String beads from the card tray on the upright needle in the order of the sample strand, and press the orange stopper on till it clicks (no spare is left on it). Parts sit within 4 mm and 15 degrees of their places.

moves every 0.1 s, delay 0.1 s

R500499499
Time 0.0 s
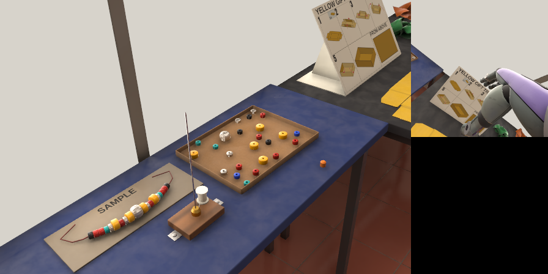C533 R626568575500600500426500568093t515490622i521603619m504605623r487605619l472601598e654528537

B500504500
B501513500
R500499498 B502526500
B503538500
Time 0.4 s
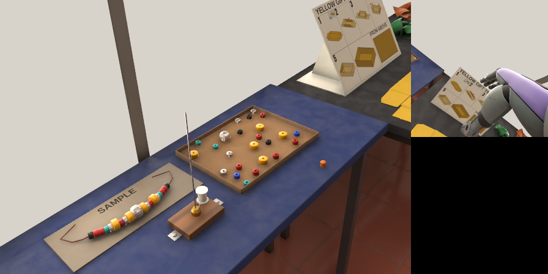C533 R624568573500600500426500568093t515490622i521603619m504605623r487605619l472601598e653528535

B504549500
B505557500
B506561500
B506563500
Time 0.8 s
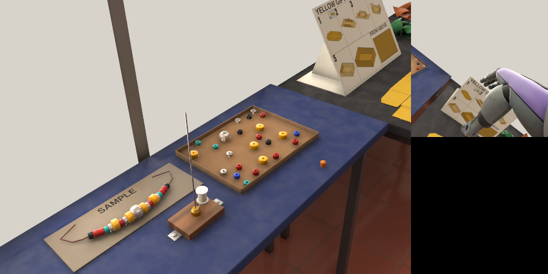C533 R608568558500600500426500568093t515490622i521603619m504605623r487605619l472601598e638528522

B505564500
B504560500
B504554500
B504545500
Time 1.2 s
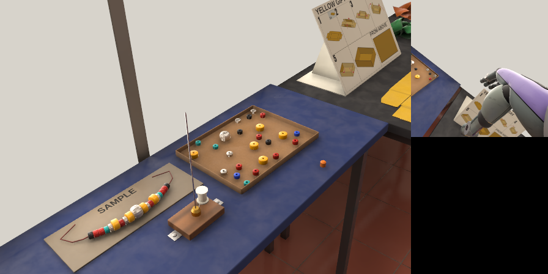C533 R588568540500600500426500568093t515490622i521603619m504605623r487605619l472601598e618528504

B503534500
B502522500
B501509500
hold
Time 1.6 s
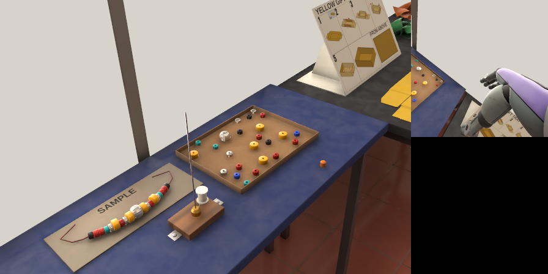C533 R578568531500600500426500568093t515490622i521603619m504605623r487605619l472601598e607528493

hold
hold
hold
hold
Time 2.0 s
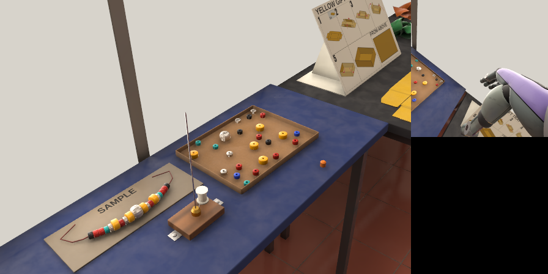C533 R579568531500600500426500568093t515490622i521603619m504605623r487605619l472601598e607528493

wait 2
Ri499500500m500495501r500499500
Ri497500500m500474499r500482503l500494503
Ri495500500m501447484r501452496l501474507
Rm502442468r502438475l507445495
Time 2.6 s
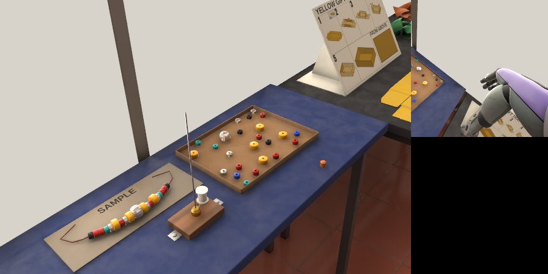C533 R579568531500600500426500568091t515490622i519603619m504588623r487594622l472598600e607528493

Ri497500500m502460467r503449462l509442475
Rr503473464l507460467
Rm501495490r501491483l504485479
Rr501497495l503496490
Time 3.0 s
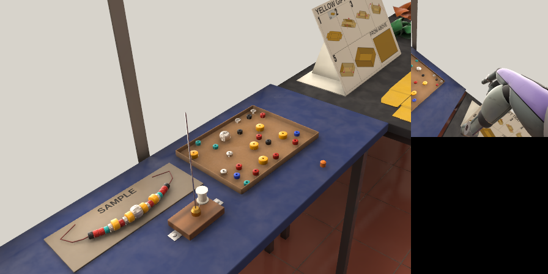C533 R579568531500600500426500568065t515490622i515603619m506537589r491533584l480534578e607528493

R500499499t500502500i500499501r500499495l502499495
R495500499t500505500i500496501
R489502498500501500500t500508500i500493502
R481507497500504500500t500510500i500491503
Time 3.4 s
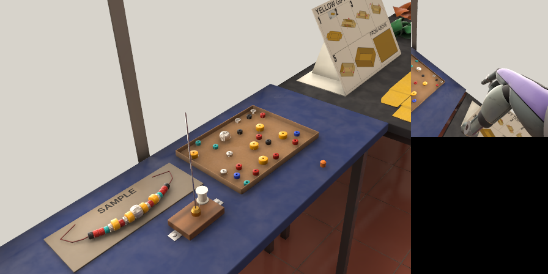C533 R577568531500600500426500568060t515494622i515600619m506536587r491531579l482532571e606528493

R473514495500507500500t500510499i500493502
R466524494500510500500t500511493i500493499
R462532494500512500500t500511487i500491492
R462539495501513500500t500509487i500490487
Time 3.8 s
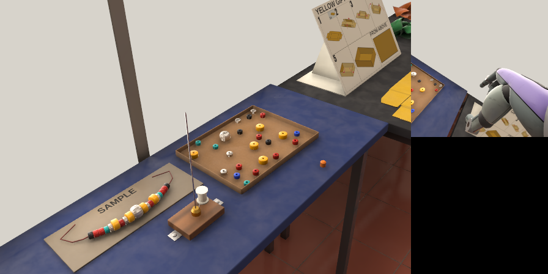C533 R565576530500600499435501576041t515508618i515590621m506536587r491531578l482532570e596534490

R464541495501513500500t501509490i501490485
R466544494501514501500t501509494i501490491
R467545495500514501500t501510496i501490496
R469545495500515500500t501510498i501490499
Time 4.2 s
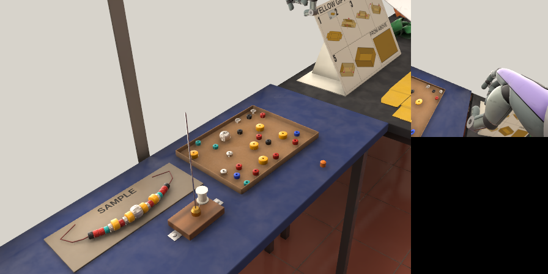C533 R550594529500600500451500587022t516520606i516577606m506536587r491531578l482532570e579549485

R470546496500515500500t501504499i501494499
R472547495501515500500t501503499i501495499
R473548496501515500500t500501500
R474548496500515500500t500502500i500498500
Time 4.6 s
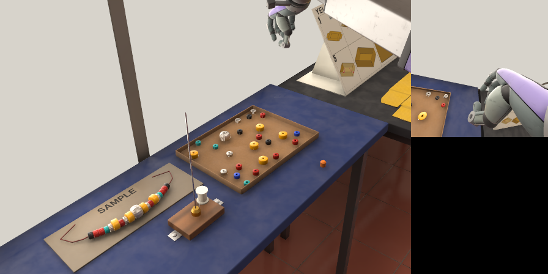C533 R537614528500600500471500596011t518526604i518568605m507536586r491531578l482532570e564566482

R475549496500515500500t500500499i500497499
R477550496500514500500t501509496i502489495m500499497r500499496l501499498
R478550496501514500500t500501500i500500501m500500501r500500499l500500501
R480550497501513500500i499503501m500500501l500500501
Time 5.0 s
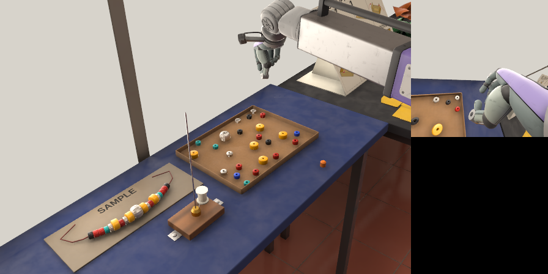C533 R527636527500600500492500600002t518531602i519561602m507536585r491531577l482532569e549584480

R482550497500512501500
R487546498500511501500
R492538498500509500500
R496528499
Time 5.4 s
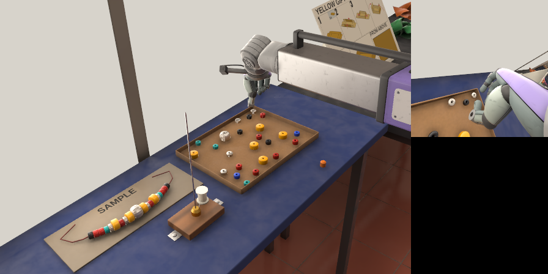C533 R520656527500600500509500600007t517529604i518566605m507536587r491531578l481532570e538602479

R499518499500502500500
R500508499
hold
R501499500
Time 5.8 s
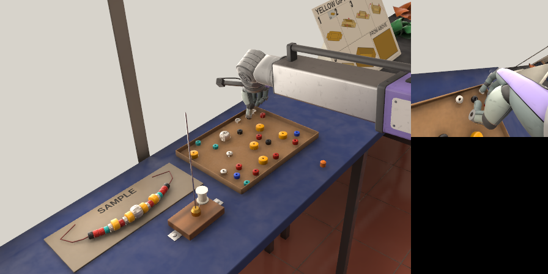C533 R519663526500600500512500599007t518529604i518566605m507536587r491531578l481532570e535610479

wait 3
R501498500
R501497499
hold
hold
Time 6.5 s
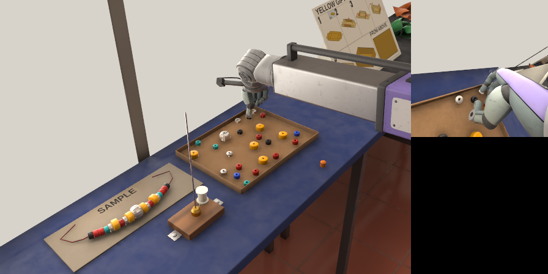C533 R519663526500600500512500599007t518529604i518566605m507536587r491531578l481532570e535610479

R501499500
hold
R502503500
R502509499
R502513499
R501512499
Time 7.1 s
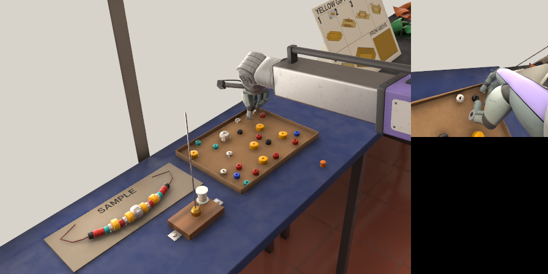C533 R519665526500600500512500599007t518529604i518566605m507536587r491531578l481532570e536611479

R501509500t500501500i500499500
R501505500t500504499i500496499m500499497r500499497l501500498
R501502500t500501500i500499500m499500500r501500500l501501500
Rr500500501
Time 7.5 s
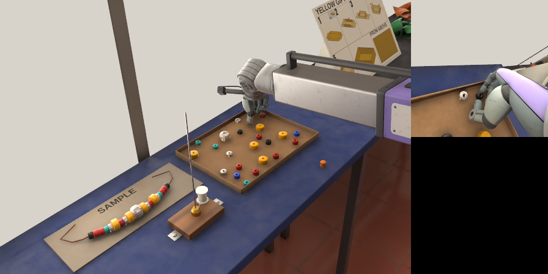C533 R519669526500600500512500599004t518531603i518564604m507536585r491531577l482532569e536615479

Rt500500501i500499501m500501502r500500501
Rt500504500i501496500l500500501
hold
Rt500504500i500495499
Rt500499500i500499500
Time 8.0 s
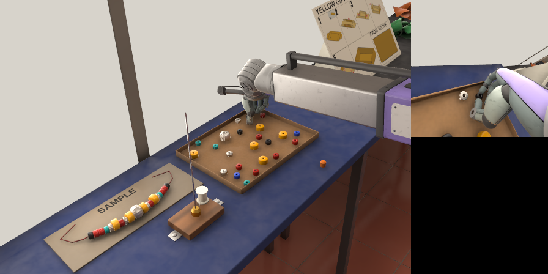C533 R519669526500600500512500599001t517533604i519562604m506536587r491531578l482532570e536615479

Rt500502499i500497499m500499498r500499497l501500499
Rt501503498i501497498m500498496r500499496l502499496
Rt501504498i501496498m500498496r500499496
Rt501504498i501496498m500498496r500499496l502499496
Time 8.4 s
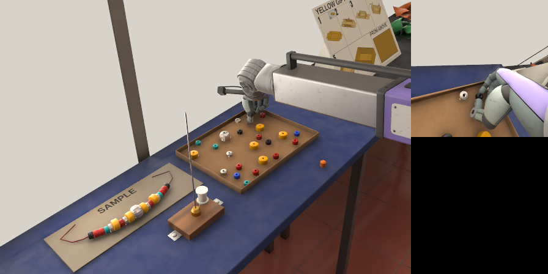C533 R519669526500600500512500599000t517533604i519561604m506535585r491531577l482532569e536615479

Rm500498496r500499496l501499496
R501497499m500498496r500499496l501499496
R501494499m500499496r500499496l501500497
R501492500t500503498m500499496r500499496l501500497
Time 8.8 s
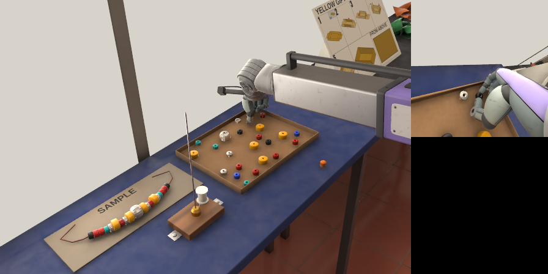C533 R519669526500600500512500599000t518534604i519561604m507533580r492529572l483530563e536615479

R500487499m500499496r500499496
R500481497500499500500
R499473493500494500500m500500497r500500497l500501499
R497467488500489500500
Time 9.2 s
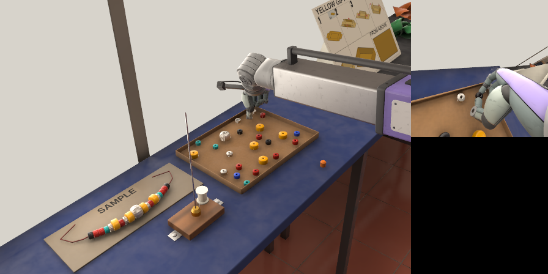C533 R519664526500600500512500599000t518535604i519561604m507532575r492528569l484530560e536611478

R495460481500485500500
R493459475500484500500
R492458471500482500500m500501499r500501498
R491460469500482500500
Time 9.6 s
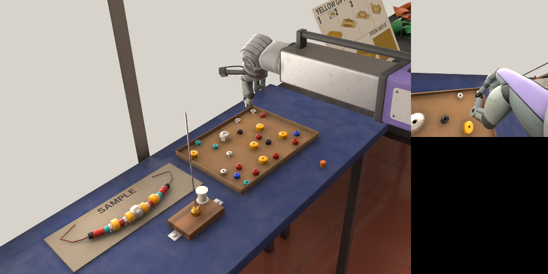C533 R516649519500600500492500600000t518535604i519561604m507532574r492529567l483531559e539598472

R491463467499482501500
R490465465499481501500
R490466463500481500500
R489467462500481500500
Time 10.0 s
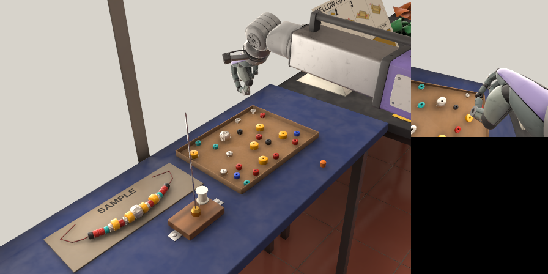C533 R511634505500600500466500594000t518535604i519561604m507533573r492529567l483531558e542585462

R489469462499481500500
R488469461499480501500
R488470461499481501500
R488472459499481500500
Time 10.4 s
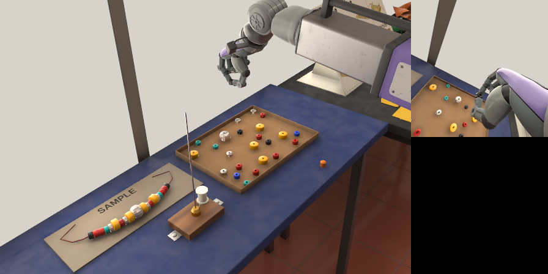C533 R506620489500600501441500581000t518535604i519561604m507533573r492529567l483531558e543573451

R488474459499481500500
R488474458499480500500
R487476457499480500500
R487477456499480500500
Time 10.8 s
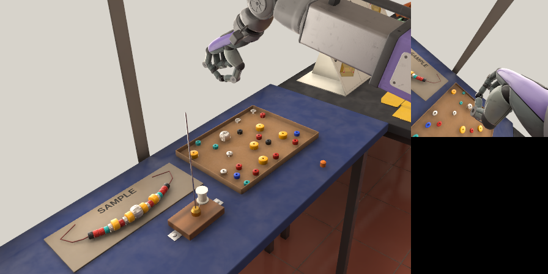C533 R500609472500600500421500562000t518535604i519561604m507533573r492529567l483531558e542564442

R487479456499481501500
R487481456499482501500
R486483454499482500500
R486485453499481500500
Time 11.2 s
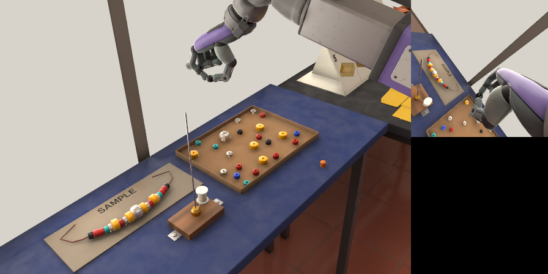C533 R493600454500600501407500538000t518535604i519561604m507533573r492529567l483531558e540557432

R486489454499481500500
R486492456499482500500
R488497461499484500500
R490500468499487500500
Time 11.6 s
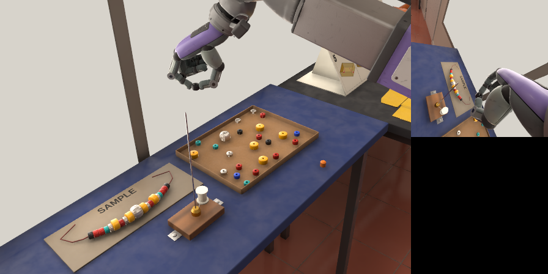C533 R486596435500600501401500512000t518535604i519561604m507533573r492529567l483531558e534553423

R494502478499492500500
R496502485
R499501492
hold
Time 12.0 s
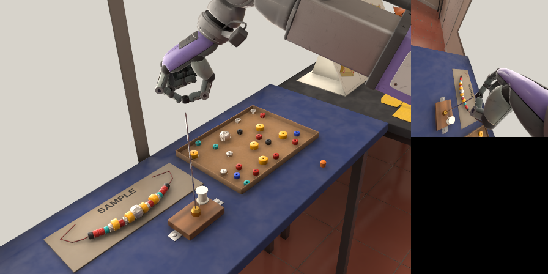C533 R482596425500600501400500499000t518535604i519561604m507533573r492529567l483531558e531554417

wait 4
R501499501
hold
hold
hold
R502506502
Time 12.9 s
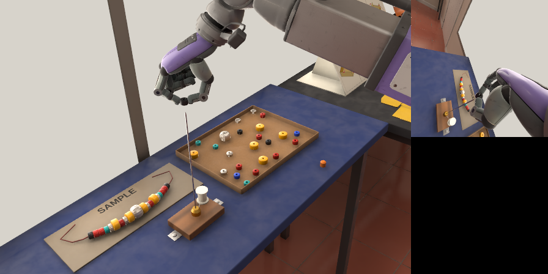C533 R482597424500600500400500499000t518535604i519561604m507533573r492529567l483531558e531554417

R502512503
R502512502
R501510501
R501509500
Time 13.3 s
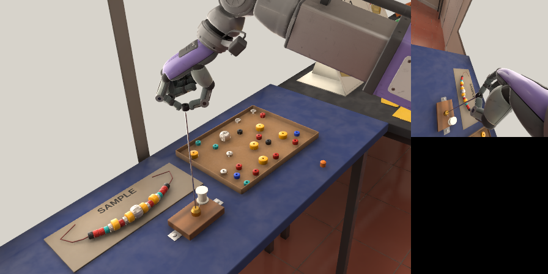C533 R482600425500600500400500499000t518535604i519561604m507533573r492529567l483531558e531557417

R501508500t499502499r500500498
R502507500t500501500i500499500r500500499
R501505501t500499500i500501500r500500501
R501502501r500500501
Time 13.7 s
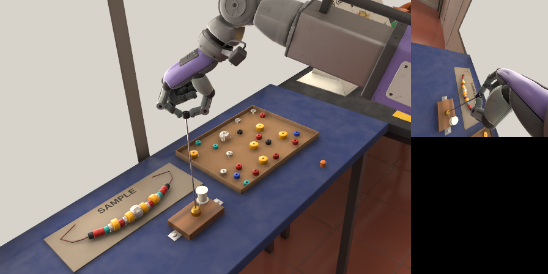C533 R482604425500600500400500499000t518535604i519561604m507533573r492529566l483531558e531560417

Rt500499500i500501500r500500499
R502499500t500498500r500500499
Rt500496500i499503500
Rt500494500i499506500m500501504r500500503l500500502
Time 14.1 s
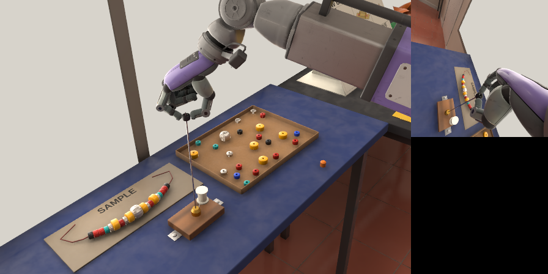C533 R482605425500600500400500499000t518533604i519563605m507533573r492529567l483531559e531561417

Rt500496500i499505500m500502508r499501507l499500502
Rm500502509l500499506
Rm500502505r499502507l499501507
Ri500499500m500501503l499501507
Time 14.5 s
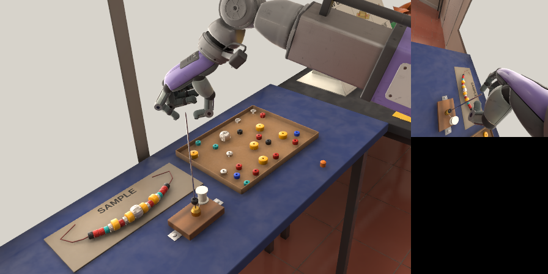C533 R482605425500600500400500499009t518528604i518568605m507535580r492530573l483531562e531561417

Rm500501503r500501503l500502506
Rl500501504
Rm500501503
R501497500
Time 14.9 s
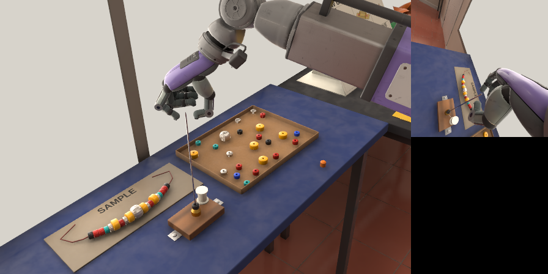C533 R482605425500600500400500499009t518528604i518568605m507536584r491532578l482532570e531561417

R501493500m499500502
R501489500
R501486501m500500501
R505486508
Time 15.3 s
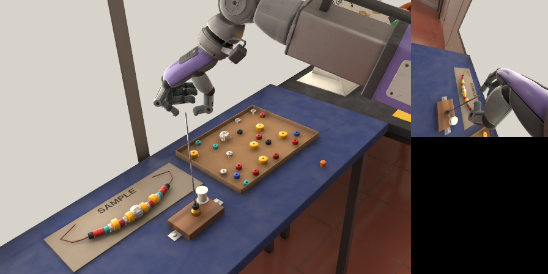C533 R482602425500600500400500499009t518528604i518567605m506536586r491532578l482532570e531559417

R512489519
R518500530500501500500
R522513537
R523525538500502500500
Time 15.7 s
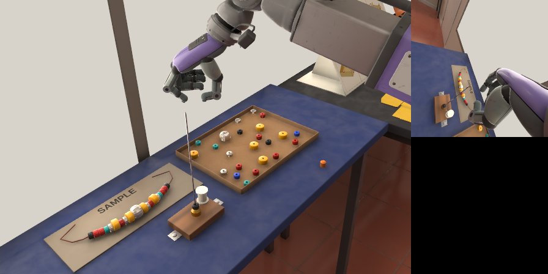C533 R487600433500600500400500500009t518528604i518567605m507536586r491532578l482532570e534556423

R522533537500502500500
R520538534500502500500
R519540532500502500500
R517542530501502500500
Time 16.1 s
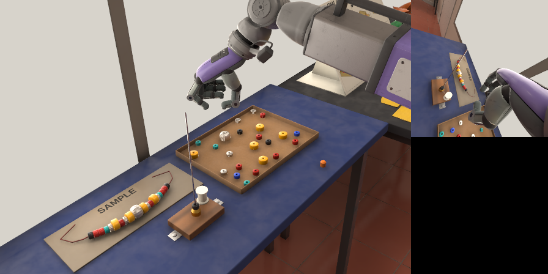C533 R496615448500600499400500502009t518528604i518567605m507536586r491532578l482532570e542568434

R516544527501503500500
R515545524
R514546523500502500500
R512549521501502500500
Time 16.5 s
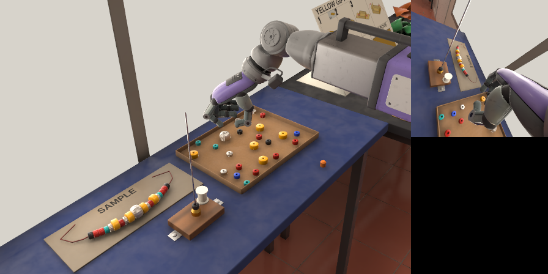C533 R503634459500600500400500505009t518528604i518567605m507536586r491532578l482532570e548583443

R510549518501503500500
R509545514
R507540509500502500500
R504531505
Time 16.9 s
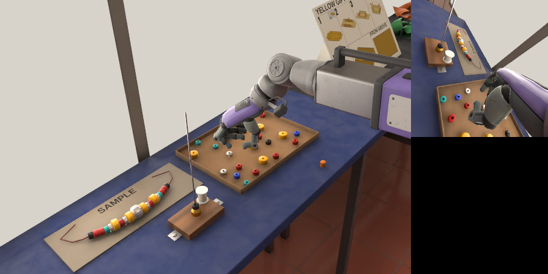C533 R507655466500600500400500508009t518528604i518567605m507536586r491532578l482532570e552600449

R502521502
R501511501
R501504500
hold
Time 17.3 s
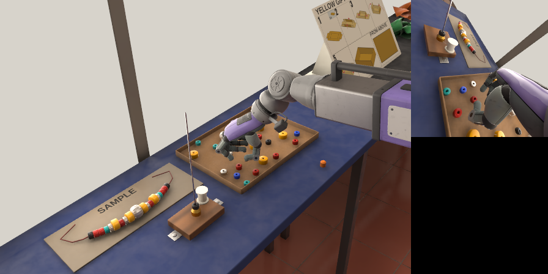C533 R507663467500600500400500509009t518528604i518567605m507536586r491532578l482532570e553609450

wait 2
R501500500
R501505500
R501511500
R500512500
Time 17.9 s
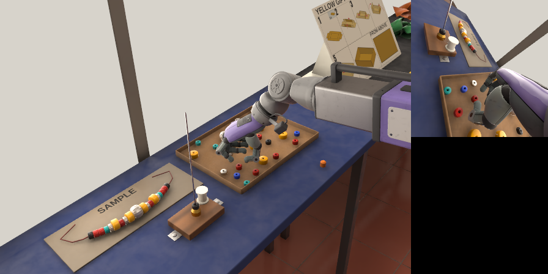C533 R508664467500600500400500509009t518528604i518567605m507536586r491532578l482532570e553610450

R501511500t500502500i500499500
R501507500t500502499i500498499
R501504500t500504499i501496499m500499496r500499496l501499497
Rt499500500i500499500m500500501r500499500l500500501
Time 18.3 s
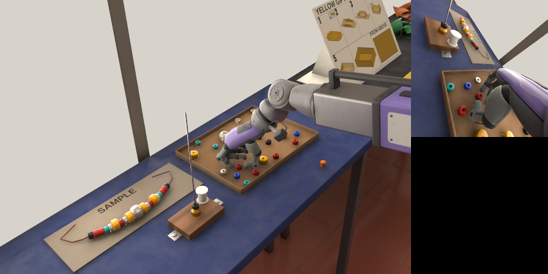C533 R507669467500600500400500509007t518529604i518566604m507536586r491531578l482532570e552614450

Rt500502500i500498500m500500499r500499499l501500500
Rt500499501m500501502r500500501l500501502
Rt500503501i500496500
Rt500504500i501496500
Ri501496500l500500501
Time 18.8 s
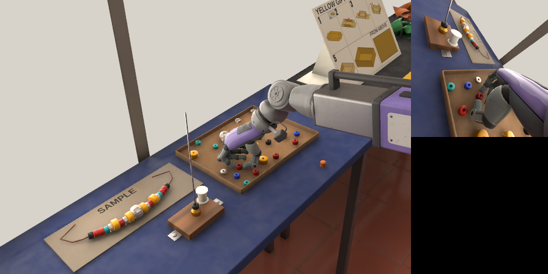C533 R507669467500600500400500509003t518531604i518562604m507536586r492531578l482532570e552614450

Rt500500499i500499500
Rt500501498i500497498m500499499r500500498l501500500
Rt500503498i500496497m500498496r500499496l501499496
Rl502499496
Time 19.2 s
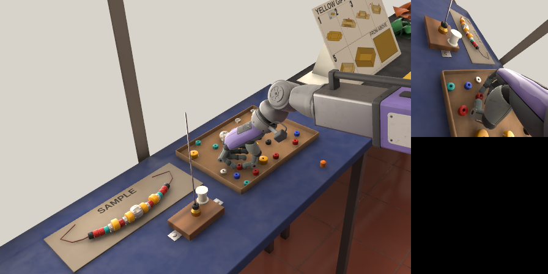C533 R507669467500600500400500509001t518532603i518561604m507536586r492531577l482532570e552614450

R501498500t500504499i501496498m500498496r500499496l502499496
R501496500m500498496r500499496l501499496
R501493500m500498496r500499496l501499496
R500487499m500499496r500499496l501500497
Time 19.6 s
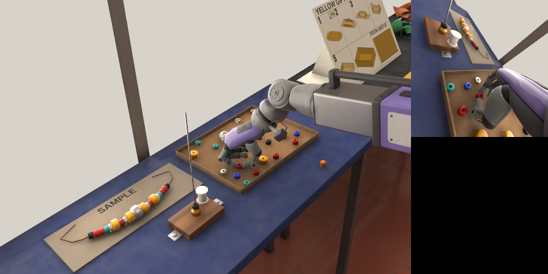C533 R508668467500600500400500509000t518534604i519561604m507533580r492530573l483531564e552614450

R500479498m500499496r500499496l501500497
R499469496
R497461493500499500500m500500497r500500496
R495454489
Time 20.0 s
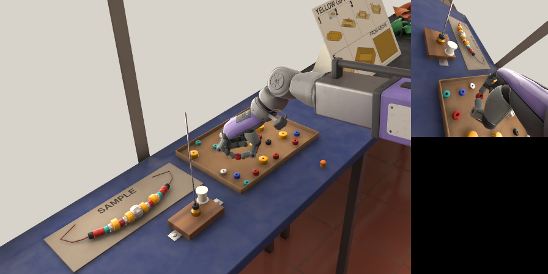C533 R507658466500600500400500509000t518534604i519561604m507532576r492529569l484530560e552607449

R493450486500498500500m500500497r500500497l500501499
R491449483500498500500
R490450481500498500500
R489452478500498500500
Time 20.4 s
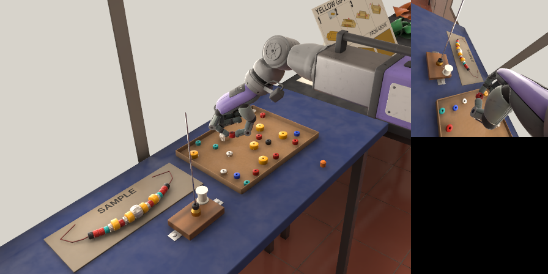C533 R503638460500600500400500507000t518534604i519561604m507532573r492529567l483531558e550590444

R488453476r500501498
R486453474499498500500
R486454473499498500500
R485457471500498501500
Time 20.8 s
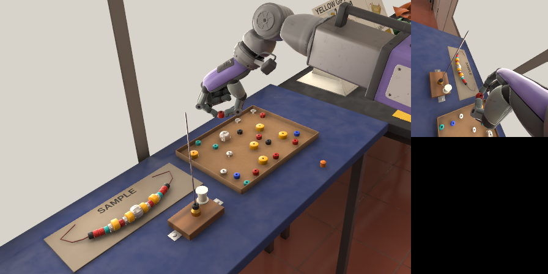C533 R497618449500600500400500504000t518534604i519561604m507532573r492529566l483531558e545574437

R484459469500498501500
R482463467499498500500
R481467465499498500500
R482477467500498500500
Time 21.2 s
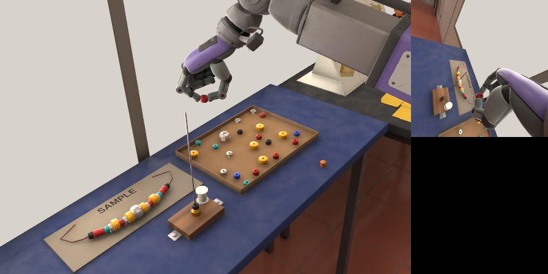C533 R489602436500600500400500502000t518534604i519561604m507532573r492529566l483531558e538560427

R484486469
R489495477
R493501485499499501500
R497502493
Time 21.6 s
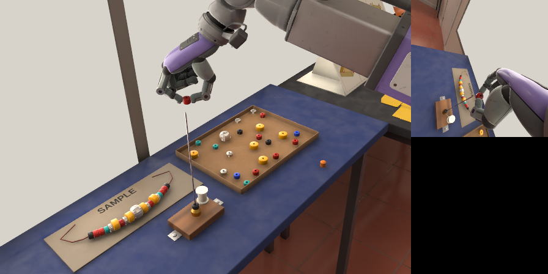C533 R482597425501600501400501500000t518534604i519561604m507532573r492529566l483531558e531554418

hold
hold
hold
R502507501
R502514502
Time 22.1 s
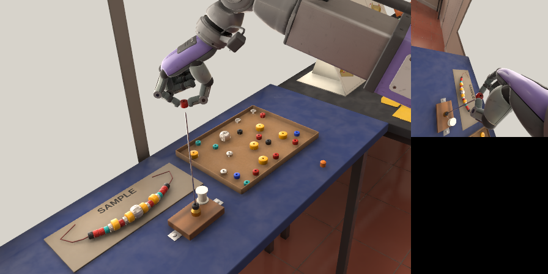C533 R481598424500600500400500499000t518534604i519561604m507532573r492529566l483531558e530555417

R502515502
R502512501t500502499i500497499
R501508500t500501500i500499500
R501505500t500499500i500501500r500500501
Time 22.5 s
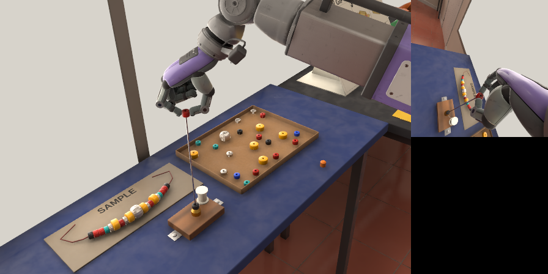C533 R482604425500600500400500499000t518534604i519561604m507532573r492529566l483531558e531560417

Rr500500501
Rt500499500r500500499
Rt500499500i500501500r500500499
Rt500496501i500503500
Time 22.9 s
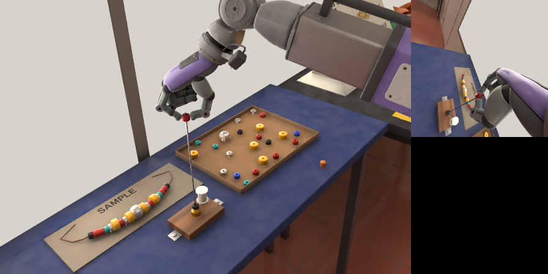C533 R482605425500600500400500499000t518533604i519563605m507532573r492529567l483531558e531561417

Rt499494500i499506500m500501504r500500503l500500502
Rt500496500i499504501m500502508r499501505l499500508
R501500500t500498499m500503509r499501506l499500506
Rm499503508r499502505l500499506
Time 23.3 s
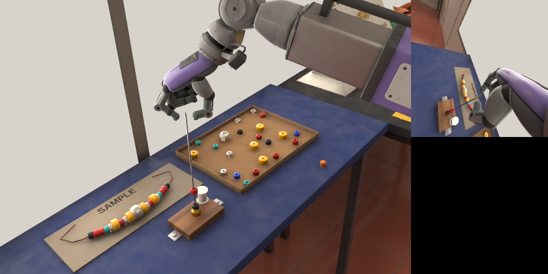C533 R482605425500600500400500499008t517528605i518568605m507533577r492530569l483531561e531561417

R501499500m499501503r500501503l500500505
R502495501m500501503r500501503
R502491501m500501503r500500502
R501487500r500500502l500501502
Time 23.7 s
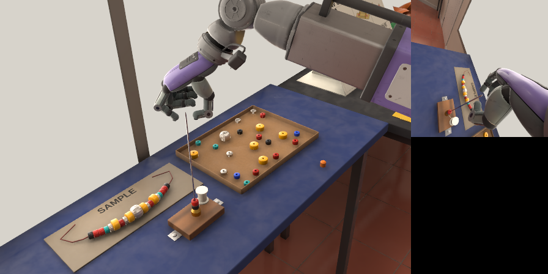C533 R482605425500600500400500499009t518527604i518568606m506535584r492531575l482531568e531561417

R502485502
R507487513m500500501
R514491526l500501501
R520498538500502500500
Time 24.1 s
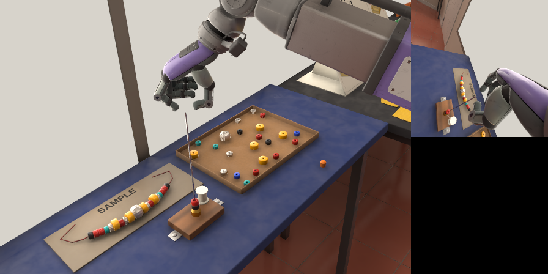C533 R482600426500600500400500499010t518527604i518568606m506536586r492531578l482531570e532557418

R524504545500503500500
R526511548500503500500
R526517548500503500500
R525522547501504500500
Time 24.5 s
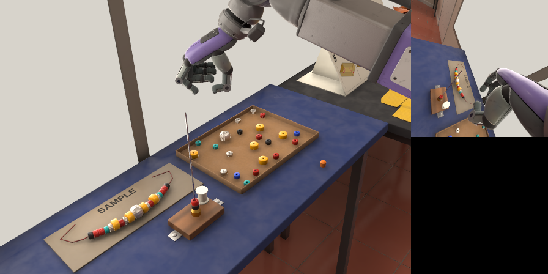C533 R492601443500600500400500503010t518527604i518568606m506536587r492531578l481532570e540558432

R524524546501504499500
R523527544500504499500
R522530543500504500500
R522532542501505500500
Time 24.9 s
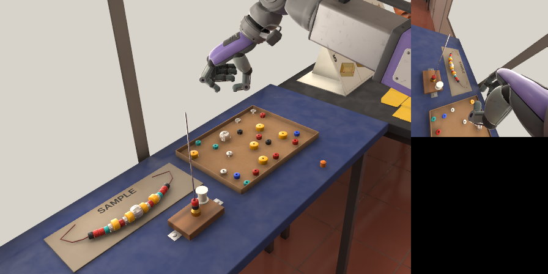C533 R503612462500600499400500508010t518527604i518568606m506536587r492531578l481532570e548567447

R521534540501505500500
R520536538501504500500
R519537537501504500500
R519539535501504500500
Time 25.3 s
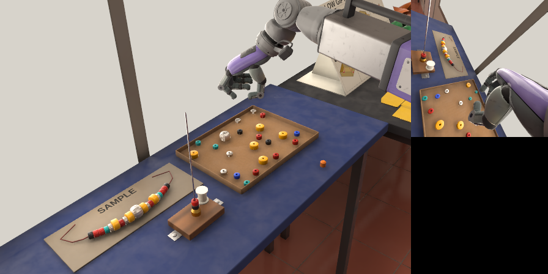C533 R512627479500600500401500514010t518527604i518568606m506536587r492531578l481532570e556579459

R518541533500505500500
R516544531500504500500
R515545528501504500500
R512542521501503500500
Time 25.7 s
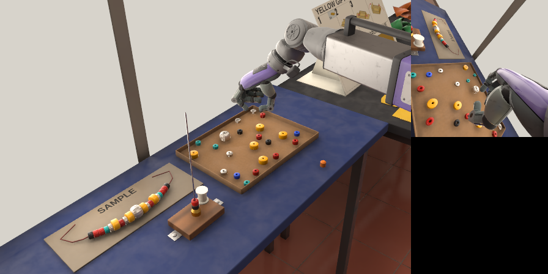C533 R520644493500600499402500520010t518527604i518568606m506536587r492531578l481532570e562594470

R508537513501503499500
R504527507
R502518503
R501508501
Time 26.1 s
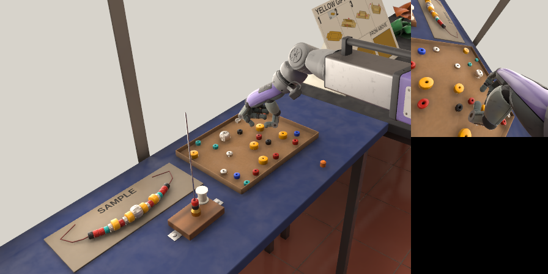C533 R523660499500600500403500524010t518527604i518568606m506536587r492531578l481532570e564607475

hold
R501499499
hold
hold
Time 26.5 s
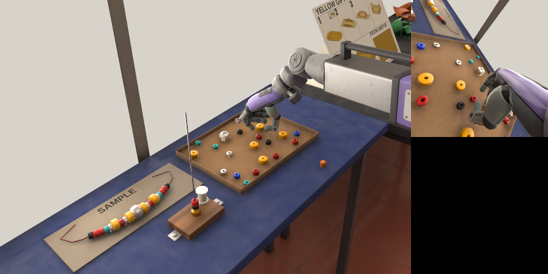C533 R524663500500600500403500524010t518527604i518568606m506536587r492531578l481532570e564609475

hold
hold
R500499499
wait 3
R501506500
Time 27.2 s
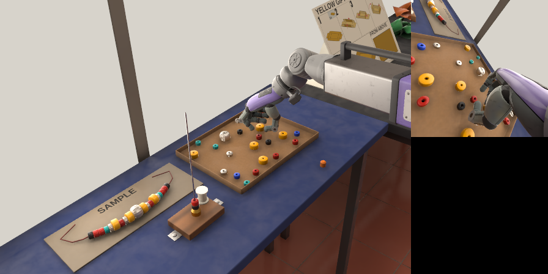C533 R523663499500600500403500524010t518527604i518568606m506536587r492531578l481532570e564609475

R500512500
R500513500
R501510500t500502500i500498499
R501508499l501500500
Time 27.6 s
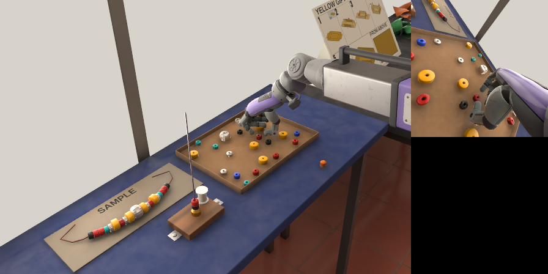C533 R523667500500600500403500524010t518527604i518568606m506536587r492531578l481532570e564612475

R501504499t500504499i501495498m500499496r500499496l501500497
R500501500t500499500i500499500m500501500r499500500l501500501
Rt500502499i500498499m500500499r500500499l501500500
R501499500t500503499i500497499m500499497r500499496l501500498
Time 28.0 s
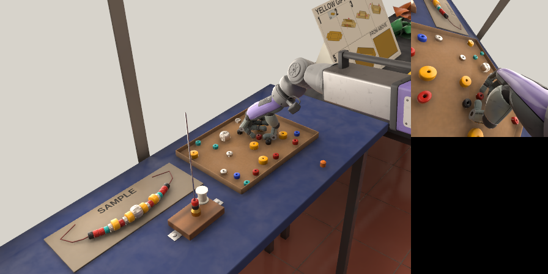C533 R523669499500600500403500524005t518530604i518564604m506536584r492531576l482532569e564615475

Rm500498496r500499496l502499496
Rt500503499i500497499m500498496r500499496l502499496
Rt500499501i500500501m500502505r500501504l500501504
Rt500502501i500497500
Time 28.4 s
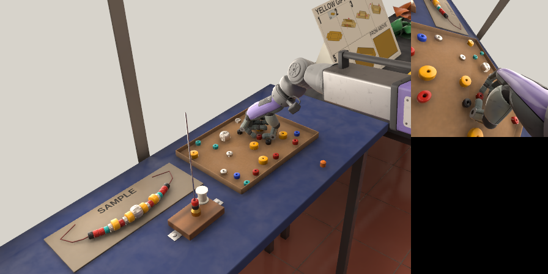C533 R523669499500600500403500524000t518533603i518562604m507534581r492530574l483531565e564615475

Rt500500501i500499500m500502504r500501503
Rt501503499i501496498m500499497r500499496l501500498
Rl501499496
Rt500504499m500498496
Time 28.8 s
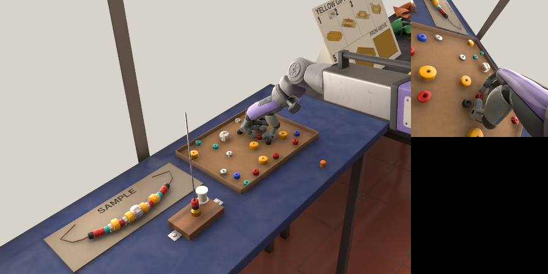C533 R523669499500600500403500524000t518533604i519561604m507536585r492531577l482532569e564615475

Ri500496499m500498496r500499496l501499496
R500497500m500498496r500499496l501500496
R500494500t500504498m500499496r500499496l501500496
R501490499i501496498m500499496r500499496l501500497
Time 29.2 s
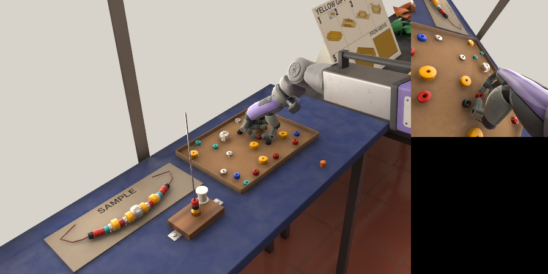C533 R523669500500600500403500524000t518534604i519560604m507533580r492530572l483531564e564614475

R501483498m500499496r500499496l501500497
R499474495
R496465490500499500500m500500497r500500497
R493457485500498501500
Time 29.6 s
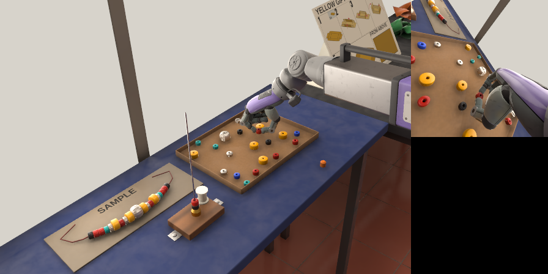C533 R523662499500600500403500524000t518535604i519561604m507532575r492528568l483531559e564609474

R490453479500497501500
R487452474499496500500
R486454470499496500500
R485457469500497500500
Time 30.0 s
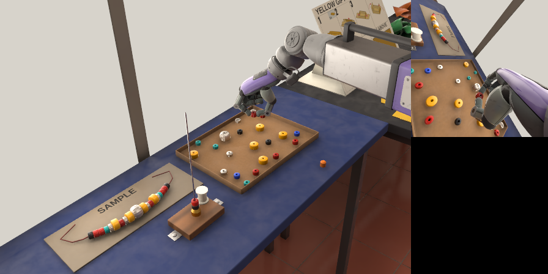C533 R518644491500600500402500520000t518535604i519561604m507533574r492529567l483531559e561593468

R484457466500496500500m500500499r499501498
R483460465499496500500
R483462464499496501500
R482463463500496501500
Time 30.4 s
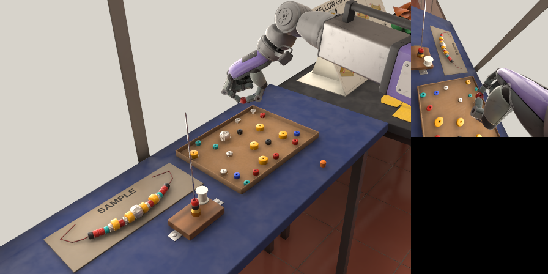C533 R511626477500600500401500515000t518535604i519561604m507533573r492529566l483531559e555578457

R482464461500496500500
R481466460499496500500
R480468458499496500500
R479471457499496501500
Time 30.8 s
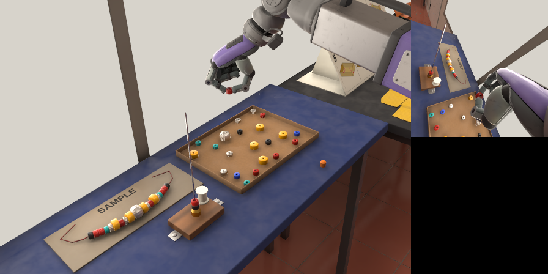C533 R502611461500600501400500509000t518535604i519561604m507533573r492529566l483531559e548566445

R479473456499496501500
R479477455500496500500
R478481454500496500500
R479487456499497500500
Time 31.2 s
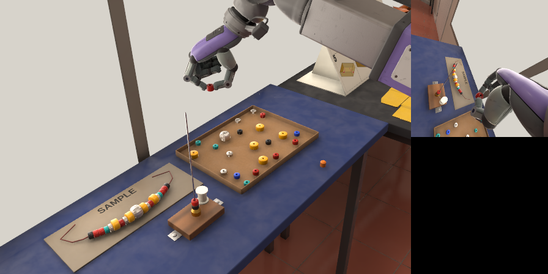C533 R492600443500600501400500504000t518535604i519561604m507533573r492529566l483531559e539557431

R482493461499497501500
R486498470
R491501480
R495501488
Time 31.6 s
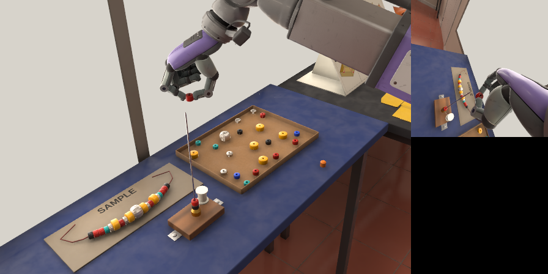C533 R483597428500600501400500500000t518535604i519561604m507533573r492529566l483531559e532554419

hold
hold
hold
R501499500
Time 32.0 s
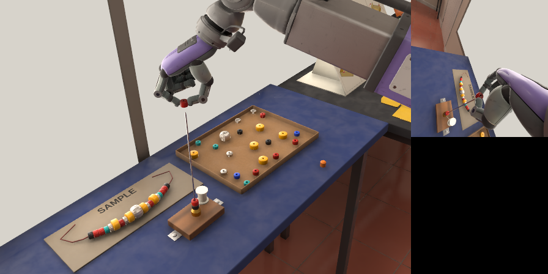C533 R481598424500600500400500500000t518535604i519561604m507533573r492529566l483531559e531555417

R501501500
R502507501
R502514501
R502515501
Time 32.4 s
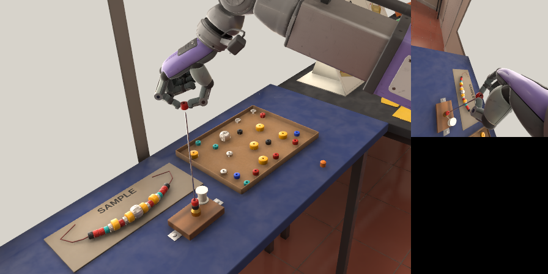C533 R481600425500600500400500500000t518535604i519561604m507533573r492529566l483531559e531556417

R502512500t500502499i500497498
R501507500t500501500i500499500r500500499l500500501
R501505500t500499500i500501500r500500499l499500500
Rr499500500l501500500
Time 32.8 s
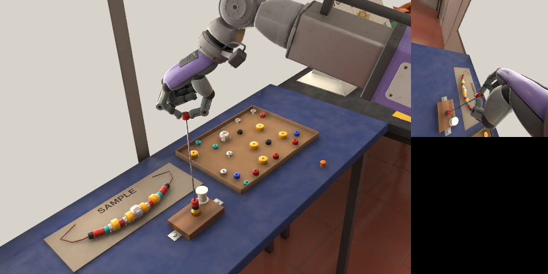C533 R481605424500600500400500500000t518535604i518561605m507533573r492529566l483531559e531561417

Rt500499500r499500500l501500500
Rt500498500i500501500r500500501
Rt500496500i500503501r501500500
Rt500493500i499506501m500501504r500500503l500500503
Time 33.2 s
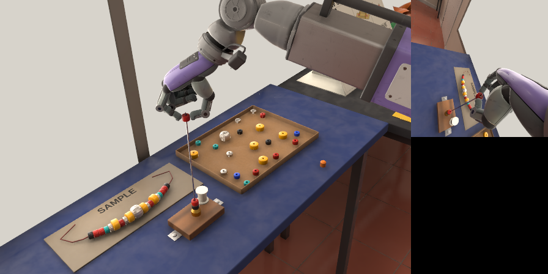C533 R481605424500600500400500500000t518533604i519563605m507533573r492529567l483531558e531561417

Rt500496500i499505500m500502508r500501507l500499505
R502500501m500502510r499501507l500501508
Rm499502508r499502506
R502499501m499501503r500501503l500501504
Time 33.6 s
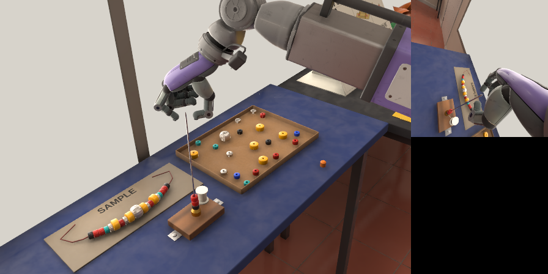C533 R482605425500600500400500500009t518528604i518568605m507534582r492530574l483531565e531561417

Ri500499500m500501503r500501503
Rm500501503l500501502
Rl500501504
R501497500
R501493500
R501489500
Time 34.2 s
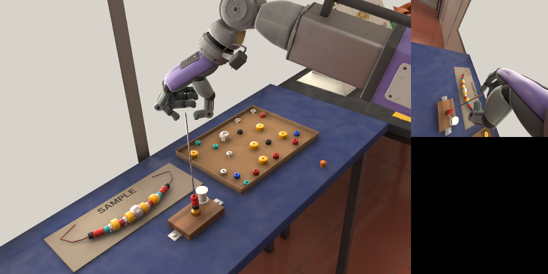C533 R482605425500600500400500500009t518528604i518568605m506536586r491531578l482532570e531561417

R502486500
R502485508
R504488521
R505496534
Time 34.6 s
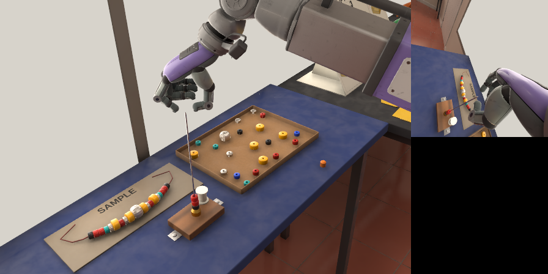C533 R482600426500600500400500500009t518528604i518568605m506536586r491532579l482532570e531557418

R507505544500501500500
R507514550500502500500
R507522550500502500500
R507527548500503500500
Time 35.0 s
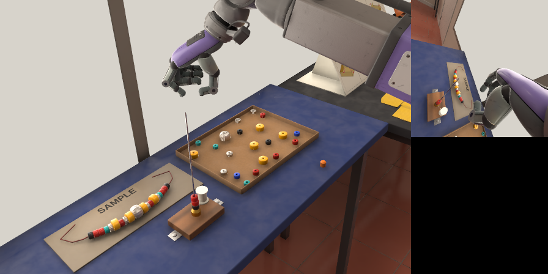C533 R485602442500600500400500501009t518528604i518568605m506536586r491532579l482532570e533558432

R507531546501503500500
R507533543501503500500
R506536540501503500500
R506538538500503500500
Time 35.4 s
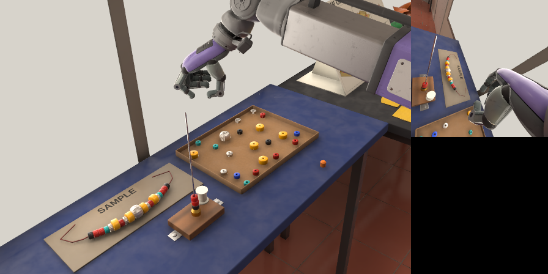C533 R488615461500600500400500505009t518528604i518568605m506536586r491532579l482532570e535569448

R506540537500503500500
R505541535501503500500
R505543532501503500500
R505545529501503500500
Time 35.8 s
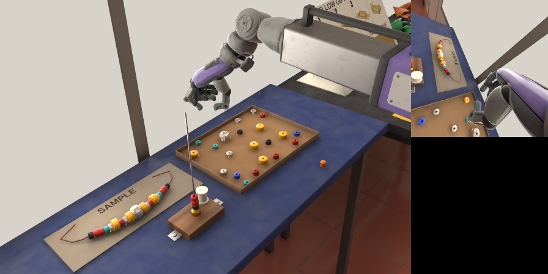C533 R490632477500600499400500509009t518528604i518568605m506536586r491532579l482532570e536583461

R504546526
R504545521501502500500
R503540514500502500500
R502531508500502500500
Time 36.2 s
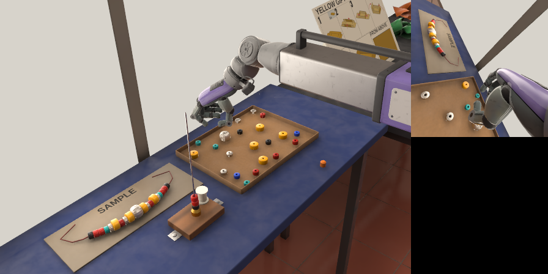C533 R492652488500600500401500512009t518528604i518568605m506536586r491532579l482532570e537600470

R502522505
R502513501
hold
hold
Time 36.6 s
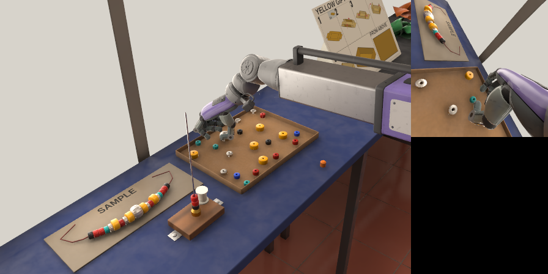C533 R493663491500600500401500514009t518528604i518568605m506536586r491532579l482532570e537609472

hold
R501499500
R501500500
R501506500
R500512500
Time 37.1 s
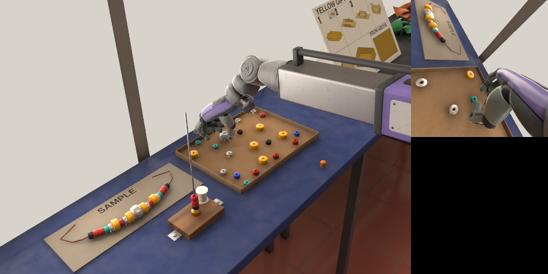C533 R493663491500600500401500514009t518528604i518568605m506536586r491532579l482532570e537610472

R500514500
R501511500t500502500i500498500
R501506500t500502499i500498499l500501500
R501504500t500504498i501496498m500499496r500499496l501500497
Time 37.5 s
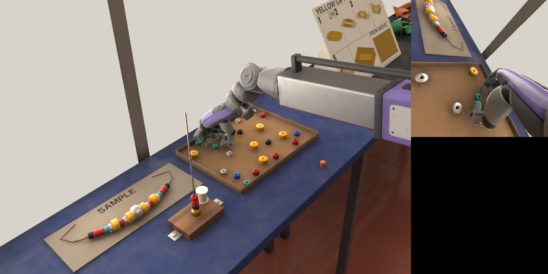C533 R493668491500600500401500514009t518528604i518567605m506536586r491532579l482532570e537614472

Rt500499500i500499500m500500501r500500499l500500501
Rt500501500i500498500m500500499r500499499l500500501
Rt500501500i500498500m500499497r500499496l501500498
Rt500503499i500497499m500498496r500499496l501499496
Rt500503499i501496499m500498496r500499496
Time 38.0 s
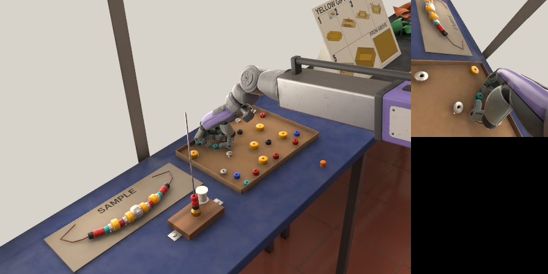C533 R493669491500600500401500514004t518531603i518564604m506535584r492531577l482532569e537615472

Rt500503499m500499496r500499496l501499496
Rt500503500i500497500m500499496r500499496l501500496
Rt500503500m500499496r500499496
Rt500503500i500497499m500499496r500499496l501500497
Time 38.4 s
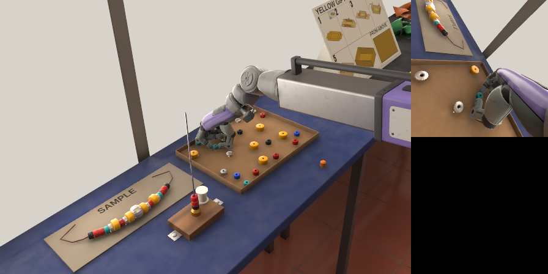C533 R493670491500600500401500514000t518534602i519561603m506533579r492530572l483531563e537615472

Rt500503499m500500496r500499496
Ri501496499r500500496l501500498
Rm500500498
Rt500503499r500500497
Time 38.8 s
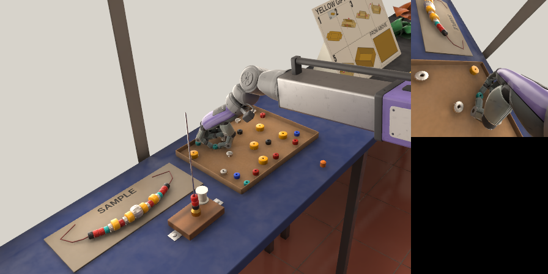C533 R493669491500600500401500514000t518535603i519561604m507533574r492529568l483530560e537615472

R501499499r500500497
R501498499
R501495500
R501492500
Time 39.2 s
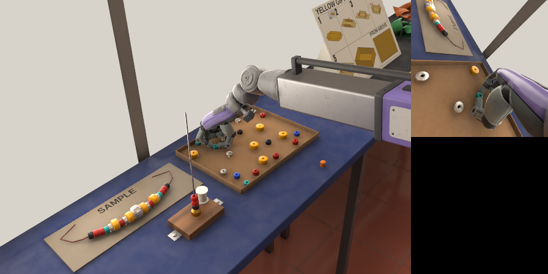C533 R493669491500600500401500514000t517535603i519561604m507532573r492529566l483531558e537615472

R501486499
R500478498
R500468494
R500461490500499500500
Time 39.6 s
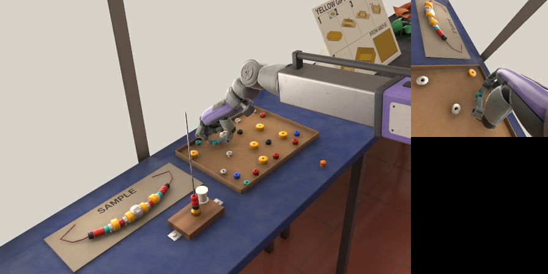C533 R493664490500600500401500514000t517535604i519560604m507532573r492529566l483531558e537610471

R499455484500498500500
R498452479500498500500
R497451474500498500500
R497452472500497500500
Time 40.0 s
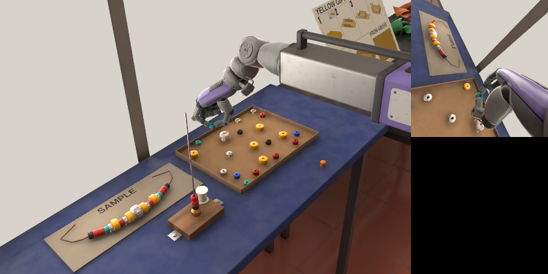C533 R492646484500600500401500512000t517535604i519560604m507532573r492529566l483531558e537595466

R497454469
R497456468499498500500
R497457465499497500500
R497459464500497501500
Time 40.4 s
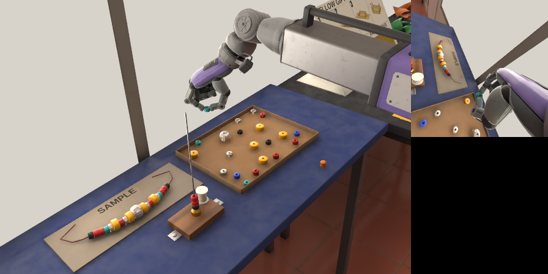C533 R489627472500600500400500509000t517535604i519560604m507532573r492529566l483531558e536579455

R496461462500497501500
R496462460499497500500
R496464458499497500500
R496467457
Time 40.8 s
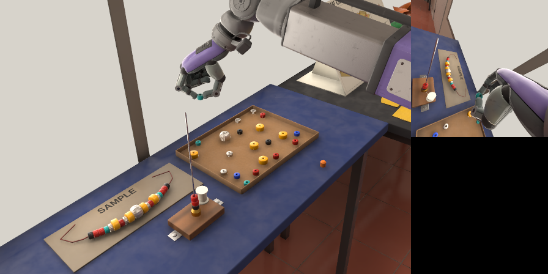C533 R487611456500600500400500505000t517535604i519560604m507532573r492529566l483531558e534565443

R495472455500498500500
R495477454500497500500
R496485457
R497493464499498500500
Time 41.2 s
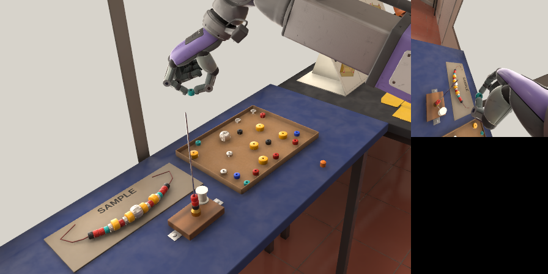C533 R483599437500600501400500501000t517535604i519560604m507532573r492529566l483531558e532555427

R497499473
R498501482
R500501492
R501500498
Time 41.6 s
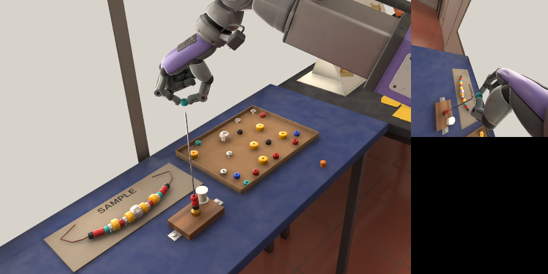C533 R481598425500600500400500500000t517535604i519560604m507532573r492529566l483531558e530555417

hold
hold
R503507501
R503514502
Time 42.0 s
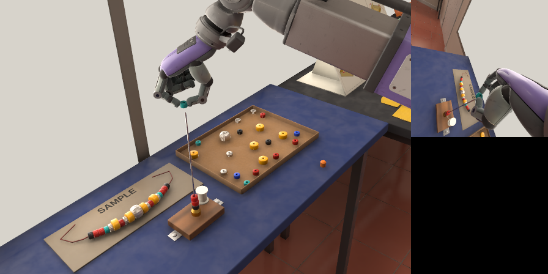C533 R481598424500600500400500499000t517535604i519560604m507532573r492529566l483531558e530555417

R503514502
R502510501t501502499i500497499
R501506500t500501500i500499500r500500499
R501505500t500499500i500501500r500500501l500500501
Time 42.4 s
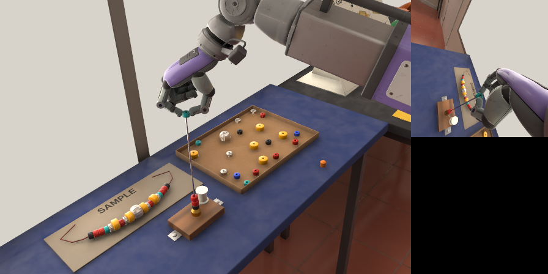C533 R482604425500600500400500499000t518535604i519561604m507532573r492529566l483531558e531560417

Rr499500500l499500500
Rt500499500i500501500r500500499l501500500
Rt500499500i500501500r500500499l501500500
Rt500496500i500503500l501500500
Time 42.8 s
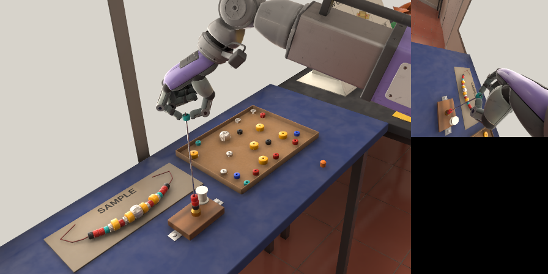C533 R482605425500600500400500499000t518534604i519562605m507532573r492529567l483531558e531561417

Rt500494500i499505501m500501504r500500503l500500502
Rm500502508l499500505
Ri499503500m500502510r499500503
Rm500502508r499502506l500501508
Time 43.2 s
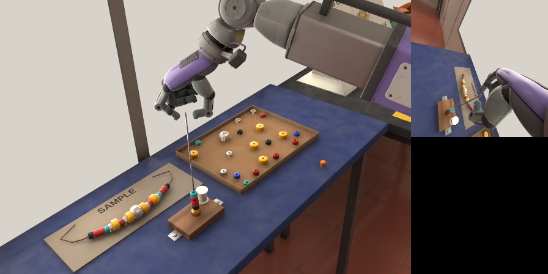C533 R482605425500600500400500499007t518528604i518567606m507534579r492529569l482530561e531561417

R501496500m500501503r499502506
R501492500m500501503l500501505
R501488500m500501503r500501503l500502504
R502485503t500499500l500501502
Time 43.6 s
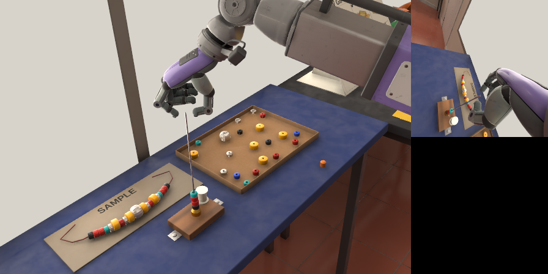C533 R482603425500600500400500499009t518528604i518568605m507535585r491531576l482531568e531560417

R505487513l500501502
R509492525
R513501536500501500500
R515510542500502500500
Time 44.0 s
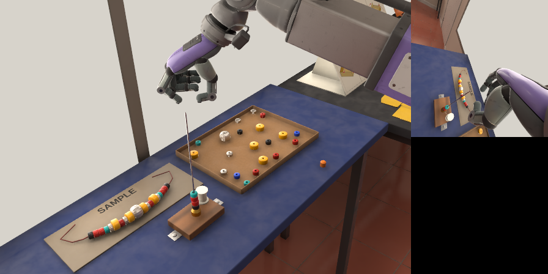C533 R484599431500600500400500500010t518527604i518568605m507536587r492531578l482532570e532556421

R515520544500502500500
R514526544500502500500
R514531542500503500500
R513533539501503500500
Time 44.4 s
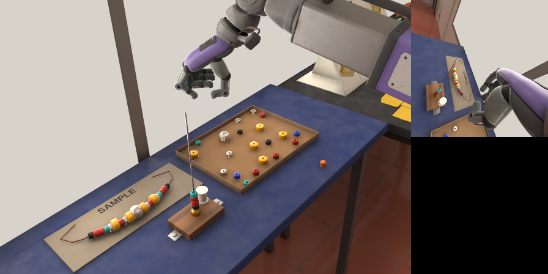C533 R490608449500600499400500503010t518527604i518568605m507536587r492531578l482532570e537562436

R513536536501503500500
R512538534501503500500
R511540533500503500500
R510541531500503500500
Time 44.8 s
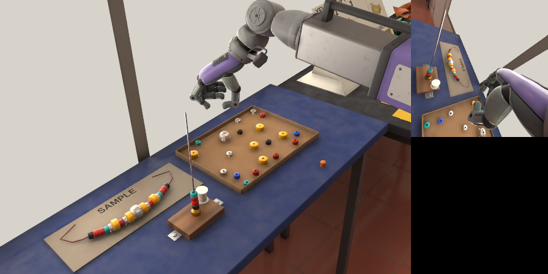C533 R496624464500600500400500507010t518527604i518568605m507536587r492531578l482532570e542575448

R510542529501503500500
R510544526501503500500
R508545523501503500500
R507545520500503500500
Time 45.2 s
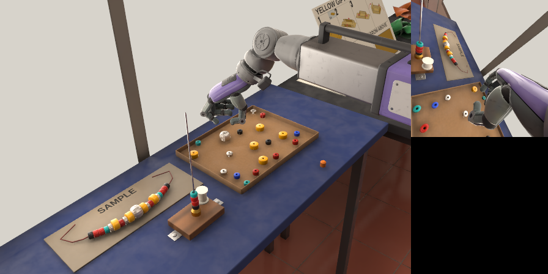C533 R500643476500600499401500511010t518527604i518568605m507536587r492531578l482532570e545590457

R505540514500502500500
R504534509501502500500
R503525505
R502517502
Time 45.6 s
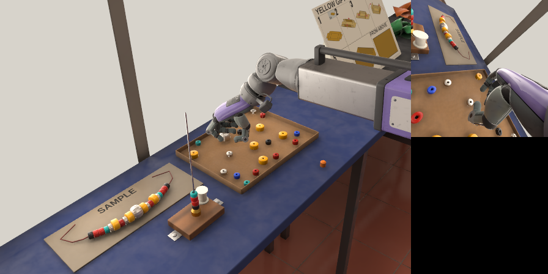C533 R502659481500600500401500514010t518527604i518568605m507536587r492531578l482532570e546605462

R501508500
hold
hold
hold
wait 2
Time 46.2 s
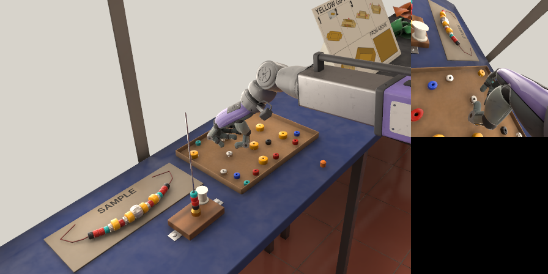C533 R502663482500600500401500514010t518527604i518568605m507536587r492531578l482532570e547609462

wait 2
R500506500500493501500
R500514500500487501500
R500515500500490500500
R500511499t500502500i500499500
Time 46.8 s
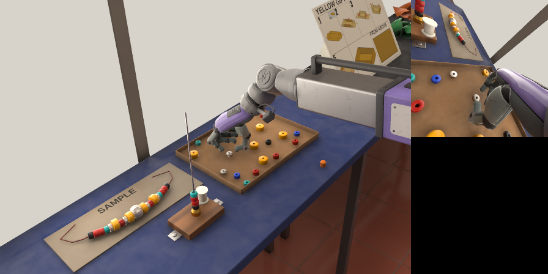C533 R502667482500600500400500503010t518527604i518568605m507536587r492531578l482532570e546612465

R501507499t500503499i500498499m500500499r500500499
R501504500t500501500i500499500m500501500r499500500
R501501500t500501500i500498500
Rt500503499i501496499m500499497r500499496l501499497
Rt500502499i500497500m500498496l502499496
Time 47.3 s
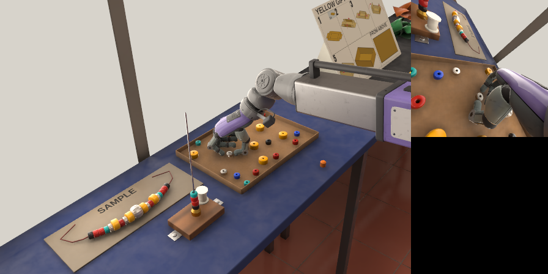C533 R502669481500600500400500502008t518529604i518567604m507536586r491531578l482532570e546615466

Rt500503499i500497499m500498496r501499496
Rt500503500i500497500m500498496r500499496l502500496
Rt500503500m500498496r500499496l501499496
Ri500498500m500499496r500499496l501499496
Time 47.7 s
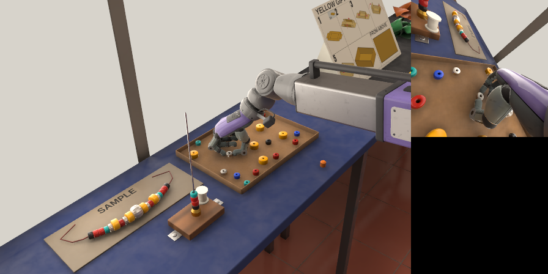C533 R502670481500600500400500502001t518532603i518563603m507534582r492530574l483531565e546615466

Rt500503499i500497499m500499496r500499496l501500497
Rm500499496r500499496
Rt500503499m500499496r500499496l500501498
Ri500496499m500500497
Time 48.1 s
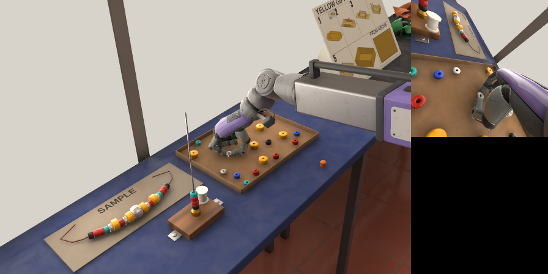C533 R502669481500600500400500502000t518534603i518562603m507532576r492529569l484531560e546615466

Rt500503499m500500498r500500497
Rm500501498
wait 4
R501499500
R501498500
R501497500
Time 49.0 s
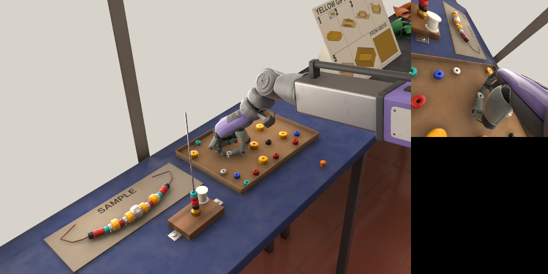C533 R502669481500600500400500502000t518534603i518562604m507533572r492528567l483531559e546615466

R501495500
R501493500
R501490500
R500484499
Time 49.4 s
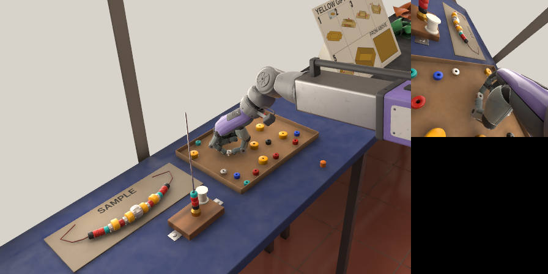C533 R502668482500600500400500502000t518534604i518562604m507533572r492528567l483531559e546614466

R500477497
R499466494
R498458490
R496451484499499500500
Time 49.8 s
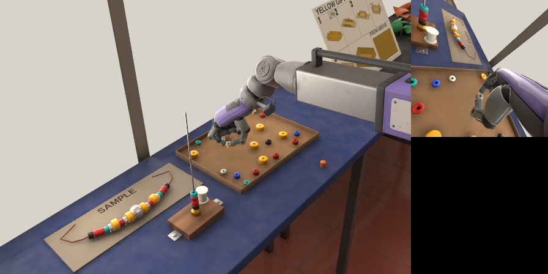C533 R502659480500600501400500502000t518534604i518562604m507533572r492528567l483531559e546606464

R495448479
R493448475
R492449472
R492452470
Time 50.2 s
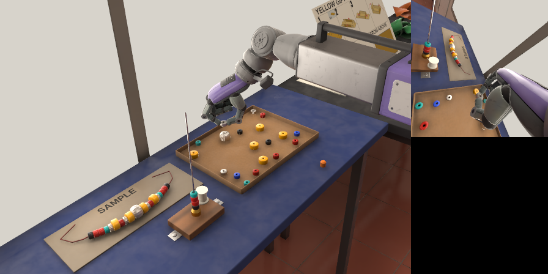C533 R499638472500600500400500501000t518534604i518562604m507533572r492528567l483531559e544588457

R491453467
R490455466500499501500
R489456464
R489458461
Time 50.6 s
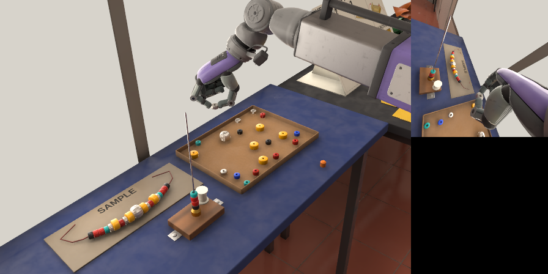C533 R494619459500600500400500501000t518534604i518562604m507533572r492528567l483531559e540572446

R489461459
R488465456499499500500
R487471455
R487480457
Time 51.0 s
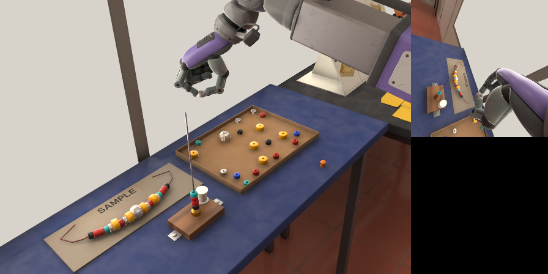C533 R488602442500600500400500500000t518534604i518562604m507533572r492528567l483531559e536559432

R489489463
R493497472
R496501482
R498502491
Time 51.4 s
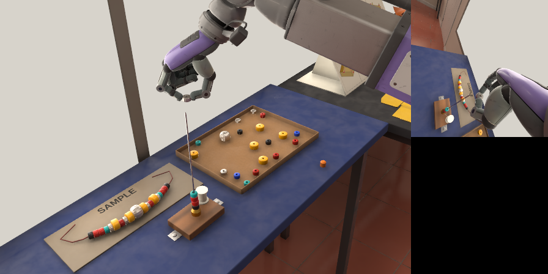C533 R482597427500600500400500500000t518534604i518562604m507533572r492528567l483531559e531554419

hold
hold
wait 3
R502499501
hold
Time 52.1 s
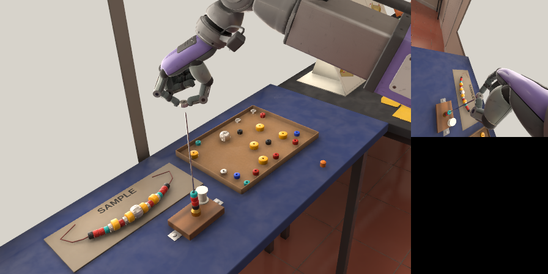C533 R481598424500600500400500500000t518534604i518562604m507533572r492528567l483531559e530555417

hold
hold
R502507500
R502515500
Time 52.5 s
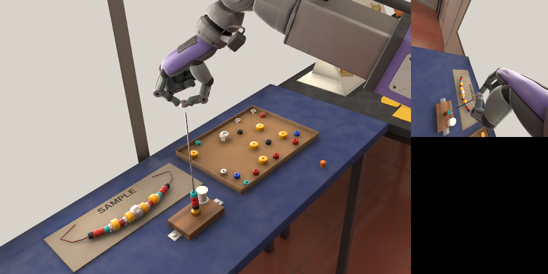C533 R481598425500600500400500500000t518534604i518562604m507533572r492528567l483531559e531555417

R502515500t501504498i501496498r500501498
R502510500t501503499i501497499
R502506500t500501500i500499500r500500499
R501504500t499500500i500501500r500499501
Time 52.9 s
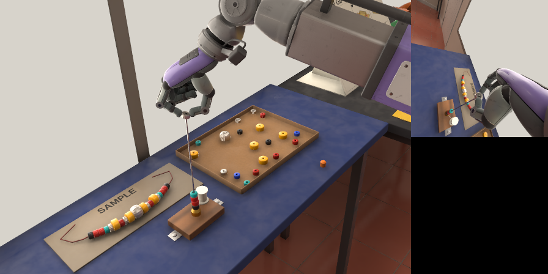C533 R482604424500600500400500500000t518534604i519561604m507533572r492529566l483531559e531560417

Rt500499500
Rt500498500i500501500
Rt500498500i499502500
Rt500496500i499503501
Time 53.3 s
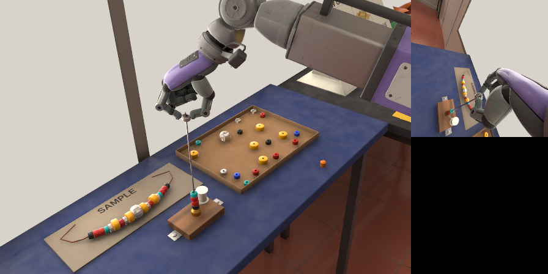C533 R482605424500600500400500500000t518533604i519563604m507533572r492528568l483531559e531561417

Rt500494501i499505501m500501503r500501503l500500502
Rt500496500m500500507l500499506
Rm500500508r499502506
Rm500501504r499502505l500500503
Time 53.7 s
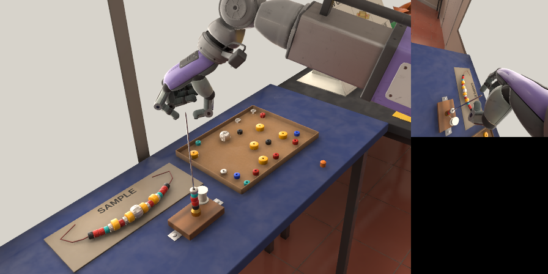C533 R482605424500600500400500500008t518527604i518568605m507533577r492529571l483531562e531561417

Rm500501503r499502505l500500503
Rm499501503
R502496501m499501503r500501503l499502506
R502492501m500501503r500500502
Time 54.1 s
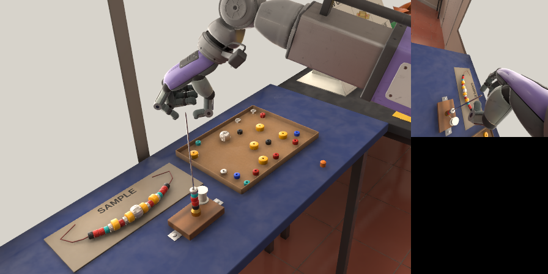C533 R482605424500600500400500500009t518527604i517568605m506534582r491531576l483530566e531561417

R501488500m500501503
R502486502t500498500i500502500m500501503
R507488511t499496500i499504500m500501503
R513492523m500501502
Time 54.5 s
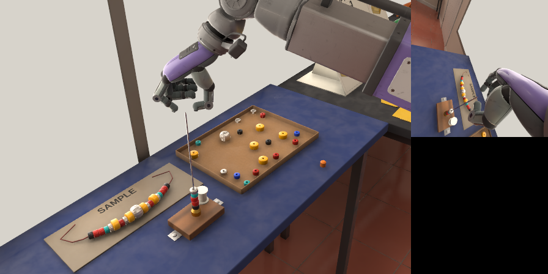C533 R482600425500600500400500500011t518526604i517569605m506535585r491531579l482532570e531557417

R519499535500501500500
R522505541500502500500
R524513543500502500500
R524519544500503500500
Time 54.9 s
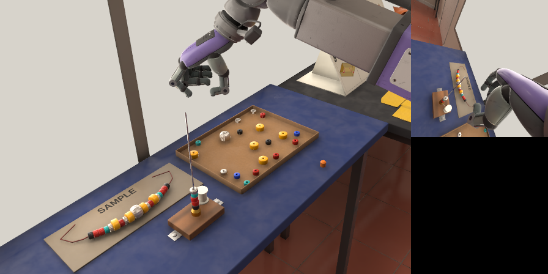C533 R490601439499600499400500501016t517523604i517572605m506536587r491531579l482532570e537557427

R523523542501503500500
R522526541501503500500
R521529539501503500500
R521531538500504499500
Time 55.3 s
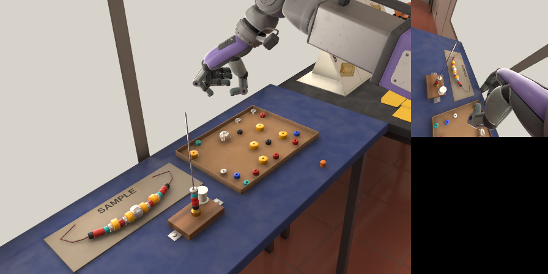C533 R500611456499600500400499505016t517523604i517572605m506536587r491531579l482532570e546565440

R520533536500504499500
R519535534501504500500
R518536532501503500500
R517538531501503500500
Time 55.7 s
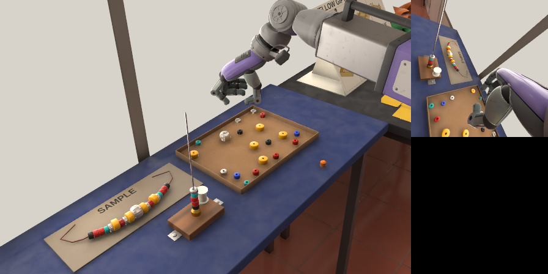C533 R509626471500600500401500511016t517523604i517572605m506536587r491531579l482532570e553577452

R516540530501503500500
R515541527500504500500
R514543525500504500500
R512543522501503500500
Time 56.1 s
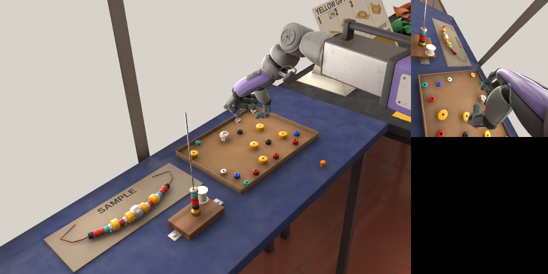C533 R515643483500600499401500516016t517523604i517572605m506536587r491531579l482532570e558591461

R509539515501502500500
R507534510501502500500
R504525505
R502516502500501500500
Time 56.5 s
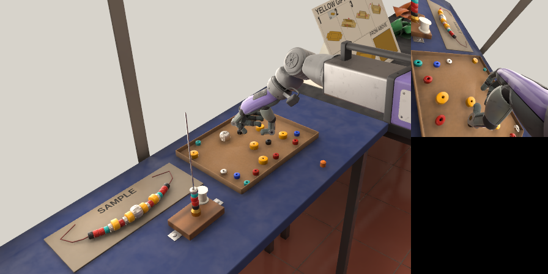C533 R519660489500600500402500519016t517523604i517572605m506536587r491531579l482532570e561605466

R501507500
hold
R500499500
hold
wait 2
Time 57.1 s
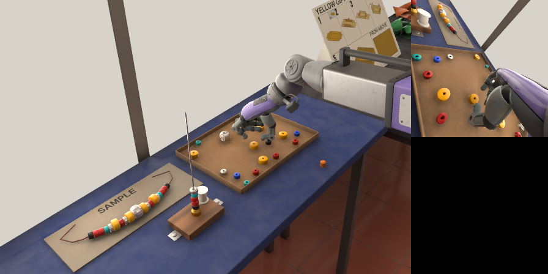C533 R519663489500600500402500519016t517523604i517572605m506536587r491531579l482532570e561609467

R501499499
R500499499
R500499499
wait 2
R501505499
R501512499
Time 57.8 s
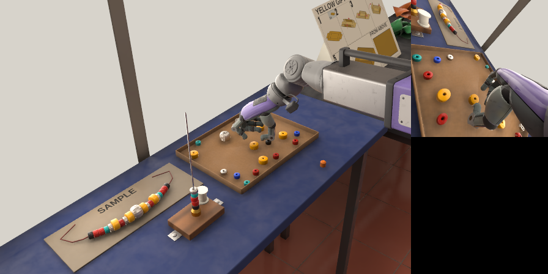C533 R519663489500600500402500519016t517523604i517572605m506536587r491531579l482532570e561609467

R501513499
R501511500t500501500i500498500
R501507500t500502500i500498499r500500499
R501504500t501504499i501496498m500499496r500499496l501499497
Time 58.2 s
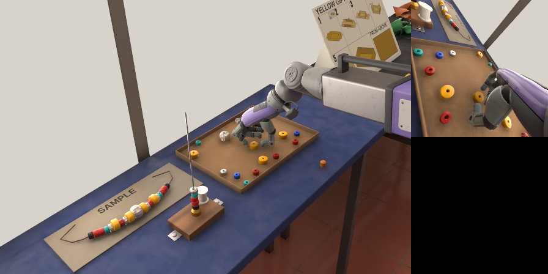C533 R519668489500600500402500519015t517524604i517572605m506536587r491531579l482532570e561613467

Rt501500500i500499500m500501500r500500499l501500501
Rt500502500i500498500m500500499r500500499l501500500
Rt500500501i500500501m500501502r500500501l500501502
Rt500503500i500497500
Rt500504500i500496500
Rt500504500i500496500
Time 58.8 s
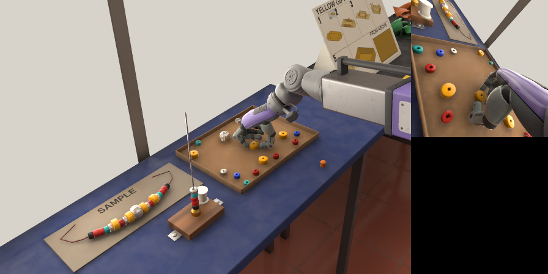C533 R519669489500600500402500519011t517527604i517569605m507536586r491531578l482532570e561615467

Rt500503500i501496500
Rt500499500i500499500
Rt500501498i500497498m500499497r500499497l501499498
Rt500502498i500497498m500498496r500499496l502499496
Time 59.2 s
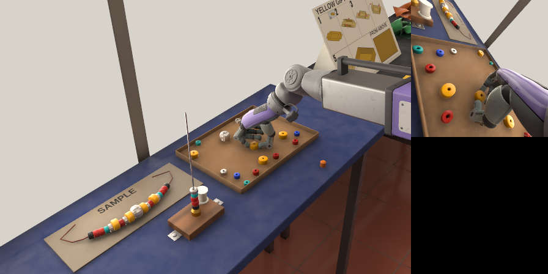C533 R519669489500600500402500519007t517529604i518566605m507536586r491531578l482532570e561614467

Rt501504498i501496498m500498496r500499496
Rt501504499m500498496r500499496l502499496
R501498500i501496499m500498496r500499496l501499496
R501496500m500499496r500499496l501499496
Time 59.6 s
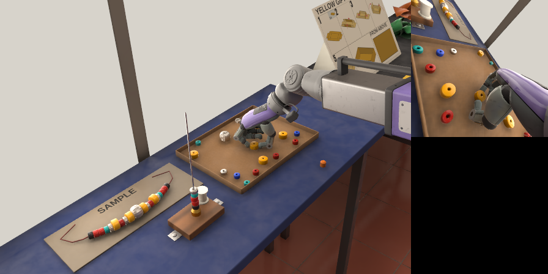C533 R519669489500600500402500519005t518530604i518565604m507534582r492530574l483531566e561615467

R501493500m500499496r500499496l501500497
R500486499m500499496r500499496l501500498
R499478497m500499496r500499496l500500498
R497467493500499500500
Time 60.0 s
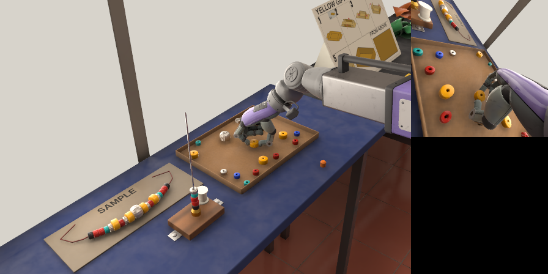C533 R519666489500600500402500519004t518530604i518565605m507533577r492529570l484530561e561612467

R495459489500498500500m500500497r500500497l500501499
R492453483500497500500
R490451478500497500500
R487451473500497500500
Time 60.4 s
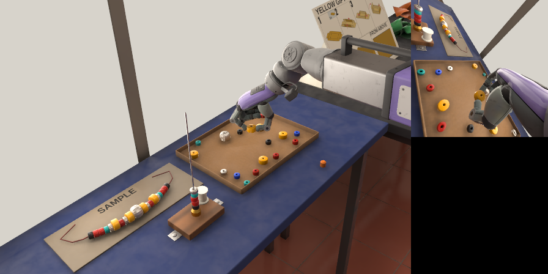C533 R516650484500600500401500517004t518530604i518565605m507532573r492528567l483531559e560599463

R486453471500497500500r500501498
R485454469500497500500
R484456468499497500500
R483458465499496500500
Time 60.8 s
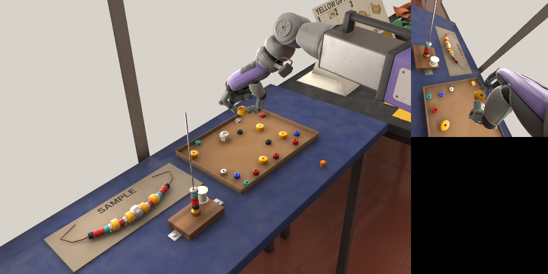C533 R510630473500600501401500513004t518530604i518565605m507532573r492529567l483531559e554582454

R482460464499496500500
R481462463500496500500
R480464461500496500500
R480466459499497501500
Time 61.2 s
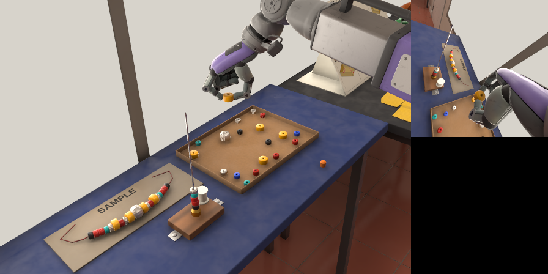C533 R501613458501600501400501507004t518530604i518565605m507532573r492529566l483531559e547568443

R480469458499497501500
R478473457499497500500
R477478456500497500500
R479486459500497500500
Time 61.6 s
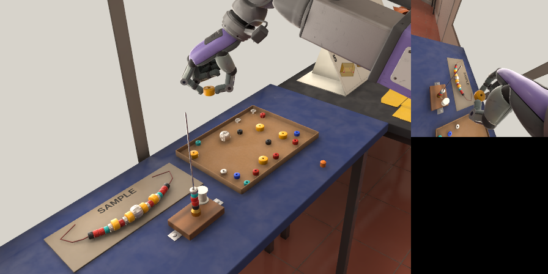C533 R491601441500600500400500503004t518530604i518565605m507532573r492529566l483531559e539557429

R483493464
R487499473499498501500
R492502483
R497502492
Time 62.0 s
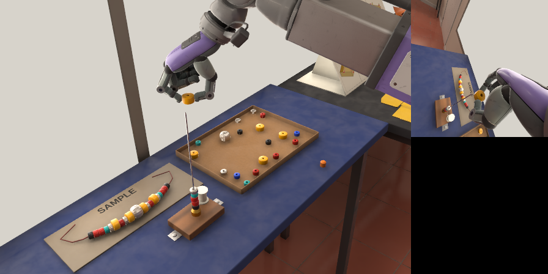C533 R483597426501600501400501500004t518530604i518565605m507532573r492529566l483531559e531554418

hold
hold
hold
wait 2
R502499501
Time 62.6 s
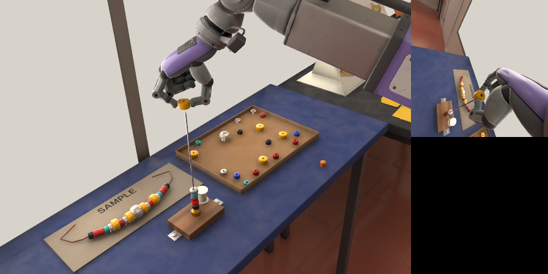C533 R481598424500600500400500499004t518530604i518565605m507532573r492529566l483531559e530555417

hold
hold
hold
R502506501
R502513502
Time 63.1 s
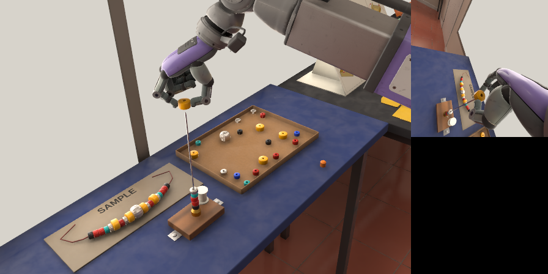C533 R481598424500600500400500499004t518530604i518565605m507532573r492529566l483531559e531555417

R502514502
R501512501t500502499i500497499r500500498
R501509500t500501500i500499500r500500499
R501506500t500499500i500501500r500500501
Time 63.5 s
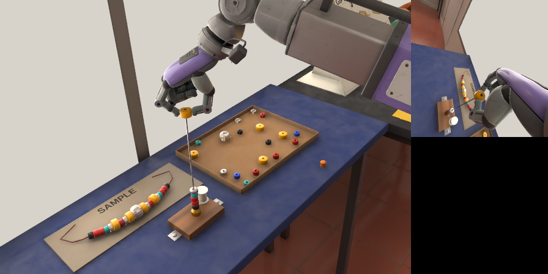C533 R482604425500600500400500499004t518530604i518565605m507532573r492529566l483531559e531560417

R502503500r500500501
Rt500499500i500501500r500500499
Rt500498500i500501500r500500499
R501499501t500496500i500503500
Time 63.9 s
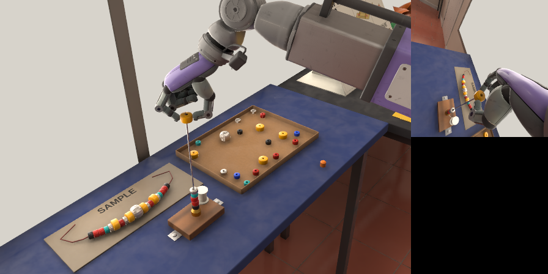C533 R482606425500600500400500499006t518529604i518567605m507532573r492529567l483531559e531562417

Rt499495500i499505500m500501504r500500503l500500502
Rm500502508r499500505
Rm500503509r499500505l500499506
Rm500502508r499502507l499501507
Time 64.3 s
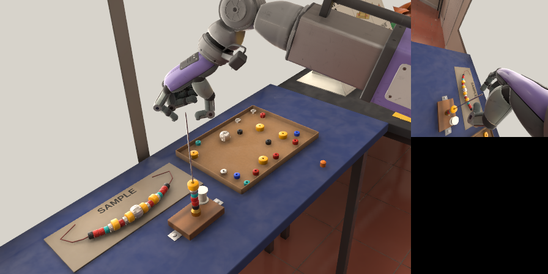C533 R482606425500600500400500499013t517524604i517571605m507533576r492529570l483531560e531562417

Rm499502506r500501503l500501504
R501495500m499501504r500501503l500501502
R501490500r500501502l500501502
R501486500m500501502l500501505
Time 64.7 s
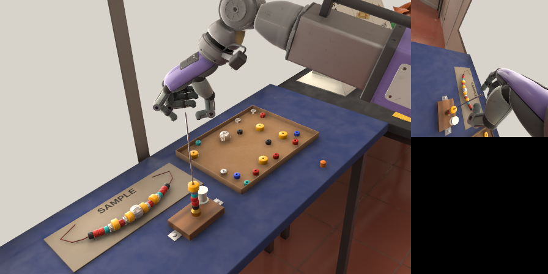C533 R482605425500600500400500499015t517523604i517572605m506536585r492530575l482532566e531561417

R502484502t500502500i500498500r500501502
R507487513t500505500i500495500r500500501
R513491527500501500500t500501500i500499500
R518496540500505500500t500503499i500497499m500499498r500499497l500500499
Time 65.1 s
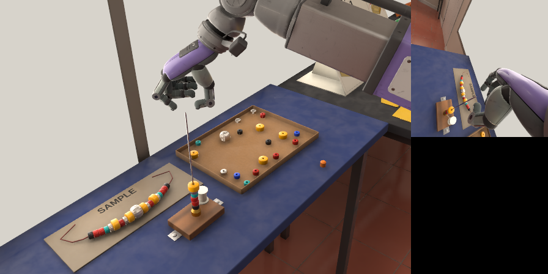C533 R482600426500600500400500499013t517525604i517570605m506536587r491532579l482532570e532556419

R520500547500510500500t500501500i500498500m500499500r500500499l500500501
R522505551500513500500t500499500i500498500m500500501l500500501
R522509551500513500500t501502499i501496499m500500498r500499498l500500499
R522513551501513500500t500501500i500499500m500501500r500500499l500500501
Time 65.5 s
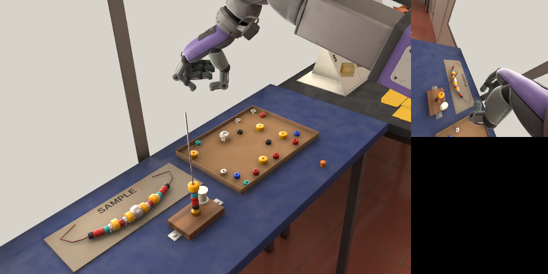C533 R491600444500600500401500511009t517527604i517568605m506536586r491531578l482532570e539557431

R522515550501514500500t500502499i500498499r500500499l500500501
R522517550501515500500t500500501i500501500r500500501
R521520549500514500500m500500501
R521522548500514500500
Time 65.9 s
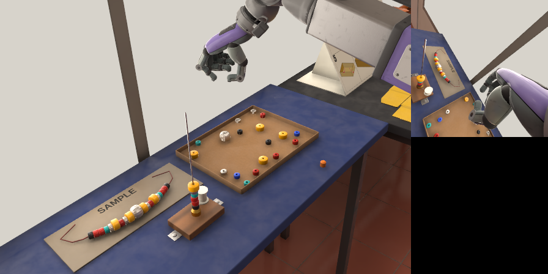C533 R501606465500600500405500530007t517529603i518566605m506536586r491531578l482532570e546562444

R520524547501515500500
R520525547501515499500
R520527545501514499500
R520528545501515500500
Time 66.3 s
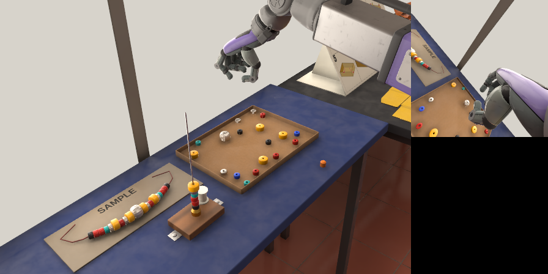C533 R510617485500600499413500550008t518528604i518567605m506536587r491531579l482532570e552570456

R519530544501515500500
R518532543501515500500
R518533541501514500500
R517535540501514500500
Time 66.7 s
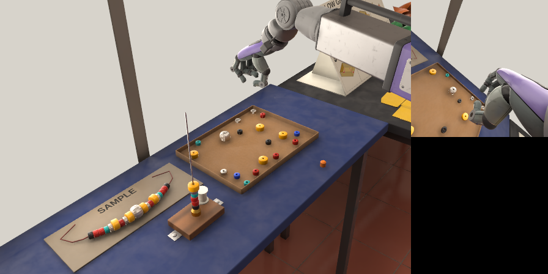C533 R519629503500600500426500567008t518528604i518567605m506536587r491531579l482532570e557581468

R516537539501514500500
R515540535501514500500
R514541532501514500500
R510539525501513500500
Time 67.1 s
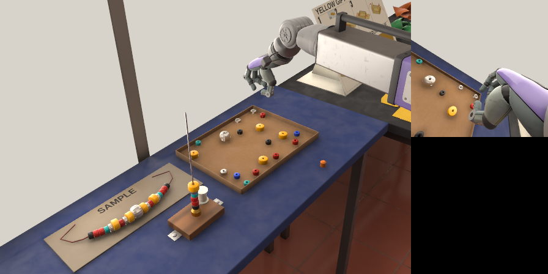C533 R526645519500600500440500580008t518528604i518567605m506536587r491531579l482532570e559594478

R507535517500511500500
R504527509500507500500
R502518504
R501509500
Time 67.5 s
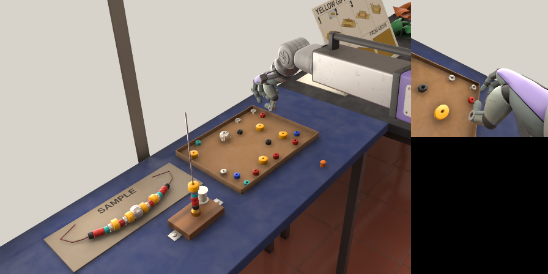C533 R530660527500600499453500589008t518528604i518567605m506536587r491531579l482532570e559607483

hold
hold
hold
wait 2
R500499499
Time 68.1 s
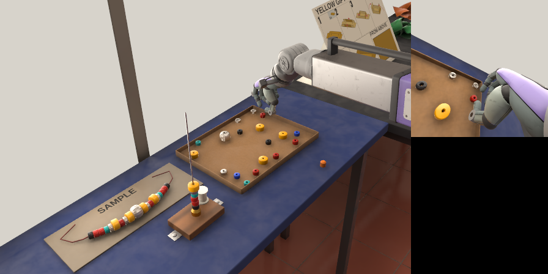C533 R530663528500600500454500589008t518528604i518567605m506536587r491531579l482532570e559609483

hold
hold
hold
R501505499
R501512499
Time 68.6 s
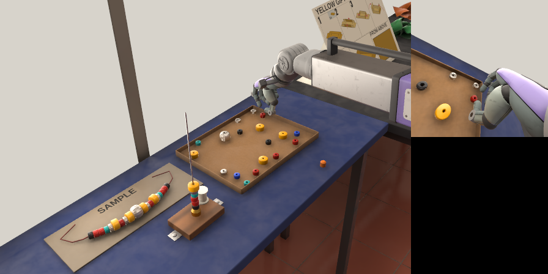C533 R530663527500600500454500589008t518528604i518567605m506536587r491531579l482532570e559609483

R501514500
R500510500t500501499i500499500
R500506500t500503499i500498500m500500499r500500498l501500500
R501504499t500501500i500499500m500500501r500500499
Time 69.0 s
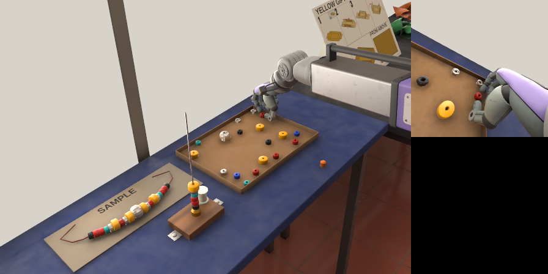C533 R530668527500600500454500589008t518528604i518567605m506536587r491531579l482532570e559614483

Rm500500501l500501501
hold
Rt500501500i500498500
Rt500504500i500495500
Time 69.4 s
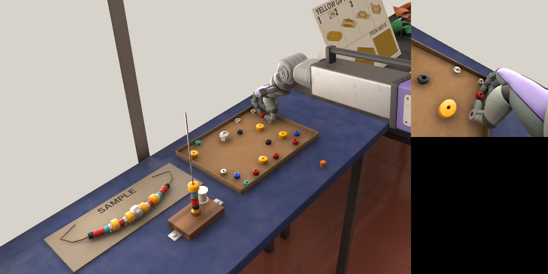C533 R530669527500600500454500589006t517530604i518566605m506536587r492531578l482532571e559615483

Rt500505500m500500499
Ri501495499
Rt500499499i500499499
Rt501500498i501497498m500499498r500499498l501499499
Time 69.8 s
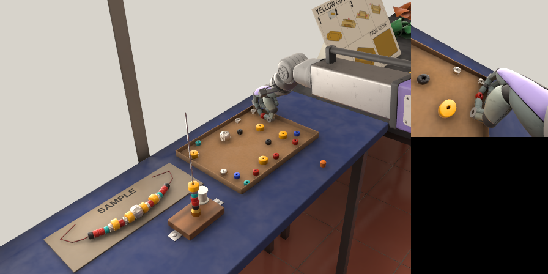C533 R530669527500600500454500589001t517533605i518561605m506536587r492531578l482533571e559615483

Rt501502498i501496498m500498496r500499496l501499496
Rt500504498m500498496l502499496
R500498500t500504499i500496498m500498496r500499496l502499496
R500496500m500498496r500499496l502500496
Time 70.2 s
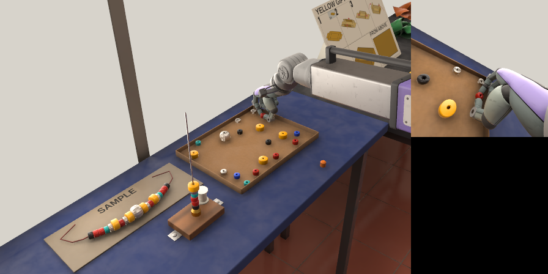C533 R530669527500600500454500589000t518533603i519560604m506534583r492530575l483531567e559615483

R501492499m500499496r500499496l501499496
R501486498m500499496r500499496l501499496
R499479496m500499496r500499496l500500497
R497469491500496500500m500499496r500499496
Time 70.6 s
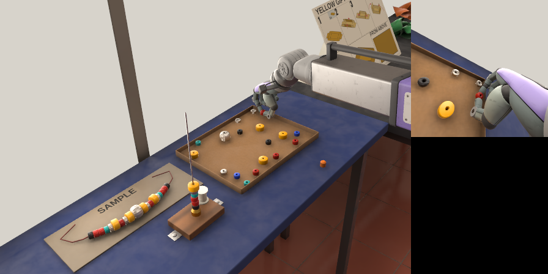C533 R530665527500600500454500589000t518534604i519560604m507533578r492529571l484530562e559612483

R494462485500492500500
R491457477500489500500m500500497r500500497l501500499
R489456471500488500500
R487457466500487500500
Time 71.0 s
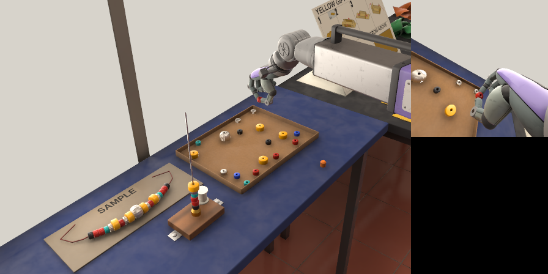C533 R526649520500600500444500583000t518534604i519561604m507532574r492529568l483531559e559600479

R486460464500487500500
R485461462500487500500r500500498
R484463461499487500500
R484465459499487500500
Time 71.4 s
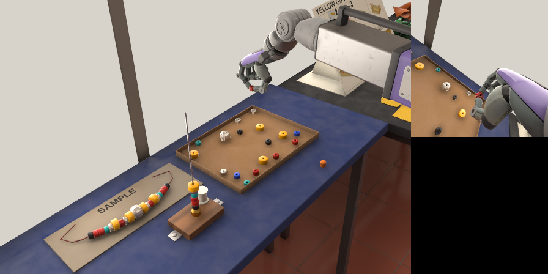C533 R519633505501600501429500571000t518534604i519561604m507532573r492529567l484531559e557586469

R483467458499487500500
R483468457499486500500
R483469457499486500500
R482471456499487501500
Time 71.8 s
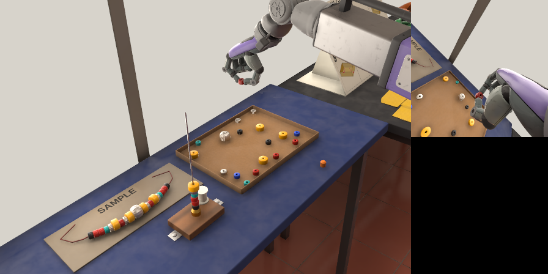C533 R511620488501600500417501556000t518534604i519561604m507532573r492529567l484530559e553574458

R482472455500487501500
R482473454500486500500
R482475454499486500500
R481477453499487500500
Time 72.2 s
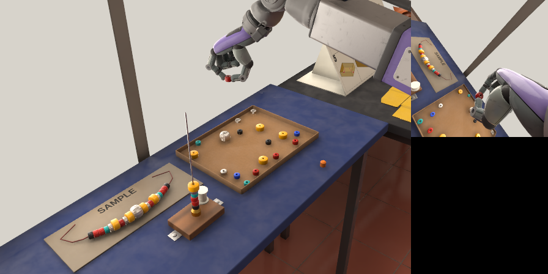C533 R502608469501600501408500539000t518534604i519561604m507532573r492529567l484530559e548564446

R480479453499487500500
R480482452499487500500
R480484451499487501500
R481487450499487501500
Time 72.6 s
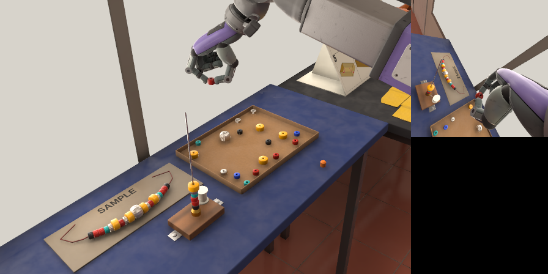C533 R493600450501600501402501521000t518534604i519561604m507532573r492529567l484530559e541557434

R481491451499487500500
R483495457499488500500
R485498464499490500500
R490501474
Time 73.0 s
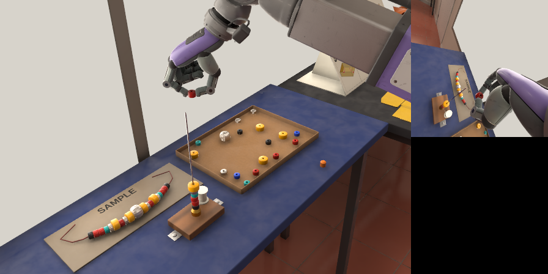C533 R484597430501600501400501503000t518534604i519561604m507532573r492529567l484530559e533554422

R494502483499498501500
R498501492
hold
R501499501500500500500
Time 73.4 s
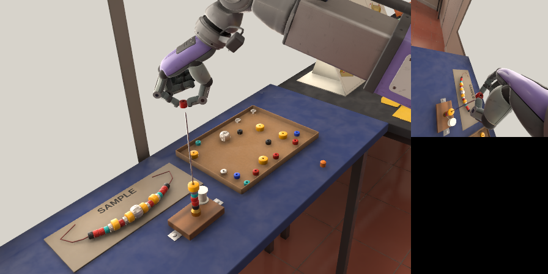C533 R481598424500600500400500500000t518534604i519561604m507532573r492529567l484530559e530555417

R502499501
R502500501
R503503501
R503506502
R503508502
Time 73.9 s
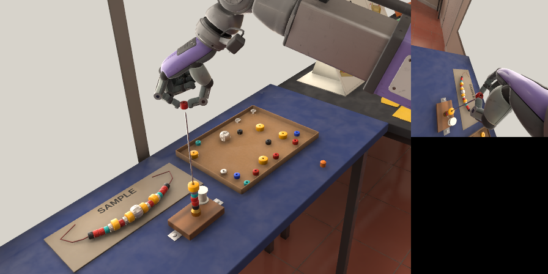C533 R481599424500600500400500499000t518534604i519561604m507532573r492529567l484530559e530555417

R502509502
R502509501
R502509500i501497499
R501507500t500501500i500499500r500500499
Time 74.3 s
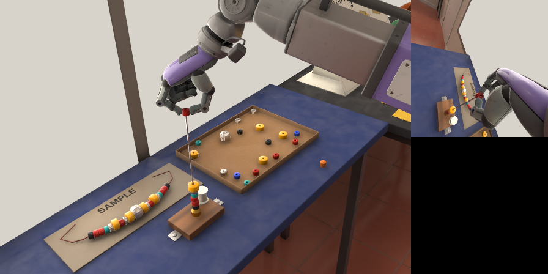C533 R482603425500600500400500499000t518534604i519561604m507532573r492529567l484530559e531559417

R501505501t500499500i500501500r500500499
R501503501r499500500
Rt500499500r499500500
Rt500498500i500501500r500500499
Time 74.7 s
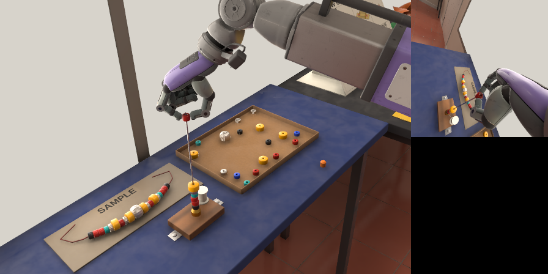C533 R482605425500600500400500500000t518533604i518562605m507532573r492528567l484530559e531561417

Rt500496501i499503500r500500499
Rt500494501i499506501m500501503r500501503l500500502
Rt499496500m500502506r499502505l500499505
R502499500i500502500m500501506r499502505l499501508
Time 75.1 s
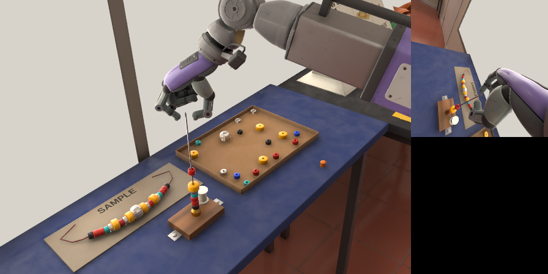C533 R482605425500600500400500500006t518528605i518567605m507533575r492529569l483530560e531561417

Rm500501503r499502505l499501505
R502499501m500501503r500501503l500501504
Rm500501503r500501503
Rm500501503r500500502l500501502
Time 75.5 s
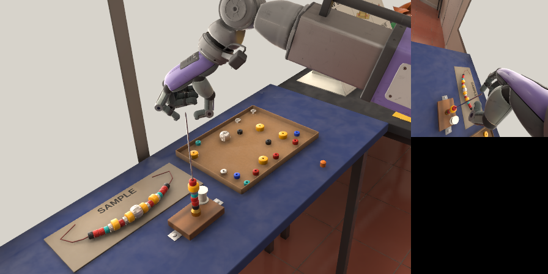C533 R482606425500600500400500500008t517527604i518568605m507534580r491531575l482531566e531561417

Rm500501503r500500502l500501502
R501496500m500501503l500501502
R501493500m500501503l500501502
R501489500m500501503l500501502
R502485500
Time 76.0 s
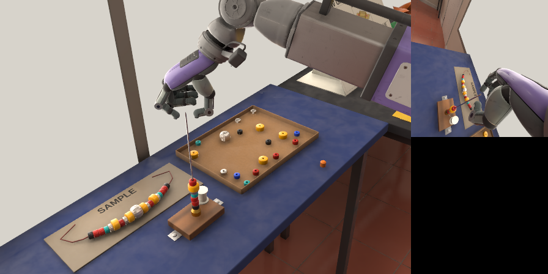C533 R482604425500600500400500499009t517527604i518568605m507535584r491531578l482532569e531560417

R504485507500501500500i499501500l500500502
R508489517500503500500
R512501528500507500500i500501500l500500501
R514514534500513500500
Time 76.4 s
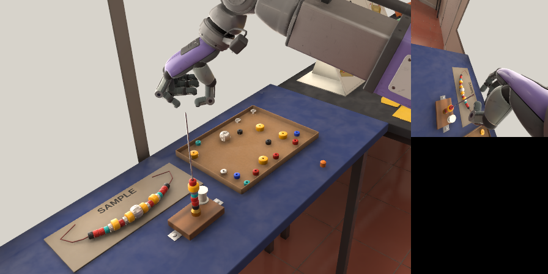C533 R483599428500600500400500501010t517527604i517568605m507536586r491531578l482532570e532556419

R515526536500517500500
R514534534500519500500
R513539531501519500500
R512543528501520500500
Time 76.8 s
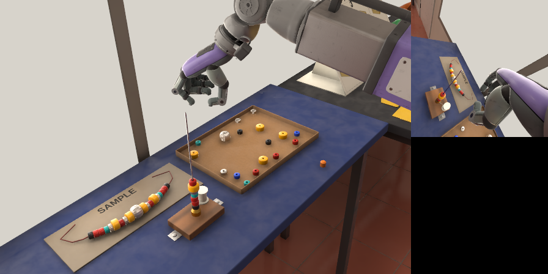C533 R489609442500600499403501523010t517527604i518569605m507536586r491531578l482532570e537564426

R512544526501520500500
R511545524501521500500
R509546521501520500500
R508548520501520500500
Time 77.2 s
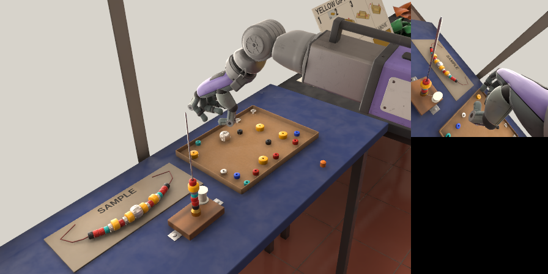C533 R494627453500600499413501550010t517527604i518569605m507536586r491531578l482532570e540579428

R508548518501520500500
R507548515501520500500
R505544511501519500500
R503539507501519500500
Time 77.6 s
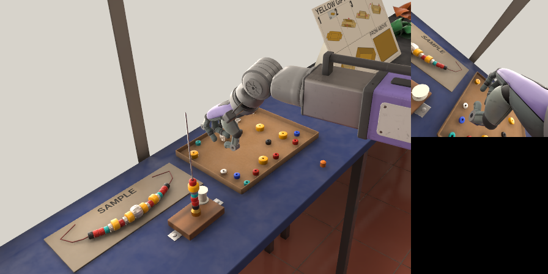C533 R498648460500600499431501572010t517527604i518569605m507536586r491531578l482532570e540596428

R502530503501515500500
R502521501501510500500
R502512501500505500500
R501505500500502500500
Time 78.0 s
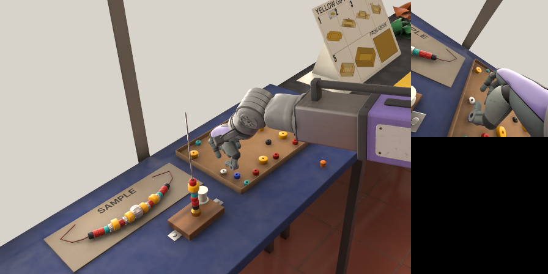C533 R498661462500600500448500585010t517527604i518569605m507536586r491531578l482532570e537607426

R501500500
hold
hold
R500507500
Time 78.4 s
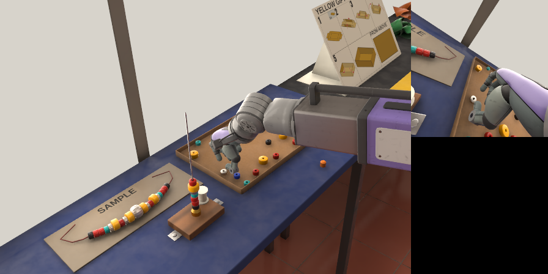C533 R499663462500600500450500586010t517527604i518569605m507536586r491531578l482532570e536609426

R500514500
R500515500
R501511500t500501500i500498500
R501507500t500502499
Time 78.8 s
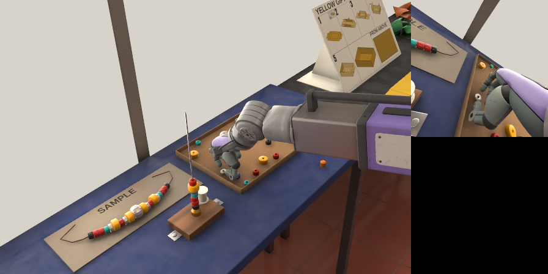C533 R498668462500600500450500586010t517527604i518569605m507536586r491531578l482532570e536613426

R501504500t501505498i501496498m500499497r500499496l501500497
Rt501500500i500499500m499500501r500500499l500500501
Rt500501499i500498499m500500499r500499498l501500499
R501500500t500502500i500497500m500499496r500499496l501499497
Rt500503499m500498496l502499496
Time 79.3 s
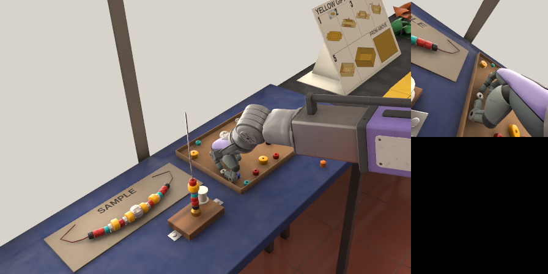C533 R498669462500600500450500586006t518530603i518566604m506536586r491531577l482532569e536614426

Rt500503500i500497500m500498496r500499496l502499496
Rt500503499i500497499m500499496r500499496l501500496
Rm500499496r500499496l501500497
Rt500503499i500497499m500499496r500499496l501500497
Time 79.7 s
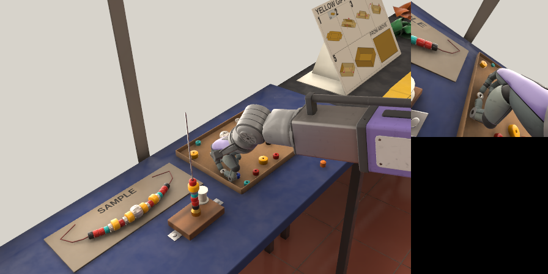C533 R498669462500600500450500586000t518533603i518563604m507533580r492530573l483531564e536614426

Rm500499496r500499496l501500497
Rm500499496r500499496
Ri501496499m500500497
Rt501503499m500500498r500500497
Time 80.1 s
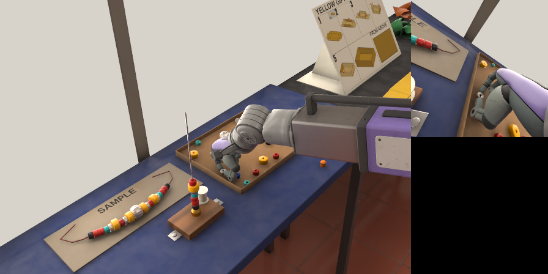C533 R498669462500600500450500586000t517534603i518562604m507532575r492528568l483531560e536614426

hold
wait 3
R501499500
R501498500
R501497500
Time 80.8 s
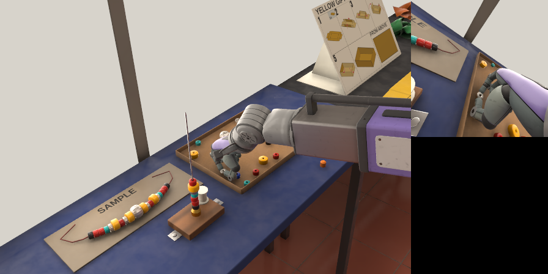C533 R498669462500600500450500586000t518534603i519562604m507532573r492528567l483531559e536614426

R501495500
R501493500
R501490500
R500484500500498500500
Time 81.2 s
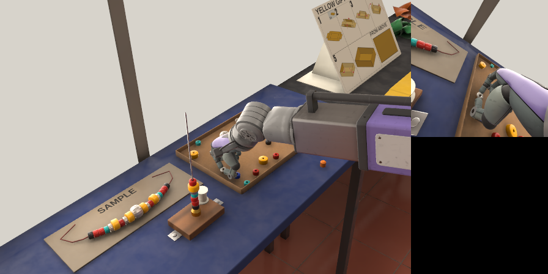C533 R498667462500600500450500586000t518534603i519562604m507532573r492528567l483531559e536613426

R500477499500495500500
R500467496500490500500
R499457493500485500500
R497449490500482500500
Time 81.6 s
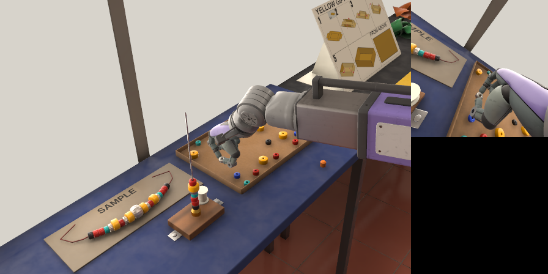C533 R498656461501600500441500581000t518534603i519562604m507532573r492528567l483531559e537606426

R495447486500481501500
R494446483499481501500
R493447480499480500500
R492447478500480500500
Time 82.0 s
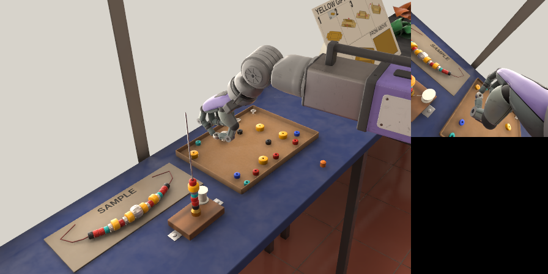C533 R495634455500600500421500562000t518534603i519562604m507532573r492528567l483531559e540588426

R492449476500480500500
R491450474499480500500
R489452471499480500500
R488454467499480500500
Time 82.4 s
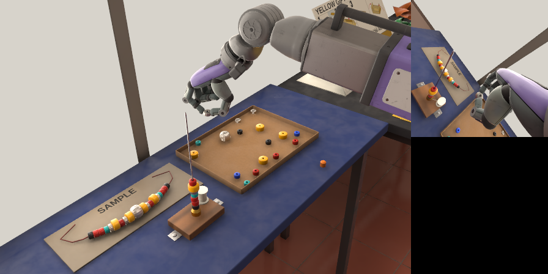C533 R491613445500600501407500536000t518534603i519562604m507532573r492528567l483531559e539570424

R487459465499481500500
R487469466499481500500
R488479467499482500500
R491491475499487500500
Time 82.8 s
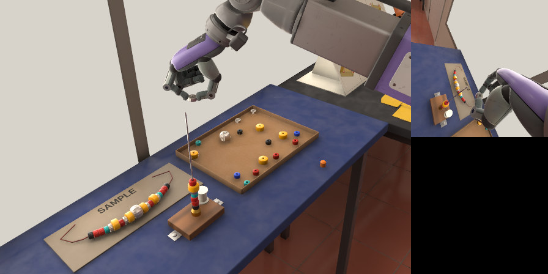C533 R484598431500600501400500509000t518534603i519562604m507532573r492528567l483531559e534556420

R494499483499493500500
R497502492499497500500
R500501497
hold
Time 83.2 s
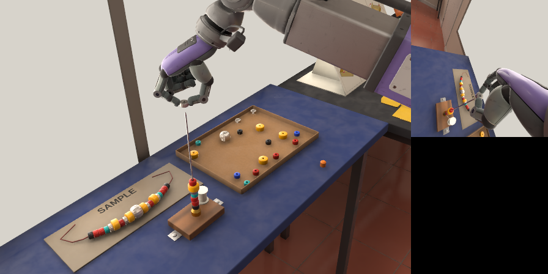C533 R481598424500600500400500500000t518534603i519562604m507532573r492528567l483531559e530555417

hold
R501507501
R502515501
R502514501
R502510501i500498500
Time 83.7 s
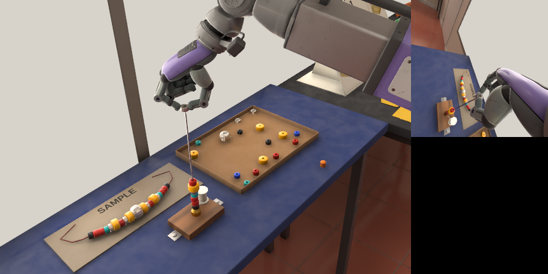C533 R481601424500600500400500500000t518534603i519562604m507532573r492528567l483531559e531557417

R501506500t500501500i500499500r500500499
R501504500t500499500i500500499r500500501
Ri500500499r499500500
Rt500499500i500501500r500500499
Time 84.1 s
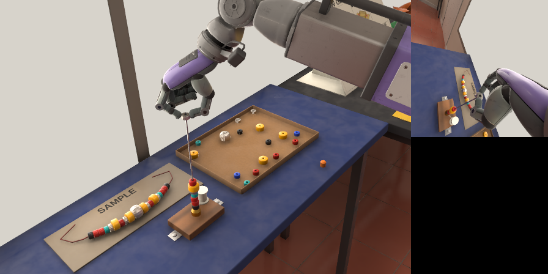C533 R482604424500600500400500500000t518534604i519562604m507532573r492528567l483531559e531560417

Rt500496500i499504501m500500505r500500503l499501504
Rt500494500i499506501m500502509r500500505l499501505
Ri499505501m500503509r499500503l500500504
Rm500501503r499501503l500500506
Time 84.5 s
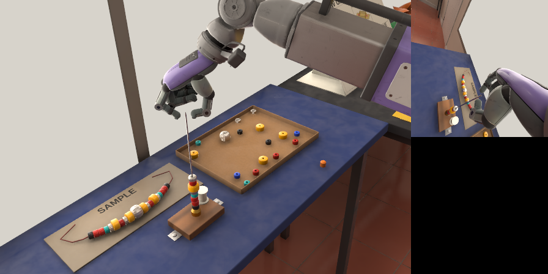C533 R482605424500600500400500500004t518530604i518566605m507533578r492528570l482531562e531561417

Rm500501503r500501503l500501506
R501497500m500501503r500501503l500501506
R501493500r500501502
R502488501m499501503r500501502
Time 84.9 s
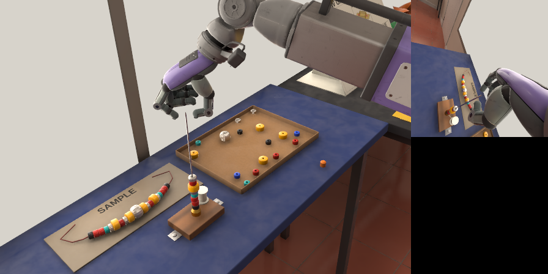C533 R481604424500600500400500500009t518527604i518569605m507535583r492530575l482532568e531560417

R502486503t499498500i499502500m499501503l500501502
R500488513t499496500i499503500r500501501
R499493525500501500500m500501501
R497501537500503501500
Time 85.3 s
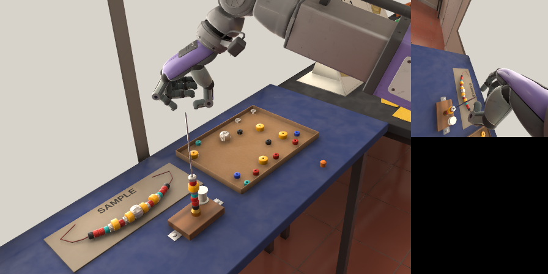C533 R482600426500600500400500500013t517525604i517570605m506536587r492531578l482532570e530556418

R497511543500505501500
R497521545500506500500
R497526544500507500500
R497531542500508500500
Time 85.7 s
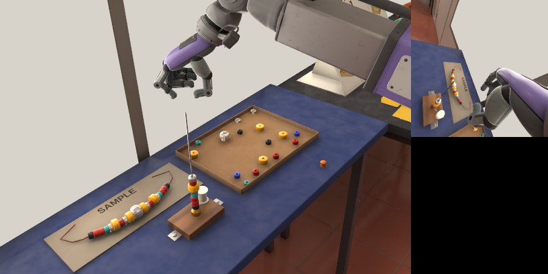C533 R481604443500600500400500506015t517523604i517572605m506536587r492531578l482532571e529560432

R498534539501508500500
R498537536501509500500
R498538534501509501500
R498540532501509501500
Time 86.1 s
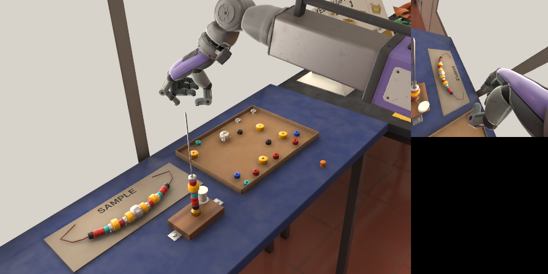C533 R480618460500600499401500517016t517523604i517572605m506536587r492531578l482532571e527572444

R498541529500509500500
R498543527500508500500
R499544526501508500500
R499544522501508500500
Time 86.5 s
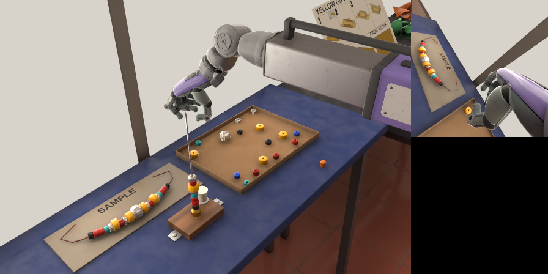C533 R479636473500600499404500529016t517523604i517572605m506536587r492531578l482532571e526587452

R499544518501508501500
R500540513501507501500
R500533509500506500500
R500524504
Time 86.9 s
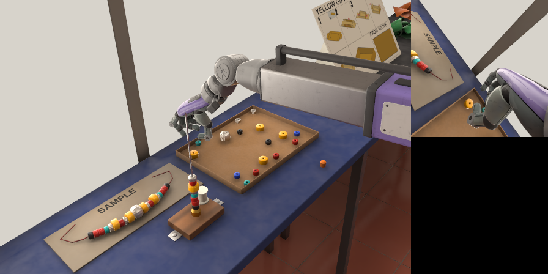C533 R478655481500600500408500540016t517523604i517572605m506536587r492531578l482532571e525603457

R501516502500502500500
R502507500
hold
hold
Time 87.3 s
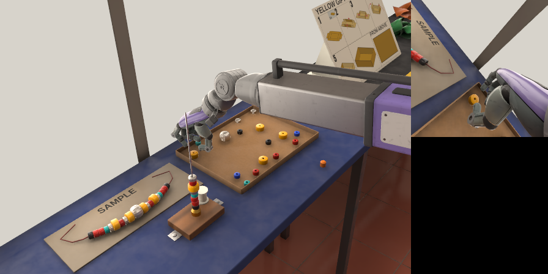C533 R478663482500600499410500543016t517523604i517572605m506536587r492531578l482532571e524610457

hold
R501505500
R501511500
R501513500
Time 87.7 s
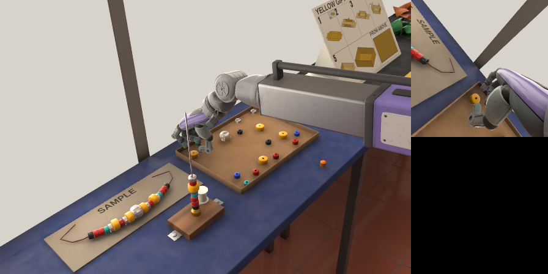C533 R479665482500600499410500543016t517523604i517572605m506536587r492531578l482532571e524610457

R501510500t500501500i500498500
R501506500i500498499m500500499r500500499
R501503500t500504499i501495498m500498496r500499496l501499497
R501501500t500500501i500499500m500500501r500500499l501500500
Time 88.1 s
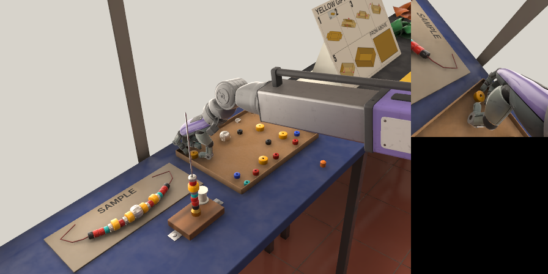C533 R478669482500600500410500543014t517524604i517570605m506536586r492531578l482532570e524614457

Rt500502500i500498500m500499500r500500499l501500500
Rt500500501i500500501m500501502r499500501l500501502
Rt500504500i500496500
Rt500504500
Rt501504500i501496500
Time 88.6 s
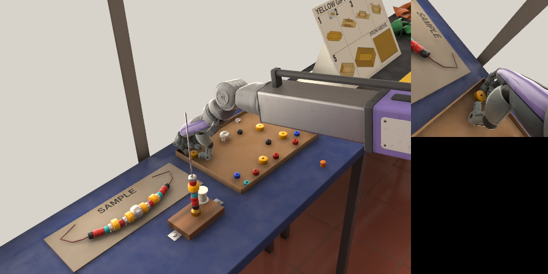C533 R478669482500600500410500543010t517527604i518568605m506536586r491531578l482532570e524615457

Rt500499500i500500501
Rt500501499i500498499m500500499r500500499l501500499
Rt500503498i500496498m500498496r501499496l501499496
Rl502499496
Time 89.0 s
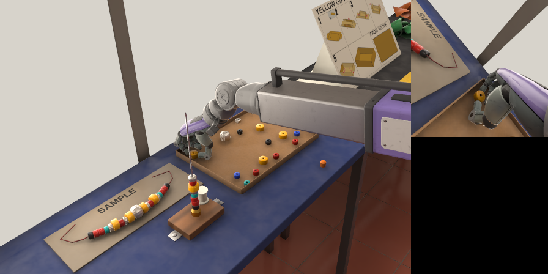C533 R478669482500600500410500543008t517528604i518566605m506536586r491531578l482532570e524615457

Rt501504499i501495498m500498496r500499496l502499496
R501498499m500498496r500499496l502500496
R501496499m500498496r500499496l501499496
R501494500m500499496r500499496l501499496
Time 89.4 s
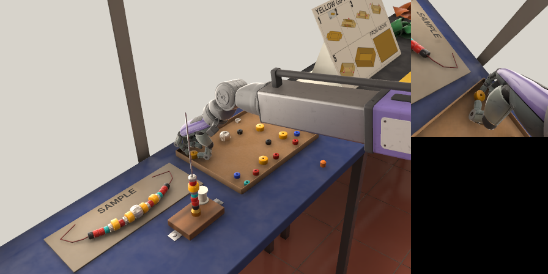C533 R478669482500600499410500543005t518529604i518564604m506534581r492530574l483531565e524615457

R501490500m500499496r500499496
R501483499500499500500m500499496r500499496l500500498
R501472496500498500500
R502461492501496500500m500500497r500500497l500501499
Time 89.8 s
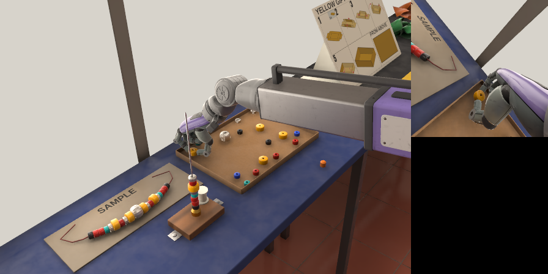C533 R478665482500600499410500543003t518530604i518564605m506532576r492529569l483530560e524612457

R503454487500494500500
R503449482500493500500
R503448478500493500500m500501499r500501498
R504448474500492500500
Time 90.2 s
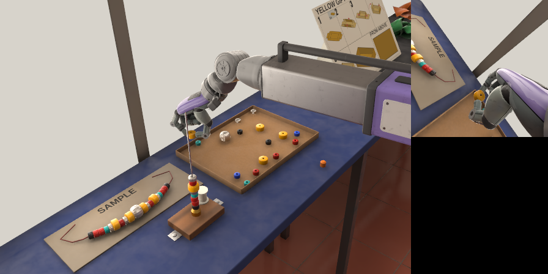C533 R479647477500600500407500536003t518530604i518564605m507532574r492529567l483531559e525596454

R504449472499492500500
R504451469499491500500r500500497
R504453467500491500500
R505454465500491500500
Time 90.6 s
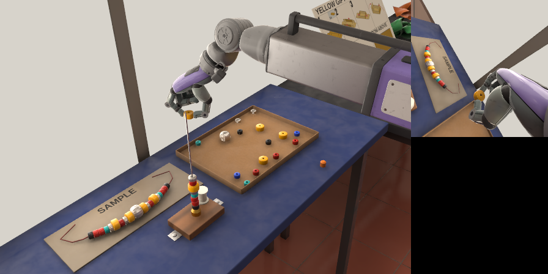C533 R479627465500600500403500525004t518530604i518564605m507533573r492529566l483531559e527579446

R505456463499491500500
R505459461499492500500
R505462459500492500500
R505466456500492500500
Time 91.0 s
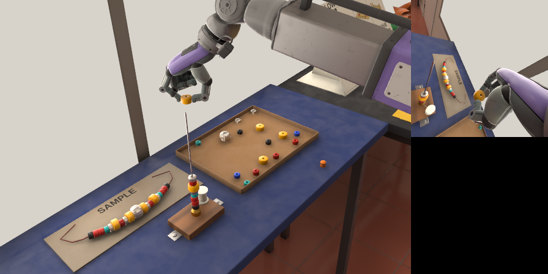C533 R480608449500600500401500512004t518530604i518564605m507533573r492529566l483531558e529563435

R505474456499493500500
R505483458499494500500
R505492466499495500500
R504499477
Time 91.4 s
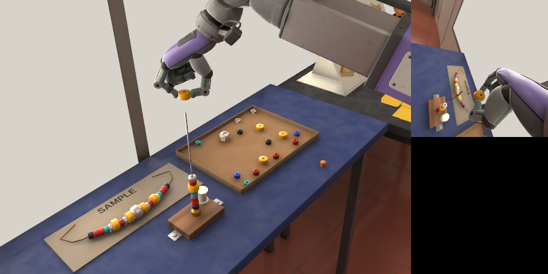C533 R481598431500600501400500502004t518530604i518564605m507533573r492529566l483531558e530554422

R502502487
R501501495
hold
hold
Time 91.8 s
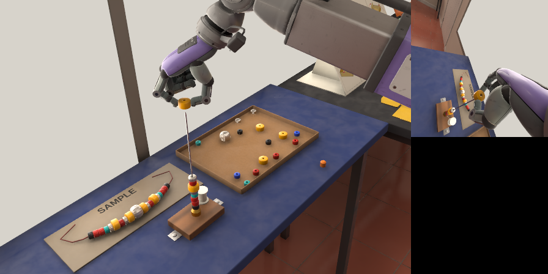C533 R481598424500600500400500500004t518530604i518564605m507533573r492529566l483531558e531555416

R502503502500499500500
R502507503
R501509502
R501509501
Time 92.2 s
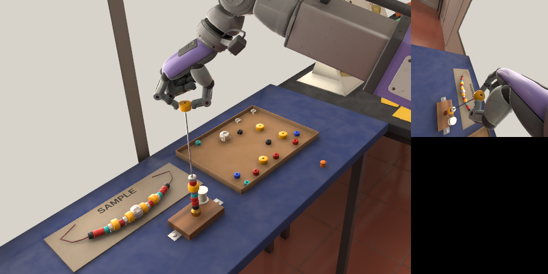C533 R482600425500600500400500499004t518530604i518564605m507533573r492529566l483531558e531556417

R501510500
R502510500t499502498i500497499r500500499
R502508500t500501500i500499500
R501506501t500499500i500501500r499500500l500500499
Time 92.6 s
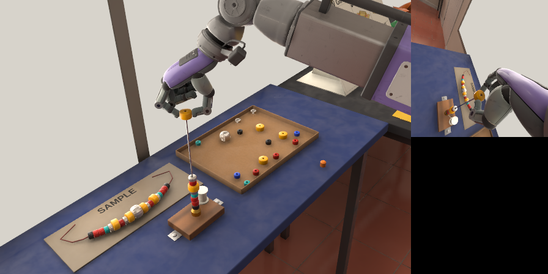C533 R482604425500600500400500499004t518530604i518565605m507533573r492529566l483531558e531560417

R501503501r499500500l500500499
Rt500499500r500500499l500500501
Rt500498500i500501500r501500500l500500501
Rt500496500i500503500
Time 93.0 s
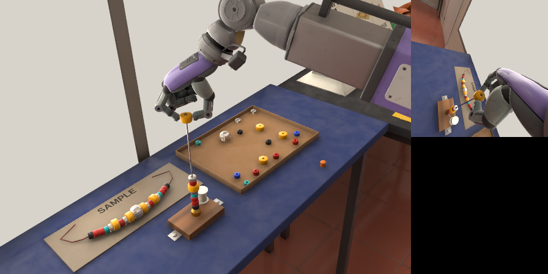C533 R482606425500600500400500499006t518529604i518566605m507533573r492529566l482531558e531561417

Rt499494500i499506500m500501504r500500503l500500502
Rt499496500m500502508r499499505l500500507
Rm500502510r499502509l500501507
Rm500502508r499502508
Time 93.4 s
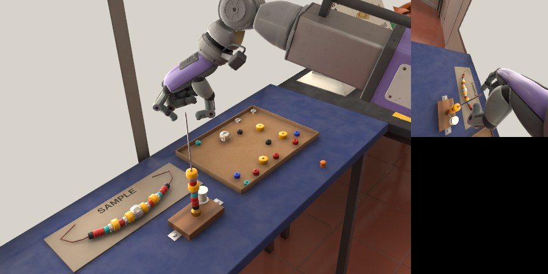C533 R482606425500600500400500499015t517523604i517572605m507534578r492529570l482531562e531561417

Rm500501505l500501506
R501495500t500501500i500499500m500501503r500501503l500501505
R501491500m500501502
R501486500m500501502
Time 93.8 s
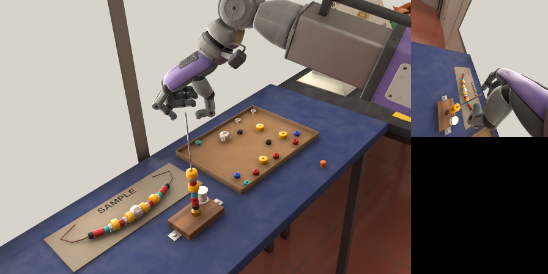C533 R482605425500600500400500499015t517523604i517572605m507535585r492531577l482532569e531561417

R502484502t500498500i500502500l500500501
R504486513l500500501
R506491526i500502500
R508498539500501501500
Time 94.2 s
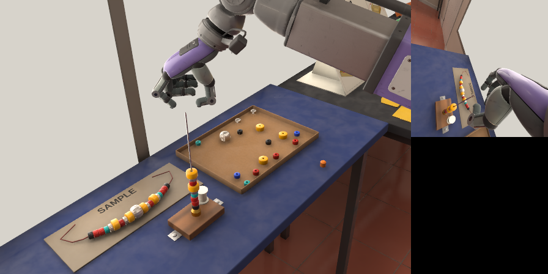C533 R482599428500600500400500499018t517522604i517574605m507536587r492531578l482532570e531556419

R510504547500502501500
R511511550500503500500
R511517550500503500500
R510522548500503500500
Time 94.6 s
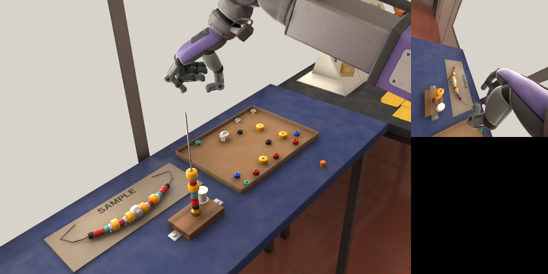C533 R487602447500600500400500502018t517522604i517574605m507536587r492531578l482532570e534558434

R510525546500503500500
R510528545501504500500
R510530543501504500500
R509532542501504500500
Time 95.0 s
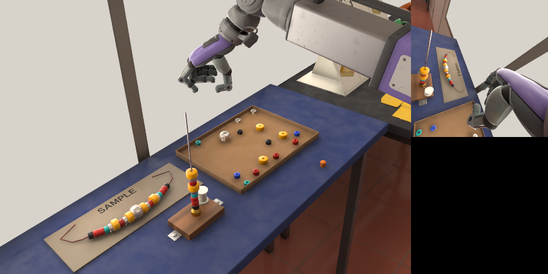C533 R491614466500600500400500507018t517522604i517574605m507536587r492531578l482532570e537566449

R508533540501504500500
R508535538501503500500
R508537537500503500500
R508539535500504500500
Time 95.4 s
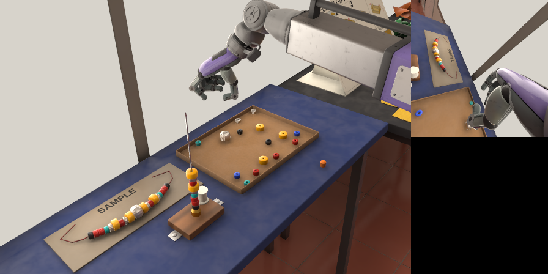C533 R495629483500600500401500511018t517522604i517574605m507536587r492531578l482532570e540579463

R507541532501504500500
R507542529501503500500
R506543525500503500500
R505540519500503500500
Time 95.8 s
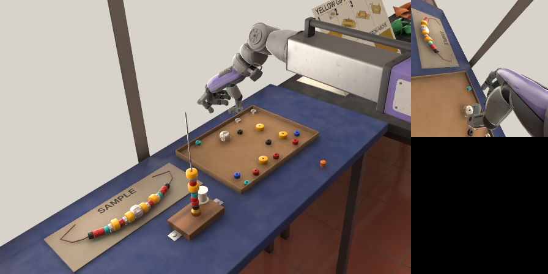C533 R498646496500600500401500516018t517522604i517574605m507536587r492531578l482532570e542593474

R503535512
R502525506501501500500
R501516503
R501508500
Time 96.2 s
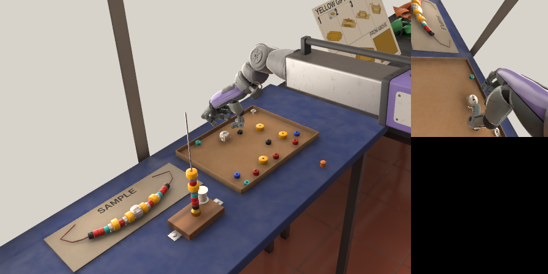C533 R499660501500600500402500519018t517522604i517574605m507536587r492531578l482532570e543606479

hold
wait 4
R501498499
hold
hold
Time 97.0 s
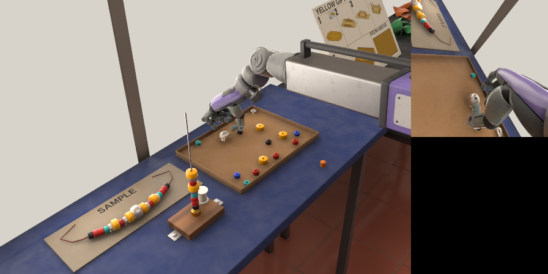C533 R499661500500600500402500519018t517522604i517574605m507536587r492531578l482532570e543608479

hold
R501505500
R502512500
R502514500
R501511499t500501500i500498500
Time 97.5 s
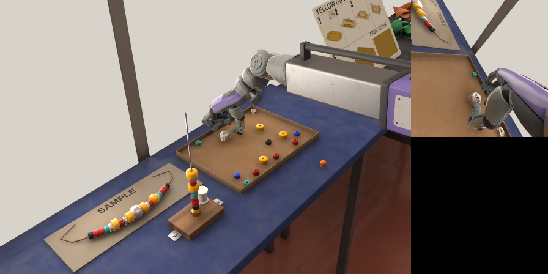C533 R499664500500600500402500519018t517522604i517574605m507536587r492531578l482532570e543610479

R501506499t500502499i500497499m500500499
R501503500t500501500i500499500m499500500
R501501500
Rm500500501
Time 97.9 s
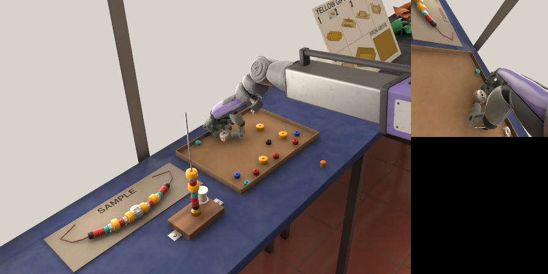C533 R500667500500600500402500519016t517523604i517572605m506536586r492531578l482532570e543613479

Rt500501500i500499500
Rt500505500i500495500
hold
Ri500495500
Rt500499499i500499499
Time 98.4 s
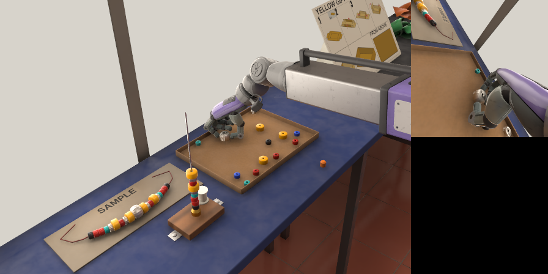C533 R500668500500600500402500519012t517526605i517569605m506536587r492531578l482532570e543614479

Rt500502498i500497498m500499497r500499497l501500498
Ri501496498m500498496r500499496l501499496
R501498500t501504499m500498496r500499496l502499496
Ri501496499m500498496r500499496l501499496
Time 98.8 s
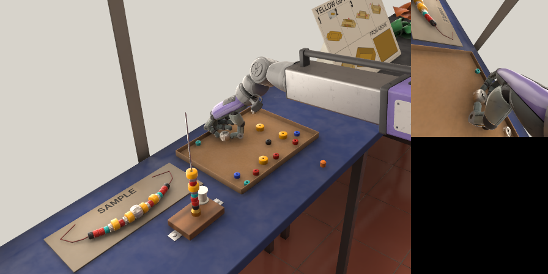C533 R500668500500600500402500519011t517526604i517568605m506535585r492531576l482532568e543614479

R501496500m500498496r500499496l501499496
R501493500t500504499i500495499m500499496r500499496l501499496
R501486499m500499496r500499496l501500497
R500479497m500499496r500499496l501500497
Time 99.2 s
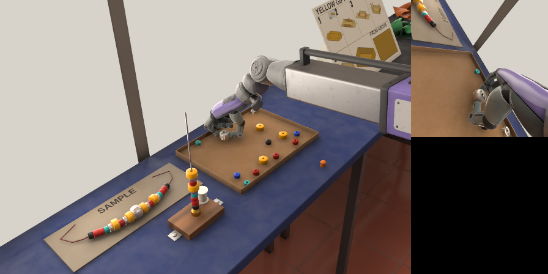C533 R500666500500600500402500519009t518526604i518568605m507533580r492529571l483530563e543613479

R500470493
R499463489500499500500m500500497r500500497
R498456483500498500500
R496453477500497500500
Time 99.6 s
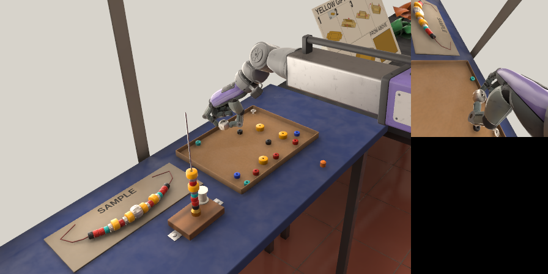C533 R499655498500600500402500519009t517526604i517568605m507532576r492529568l484530560e543603477

R496453473500497500500m500500498r499500497
R496455470500497500500
R495457468499497500500
R494458466499497501500
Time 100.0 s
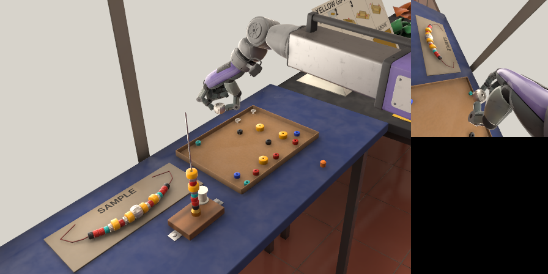C533 R497636488500600501401500515009t517526604i517568605m507532573r492529567l483530559e541587468

R494460465500497501500
R494461463500496500500
R494462461499496500500
R494464460499497500500
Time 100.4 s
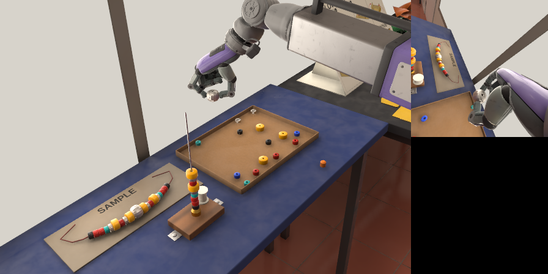C533 R493620473500600501400500510009t517526604i517568605m507532573r492529567l483530559e539573456

R493466458499497500500
R493468458500497500500
R493471457500497500500
R493474455499497500500
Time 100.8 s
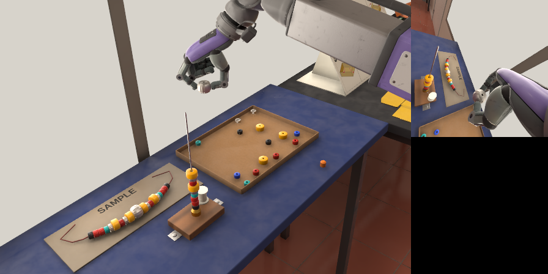C533 R489605456500600501400500506009t517526604i517568605m507532573r492529567l483530559e536561442

R492478453499497500500
R492483454500497501500
R493490458
R494495464499498500500
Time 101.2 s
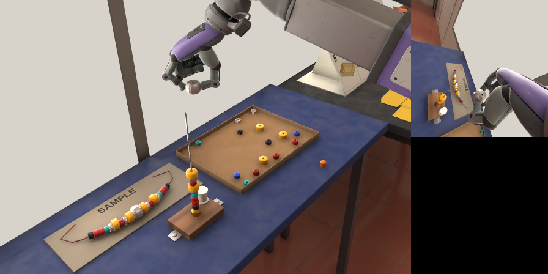C533 R484596437500600501400500501009t517526604i517568605m507532573r492529567l483530559e533554427

R496500474
R498502483
R500501492
hold
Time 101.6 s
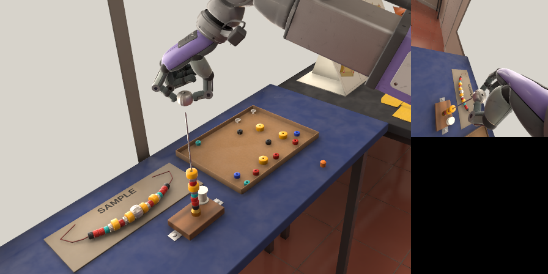C533 R482596425500600500400500500009t517526604i517568605m507532573r492529567l483530559e531553417

hold
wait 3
R502500501
hold
hold
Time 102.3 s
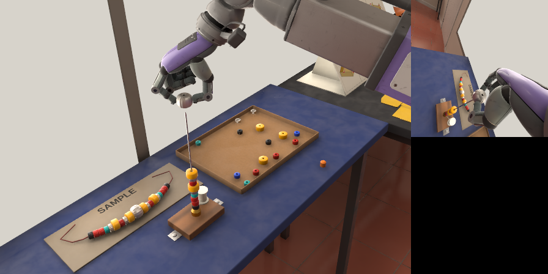C533 R482596424500600500400500500009t517526604i517568605m507532573r492529567l483530559e531554417

hold
R500506500
R500514500
R500516500
R501514501t500503499i501496498
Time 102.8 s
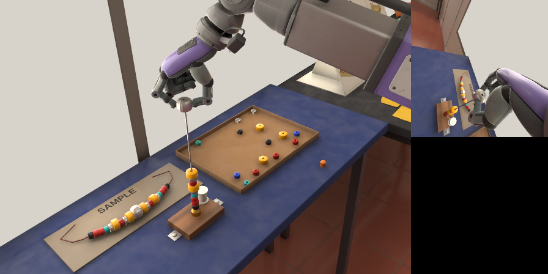C533 R481599424500600500400500500009t517526604i517568605m507532573r492529567l483530559e531556417

R502511501t500501500i500499500r500500499l500501500
R502507500t500499500i500501500r500500501l500501500
R501503500r500500501l500499500
Rt500499500i500501500r499500500l500499500
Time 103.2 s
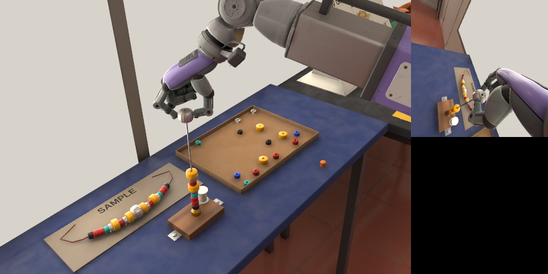C533 R481605425500600500400500500010t517526605i517569606m507532573r492529567l483531558e531561417

Rt500498500i500501500r500500499
Rt499496500i499503500
Rt499495501i499505500m500501504r500501503l500500502
Rt499498500m500502508r500501506l500501505
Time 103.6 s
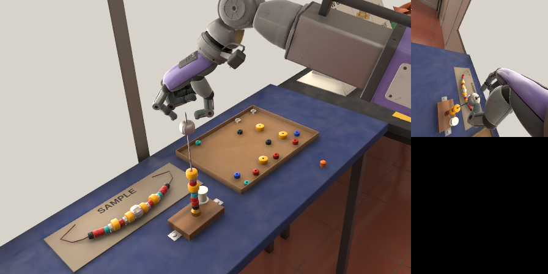C533 R481605425500600500400500500013t517523605i517571606m507532573r492529567l483530558e531561417

Rm500503509r500501506
Rm500503508r500502507l500501508
R501496500i500500499m500502506l500502507
R501492500r499501504l500501506
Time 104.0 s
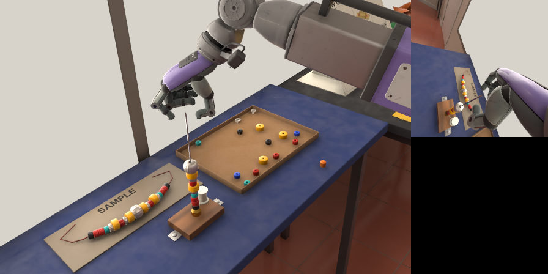C533 R481605425500600500400500500019t516521605i517575606m507535582r492530574l482531564e531561417

R502488500
R503485503t500501499i500498500m500500501l500501502
R507487513t500502500
R512492525t501504499i501496499m500499497r500499497l501500498
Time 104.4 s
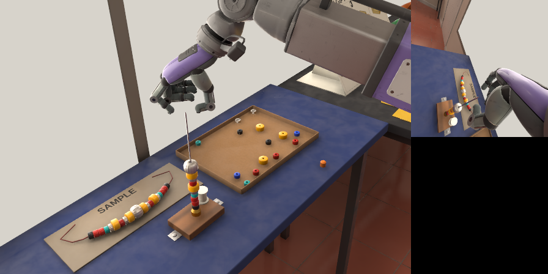C533 R481601425500600500400500500019t516522605i517574605m507536586r491531578l482532570e531557417

R518497538500501500500t500501500i500498500m500500501r500500499l500500501
R522501546500502500500t500502499i500498499m499500500r500500499l500500501
R524508549500502500500t500499500i500500501m500501502r500501501
R524513550500503500500m500501501
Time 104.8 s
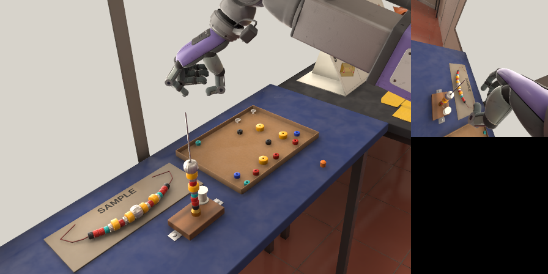C533 R488599438500600500400500501014t517524604i517571605m506536586r491531578l482532570e536556428

R522517548501503500500
R522519547501504500500
R522522546500504500500
R522524545500504500500
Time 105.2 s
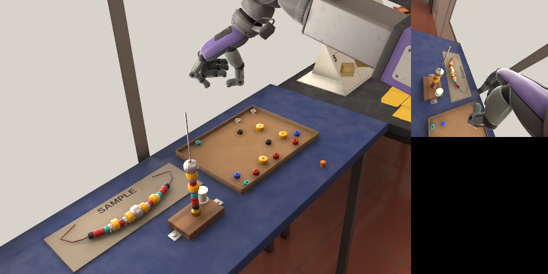C533 R498607458500600500400500505015t517524604i517572606m507536587r491532579l482532570e545562444

R521527545501504500500
R520528543501504500500
R520530543501504500500
R520532542501504500500
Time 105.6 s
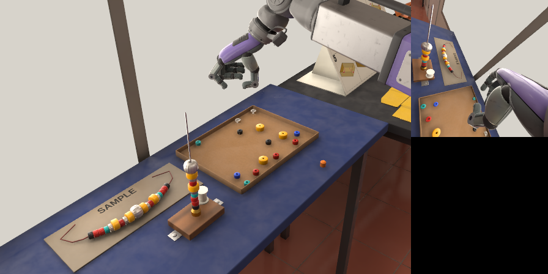C533 R508618477499600500401499511016t517524604i517572606m506536587r491532579l482532570e552572459

R519533539501504499500
R518535538501504499500
R517537536500504500500
R517539535500504500500
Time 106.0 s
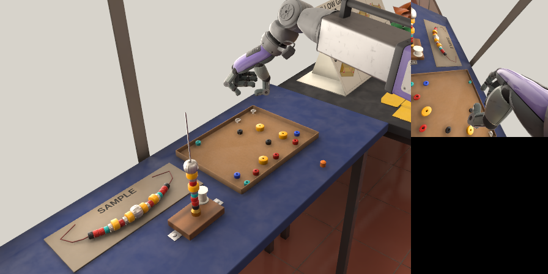C533 R516632493500600500401500517016t517524604i517572606m506536587r491532579l482532570e559583472

R515540532501504500500
R514542529501503500500
R511540521501503500500
R508535514
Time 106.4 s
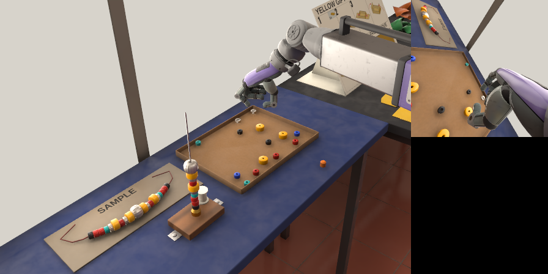C533 R523650507500600500402500522016t517524604i517572606m506536587r491532579l482532570e564598483

R504526507500502500500
R502518503
R501508501
R501502500
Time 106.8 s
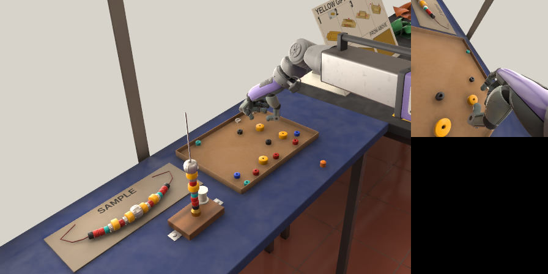C533 R525662511500600499403500524016t517524604i517572606m506536587r491532579l482532570e565609486

hold
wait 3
R500498499
hold
R500499499
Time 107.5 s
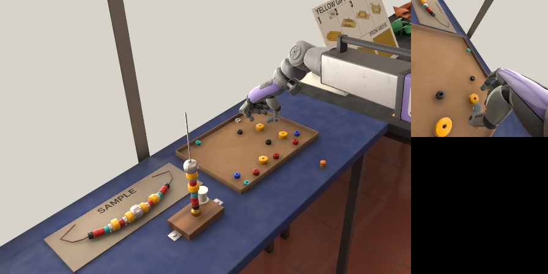C533 R525663511500600500403500524016t517524604i517572606m506536587r491532579l482532570e565609486

hold
hold
hold
R501505499
R501512499
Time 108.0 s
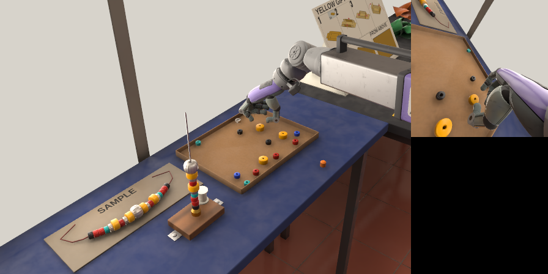C533 R525663511500600500403500524016t517524604i517572606m506536587r491532579l482532570e565609486

R501513499
R501510499t500501500i500498500
R501507500t500502500i500498499r500499499
R501504500t500504499i500495498m500498496r500499496l501500498
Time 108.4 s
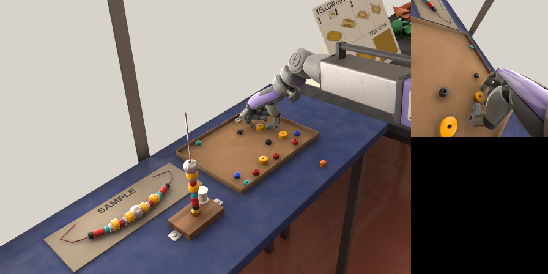C533 R525668511500600500403500524015t517524604i517571606m506536587r491532579l482532570e565614486

Rt501500500i500499500m499500500r500500499l500500501
Rt501500500m500500501
Rt500502501i500498501
Rt500504500i501495499
Rt500505500i501495499
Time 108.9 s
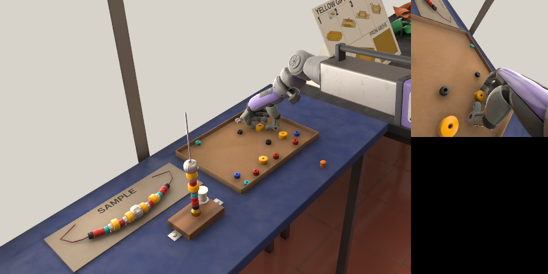C533 R525669511500600500403500524011t518526604i517569605m506536586r491532578l481532570e565615486

Rt500504500i501495499
Rt500499500i500499500
Rt500501499i500497499m500500498r500499498l501500499
Rt500502498i500496498m500498496r500499496l502499496
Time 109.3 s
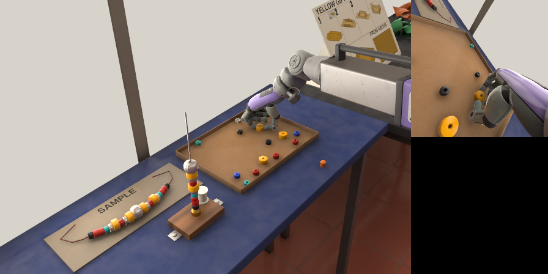C533 R525669511500600500403500524006t517529604i518565605m507536587r491532578l481532570e565615486

Rt501504498i501495498m500498496
Rt501504498m500498496r500499496l502499496
Rm500498496r500499496l502500496
R501497500m500499496r500499496l501500496
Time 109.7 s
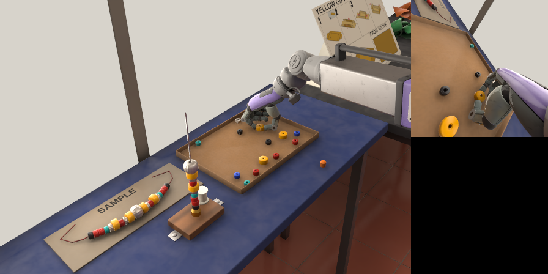C533 R525669511500600500403500524005t518529604i518564605m507534582r491531575l483531566e565615486

R501495500t499503498m500499496r500499496l501500497
R500490499m500499496r500499496l500500497
R500483498m500499496r500499496
R499474494500499500500m500500497r500499496l500500498
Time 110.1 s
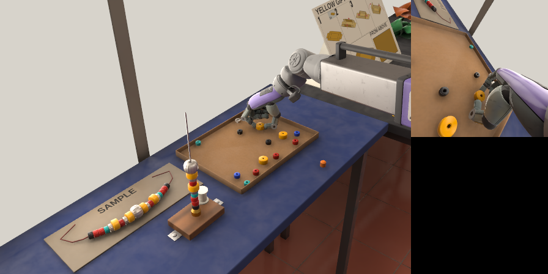C533 R525667511500600500403500524003t518530604i518564605m507532577r492529571l483531561e565613486

R496466489
R493460483500498500500t500503498m500501498r500500497
R491455477500497500500
R489455473500497500500
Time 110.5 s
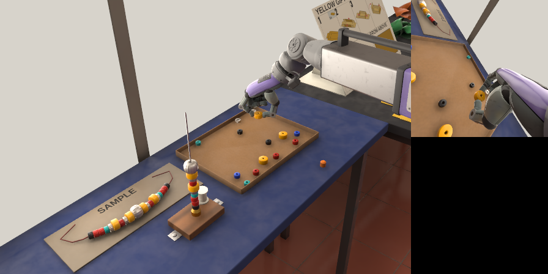C533 R523654507500600500403500523003t518530604i518564605m507532574r492528567l483530559e564602482

R487456469500497500500
R486458466500497500500
R485461465500496500500
R484462463499496500500
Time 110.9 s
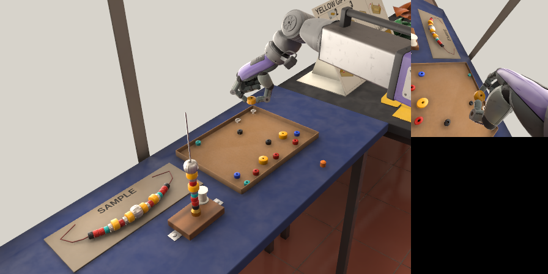C533 R517636495500600501402500519003t518530604i518564605m507533573r492529567l483530559e559587472

R484464462499496501500
R484465461500496501500
R484467461500496500500
R482468460499496500500
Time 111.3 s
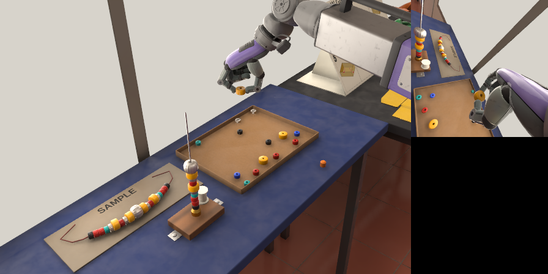C533 R509621479500600501401500513003t518530604i518564605m507533573r492529567l483530559e553574459

R482469458499496500500
R482471456500497500500
R482474456500497500500
R480476455499496501500
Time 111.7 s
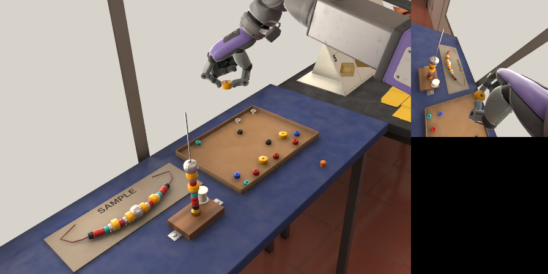C533 R501608462500600501400500508003t518530604i518564605m507533573r492529567l483530559e546563446

R480478454499496501500
R480482453499497500500
R480485452499497500500
R482490456500497500500
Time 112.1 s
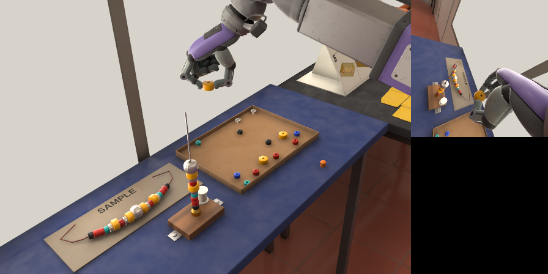C533 R491599443500600501400500503003t518530604i518564605m507533573r492529567l483530559e538556431

R484495462500497501500
R487499470
R492502479
R496502488
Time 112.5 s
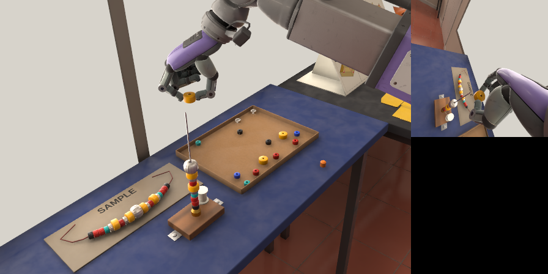C533 R483597427500600501400500499003t518530604i518564605m507533573r492529567l483530559e532554419

hold
R501499500
hold
R501499500
R501501501
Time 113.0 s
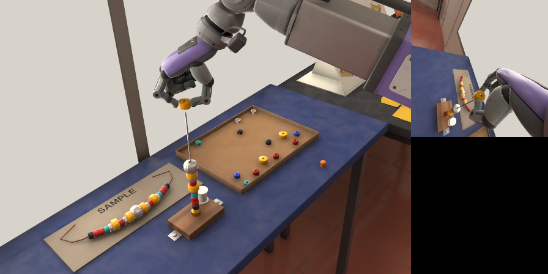C533 R482598424500600501400500499003t518530604i518564605m507533573r492529567l483530559e531555416

R501504502
R501507502
R501508501
R502509501
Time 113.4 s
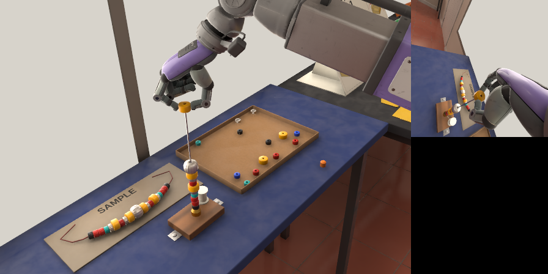C533 R481600424500600501400500499003t518530604i518564605m507533573r492529567l483530559e531557417

R502510501
R501510500t500502499i500498499
R501508500t500501500i500501500r500500501
R501505500t500499500r500500501
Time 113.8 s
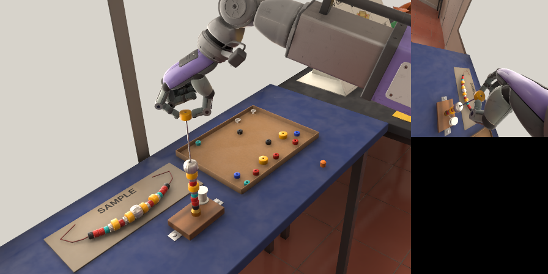C533 R481605424500600501400500499004t518530604i518565605m507533573r492529567l483530559e531560417

Rr500500499
Rt500498500i500501500r500500499
Rt500498500
Rt499494500i499505500m500500501r499500500
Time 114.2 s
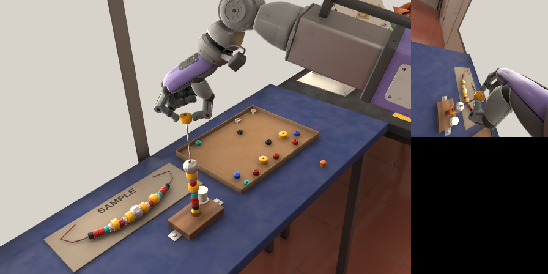C533 R481606424500600501400500499006t518528604i518566605m507533573r492529567l483530559e531562417

Ri499505500m500501507r500500503l499501504
R502499501t500497500m500502508r500502505l500500505
Rm500503508r500502506l500500504
R502499501m499502507r500502506l500500506
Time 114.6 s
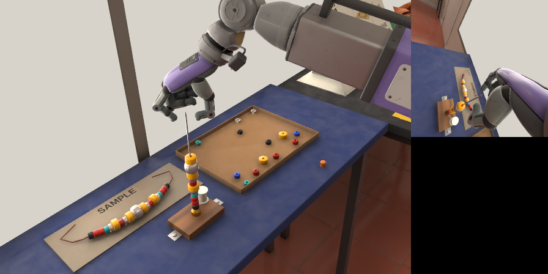C533 R481606425500600501400500499015t517523604i517571605m507534580r492530571l482531563e531562417

Rm499501505
Rm500501504r500501503l500502506
Rr500500502
Rl500501502
R502495500l500501501
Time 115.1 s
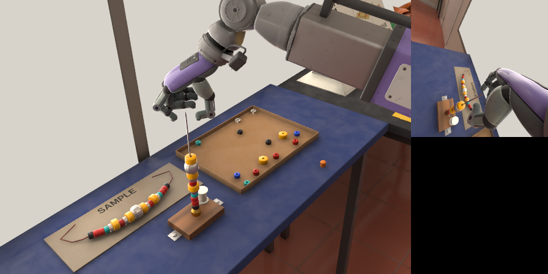C533 R482606425500600501400500499015t517523604i517572605m506536586r492531577l482532569e531562417

R502491500
R501486500l500500501
R501484502t500502500i500498500
R503486508t500502499
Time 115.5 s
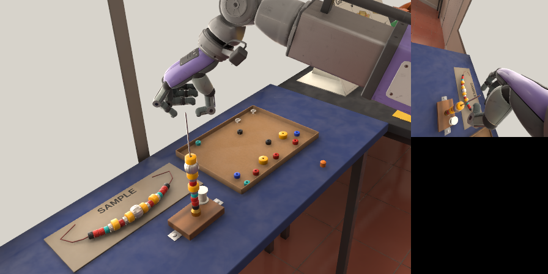C533 R482603425500600501400500499016t517523604i517572605m507536587r492531578l482532570e531559417

R505492516t500504499i500496499m500499497r500499497l501500498
R507496523500503500500t500502500i500498500m499500500r499500500l500500501
R508497527500507500500t500502499i500498499m499500500r500500499l501500500
R509499531500512500500t500499500i500500501m500501502r500501501l500500501
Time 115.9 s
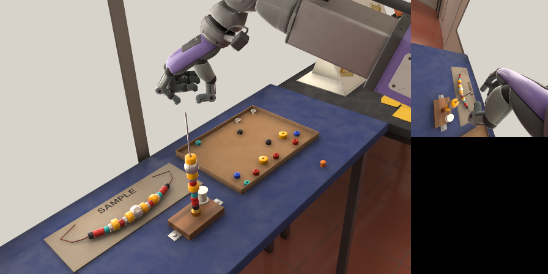C533 R483599430500600501400500501011t517527604i517568605m506536585r492531577l482532569e532556421

R509501534500516500500t500499500i500499500m500500501
R510504535500518500500t500500501i500500501
R510506535500518500500
R510509534500518500500
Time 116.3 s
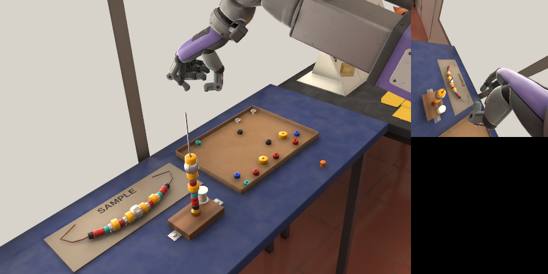C533 R487600444500600500402500521011t517526604i518568605m506536587r492532578l482532570e535556428

R509510534501519500500
R509511533501519500500
R509512533501519500500
R509513532501519500500i500500499
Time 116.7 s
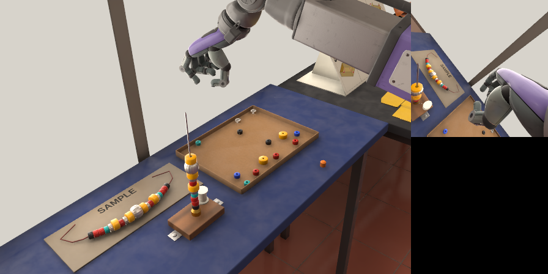C533 R491604458500600500412500547010t517527604i518568606m506536587r492532578l482532570e537560434

R509513532501520500500
R509515532500520500500
R509516531500519500500
R509517531501520500500
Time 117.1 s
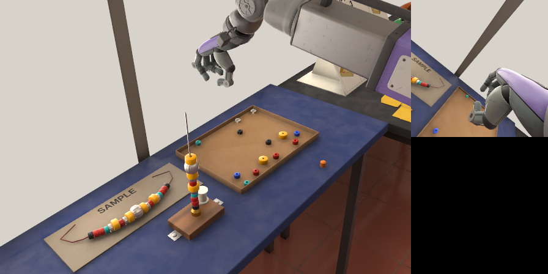C533 R495610471500600499428500569010t517527604i518568605m506536587r492532578l482532570e537565439

R509517530501520500500
R508518530501520500500
R508518530501520500500
R508519529500520500500
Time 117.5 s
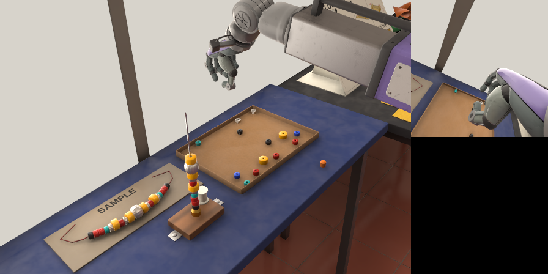C533 R499618484500600500451500587010t517527604i518568605m506536587r492532578l482532570e535571445

R508520528500520499500
R508521527500520499500
R508521528501520500500
R508522527501519500500
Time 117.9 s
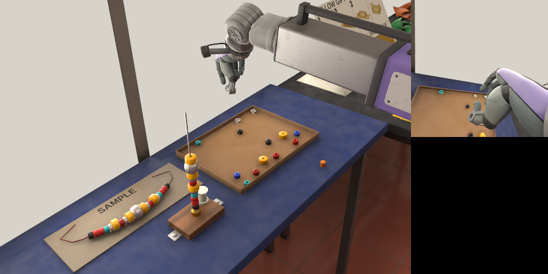C533 R503627496500600499478501598010t517527604i518568605m506536587r492532578l482532570e531579453

R508522526501519500500
R507523525500519500500
R507524525500519500500
R507526524500518499500
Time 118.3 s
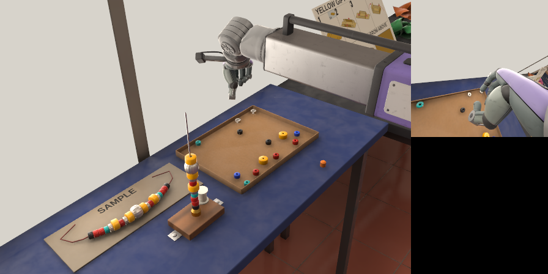C533 R506637507500600500506500600010t517527604i518568605m506536587r492532578l482532570e527587462

R507526522500519499500
R506527521501519500500
R505527518501518500500
R505527515500518500500
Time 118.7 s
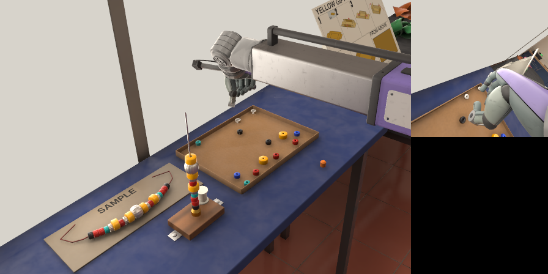C533 R509648516500600500533500594010t517527604i518568605m506536587r492532578l482532570e521597471

R504523511500517500500
R502520507500513500500
R502516504500510500500
R502512502
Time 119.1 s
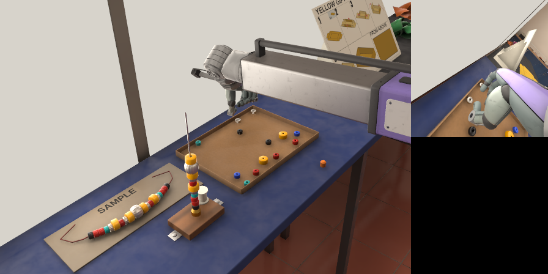C533 R510659521500600500554500584010t517527604i518568605m506536587r492532578l482532570e516606478

R501508501
hold
R501500500
hold
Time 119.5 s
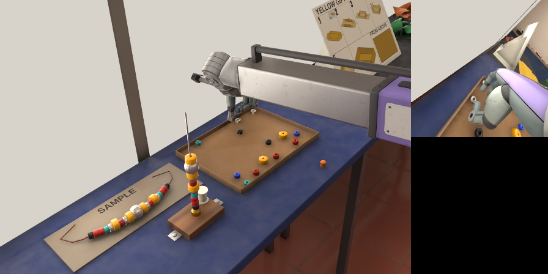C533 R510663522500600500558500582010t517527604i518568605m506536587r492532578l482532570e515610480

hold
R500506499
R500513499
R500514500
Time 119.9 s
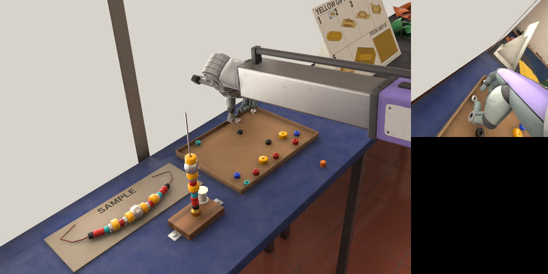C533 R510665522500600500558500582010t517527604i518568605m506536587r492532578l482532570e515611480

R501510500t500502499i500499500
R501507499r500500499
R501504499t500504499i500496499m500499497r500499496l501500497
Rt500499500i499500500m500501500r500499500l500501501
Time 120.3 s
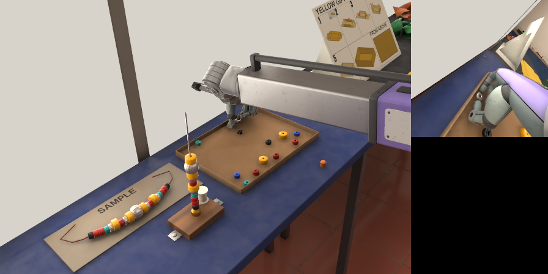C533 R510669522500600500558500582008t517529604i518568605m506536586r492532578l482532570e515615480

Rt500501500i500498500m500500499r500499499l501500500
Rt500502499i500497499m500499496r500499496l501499497
Rr500499496
Rt500503499i500497499m501498496r500499496l502499496
Ri500497500m501499496r500499496l502500496
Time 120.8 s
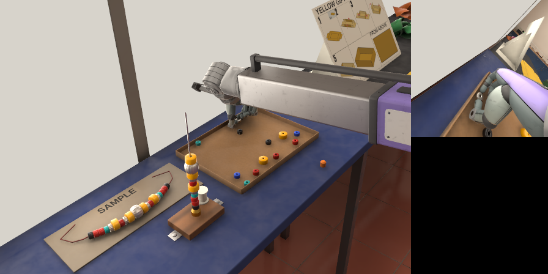C533 R510669522500600500558500582004t517531603i518565603m506535582r492530574l482531566e515616479

Rt500502500m500499496r500499496l501500496
Rt500502500i500498500m500499496r500499496
Rt500503500i500497500m500499496r500499496l500500497
R501500500m500499496r500499496
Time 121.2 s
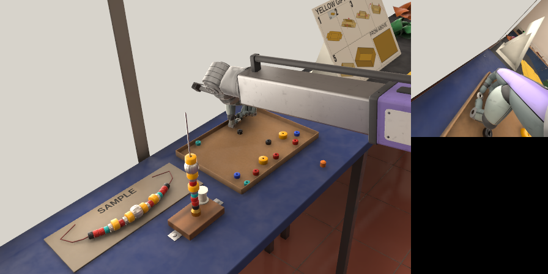C533 R510669522500600500558500582000t517533603i518563604m507533577r492529570l483531562e515616479

Rt501503499i501497499
Rt501504499i501496499m500500498r500500497
hold
hold
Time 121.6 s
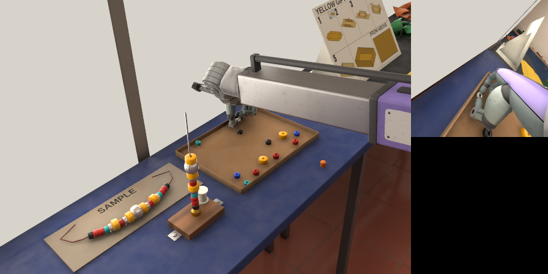C533 R510669522500600500558500582000t517534603i519562604m507532573r492528567l483531559e515616480

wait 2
R501499500
R501498500
R501497500
R501495500
R501493500
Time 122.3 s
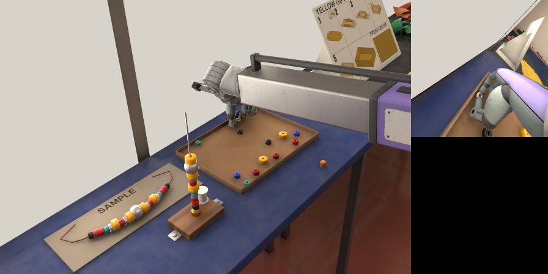C533 R510669522500600500558500582000t517534604i519562604m507533573r492528567l483531559e515615480

R501490500
R501488499t501505498r500501498
R501486498
R500482497500497500500
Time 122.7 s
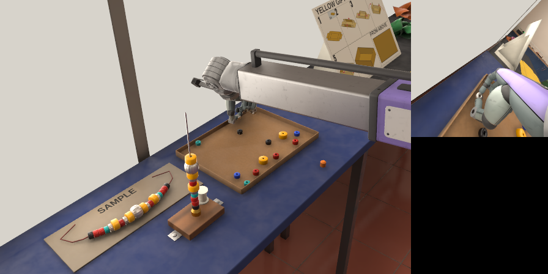C533 R510666522500600500558500582000t517534604i519562604m507533573r492528566l483531559e515612479

R499478495500493500500
R498473490500488500500
R498470486500485500500
R497468483500483500500
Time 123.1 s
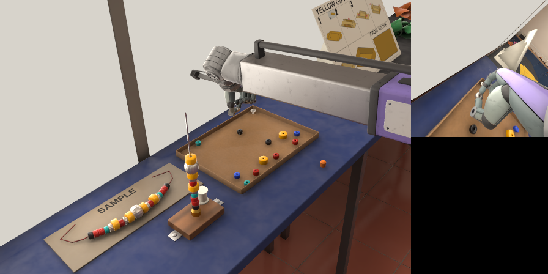C533 R510657520500600500550500587000t518534604i519562604m507533573r492529566l483531559e517605476

R496469480500482500500
R495468478500481501500
R495470476500481501500
R495471475500481500500
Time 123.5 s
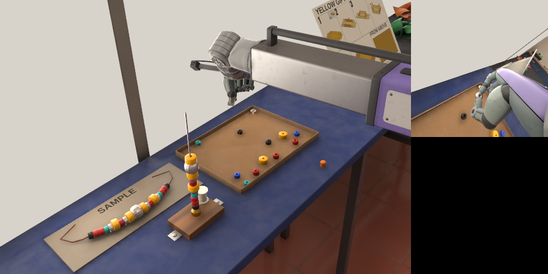C533 R507644512500600500526500597000t518534604i519562604m507533573r492529566l483531559e522593467

R495472474500481500500
R495472473500481500500
R495474472500481500500
R494474472500481501500
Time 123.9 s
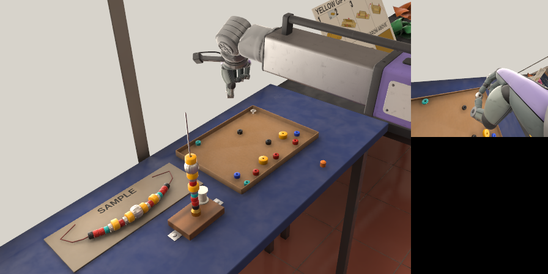C533 R504633501501600500498500600000t518534604i519562604m507533573r492529566l483531559e527584457

R494475471499481501500
R493475470499480501500
R493476470500480500500
R494477470500480500500
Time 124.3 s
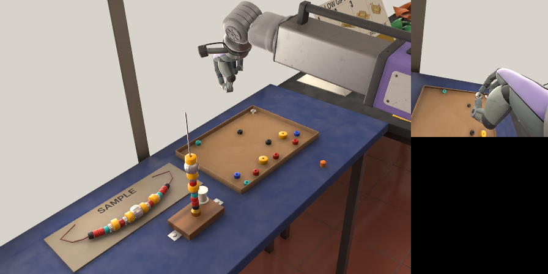C533 R500622489500600500470500595000t518534604i519562604m507533573r492529566l483531559e531575447

R494479470499481500500
R494479468499480501500
R493480468499480501500
R493480468500481500500
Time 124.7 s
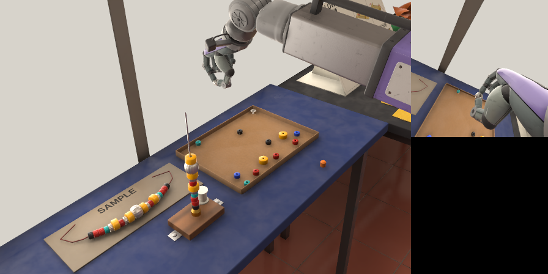C533 R497613476500600500444500583000t518534604i519562604m507533573r492529566l483531559e535568440

R493481468500481500500
R493482467499480500500
R494484469499482500500
R497490481499489500500
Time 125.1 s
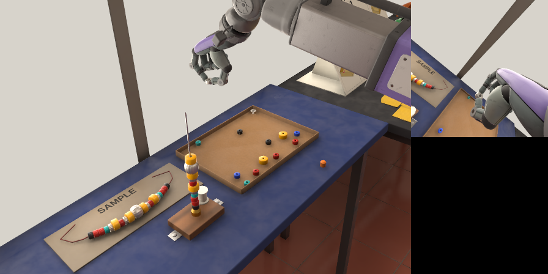C533 R493606463501600501423500564000t518534604i519562604m507533573r492529566l483531559e536561433

R500496493
R501499500499499501500
hold
hold
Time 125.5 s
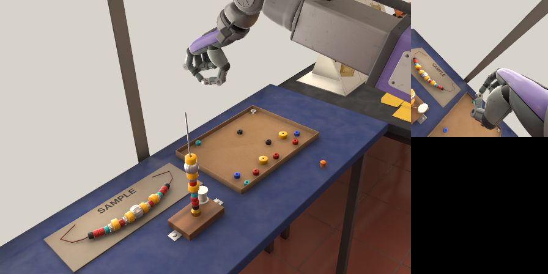C533 R491603458500600500417500556000t518534604i519562604m507533573r492529566l483531559e536559431

R498494486500492500500
R494489472500485500500
R493487465500482500500
R493488464499481500500
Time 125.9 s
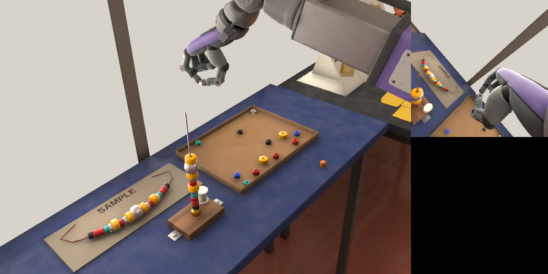C533 R490601452500600500411500547000t518534604i519562604m507533573r492529566l483531559e536558429

R493491464499481500500
R492493465500482500500
R493495468500482500500
R493497470499482500500
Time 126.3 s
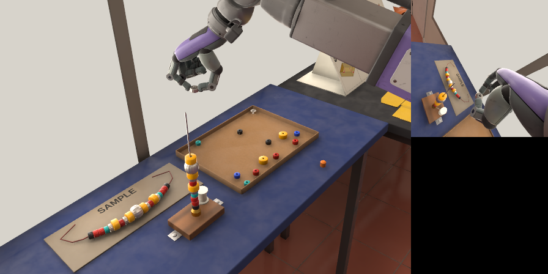C533 R485598437500600500402500522000t518534604i519562604m507533573r492529566l483531559e534555422

R495499476499486500500
R497501481499490501500t501505497i500497499r499500498
R498501486
R499501492
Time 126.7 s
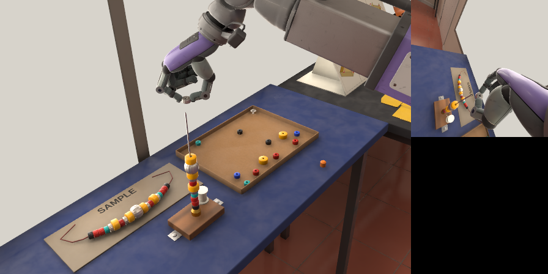C533 R482597427500600500400500501000t518534604i519562604m507533573r492529566l483531559e531555418

R500500496
hold
hold
hold
R502507501
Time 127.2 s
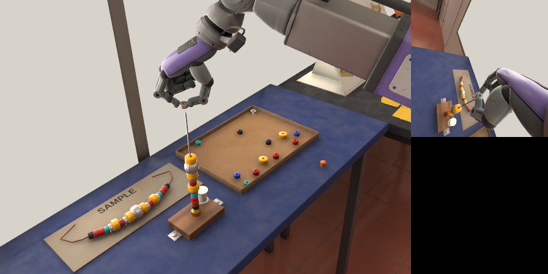C533 R481598424500600500400500500000t518534604i518562605m507533573r492529566l483531559e531555417

R502514502
R502514502
R502509501t500504498i500497499r500500499
R501505500t500501499i500499499
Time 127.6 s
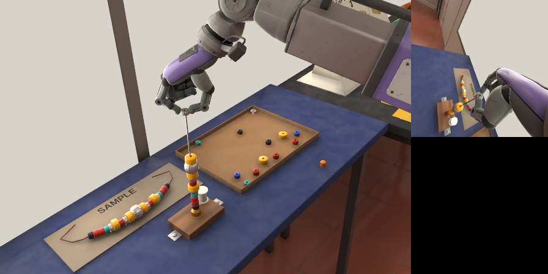C533 R482603425500600500400500500000t518534604i518562605m507533573r492529566l483531559e531559417

R501504500t500499500i500501500r499500500l499500500
Rr499500500l499500500
Rt500498500i500501500r500500499l501500500
Rt500495501i499504501m500500505r500500504l501500504
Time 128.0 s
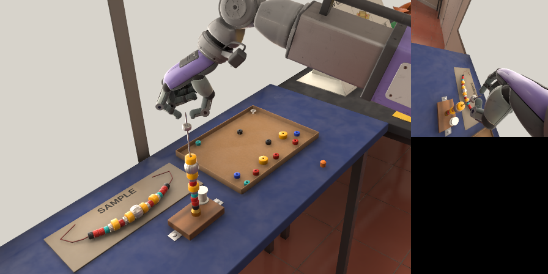C533 R482605425500600500400500500000t518533604i518563605m507533573r491529566l482531559e531561417

Rt500494501i499506501m500500507r500501507
Rm499503510r500501505l500501508
Rt500498500i500502500r500501503l500501505
Rm500501503r500501503l500501505
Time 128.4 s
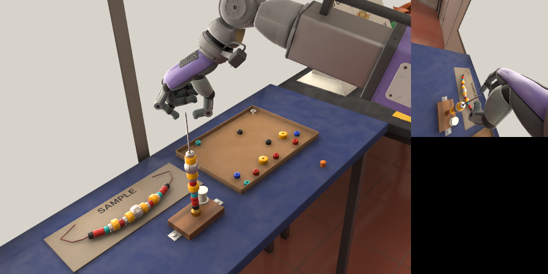C533 R482605425500600500400500500008t518528605i517568606m507533580r492530572l482531563e531561417

R501496500m500501503r500501503
R501493500m500501503r500501503
R501489500r500501503l500501502
R503486502i500499500m500501502l500501502
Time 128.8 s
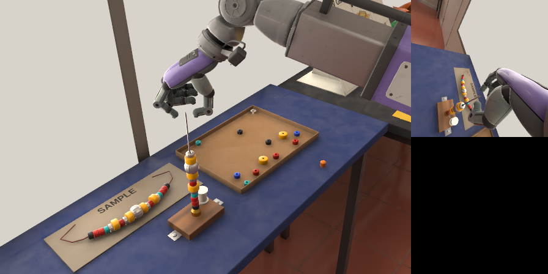C533 R481604425500600500400500500010t518527605i518569605m506535585r492531576l482531568e531560417

R510487510500499500500l500501503
R518493519500498500500
R526505528500496500500
R530517532500493500500
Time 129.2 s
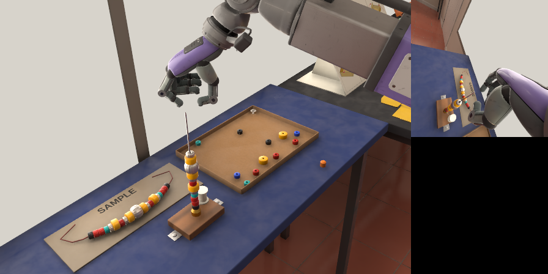C533 R485599428500600500400500498010t518527605i518568605m506536586r492532578l482532570e534556420

R530527532500492499500
R528533530500491499500
R526538528500490500500
R524540526501490500500
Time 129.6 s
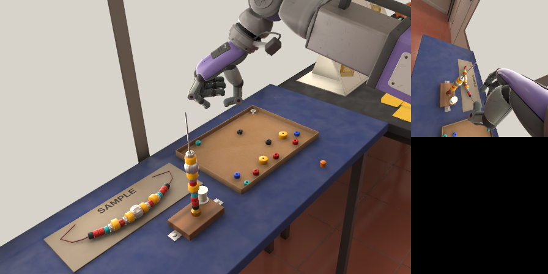C533 R497610441500600499401500487010t518527605i518568605m506536587r492532578l482533571e544565433

R523542525501490500500
R522542524500490500500
R521542522500490499500
R520544521500490499500
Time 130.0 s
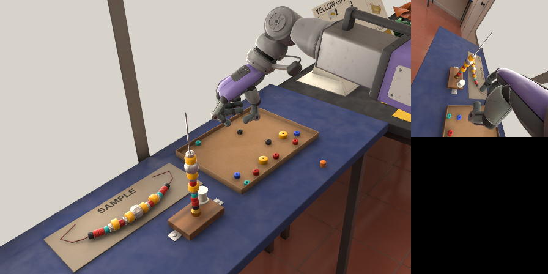C533 R507627451500600500404500473010t518527605i518568605m506536587r492532578l482533571e551580444

R518542519501491500500
R516540517501492500500
R512532512500492500500
R509526508500493500500
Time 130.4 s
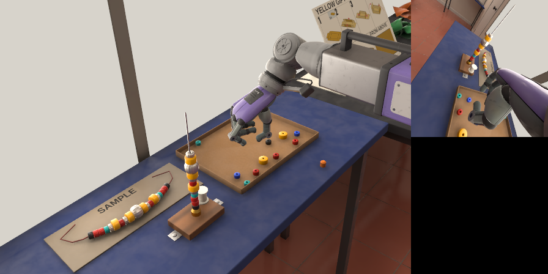C533 R515646458500600500408500460010t518527605i518568605m506536587r492532578l482533571e555595454

R505520504500494499500
R502518502500495499500
R501518501500494500500
R501518500500493500500
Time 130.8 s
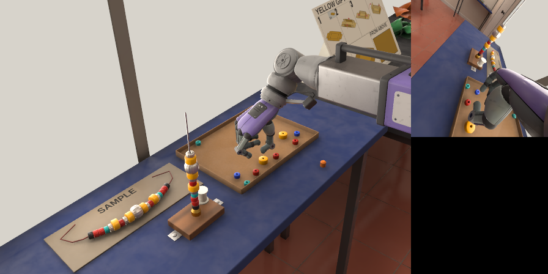C533 R517656461500600500412500452010t518527605i518568605m506536587r492532578l482533571e555603458

R501514499501494500500
R500510499501495500500
R501505500500497500500
hold
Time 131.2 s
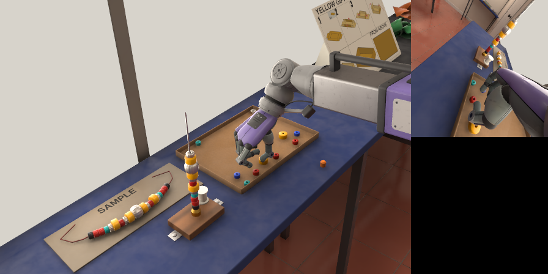C533 R517662460500600501417501444010t518527605i518568605m506536587r492532578l482533571e554608460

hold
hold
R500505499
R500512499
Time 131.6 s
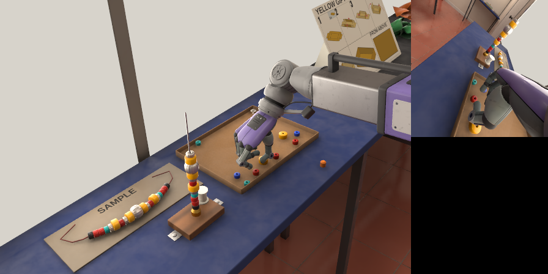C533 R517663461500600500418500443010t518527605i518568605m506536587r492532578l482533571e554609460

R500513499
R501511499t500502500i500498500
R501507499t500502499i500498499l501500500
R500504500t500504498i501495498m500499496r500499496l501499497
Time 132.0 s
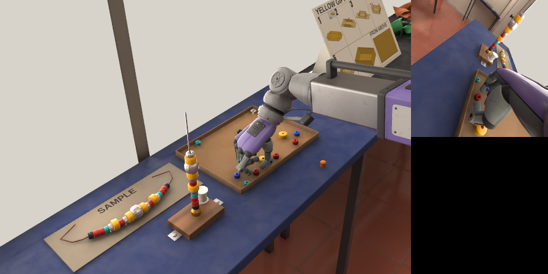C533 R517668460501600500418500443009t518527605i518567605m506536587r492532578l482533571e553613460

Rt499500500i500499500m500501500r499500500l501500500
Rt500501499i500498499m500500499r500500499l501500500
Rt500500501i500499501m500501502r500500501l500501502
Rt500504500i501496499
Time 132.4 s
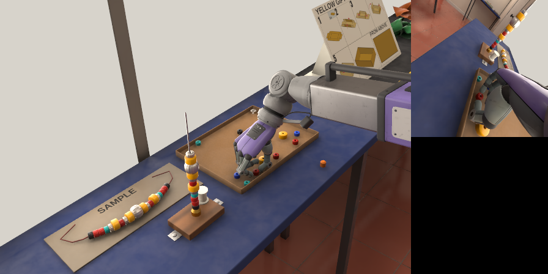C533 R517669460500600500418500443006t518530603i518564604m506536585r492531578l482532570e553614460

Rt500504501i501496500
R501499500t500504500i501495499
Rt500503500i500496499
Rt500500499i500499499
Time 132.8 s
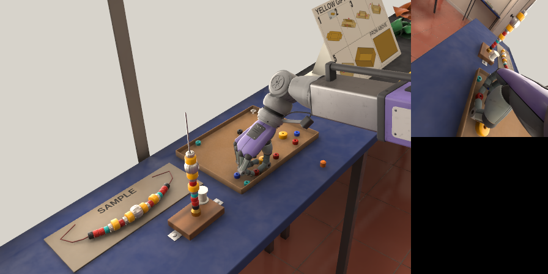C533 R517669460500600500418500443000t518533604i519560604m506536586r492531578l482533570e553614460

Rt500502498i500497498m500498496r500499496l501499497
hold
Rt501504498i501496498m500498496r500499496l502499496
Rm500498496r500499496l502499496
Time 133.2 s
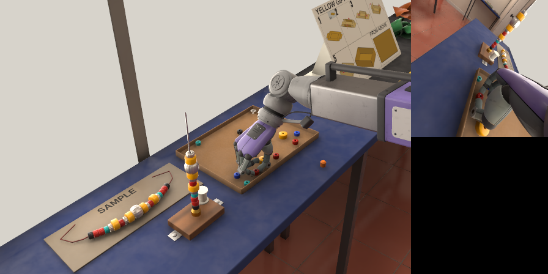C533 R517669460500600500418500443000t518534604i519560604m507535583r492531575l482532568e553614460

R501498500i501495498m500498496r500499496
R501496500t499503498m500499496r500499496l501499496
R501493500m500499496r500499496l501500497
R501489500500502500500m500499496r500499496l501500497
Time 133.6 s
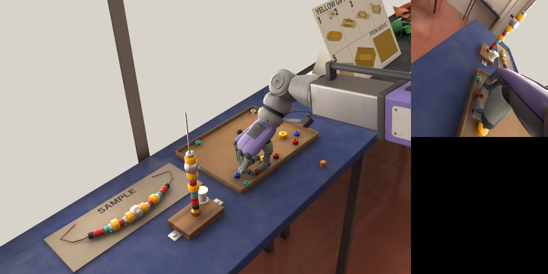C533 R517668460500600500418500443000t518534604i519560604m507533578r492529571l483530563e553614460

R501485500500504500500m500499496r500499496
R501479500500506500500
R501474500500507500500t500502498m500500498r500500497l500501499
R501473500500506500500
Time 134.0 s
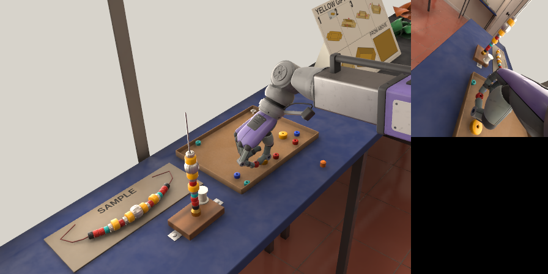C533 R517661460501600500414501449000t517535604i519560604m507532574r492528568l484530560e554609459

R500476499500505500500
R498476496500506501500
R495475493500506501500r499501498
R491468489500506500500
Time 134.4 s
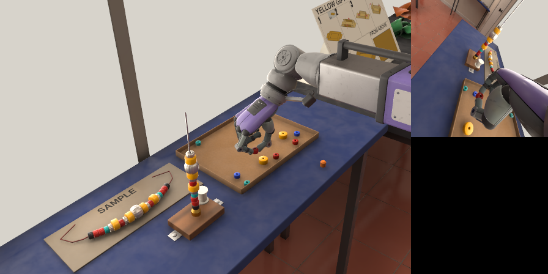C533 R516651459500600500410500456000t518535604i519560604m507532573r492529567l483531559e556600456

R487461486500507500500
R485457482500508500500
R484456481500508500500
R483455479500508500500
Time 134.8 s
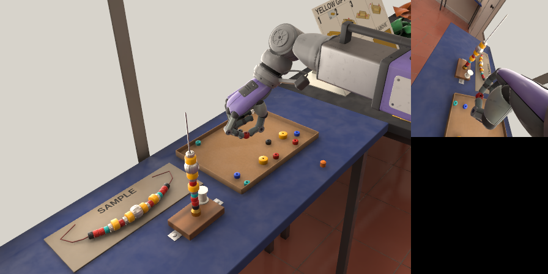C533 R510635453501600500406501466000t518535604i519560604m507532573r492529566l483531559e553587449

R482456478500509501500
R481458478500509501500
R480458477499509501500
R478459475499509500500
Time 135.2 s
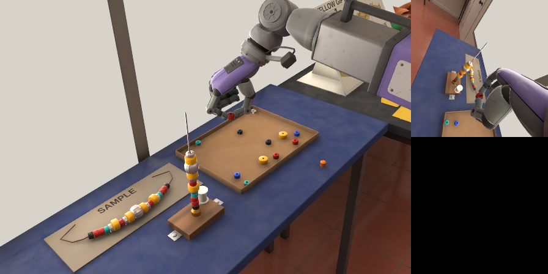C533 R502617445501600501402501478000t518535604i519560604m507532573r492529566l483531559e547572439

R477461473500509500500
R476464472500508501500
R475469471500508501500
R476479473500507501500
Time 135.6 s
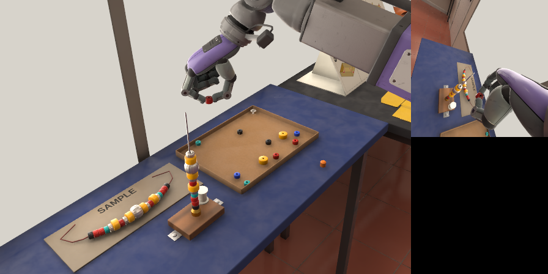C533 R491601434500600500400500491000t518535604i519560604m507532573r492529566l483531559e539559428

R479489475500506500500
R485497482500504500500
R491501488500502501500
R496502495
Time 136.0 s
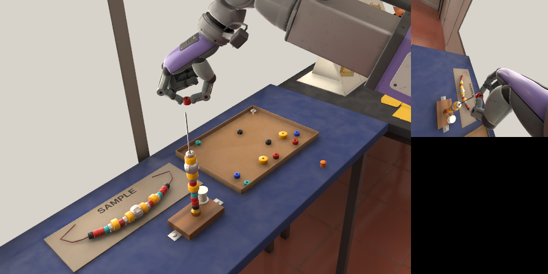C533 R482597425501600501400501499000t518535604i519560604m507532573r492529566l483531559e531554418

hold
R501499500
hold
R502500500
R502507501
R502513502
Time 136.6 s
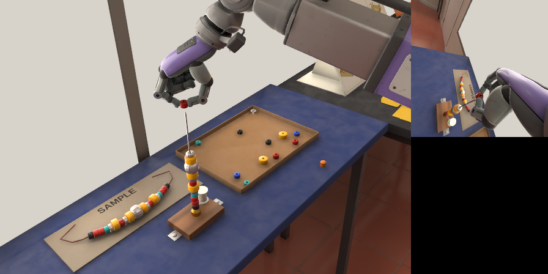C533 R481598424500600500400500499000t518535604i519560604m507532573r492529566l483531559e530555416

R502514502
R502511501t500502499i500496498
R502508500t500501500i500499500r500500499
R502505500t500499500i500501500r500500501l501500500
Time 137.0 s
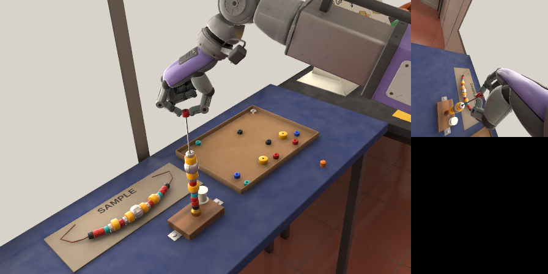C533 R482603424500600500400500499000t518535604i519560604m507532573r492529566l483531559e531560417

R501503500r499500500l499500500
Rt500499500r500500499l499500500
Rt500499500i500501500r500500499l501500500
Rt500496500i500503501l501500500
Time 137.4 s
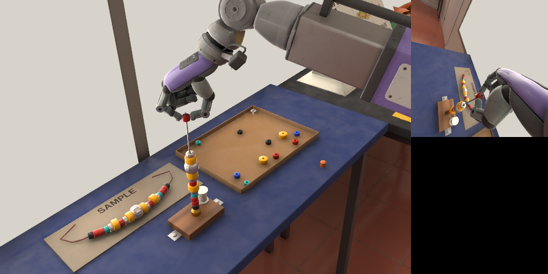C533 R481605424500600500400500499000t518533604i519562605m507532573r491529567l482531558e531561417

Rt499493500i499507501m500501504r500500503l500500502
Rt500495499i499505500m500502508r500500505l500499506
Rt500498500m500503509r500500506l500500505
R502498501m500503508r500500505l500501508
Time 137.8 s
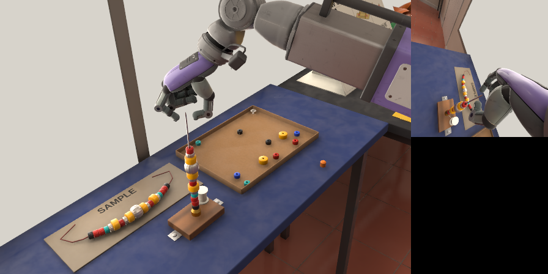C533 R482605424500600500400500499008t517527604i518568606m507533577r492529569l482531561e531561417

R502495501m500501505r500501503
R501491500m500501503r500501503l500501506
R501487500m499501502r500501503
R502485502t500498500i500502500r499501502
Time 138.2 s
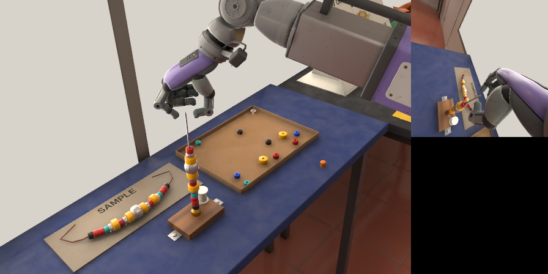C533 R482604424500600500400500499009t517527604i518568605m507535585r492530575l482532568e531560417

R509486512t499496500i499504500r499501501
R517491523m500500501l500501501
R525497534500502500500t500498500
R530502540500503500500
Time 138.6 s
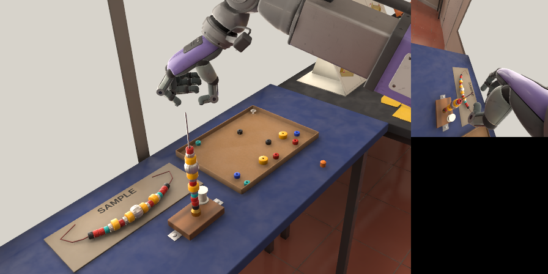C533 R485599429500600500400500499015t517524604i517571605m506536586r491531578l482532570e534556420

R532508543500504500500
R532513544500504500500
R531517543500505499500
R531520542500505499500
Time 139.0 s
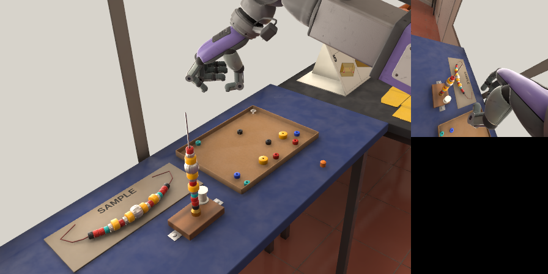C533 R498602445499600500400499504015t517524604i517572605m506536587r491531578l481532570e545559433

R531523541500505500500
R530525540500506500500
R529526539501506500500
R528529538501506499500
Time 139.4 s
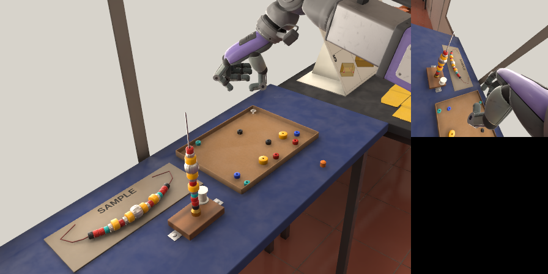C533 R511612462500600499401500512015t517524604i517572605m506536587r491531578l481532570e556567445

R527530536501506499500
R526532536500506500500
R525533535500505500500
R525536534501505500500
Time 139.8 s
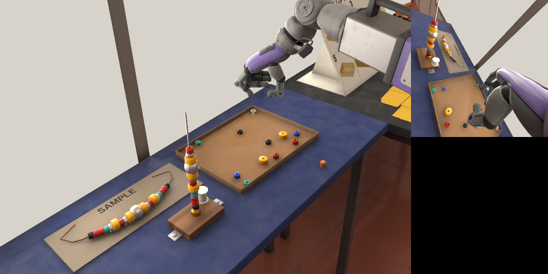C533 R523625477500600499402500520015t517524604i517572605m506536587r491531578l481532570e566577455

R524537532501505500500
R523539530501506499500
R521541528500505499500
R518542524500505500500
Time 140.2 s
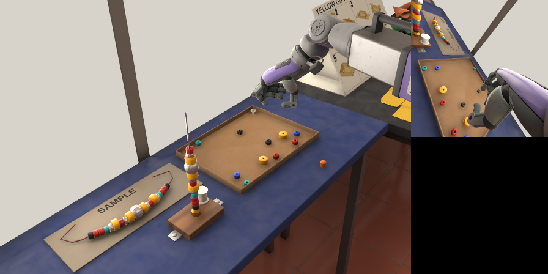C533 R534641491500600499404500527015t517524604i517572605m506536587r491531578l481532570e574591465

R514540518501504500500
R510535513501504500500
R506525507
R503517503
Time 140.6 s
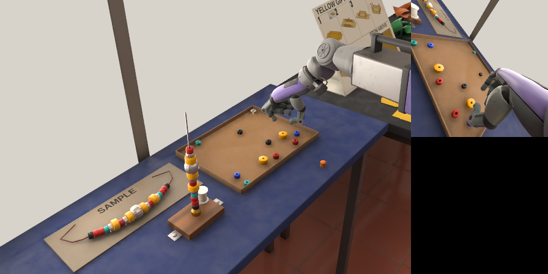C533 R540658499500600499406500533015t517524604i517572605m506536587r491531578l481532570e579605471

R501509500
hold
hold
hold
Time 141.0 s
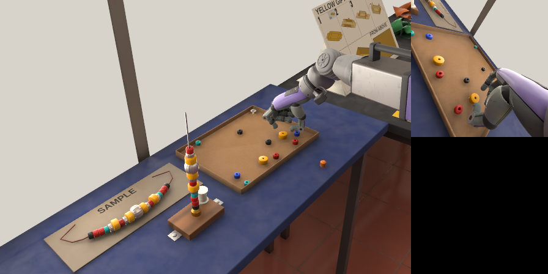C533 R540663499500600500406500534015t517524604i517572605m506536587r491531578l481532570e579609471

hold
hold
hold
R500499499
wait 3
R500505500
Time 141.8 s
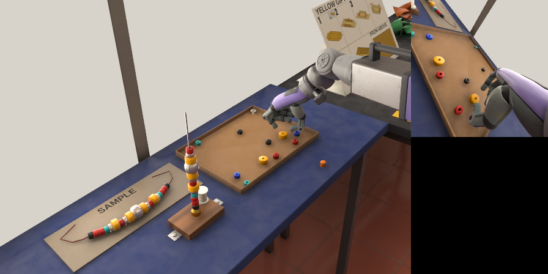C533 R540663499500600500406500534015t517524604i517572605m506536587r491531578l481532570e579609471

R500512500
R500514500
R501511500t500502500i500498500
R501507500t500502499l501500500
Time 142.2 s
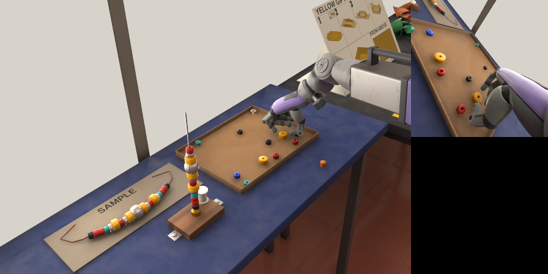C533 R540667499500600500406500534015t517524604i517572605m506536587r491531578l481532570e579612472

R501504500t500504499i501496499m500499496r500499496l501499497
Rt500500499i500499500m500501500r501500500l501500500
Rt500502500i500497499m500500499r500500499l501500500
Rt500500501i500499501m500501502r500500502l500501502
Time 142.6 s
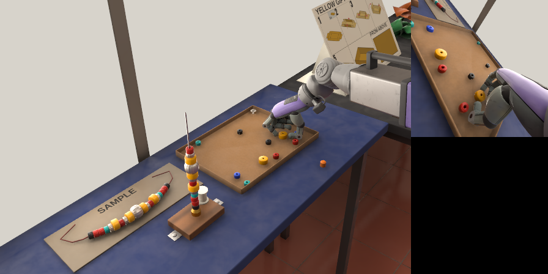C533 R540669499500600500406500534011t517527603i517569605m506536585r492531577l482532569e579614472

Rt500503501i500496500
Rt500504500i500496500
Rt500504500i500495500
Rt500503500i501495500
Rt500500499i500498499r500500499
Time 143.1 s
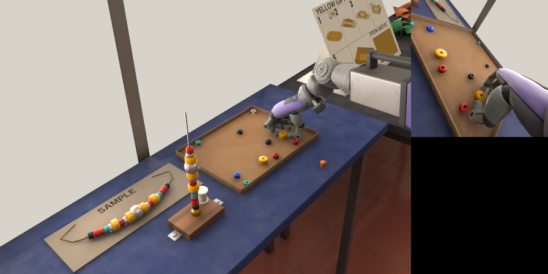C533 R540669499500600500406500534006t517530604i518565605m506536586r491531579l482533570e579614472

Rt501502498i501496498m500498496r500499496l501499497
Rl502499496
R500499500t501505499i501496498m500498496r500499496
Ri501495498m500498496r500499496l502499496
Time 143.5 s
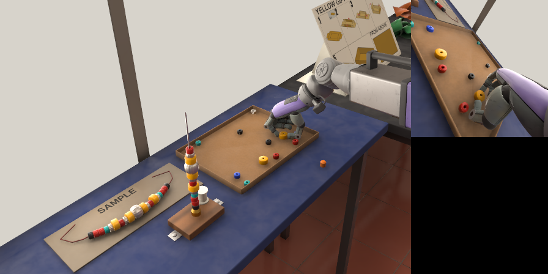C533 R540669499500600500406500534005t518530604i518564605m506535583r492530575l483532567e579614472

R500498500m500499496r500499496l501499496
R501496500t500504498m500499496r500499496l501499496
R501493499i500496498m501499496r500499496l501500497
R500487499m501499496r500499496l501500498
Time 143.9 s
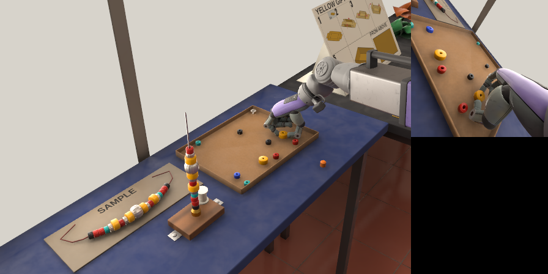C533 R540668500500600500406500534004t518530604i519564605m506533578r492529571l483530562e579614472

R499480497
R496470494500499500500m500500497r500500497l500500498
R493463489500497500500
R488458483500496500500
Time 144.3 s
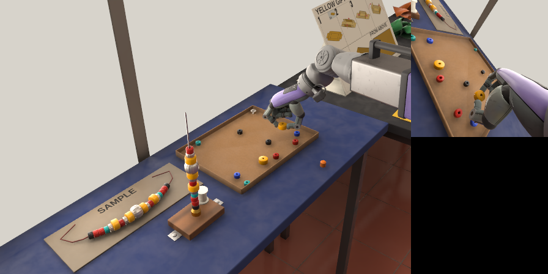C533 R539659498500600500406500533003t518530604i518564605m507533574r492528568l483530559e578607470

R485455477500496500500m500500499r500500497
R482455474500496500500
R480457472500496500500
R479459470499496500500
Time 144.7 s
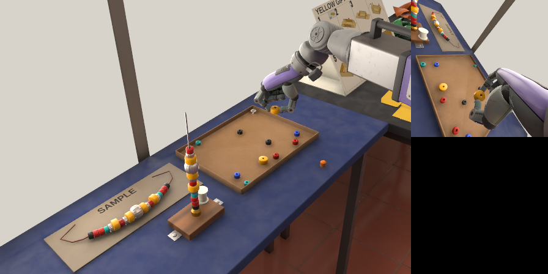C533 R532640489500600500404500527003t518530604i518564605m507533573r492528567l483531558e573592464

R479461469499495500500
R478463467500495501500
R476464466500495501500
R476466465499494500500
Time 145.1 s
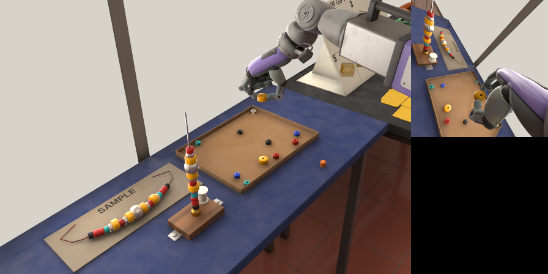C533 R522625476500600501402500521003t518530604i518564605m507533573r492528566l483531558e565579455

R476468465499494500500
R475469464500495501500
R474470463500495501500
R474472462499495500500
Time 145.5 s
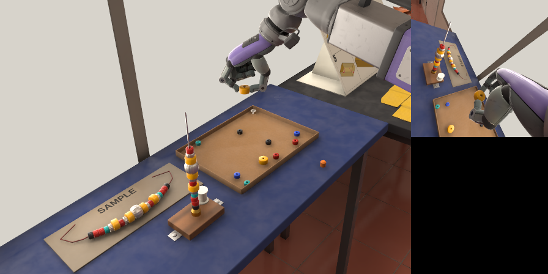C533 R510611461500600501401500513003t518530604i518564605m507533573r492528566l483531558e556567445

R474475461499495500500
R473477461499495501500
R472480460499495501500
R471483459500496500500
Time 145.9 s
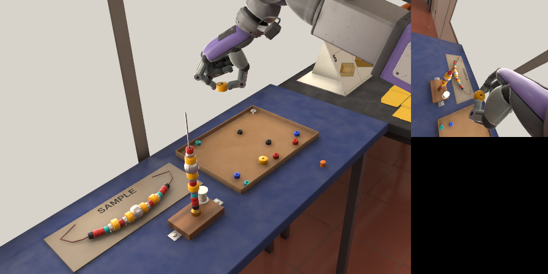C533 R498601445500600500400500506003t518530604i518564605m507533573r492528566l483531558e546559434

R472487459500496500500
R475493463499496501500
R479498469499497501500
R485501478
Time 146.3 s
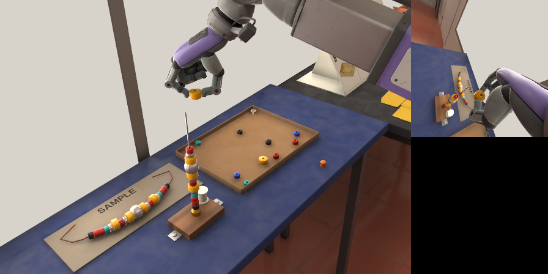C533 R485597430501600500400501500003t518530604i518564605m507533573r492528566l483531558e535554422

R491502486
R497501493
hold
hold
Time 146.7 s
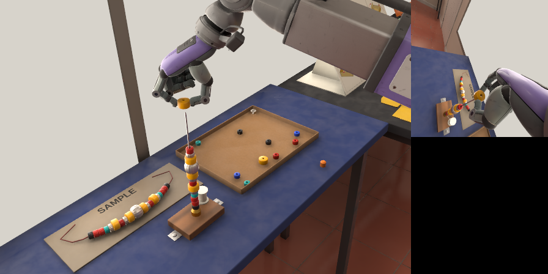C533 R481598424500600500400500500003t518530604i518564605m507533573r492528566l483531558e530555417

hold
hold
hold
R502499501
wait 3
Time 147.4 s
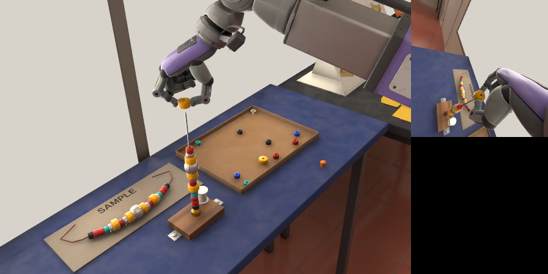C533 R481598424500600500400500500003t518530604i518564605m507533573r492528566l483531558e530555417

R502506501
R502513501
R502515501
R502513501i501497499
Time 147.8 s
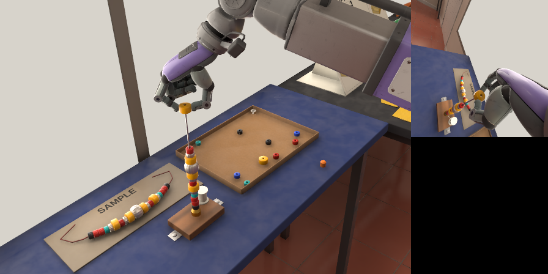C533 R482601425500600500400500500003t518530604i518564605m507533573r492528566l483531558e531557417

R502509500t500501500i500499500r500500499
R501506500t500499500i500501500r500500499
R501503500r499500500
Rt500498500r499500500
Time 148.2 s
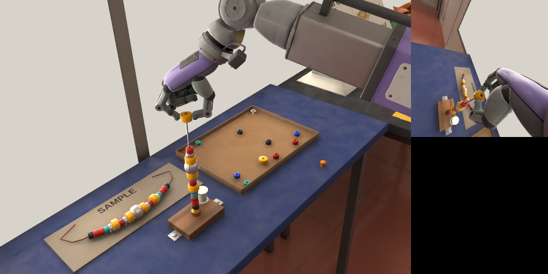C533 R482605425500600500400500500004t518530604i518566605m507533573r492528566l483531558e531561417

Ri500501500r500500499
Rt500496500i500503500r501500500
Rt499495500i499506500m500501504r500501503l500500502
Rm499502508r500500504l500499505
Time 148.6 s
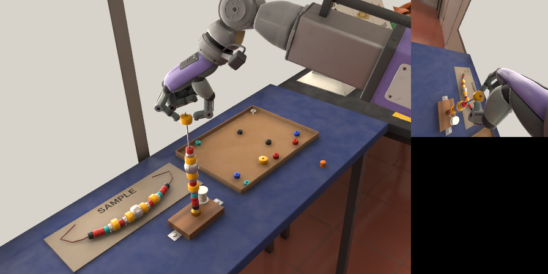C533 R482606425500600500400500500009t518526604i518568605m507533573r492528567l483530558e531561417

Rm499502510r499500505l499501508
Rm499502508r500500505l500501505
Rm500501505l500501504
R501495501m500501503r500501502
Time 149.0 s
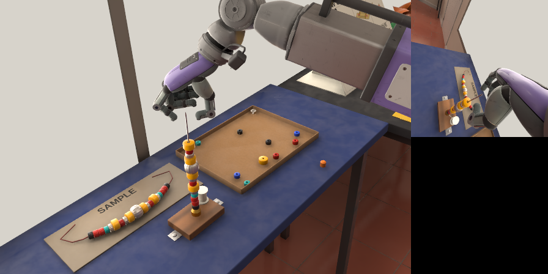C533 R482606425500600500400500500015t517523604i517572605m506535584r492529574l482531565e531561417

R501491501m500501502r499501502l500501502
R502486501m500501502l500501502
R502484502t500498500i500501500r500501502l500501502
R506486513t499495502i499505500l500501502
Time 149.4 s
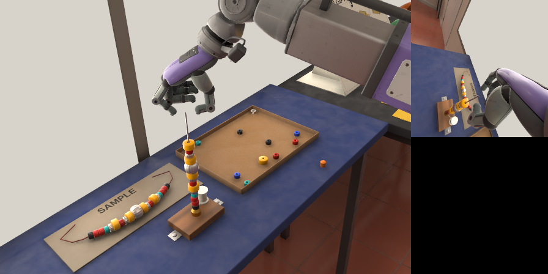C533 R482602425500600500400500500016t517523604i517572605m506536586r491530576l482532567e531559417

R511491526r500501501l500501502
R516496539500499500500l500501502
R518499547i500501500
R520503551l500500501
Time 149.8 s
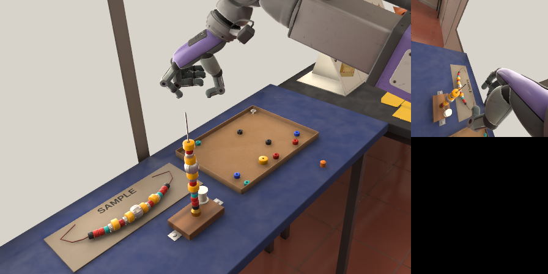C533 R487599436500600500400500499023t516519606i516577605m506536587r491531578l482533569e534556425

R520507552l500500501
R520510552500499500500
R520512550
R520514550501499500500
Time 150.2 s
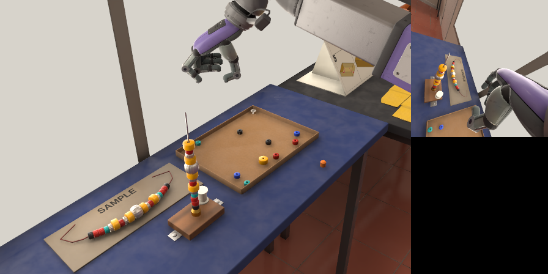C533 R495602458500600499400500498023t516518606i516577605m506536587r491531578l482532570e541558444

R519517550501499500500
R518518549
R519520548500499500500
R519521547
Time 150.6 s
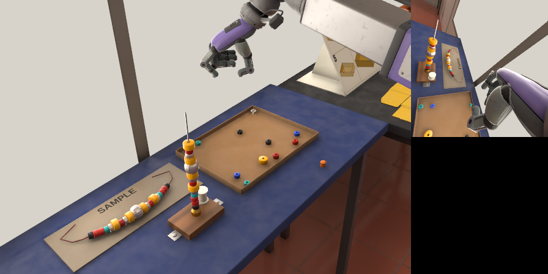C533 R504610478500600499400500497023t516518606i516577605m506536587r491531578l482532570e547564462

R519522547501499500500
R518523546501499500500
R518525545
R517527545501499500500
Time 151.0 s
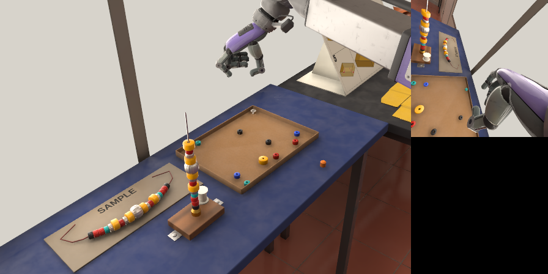C533 R512620497500600499400500495023t516518606i516577605m506536587r491531578l482532570e553572480

R517528544
R517529543500499500500
R517531542500499499500
R516533541
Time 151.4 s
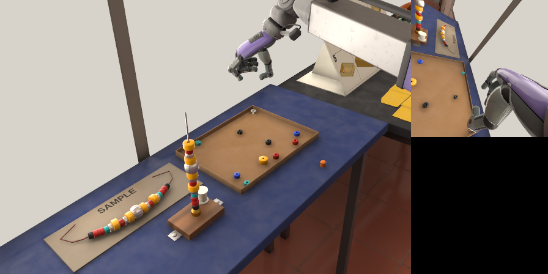C533 R520632516500600499400500493023t516518606i516577605m506536587r491531578l482532570e559582497

R515534539501499500500
R514537536
R513539533501499500500
R510536524
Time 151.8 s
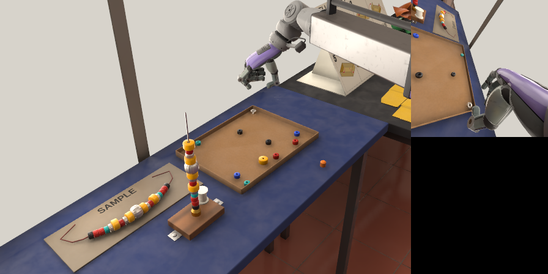C533 R527648532500600499400500492023t516518606i516577605m506536587r491531578l482532570e564595513

R508532517
R504524509
R502516504
R501508500
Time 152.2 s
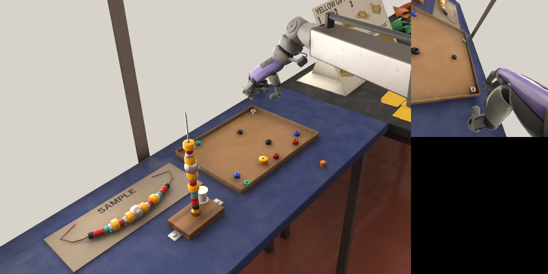C533 R529661538500600500400500491023t516518606i516577605m506536587r491531578l482532570e567607521

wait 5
R500498499
hold
hold
R501499499
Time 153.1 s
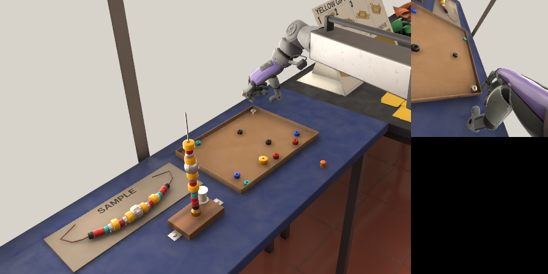C533 R529662538500600500400500491023t516518606i516577605m506536587r491531578l482532570e566609521

hold
R501500499
R501505497
R501511496
R501511497
R501508499
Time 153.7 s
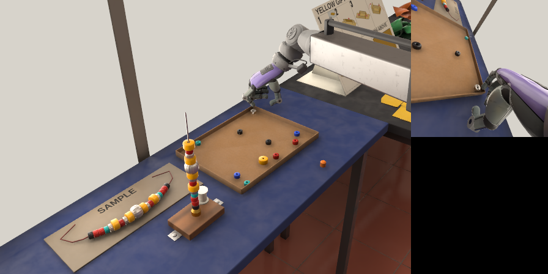C533 R529665537500600500400500491023t516518606i516577605m506536587r491531578l482532570e567612520

R501505499
R501503499
R501502496
R501502493
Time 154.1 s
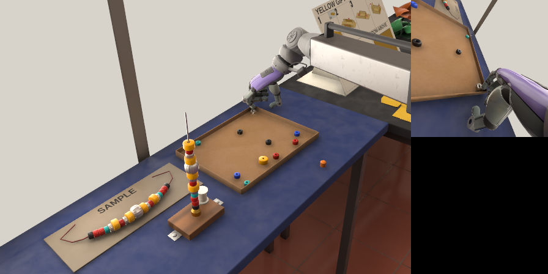C533 R529667537500600500400500492023t516518606i516577604m506536587r491531578l482532570e567614520

R501502491
R501501491
R501501491
R501501491i499502501
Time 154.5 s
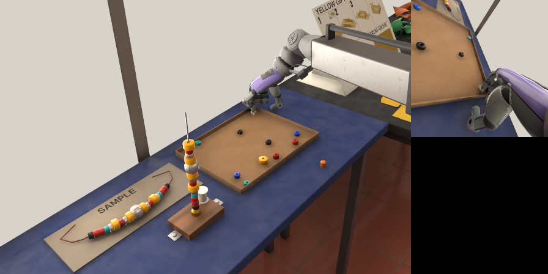C533 R529667534500600500400500492023t516518606i517576605m506536587r491531578l482532570e567614518

R501501491
R501501491
R501501491
R501501492i499501502
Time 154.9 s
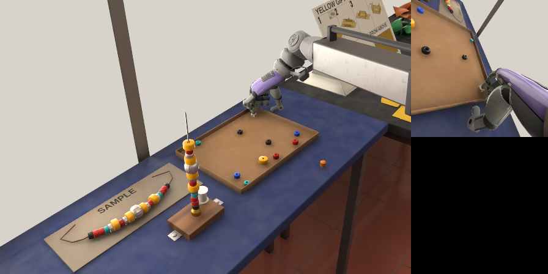C533 R530667531500600500400500492023t516518606i516577605m506536587r491531578l482532570e567614514

R501501494
R501500497i500501502
R500498499i500501501
R500495499
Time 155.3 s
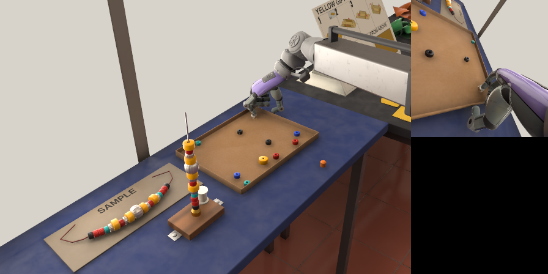C533 R530667529500600500400500492023t516518606i516578606m506536587r491531578l482532570e567614512

R500491499
R499488499500501500500t501502499i500500499
R493490496500506500500t501504498i500497499
R487493492500512500500t501504498i501493499
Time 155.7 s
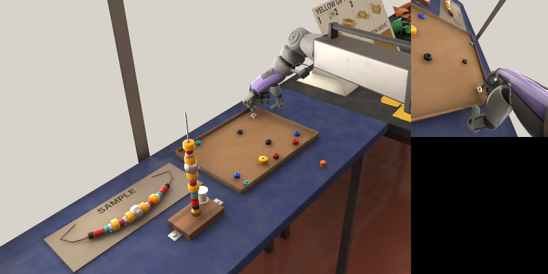C533 R529664529500600500400500493023t516519606i516578606m506536587r491531578l482532570e567611512

R485496491500515500500t501504499i501495500
R487498492500515501500t501505499i501495500
R492499495500509501500t500501500i500499500
Rt500503499i500496499m500499498r500500497l501499499
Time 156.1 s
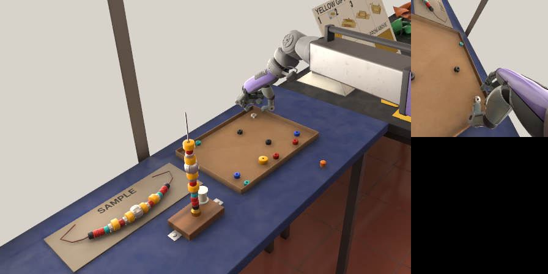C533 R523663526500600499401500513014t517525604i517572605m506536587r491531578l482532570e563610505

R500499500501501500500t500501500i500497500m500501500r500501500l500500501
Rt500499500i500498500m500501500r500501500
Rt500502499i501496499m500500498r500499498l501500499
R501499500t500502500i500498500m500500501r500499500l500500501
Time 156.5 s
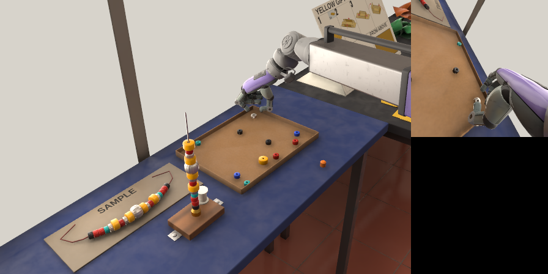C533 R522663526500600500401500515012t517525604i517569605m506536586r491532578l482532570e562610503

R501502505500504500500t500501500i500499500m500500501l500500501
R501506509500508500500t500503500i500496499m500499498r500499497l501500499
R501508507500507500500t500500501i500499500m500500501r500501500l501501501
R501509502t500502499i500498499m500500499r500500499l501500500
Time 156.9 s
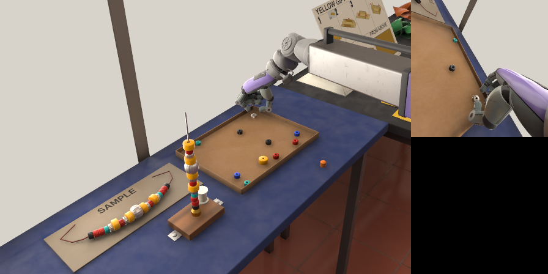C533 R523665528500600500402500521007t517528604i518565605m507535585r492531577l482532569e562611504

R501509499t501500500i500502501m500501502r500500501l500501502
R501509499
R501507499t500500501
R501504500
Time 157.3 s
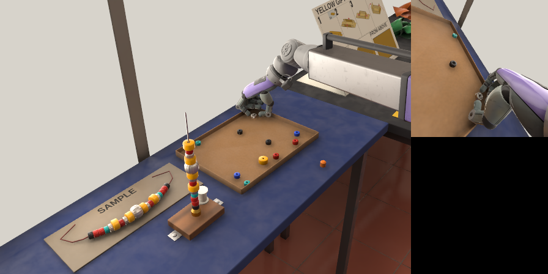C533 R523669529500600500403500523008t518529604i518567605m507536587r492531578l482532570e562614504

Rt499500500
Rt499502500i500498500
Rt499505500i500496500
hold
Ri500496500
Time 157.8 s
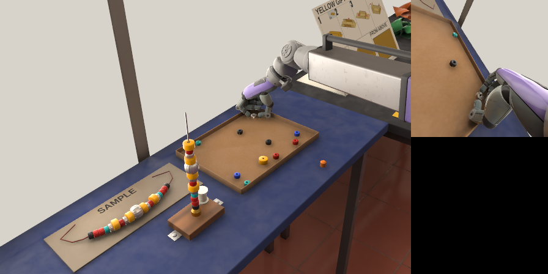C533 R523669529500600500403500523005t517531604i518565605m507536587r492531578l482533571e562615504

Rt500501500i500498500
R501501499t500499498i500498499m500500499r500500499l501500499
Rt501501498i501497499m500498496r500499496l501499496
Rl502499496
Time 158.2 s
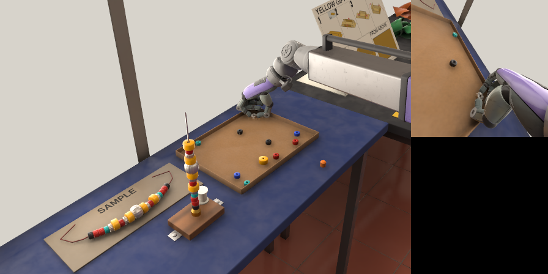C533 R523669529500600500403500523002t517533604i518563604m507536587r492531578l482533570e562615504

Rt501503499i501496499m500498496r500499496l502499496
Rt500503499m500498496r500499496l502499496
Rm500498496r500499496l501499496
Rt500504499m500499496r500499496l501499496
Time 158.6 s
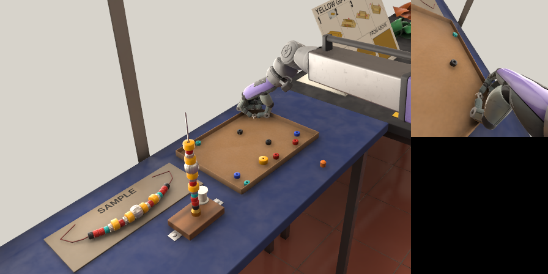C533 R523669529500600500403500523000t518533603i519562604m507534582r492530574l483531565e562616504

Ri500496499m500499496r500499496
Rm500499496r500499496l500500498
hold
R501499500m500500497r500500497l500501499
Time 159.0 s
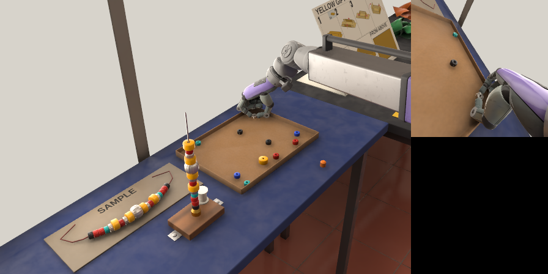C533 R523669528500600500403500523000t517534604i518562604m507532576r492528569l483530560e562616504

R501498500
R501497500
R500495500m500501499r500500497
R500493500
R501490499
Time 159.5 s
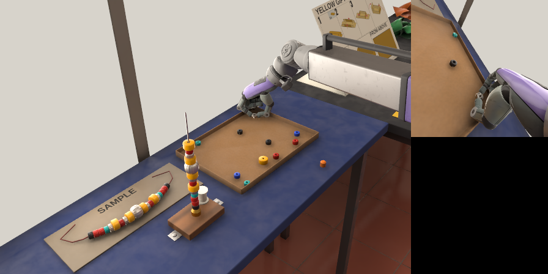C533 R523669529500600500403500523000t517534604i518562604m507532573r492529567l483531559e562615504

R501484498
R500478496
R497470491500499500500
R495463485
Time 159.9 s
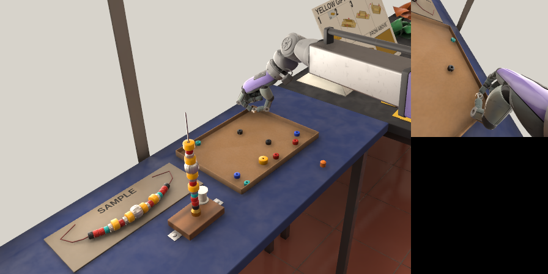C533 R523663528500600500403500522000t517534604i518562604m507533573r492529566l483531559e562610503

R493458476500498500500
R491456470500497500500
R490457466499497500500
R489459464499497500500
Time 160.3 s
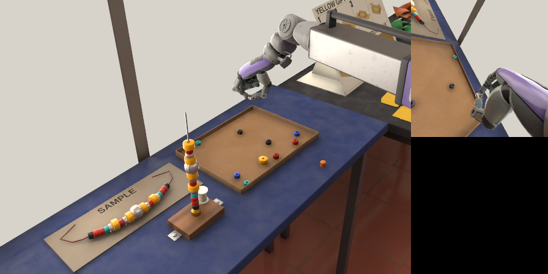C533 R519646519500600501402500520000t517534604i518562604m507533573r492529566l483531559e559595495

R488462462500497500500
R487464460500497500500
R487465458499497501500
R487467458499497501500
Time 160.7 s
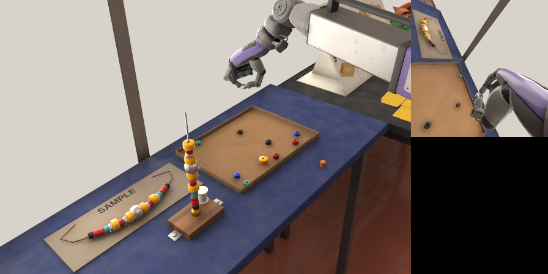C533 R513630504500600501401500516000t517534604i518562604m507533573r492529566l483531559e555582482

R486468457500497500500
R486470456500497500500
R486472455499496500500
R486472455499496500500
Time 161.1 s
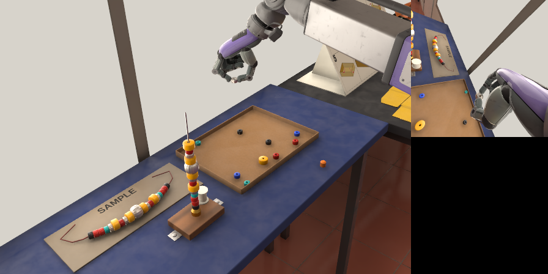C533 R506617486500600501401500512000t517534604i518562604m507533573r492529566l483531559e550571467

R485474454499497500500
R485476453499497501500
R485478453500497501500
R486481456500497500500
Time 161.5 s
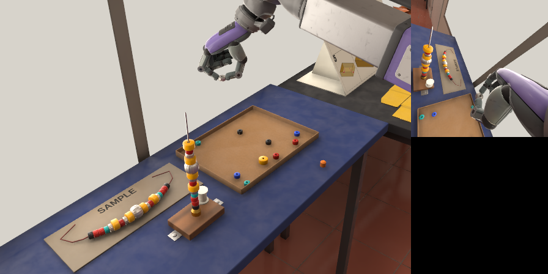C533 R499606467500600500400500507000t517534604i518562604m507533573r492529566l483531559e544562451

R491487471
R498495489
hold
hold
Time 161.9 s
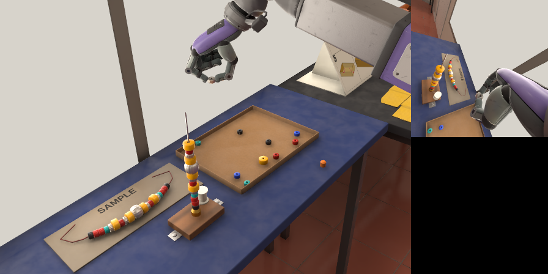C533 R494601455500600501400500504000t517534604i518562604m507533573r492529566l483531559e540558441

hold
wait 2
R501499501
hold
hold
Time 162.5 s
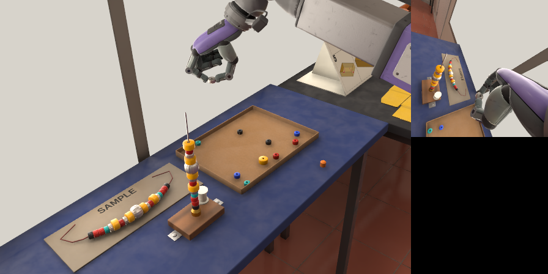C533 R494601455500600500400500504000t517534604i518562604m507533573r492529566l483531559e540558442

hold
R494494480500499500500
R486488459500498500500
R483487449500497500500
R484491451
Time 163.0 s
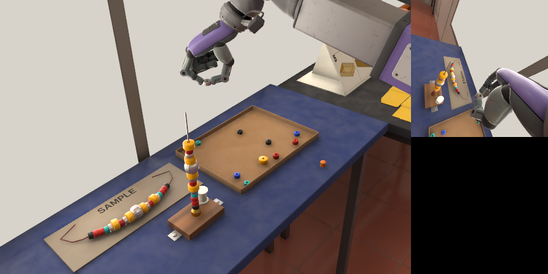C533 R491599447500600500400500503000t517534604i518562604m507533573r492529566l483531559e538556435

R487495456499498501500
R489498463499498501500
R492501474
R495502483
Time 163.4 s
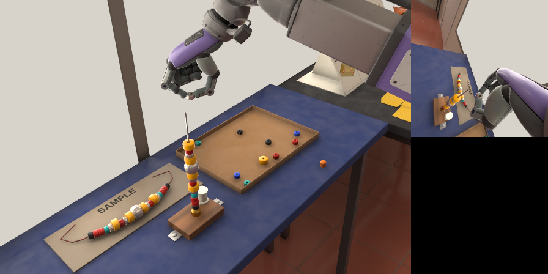C533 R484597429500600500400500500000t517534604i518562604m507533573r492529566l483531559e532554421

R499501491
hold
R501499500
hold
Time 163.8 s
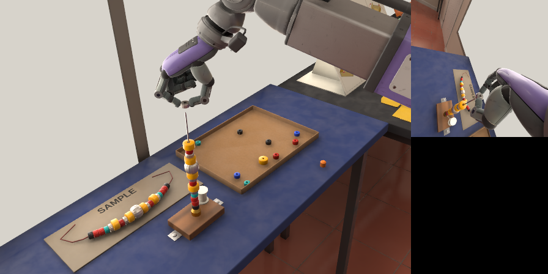C533 R482598424500600500400500499000t517534604i518562604m507533573r492529566l483531559e531555417

R501500501
R501506501
R501512501
R501513500
R502510500t501503498i500498499
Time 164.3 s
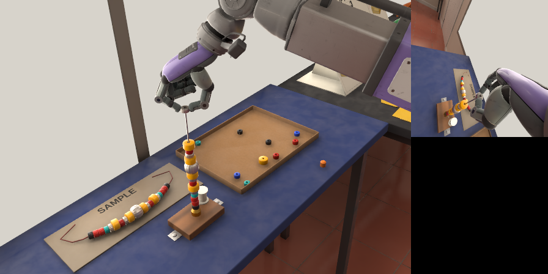C533 R481602424500600500400500499000t517534604i518562604m507533573r492529566l483531559e531557417

R502506500t500501500i500499500r500500499
R501504500t500499500i500501500r500501500l500500499
Rr499500500l499500500
Rt500497500i500503500m500501503r500500503l500500502
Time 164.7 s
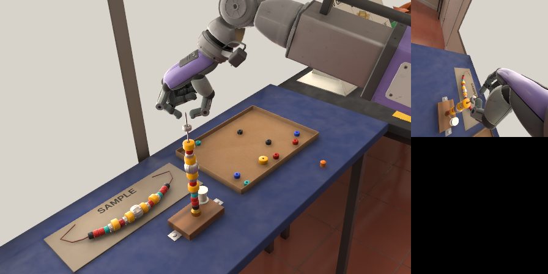C533 R481604424500600500400500499000t518533604i518562604m507533573r492529567l483531558e531560417

R502499501t500494501i499506501m500500506r499501505l500500508
Rt500494501m500501505r500501506l500501506
Rt500496500m500500507r499502505l500500503
Rm500501506r500501503l500500505
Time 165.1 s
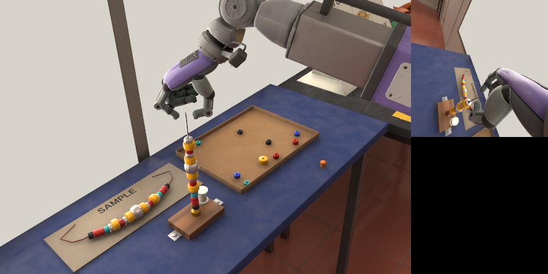C533 R482605424500600500400500499008t518527605i518568605m507534578r492530573l482531564e531561417

R501497500m500501505r500501503l500501506
R501495500m499501503r500501503l500501504
R501491500m499501503r500501502l500501502
R501487500m500501502r500500501l500501502
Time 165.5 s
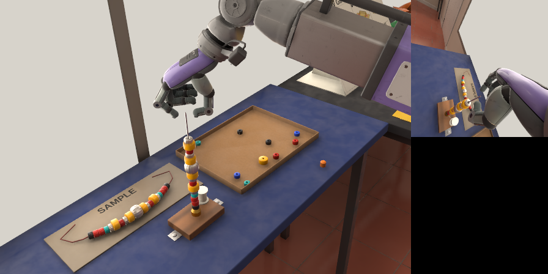C533 R482603424500600500400500499010t518527604i517568605m506534584r492531577l482532569e531560417

R501486508t500501500m500502502
R501489521500501500500
R500496536500503500500
R499504547500506500500
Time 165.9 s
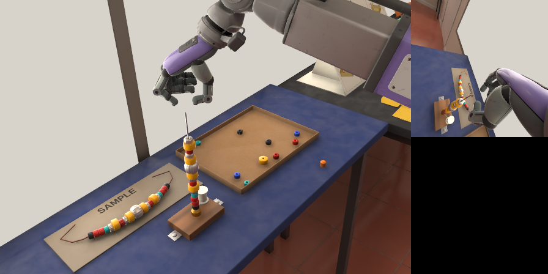C533 R482599430500600500400500500010t518527604i517568605m506536587r492531578l482532570e531556420

R498513553500509500500
R498521553501511500500
R498526551501513500500
R499530548501514500500
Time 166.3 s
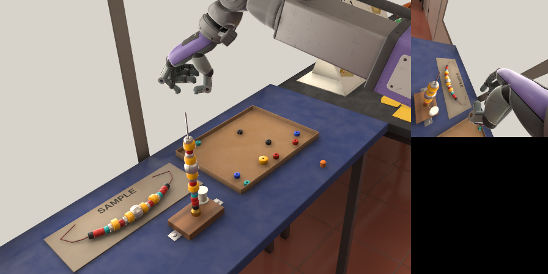C533 R481606451500600500401500513010t518528604i517568605m506536587r492531578l482532570e529560435

R499533546501514500500
R499535544501514500500
R499538542501515500500
R499541540501515501500
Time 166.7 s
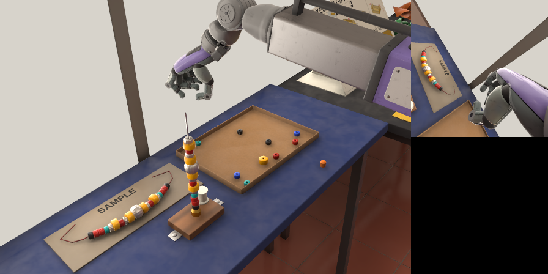C533 R481620471501600499406501533010t518528604i517568605m506536587r492531578l482532570e528571448

R500542538501515501500
R500544536501514500500
R499545532501513500500
R499548529501513500500
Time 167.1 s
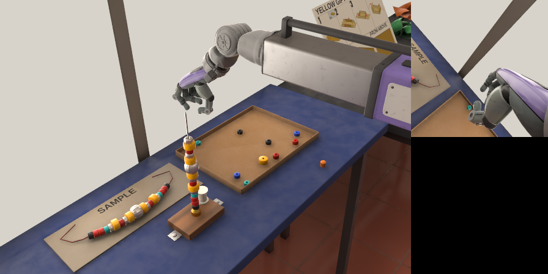C533 R481638486500600500414500552010t518528604i517568605m506536587r492531578l482532570e526586457

R500547524501512500500
R500542517501511500500
R500534510501509501500
R500524504
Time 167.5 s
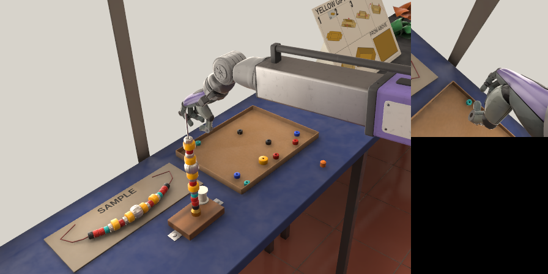C533 R481657496500600500424501565010t518528604i517568605m506536587r492531578l482532570e523603463

R501514501500502500500
hold
R501500499
hold
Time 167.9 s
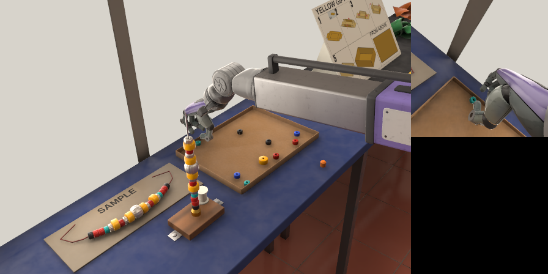C533 R481663496500600500426500567010t518528604i517568605m506536587r492531578l482532570e523609463

hold
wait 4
R502506499
R502513499
R502514499
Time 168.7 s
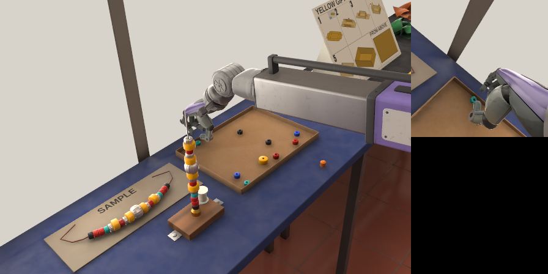C533 R481664496500600500426500567010t518528604i517568605m506536587r492531578l482532570e523610463

R501511499t500501500i500498500
R501507500t500501499i500498499
R501503500t500504498i501496498m500499496r500499496l501499497
R501501500t500504498i501496498m500498496l502499496
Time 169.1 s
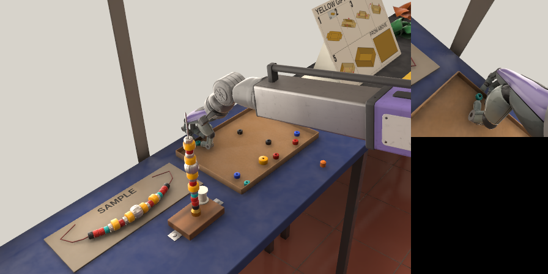C533 R481669496500600500426500567009t518528604i518567605m506536587r492531578l482532570e523615463

Rt500502499i500497499m500498496r500499496
Rt500501500m500498496r500499496l502499496
Rt500502500i500497500m500498496r500499496l501499496
Rm500499496r500499496l501499496
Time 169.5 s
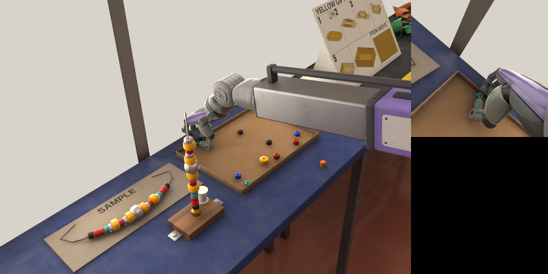C533 R481669496500600500426500567003t518532603i518564604m506534582r492530574l483531566e523615463

Rt500503499i500497499m500499496r500499496l501500497
Rt500504500i500497499m500499496r500499496
Ri501496499m500499496r500499496l501501498
Rt501504499r500500496
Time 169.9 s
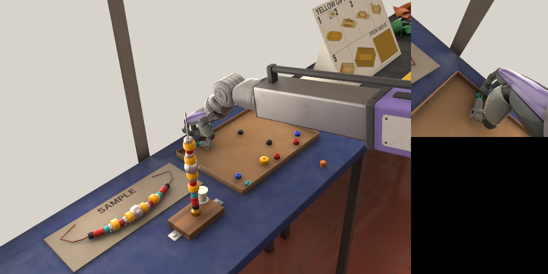C533 R481669496500600500426500567000t517533603i518563604m506533577r492529570l483530561e523615463

Rm500500498l500501499
Rm500501498
Ri500496498r500500497
hold
Rr499501498
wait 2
Rr500500498
hold
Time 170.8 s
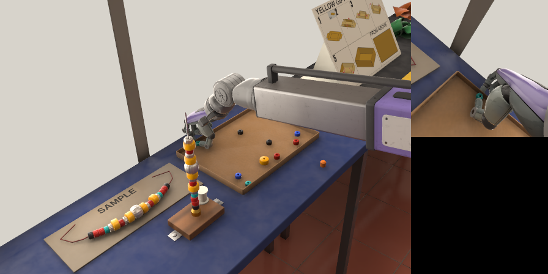C533 R481669496500600500426500567000t517533603i518563604m507533572r492529565l483531558e523615463

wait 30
Rt501504498
hold
hold
hold
hold
hold
hold
hold
R501498500
R501497500
R501494500
R501491499
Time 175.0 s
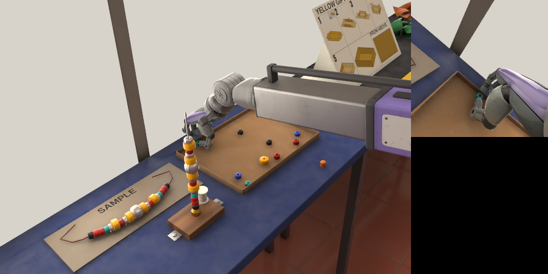C533 R481669496500600500426500567000t518534603i518563604m507533572r492529565l483531558e523615463

R501485499
R501478497500499500500
R501467493500496500500
R502459488500493500500
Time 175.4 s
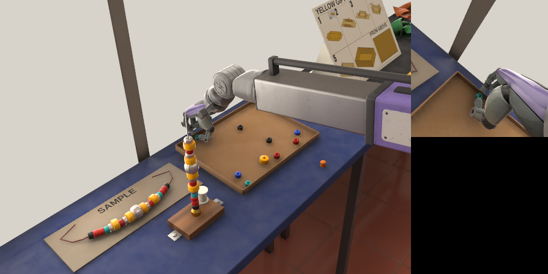C533 R481662495500600500425500566000t518534603i518562604m507533572r492529565l483531558e523610463

R502453483500491500500
R502451477500490500500
R502451473500489500500i500497499
R503452470500488500500t500505498i500496499
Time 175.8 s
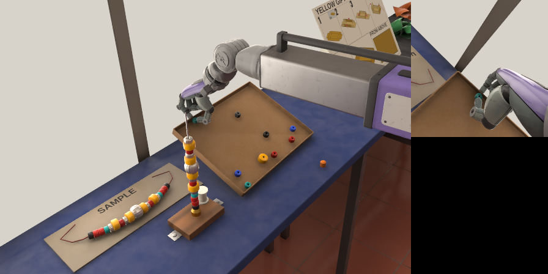C533 R481643487501600500417500556000t518533604i518562604m507533572r492529565l483531558e525594458

R503453467500487500500i501496499
R503456464499487500500i501496498
R503458463499487500500i501497499
R503460462499487500500t499497502i500499500m500503514r499502513l499501512
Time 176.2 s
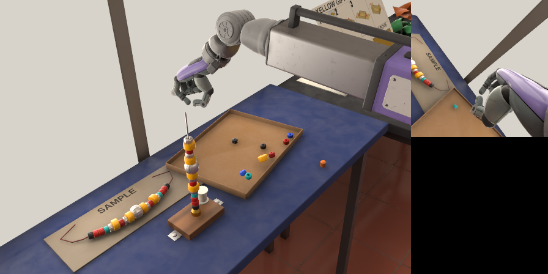C533 R481624473500600501408500540000t518538602i519559603m507533572r492529565l483531558e527578450

R502461459499487500500t499500502i500497500
R503462457499487500500t499503502i500496500
R503465456499487500500
R503468454499487500500t500504500i500497499
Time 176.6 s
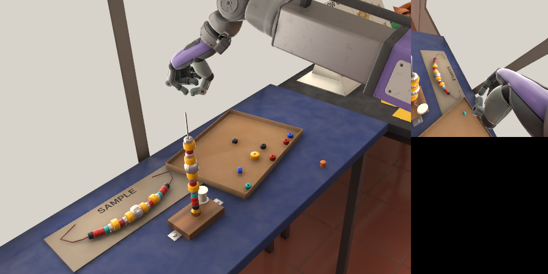C533 R481608456500600501403500523000t517539604i519555603m507536586r491531578l481532570e529565440

R503472451500488500500i500498499
R503477450500489500500t500502500
R503486454499491500500t500502500
R503494462499492500500t500502500
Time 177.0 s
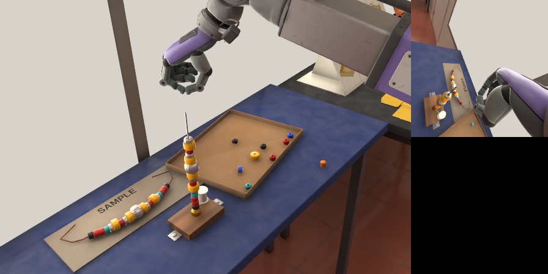C533 R481598435500600501400500506000t517541605i520554603m507536586r491531579l481532570e530555426

R503499472499495500500t500498499r500500499
R502501481499497500500t501500498i501497499m500500498r500499497l501500499
R502501491i501497498m500499496r500499496l501499497
Rt501504498i501496498m500498496r500499496l502499496
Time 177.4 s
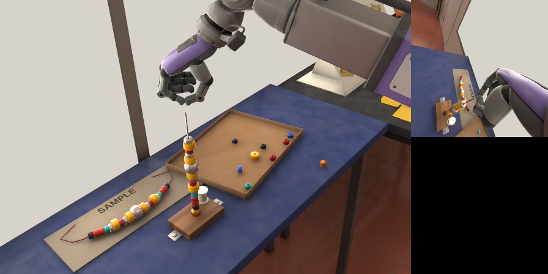C533 R481598424500600501400500499000t518540604i520553603m507536585r491531577l482532569e530555417

Rt500502499i500498499m500498496r500499496l502499496
Rm500499496r500499496l501500497
R501499500r500499496
Rm500500498
R502499503r500500497
R503499508
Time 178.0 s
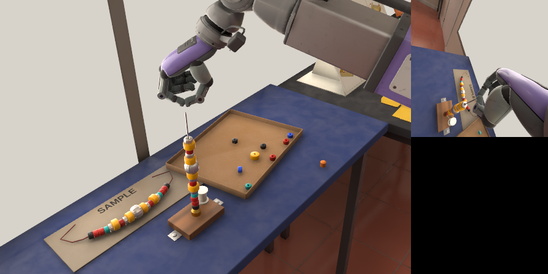C533 R481598424500600500400500499000t518540604i520552602m507534579r492530572l483531564e530555417

R505499517500501500500
R508500527500504500500
R511502537500506500500
R512506546500507501500
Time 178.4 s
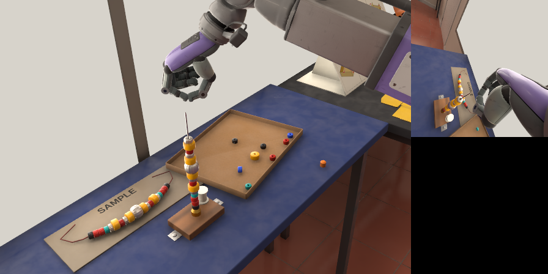C533 R483598430500600500400500501000t518540604i520552602m507534579r492530571l483531563e532555422

R513511551500508501500
R514515553500509500500
R514518553501509500500
R514519552501509500500
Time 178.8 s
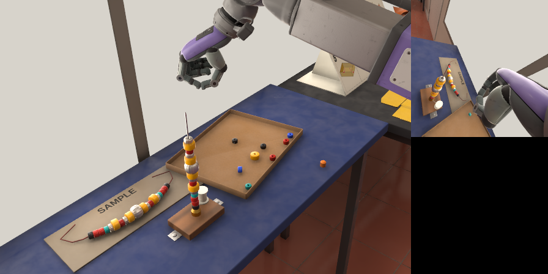C533 R489602451500600499401500513000t518541604i520552602m507534579r492530571l483531563e537559436

R514521550501510500500
R513523550500511500500
R513525549500511500500
R513526549501511500500
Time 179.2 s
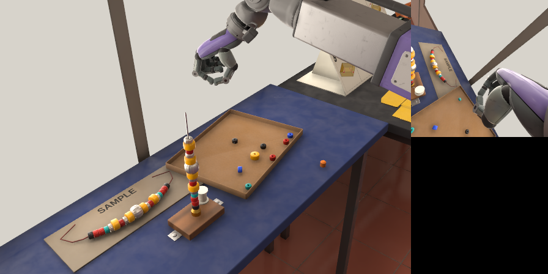C533 R495612472500600499404500527000t518541604i520552602m507534579r492530571l483531563e541566451

R513528547501510500500
R512529546501510500500i500499499
R512530546501511500500
R512531545501511500500
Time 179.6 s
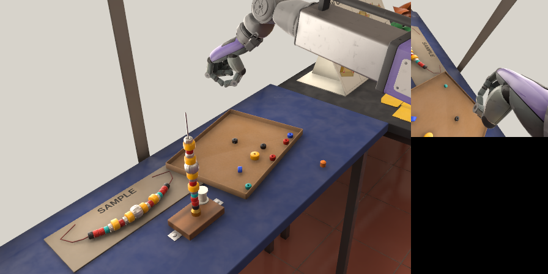C533 R501624492500600499409500541000t518541604i520552602m507534579r492530571l483531563e545576465

R511534543501510500500
R511536542501509500500
R510538540500509500500
R510540538500508500500
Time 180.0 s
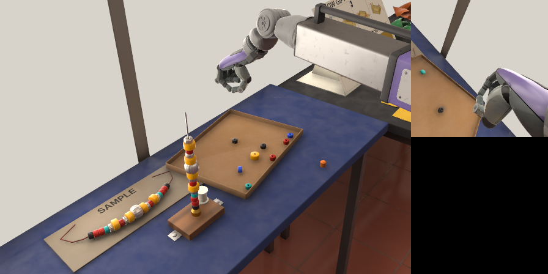C533 R507638510500600500416500554000t518541604i520552602m507534579r492530571l483531563e547588478

R509541533501507500500
R508541528501507500500
R505537519501505500500
R503530511
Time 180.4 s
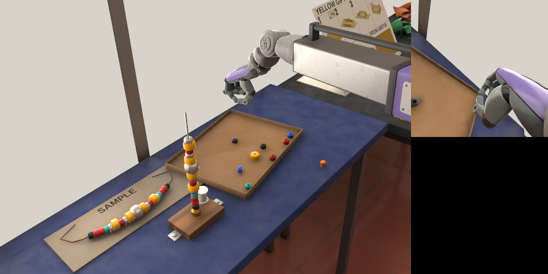C533 R511656525500600499422500563000t518541604i520552602m507534579r492530571l483531563e549603490

R502520504
R501508501
hold
hold
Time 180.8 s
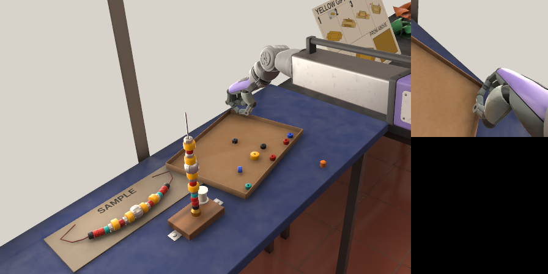C533 R512665528500600500423500564000t518541604i520552602m507534579r492530571l483531563e549612492

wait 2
R501503499
R501507499500501500500
R502508500
R502505502
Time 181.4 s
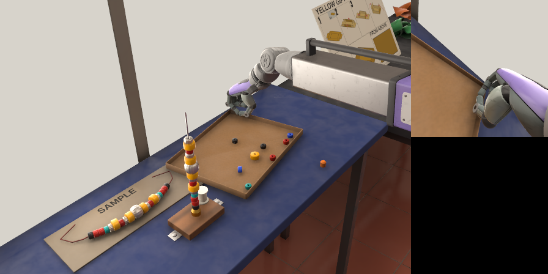C533 R512667528500600500423500564000t518541604i520552602m507534579r492530571l483531563e549613492

R503501504
R503499504
R504499502
R505499502500501500500
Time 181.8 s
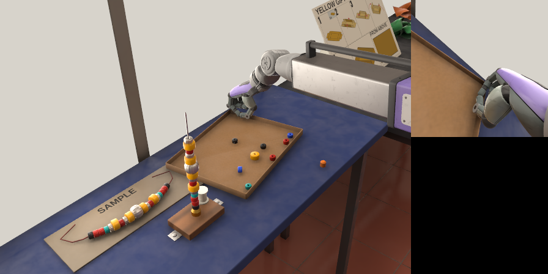C533 R512669529500600500424500565000t518541604i520552602m507534579r492530571l483531563e550615493

R507499502500502500500
R508498501500502500500
R509498501500503500500
R510499502500503500500
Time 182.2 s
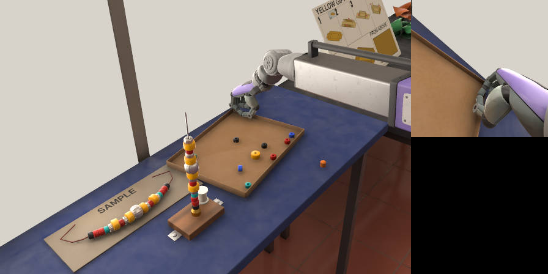C533 R515669530500600500425500566000t518541604i520552602m507534579r492530571l483531563e551615493

R511499502500504500500
R512499502500504500500
R513499502500504501500
R513499502500504500500
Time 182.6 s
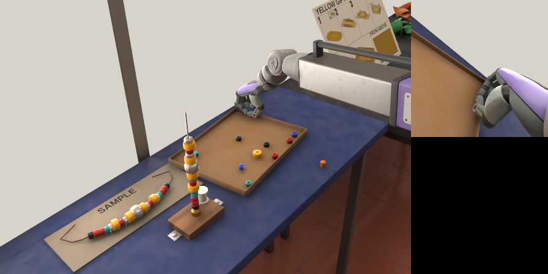C533 R519668530500600500429500570000t518541604i520552602m507534579r492530571l483531563e554614492

R512499501500504500500
R511499501500504500500
R511499502500504500500
R511499502500503500500
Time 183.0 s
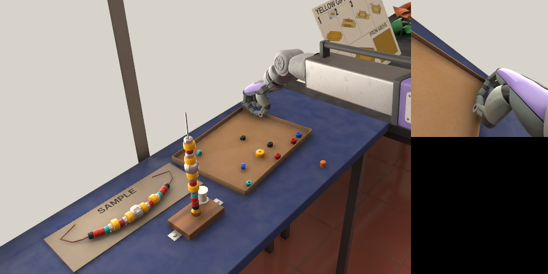C533 R524669531500600500433500574000t518541604i520552602m507534579r492530571l483531563e558615491

R510499501500503500500
R509499501500503500500
R507499501
R505499500501501500500
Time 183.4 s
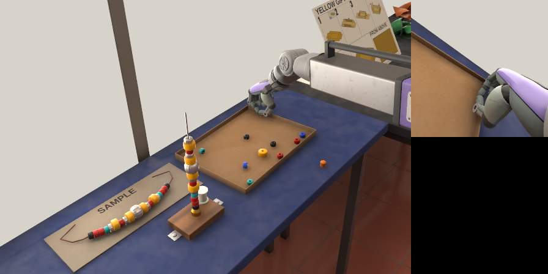C533 R527669531500600500437500577000t518541604i520552602m507534579r492530571l483531563e560614491

R502498498
R499497497
R498493497
R498488497
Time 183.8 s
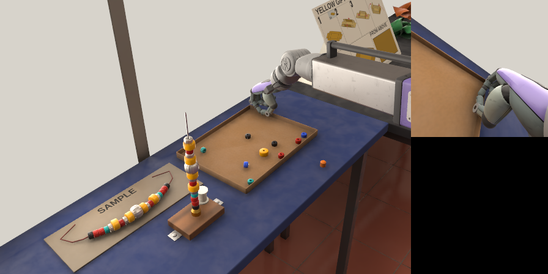C533 R528668531500600500437500578000t518541604i520552602m507534579r492530571l483531563e561614490

R497481496
R496477495
R494476492t500501499
R492479490
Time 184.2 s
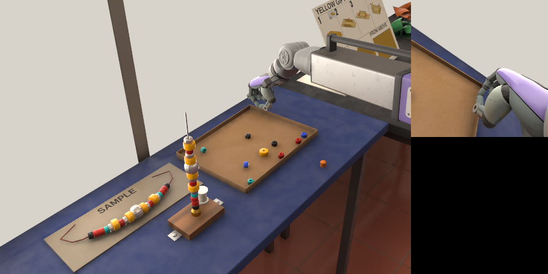C533 R527662530500600500437500578000t518541604i520552602m507534579r492530571l483531563e560609489

R494486493
hold
R501498499
hold
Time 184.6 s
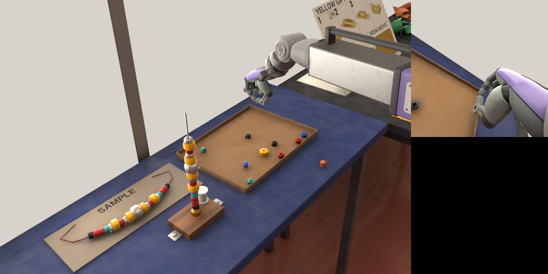C533 R524656527500600500437500578000t517540604i520552602m507534579r492530571l483531563e558604486

Rt500502499
hold
R500499498500501500500t500501499i500500499r500500499
R500499496t500496501i499506501m500501503r500500502l500500502
R500498491499504502500t499490501i498513503r500501503
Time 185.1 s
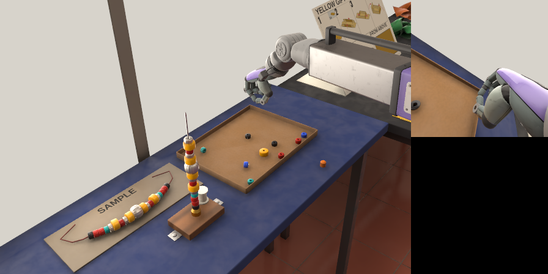C533 R524656527500600500438500578000t517540603i520552602m507534579r492530571l483531563e558604486

R500497485499508504500t500488501i498514503m500501503r500501503l500500502
R499497478499511505500m500501503r500501503l500501502
R498498471498513506500m500501503r500501503l500501502
R497498466498514506500m499501503r500501503l500501505
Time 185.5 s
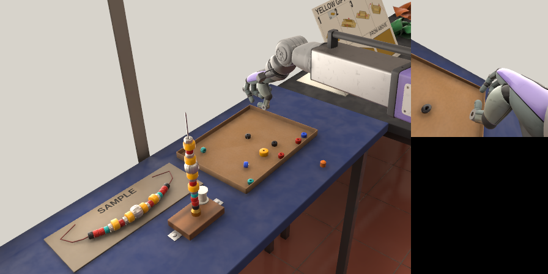C533 R523655521495600499446498584007t517529604i518567605m507535582r492531575l482531566e558604479

R497499462498515506500m499501503
R496501458498516507500
R496502457498517508500
R496502457498518507500
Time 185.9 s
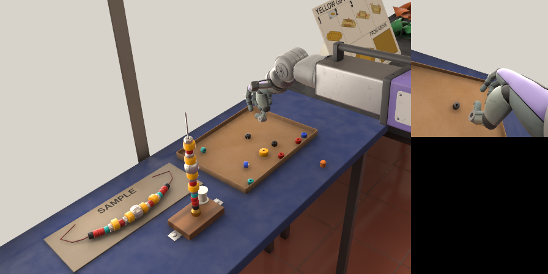C533 R520655506486599499466496594009t517528604i518568605m506536586r492532578l482532570e556605462

R496502458497518507500
R496504458497517507500
R497505458498517507500
R497506459498516507500
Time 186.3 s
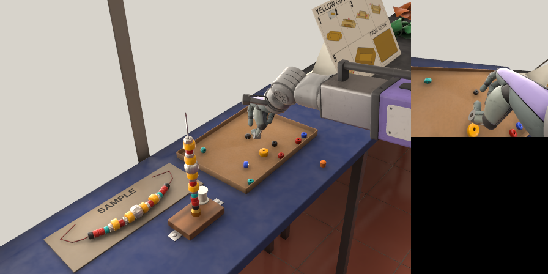C533 R517657488475597502491496600009t517528604i518568605m506536586r492532578l482532570e554607442

R496506462498515507500
R497508467498514506500
R498508474498513506500
R499508482498510504500
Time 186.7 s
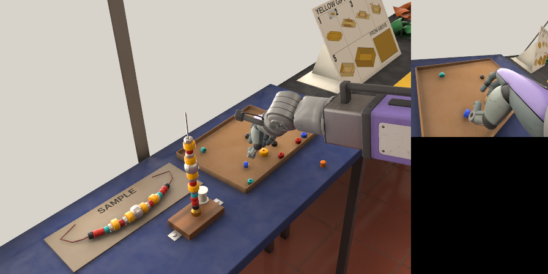C533 R515660472467594507513498599009t517528604i518568605m506536586r492532578l482532570e551610426

R499508488498505502500
R500506494499502501500
hold
hold
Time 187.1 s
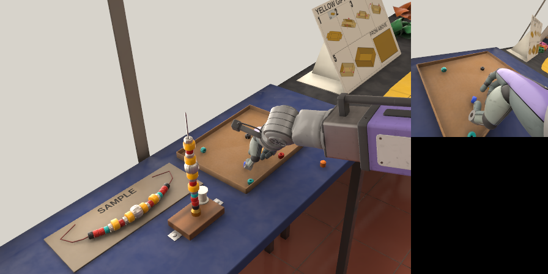C533 R514663467464593508523500597009t517528604i518568605m506536586r492532578l482532570e549613421

hold
R498507502500496500500
R495514502500494500500
R495514502500495500500
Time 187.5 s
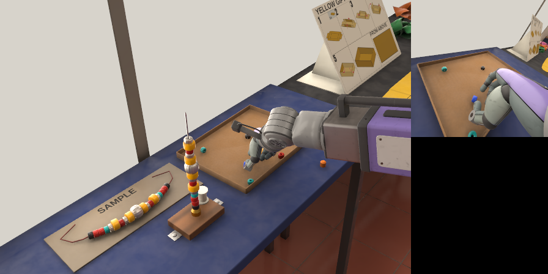C533 R513664467463593508521500598009t517528604i518568605m506536586r492532578l482532570e549614421

R497509501t500502500i500498500
R499505500t500502499i500498499r500499499
R499502500t500504498i500496498m501498496r500499496l501500497
Rt500500499i500499500m500500501r499500500l500500501
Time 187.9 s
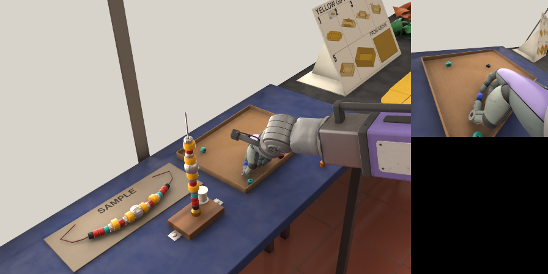C533 R512669467463593506517500599007t517529604i518567605m506536586r492532578l482532570e549618422

Rt500502500i500498500m500500499r500500499l501500500
Rt500499501i500500501m500501503r500500501l500501502
Rt500503501i500496500
R501500500t500504501i500496500
Rt500504500i500495499l500500501
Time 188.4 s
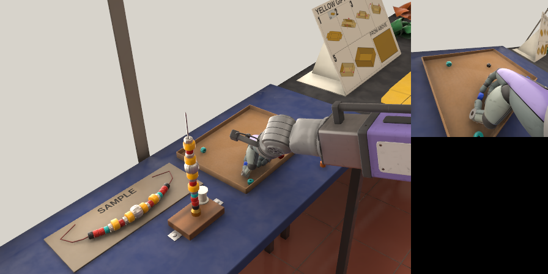C533 R511669467463593506517500599004t517531604i518564605m506536586r492531578l482532570e548618422

Rt500503500i501495499
Rt500499499i500499499m500500499
Rt500502498i500497498m500499497r500499497l501500498
Rt500502498m500498496r500499496l502499496
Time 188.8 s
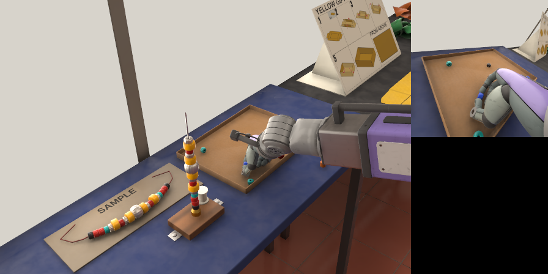C533 R511669467463593506517500599000t518533604i519561605m506536587r492531578l482532570e548618422

Rt500502499m500498496r500499496
Rt500501500m500498496r500499496l501499496
Rm500499496r500499496
Rr500499496
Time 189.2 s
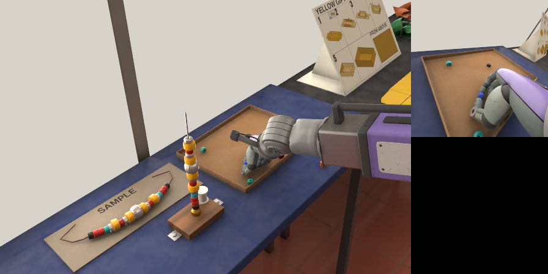C533 R511669467463593506517500599000t518534603i519560604m507534582r492530574l483531566e548618422

R501498500
R501496500
R501493500
R501490500
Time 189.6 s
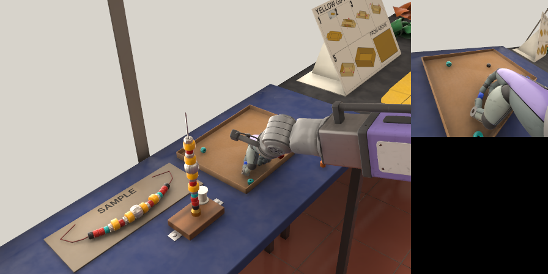C533 R511669467463593506517500599000t518534604i519560604m507533580r492529572l483531564e548618422

R501490500501498498500
R500492501504493494500
R500495501506490491500
R500495500507489489500
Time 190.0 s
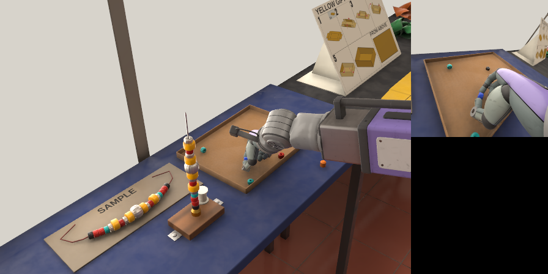C533 R511665468467594507513497599000t518534604i519560604m507533580r492529572l483531564e548615422

R501495500507489489500
R501494500507488489500
R500494500507488489500
R500493500507488489500
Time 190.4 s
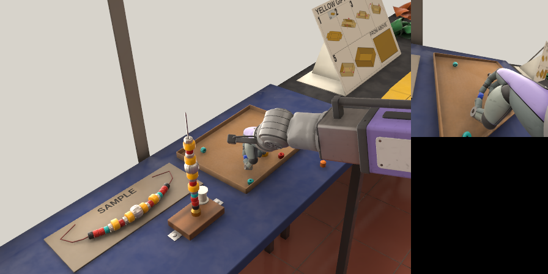C533 R512664468481598511495487599000t518534604i519560604m507533580r492529572l483531564e547614421

R500493500508488488500
R499493499508488488500
R498493498507488489500
R498493497507488489500
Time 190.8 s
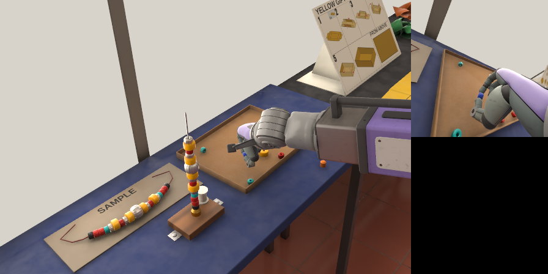C533 R512661468496598519475480595000t518534604i519560604m507533580r492529572l483531564e545613419

R498494497508488488500
R497495496508488488500
R496498495507488488500
R495501494507488488500
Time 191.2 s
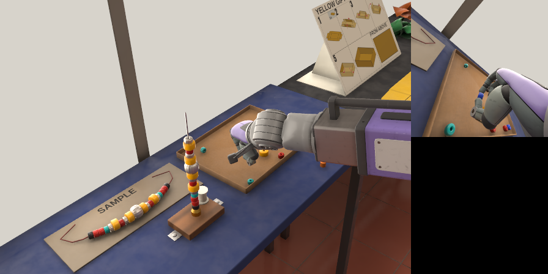C533 R511659467509595530455477586000t518534604i519560604m507533580r492529572l483531564e543612417

R496504495507488488500
R497506497507488489500
R498507498507487489500
R499506498507487489500
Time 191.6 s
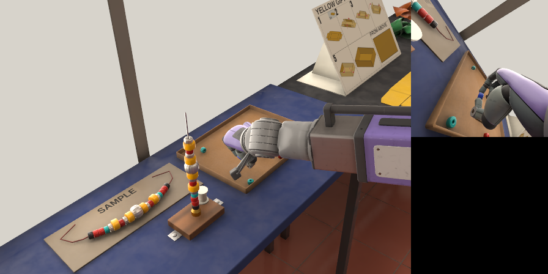C533 R509660465519589541437479575000t518534604i519560604m507533580r492529572l483531564e541614414

R499506498507488488500
R499506499508488488500
R499506499507488489500
R500505499507488489500
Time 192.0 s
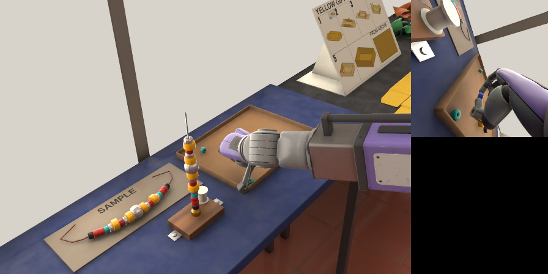C533 R508663465526580554421485560000t518534604i519560604m507533580r492529572l483531564e541618412

R501505499507489489500
R500504500507489489500
R500504500506490490500
R500504500505492492500
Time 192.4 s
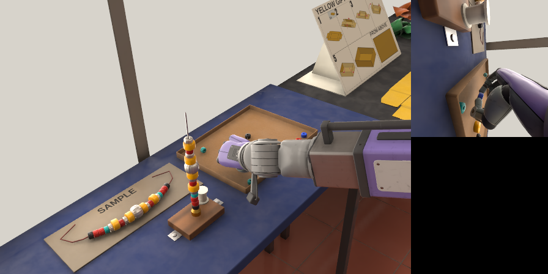C533 R508665465529570566411494545000t518534604i519560604m507533580r492529572l483531564e541622411

R501503500503494495500
R501502500
R501502500
R501502500
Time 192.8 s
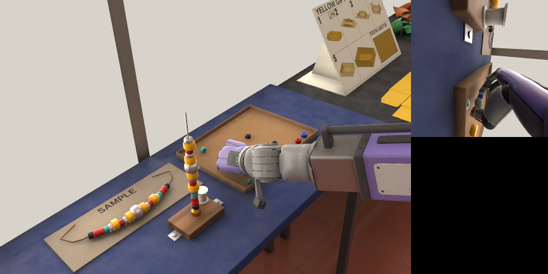C533 R508666465528564571407500537000t518534604i519560604m507533580r492529572l483531564e542624410

R501501500
hold
hold
R501500500
Rt500501499i500498500m500500499
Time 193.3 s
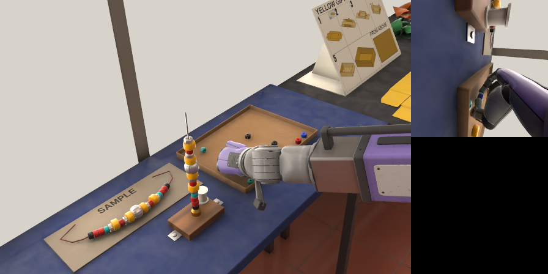C533 R508667465528564571407500537000t518534604i519560604m507533580r492529572l483531564e542624410

R501500500i500499500r500500499
Rt500499500i500500499m500500501r500500499
Ri500500499m500500501r499500500
Rt500498500i500501500r499500500
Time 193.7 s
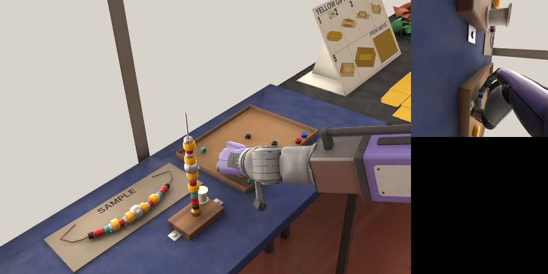C533 R508667465528565571407500537000t518534604i518561605m507534579r492529572l483531564e542624410

Rr500500499
Rt500496501i499503501r501500500
Rt500495501i499506501m500501502r500501502l500500502
Rt499496500m500501503r500501503l500500503
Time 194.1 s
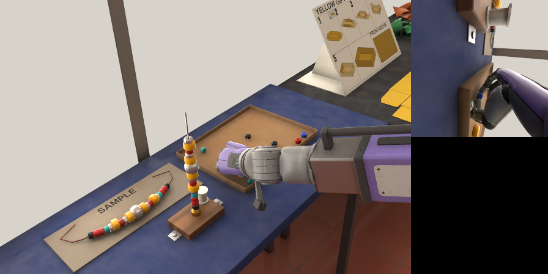C533 R508667465528565571407500537002t518531604i518563605m507534580r492529572l483531564e542624410

Rt500498499m500501503r499501503l500500504
Rm500501503r499501503
R501495500m500501503r500501503l500501502
R501491500m499501503l500501502
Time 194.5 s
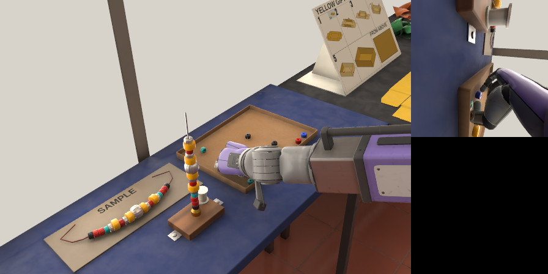C533 R508667465528565571407500537009t518527604i517568606m507535584r491531577l482531568e542624410

R501486500r500500501l500501502
R501484500m500501502l500501502
R501488500m500501501l500501502
hold
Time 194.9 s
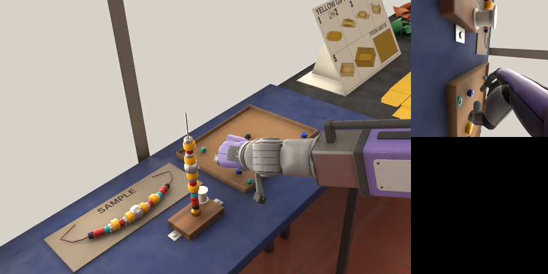C533 R508662465528565571407500537010t518527604i517568606m506536586r491531578l482532570e542620410

hold
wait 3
R501500501
hold
hold
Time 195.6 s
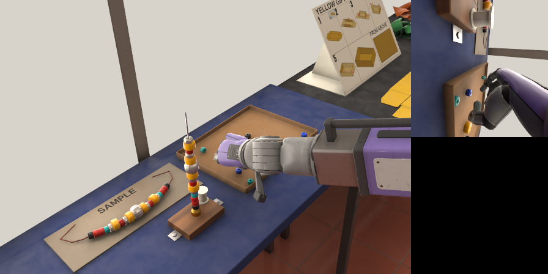C533 R508661465528565571407500537010t518527604i517568606m506536587r491531579l482532570e542620410

hold
R500498501
R499498502500498500500
R498498503500492500500
R497498504500487500500
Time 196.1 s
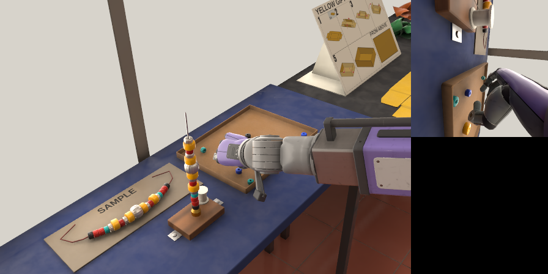C533 R508661466527564572406500534010t518527604i517568606m506536587r491531579l482532570e542619411

R495497506500484500500
R493496508500482500500
R491496510500482501500
R489496511500482501500
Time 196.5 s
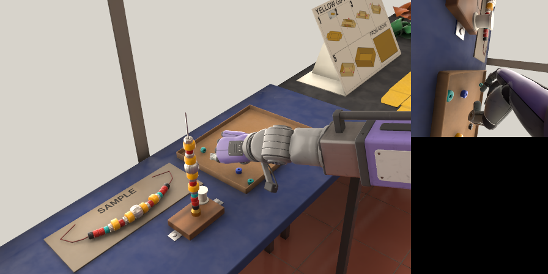C533 R504660469509564576401501511010t518527604i517568606m506536587r491531579l482532570e547619415

R487496513500482500500
R486495515500482500500
R484495516500482500500
R482496517500481501500
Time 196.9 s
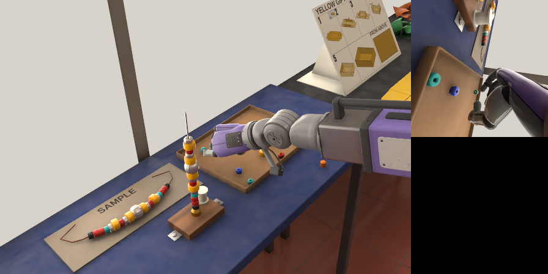C533 R498659474490564576401501486010t518527604i517568606m506536587r491531579l482532570e549618426

R481497517500481501500
R482498516500481501500
R484499515500481500500
R485500514500481500500
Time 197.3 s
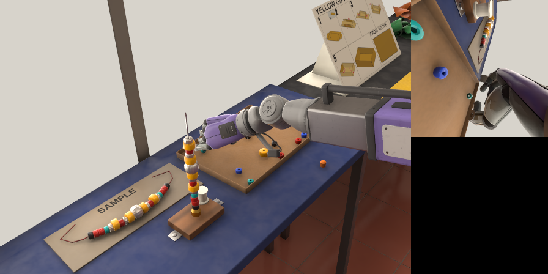C533 R490658482470564571408501461010t518527604i517568606m506536587r491531579l482532570e548617441

R488501512500482501500
R490502511500482501500
R493503509500483500500
R495504507500484500500
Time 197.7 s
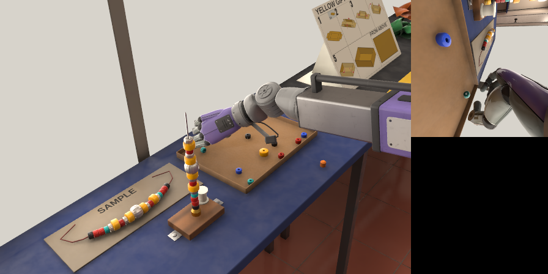C533 R484659486453564561422500438010t518527604i517568606m506536587r491531579l482532570e545619455

R498504504499489500500
R499504501499495500500
hold
R501500500
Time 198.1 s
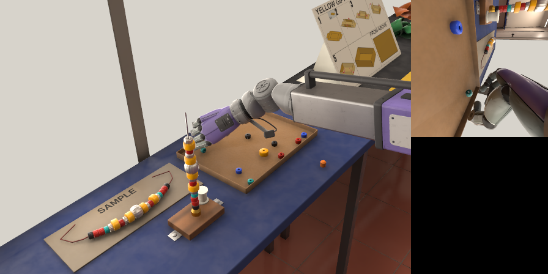C533 R483661488445564553430500428010t518527604i517568606m506536587r491531579l482532570e544620464

hold
hold
R501507500498503498500
R501514500497505496500
R500514500497504497500
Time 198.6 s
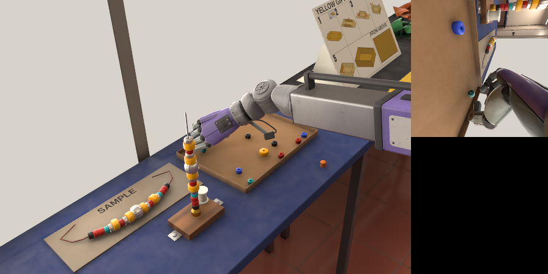C533 R483663488448566554428500430010t518527604i517568606m506536587r491531579l482532570e544621464

R501510500t499502500i500498499
R501506500500500500500r500500499
R501502500t500504499i501495498m500499496r500499496l501500497
Rt501500500i500499500m500500501r500500499l500500501
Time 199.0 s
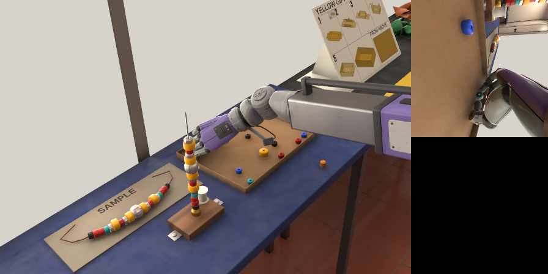C533 R483668488450568554427500432008t517529604i518567605m506536586r491531578l482532570e543625464

Rt500501500i500498500m500499500r500500499l500500501
Rt500499501m500501502r500501501
Rt500503501i501496500
Rt500504500i501496499
Rt500504500i501495499
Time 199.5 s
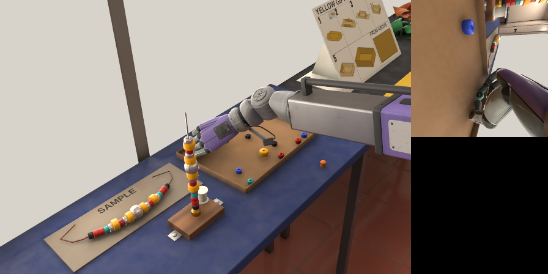C533 R483668488450568554427500432004t518531604i518563605m506536586r491532578l482532570e543625464

Rt500503500i500495499
Rt500499500i499500500
Rt500501498i500498499m500499498r500499498l501500499
Rt501503497i501497498m500498496r500499496l501499496
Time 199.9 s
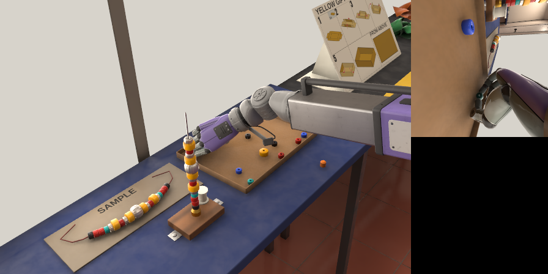C533 R483668488450568554427500432001t517532604i518561604m506536587r491532578l482532570e543625464

Rt501504498i501496498m500498496l502499496
Rt500504499i501496498m500498496r500499496l502499496
Rm500498496r500499496l501499496
Rm500499496r500499496l501499496
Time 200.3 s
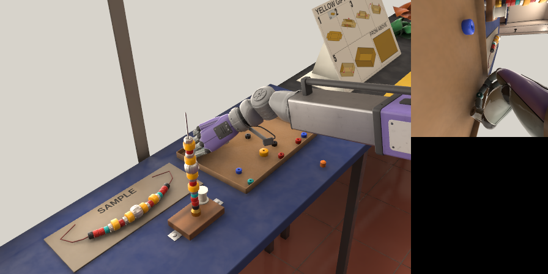C533 R483668488450568554427500432000t518534603i519560604m506534582r492531574l483531565e543625464

Rm500499496r500499496l501500497
R501497500m500499496r500499496l501500498
R501493500m500499496r500499496l500501498
R501489499
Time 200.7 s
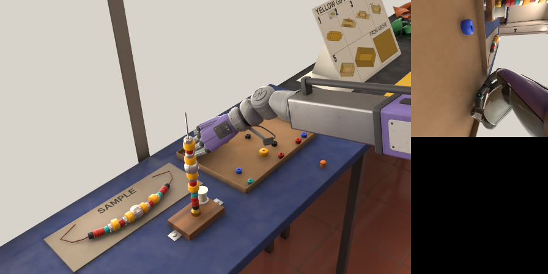C533 R483667488450568554427500432000t518535604i519560604m506533577r492529570l484530561e543625464

R501489499497502500500m500500497r500500496l500501499
R501492500492506498500
R501495501488510497500
R500495500487511497500
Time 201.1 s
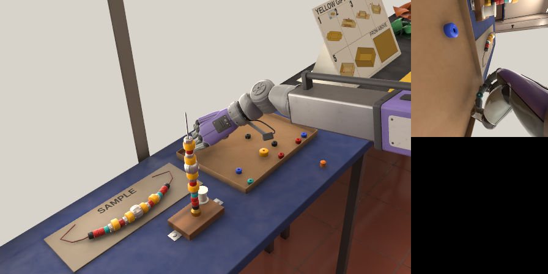C533 R483664488454573551423496436000t518535604i519560604m507532573r492529567l483531559e542621464

R500494500486511497500r500500497
R501494500486511497500
R502494500486512497500
R502493500486512497500
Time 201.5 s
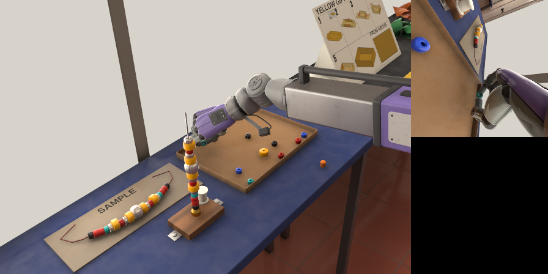C533 R483662488465584542414488451000t518535604i519560604m507533573r492529566l483531558e541618465

R501492500486512497500
R501492500486512497500
R502492499486511497500
R504493498485511497500
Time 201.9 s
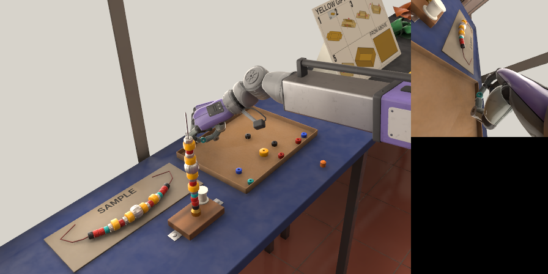C533 R484660487474592529406483470000t518535604i519560604m507533573r492529566l483531558e539614466

R504496498485512497500
R504501498485512497500
R503506499485512497500
R503508499485512497500
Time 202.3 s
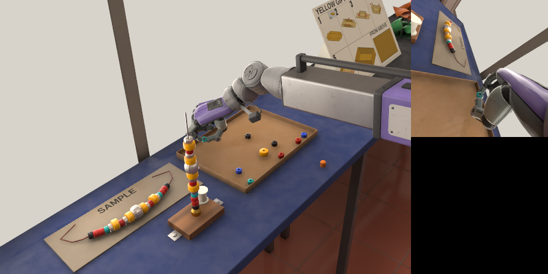C533 R485660486481597511402482490000t518535604i519560604m507533573r492529566l483531558e539612467

R502507499486512497500
R502507499486512496500
R501507500486511496500
R501506500486511497500
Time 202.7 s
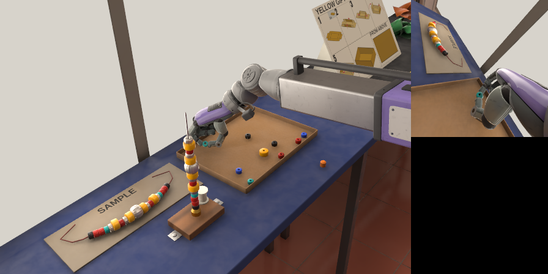C533 R486664485486599493402486511000t518535604i519560604m507533573r492529566l483531558e538614470

R502505500486511497500
R502505500486512497500
R501505500487511497500
R501504500487511497500
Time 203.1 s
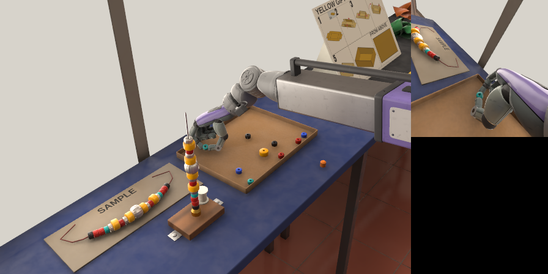C533 R486666484486596475405494530000t518535604i519560604m507533573r492529566l483531558e537616473

R502503500490508498500
R501502500
R501502500499501500500
R501501500
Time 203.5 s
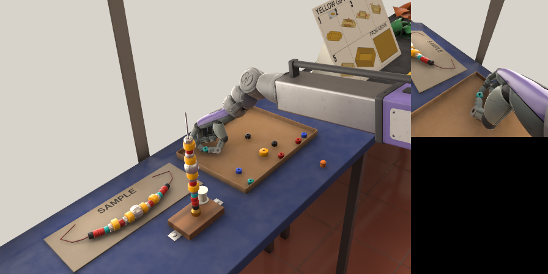C533 R486668484486593466408500539000t518535604i519560604m507533573r492529566l483531558e537618475

R501501500
hold
R501500499t500501499i500497499r500500499
Rt499500500i500499500r500500499l499500500
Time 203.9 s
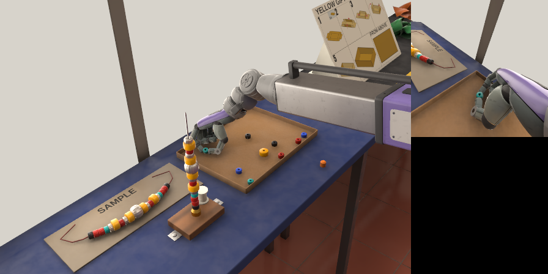C533 R486669484486593466408500539000t518535604i519560604m507533573r492529566l483531558e537619475

Rt500499500i500501500r499500500l500500499
Rt500499500r499500500l501500500
Rt500499500i500501500r501500500l501500500
Rt500498500i500501500r501500500
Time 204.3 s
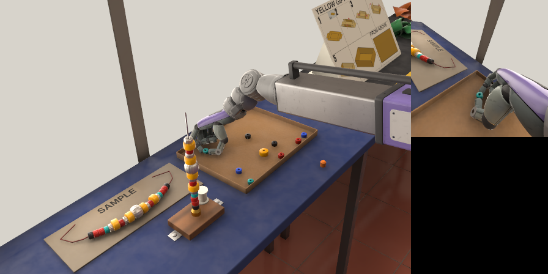C533 R486669484486593466408500539000t518534604i519562605m507533573r492529566l483531558e537619474

Rt500494500i499505500m500500501l500500501
Rt500493501i499506500m500501507r499500504l499501504
Rt500496500i499504500m500503509r499499506l500500508
R501499500m500502508r499502509l500499507
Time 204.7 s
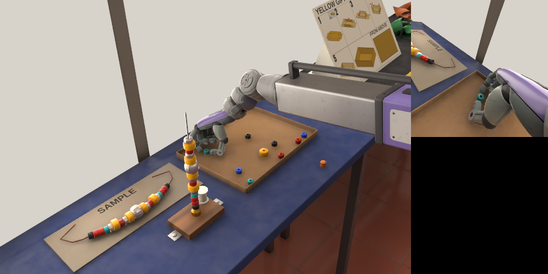C533 R486669484486593466408500539008t518527605i518567605m507533577r492529568l482531560e537619474

Rm500502507l500501507
Rr499502505l500501506
Rm500501503l500502504
Rm500501502
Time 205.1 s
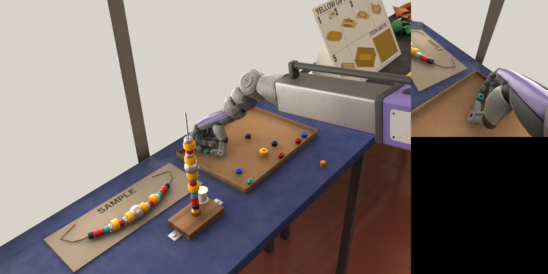C533 R486669484486593466408500539009t518527604i518568605m507535585r491531577l482532569e537619475

hold
R500497500l500500501
R500493500
R501488500
R501483500
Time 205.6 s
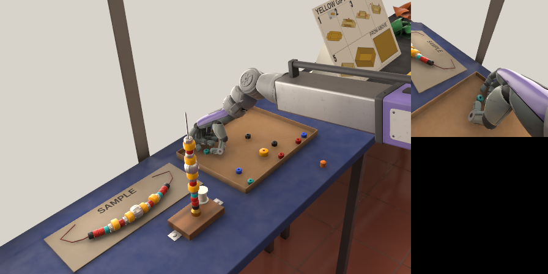C533 R486668484486593466408500539010t518527604i518568605m507536587r491531578l482532570e537618475

R501484499501500500500
R501489499504500498500
R501493500509500497500
R501494500514500495500
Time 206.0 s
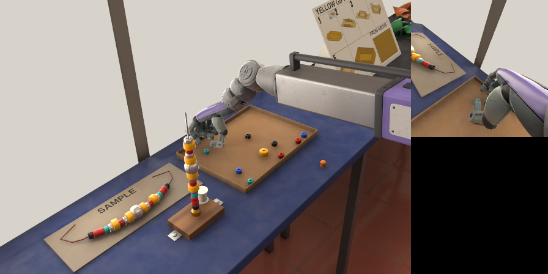C533 R486662484487594469408500539010t518527604i518568605m507536587r491531578l482532570e536613473

R501496500516500494500
R500499499517500494500
R501502499515500495500
R501502498512499496500
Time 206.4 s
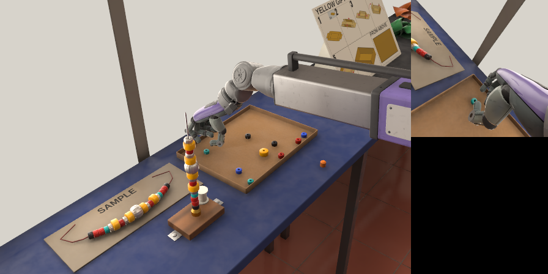C533 R486662485496600491408500539010t518527604i518568605m507536587r491531578l482532570e533609465

R501501499507500497500
R500500499503500499500
hold
hold
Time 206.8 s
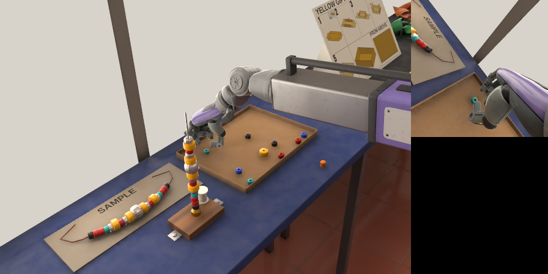C533 R486663485500600500408500538010t518527604i518568605m507536587r491531578l482532570e532609460

R502506501
R503513502
R503514502
R502510500t500502500i500499500
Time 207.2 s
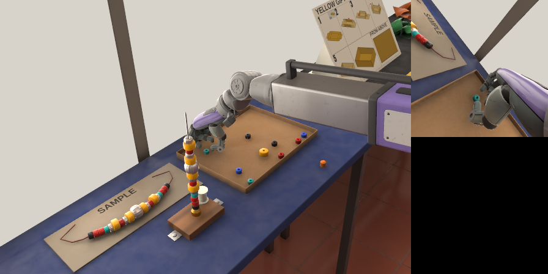C533 R487667485500600500408500538010t518527604i518568605m507536587r491531578l482532570e532612461

R501506499t500502499i500498499m500500499r500500499
R500504500t500504499i501496499m500499496r501499496l501500497
Rt500499500i500500501m499500500r500500499l501500501
Rt500502500i500498500m499500500r500500499l501500500
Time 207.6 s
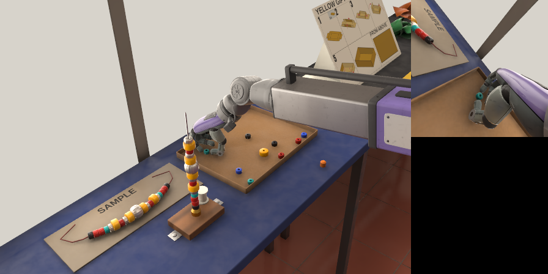C533 R487669485500600500408500538005t518530603i518565604m507535585r491531577l482532568e532615461

Rt500502499i500498499m500499497r500499496l501500498
Rt500504499i500497499m501498496r500499496l501499496
Rt500503499i500497499m501498496r500499496l501499496
Rt500503500i500497500m500499496r500499496l501499496
Rm500499496r500499496l501500496
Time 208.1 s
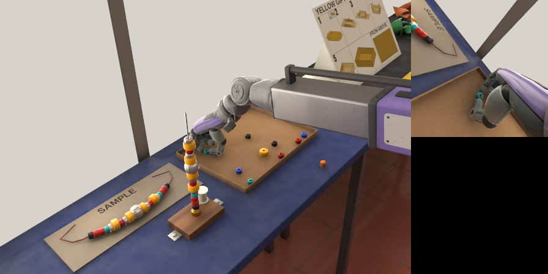C533 R487669485500600500408500538000t518533603i518563603m507534582r491530574l483531565e532615461

Rt500502500i500497500m500499496r500499496
Rt500503499m500499496r500499496l501500497
Ri500497499m500499496r500499496
Rt501504499i501496498m500500497r500500496
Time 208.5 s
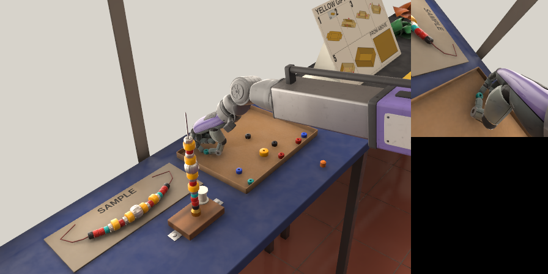C533 R487669485500600500408500538000t517534603i519561604m507533577r492529570l483531561e532615461

Rm500500497
hold
R501498499t500504499r500500497
R501497499
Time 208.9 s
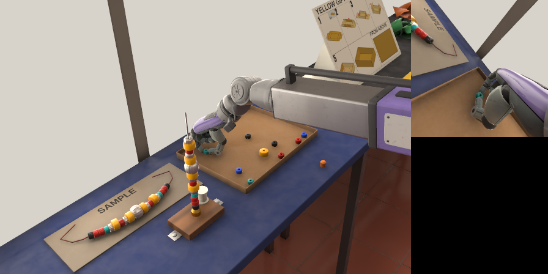C533 R487669485500600500408500538000t518535603i519561604m507532573r492529567l483531559e532615461

R501495500
R501492500
R501485499
R501477497500499500500
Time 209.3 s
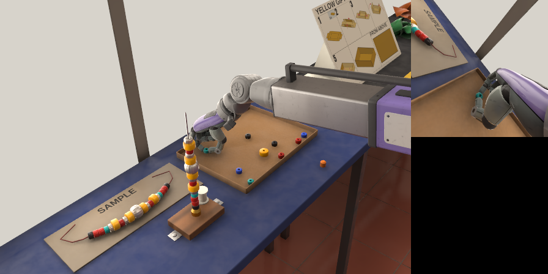C533 R487668485500600500408500538000t517535604i519560604m507532572r492529567l483531559e532614461

R501465494500497500500
R501456489500496500500
R500450483500495500500
R500448478500494500500
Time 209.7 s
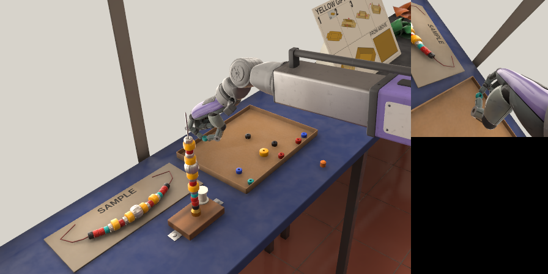C533 R487655483500600500406500535000t517535604i519560604m507532572r492529567l483531559e532602459

R500448474500493500500
R500450471500492500500
R499451468499492500500
R499452467499492500500
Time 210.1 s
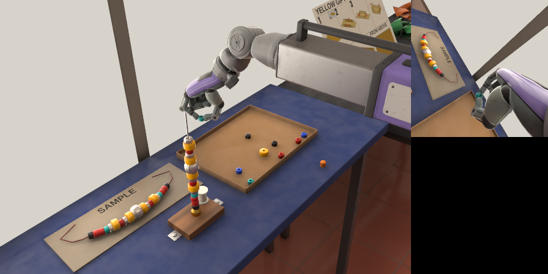C533 R486633472500600501403500526000t517535604i519560604m507532572r492529567l483531559e533584452

R499454464500492500500
R500456462500493500500
R500459460499493500500
R499461457499492500500
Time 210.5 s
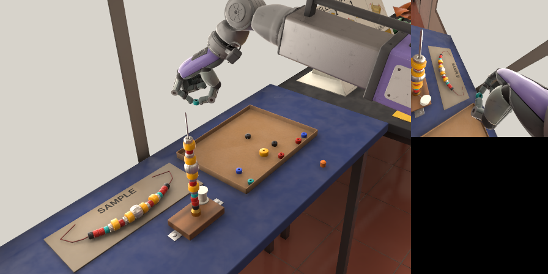C533 R485614457500600501401500515000t517535604i519560604m507532572r492529567l483531559e532568441

R499465455499493500500t501504497i500497499r500501498
R499470453499494500500
R499479455499494500500
R499489460500494500500
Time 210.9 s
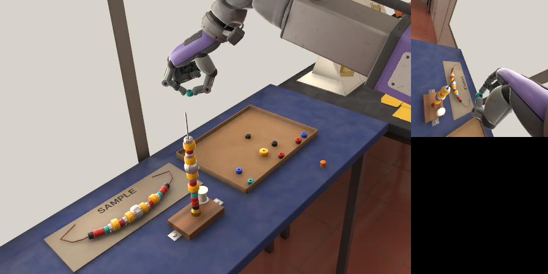C533 R483600438500600500400500505000t518535603i519561604m507532572r492529566l483531559e531556427

R500497470
R501501480499498500500
R501501491
R501500498
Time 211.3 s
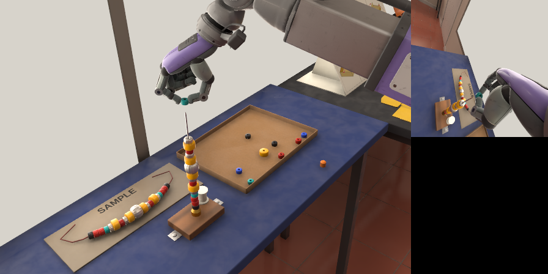C533 R482597425500600501400500500000t518536603i519561604m507532572r492529566l483531559e531555417

hold
hold
R502507501
R502514501
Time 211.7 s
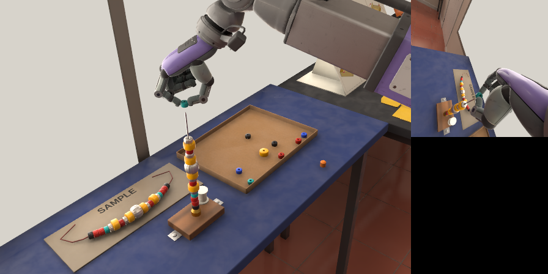C533 R482598424500600500400500499000t518536603i519561604m507532572r492529566l483531559e531555417

R502514501
R502510501t500503499i500497499
R502507500t500501500i500499500r500500499l500500501
R501505500t500499500i500501500r500500499l501500500
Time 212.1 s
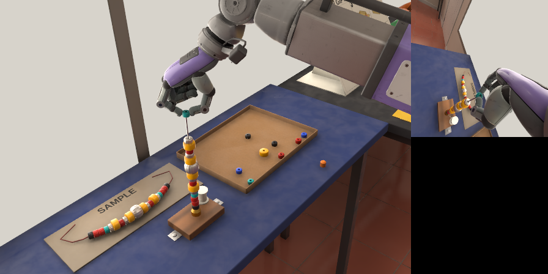C533 R482604425500600500400500499000t518536603i518561604m507532572r492529566l483531559e531559417

Rr499500500l501500500
Rt500499500r499500500l501500500
Rt500499500i500501500r500500499l500500501
Rt500496500i499503500r500500499l500500501
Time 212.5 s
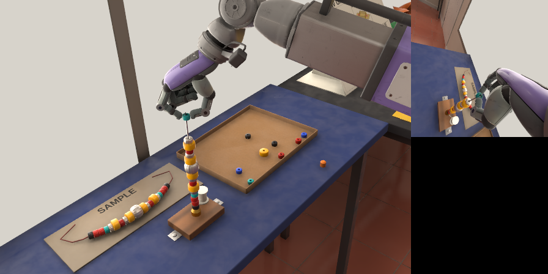C533 R482605425500600500400500499000t518534604i518562604m507532572r492529567l483530558e531561417

Rt500494500i499506501m500501504r500500503l500500502
Ri499504500m500502508l500501506
Ri500502500m500502510l500500505
Rm499502509r499500503l500501508
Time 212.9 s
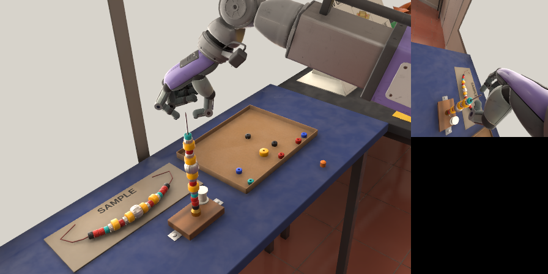C533 R482605425500600500400500499007t518528604i518568605m507534578r492529570l483531562e531561417

R502496500m499502506r499501503
R502492500r500501503
R501488501m500501502r500501503l500502504
R502486501r500501503l500501502
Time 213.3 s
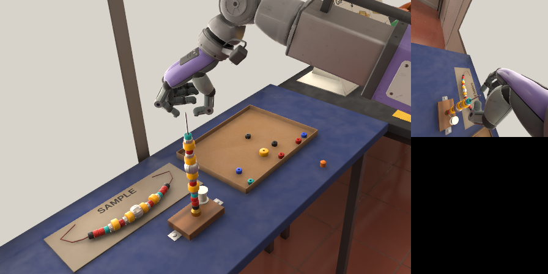C533 R482603424500600500400500499008t518528604i518568605m506535585r492530575l482531568e531560417

R505489505m500501501r499501503l500501502
R509493509500501500500
R513495513500503500500r500500501l501500501
R516497515500506500500
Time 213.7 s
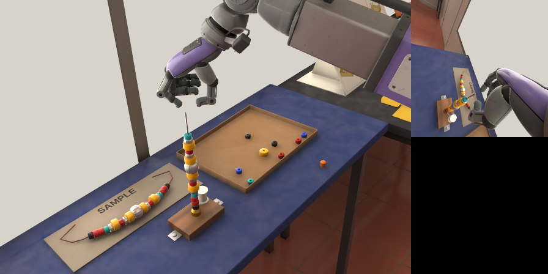C533 R484599427500600500400500500009t518528604i518568605m506536586r491531578l481532570e532556418

R518499517500511501500
R519502518500515501500
R520504519500517500500
R521507520500518499500
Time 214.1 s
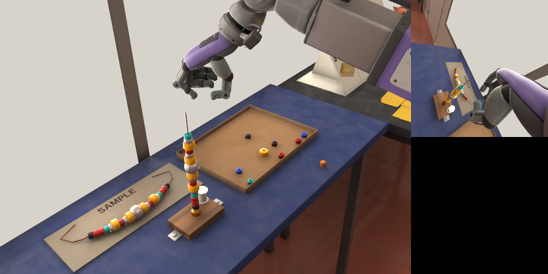C533 R491600433499600500401499517009t518528604i518568605m506536586r492531578l482532570e539557420

R521509520501518500500
R520511520501519500500
R519512519500519500500
R519513518500519500500
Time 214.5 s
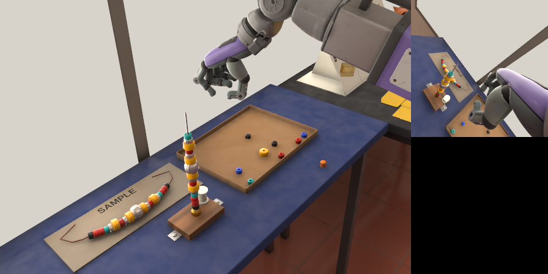C533 R500604442499600500410500543009t518528604i518568605m506536586r492531578l482532570e546560420

R518514518501518500500
R518515518501519499500
R518516517500519499500
R517516516500519500500
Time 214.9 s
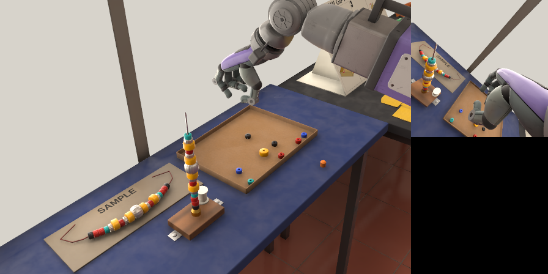C533 R508610449500600500425500566009t518528604i518568605m506536586r492531578l482532570e551565419

R517517517500520500500
R516517516501520500500
R516518516501520500500
R516518515500519499500
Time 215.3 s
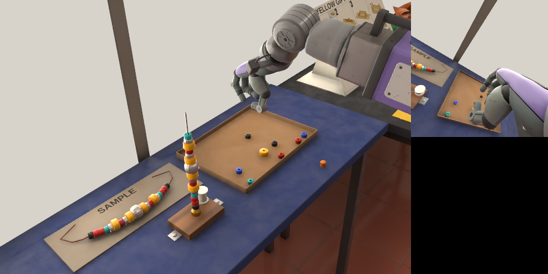C533 R514618455499600500446500584009t518528604i518568605m506536586r492531578l482532570e553572419

R516520515500519499500
R516520515500520500500
R515520515501520500500
R514520515500520500500
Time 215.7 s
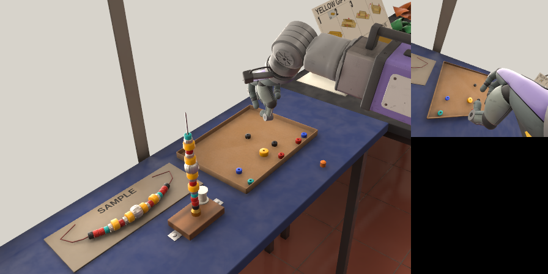C533 R521626461499600500472500596009t518528604i518568605m506536586r492531578l482532570e553578421

R514521514500519499500
R514522513500519499500
R513522512500519500500
R513523512500519500500
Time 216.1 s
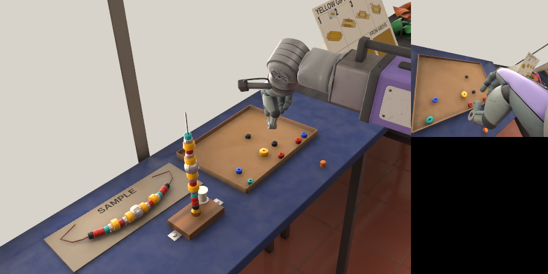C533 R527636467500600500500500600009t518528604i518568605m506536586r492531578l482532570e551585423

R512523512500519500500
R511523511501519499500
R511524511500519499500
R510524510500518500500
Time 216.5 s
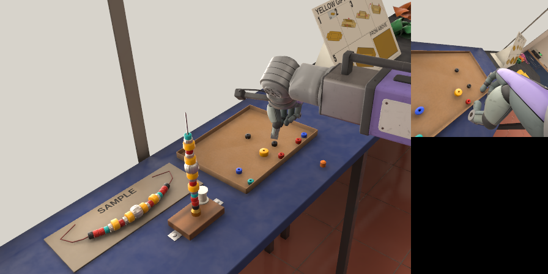C533 R532646471500600500528500596009t518528604i518568605m506536586r492531578l482532570e548594428

R508523508500518500500
R507521506500518500500
R505519505500518500500
R504517504500517499500
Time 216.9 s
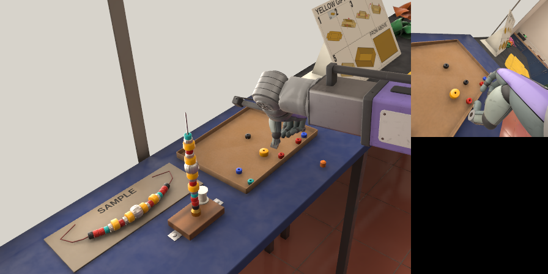C533 R535656474499600500552500585009t518528604i518568605m506536586r492531578l482532570e544602432

R503515502500513499500
R502511501500508500500
R501508500500504500500
R501505500
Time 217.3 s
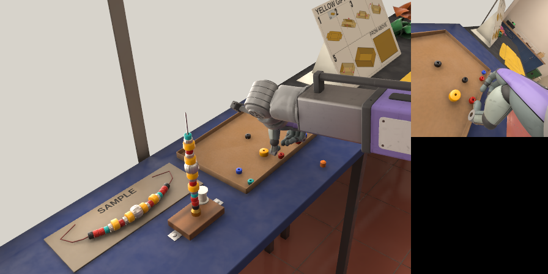C533 R536662475500600500566500575009t518528604i518568605m506536586r492531578l482532570e540608436

R501502500
hold
hold
R500506500
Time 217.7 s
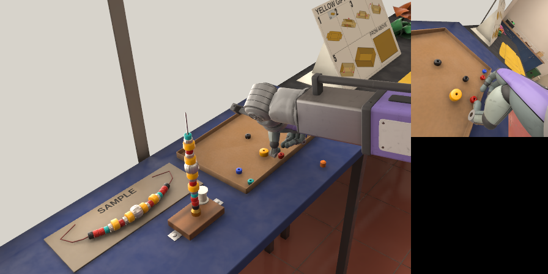C533 R536663475500600500566500575009t518528604i518568605m506536586r492531578l482532570e540609436

R500512500
R500514500
R501511500t500502500i500499500
R501507500i500498500r500500499
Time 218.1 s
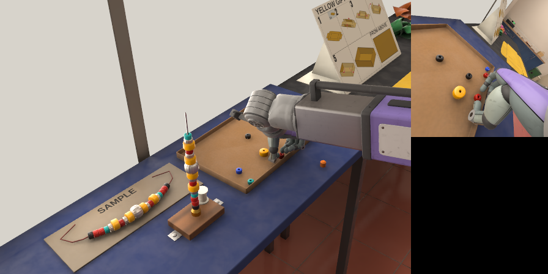C533 R536668475500600500566500575009t518528604i518568605m506536586r492531578l482532570e540612436

R501503500t500504499i501496499m500498496r500499496l501500497
R501501500t500499500i500499500m500500501r500500499l500501501
Rt500502499i500498499m500500499r500500499l500501500
Rt499499500i499499500m500501502r500500501l500501502
Rt499503501i500496500
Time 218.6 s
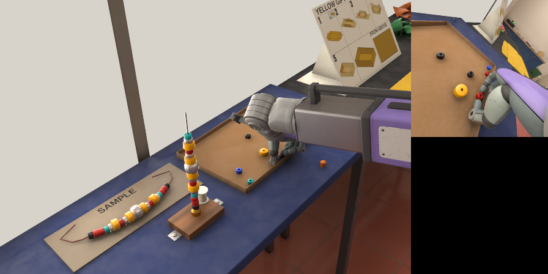C533 R536669475500600500566500575004t518531603i518565604m506536585r492531577l482532569e540614436

Rt500503501i501496500
Rt500504501i501496500
Rt500502500i500499500
Rt500500499i500498499r500500499
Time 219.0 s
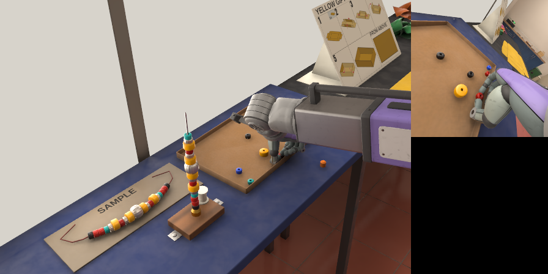C533 R536669475500600500566500575001t517533605i519562605m506536586r492531578l482533570e540614436

Rt501502497i501496497m500498496r500499496l501499497
Rt501502498
Rt501504499i501496498m500498496r500499496l502499496
Rt500503499m500498496r500499496l502500496
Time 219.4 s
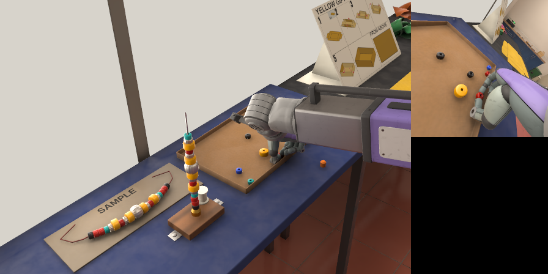C533 R536669475500600500566500575000t518533603i519560604m506534583r492530575l482532567e540614436

R500497500i500496499m500499496r500499496l501500496
R500495500m500499496r500499496l501499496
R501493500m500499496r500499496l501499496
R501491500m500499496r500499496
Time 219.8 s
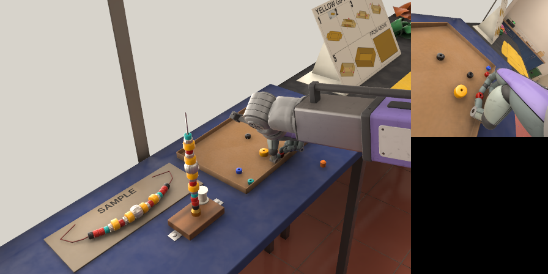C533 R536668475500600500566500575000t518534604i519561604m506533578r492529571l483531562e539614436

R500488499500499500500
R500485498500496500500m500500497r500500497
R499482498500492500500
R498479497500487500500
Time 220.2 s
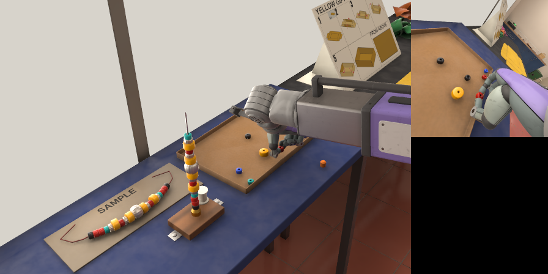C533 R535663475500600500563500578000t518534604i519561605m506532574r492528568l484530559e540610435

R496475495500483501500
R494473493500482501500
R493471491500482500500
R492472490500482500500
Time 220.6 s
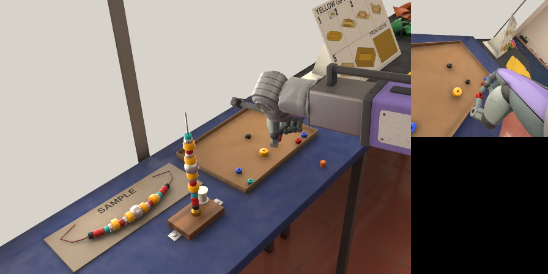C533 R533653473500600500543500590000t518534604i519561605m506532574r492529568l484530559e544602431

R491473490500482500500
R489473489500481501500
R489473488500481501500
R489473487500481500500
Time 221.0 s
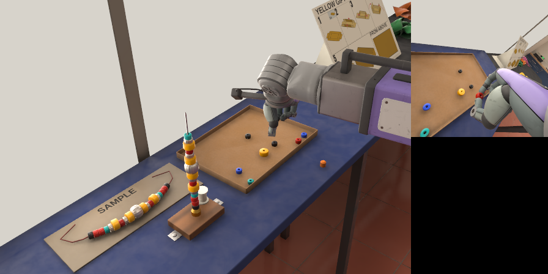C533 R528641468500600500517500599000t518534604i519561605m506532574r492529568l484530559e547592426

R488474487500481500500
R488475487500481501500
R487475486500480501500
R487476485500480500500
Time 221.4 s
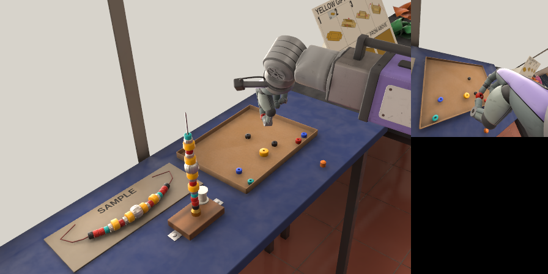C533 R523630463500600500489500599000t518534604i519561605m506532574r492529568l484530559e550583421

R487477485500481500500
R486476485500481501500
R486477485500481501500
R485478485499480500500
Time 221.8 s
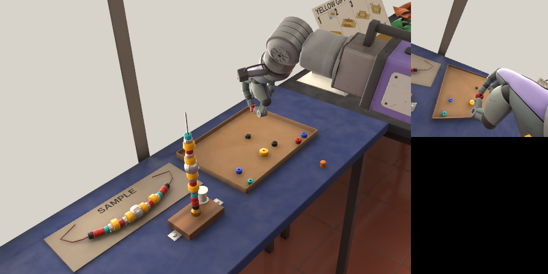C533 R516621457500600501462499592000t518534604i519561605m506532574r492529568l484530559e551576418

R485479484499480500500
R485479484500480501500
R485479483500480501500
R484480483499481500500
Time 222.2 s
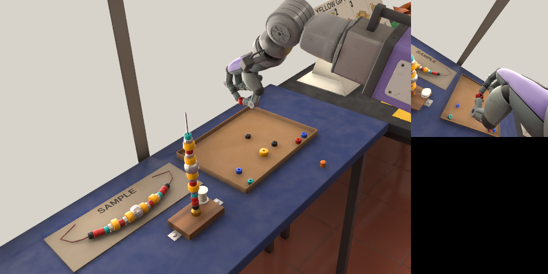C533 R509612450500600501437499578000t518534604i519561605m506532574r492529568l484530559e550568417

R483481482499481500500
R483482482500481501500
R483482481500481501500
R482483481499481500500
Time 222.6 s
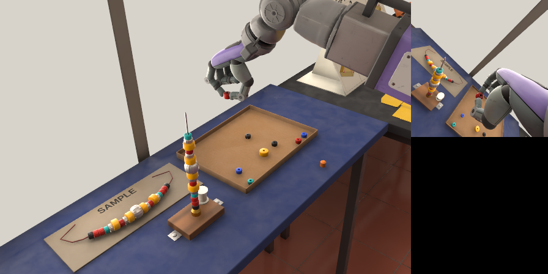C533 R501604443500600501418499557000t518534604i519561605m506532574r492529568l484530559e547562417

R482485481499481500500
R481487480499481501500
R485490484500486501500
R493495492500493500500
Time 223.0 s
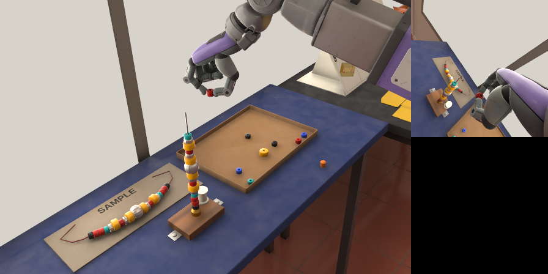C533 R493599435500600500406500533000t518534604i519561605m506532574r492529568l484530559e542556417

hold
hold
R502499501499500501500
hold
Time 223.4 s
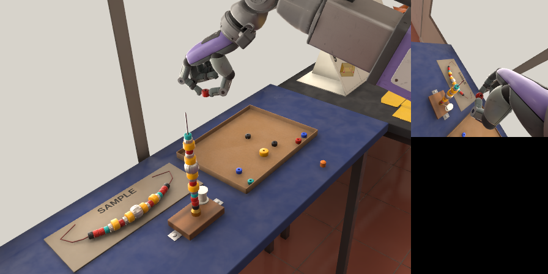C533 R491598434500600500405500530000t518534604i519561605m506532574r492529568l484530559e540555417

R497498496500496500500
R490496489500489500500
R485496484500484500500
R485497484500483500500
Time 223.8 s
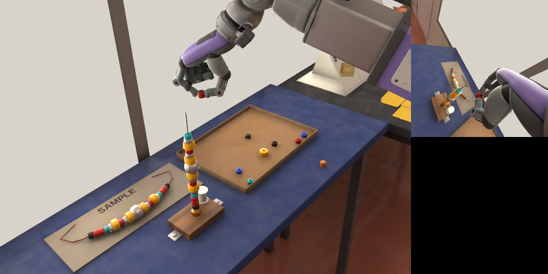C533 R488597431500600500402500520000t518534604i519561605m506532574r492529568l484530559e538555417

R488499486500485500500
R491500489499489501500
R493501492499494501500
R495501495
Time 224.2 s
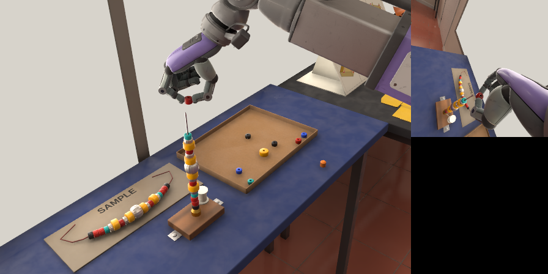C533 R483597426500600500400500501000t518534604i519561605m506532574r492529568l484530559e533554418

R498500497500499500500
R500499499
hold
R501499500
hold
R501503500
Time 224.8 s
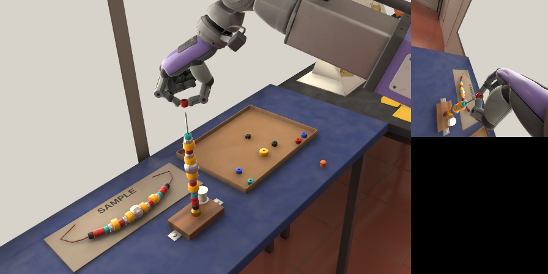C533 R481598424500600500400500499000t518534604i519561605m506532574r492529568l484530559e531555417

R502511501
R502515501
R502513500
R501509500t500501499i501498499
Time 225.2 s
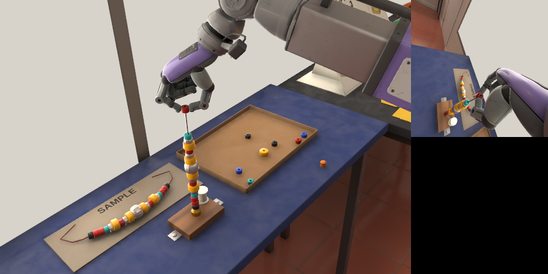C533 R482602425500600500400500499000t518534604i519561605m506532574r492529568l484530559e531558417

R501507500t500501500i500501500r500500499
R501504500t500499500r499500500
Rr499500500
Rt500498500i500501500r500500499
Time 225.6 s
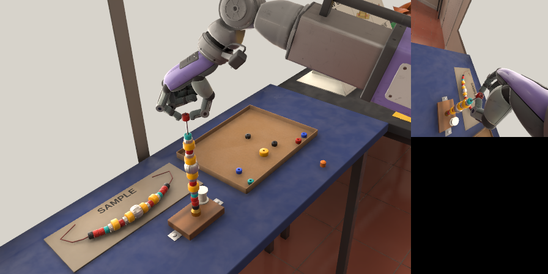C533 R481605424500600500400500499000t518534604i519562605m506532574r492529568l484530559e531561417

Rt500498500r501500500
Rt500494500i499505500m500500501l500500501
Rm500501507r500500503l499500505
Rt500497500m500503509r499502505
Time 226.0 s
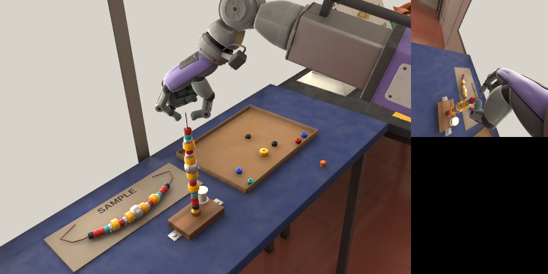C533 R481605424500600500400500499003t518531604i518564605m506532574r493529568l484530559e531561417

Rm500501504r499502506
R501497501m500501503r499502505l500502507
R502494501m500501503r499501504
R502489501l500501503
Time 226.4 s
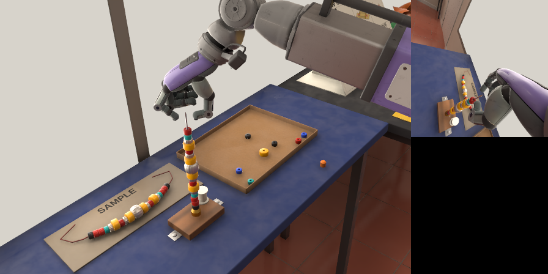C533 R481605424500600500400500499008t518527604i518568605m507534581r492530575l483531565e531561417

R501485500m500501503r500500501l500501502
R503486502t500502500i500499500m500501503l500501502
R507491506t500504499i501496499m500500499r500499497l500500499
R511494511500501500500t500501500i500499500m500501502r500501500l500500502
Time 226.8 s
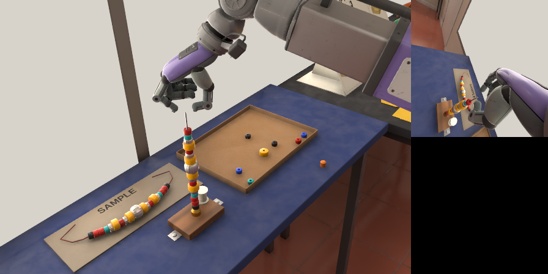C533 R482600425500600500400500499009t518528604i518568605m507535585r491531578l482532569e531557417

R514496514500502500500r500500501
R516497516500505500500r500500501
R518499518500511500500
R520500520500516500500r500500499
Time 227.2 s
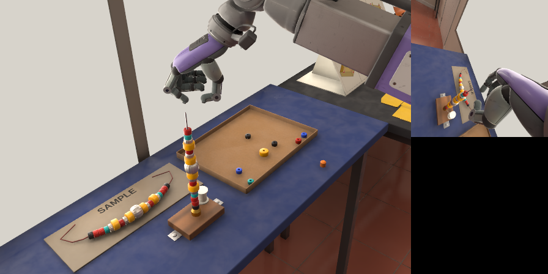C533 R487599430500600500400500503007t518529604i518567605m507536586r491531579l482532570e536556420

R520502521500517500500
R520504521500517500500
R520506521500518500500
R520507520501518500500
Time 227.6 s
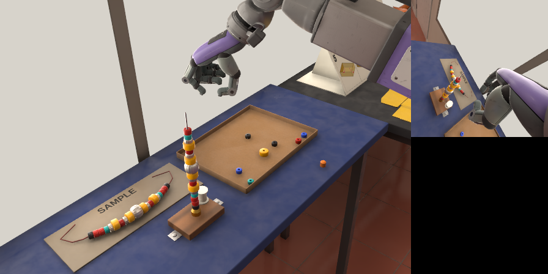C533 R495600438499600499404500526007t518529604i518567605m507536586r491531579l482532570e543557421

R520508520501518500500
R520509520500518500500
R519510519500519499500
R519510519500519499500
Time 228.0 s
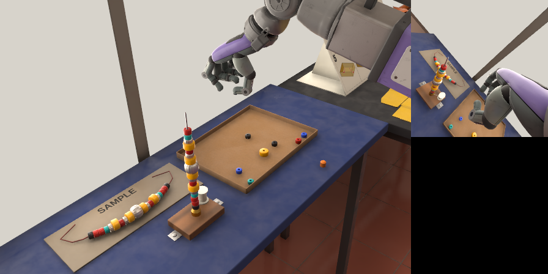C533 R504604446499600499414499551007t518529604i518567605m507536586r491531579l482532570e550561421

R519511519501519500500
R519512519501519500500
R518512519501519500500
R518513519500519499500
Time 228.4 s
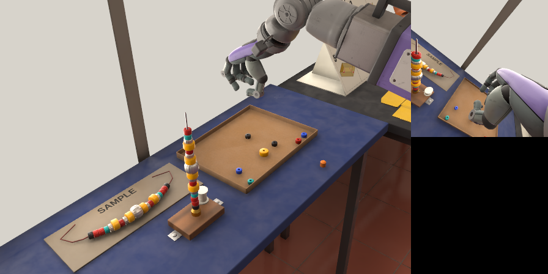C533 R511609453499600500431500572007t518529604i518567605m507536586r491531579l482532570e553565422

R518514518500519499500
R518514518500519500500
R518515518500519500500
R517515517500519499500
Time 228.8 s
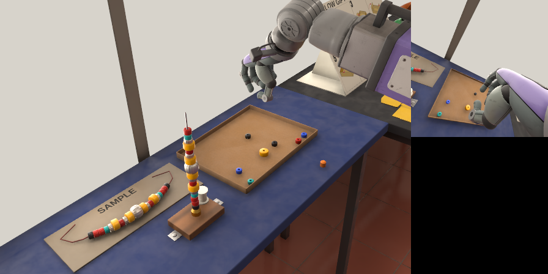C533 R519615461499600500453500589007t518529604i518567605m507536586r491531579l482532570e555570423

R516515517501519499500
R516516517501519500500
R517516517500519500500
R516517516500519499500
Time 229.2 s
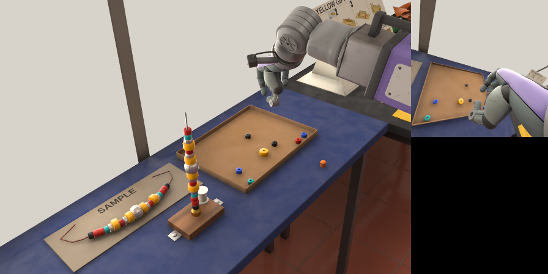C533 R526621468499600500480500598007t518529604i518567605m507536586r491531579l482532570e555575426

R516517517500520499500
R516518516500519500500
R516518516501519500500
R515519515501519499500
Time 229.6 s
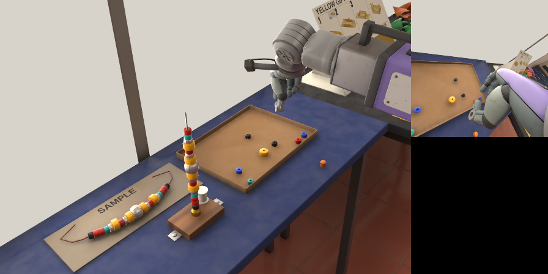C533 R533629475499600499508501600007t518529604i518567605m507536586r491531579l482532570e554581430

R514519515500519499500
R514519514500518500500
R514520514500518500500
R514521513500518500500
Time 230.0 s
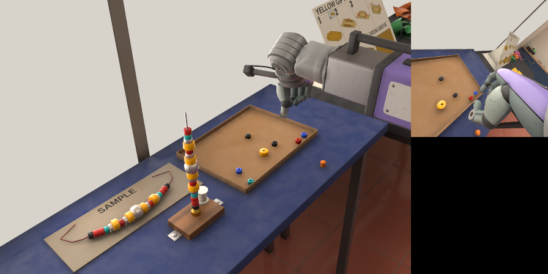C533 R539637481499600500535500594007t518529604i518567605m507536586r491531579l482532570e552588436

R513521513500519499500
R512522513500518499500
R511522512500518500500
R509518509500514500500
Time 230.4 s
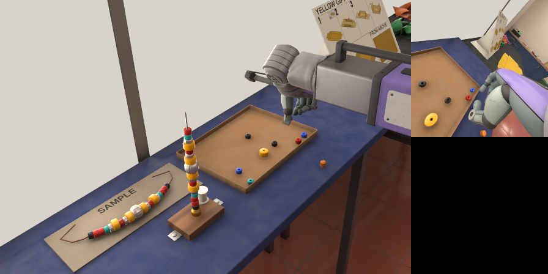C533 R544647486500600500558500581007t518529604i518567605m507536586r491531579l482532570e549596444

R505508504500507500500
hold
hold
hold
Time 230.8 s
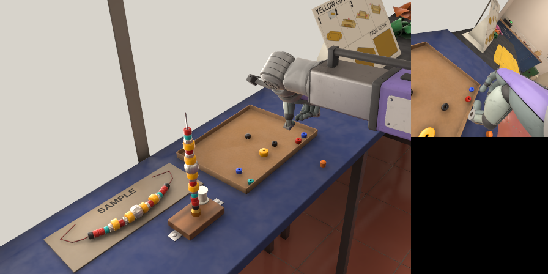C533 R547652488500600500568500573007t518529604i518567605m507536586r491531579l482532570e548600447

R503508503500507500500
R505516505500514500500
R505518506500517500500
R504515504500516500500
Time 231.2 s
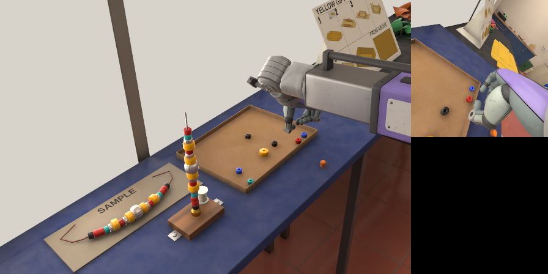C533 R548656489500600500577500564007t518529604i518567605m507536586r491531578l482532570e547603450

R503513502499511500500
R502511501499506500500
R502508501
R501506500
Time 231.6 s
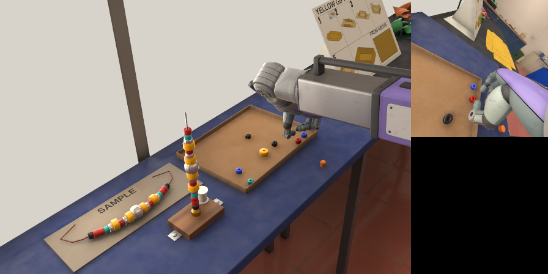C533 R549661490500600500585500552007t518529604i518567605m507536586r491531578l482532570e545608455

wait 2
R501499500
hold
R501500500
R501506500
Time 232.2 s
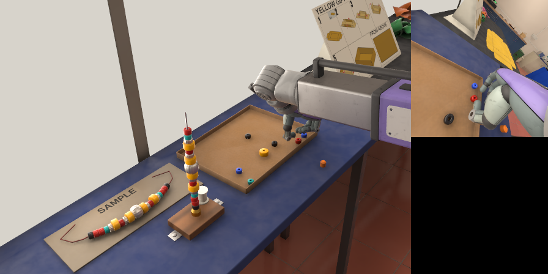C533 R549663490500600499585500553007t518529604i518567605m507536586r491531578l482532570e545609455

R501512500
R501513500
R501510500
R501507500t500501500i500499500
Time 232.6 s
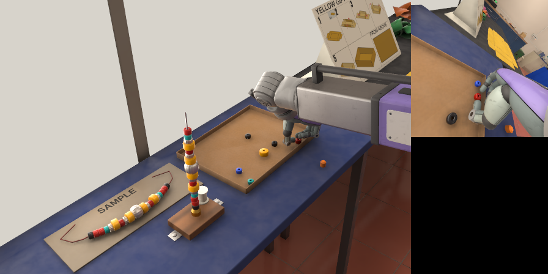C533 R549667490500600500585500553007t518529604i518567605m507536586r491531578l482532570e545612455

R501504500
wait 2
R500500500t499503500i500497500
Rt500504500i501495500
Rt500504500
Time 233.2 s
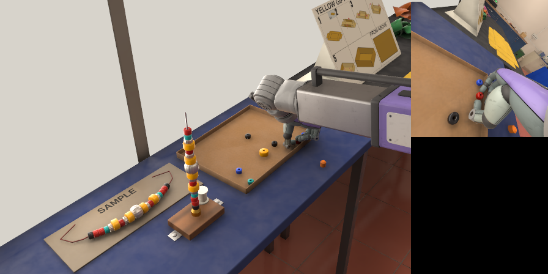C533 R549669490500600499585500553005t518530604i518565605m507536586r491531578l482532570e545614455

Rt500503500i501495499
Rt500498499i500499499
Rt500500498i500497498m500500498r500499498l501500499
Rt500502498i500497498m500498496r500499496l501499496
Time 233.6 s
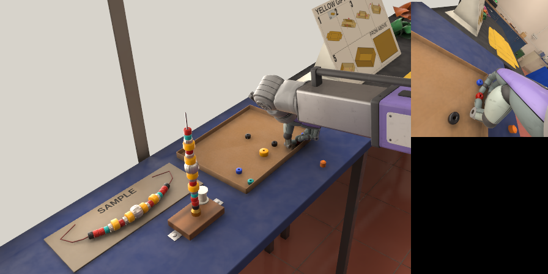C533 R549669490500600500585500553001t518533604i519561605m507536586r491531578l482532570e545614455

R501499500t500504499i500496499m500498496l502499496
Rt500504499m500498496r500499496l502499496
R501498500i501496498m500498496r500499496l502500496
R501497500i501495498m500499496r500499496l501499496
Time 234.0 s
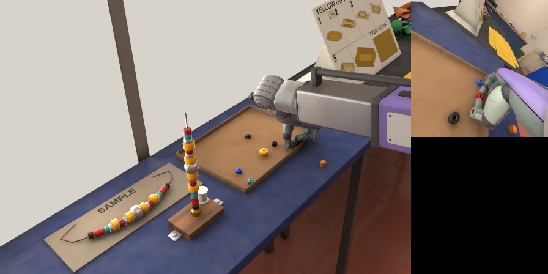C533 R549669490500600499585500553000t518533604i519560604m507534582r492530575l483531566e545614455

R501495500m500499496r500499496l501500497
R501493500m500499496r500499496l500500498
R501491499
R500489499t500503498m500500497r500499496l500501498
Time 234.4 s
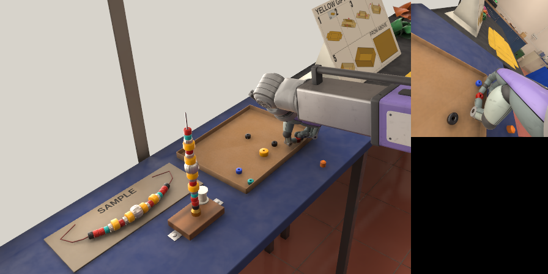C533 R549668491500600500585501553000t518534604i519560605m507533577r492529571l484530561e545613455

R499486498500498500500
R498482497500494500500m500500497r500500497
R497479496501489500500
R495477494501485500500
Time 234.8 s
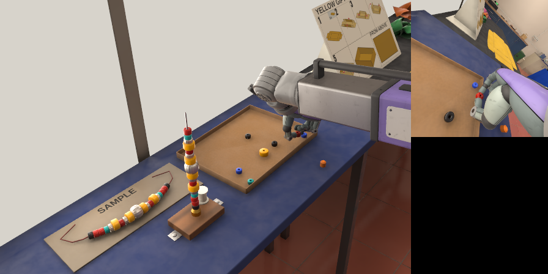C533 R548662490500600499583500556000t518534604i519560605m507533574r492528568l483531559e545608454

R494476492500483500500i501495497r500501498
R492474490500482500500
R490474489500482500500
R489474487500482500500r500500497
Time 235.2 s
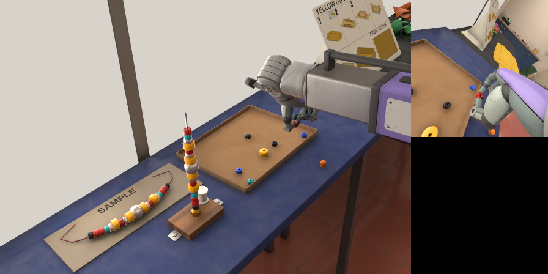C533 R545652487500600500568500574000t518534604i519560605m507532573r492529567l483531559e547600446

R489475487500482500500
R489475486500482501500
R487476486500482501500
R487477485500482500500
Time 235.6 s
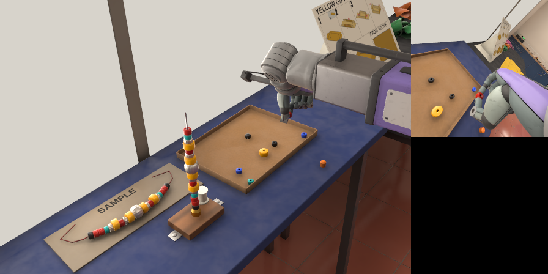C533 R540641482500600500546500589000t518534604i519560604m507532573r492529566l483531558e549591438

R487477485500481500500
R487478484500481501500
R486478484500481501500
R486479484500481500500
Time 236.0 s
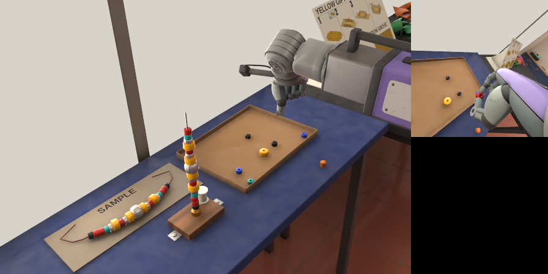C533 R534632475500600500521500598000t518534604i519560604m507532573r492529566l483531558e551584431

R485480484500481500500
R485480483499481501500
R485480483499481501500
R485481482500481500500
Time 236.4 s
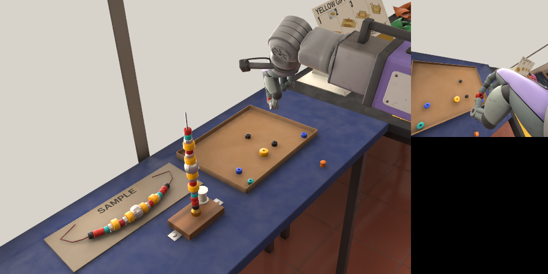C533 R527624469501600500493500600000t518534604i519560604m507532573r492529566l483531558e552577426

R484481482500480500500
R484481482500480501500
R484482482499481501500
R484483482499481501500
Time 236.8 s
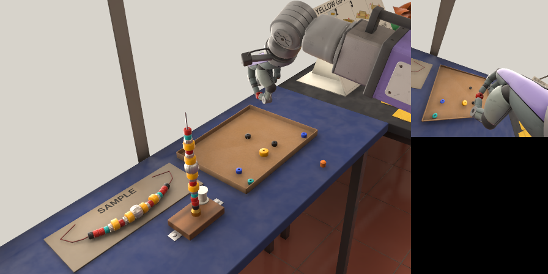C533 R520616462501600500465500594000t518534604i519560604m507532573r492529566l483531558e552571422

R484483482500481500500
R484484481500481500500
R483484480499481501500
R483485481499481501500
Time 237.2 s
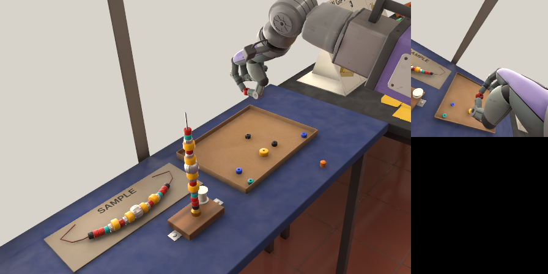C533 R512609454501600501441500581000t518534604i519560604m507532573r492529566l483531558e551565420

R482485481500481500500
R482486480500481500500
R482487480499481501500
R482488480499481501500
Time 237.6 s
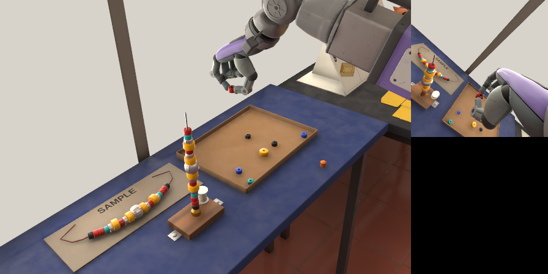C533 R504603446501600501421500561000t518534604i519560604m507532573r492529566l483531558e548560418

R482489480499482500500
R486492484499486500500
R494496492
R499498498500498501500
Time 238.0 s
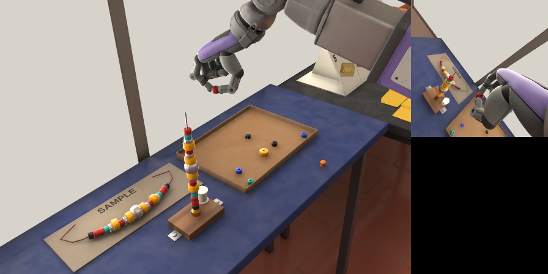C533 R496599438501600500408501540000t518534604i519560604m507532573r492529566l483531558e543556418

R501499500
hold
R497498496499496500500
R490495488499490500500
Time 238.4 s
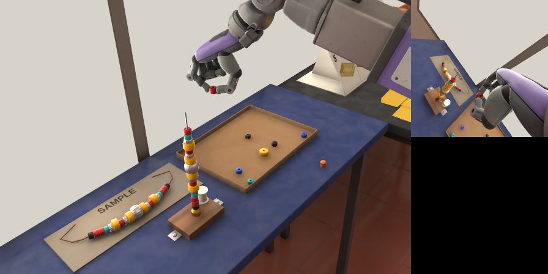C533 R495599438500600500408500538000t518534604i519560604m507532573r492529566l483531558e543556418

R484494482500484500500
R483495481500483501500
R484497483500483501500
R487499485500483500500
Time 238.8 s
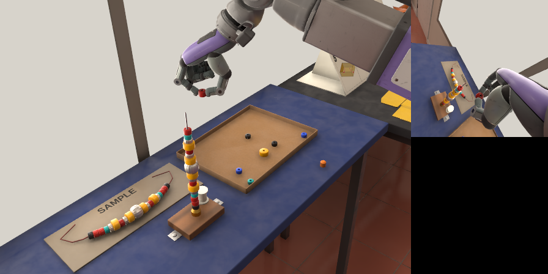C533 R489597432500600500402500520000t518534604i519560604m507532573r492529566l483531558e538555418

R489500487499486500500
R491501489499491501500
R494501492
R496500494500499500500
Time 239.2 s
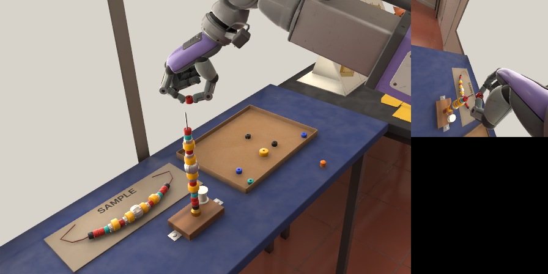C533 R483597426500600500400500500000t518534604i519560604m507532573r492529566l483531558e532555418

R498500497
hold
R501499500
hold
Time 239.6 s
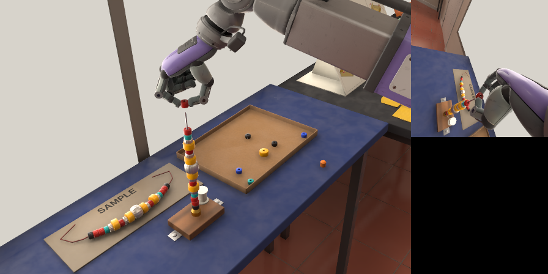C533 R481598424500600500400500499000t518534604i519560604m507532573r492529566l483531558e531555417

hold
R502506500
R502513500
R502514500
R501511501i500496498r500500499
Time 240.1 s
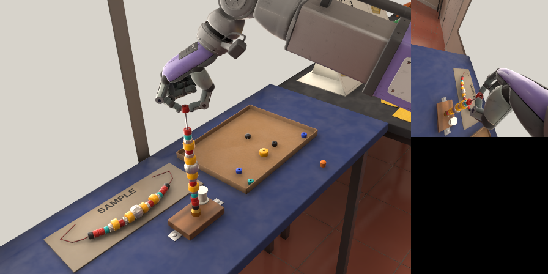C533 R482602424500600500400500499000t518534604i519560604m507532573r492529566l483531558e531557417

R501508501t500501499i500499499l500500501
R501505500t500499500i500501500r499500500l500500499
R502503500r499500500l501500500
Rt500498500r500500499l501500500
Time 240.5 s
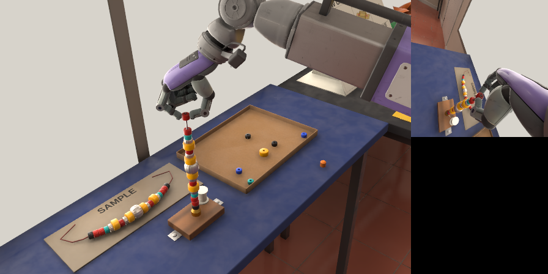C533 R482605424500600500400500499000t518534604i518562605m507532573r492529566l483531558e531561417

Ri500501500r501500500l500500501
Rt500496501i500503500
Rt499494500i499507501m500501504r500500503l500500504
Rt499496500i499505501m500502508r499501505l500500504
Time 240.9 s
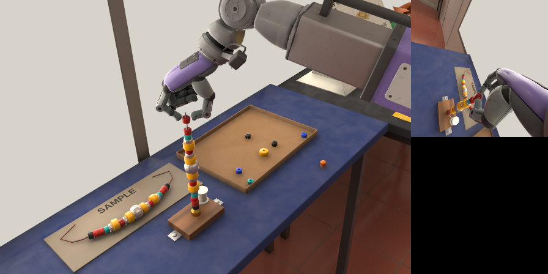C533 R482605424500600500400500499003t518531604i518564605m507532573r493529566l483531559e531561417

Rm499502510r499501506l500501509
R501498500m499503508r499502505l500501507
R501495500i500500499m500501505r499502504
R501491500m500501503r500501503
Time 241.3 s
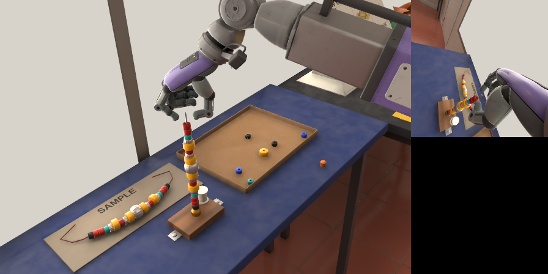C533 R482605424500600500400500499009t517528604i517568606m506535583r492531574l482532566e531561417

R501487501m500501503r500500502l500501502
R502485503l500501502
R507487513r500500501
R512491526l500500502
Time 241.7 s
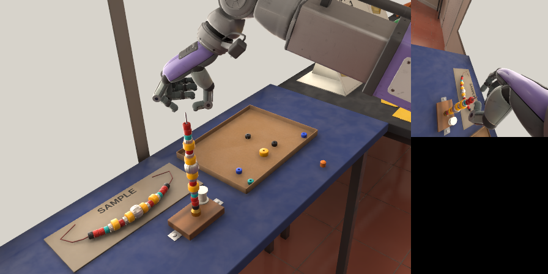C533 R482600425500600500400500499010t517528604i518568605m506536586r492531577l482532569e531557417

R516498539500502500500
R519505547500503500500
R521512549500503500500
R521517549500503500500
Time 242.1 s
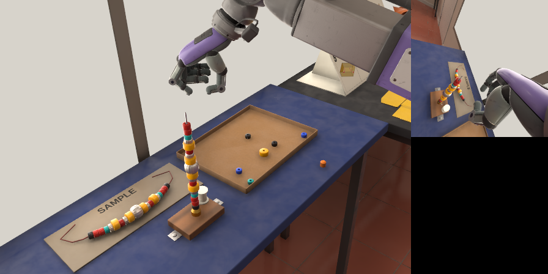C533 R489600441500600500400500502010t517528604i518568605m506536587r492531578l482532570e536557429

R520522548500504500500
R519525547501504500500
R519528546501504500500
R518530544501504500500
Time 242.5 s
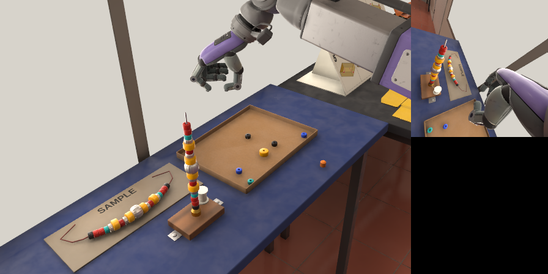C533 R498610461500600500400500507010t517528604i518568605m506536587r492531578l482532570e543564444

R518532543501505500500
R517533541500505500500
R516536539500505500500
R516538537501504500500
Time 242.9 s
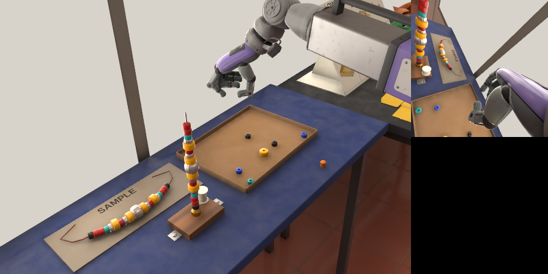C533 R506625479499600499401500514010t517528604i518568605m506536587r492531578l482532570e550576458

R515539535501504500500
R514540533501504500500
R513543531501504500500
R511544527501504500500
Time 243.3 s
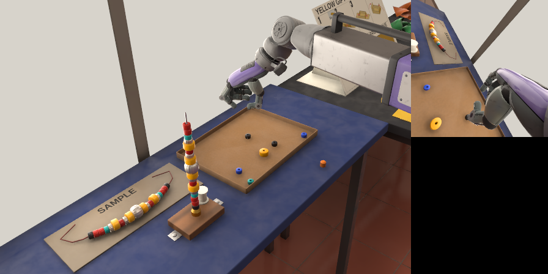C533 R512642493499600500402499519010t517528604i518568605m506536587r492531578l482532570e555590470

R509542521500504499500
R506536513500503500500
R504528507
R503518503501501500500
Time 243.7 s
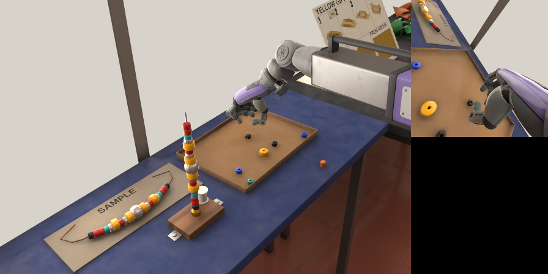C533 R516659501499600499403500524010t517528604i518568605m506536587r492531578l482532570e557605477

R501508500
R501502499
hold
hold
hold
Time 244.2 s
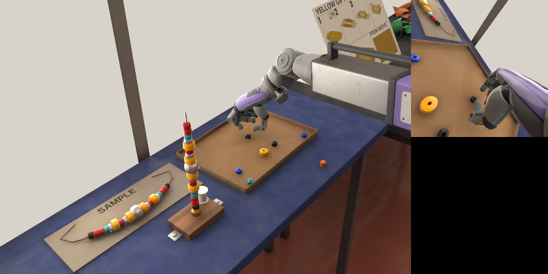C533 R516663501500600500403500525010t517528604i518568605m506536587r492531578l482532570e558609477

hold
hold
R500498499
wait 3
R501507500
R501514501
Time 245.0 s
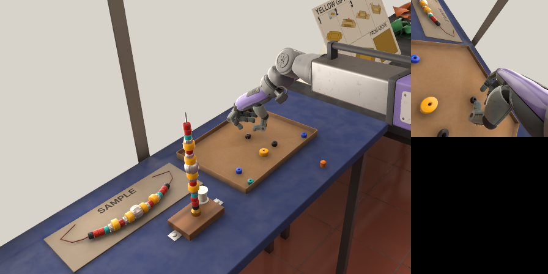C533 R516662501500600500403500525010t517528604i518568605m506536587r492531578l482532570e557609477

R501515501
R501510500t500502500i500499500
R501507500
R501504500t500504499i500496499m500499497r500499497l501500498
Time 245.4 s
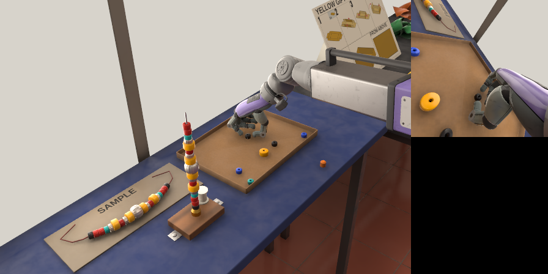C533 R516668501500600500403500525009t517528604i518568605m506536587r492531578l482532570e558614477

Rt500501500i500498500m500501500r499500500l500500501
Rt500501499m500500499r500500499l500500501
Rt500502499i500497499m500499497r500499496l501499498
Rm500498496l502499496
Rt501503499i501496499m500498496r500499496
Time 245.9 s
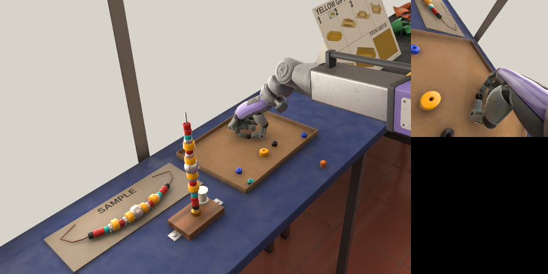C533 R516669501500600500403500525004t517531603i518566604m506536584r491531577l482532569e558615477

Rm500498496r500499496l502500496
Rt500503500i500497500m500499496r500499496l501500496
Ri500497499m500499496r500499496
Rt500503500m500499496r500499496l501500497
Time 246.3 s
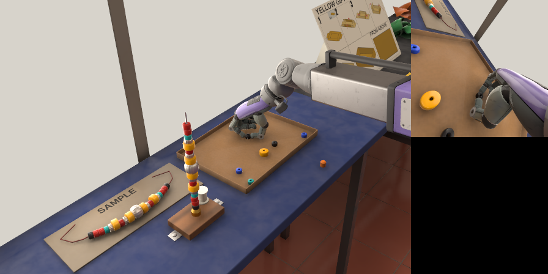C533 R516669501500600500403500525000t518534603i519562604m507533579r492530572l483531563e558615477

Rt500503499i501497499m500499496r500499496l501500497
Rt500504499r500500496
R501498499i500496499m500500497
R501496499r500500497
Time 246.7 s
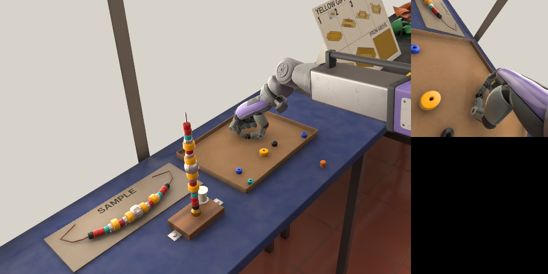C533 R516669501500600500403500525000t518535603i519562604m507532574r492529568l483531559e558615477

R500494500r500500497
R500489500
R500483498
R499474495500499500500
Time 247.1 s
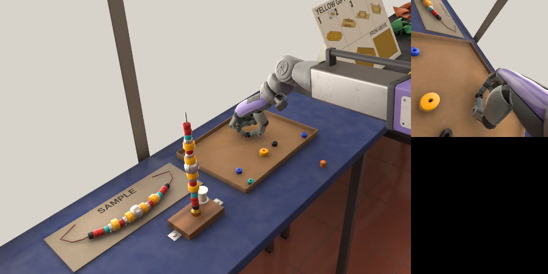C533 R516667501500600500403500525000t518535604i518561604m507532572r492529566l483531559e557613477

R497465491500498500500
R495458485500498500500
R493453479500497500500
R491453474500497500500
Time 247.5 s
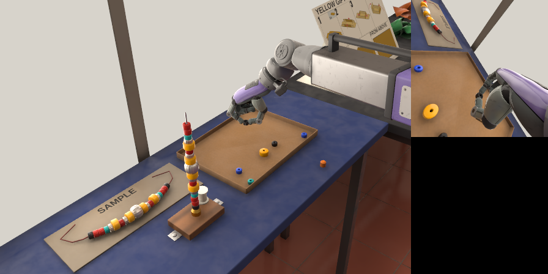C533 R514654498500600500403500523000t518535604i518561604m507532572r492529566l483531558e556602474

R489454470500497500500
R488456467499496500500
R487457466499496500500
R487460465500496501500
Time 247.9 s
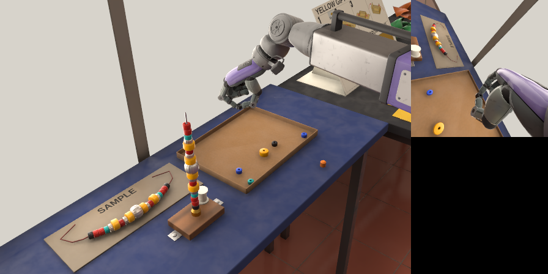C533 R509635486500600500402500518000t518535604i518561604m507532572r492529566l483531558e552585465

R487462463500496501500
R486463461499495500500t501505498i501496498r499501498
R485464461499496500500
R485466459499496500500
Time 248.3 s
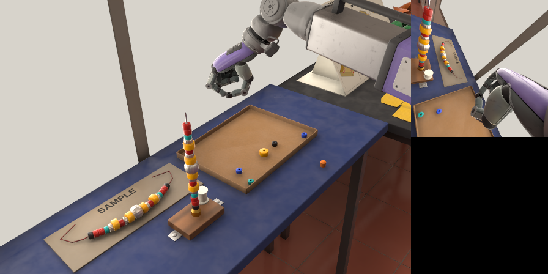C533 R502619471500600500401500512000t518535604i518561604m507532572r492529566l483531558e547572453

R485468457500496500500
R484471456500496501500
R483474456499496501500
R482476454499496500500
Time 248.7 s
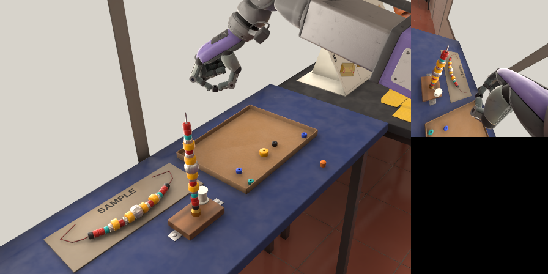C533 R495605454500600501400500506000t518535604i519561604m507532572r492529566l483531558e541561439

R483481453499496500500
R484487455
R486493460499497501500
R489498470
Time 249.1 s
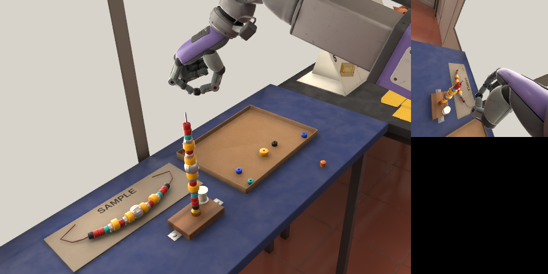C533 R486598434500600500400500502000t518535604i519561604m507532572r492529566l483531558e534555425

R493501479500499500500
R496502488
R499500495
hold
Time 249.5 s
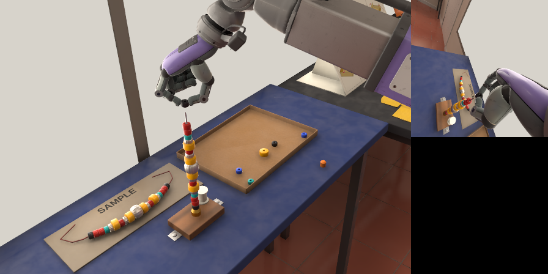C533 R482598425500600500400500500000t518535604i519561604m507532572r492529566l483531558e531555417

hold
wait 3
R502500501
hold
R502499501
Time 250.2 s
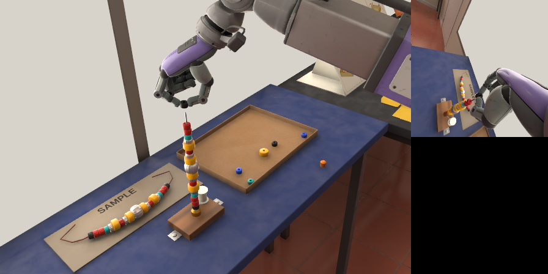C533 R482598424500600500400500500000t518535604i519561604m507532572r492529566l483531558e531555417

hold
hold
R501506501
R501513501
R501514501
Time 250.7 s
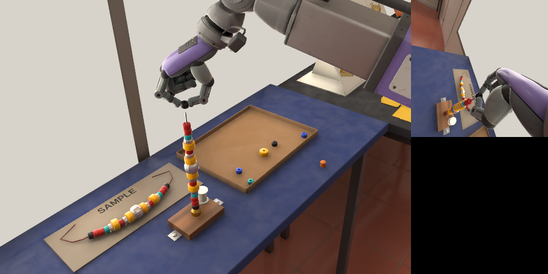C533 R482599425500600500400500499000t518535604i519561604m507532572r492529566l483531558e531556417

R501511501t500503498i500497499r500500499l500500501
R501508501t500501499i500499499l500500501
R501505500t500499500i500501500r499500500l501500500
R501502500r499500500l501500500
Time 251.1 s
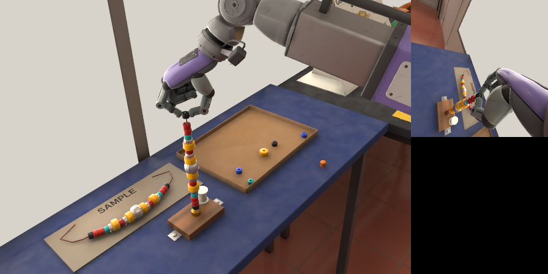C533 R482604425500600500400500499000t518535604i518562605m507532572r492529566l483531559e531560417

Rt500499500i500501500r500500499
Rt500499500i500501500r500500499
Rt500496501i500503500
Rt500493502i499505501m500501504r500500503l500500502
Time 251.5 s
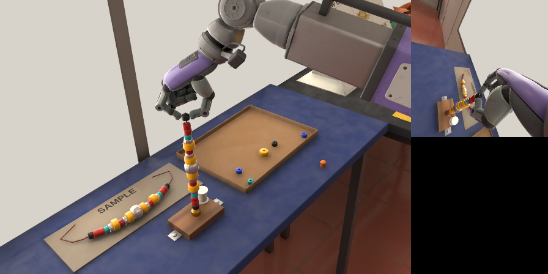C533 R481605425500600500400500500000t518534604i518563605m507532572r492529566l483531558e531561417

Rt499495501m500502508r500501507l500499505
Rt499497499i499502500m500502509l500501508
Rm500501504r499502505l500501505
R502496500t500500499m500501503r499500504l500502506
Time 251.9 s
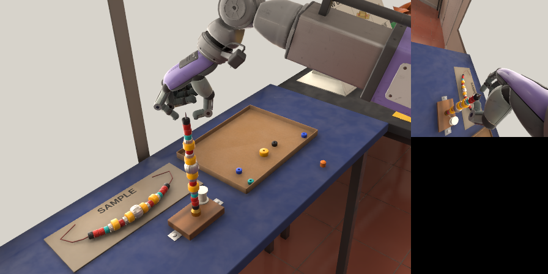C533 R481605425500600500400500500008t517528605i518568606m507534580r492530572l482530563e531561417

R502492500m500501503r500501503l500501506
R501487501r500501503l500501504
R502485502m499502505r500501502l500501503
R510487510t500503499i500497499m500501502r500500499l500501500
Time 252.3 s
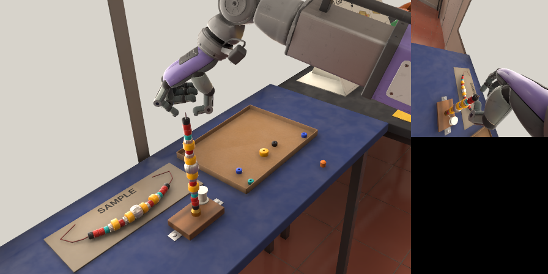C533 R482602425500600500400500500009t518527604i517568605m507535583r492531577l482532569e531559417

R520492519t500501500i500499500m500501503r500499500l500500501
R530498527t500502499i500498499m500500501
R537504530500499500500t500499500i500500501m500501501r500500501
R541510530
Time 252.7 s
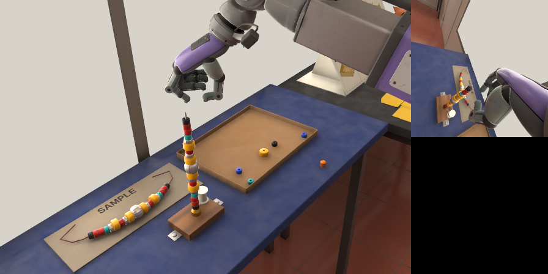C533 R489599431500600500400500500007t518529604i518567605m506536586r491531578l482532570e537556422

R542515529t500499501
R542519527r500500499
R542522525500499500500i500500499
R543525524
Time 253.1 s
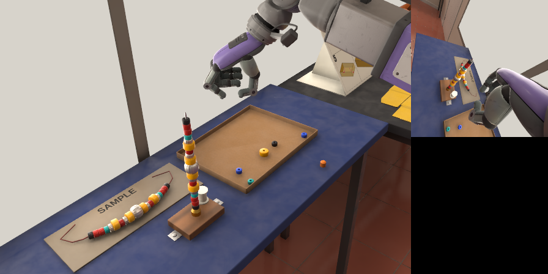C533 R506605442499600500400499499008t517528604i518567606m507537587r491531579l482532570e553562431

R542527523
R541528522500499499500
R539530520
R539531519
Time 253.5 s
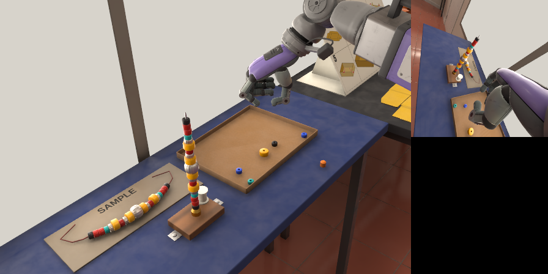C533 R524617451499600500400499497008t518528604i518567605m507537587r491531578l482532570e568571437

R538532519
R537534518500499499500
R536536517
R534537516
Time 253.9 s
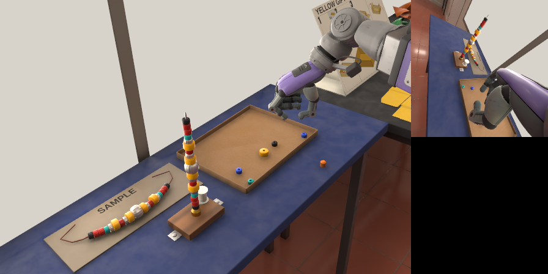C533 R540631459499600499400499496008t518528604i518567605m507537587r491531578l482532570e582583443

R532539515501499500500
R530541513
R526541511
R520538509
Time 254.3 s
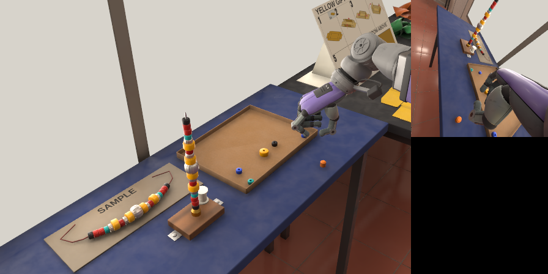C533 R554647464499600500400499495008t518528604i518567605m507537587r491531578l482532570e593596447

R514533506
R508525503
R504517501
R501508500
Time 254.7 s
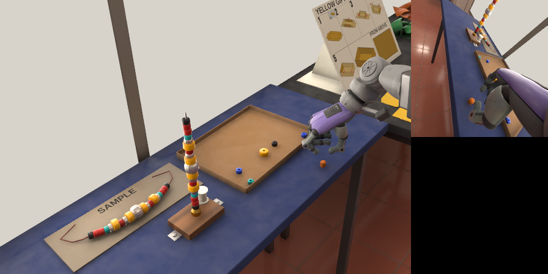C533 R560662467499600500400499495008t518528604i518567605m507537587r491531578l482532570e598608449

R500502500
hold
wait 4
R500499499
hold
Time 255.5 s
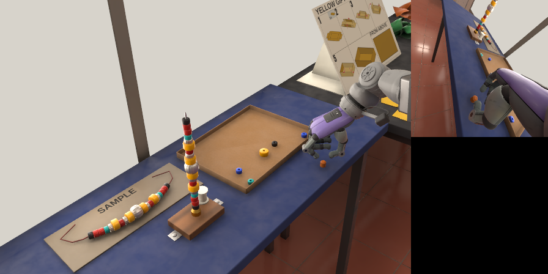C533 R560664467500600500400500495008t518528604i518567605m507537587r491531578l482532570e598609449

hold
R500500500
hold
R500503500
R500509500
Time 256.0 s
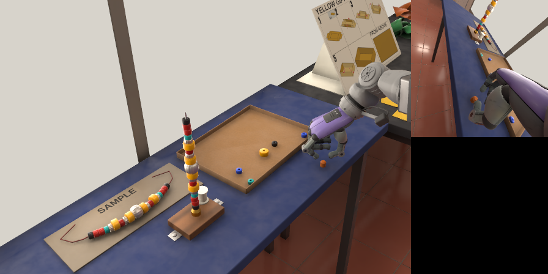C533 R560664467500600500400500495008t518528604i518567605m507537587r491531578l482532570e597609449

R501513500
R501512501
R500508501t500501499
R500506500t500504499i500497499m500499498r500499498l501500499
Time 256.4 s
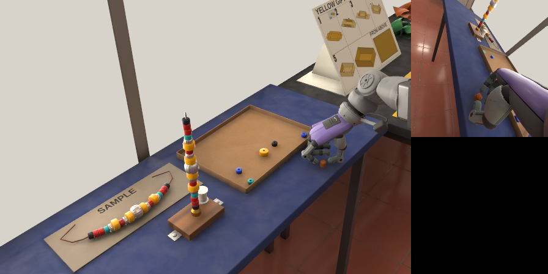C533 R560669467500600500400500495008t518528604i518567605m507537587r491531578l482532570e597613449

Rt500501500i500499500m499500500r500500499l501501500
Rt500501500i500499500
Rt500502499i500498499m500499497r500499497l501500498
Rt500503499i500497499m501498496r500499496l501499496
Rt500503499i500496499m501498496r500499496
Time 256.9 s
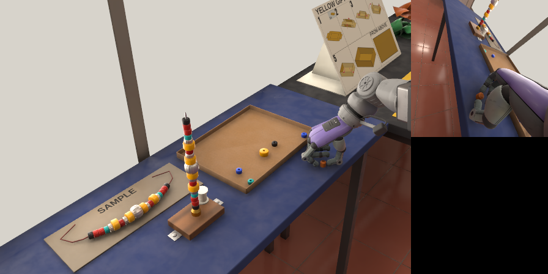C533 R560670467500600500400500495004t518531604i518565604m506536586r492531577l482532569e597614449

Rt500503499i500497499m500498496r500499496l501499496
Rt500500501i500499501m499502504r500501503l500501504
Rt500501502
Rt500500501i500498500m500502504
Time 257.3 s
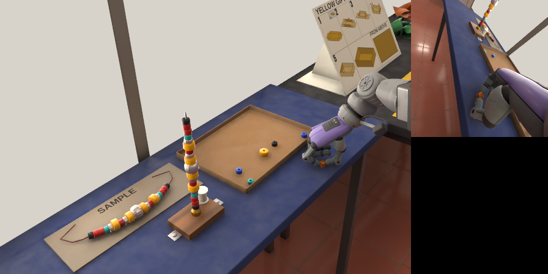C533 R560670467500600500400500495000t517534603i518562604m506534582r492530574l483531566e597614449

Rt501502498i501496498m500499497r500499496l501500498
Rr500499496l501499496
Rt501504498i501496498m500498496r500499496
Rm501498496r500499496l501499496
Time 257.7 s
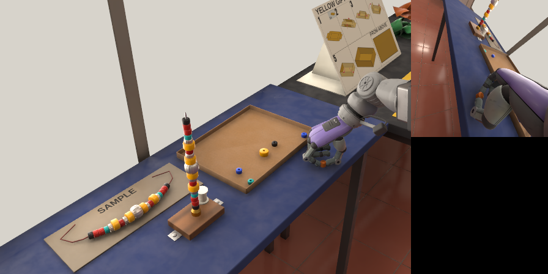C533 R560670467500600500400500495000t518534603i519560604m506535583r492531575l483532567e597614449

R500496500t499503499m501499496r500499496l501500496
R500493500m500499496r500499496l501500496
R500486499m500499496r500499496l501500497
R498479498t500503499m500499496r500499496
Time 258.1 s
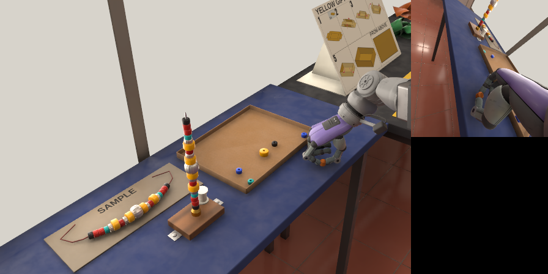C533 R560669467500600500400500495000t518535603i519560604m507533578r492529571l483531562e597613449

R492468496
R486460494m500500497r500500497l500500499
R480455491
R475454488
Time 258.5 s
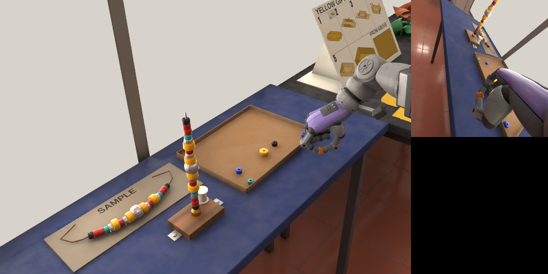C533 R557656465500600500400500495000t517535604i519560604m507532574r492529568l483531559e595603448

R470454486
R467454484499501500500r499501498
R465457483
R464459482
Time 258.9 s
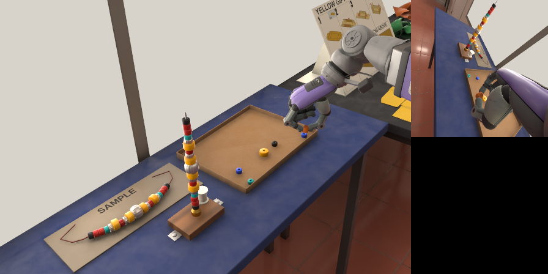C533 R544637460500600500400500496000t517535604i519560604m507533573r492529567l483531559e585588444

R462460481500501501500
R462462480
R461464479
R461465479
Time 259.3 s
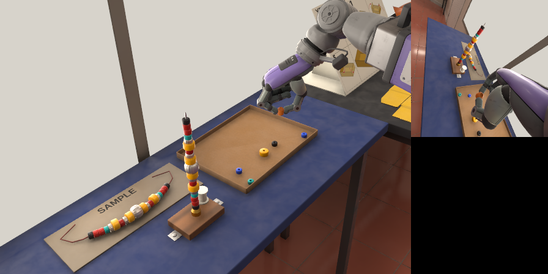C533 R528621453500600500400500497000t517535604i519560604m507533573r492529566l483531559e572575439

R460466478500501501500
R459468476
R459471475
R458473473
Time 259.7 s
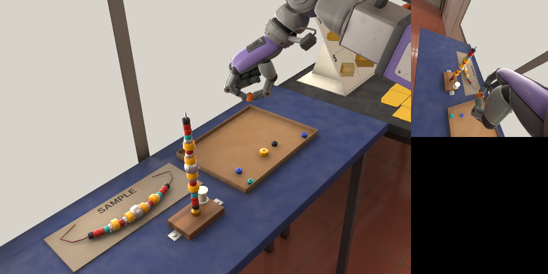C533 R511607445500600500400500498000t517535604i519560604m507533573r492529566l483531559e556563433

R458477471499501500500
R458481469
R464488471
R470494473
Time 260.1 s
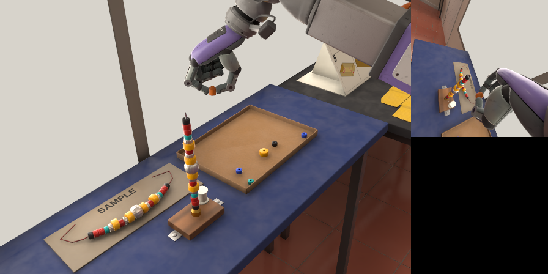C533 R492597434501600500400501499000t517535604i519560604m507533573r492529566l483531559e540554424

R480499479500500501500
R488502486
R495502493
R500500498
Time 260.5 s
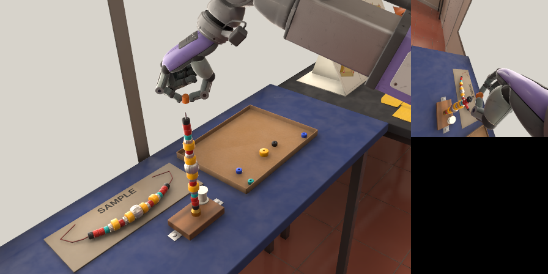C533 R482596425501600500400501499000t517535604i519560604m507533573r492529566l483531559e530553417

hold
hold
Rt501503498i500497499r500500498
hold
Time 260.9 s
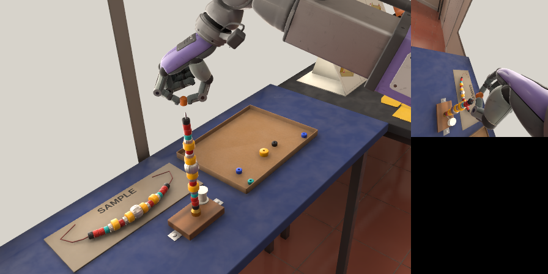C533 R481597424500600500400500499000t517535604i519560604m507533573r492529566l483531559e530554417

R502499501
hold
R502499501
hold
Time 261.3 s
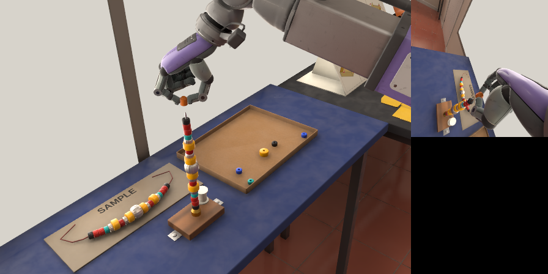C533 R481597424500600500400500499000t518536604i519561604m507533573r492529566l483531558e530554417

hold
hold
R502504501
R503510501
R503511501
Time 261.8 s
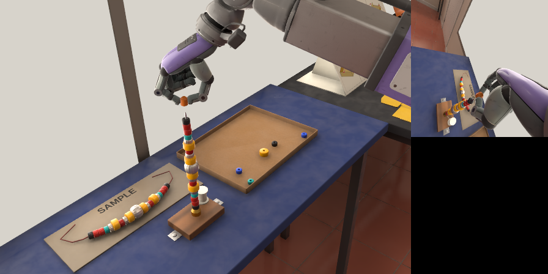C533 R482597424500600500400500499000t518536604i519561604m507533573r492529566l483531558e531554417

R502509501
R501507501
R501505500t500502499
R501503500t500501500i500499500r500500499
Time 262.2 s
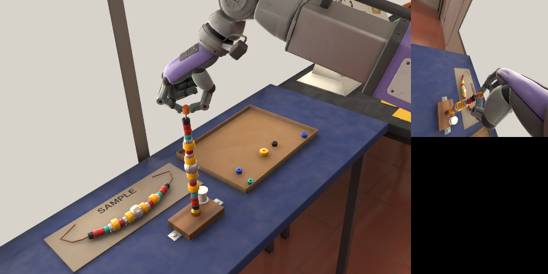C533 R482602425500600500400500499000t518536603i519561604m507533573r492529566l483531558e531558417

Rt500499500i500501500r500500499l500500499
Rr499500500l499500500
Rt500499500i500501500r499500500l500500501
Rt500498500r500500501l501500501
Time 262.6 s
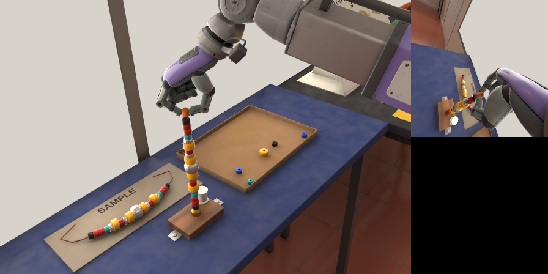C533 R482603425500600500400500499000t518535604i518562605m507533573r492529566l482531558e531559417

Rt500496500i499503500r501500500l501500500
Rt500495501i499505500m500501503r500500503l501500503
Rt500496500m500502508r500502505l500501506
Ri500501500m500501506r499501506l500500505
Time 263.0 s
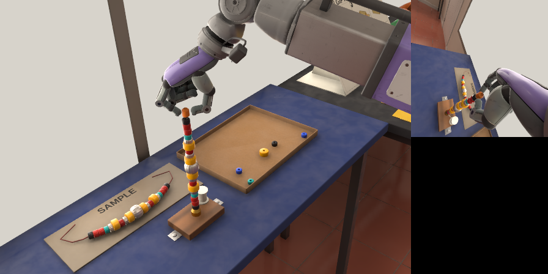C533 R482603425500600500400500499003t518531604i518565605m507533573r492529567l482530559e531559417

R501498500m500501504r499502505l500500506
R501494500m499501503l500500505
R501490500r500501503
R499488500m500501503r500500502
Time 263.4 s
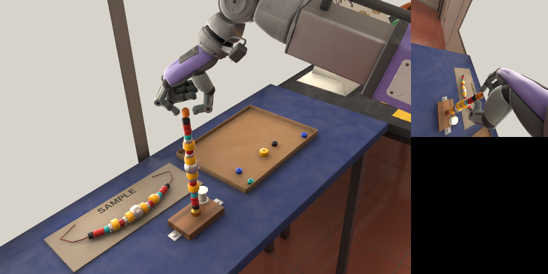C533 R482602425500600500400500499007t518529604i518566605m507534580r491531574l482530566e531558417

R498488500m500501503l500501502
R499492500m500501503r500500502l500501502
Rm500501503
Rm500501503l500501502
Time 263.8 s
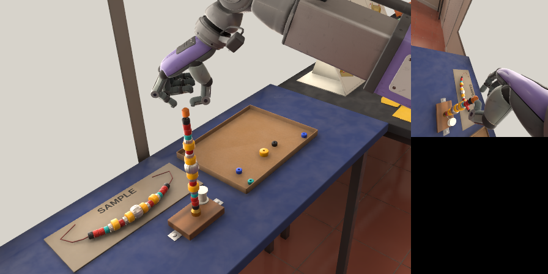C533 R481598424500600500400500499007t518529604i518566605m506535584r491531577l482531569e530555417

Rt499503500i500497500
Rt499505501i500496500
Rt500504500i501496499
Rt501503500i501495499
Rt500502500i500495499
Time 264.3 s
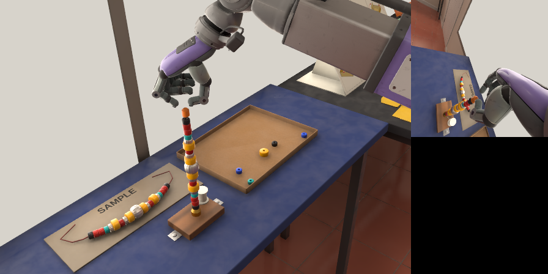C533 R481598424500600500400500499002t517533604i518563605m506536586r491532578l481532570e530555417

Rt500502500i500496499
Rt500502500i501496499
Rt500503500i501496499
Rt500503500i501496499
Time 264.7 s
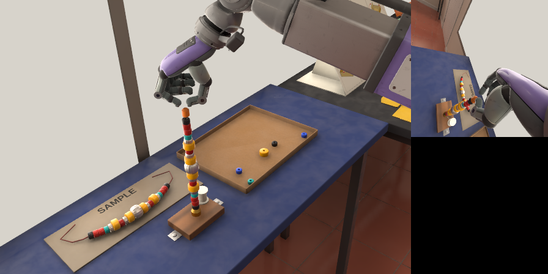C533 R481598424500600500400500499000t518535604i519558603m506536586r491532578l481532570e530555417

Rt500504500i500496499
hold
Rt500503500
R501500501t500503500
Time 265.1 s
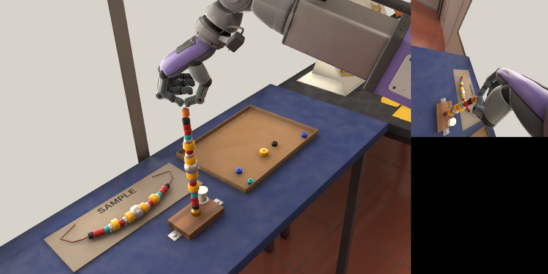C533 R481598424500600500400500499000t518540604i520553602m506536586r491532578l481532570e530555417

R501503501
R501505500t500503499
R501506500t500503499
R500506500t500500498i500498498m500500499r500499499l501500500
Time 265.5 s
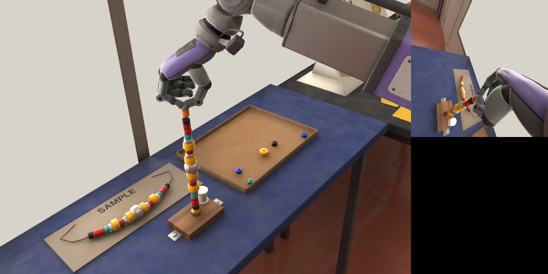C533 R481599424500600500400500499000t517542604i520553603m506536586r491532578l481532570e530556417

R499508500t501501498i501496497m500498496r500499496l502499497
R499509500i501496498m500498496l502499496
R499510500m500498496r500499496
R499511501500500500500m500498496r500499496l501499496
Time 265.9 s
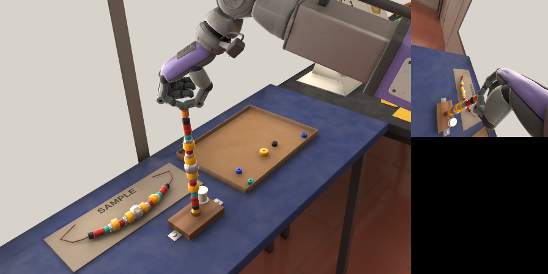C533 R481600424500600500400500499000t517541600i520552600m507534583r491531575l483531567e530557417

R499512501m500499496r500499496l501499496
R498513500m500499496r500499496
R498513500m500499496r500499496l501500497
Rm500499496r500499496
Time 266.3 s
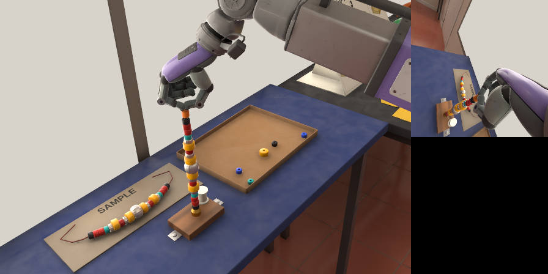C533 R481601425499600500400499499000t517541600i521551600m507533578r492529571l483530562e530558417

hold
Rm500500497r500500496l500501499
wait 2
R498507500t501501503i500498501r500500497
R499502500r500500498
R500496500i500499501m500501501r500500499l501500502
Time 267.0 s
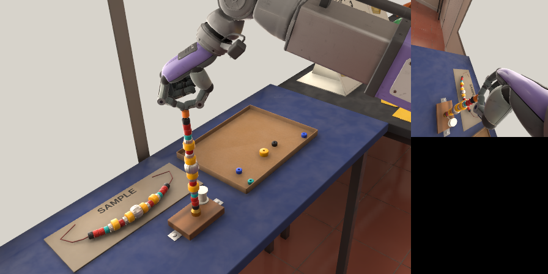C533 R481601425499600500400499499000t517541600i521551600m507532573r492529567l483531559e530558417

R501492500t501501502m500501502
R502493500t500499501i499503501m500501504r500501502l501500504
Rt500494502i499509503m500502508r499501506l500501508
Rt500490501i498513503m500503511l499501506
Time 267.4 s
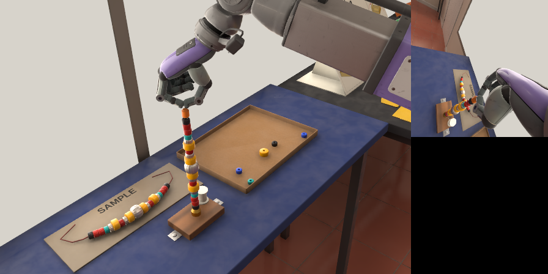C533 R481599424500600500400500499000t517540603i520553602m507533575r492529568l483531560e530556417

Rt500490502i498511502
Rr500501503l500501502
Rt500497499r500501503l500501502
Rt500499499r500501503l500501502
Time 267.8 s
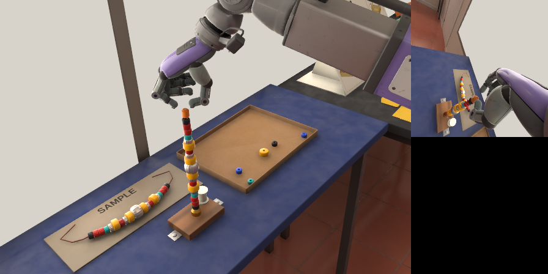C533 R481599424500600500400500499006t517530605i518566605m507536586r491530574l482531566e530556417

Rl500501504
R502504500r500500501
R502508500r500500501
R503510500
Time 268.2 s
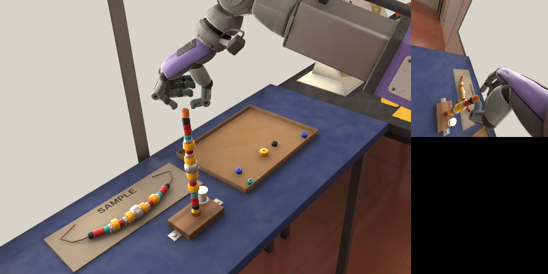C533 R481600424500600500400500499007t517529604i518566605m507536586r491531578l482533570e530556417

R503509500
R502506500
hold
hold
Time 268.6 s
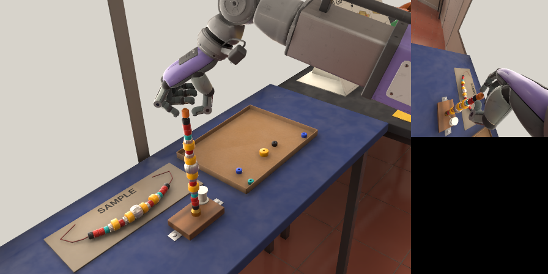C533 R481603424500600500400500499007t517529604i518566605m507536586r491531578l482533570e531559417

Rt500502500i500499500
Rt500505500i500496500
hold
R502499501i501495500
Rt500502500i501495499
Ri501495499
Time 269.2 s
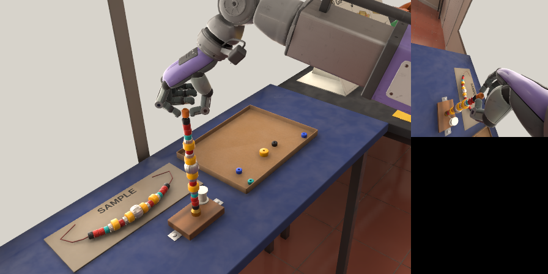C533 R481603424500600500400500499001t517533604i518562605m507536586r491531578l482533570e531559417

Rt500502500i500500499
Rt500500499i500498498r500500498
Ri500497498m500499497r500499496l501499498
R501498500t501501498i501496498m500498496l501499497
R501497500m500498496r500499496l501499496
R502495500m500498496r500499496l501500497
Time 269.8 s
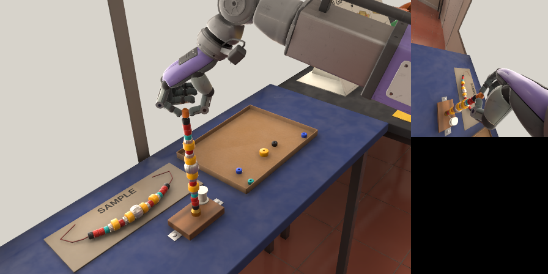C533 R481603424500600500400500499000t518534603i519560604m507535583r491531576l482532567e531559417

R502495500t499501500m500499496r500499496
Rr500499496l501500499
hold
Rt500501499
hold
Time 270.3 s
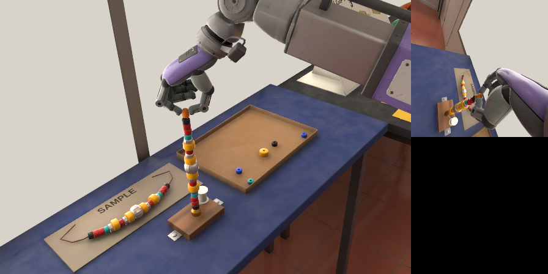C533 R481602424500600500400500499000t518534604i519561605m507534579r492529572l483531564e531559417

Ri500497499
Rt499500500i500499500r500500499
Rt500499500i500501500r500500501l500500501
Rr499500500l500500501
Rt500499500i500501500r500500499l501500500
Rt500498500i500501500r500500499l501500500
Rt500496500i500503500
Rt500493501i499506500m500501502r500500501l500500502
Rt500494500i499507501m500501505r500501503l500500504
Rm500502506
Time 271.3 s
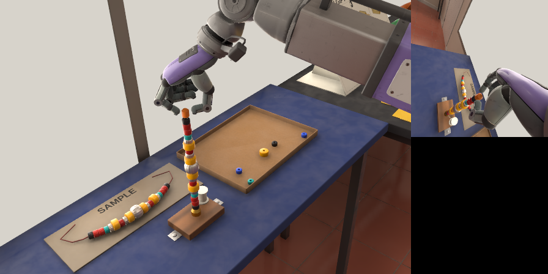C533 R482602424500600500400500499007t518528605i518566605m507534580r492529573l483531565e531558417

Ri499502500m499502505r500501503l500500503
Rr500501502l500501502
R501498501m500501502r500501502l500501502
R501493501l500501502
R502489500m500500501l500501502
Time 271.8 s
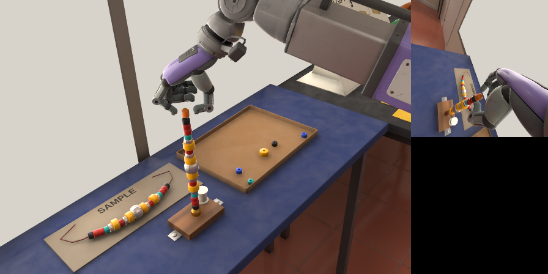C533 R481602424500600500400500499012t518526604i517569605m506536586r492531577l482531569e531558417

R502487500
R501486501
R502482503
R504477506
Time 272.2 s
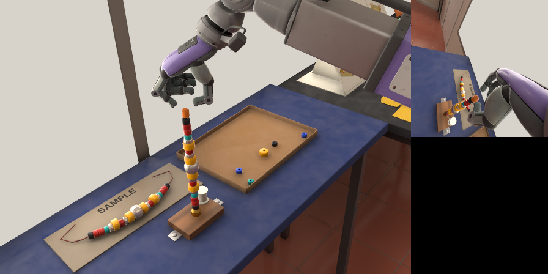C533 R482597424500600500400500499012t518526604i517569605m506536587r492532578l482532570e531554417

R507474513
R510473521
R512476525
R512481525
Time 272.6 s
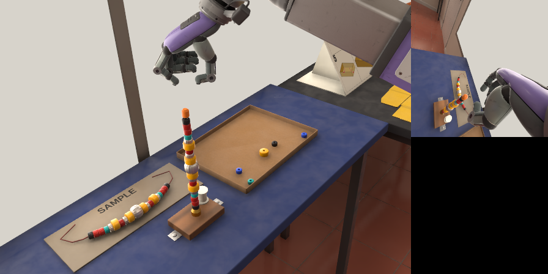C533 R484587429500600500400500499012t518526604i517569605m506536587r492532578l482532570e532546421

R510489519
R507493513
R504496506
hold
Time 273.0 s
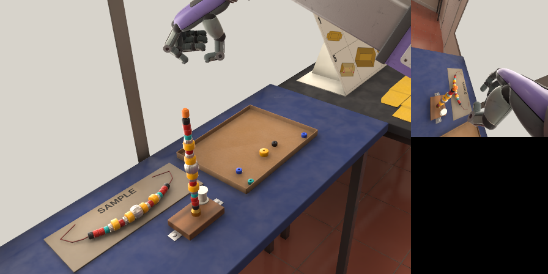C533 R488582437500600500400500499012t518526604i517569605m506536587r492532578l482532570e535541428

R502499501
hold
hold
R501499500
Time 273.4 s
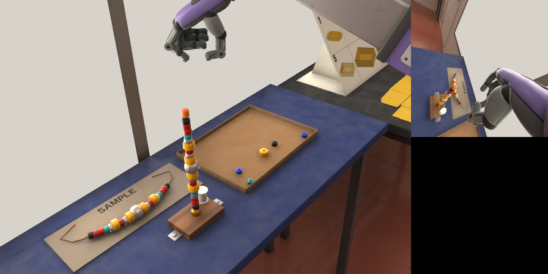C533 R488582438500600500400500499012t518526604i517569605m506536587r492532578l482532570e535541429

hold
hold
hold
hold
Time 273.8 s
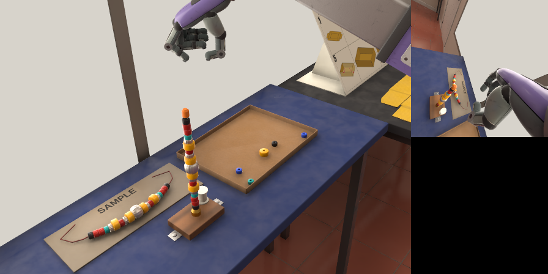C533 R488582438500600500400500499012t518526604i517569605m506536587r492532578l482532570e535541429

done
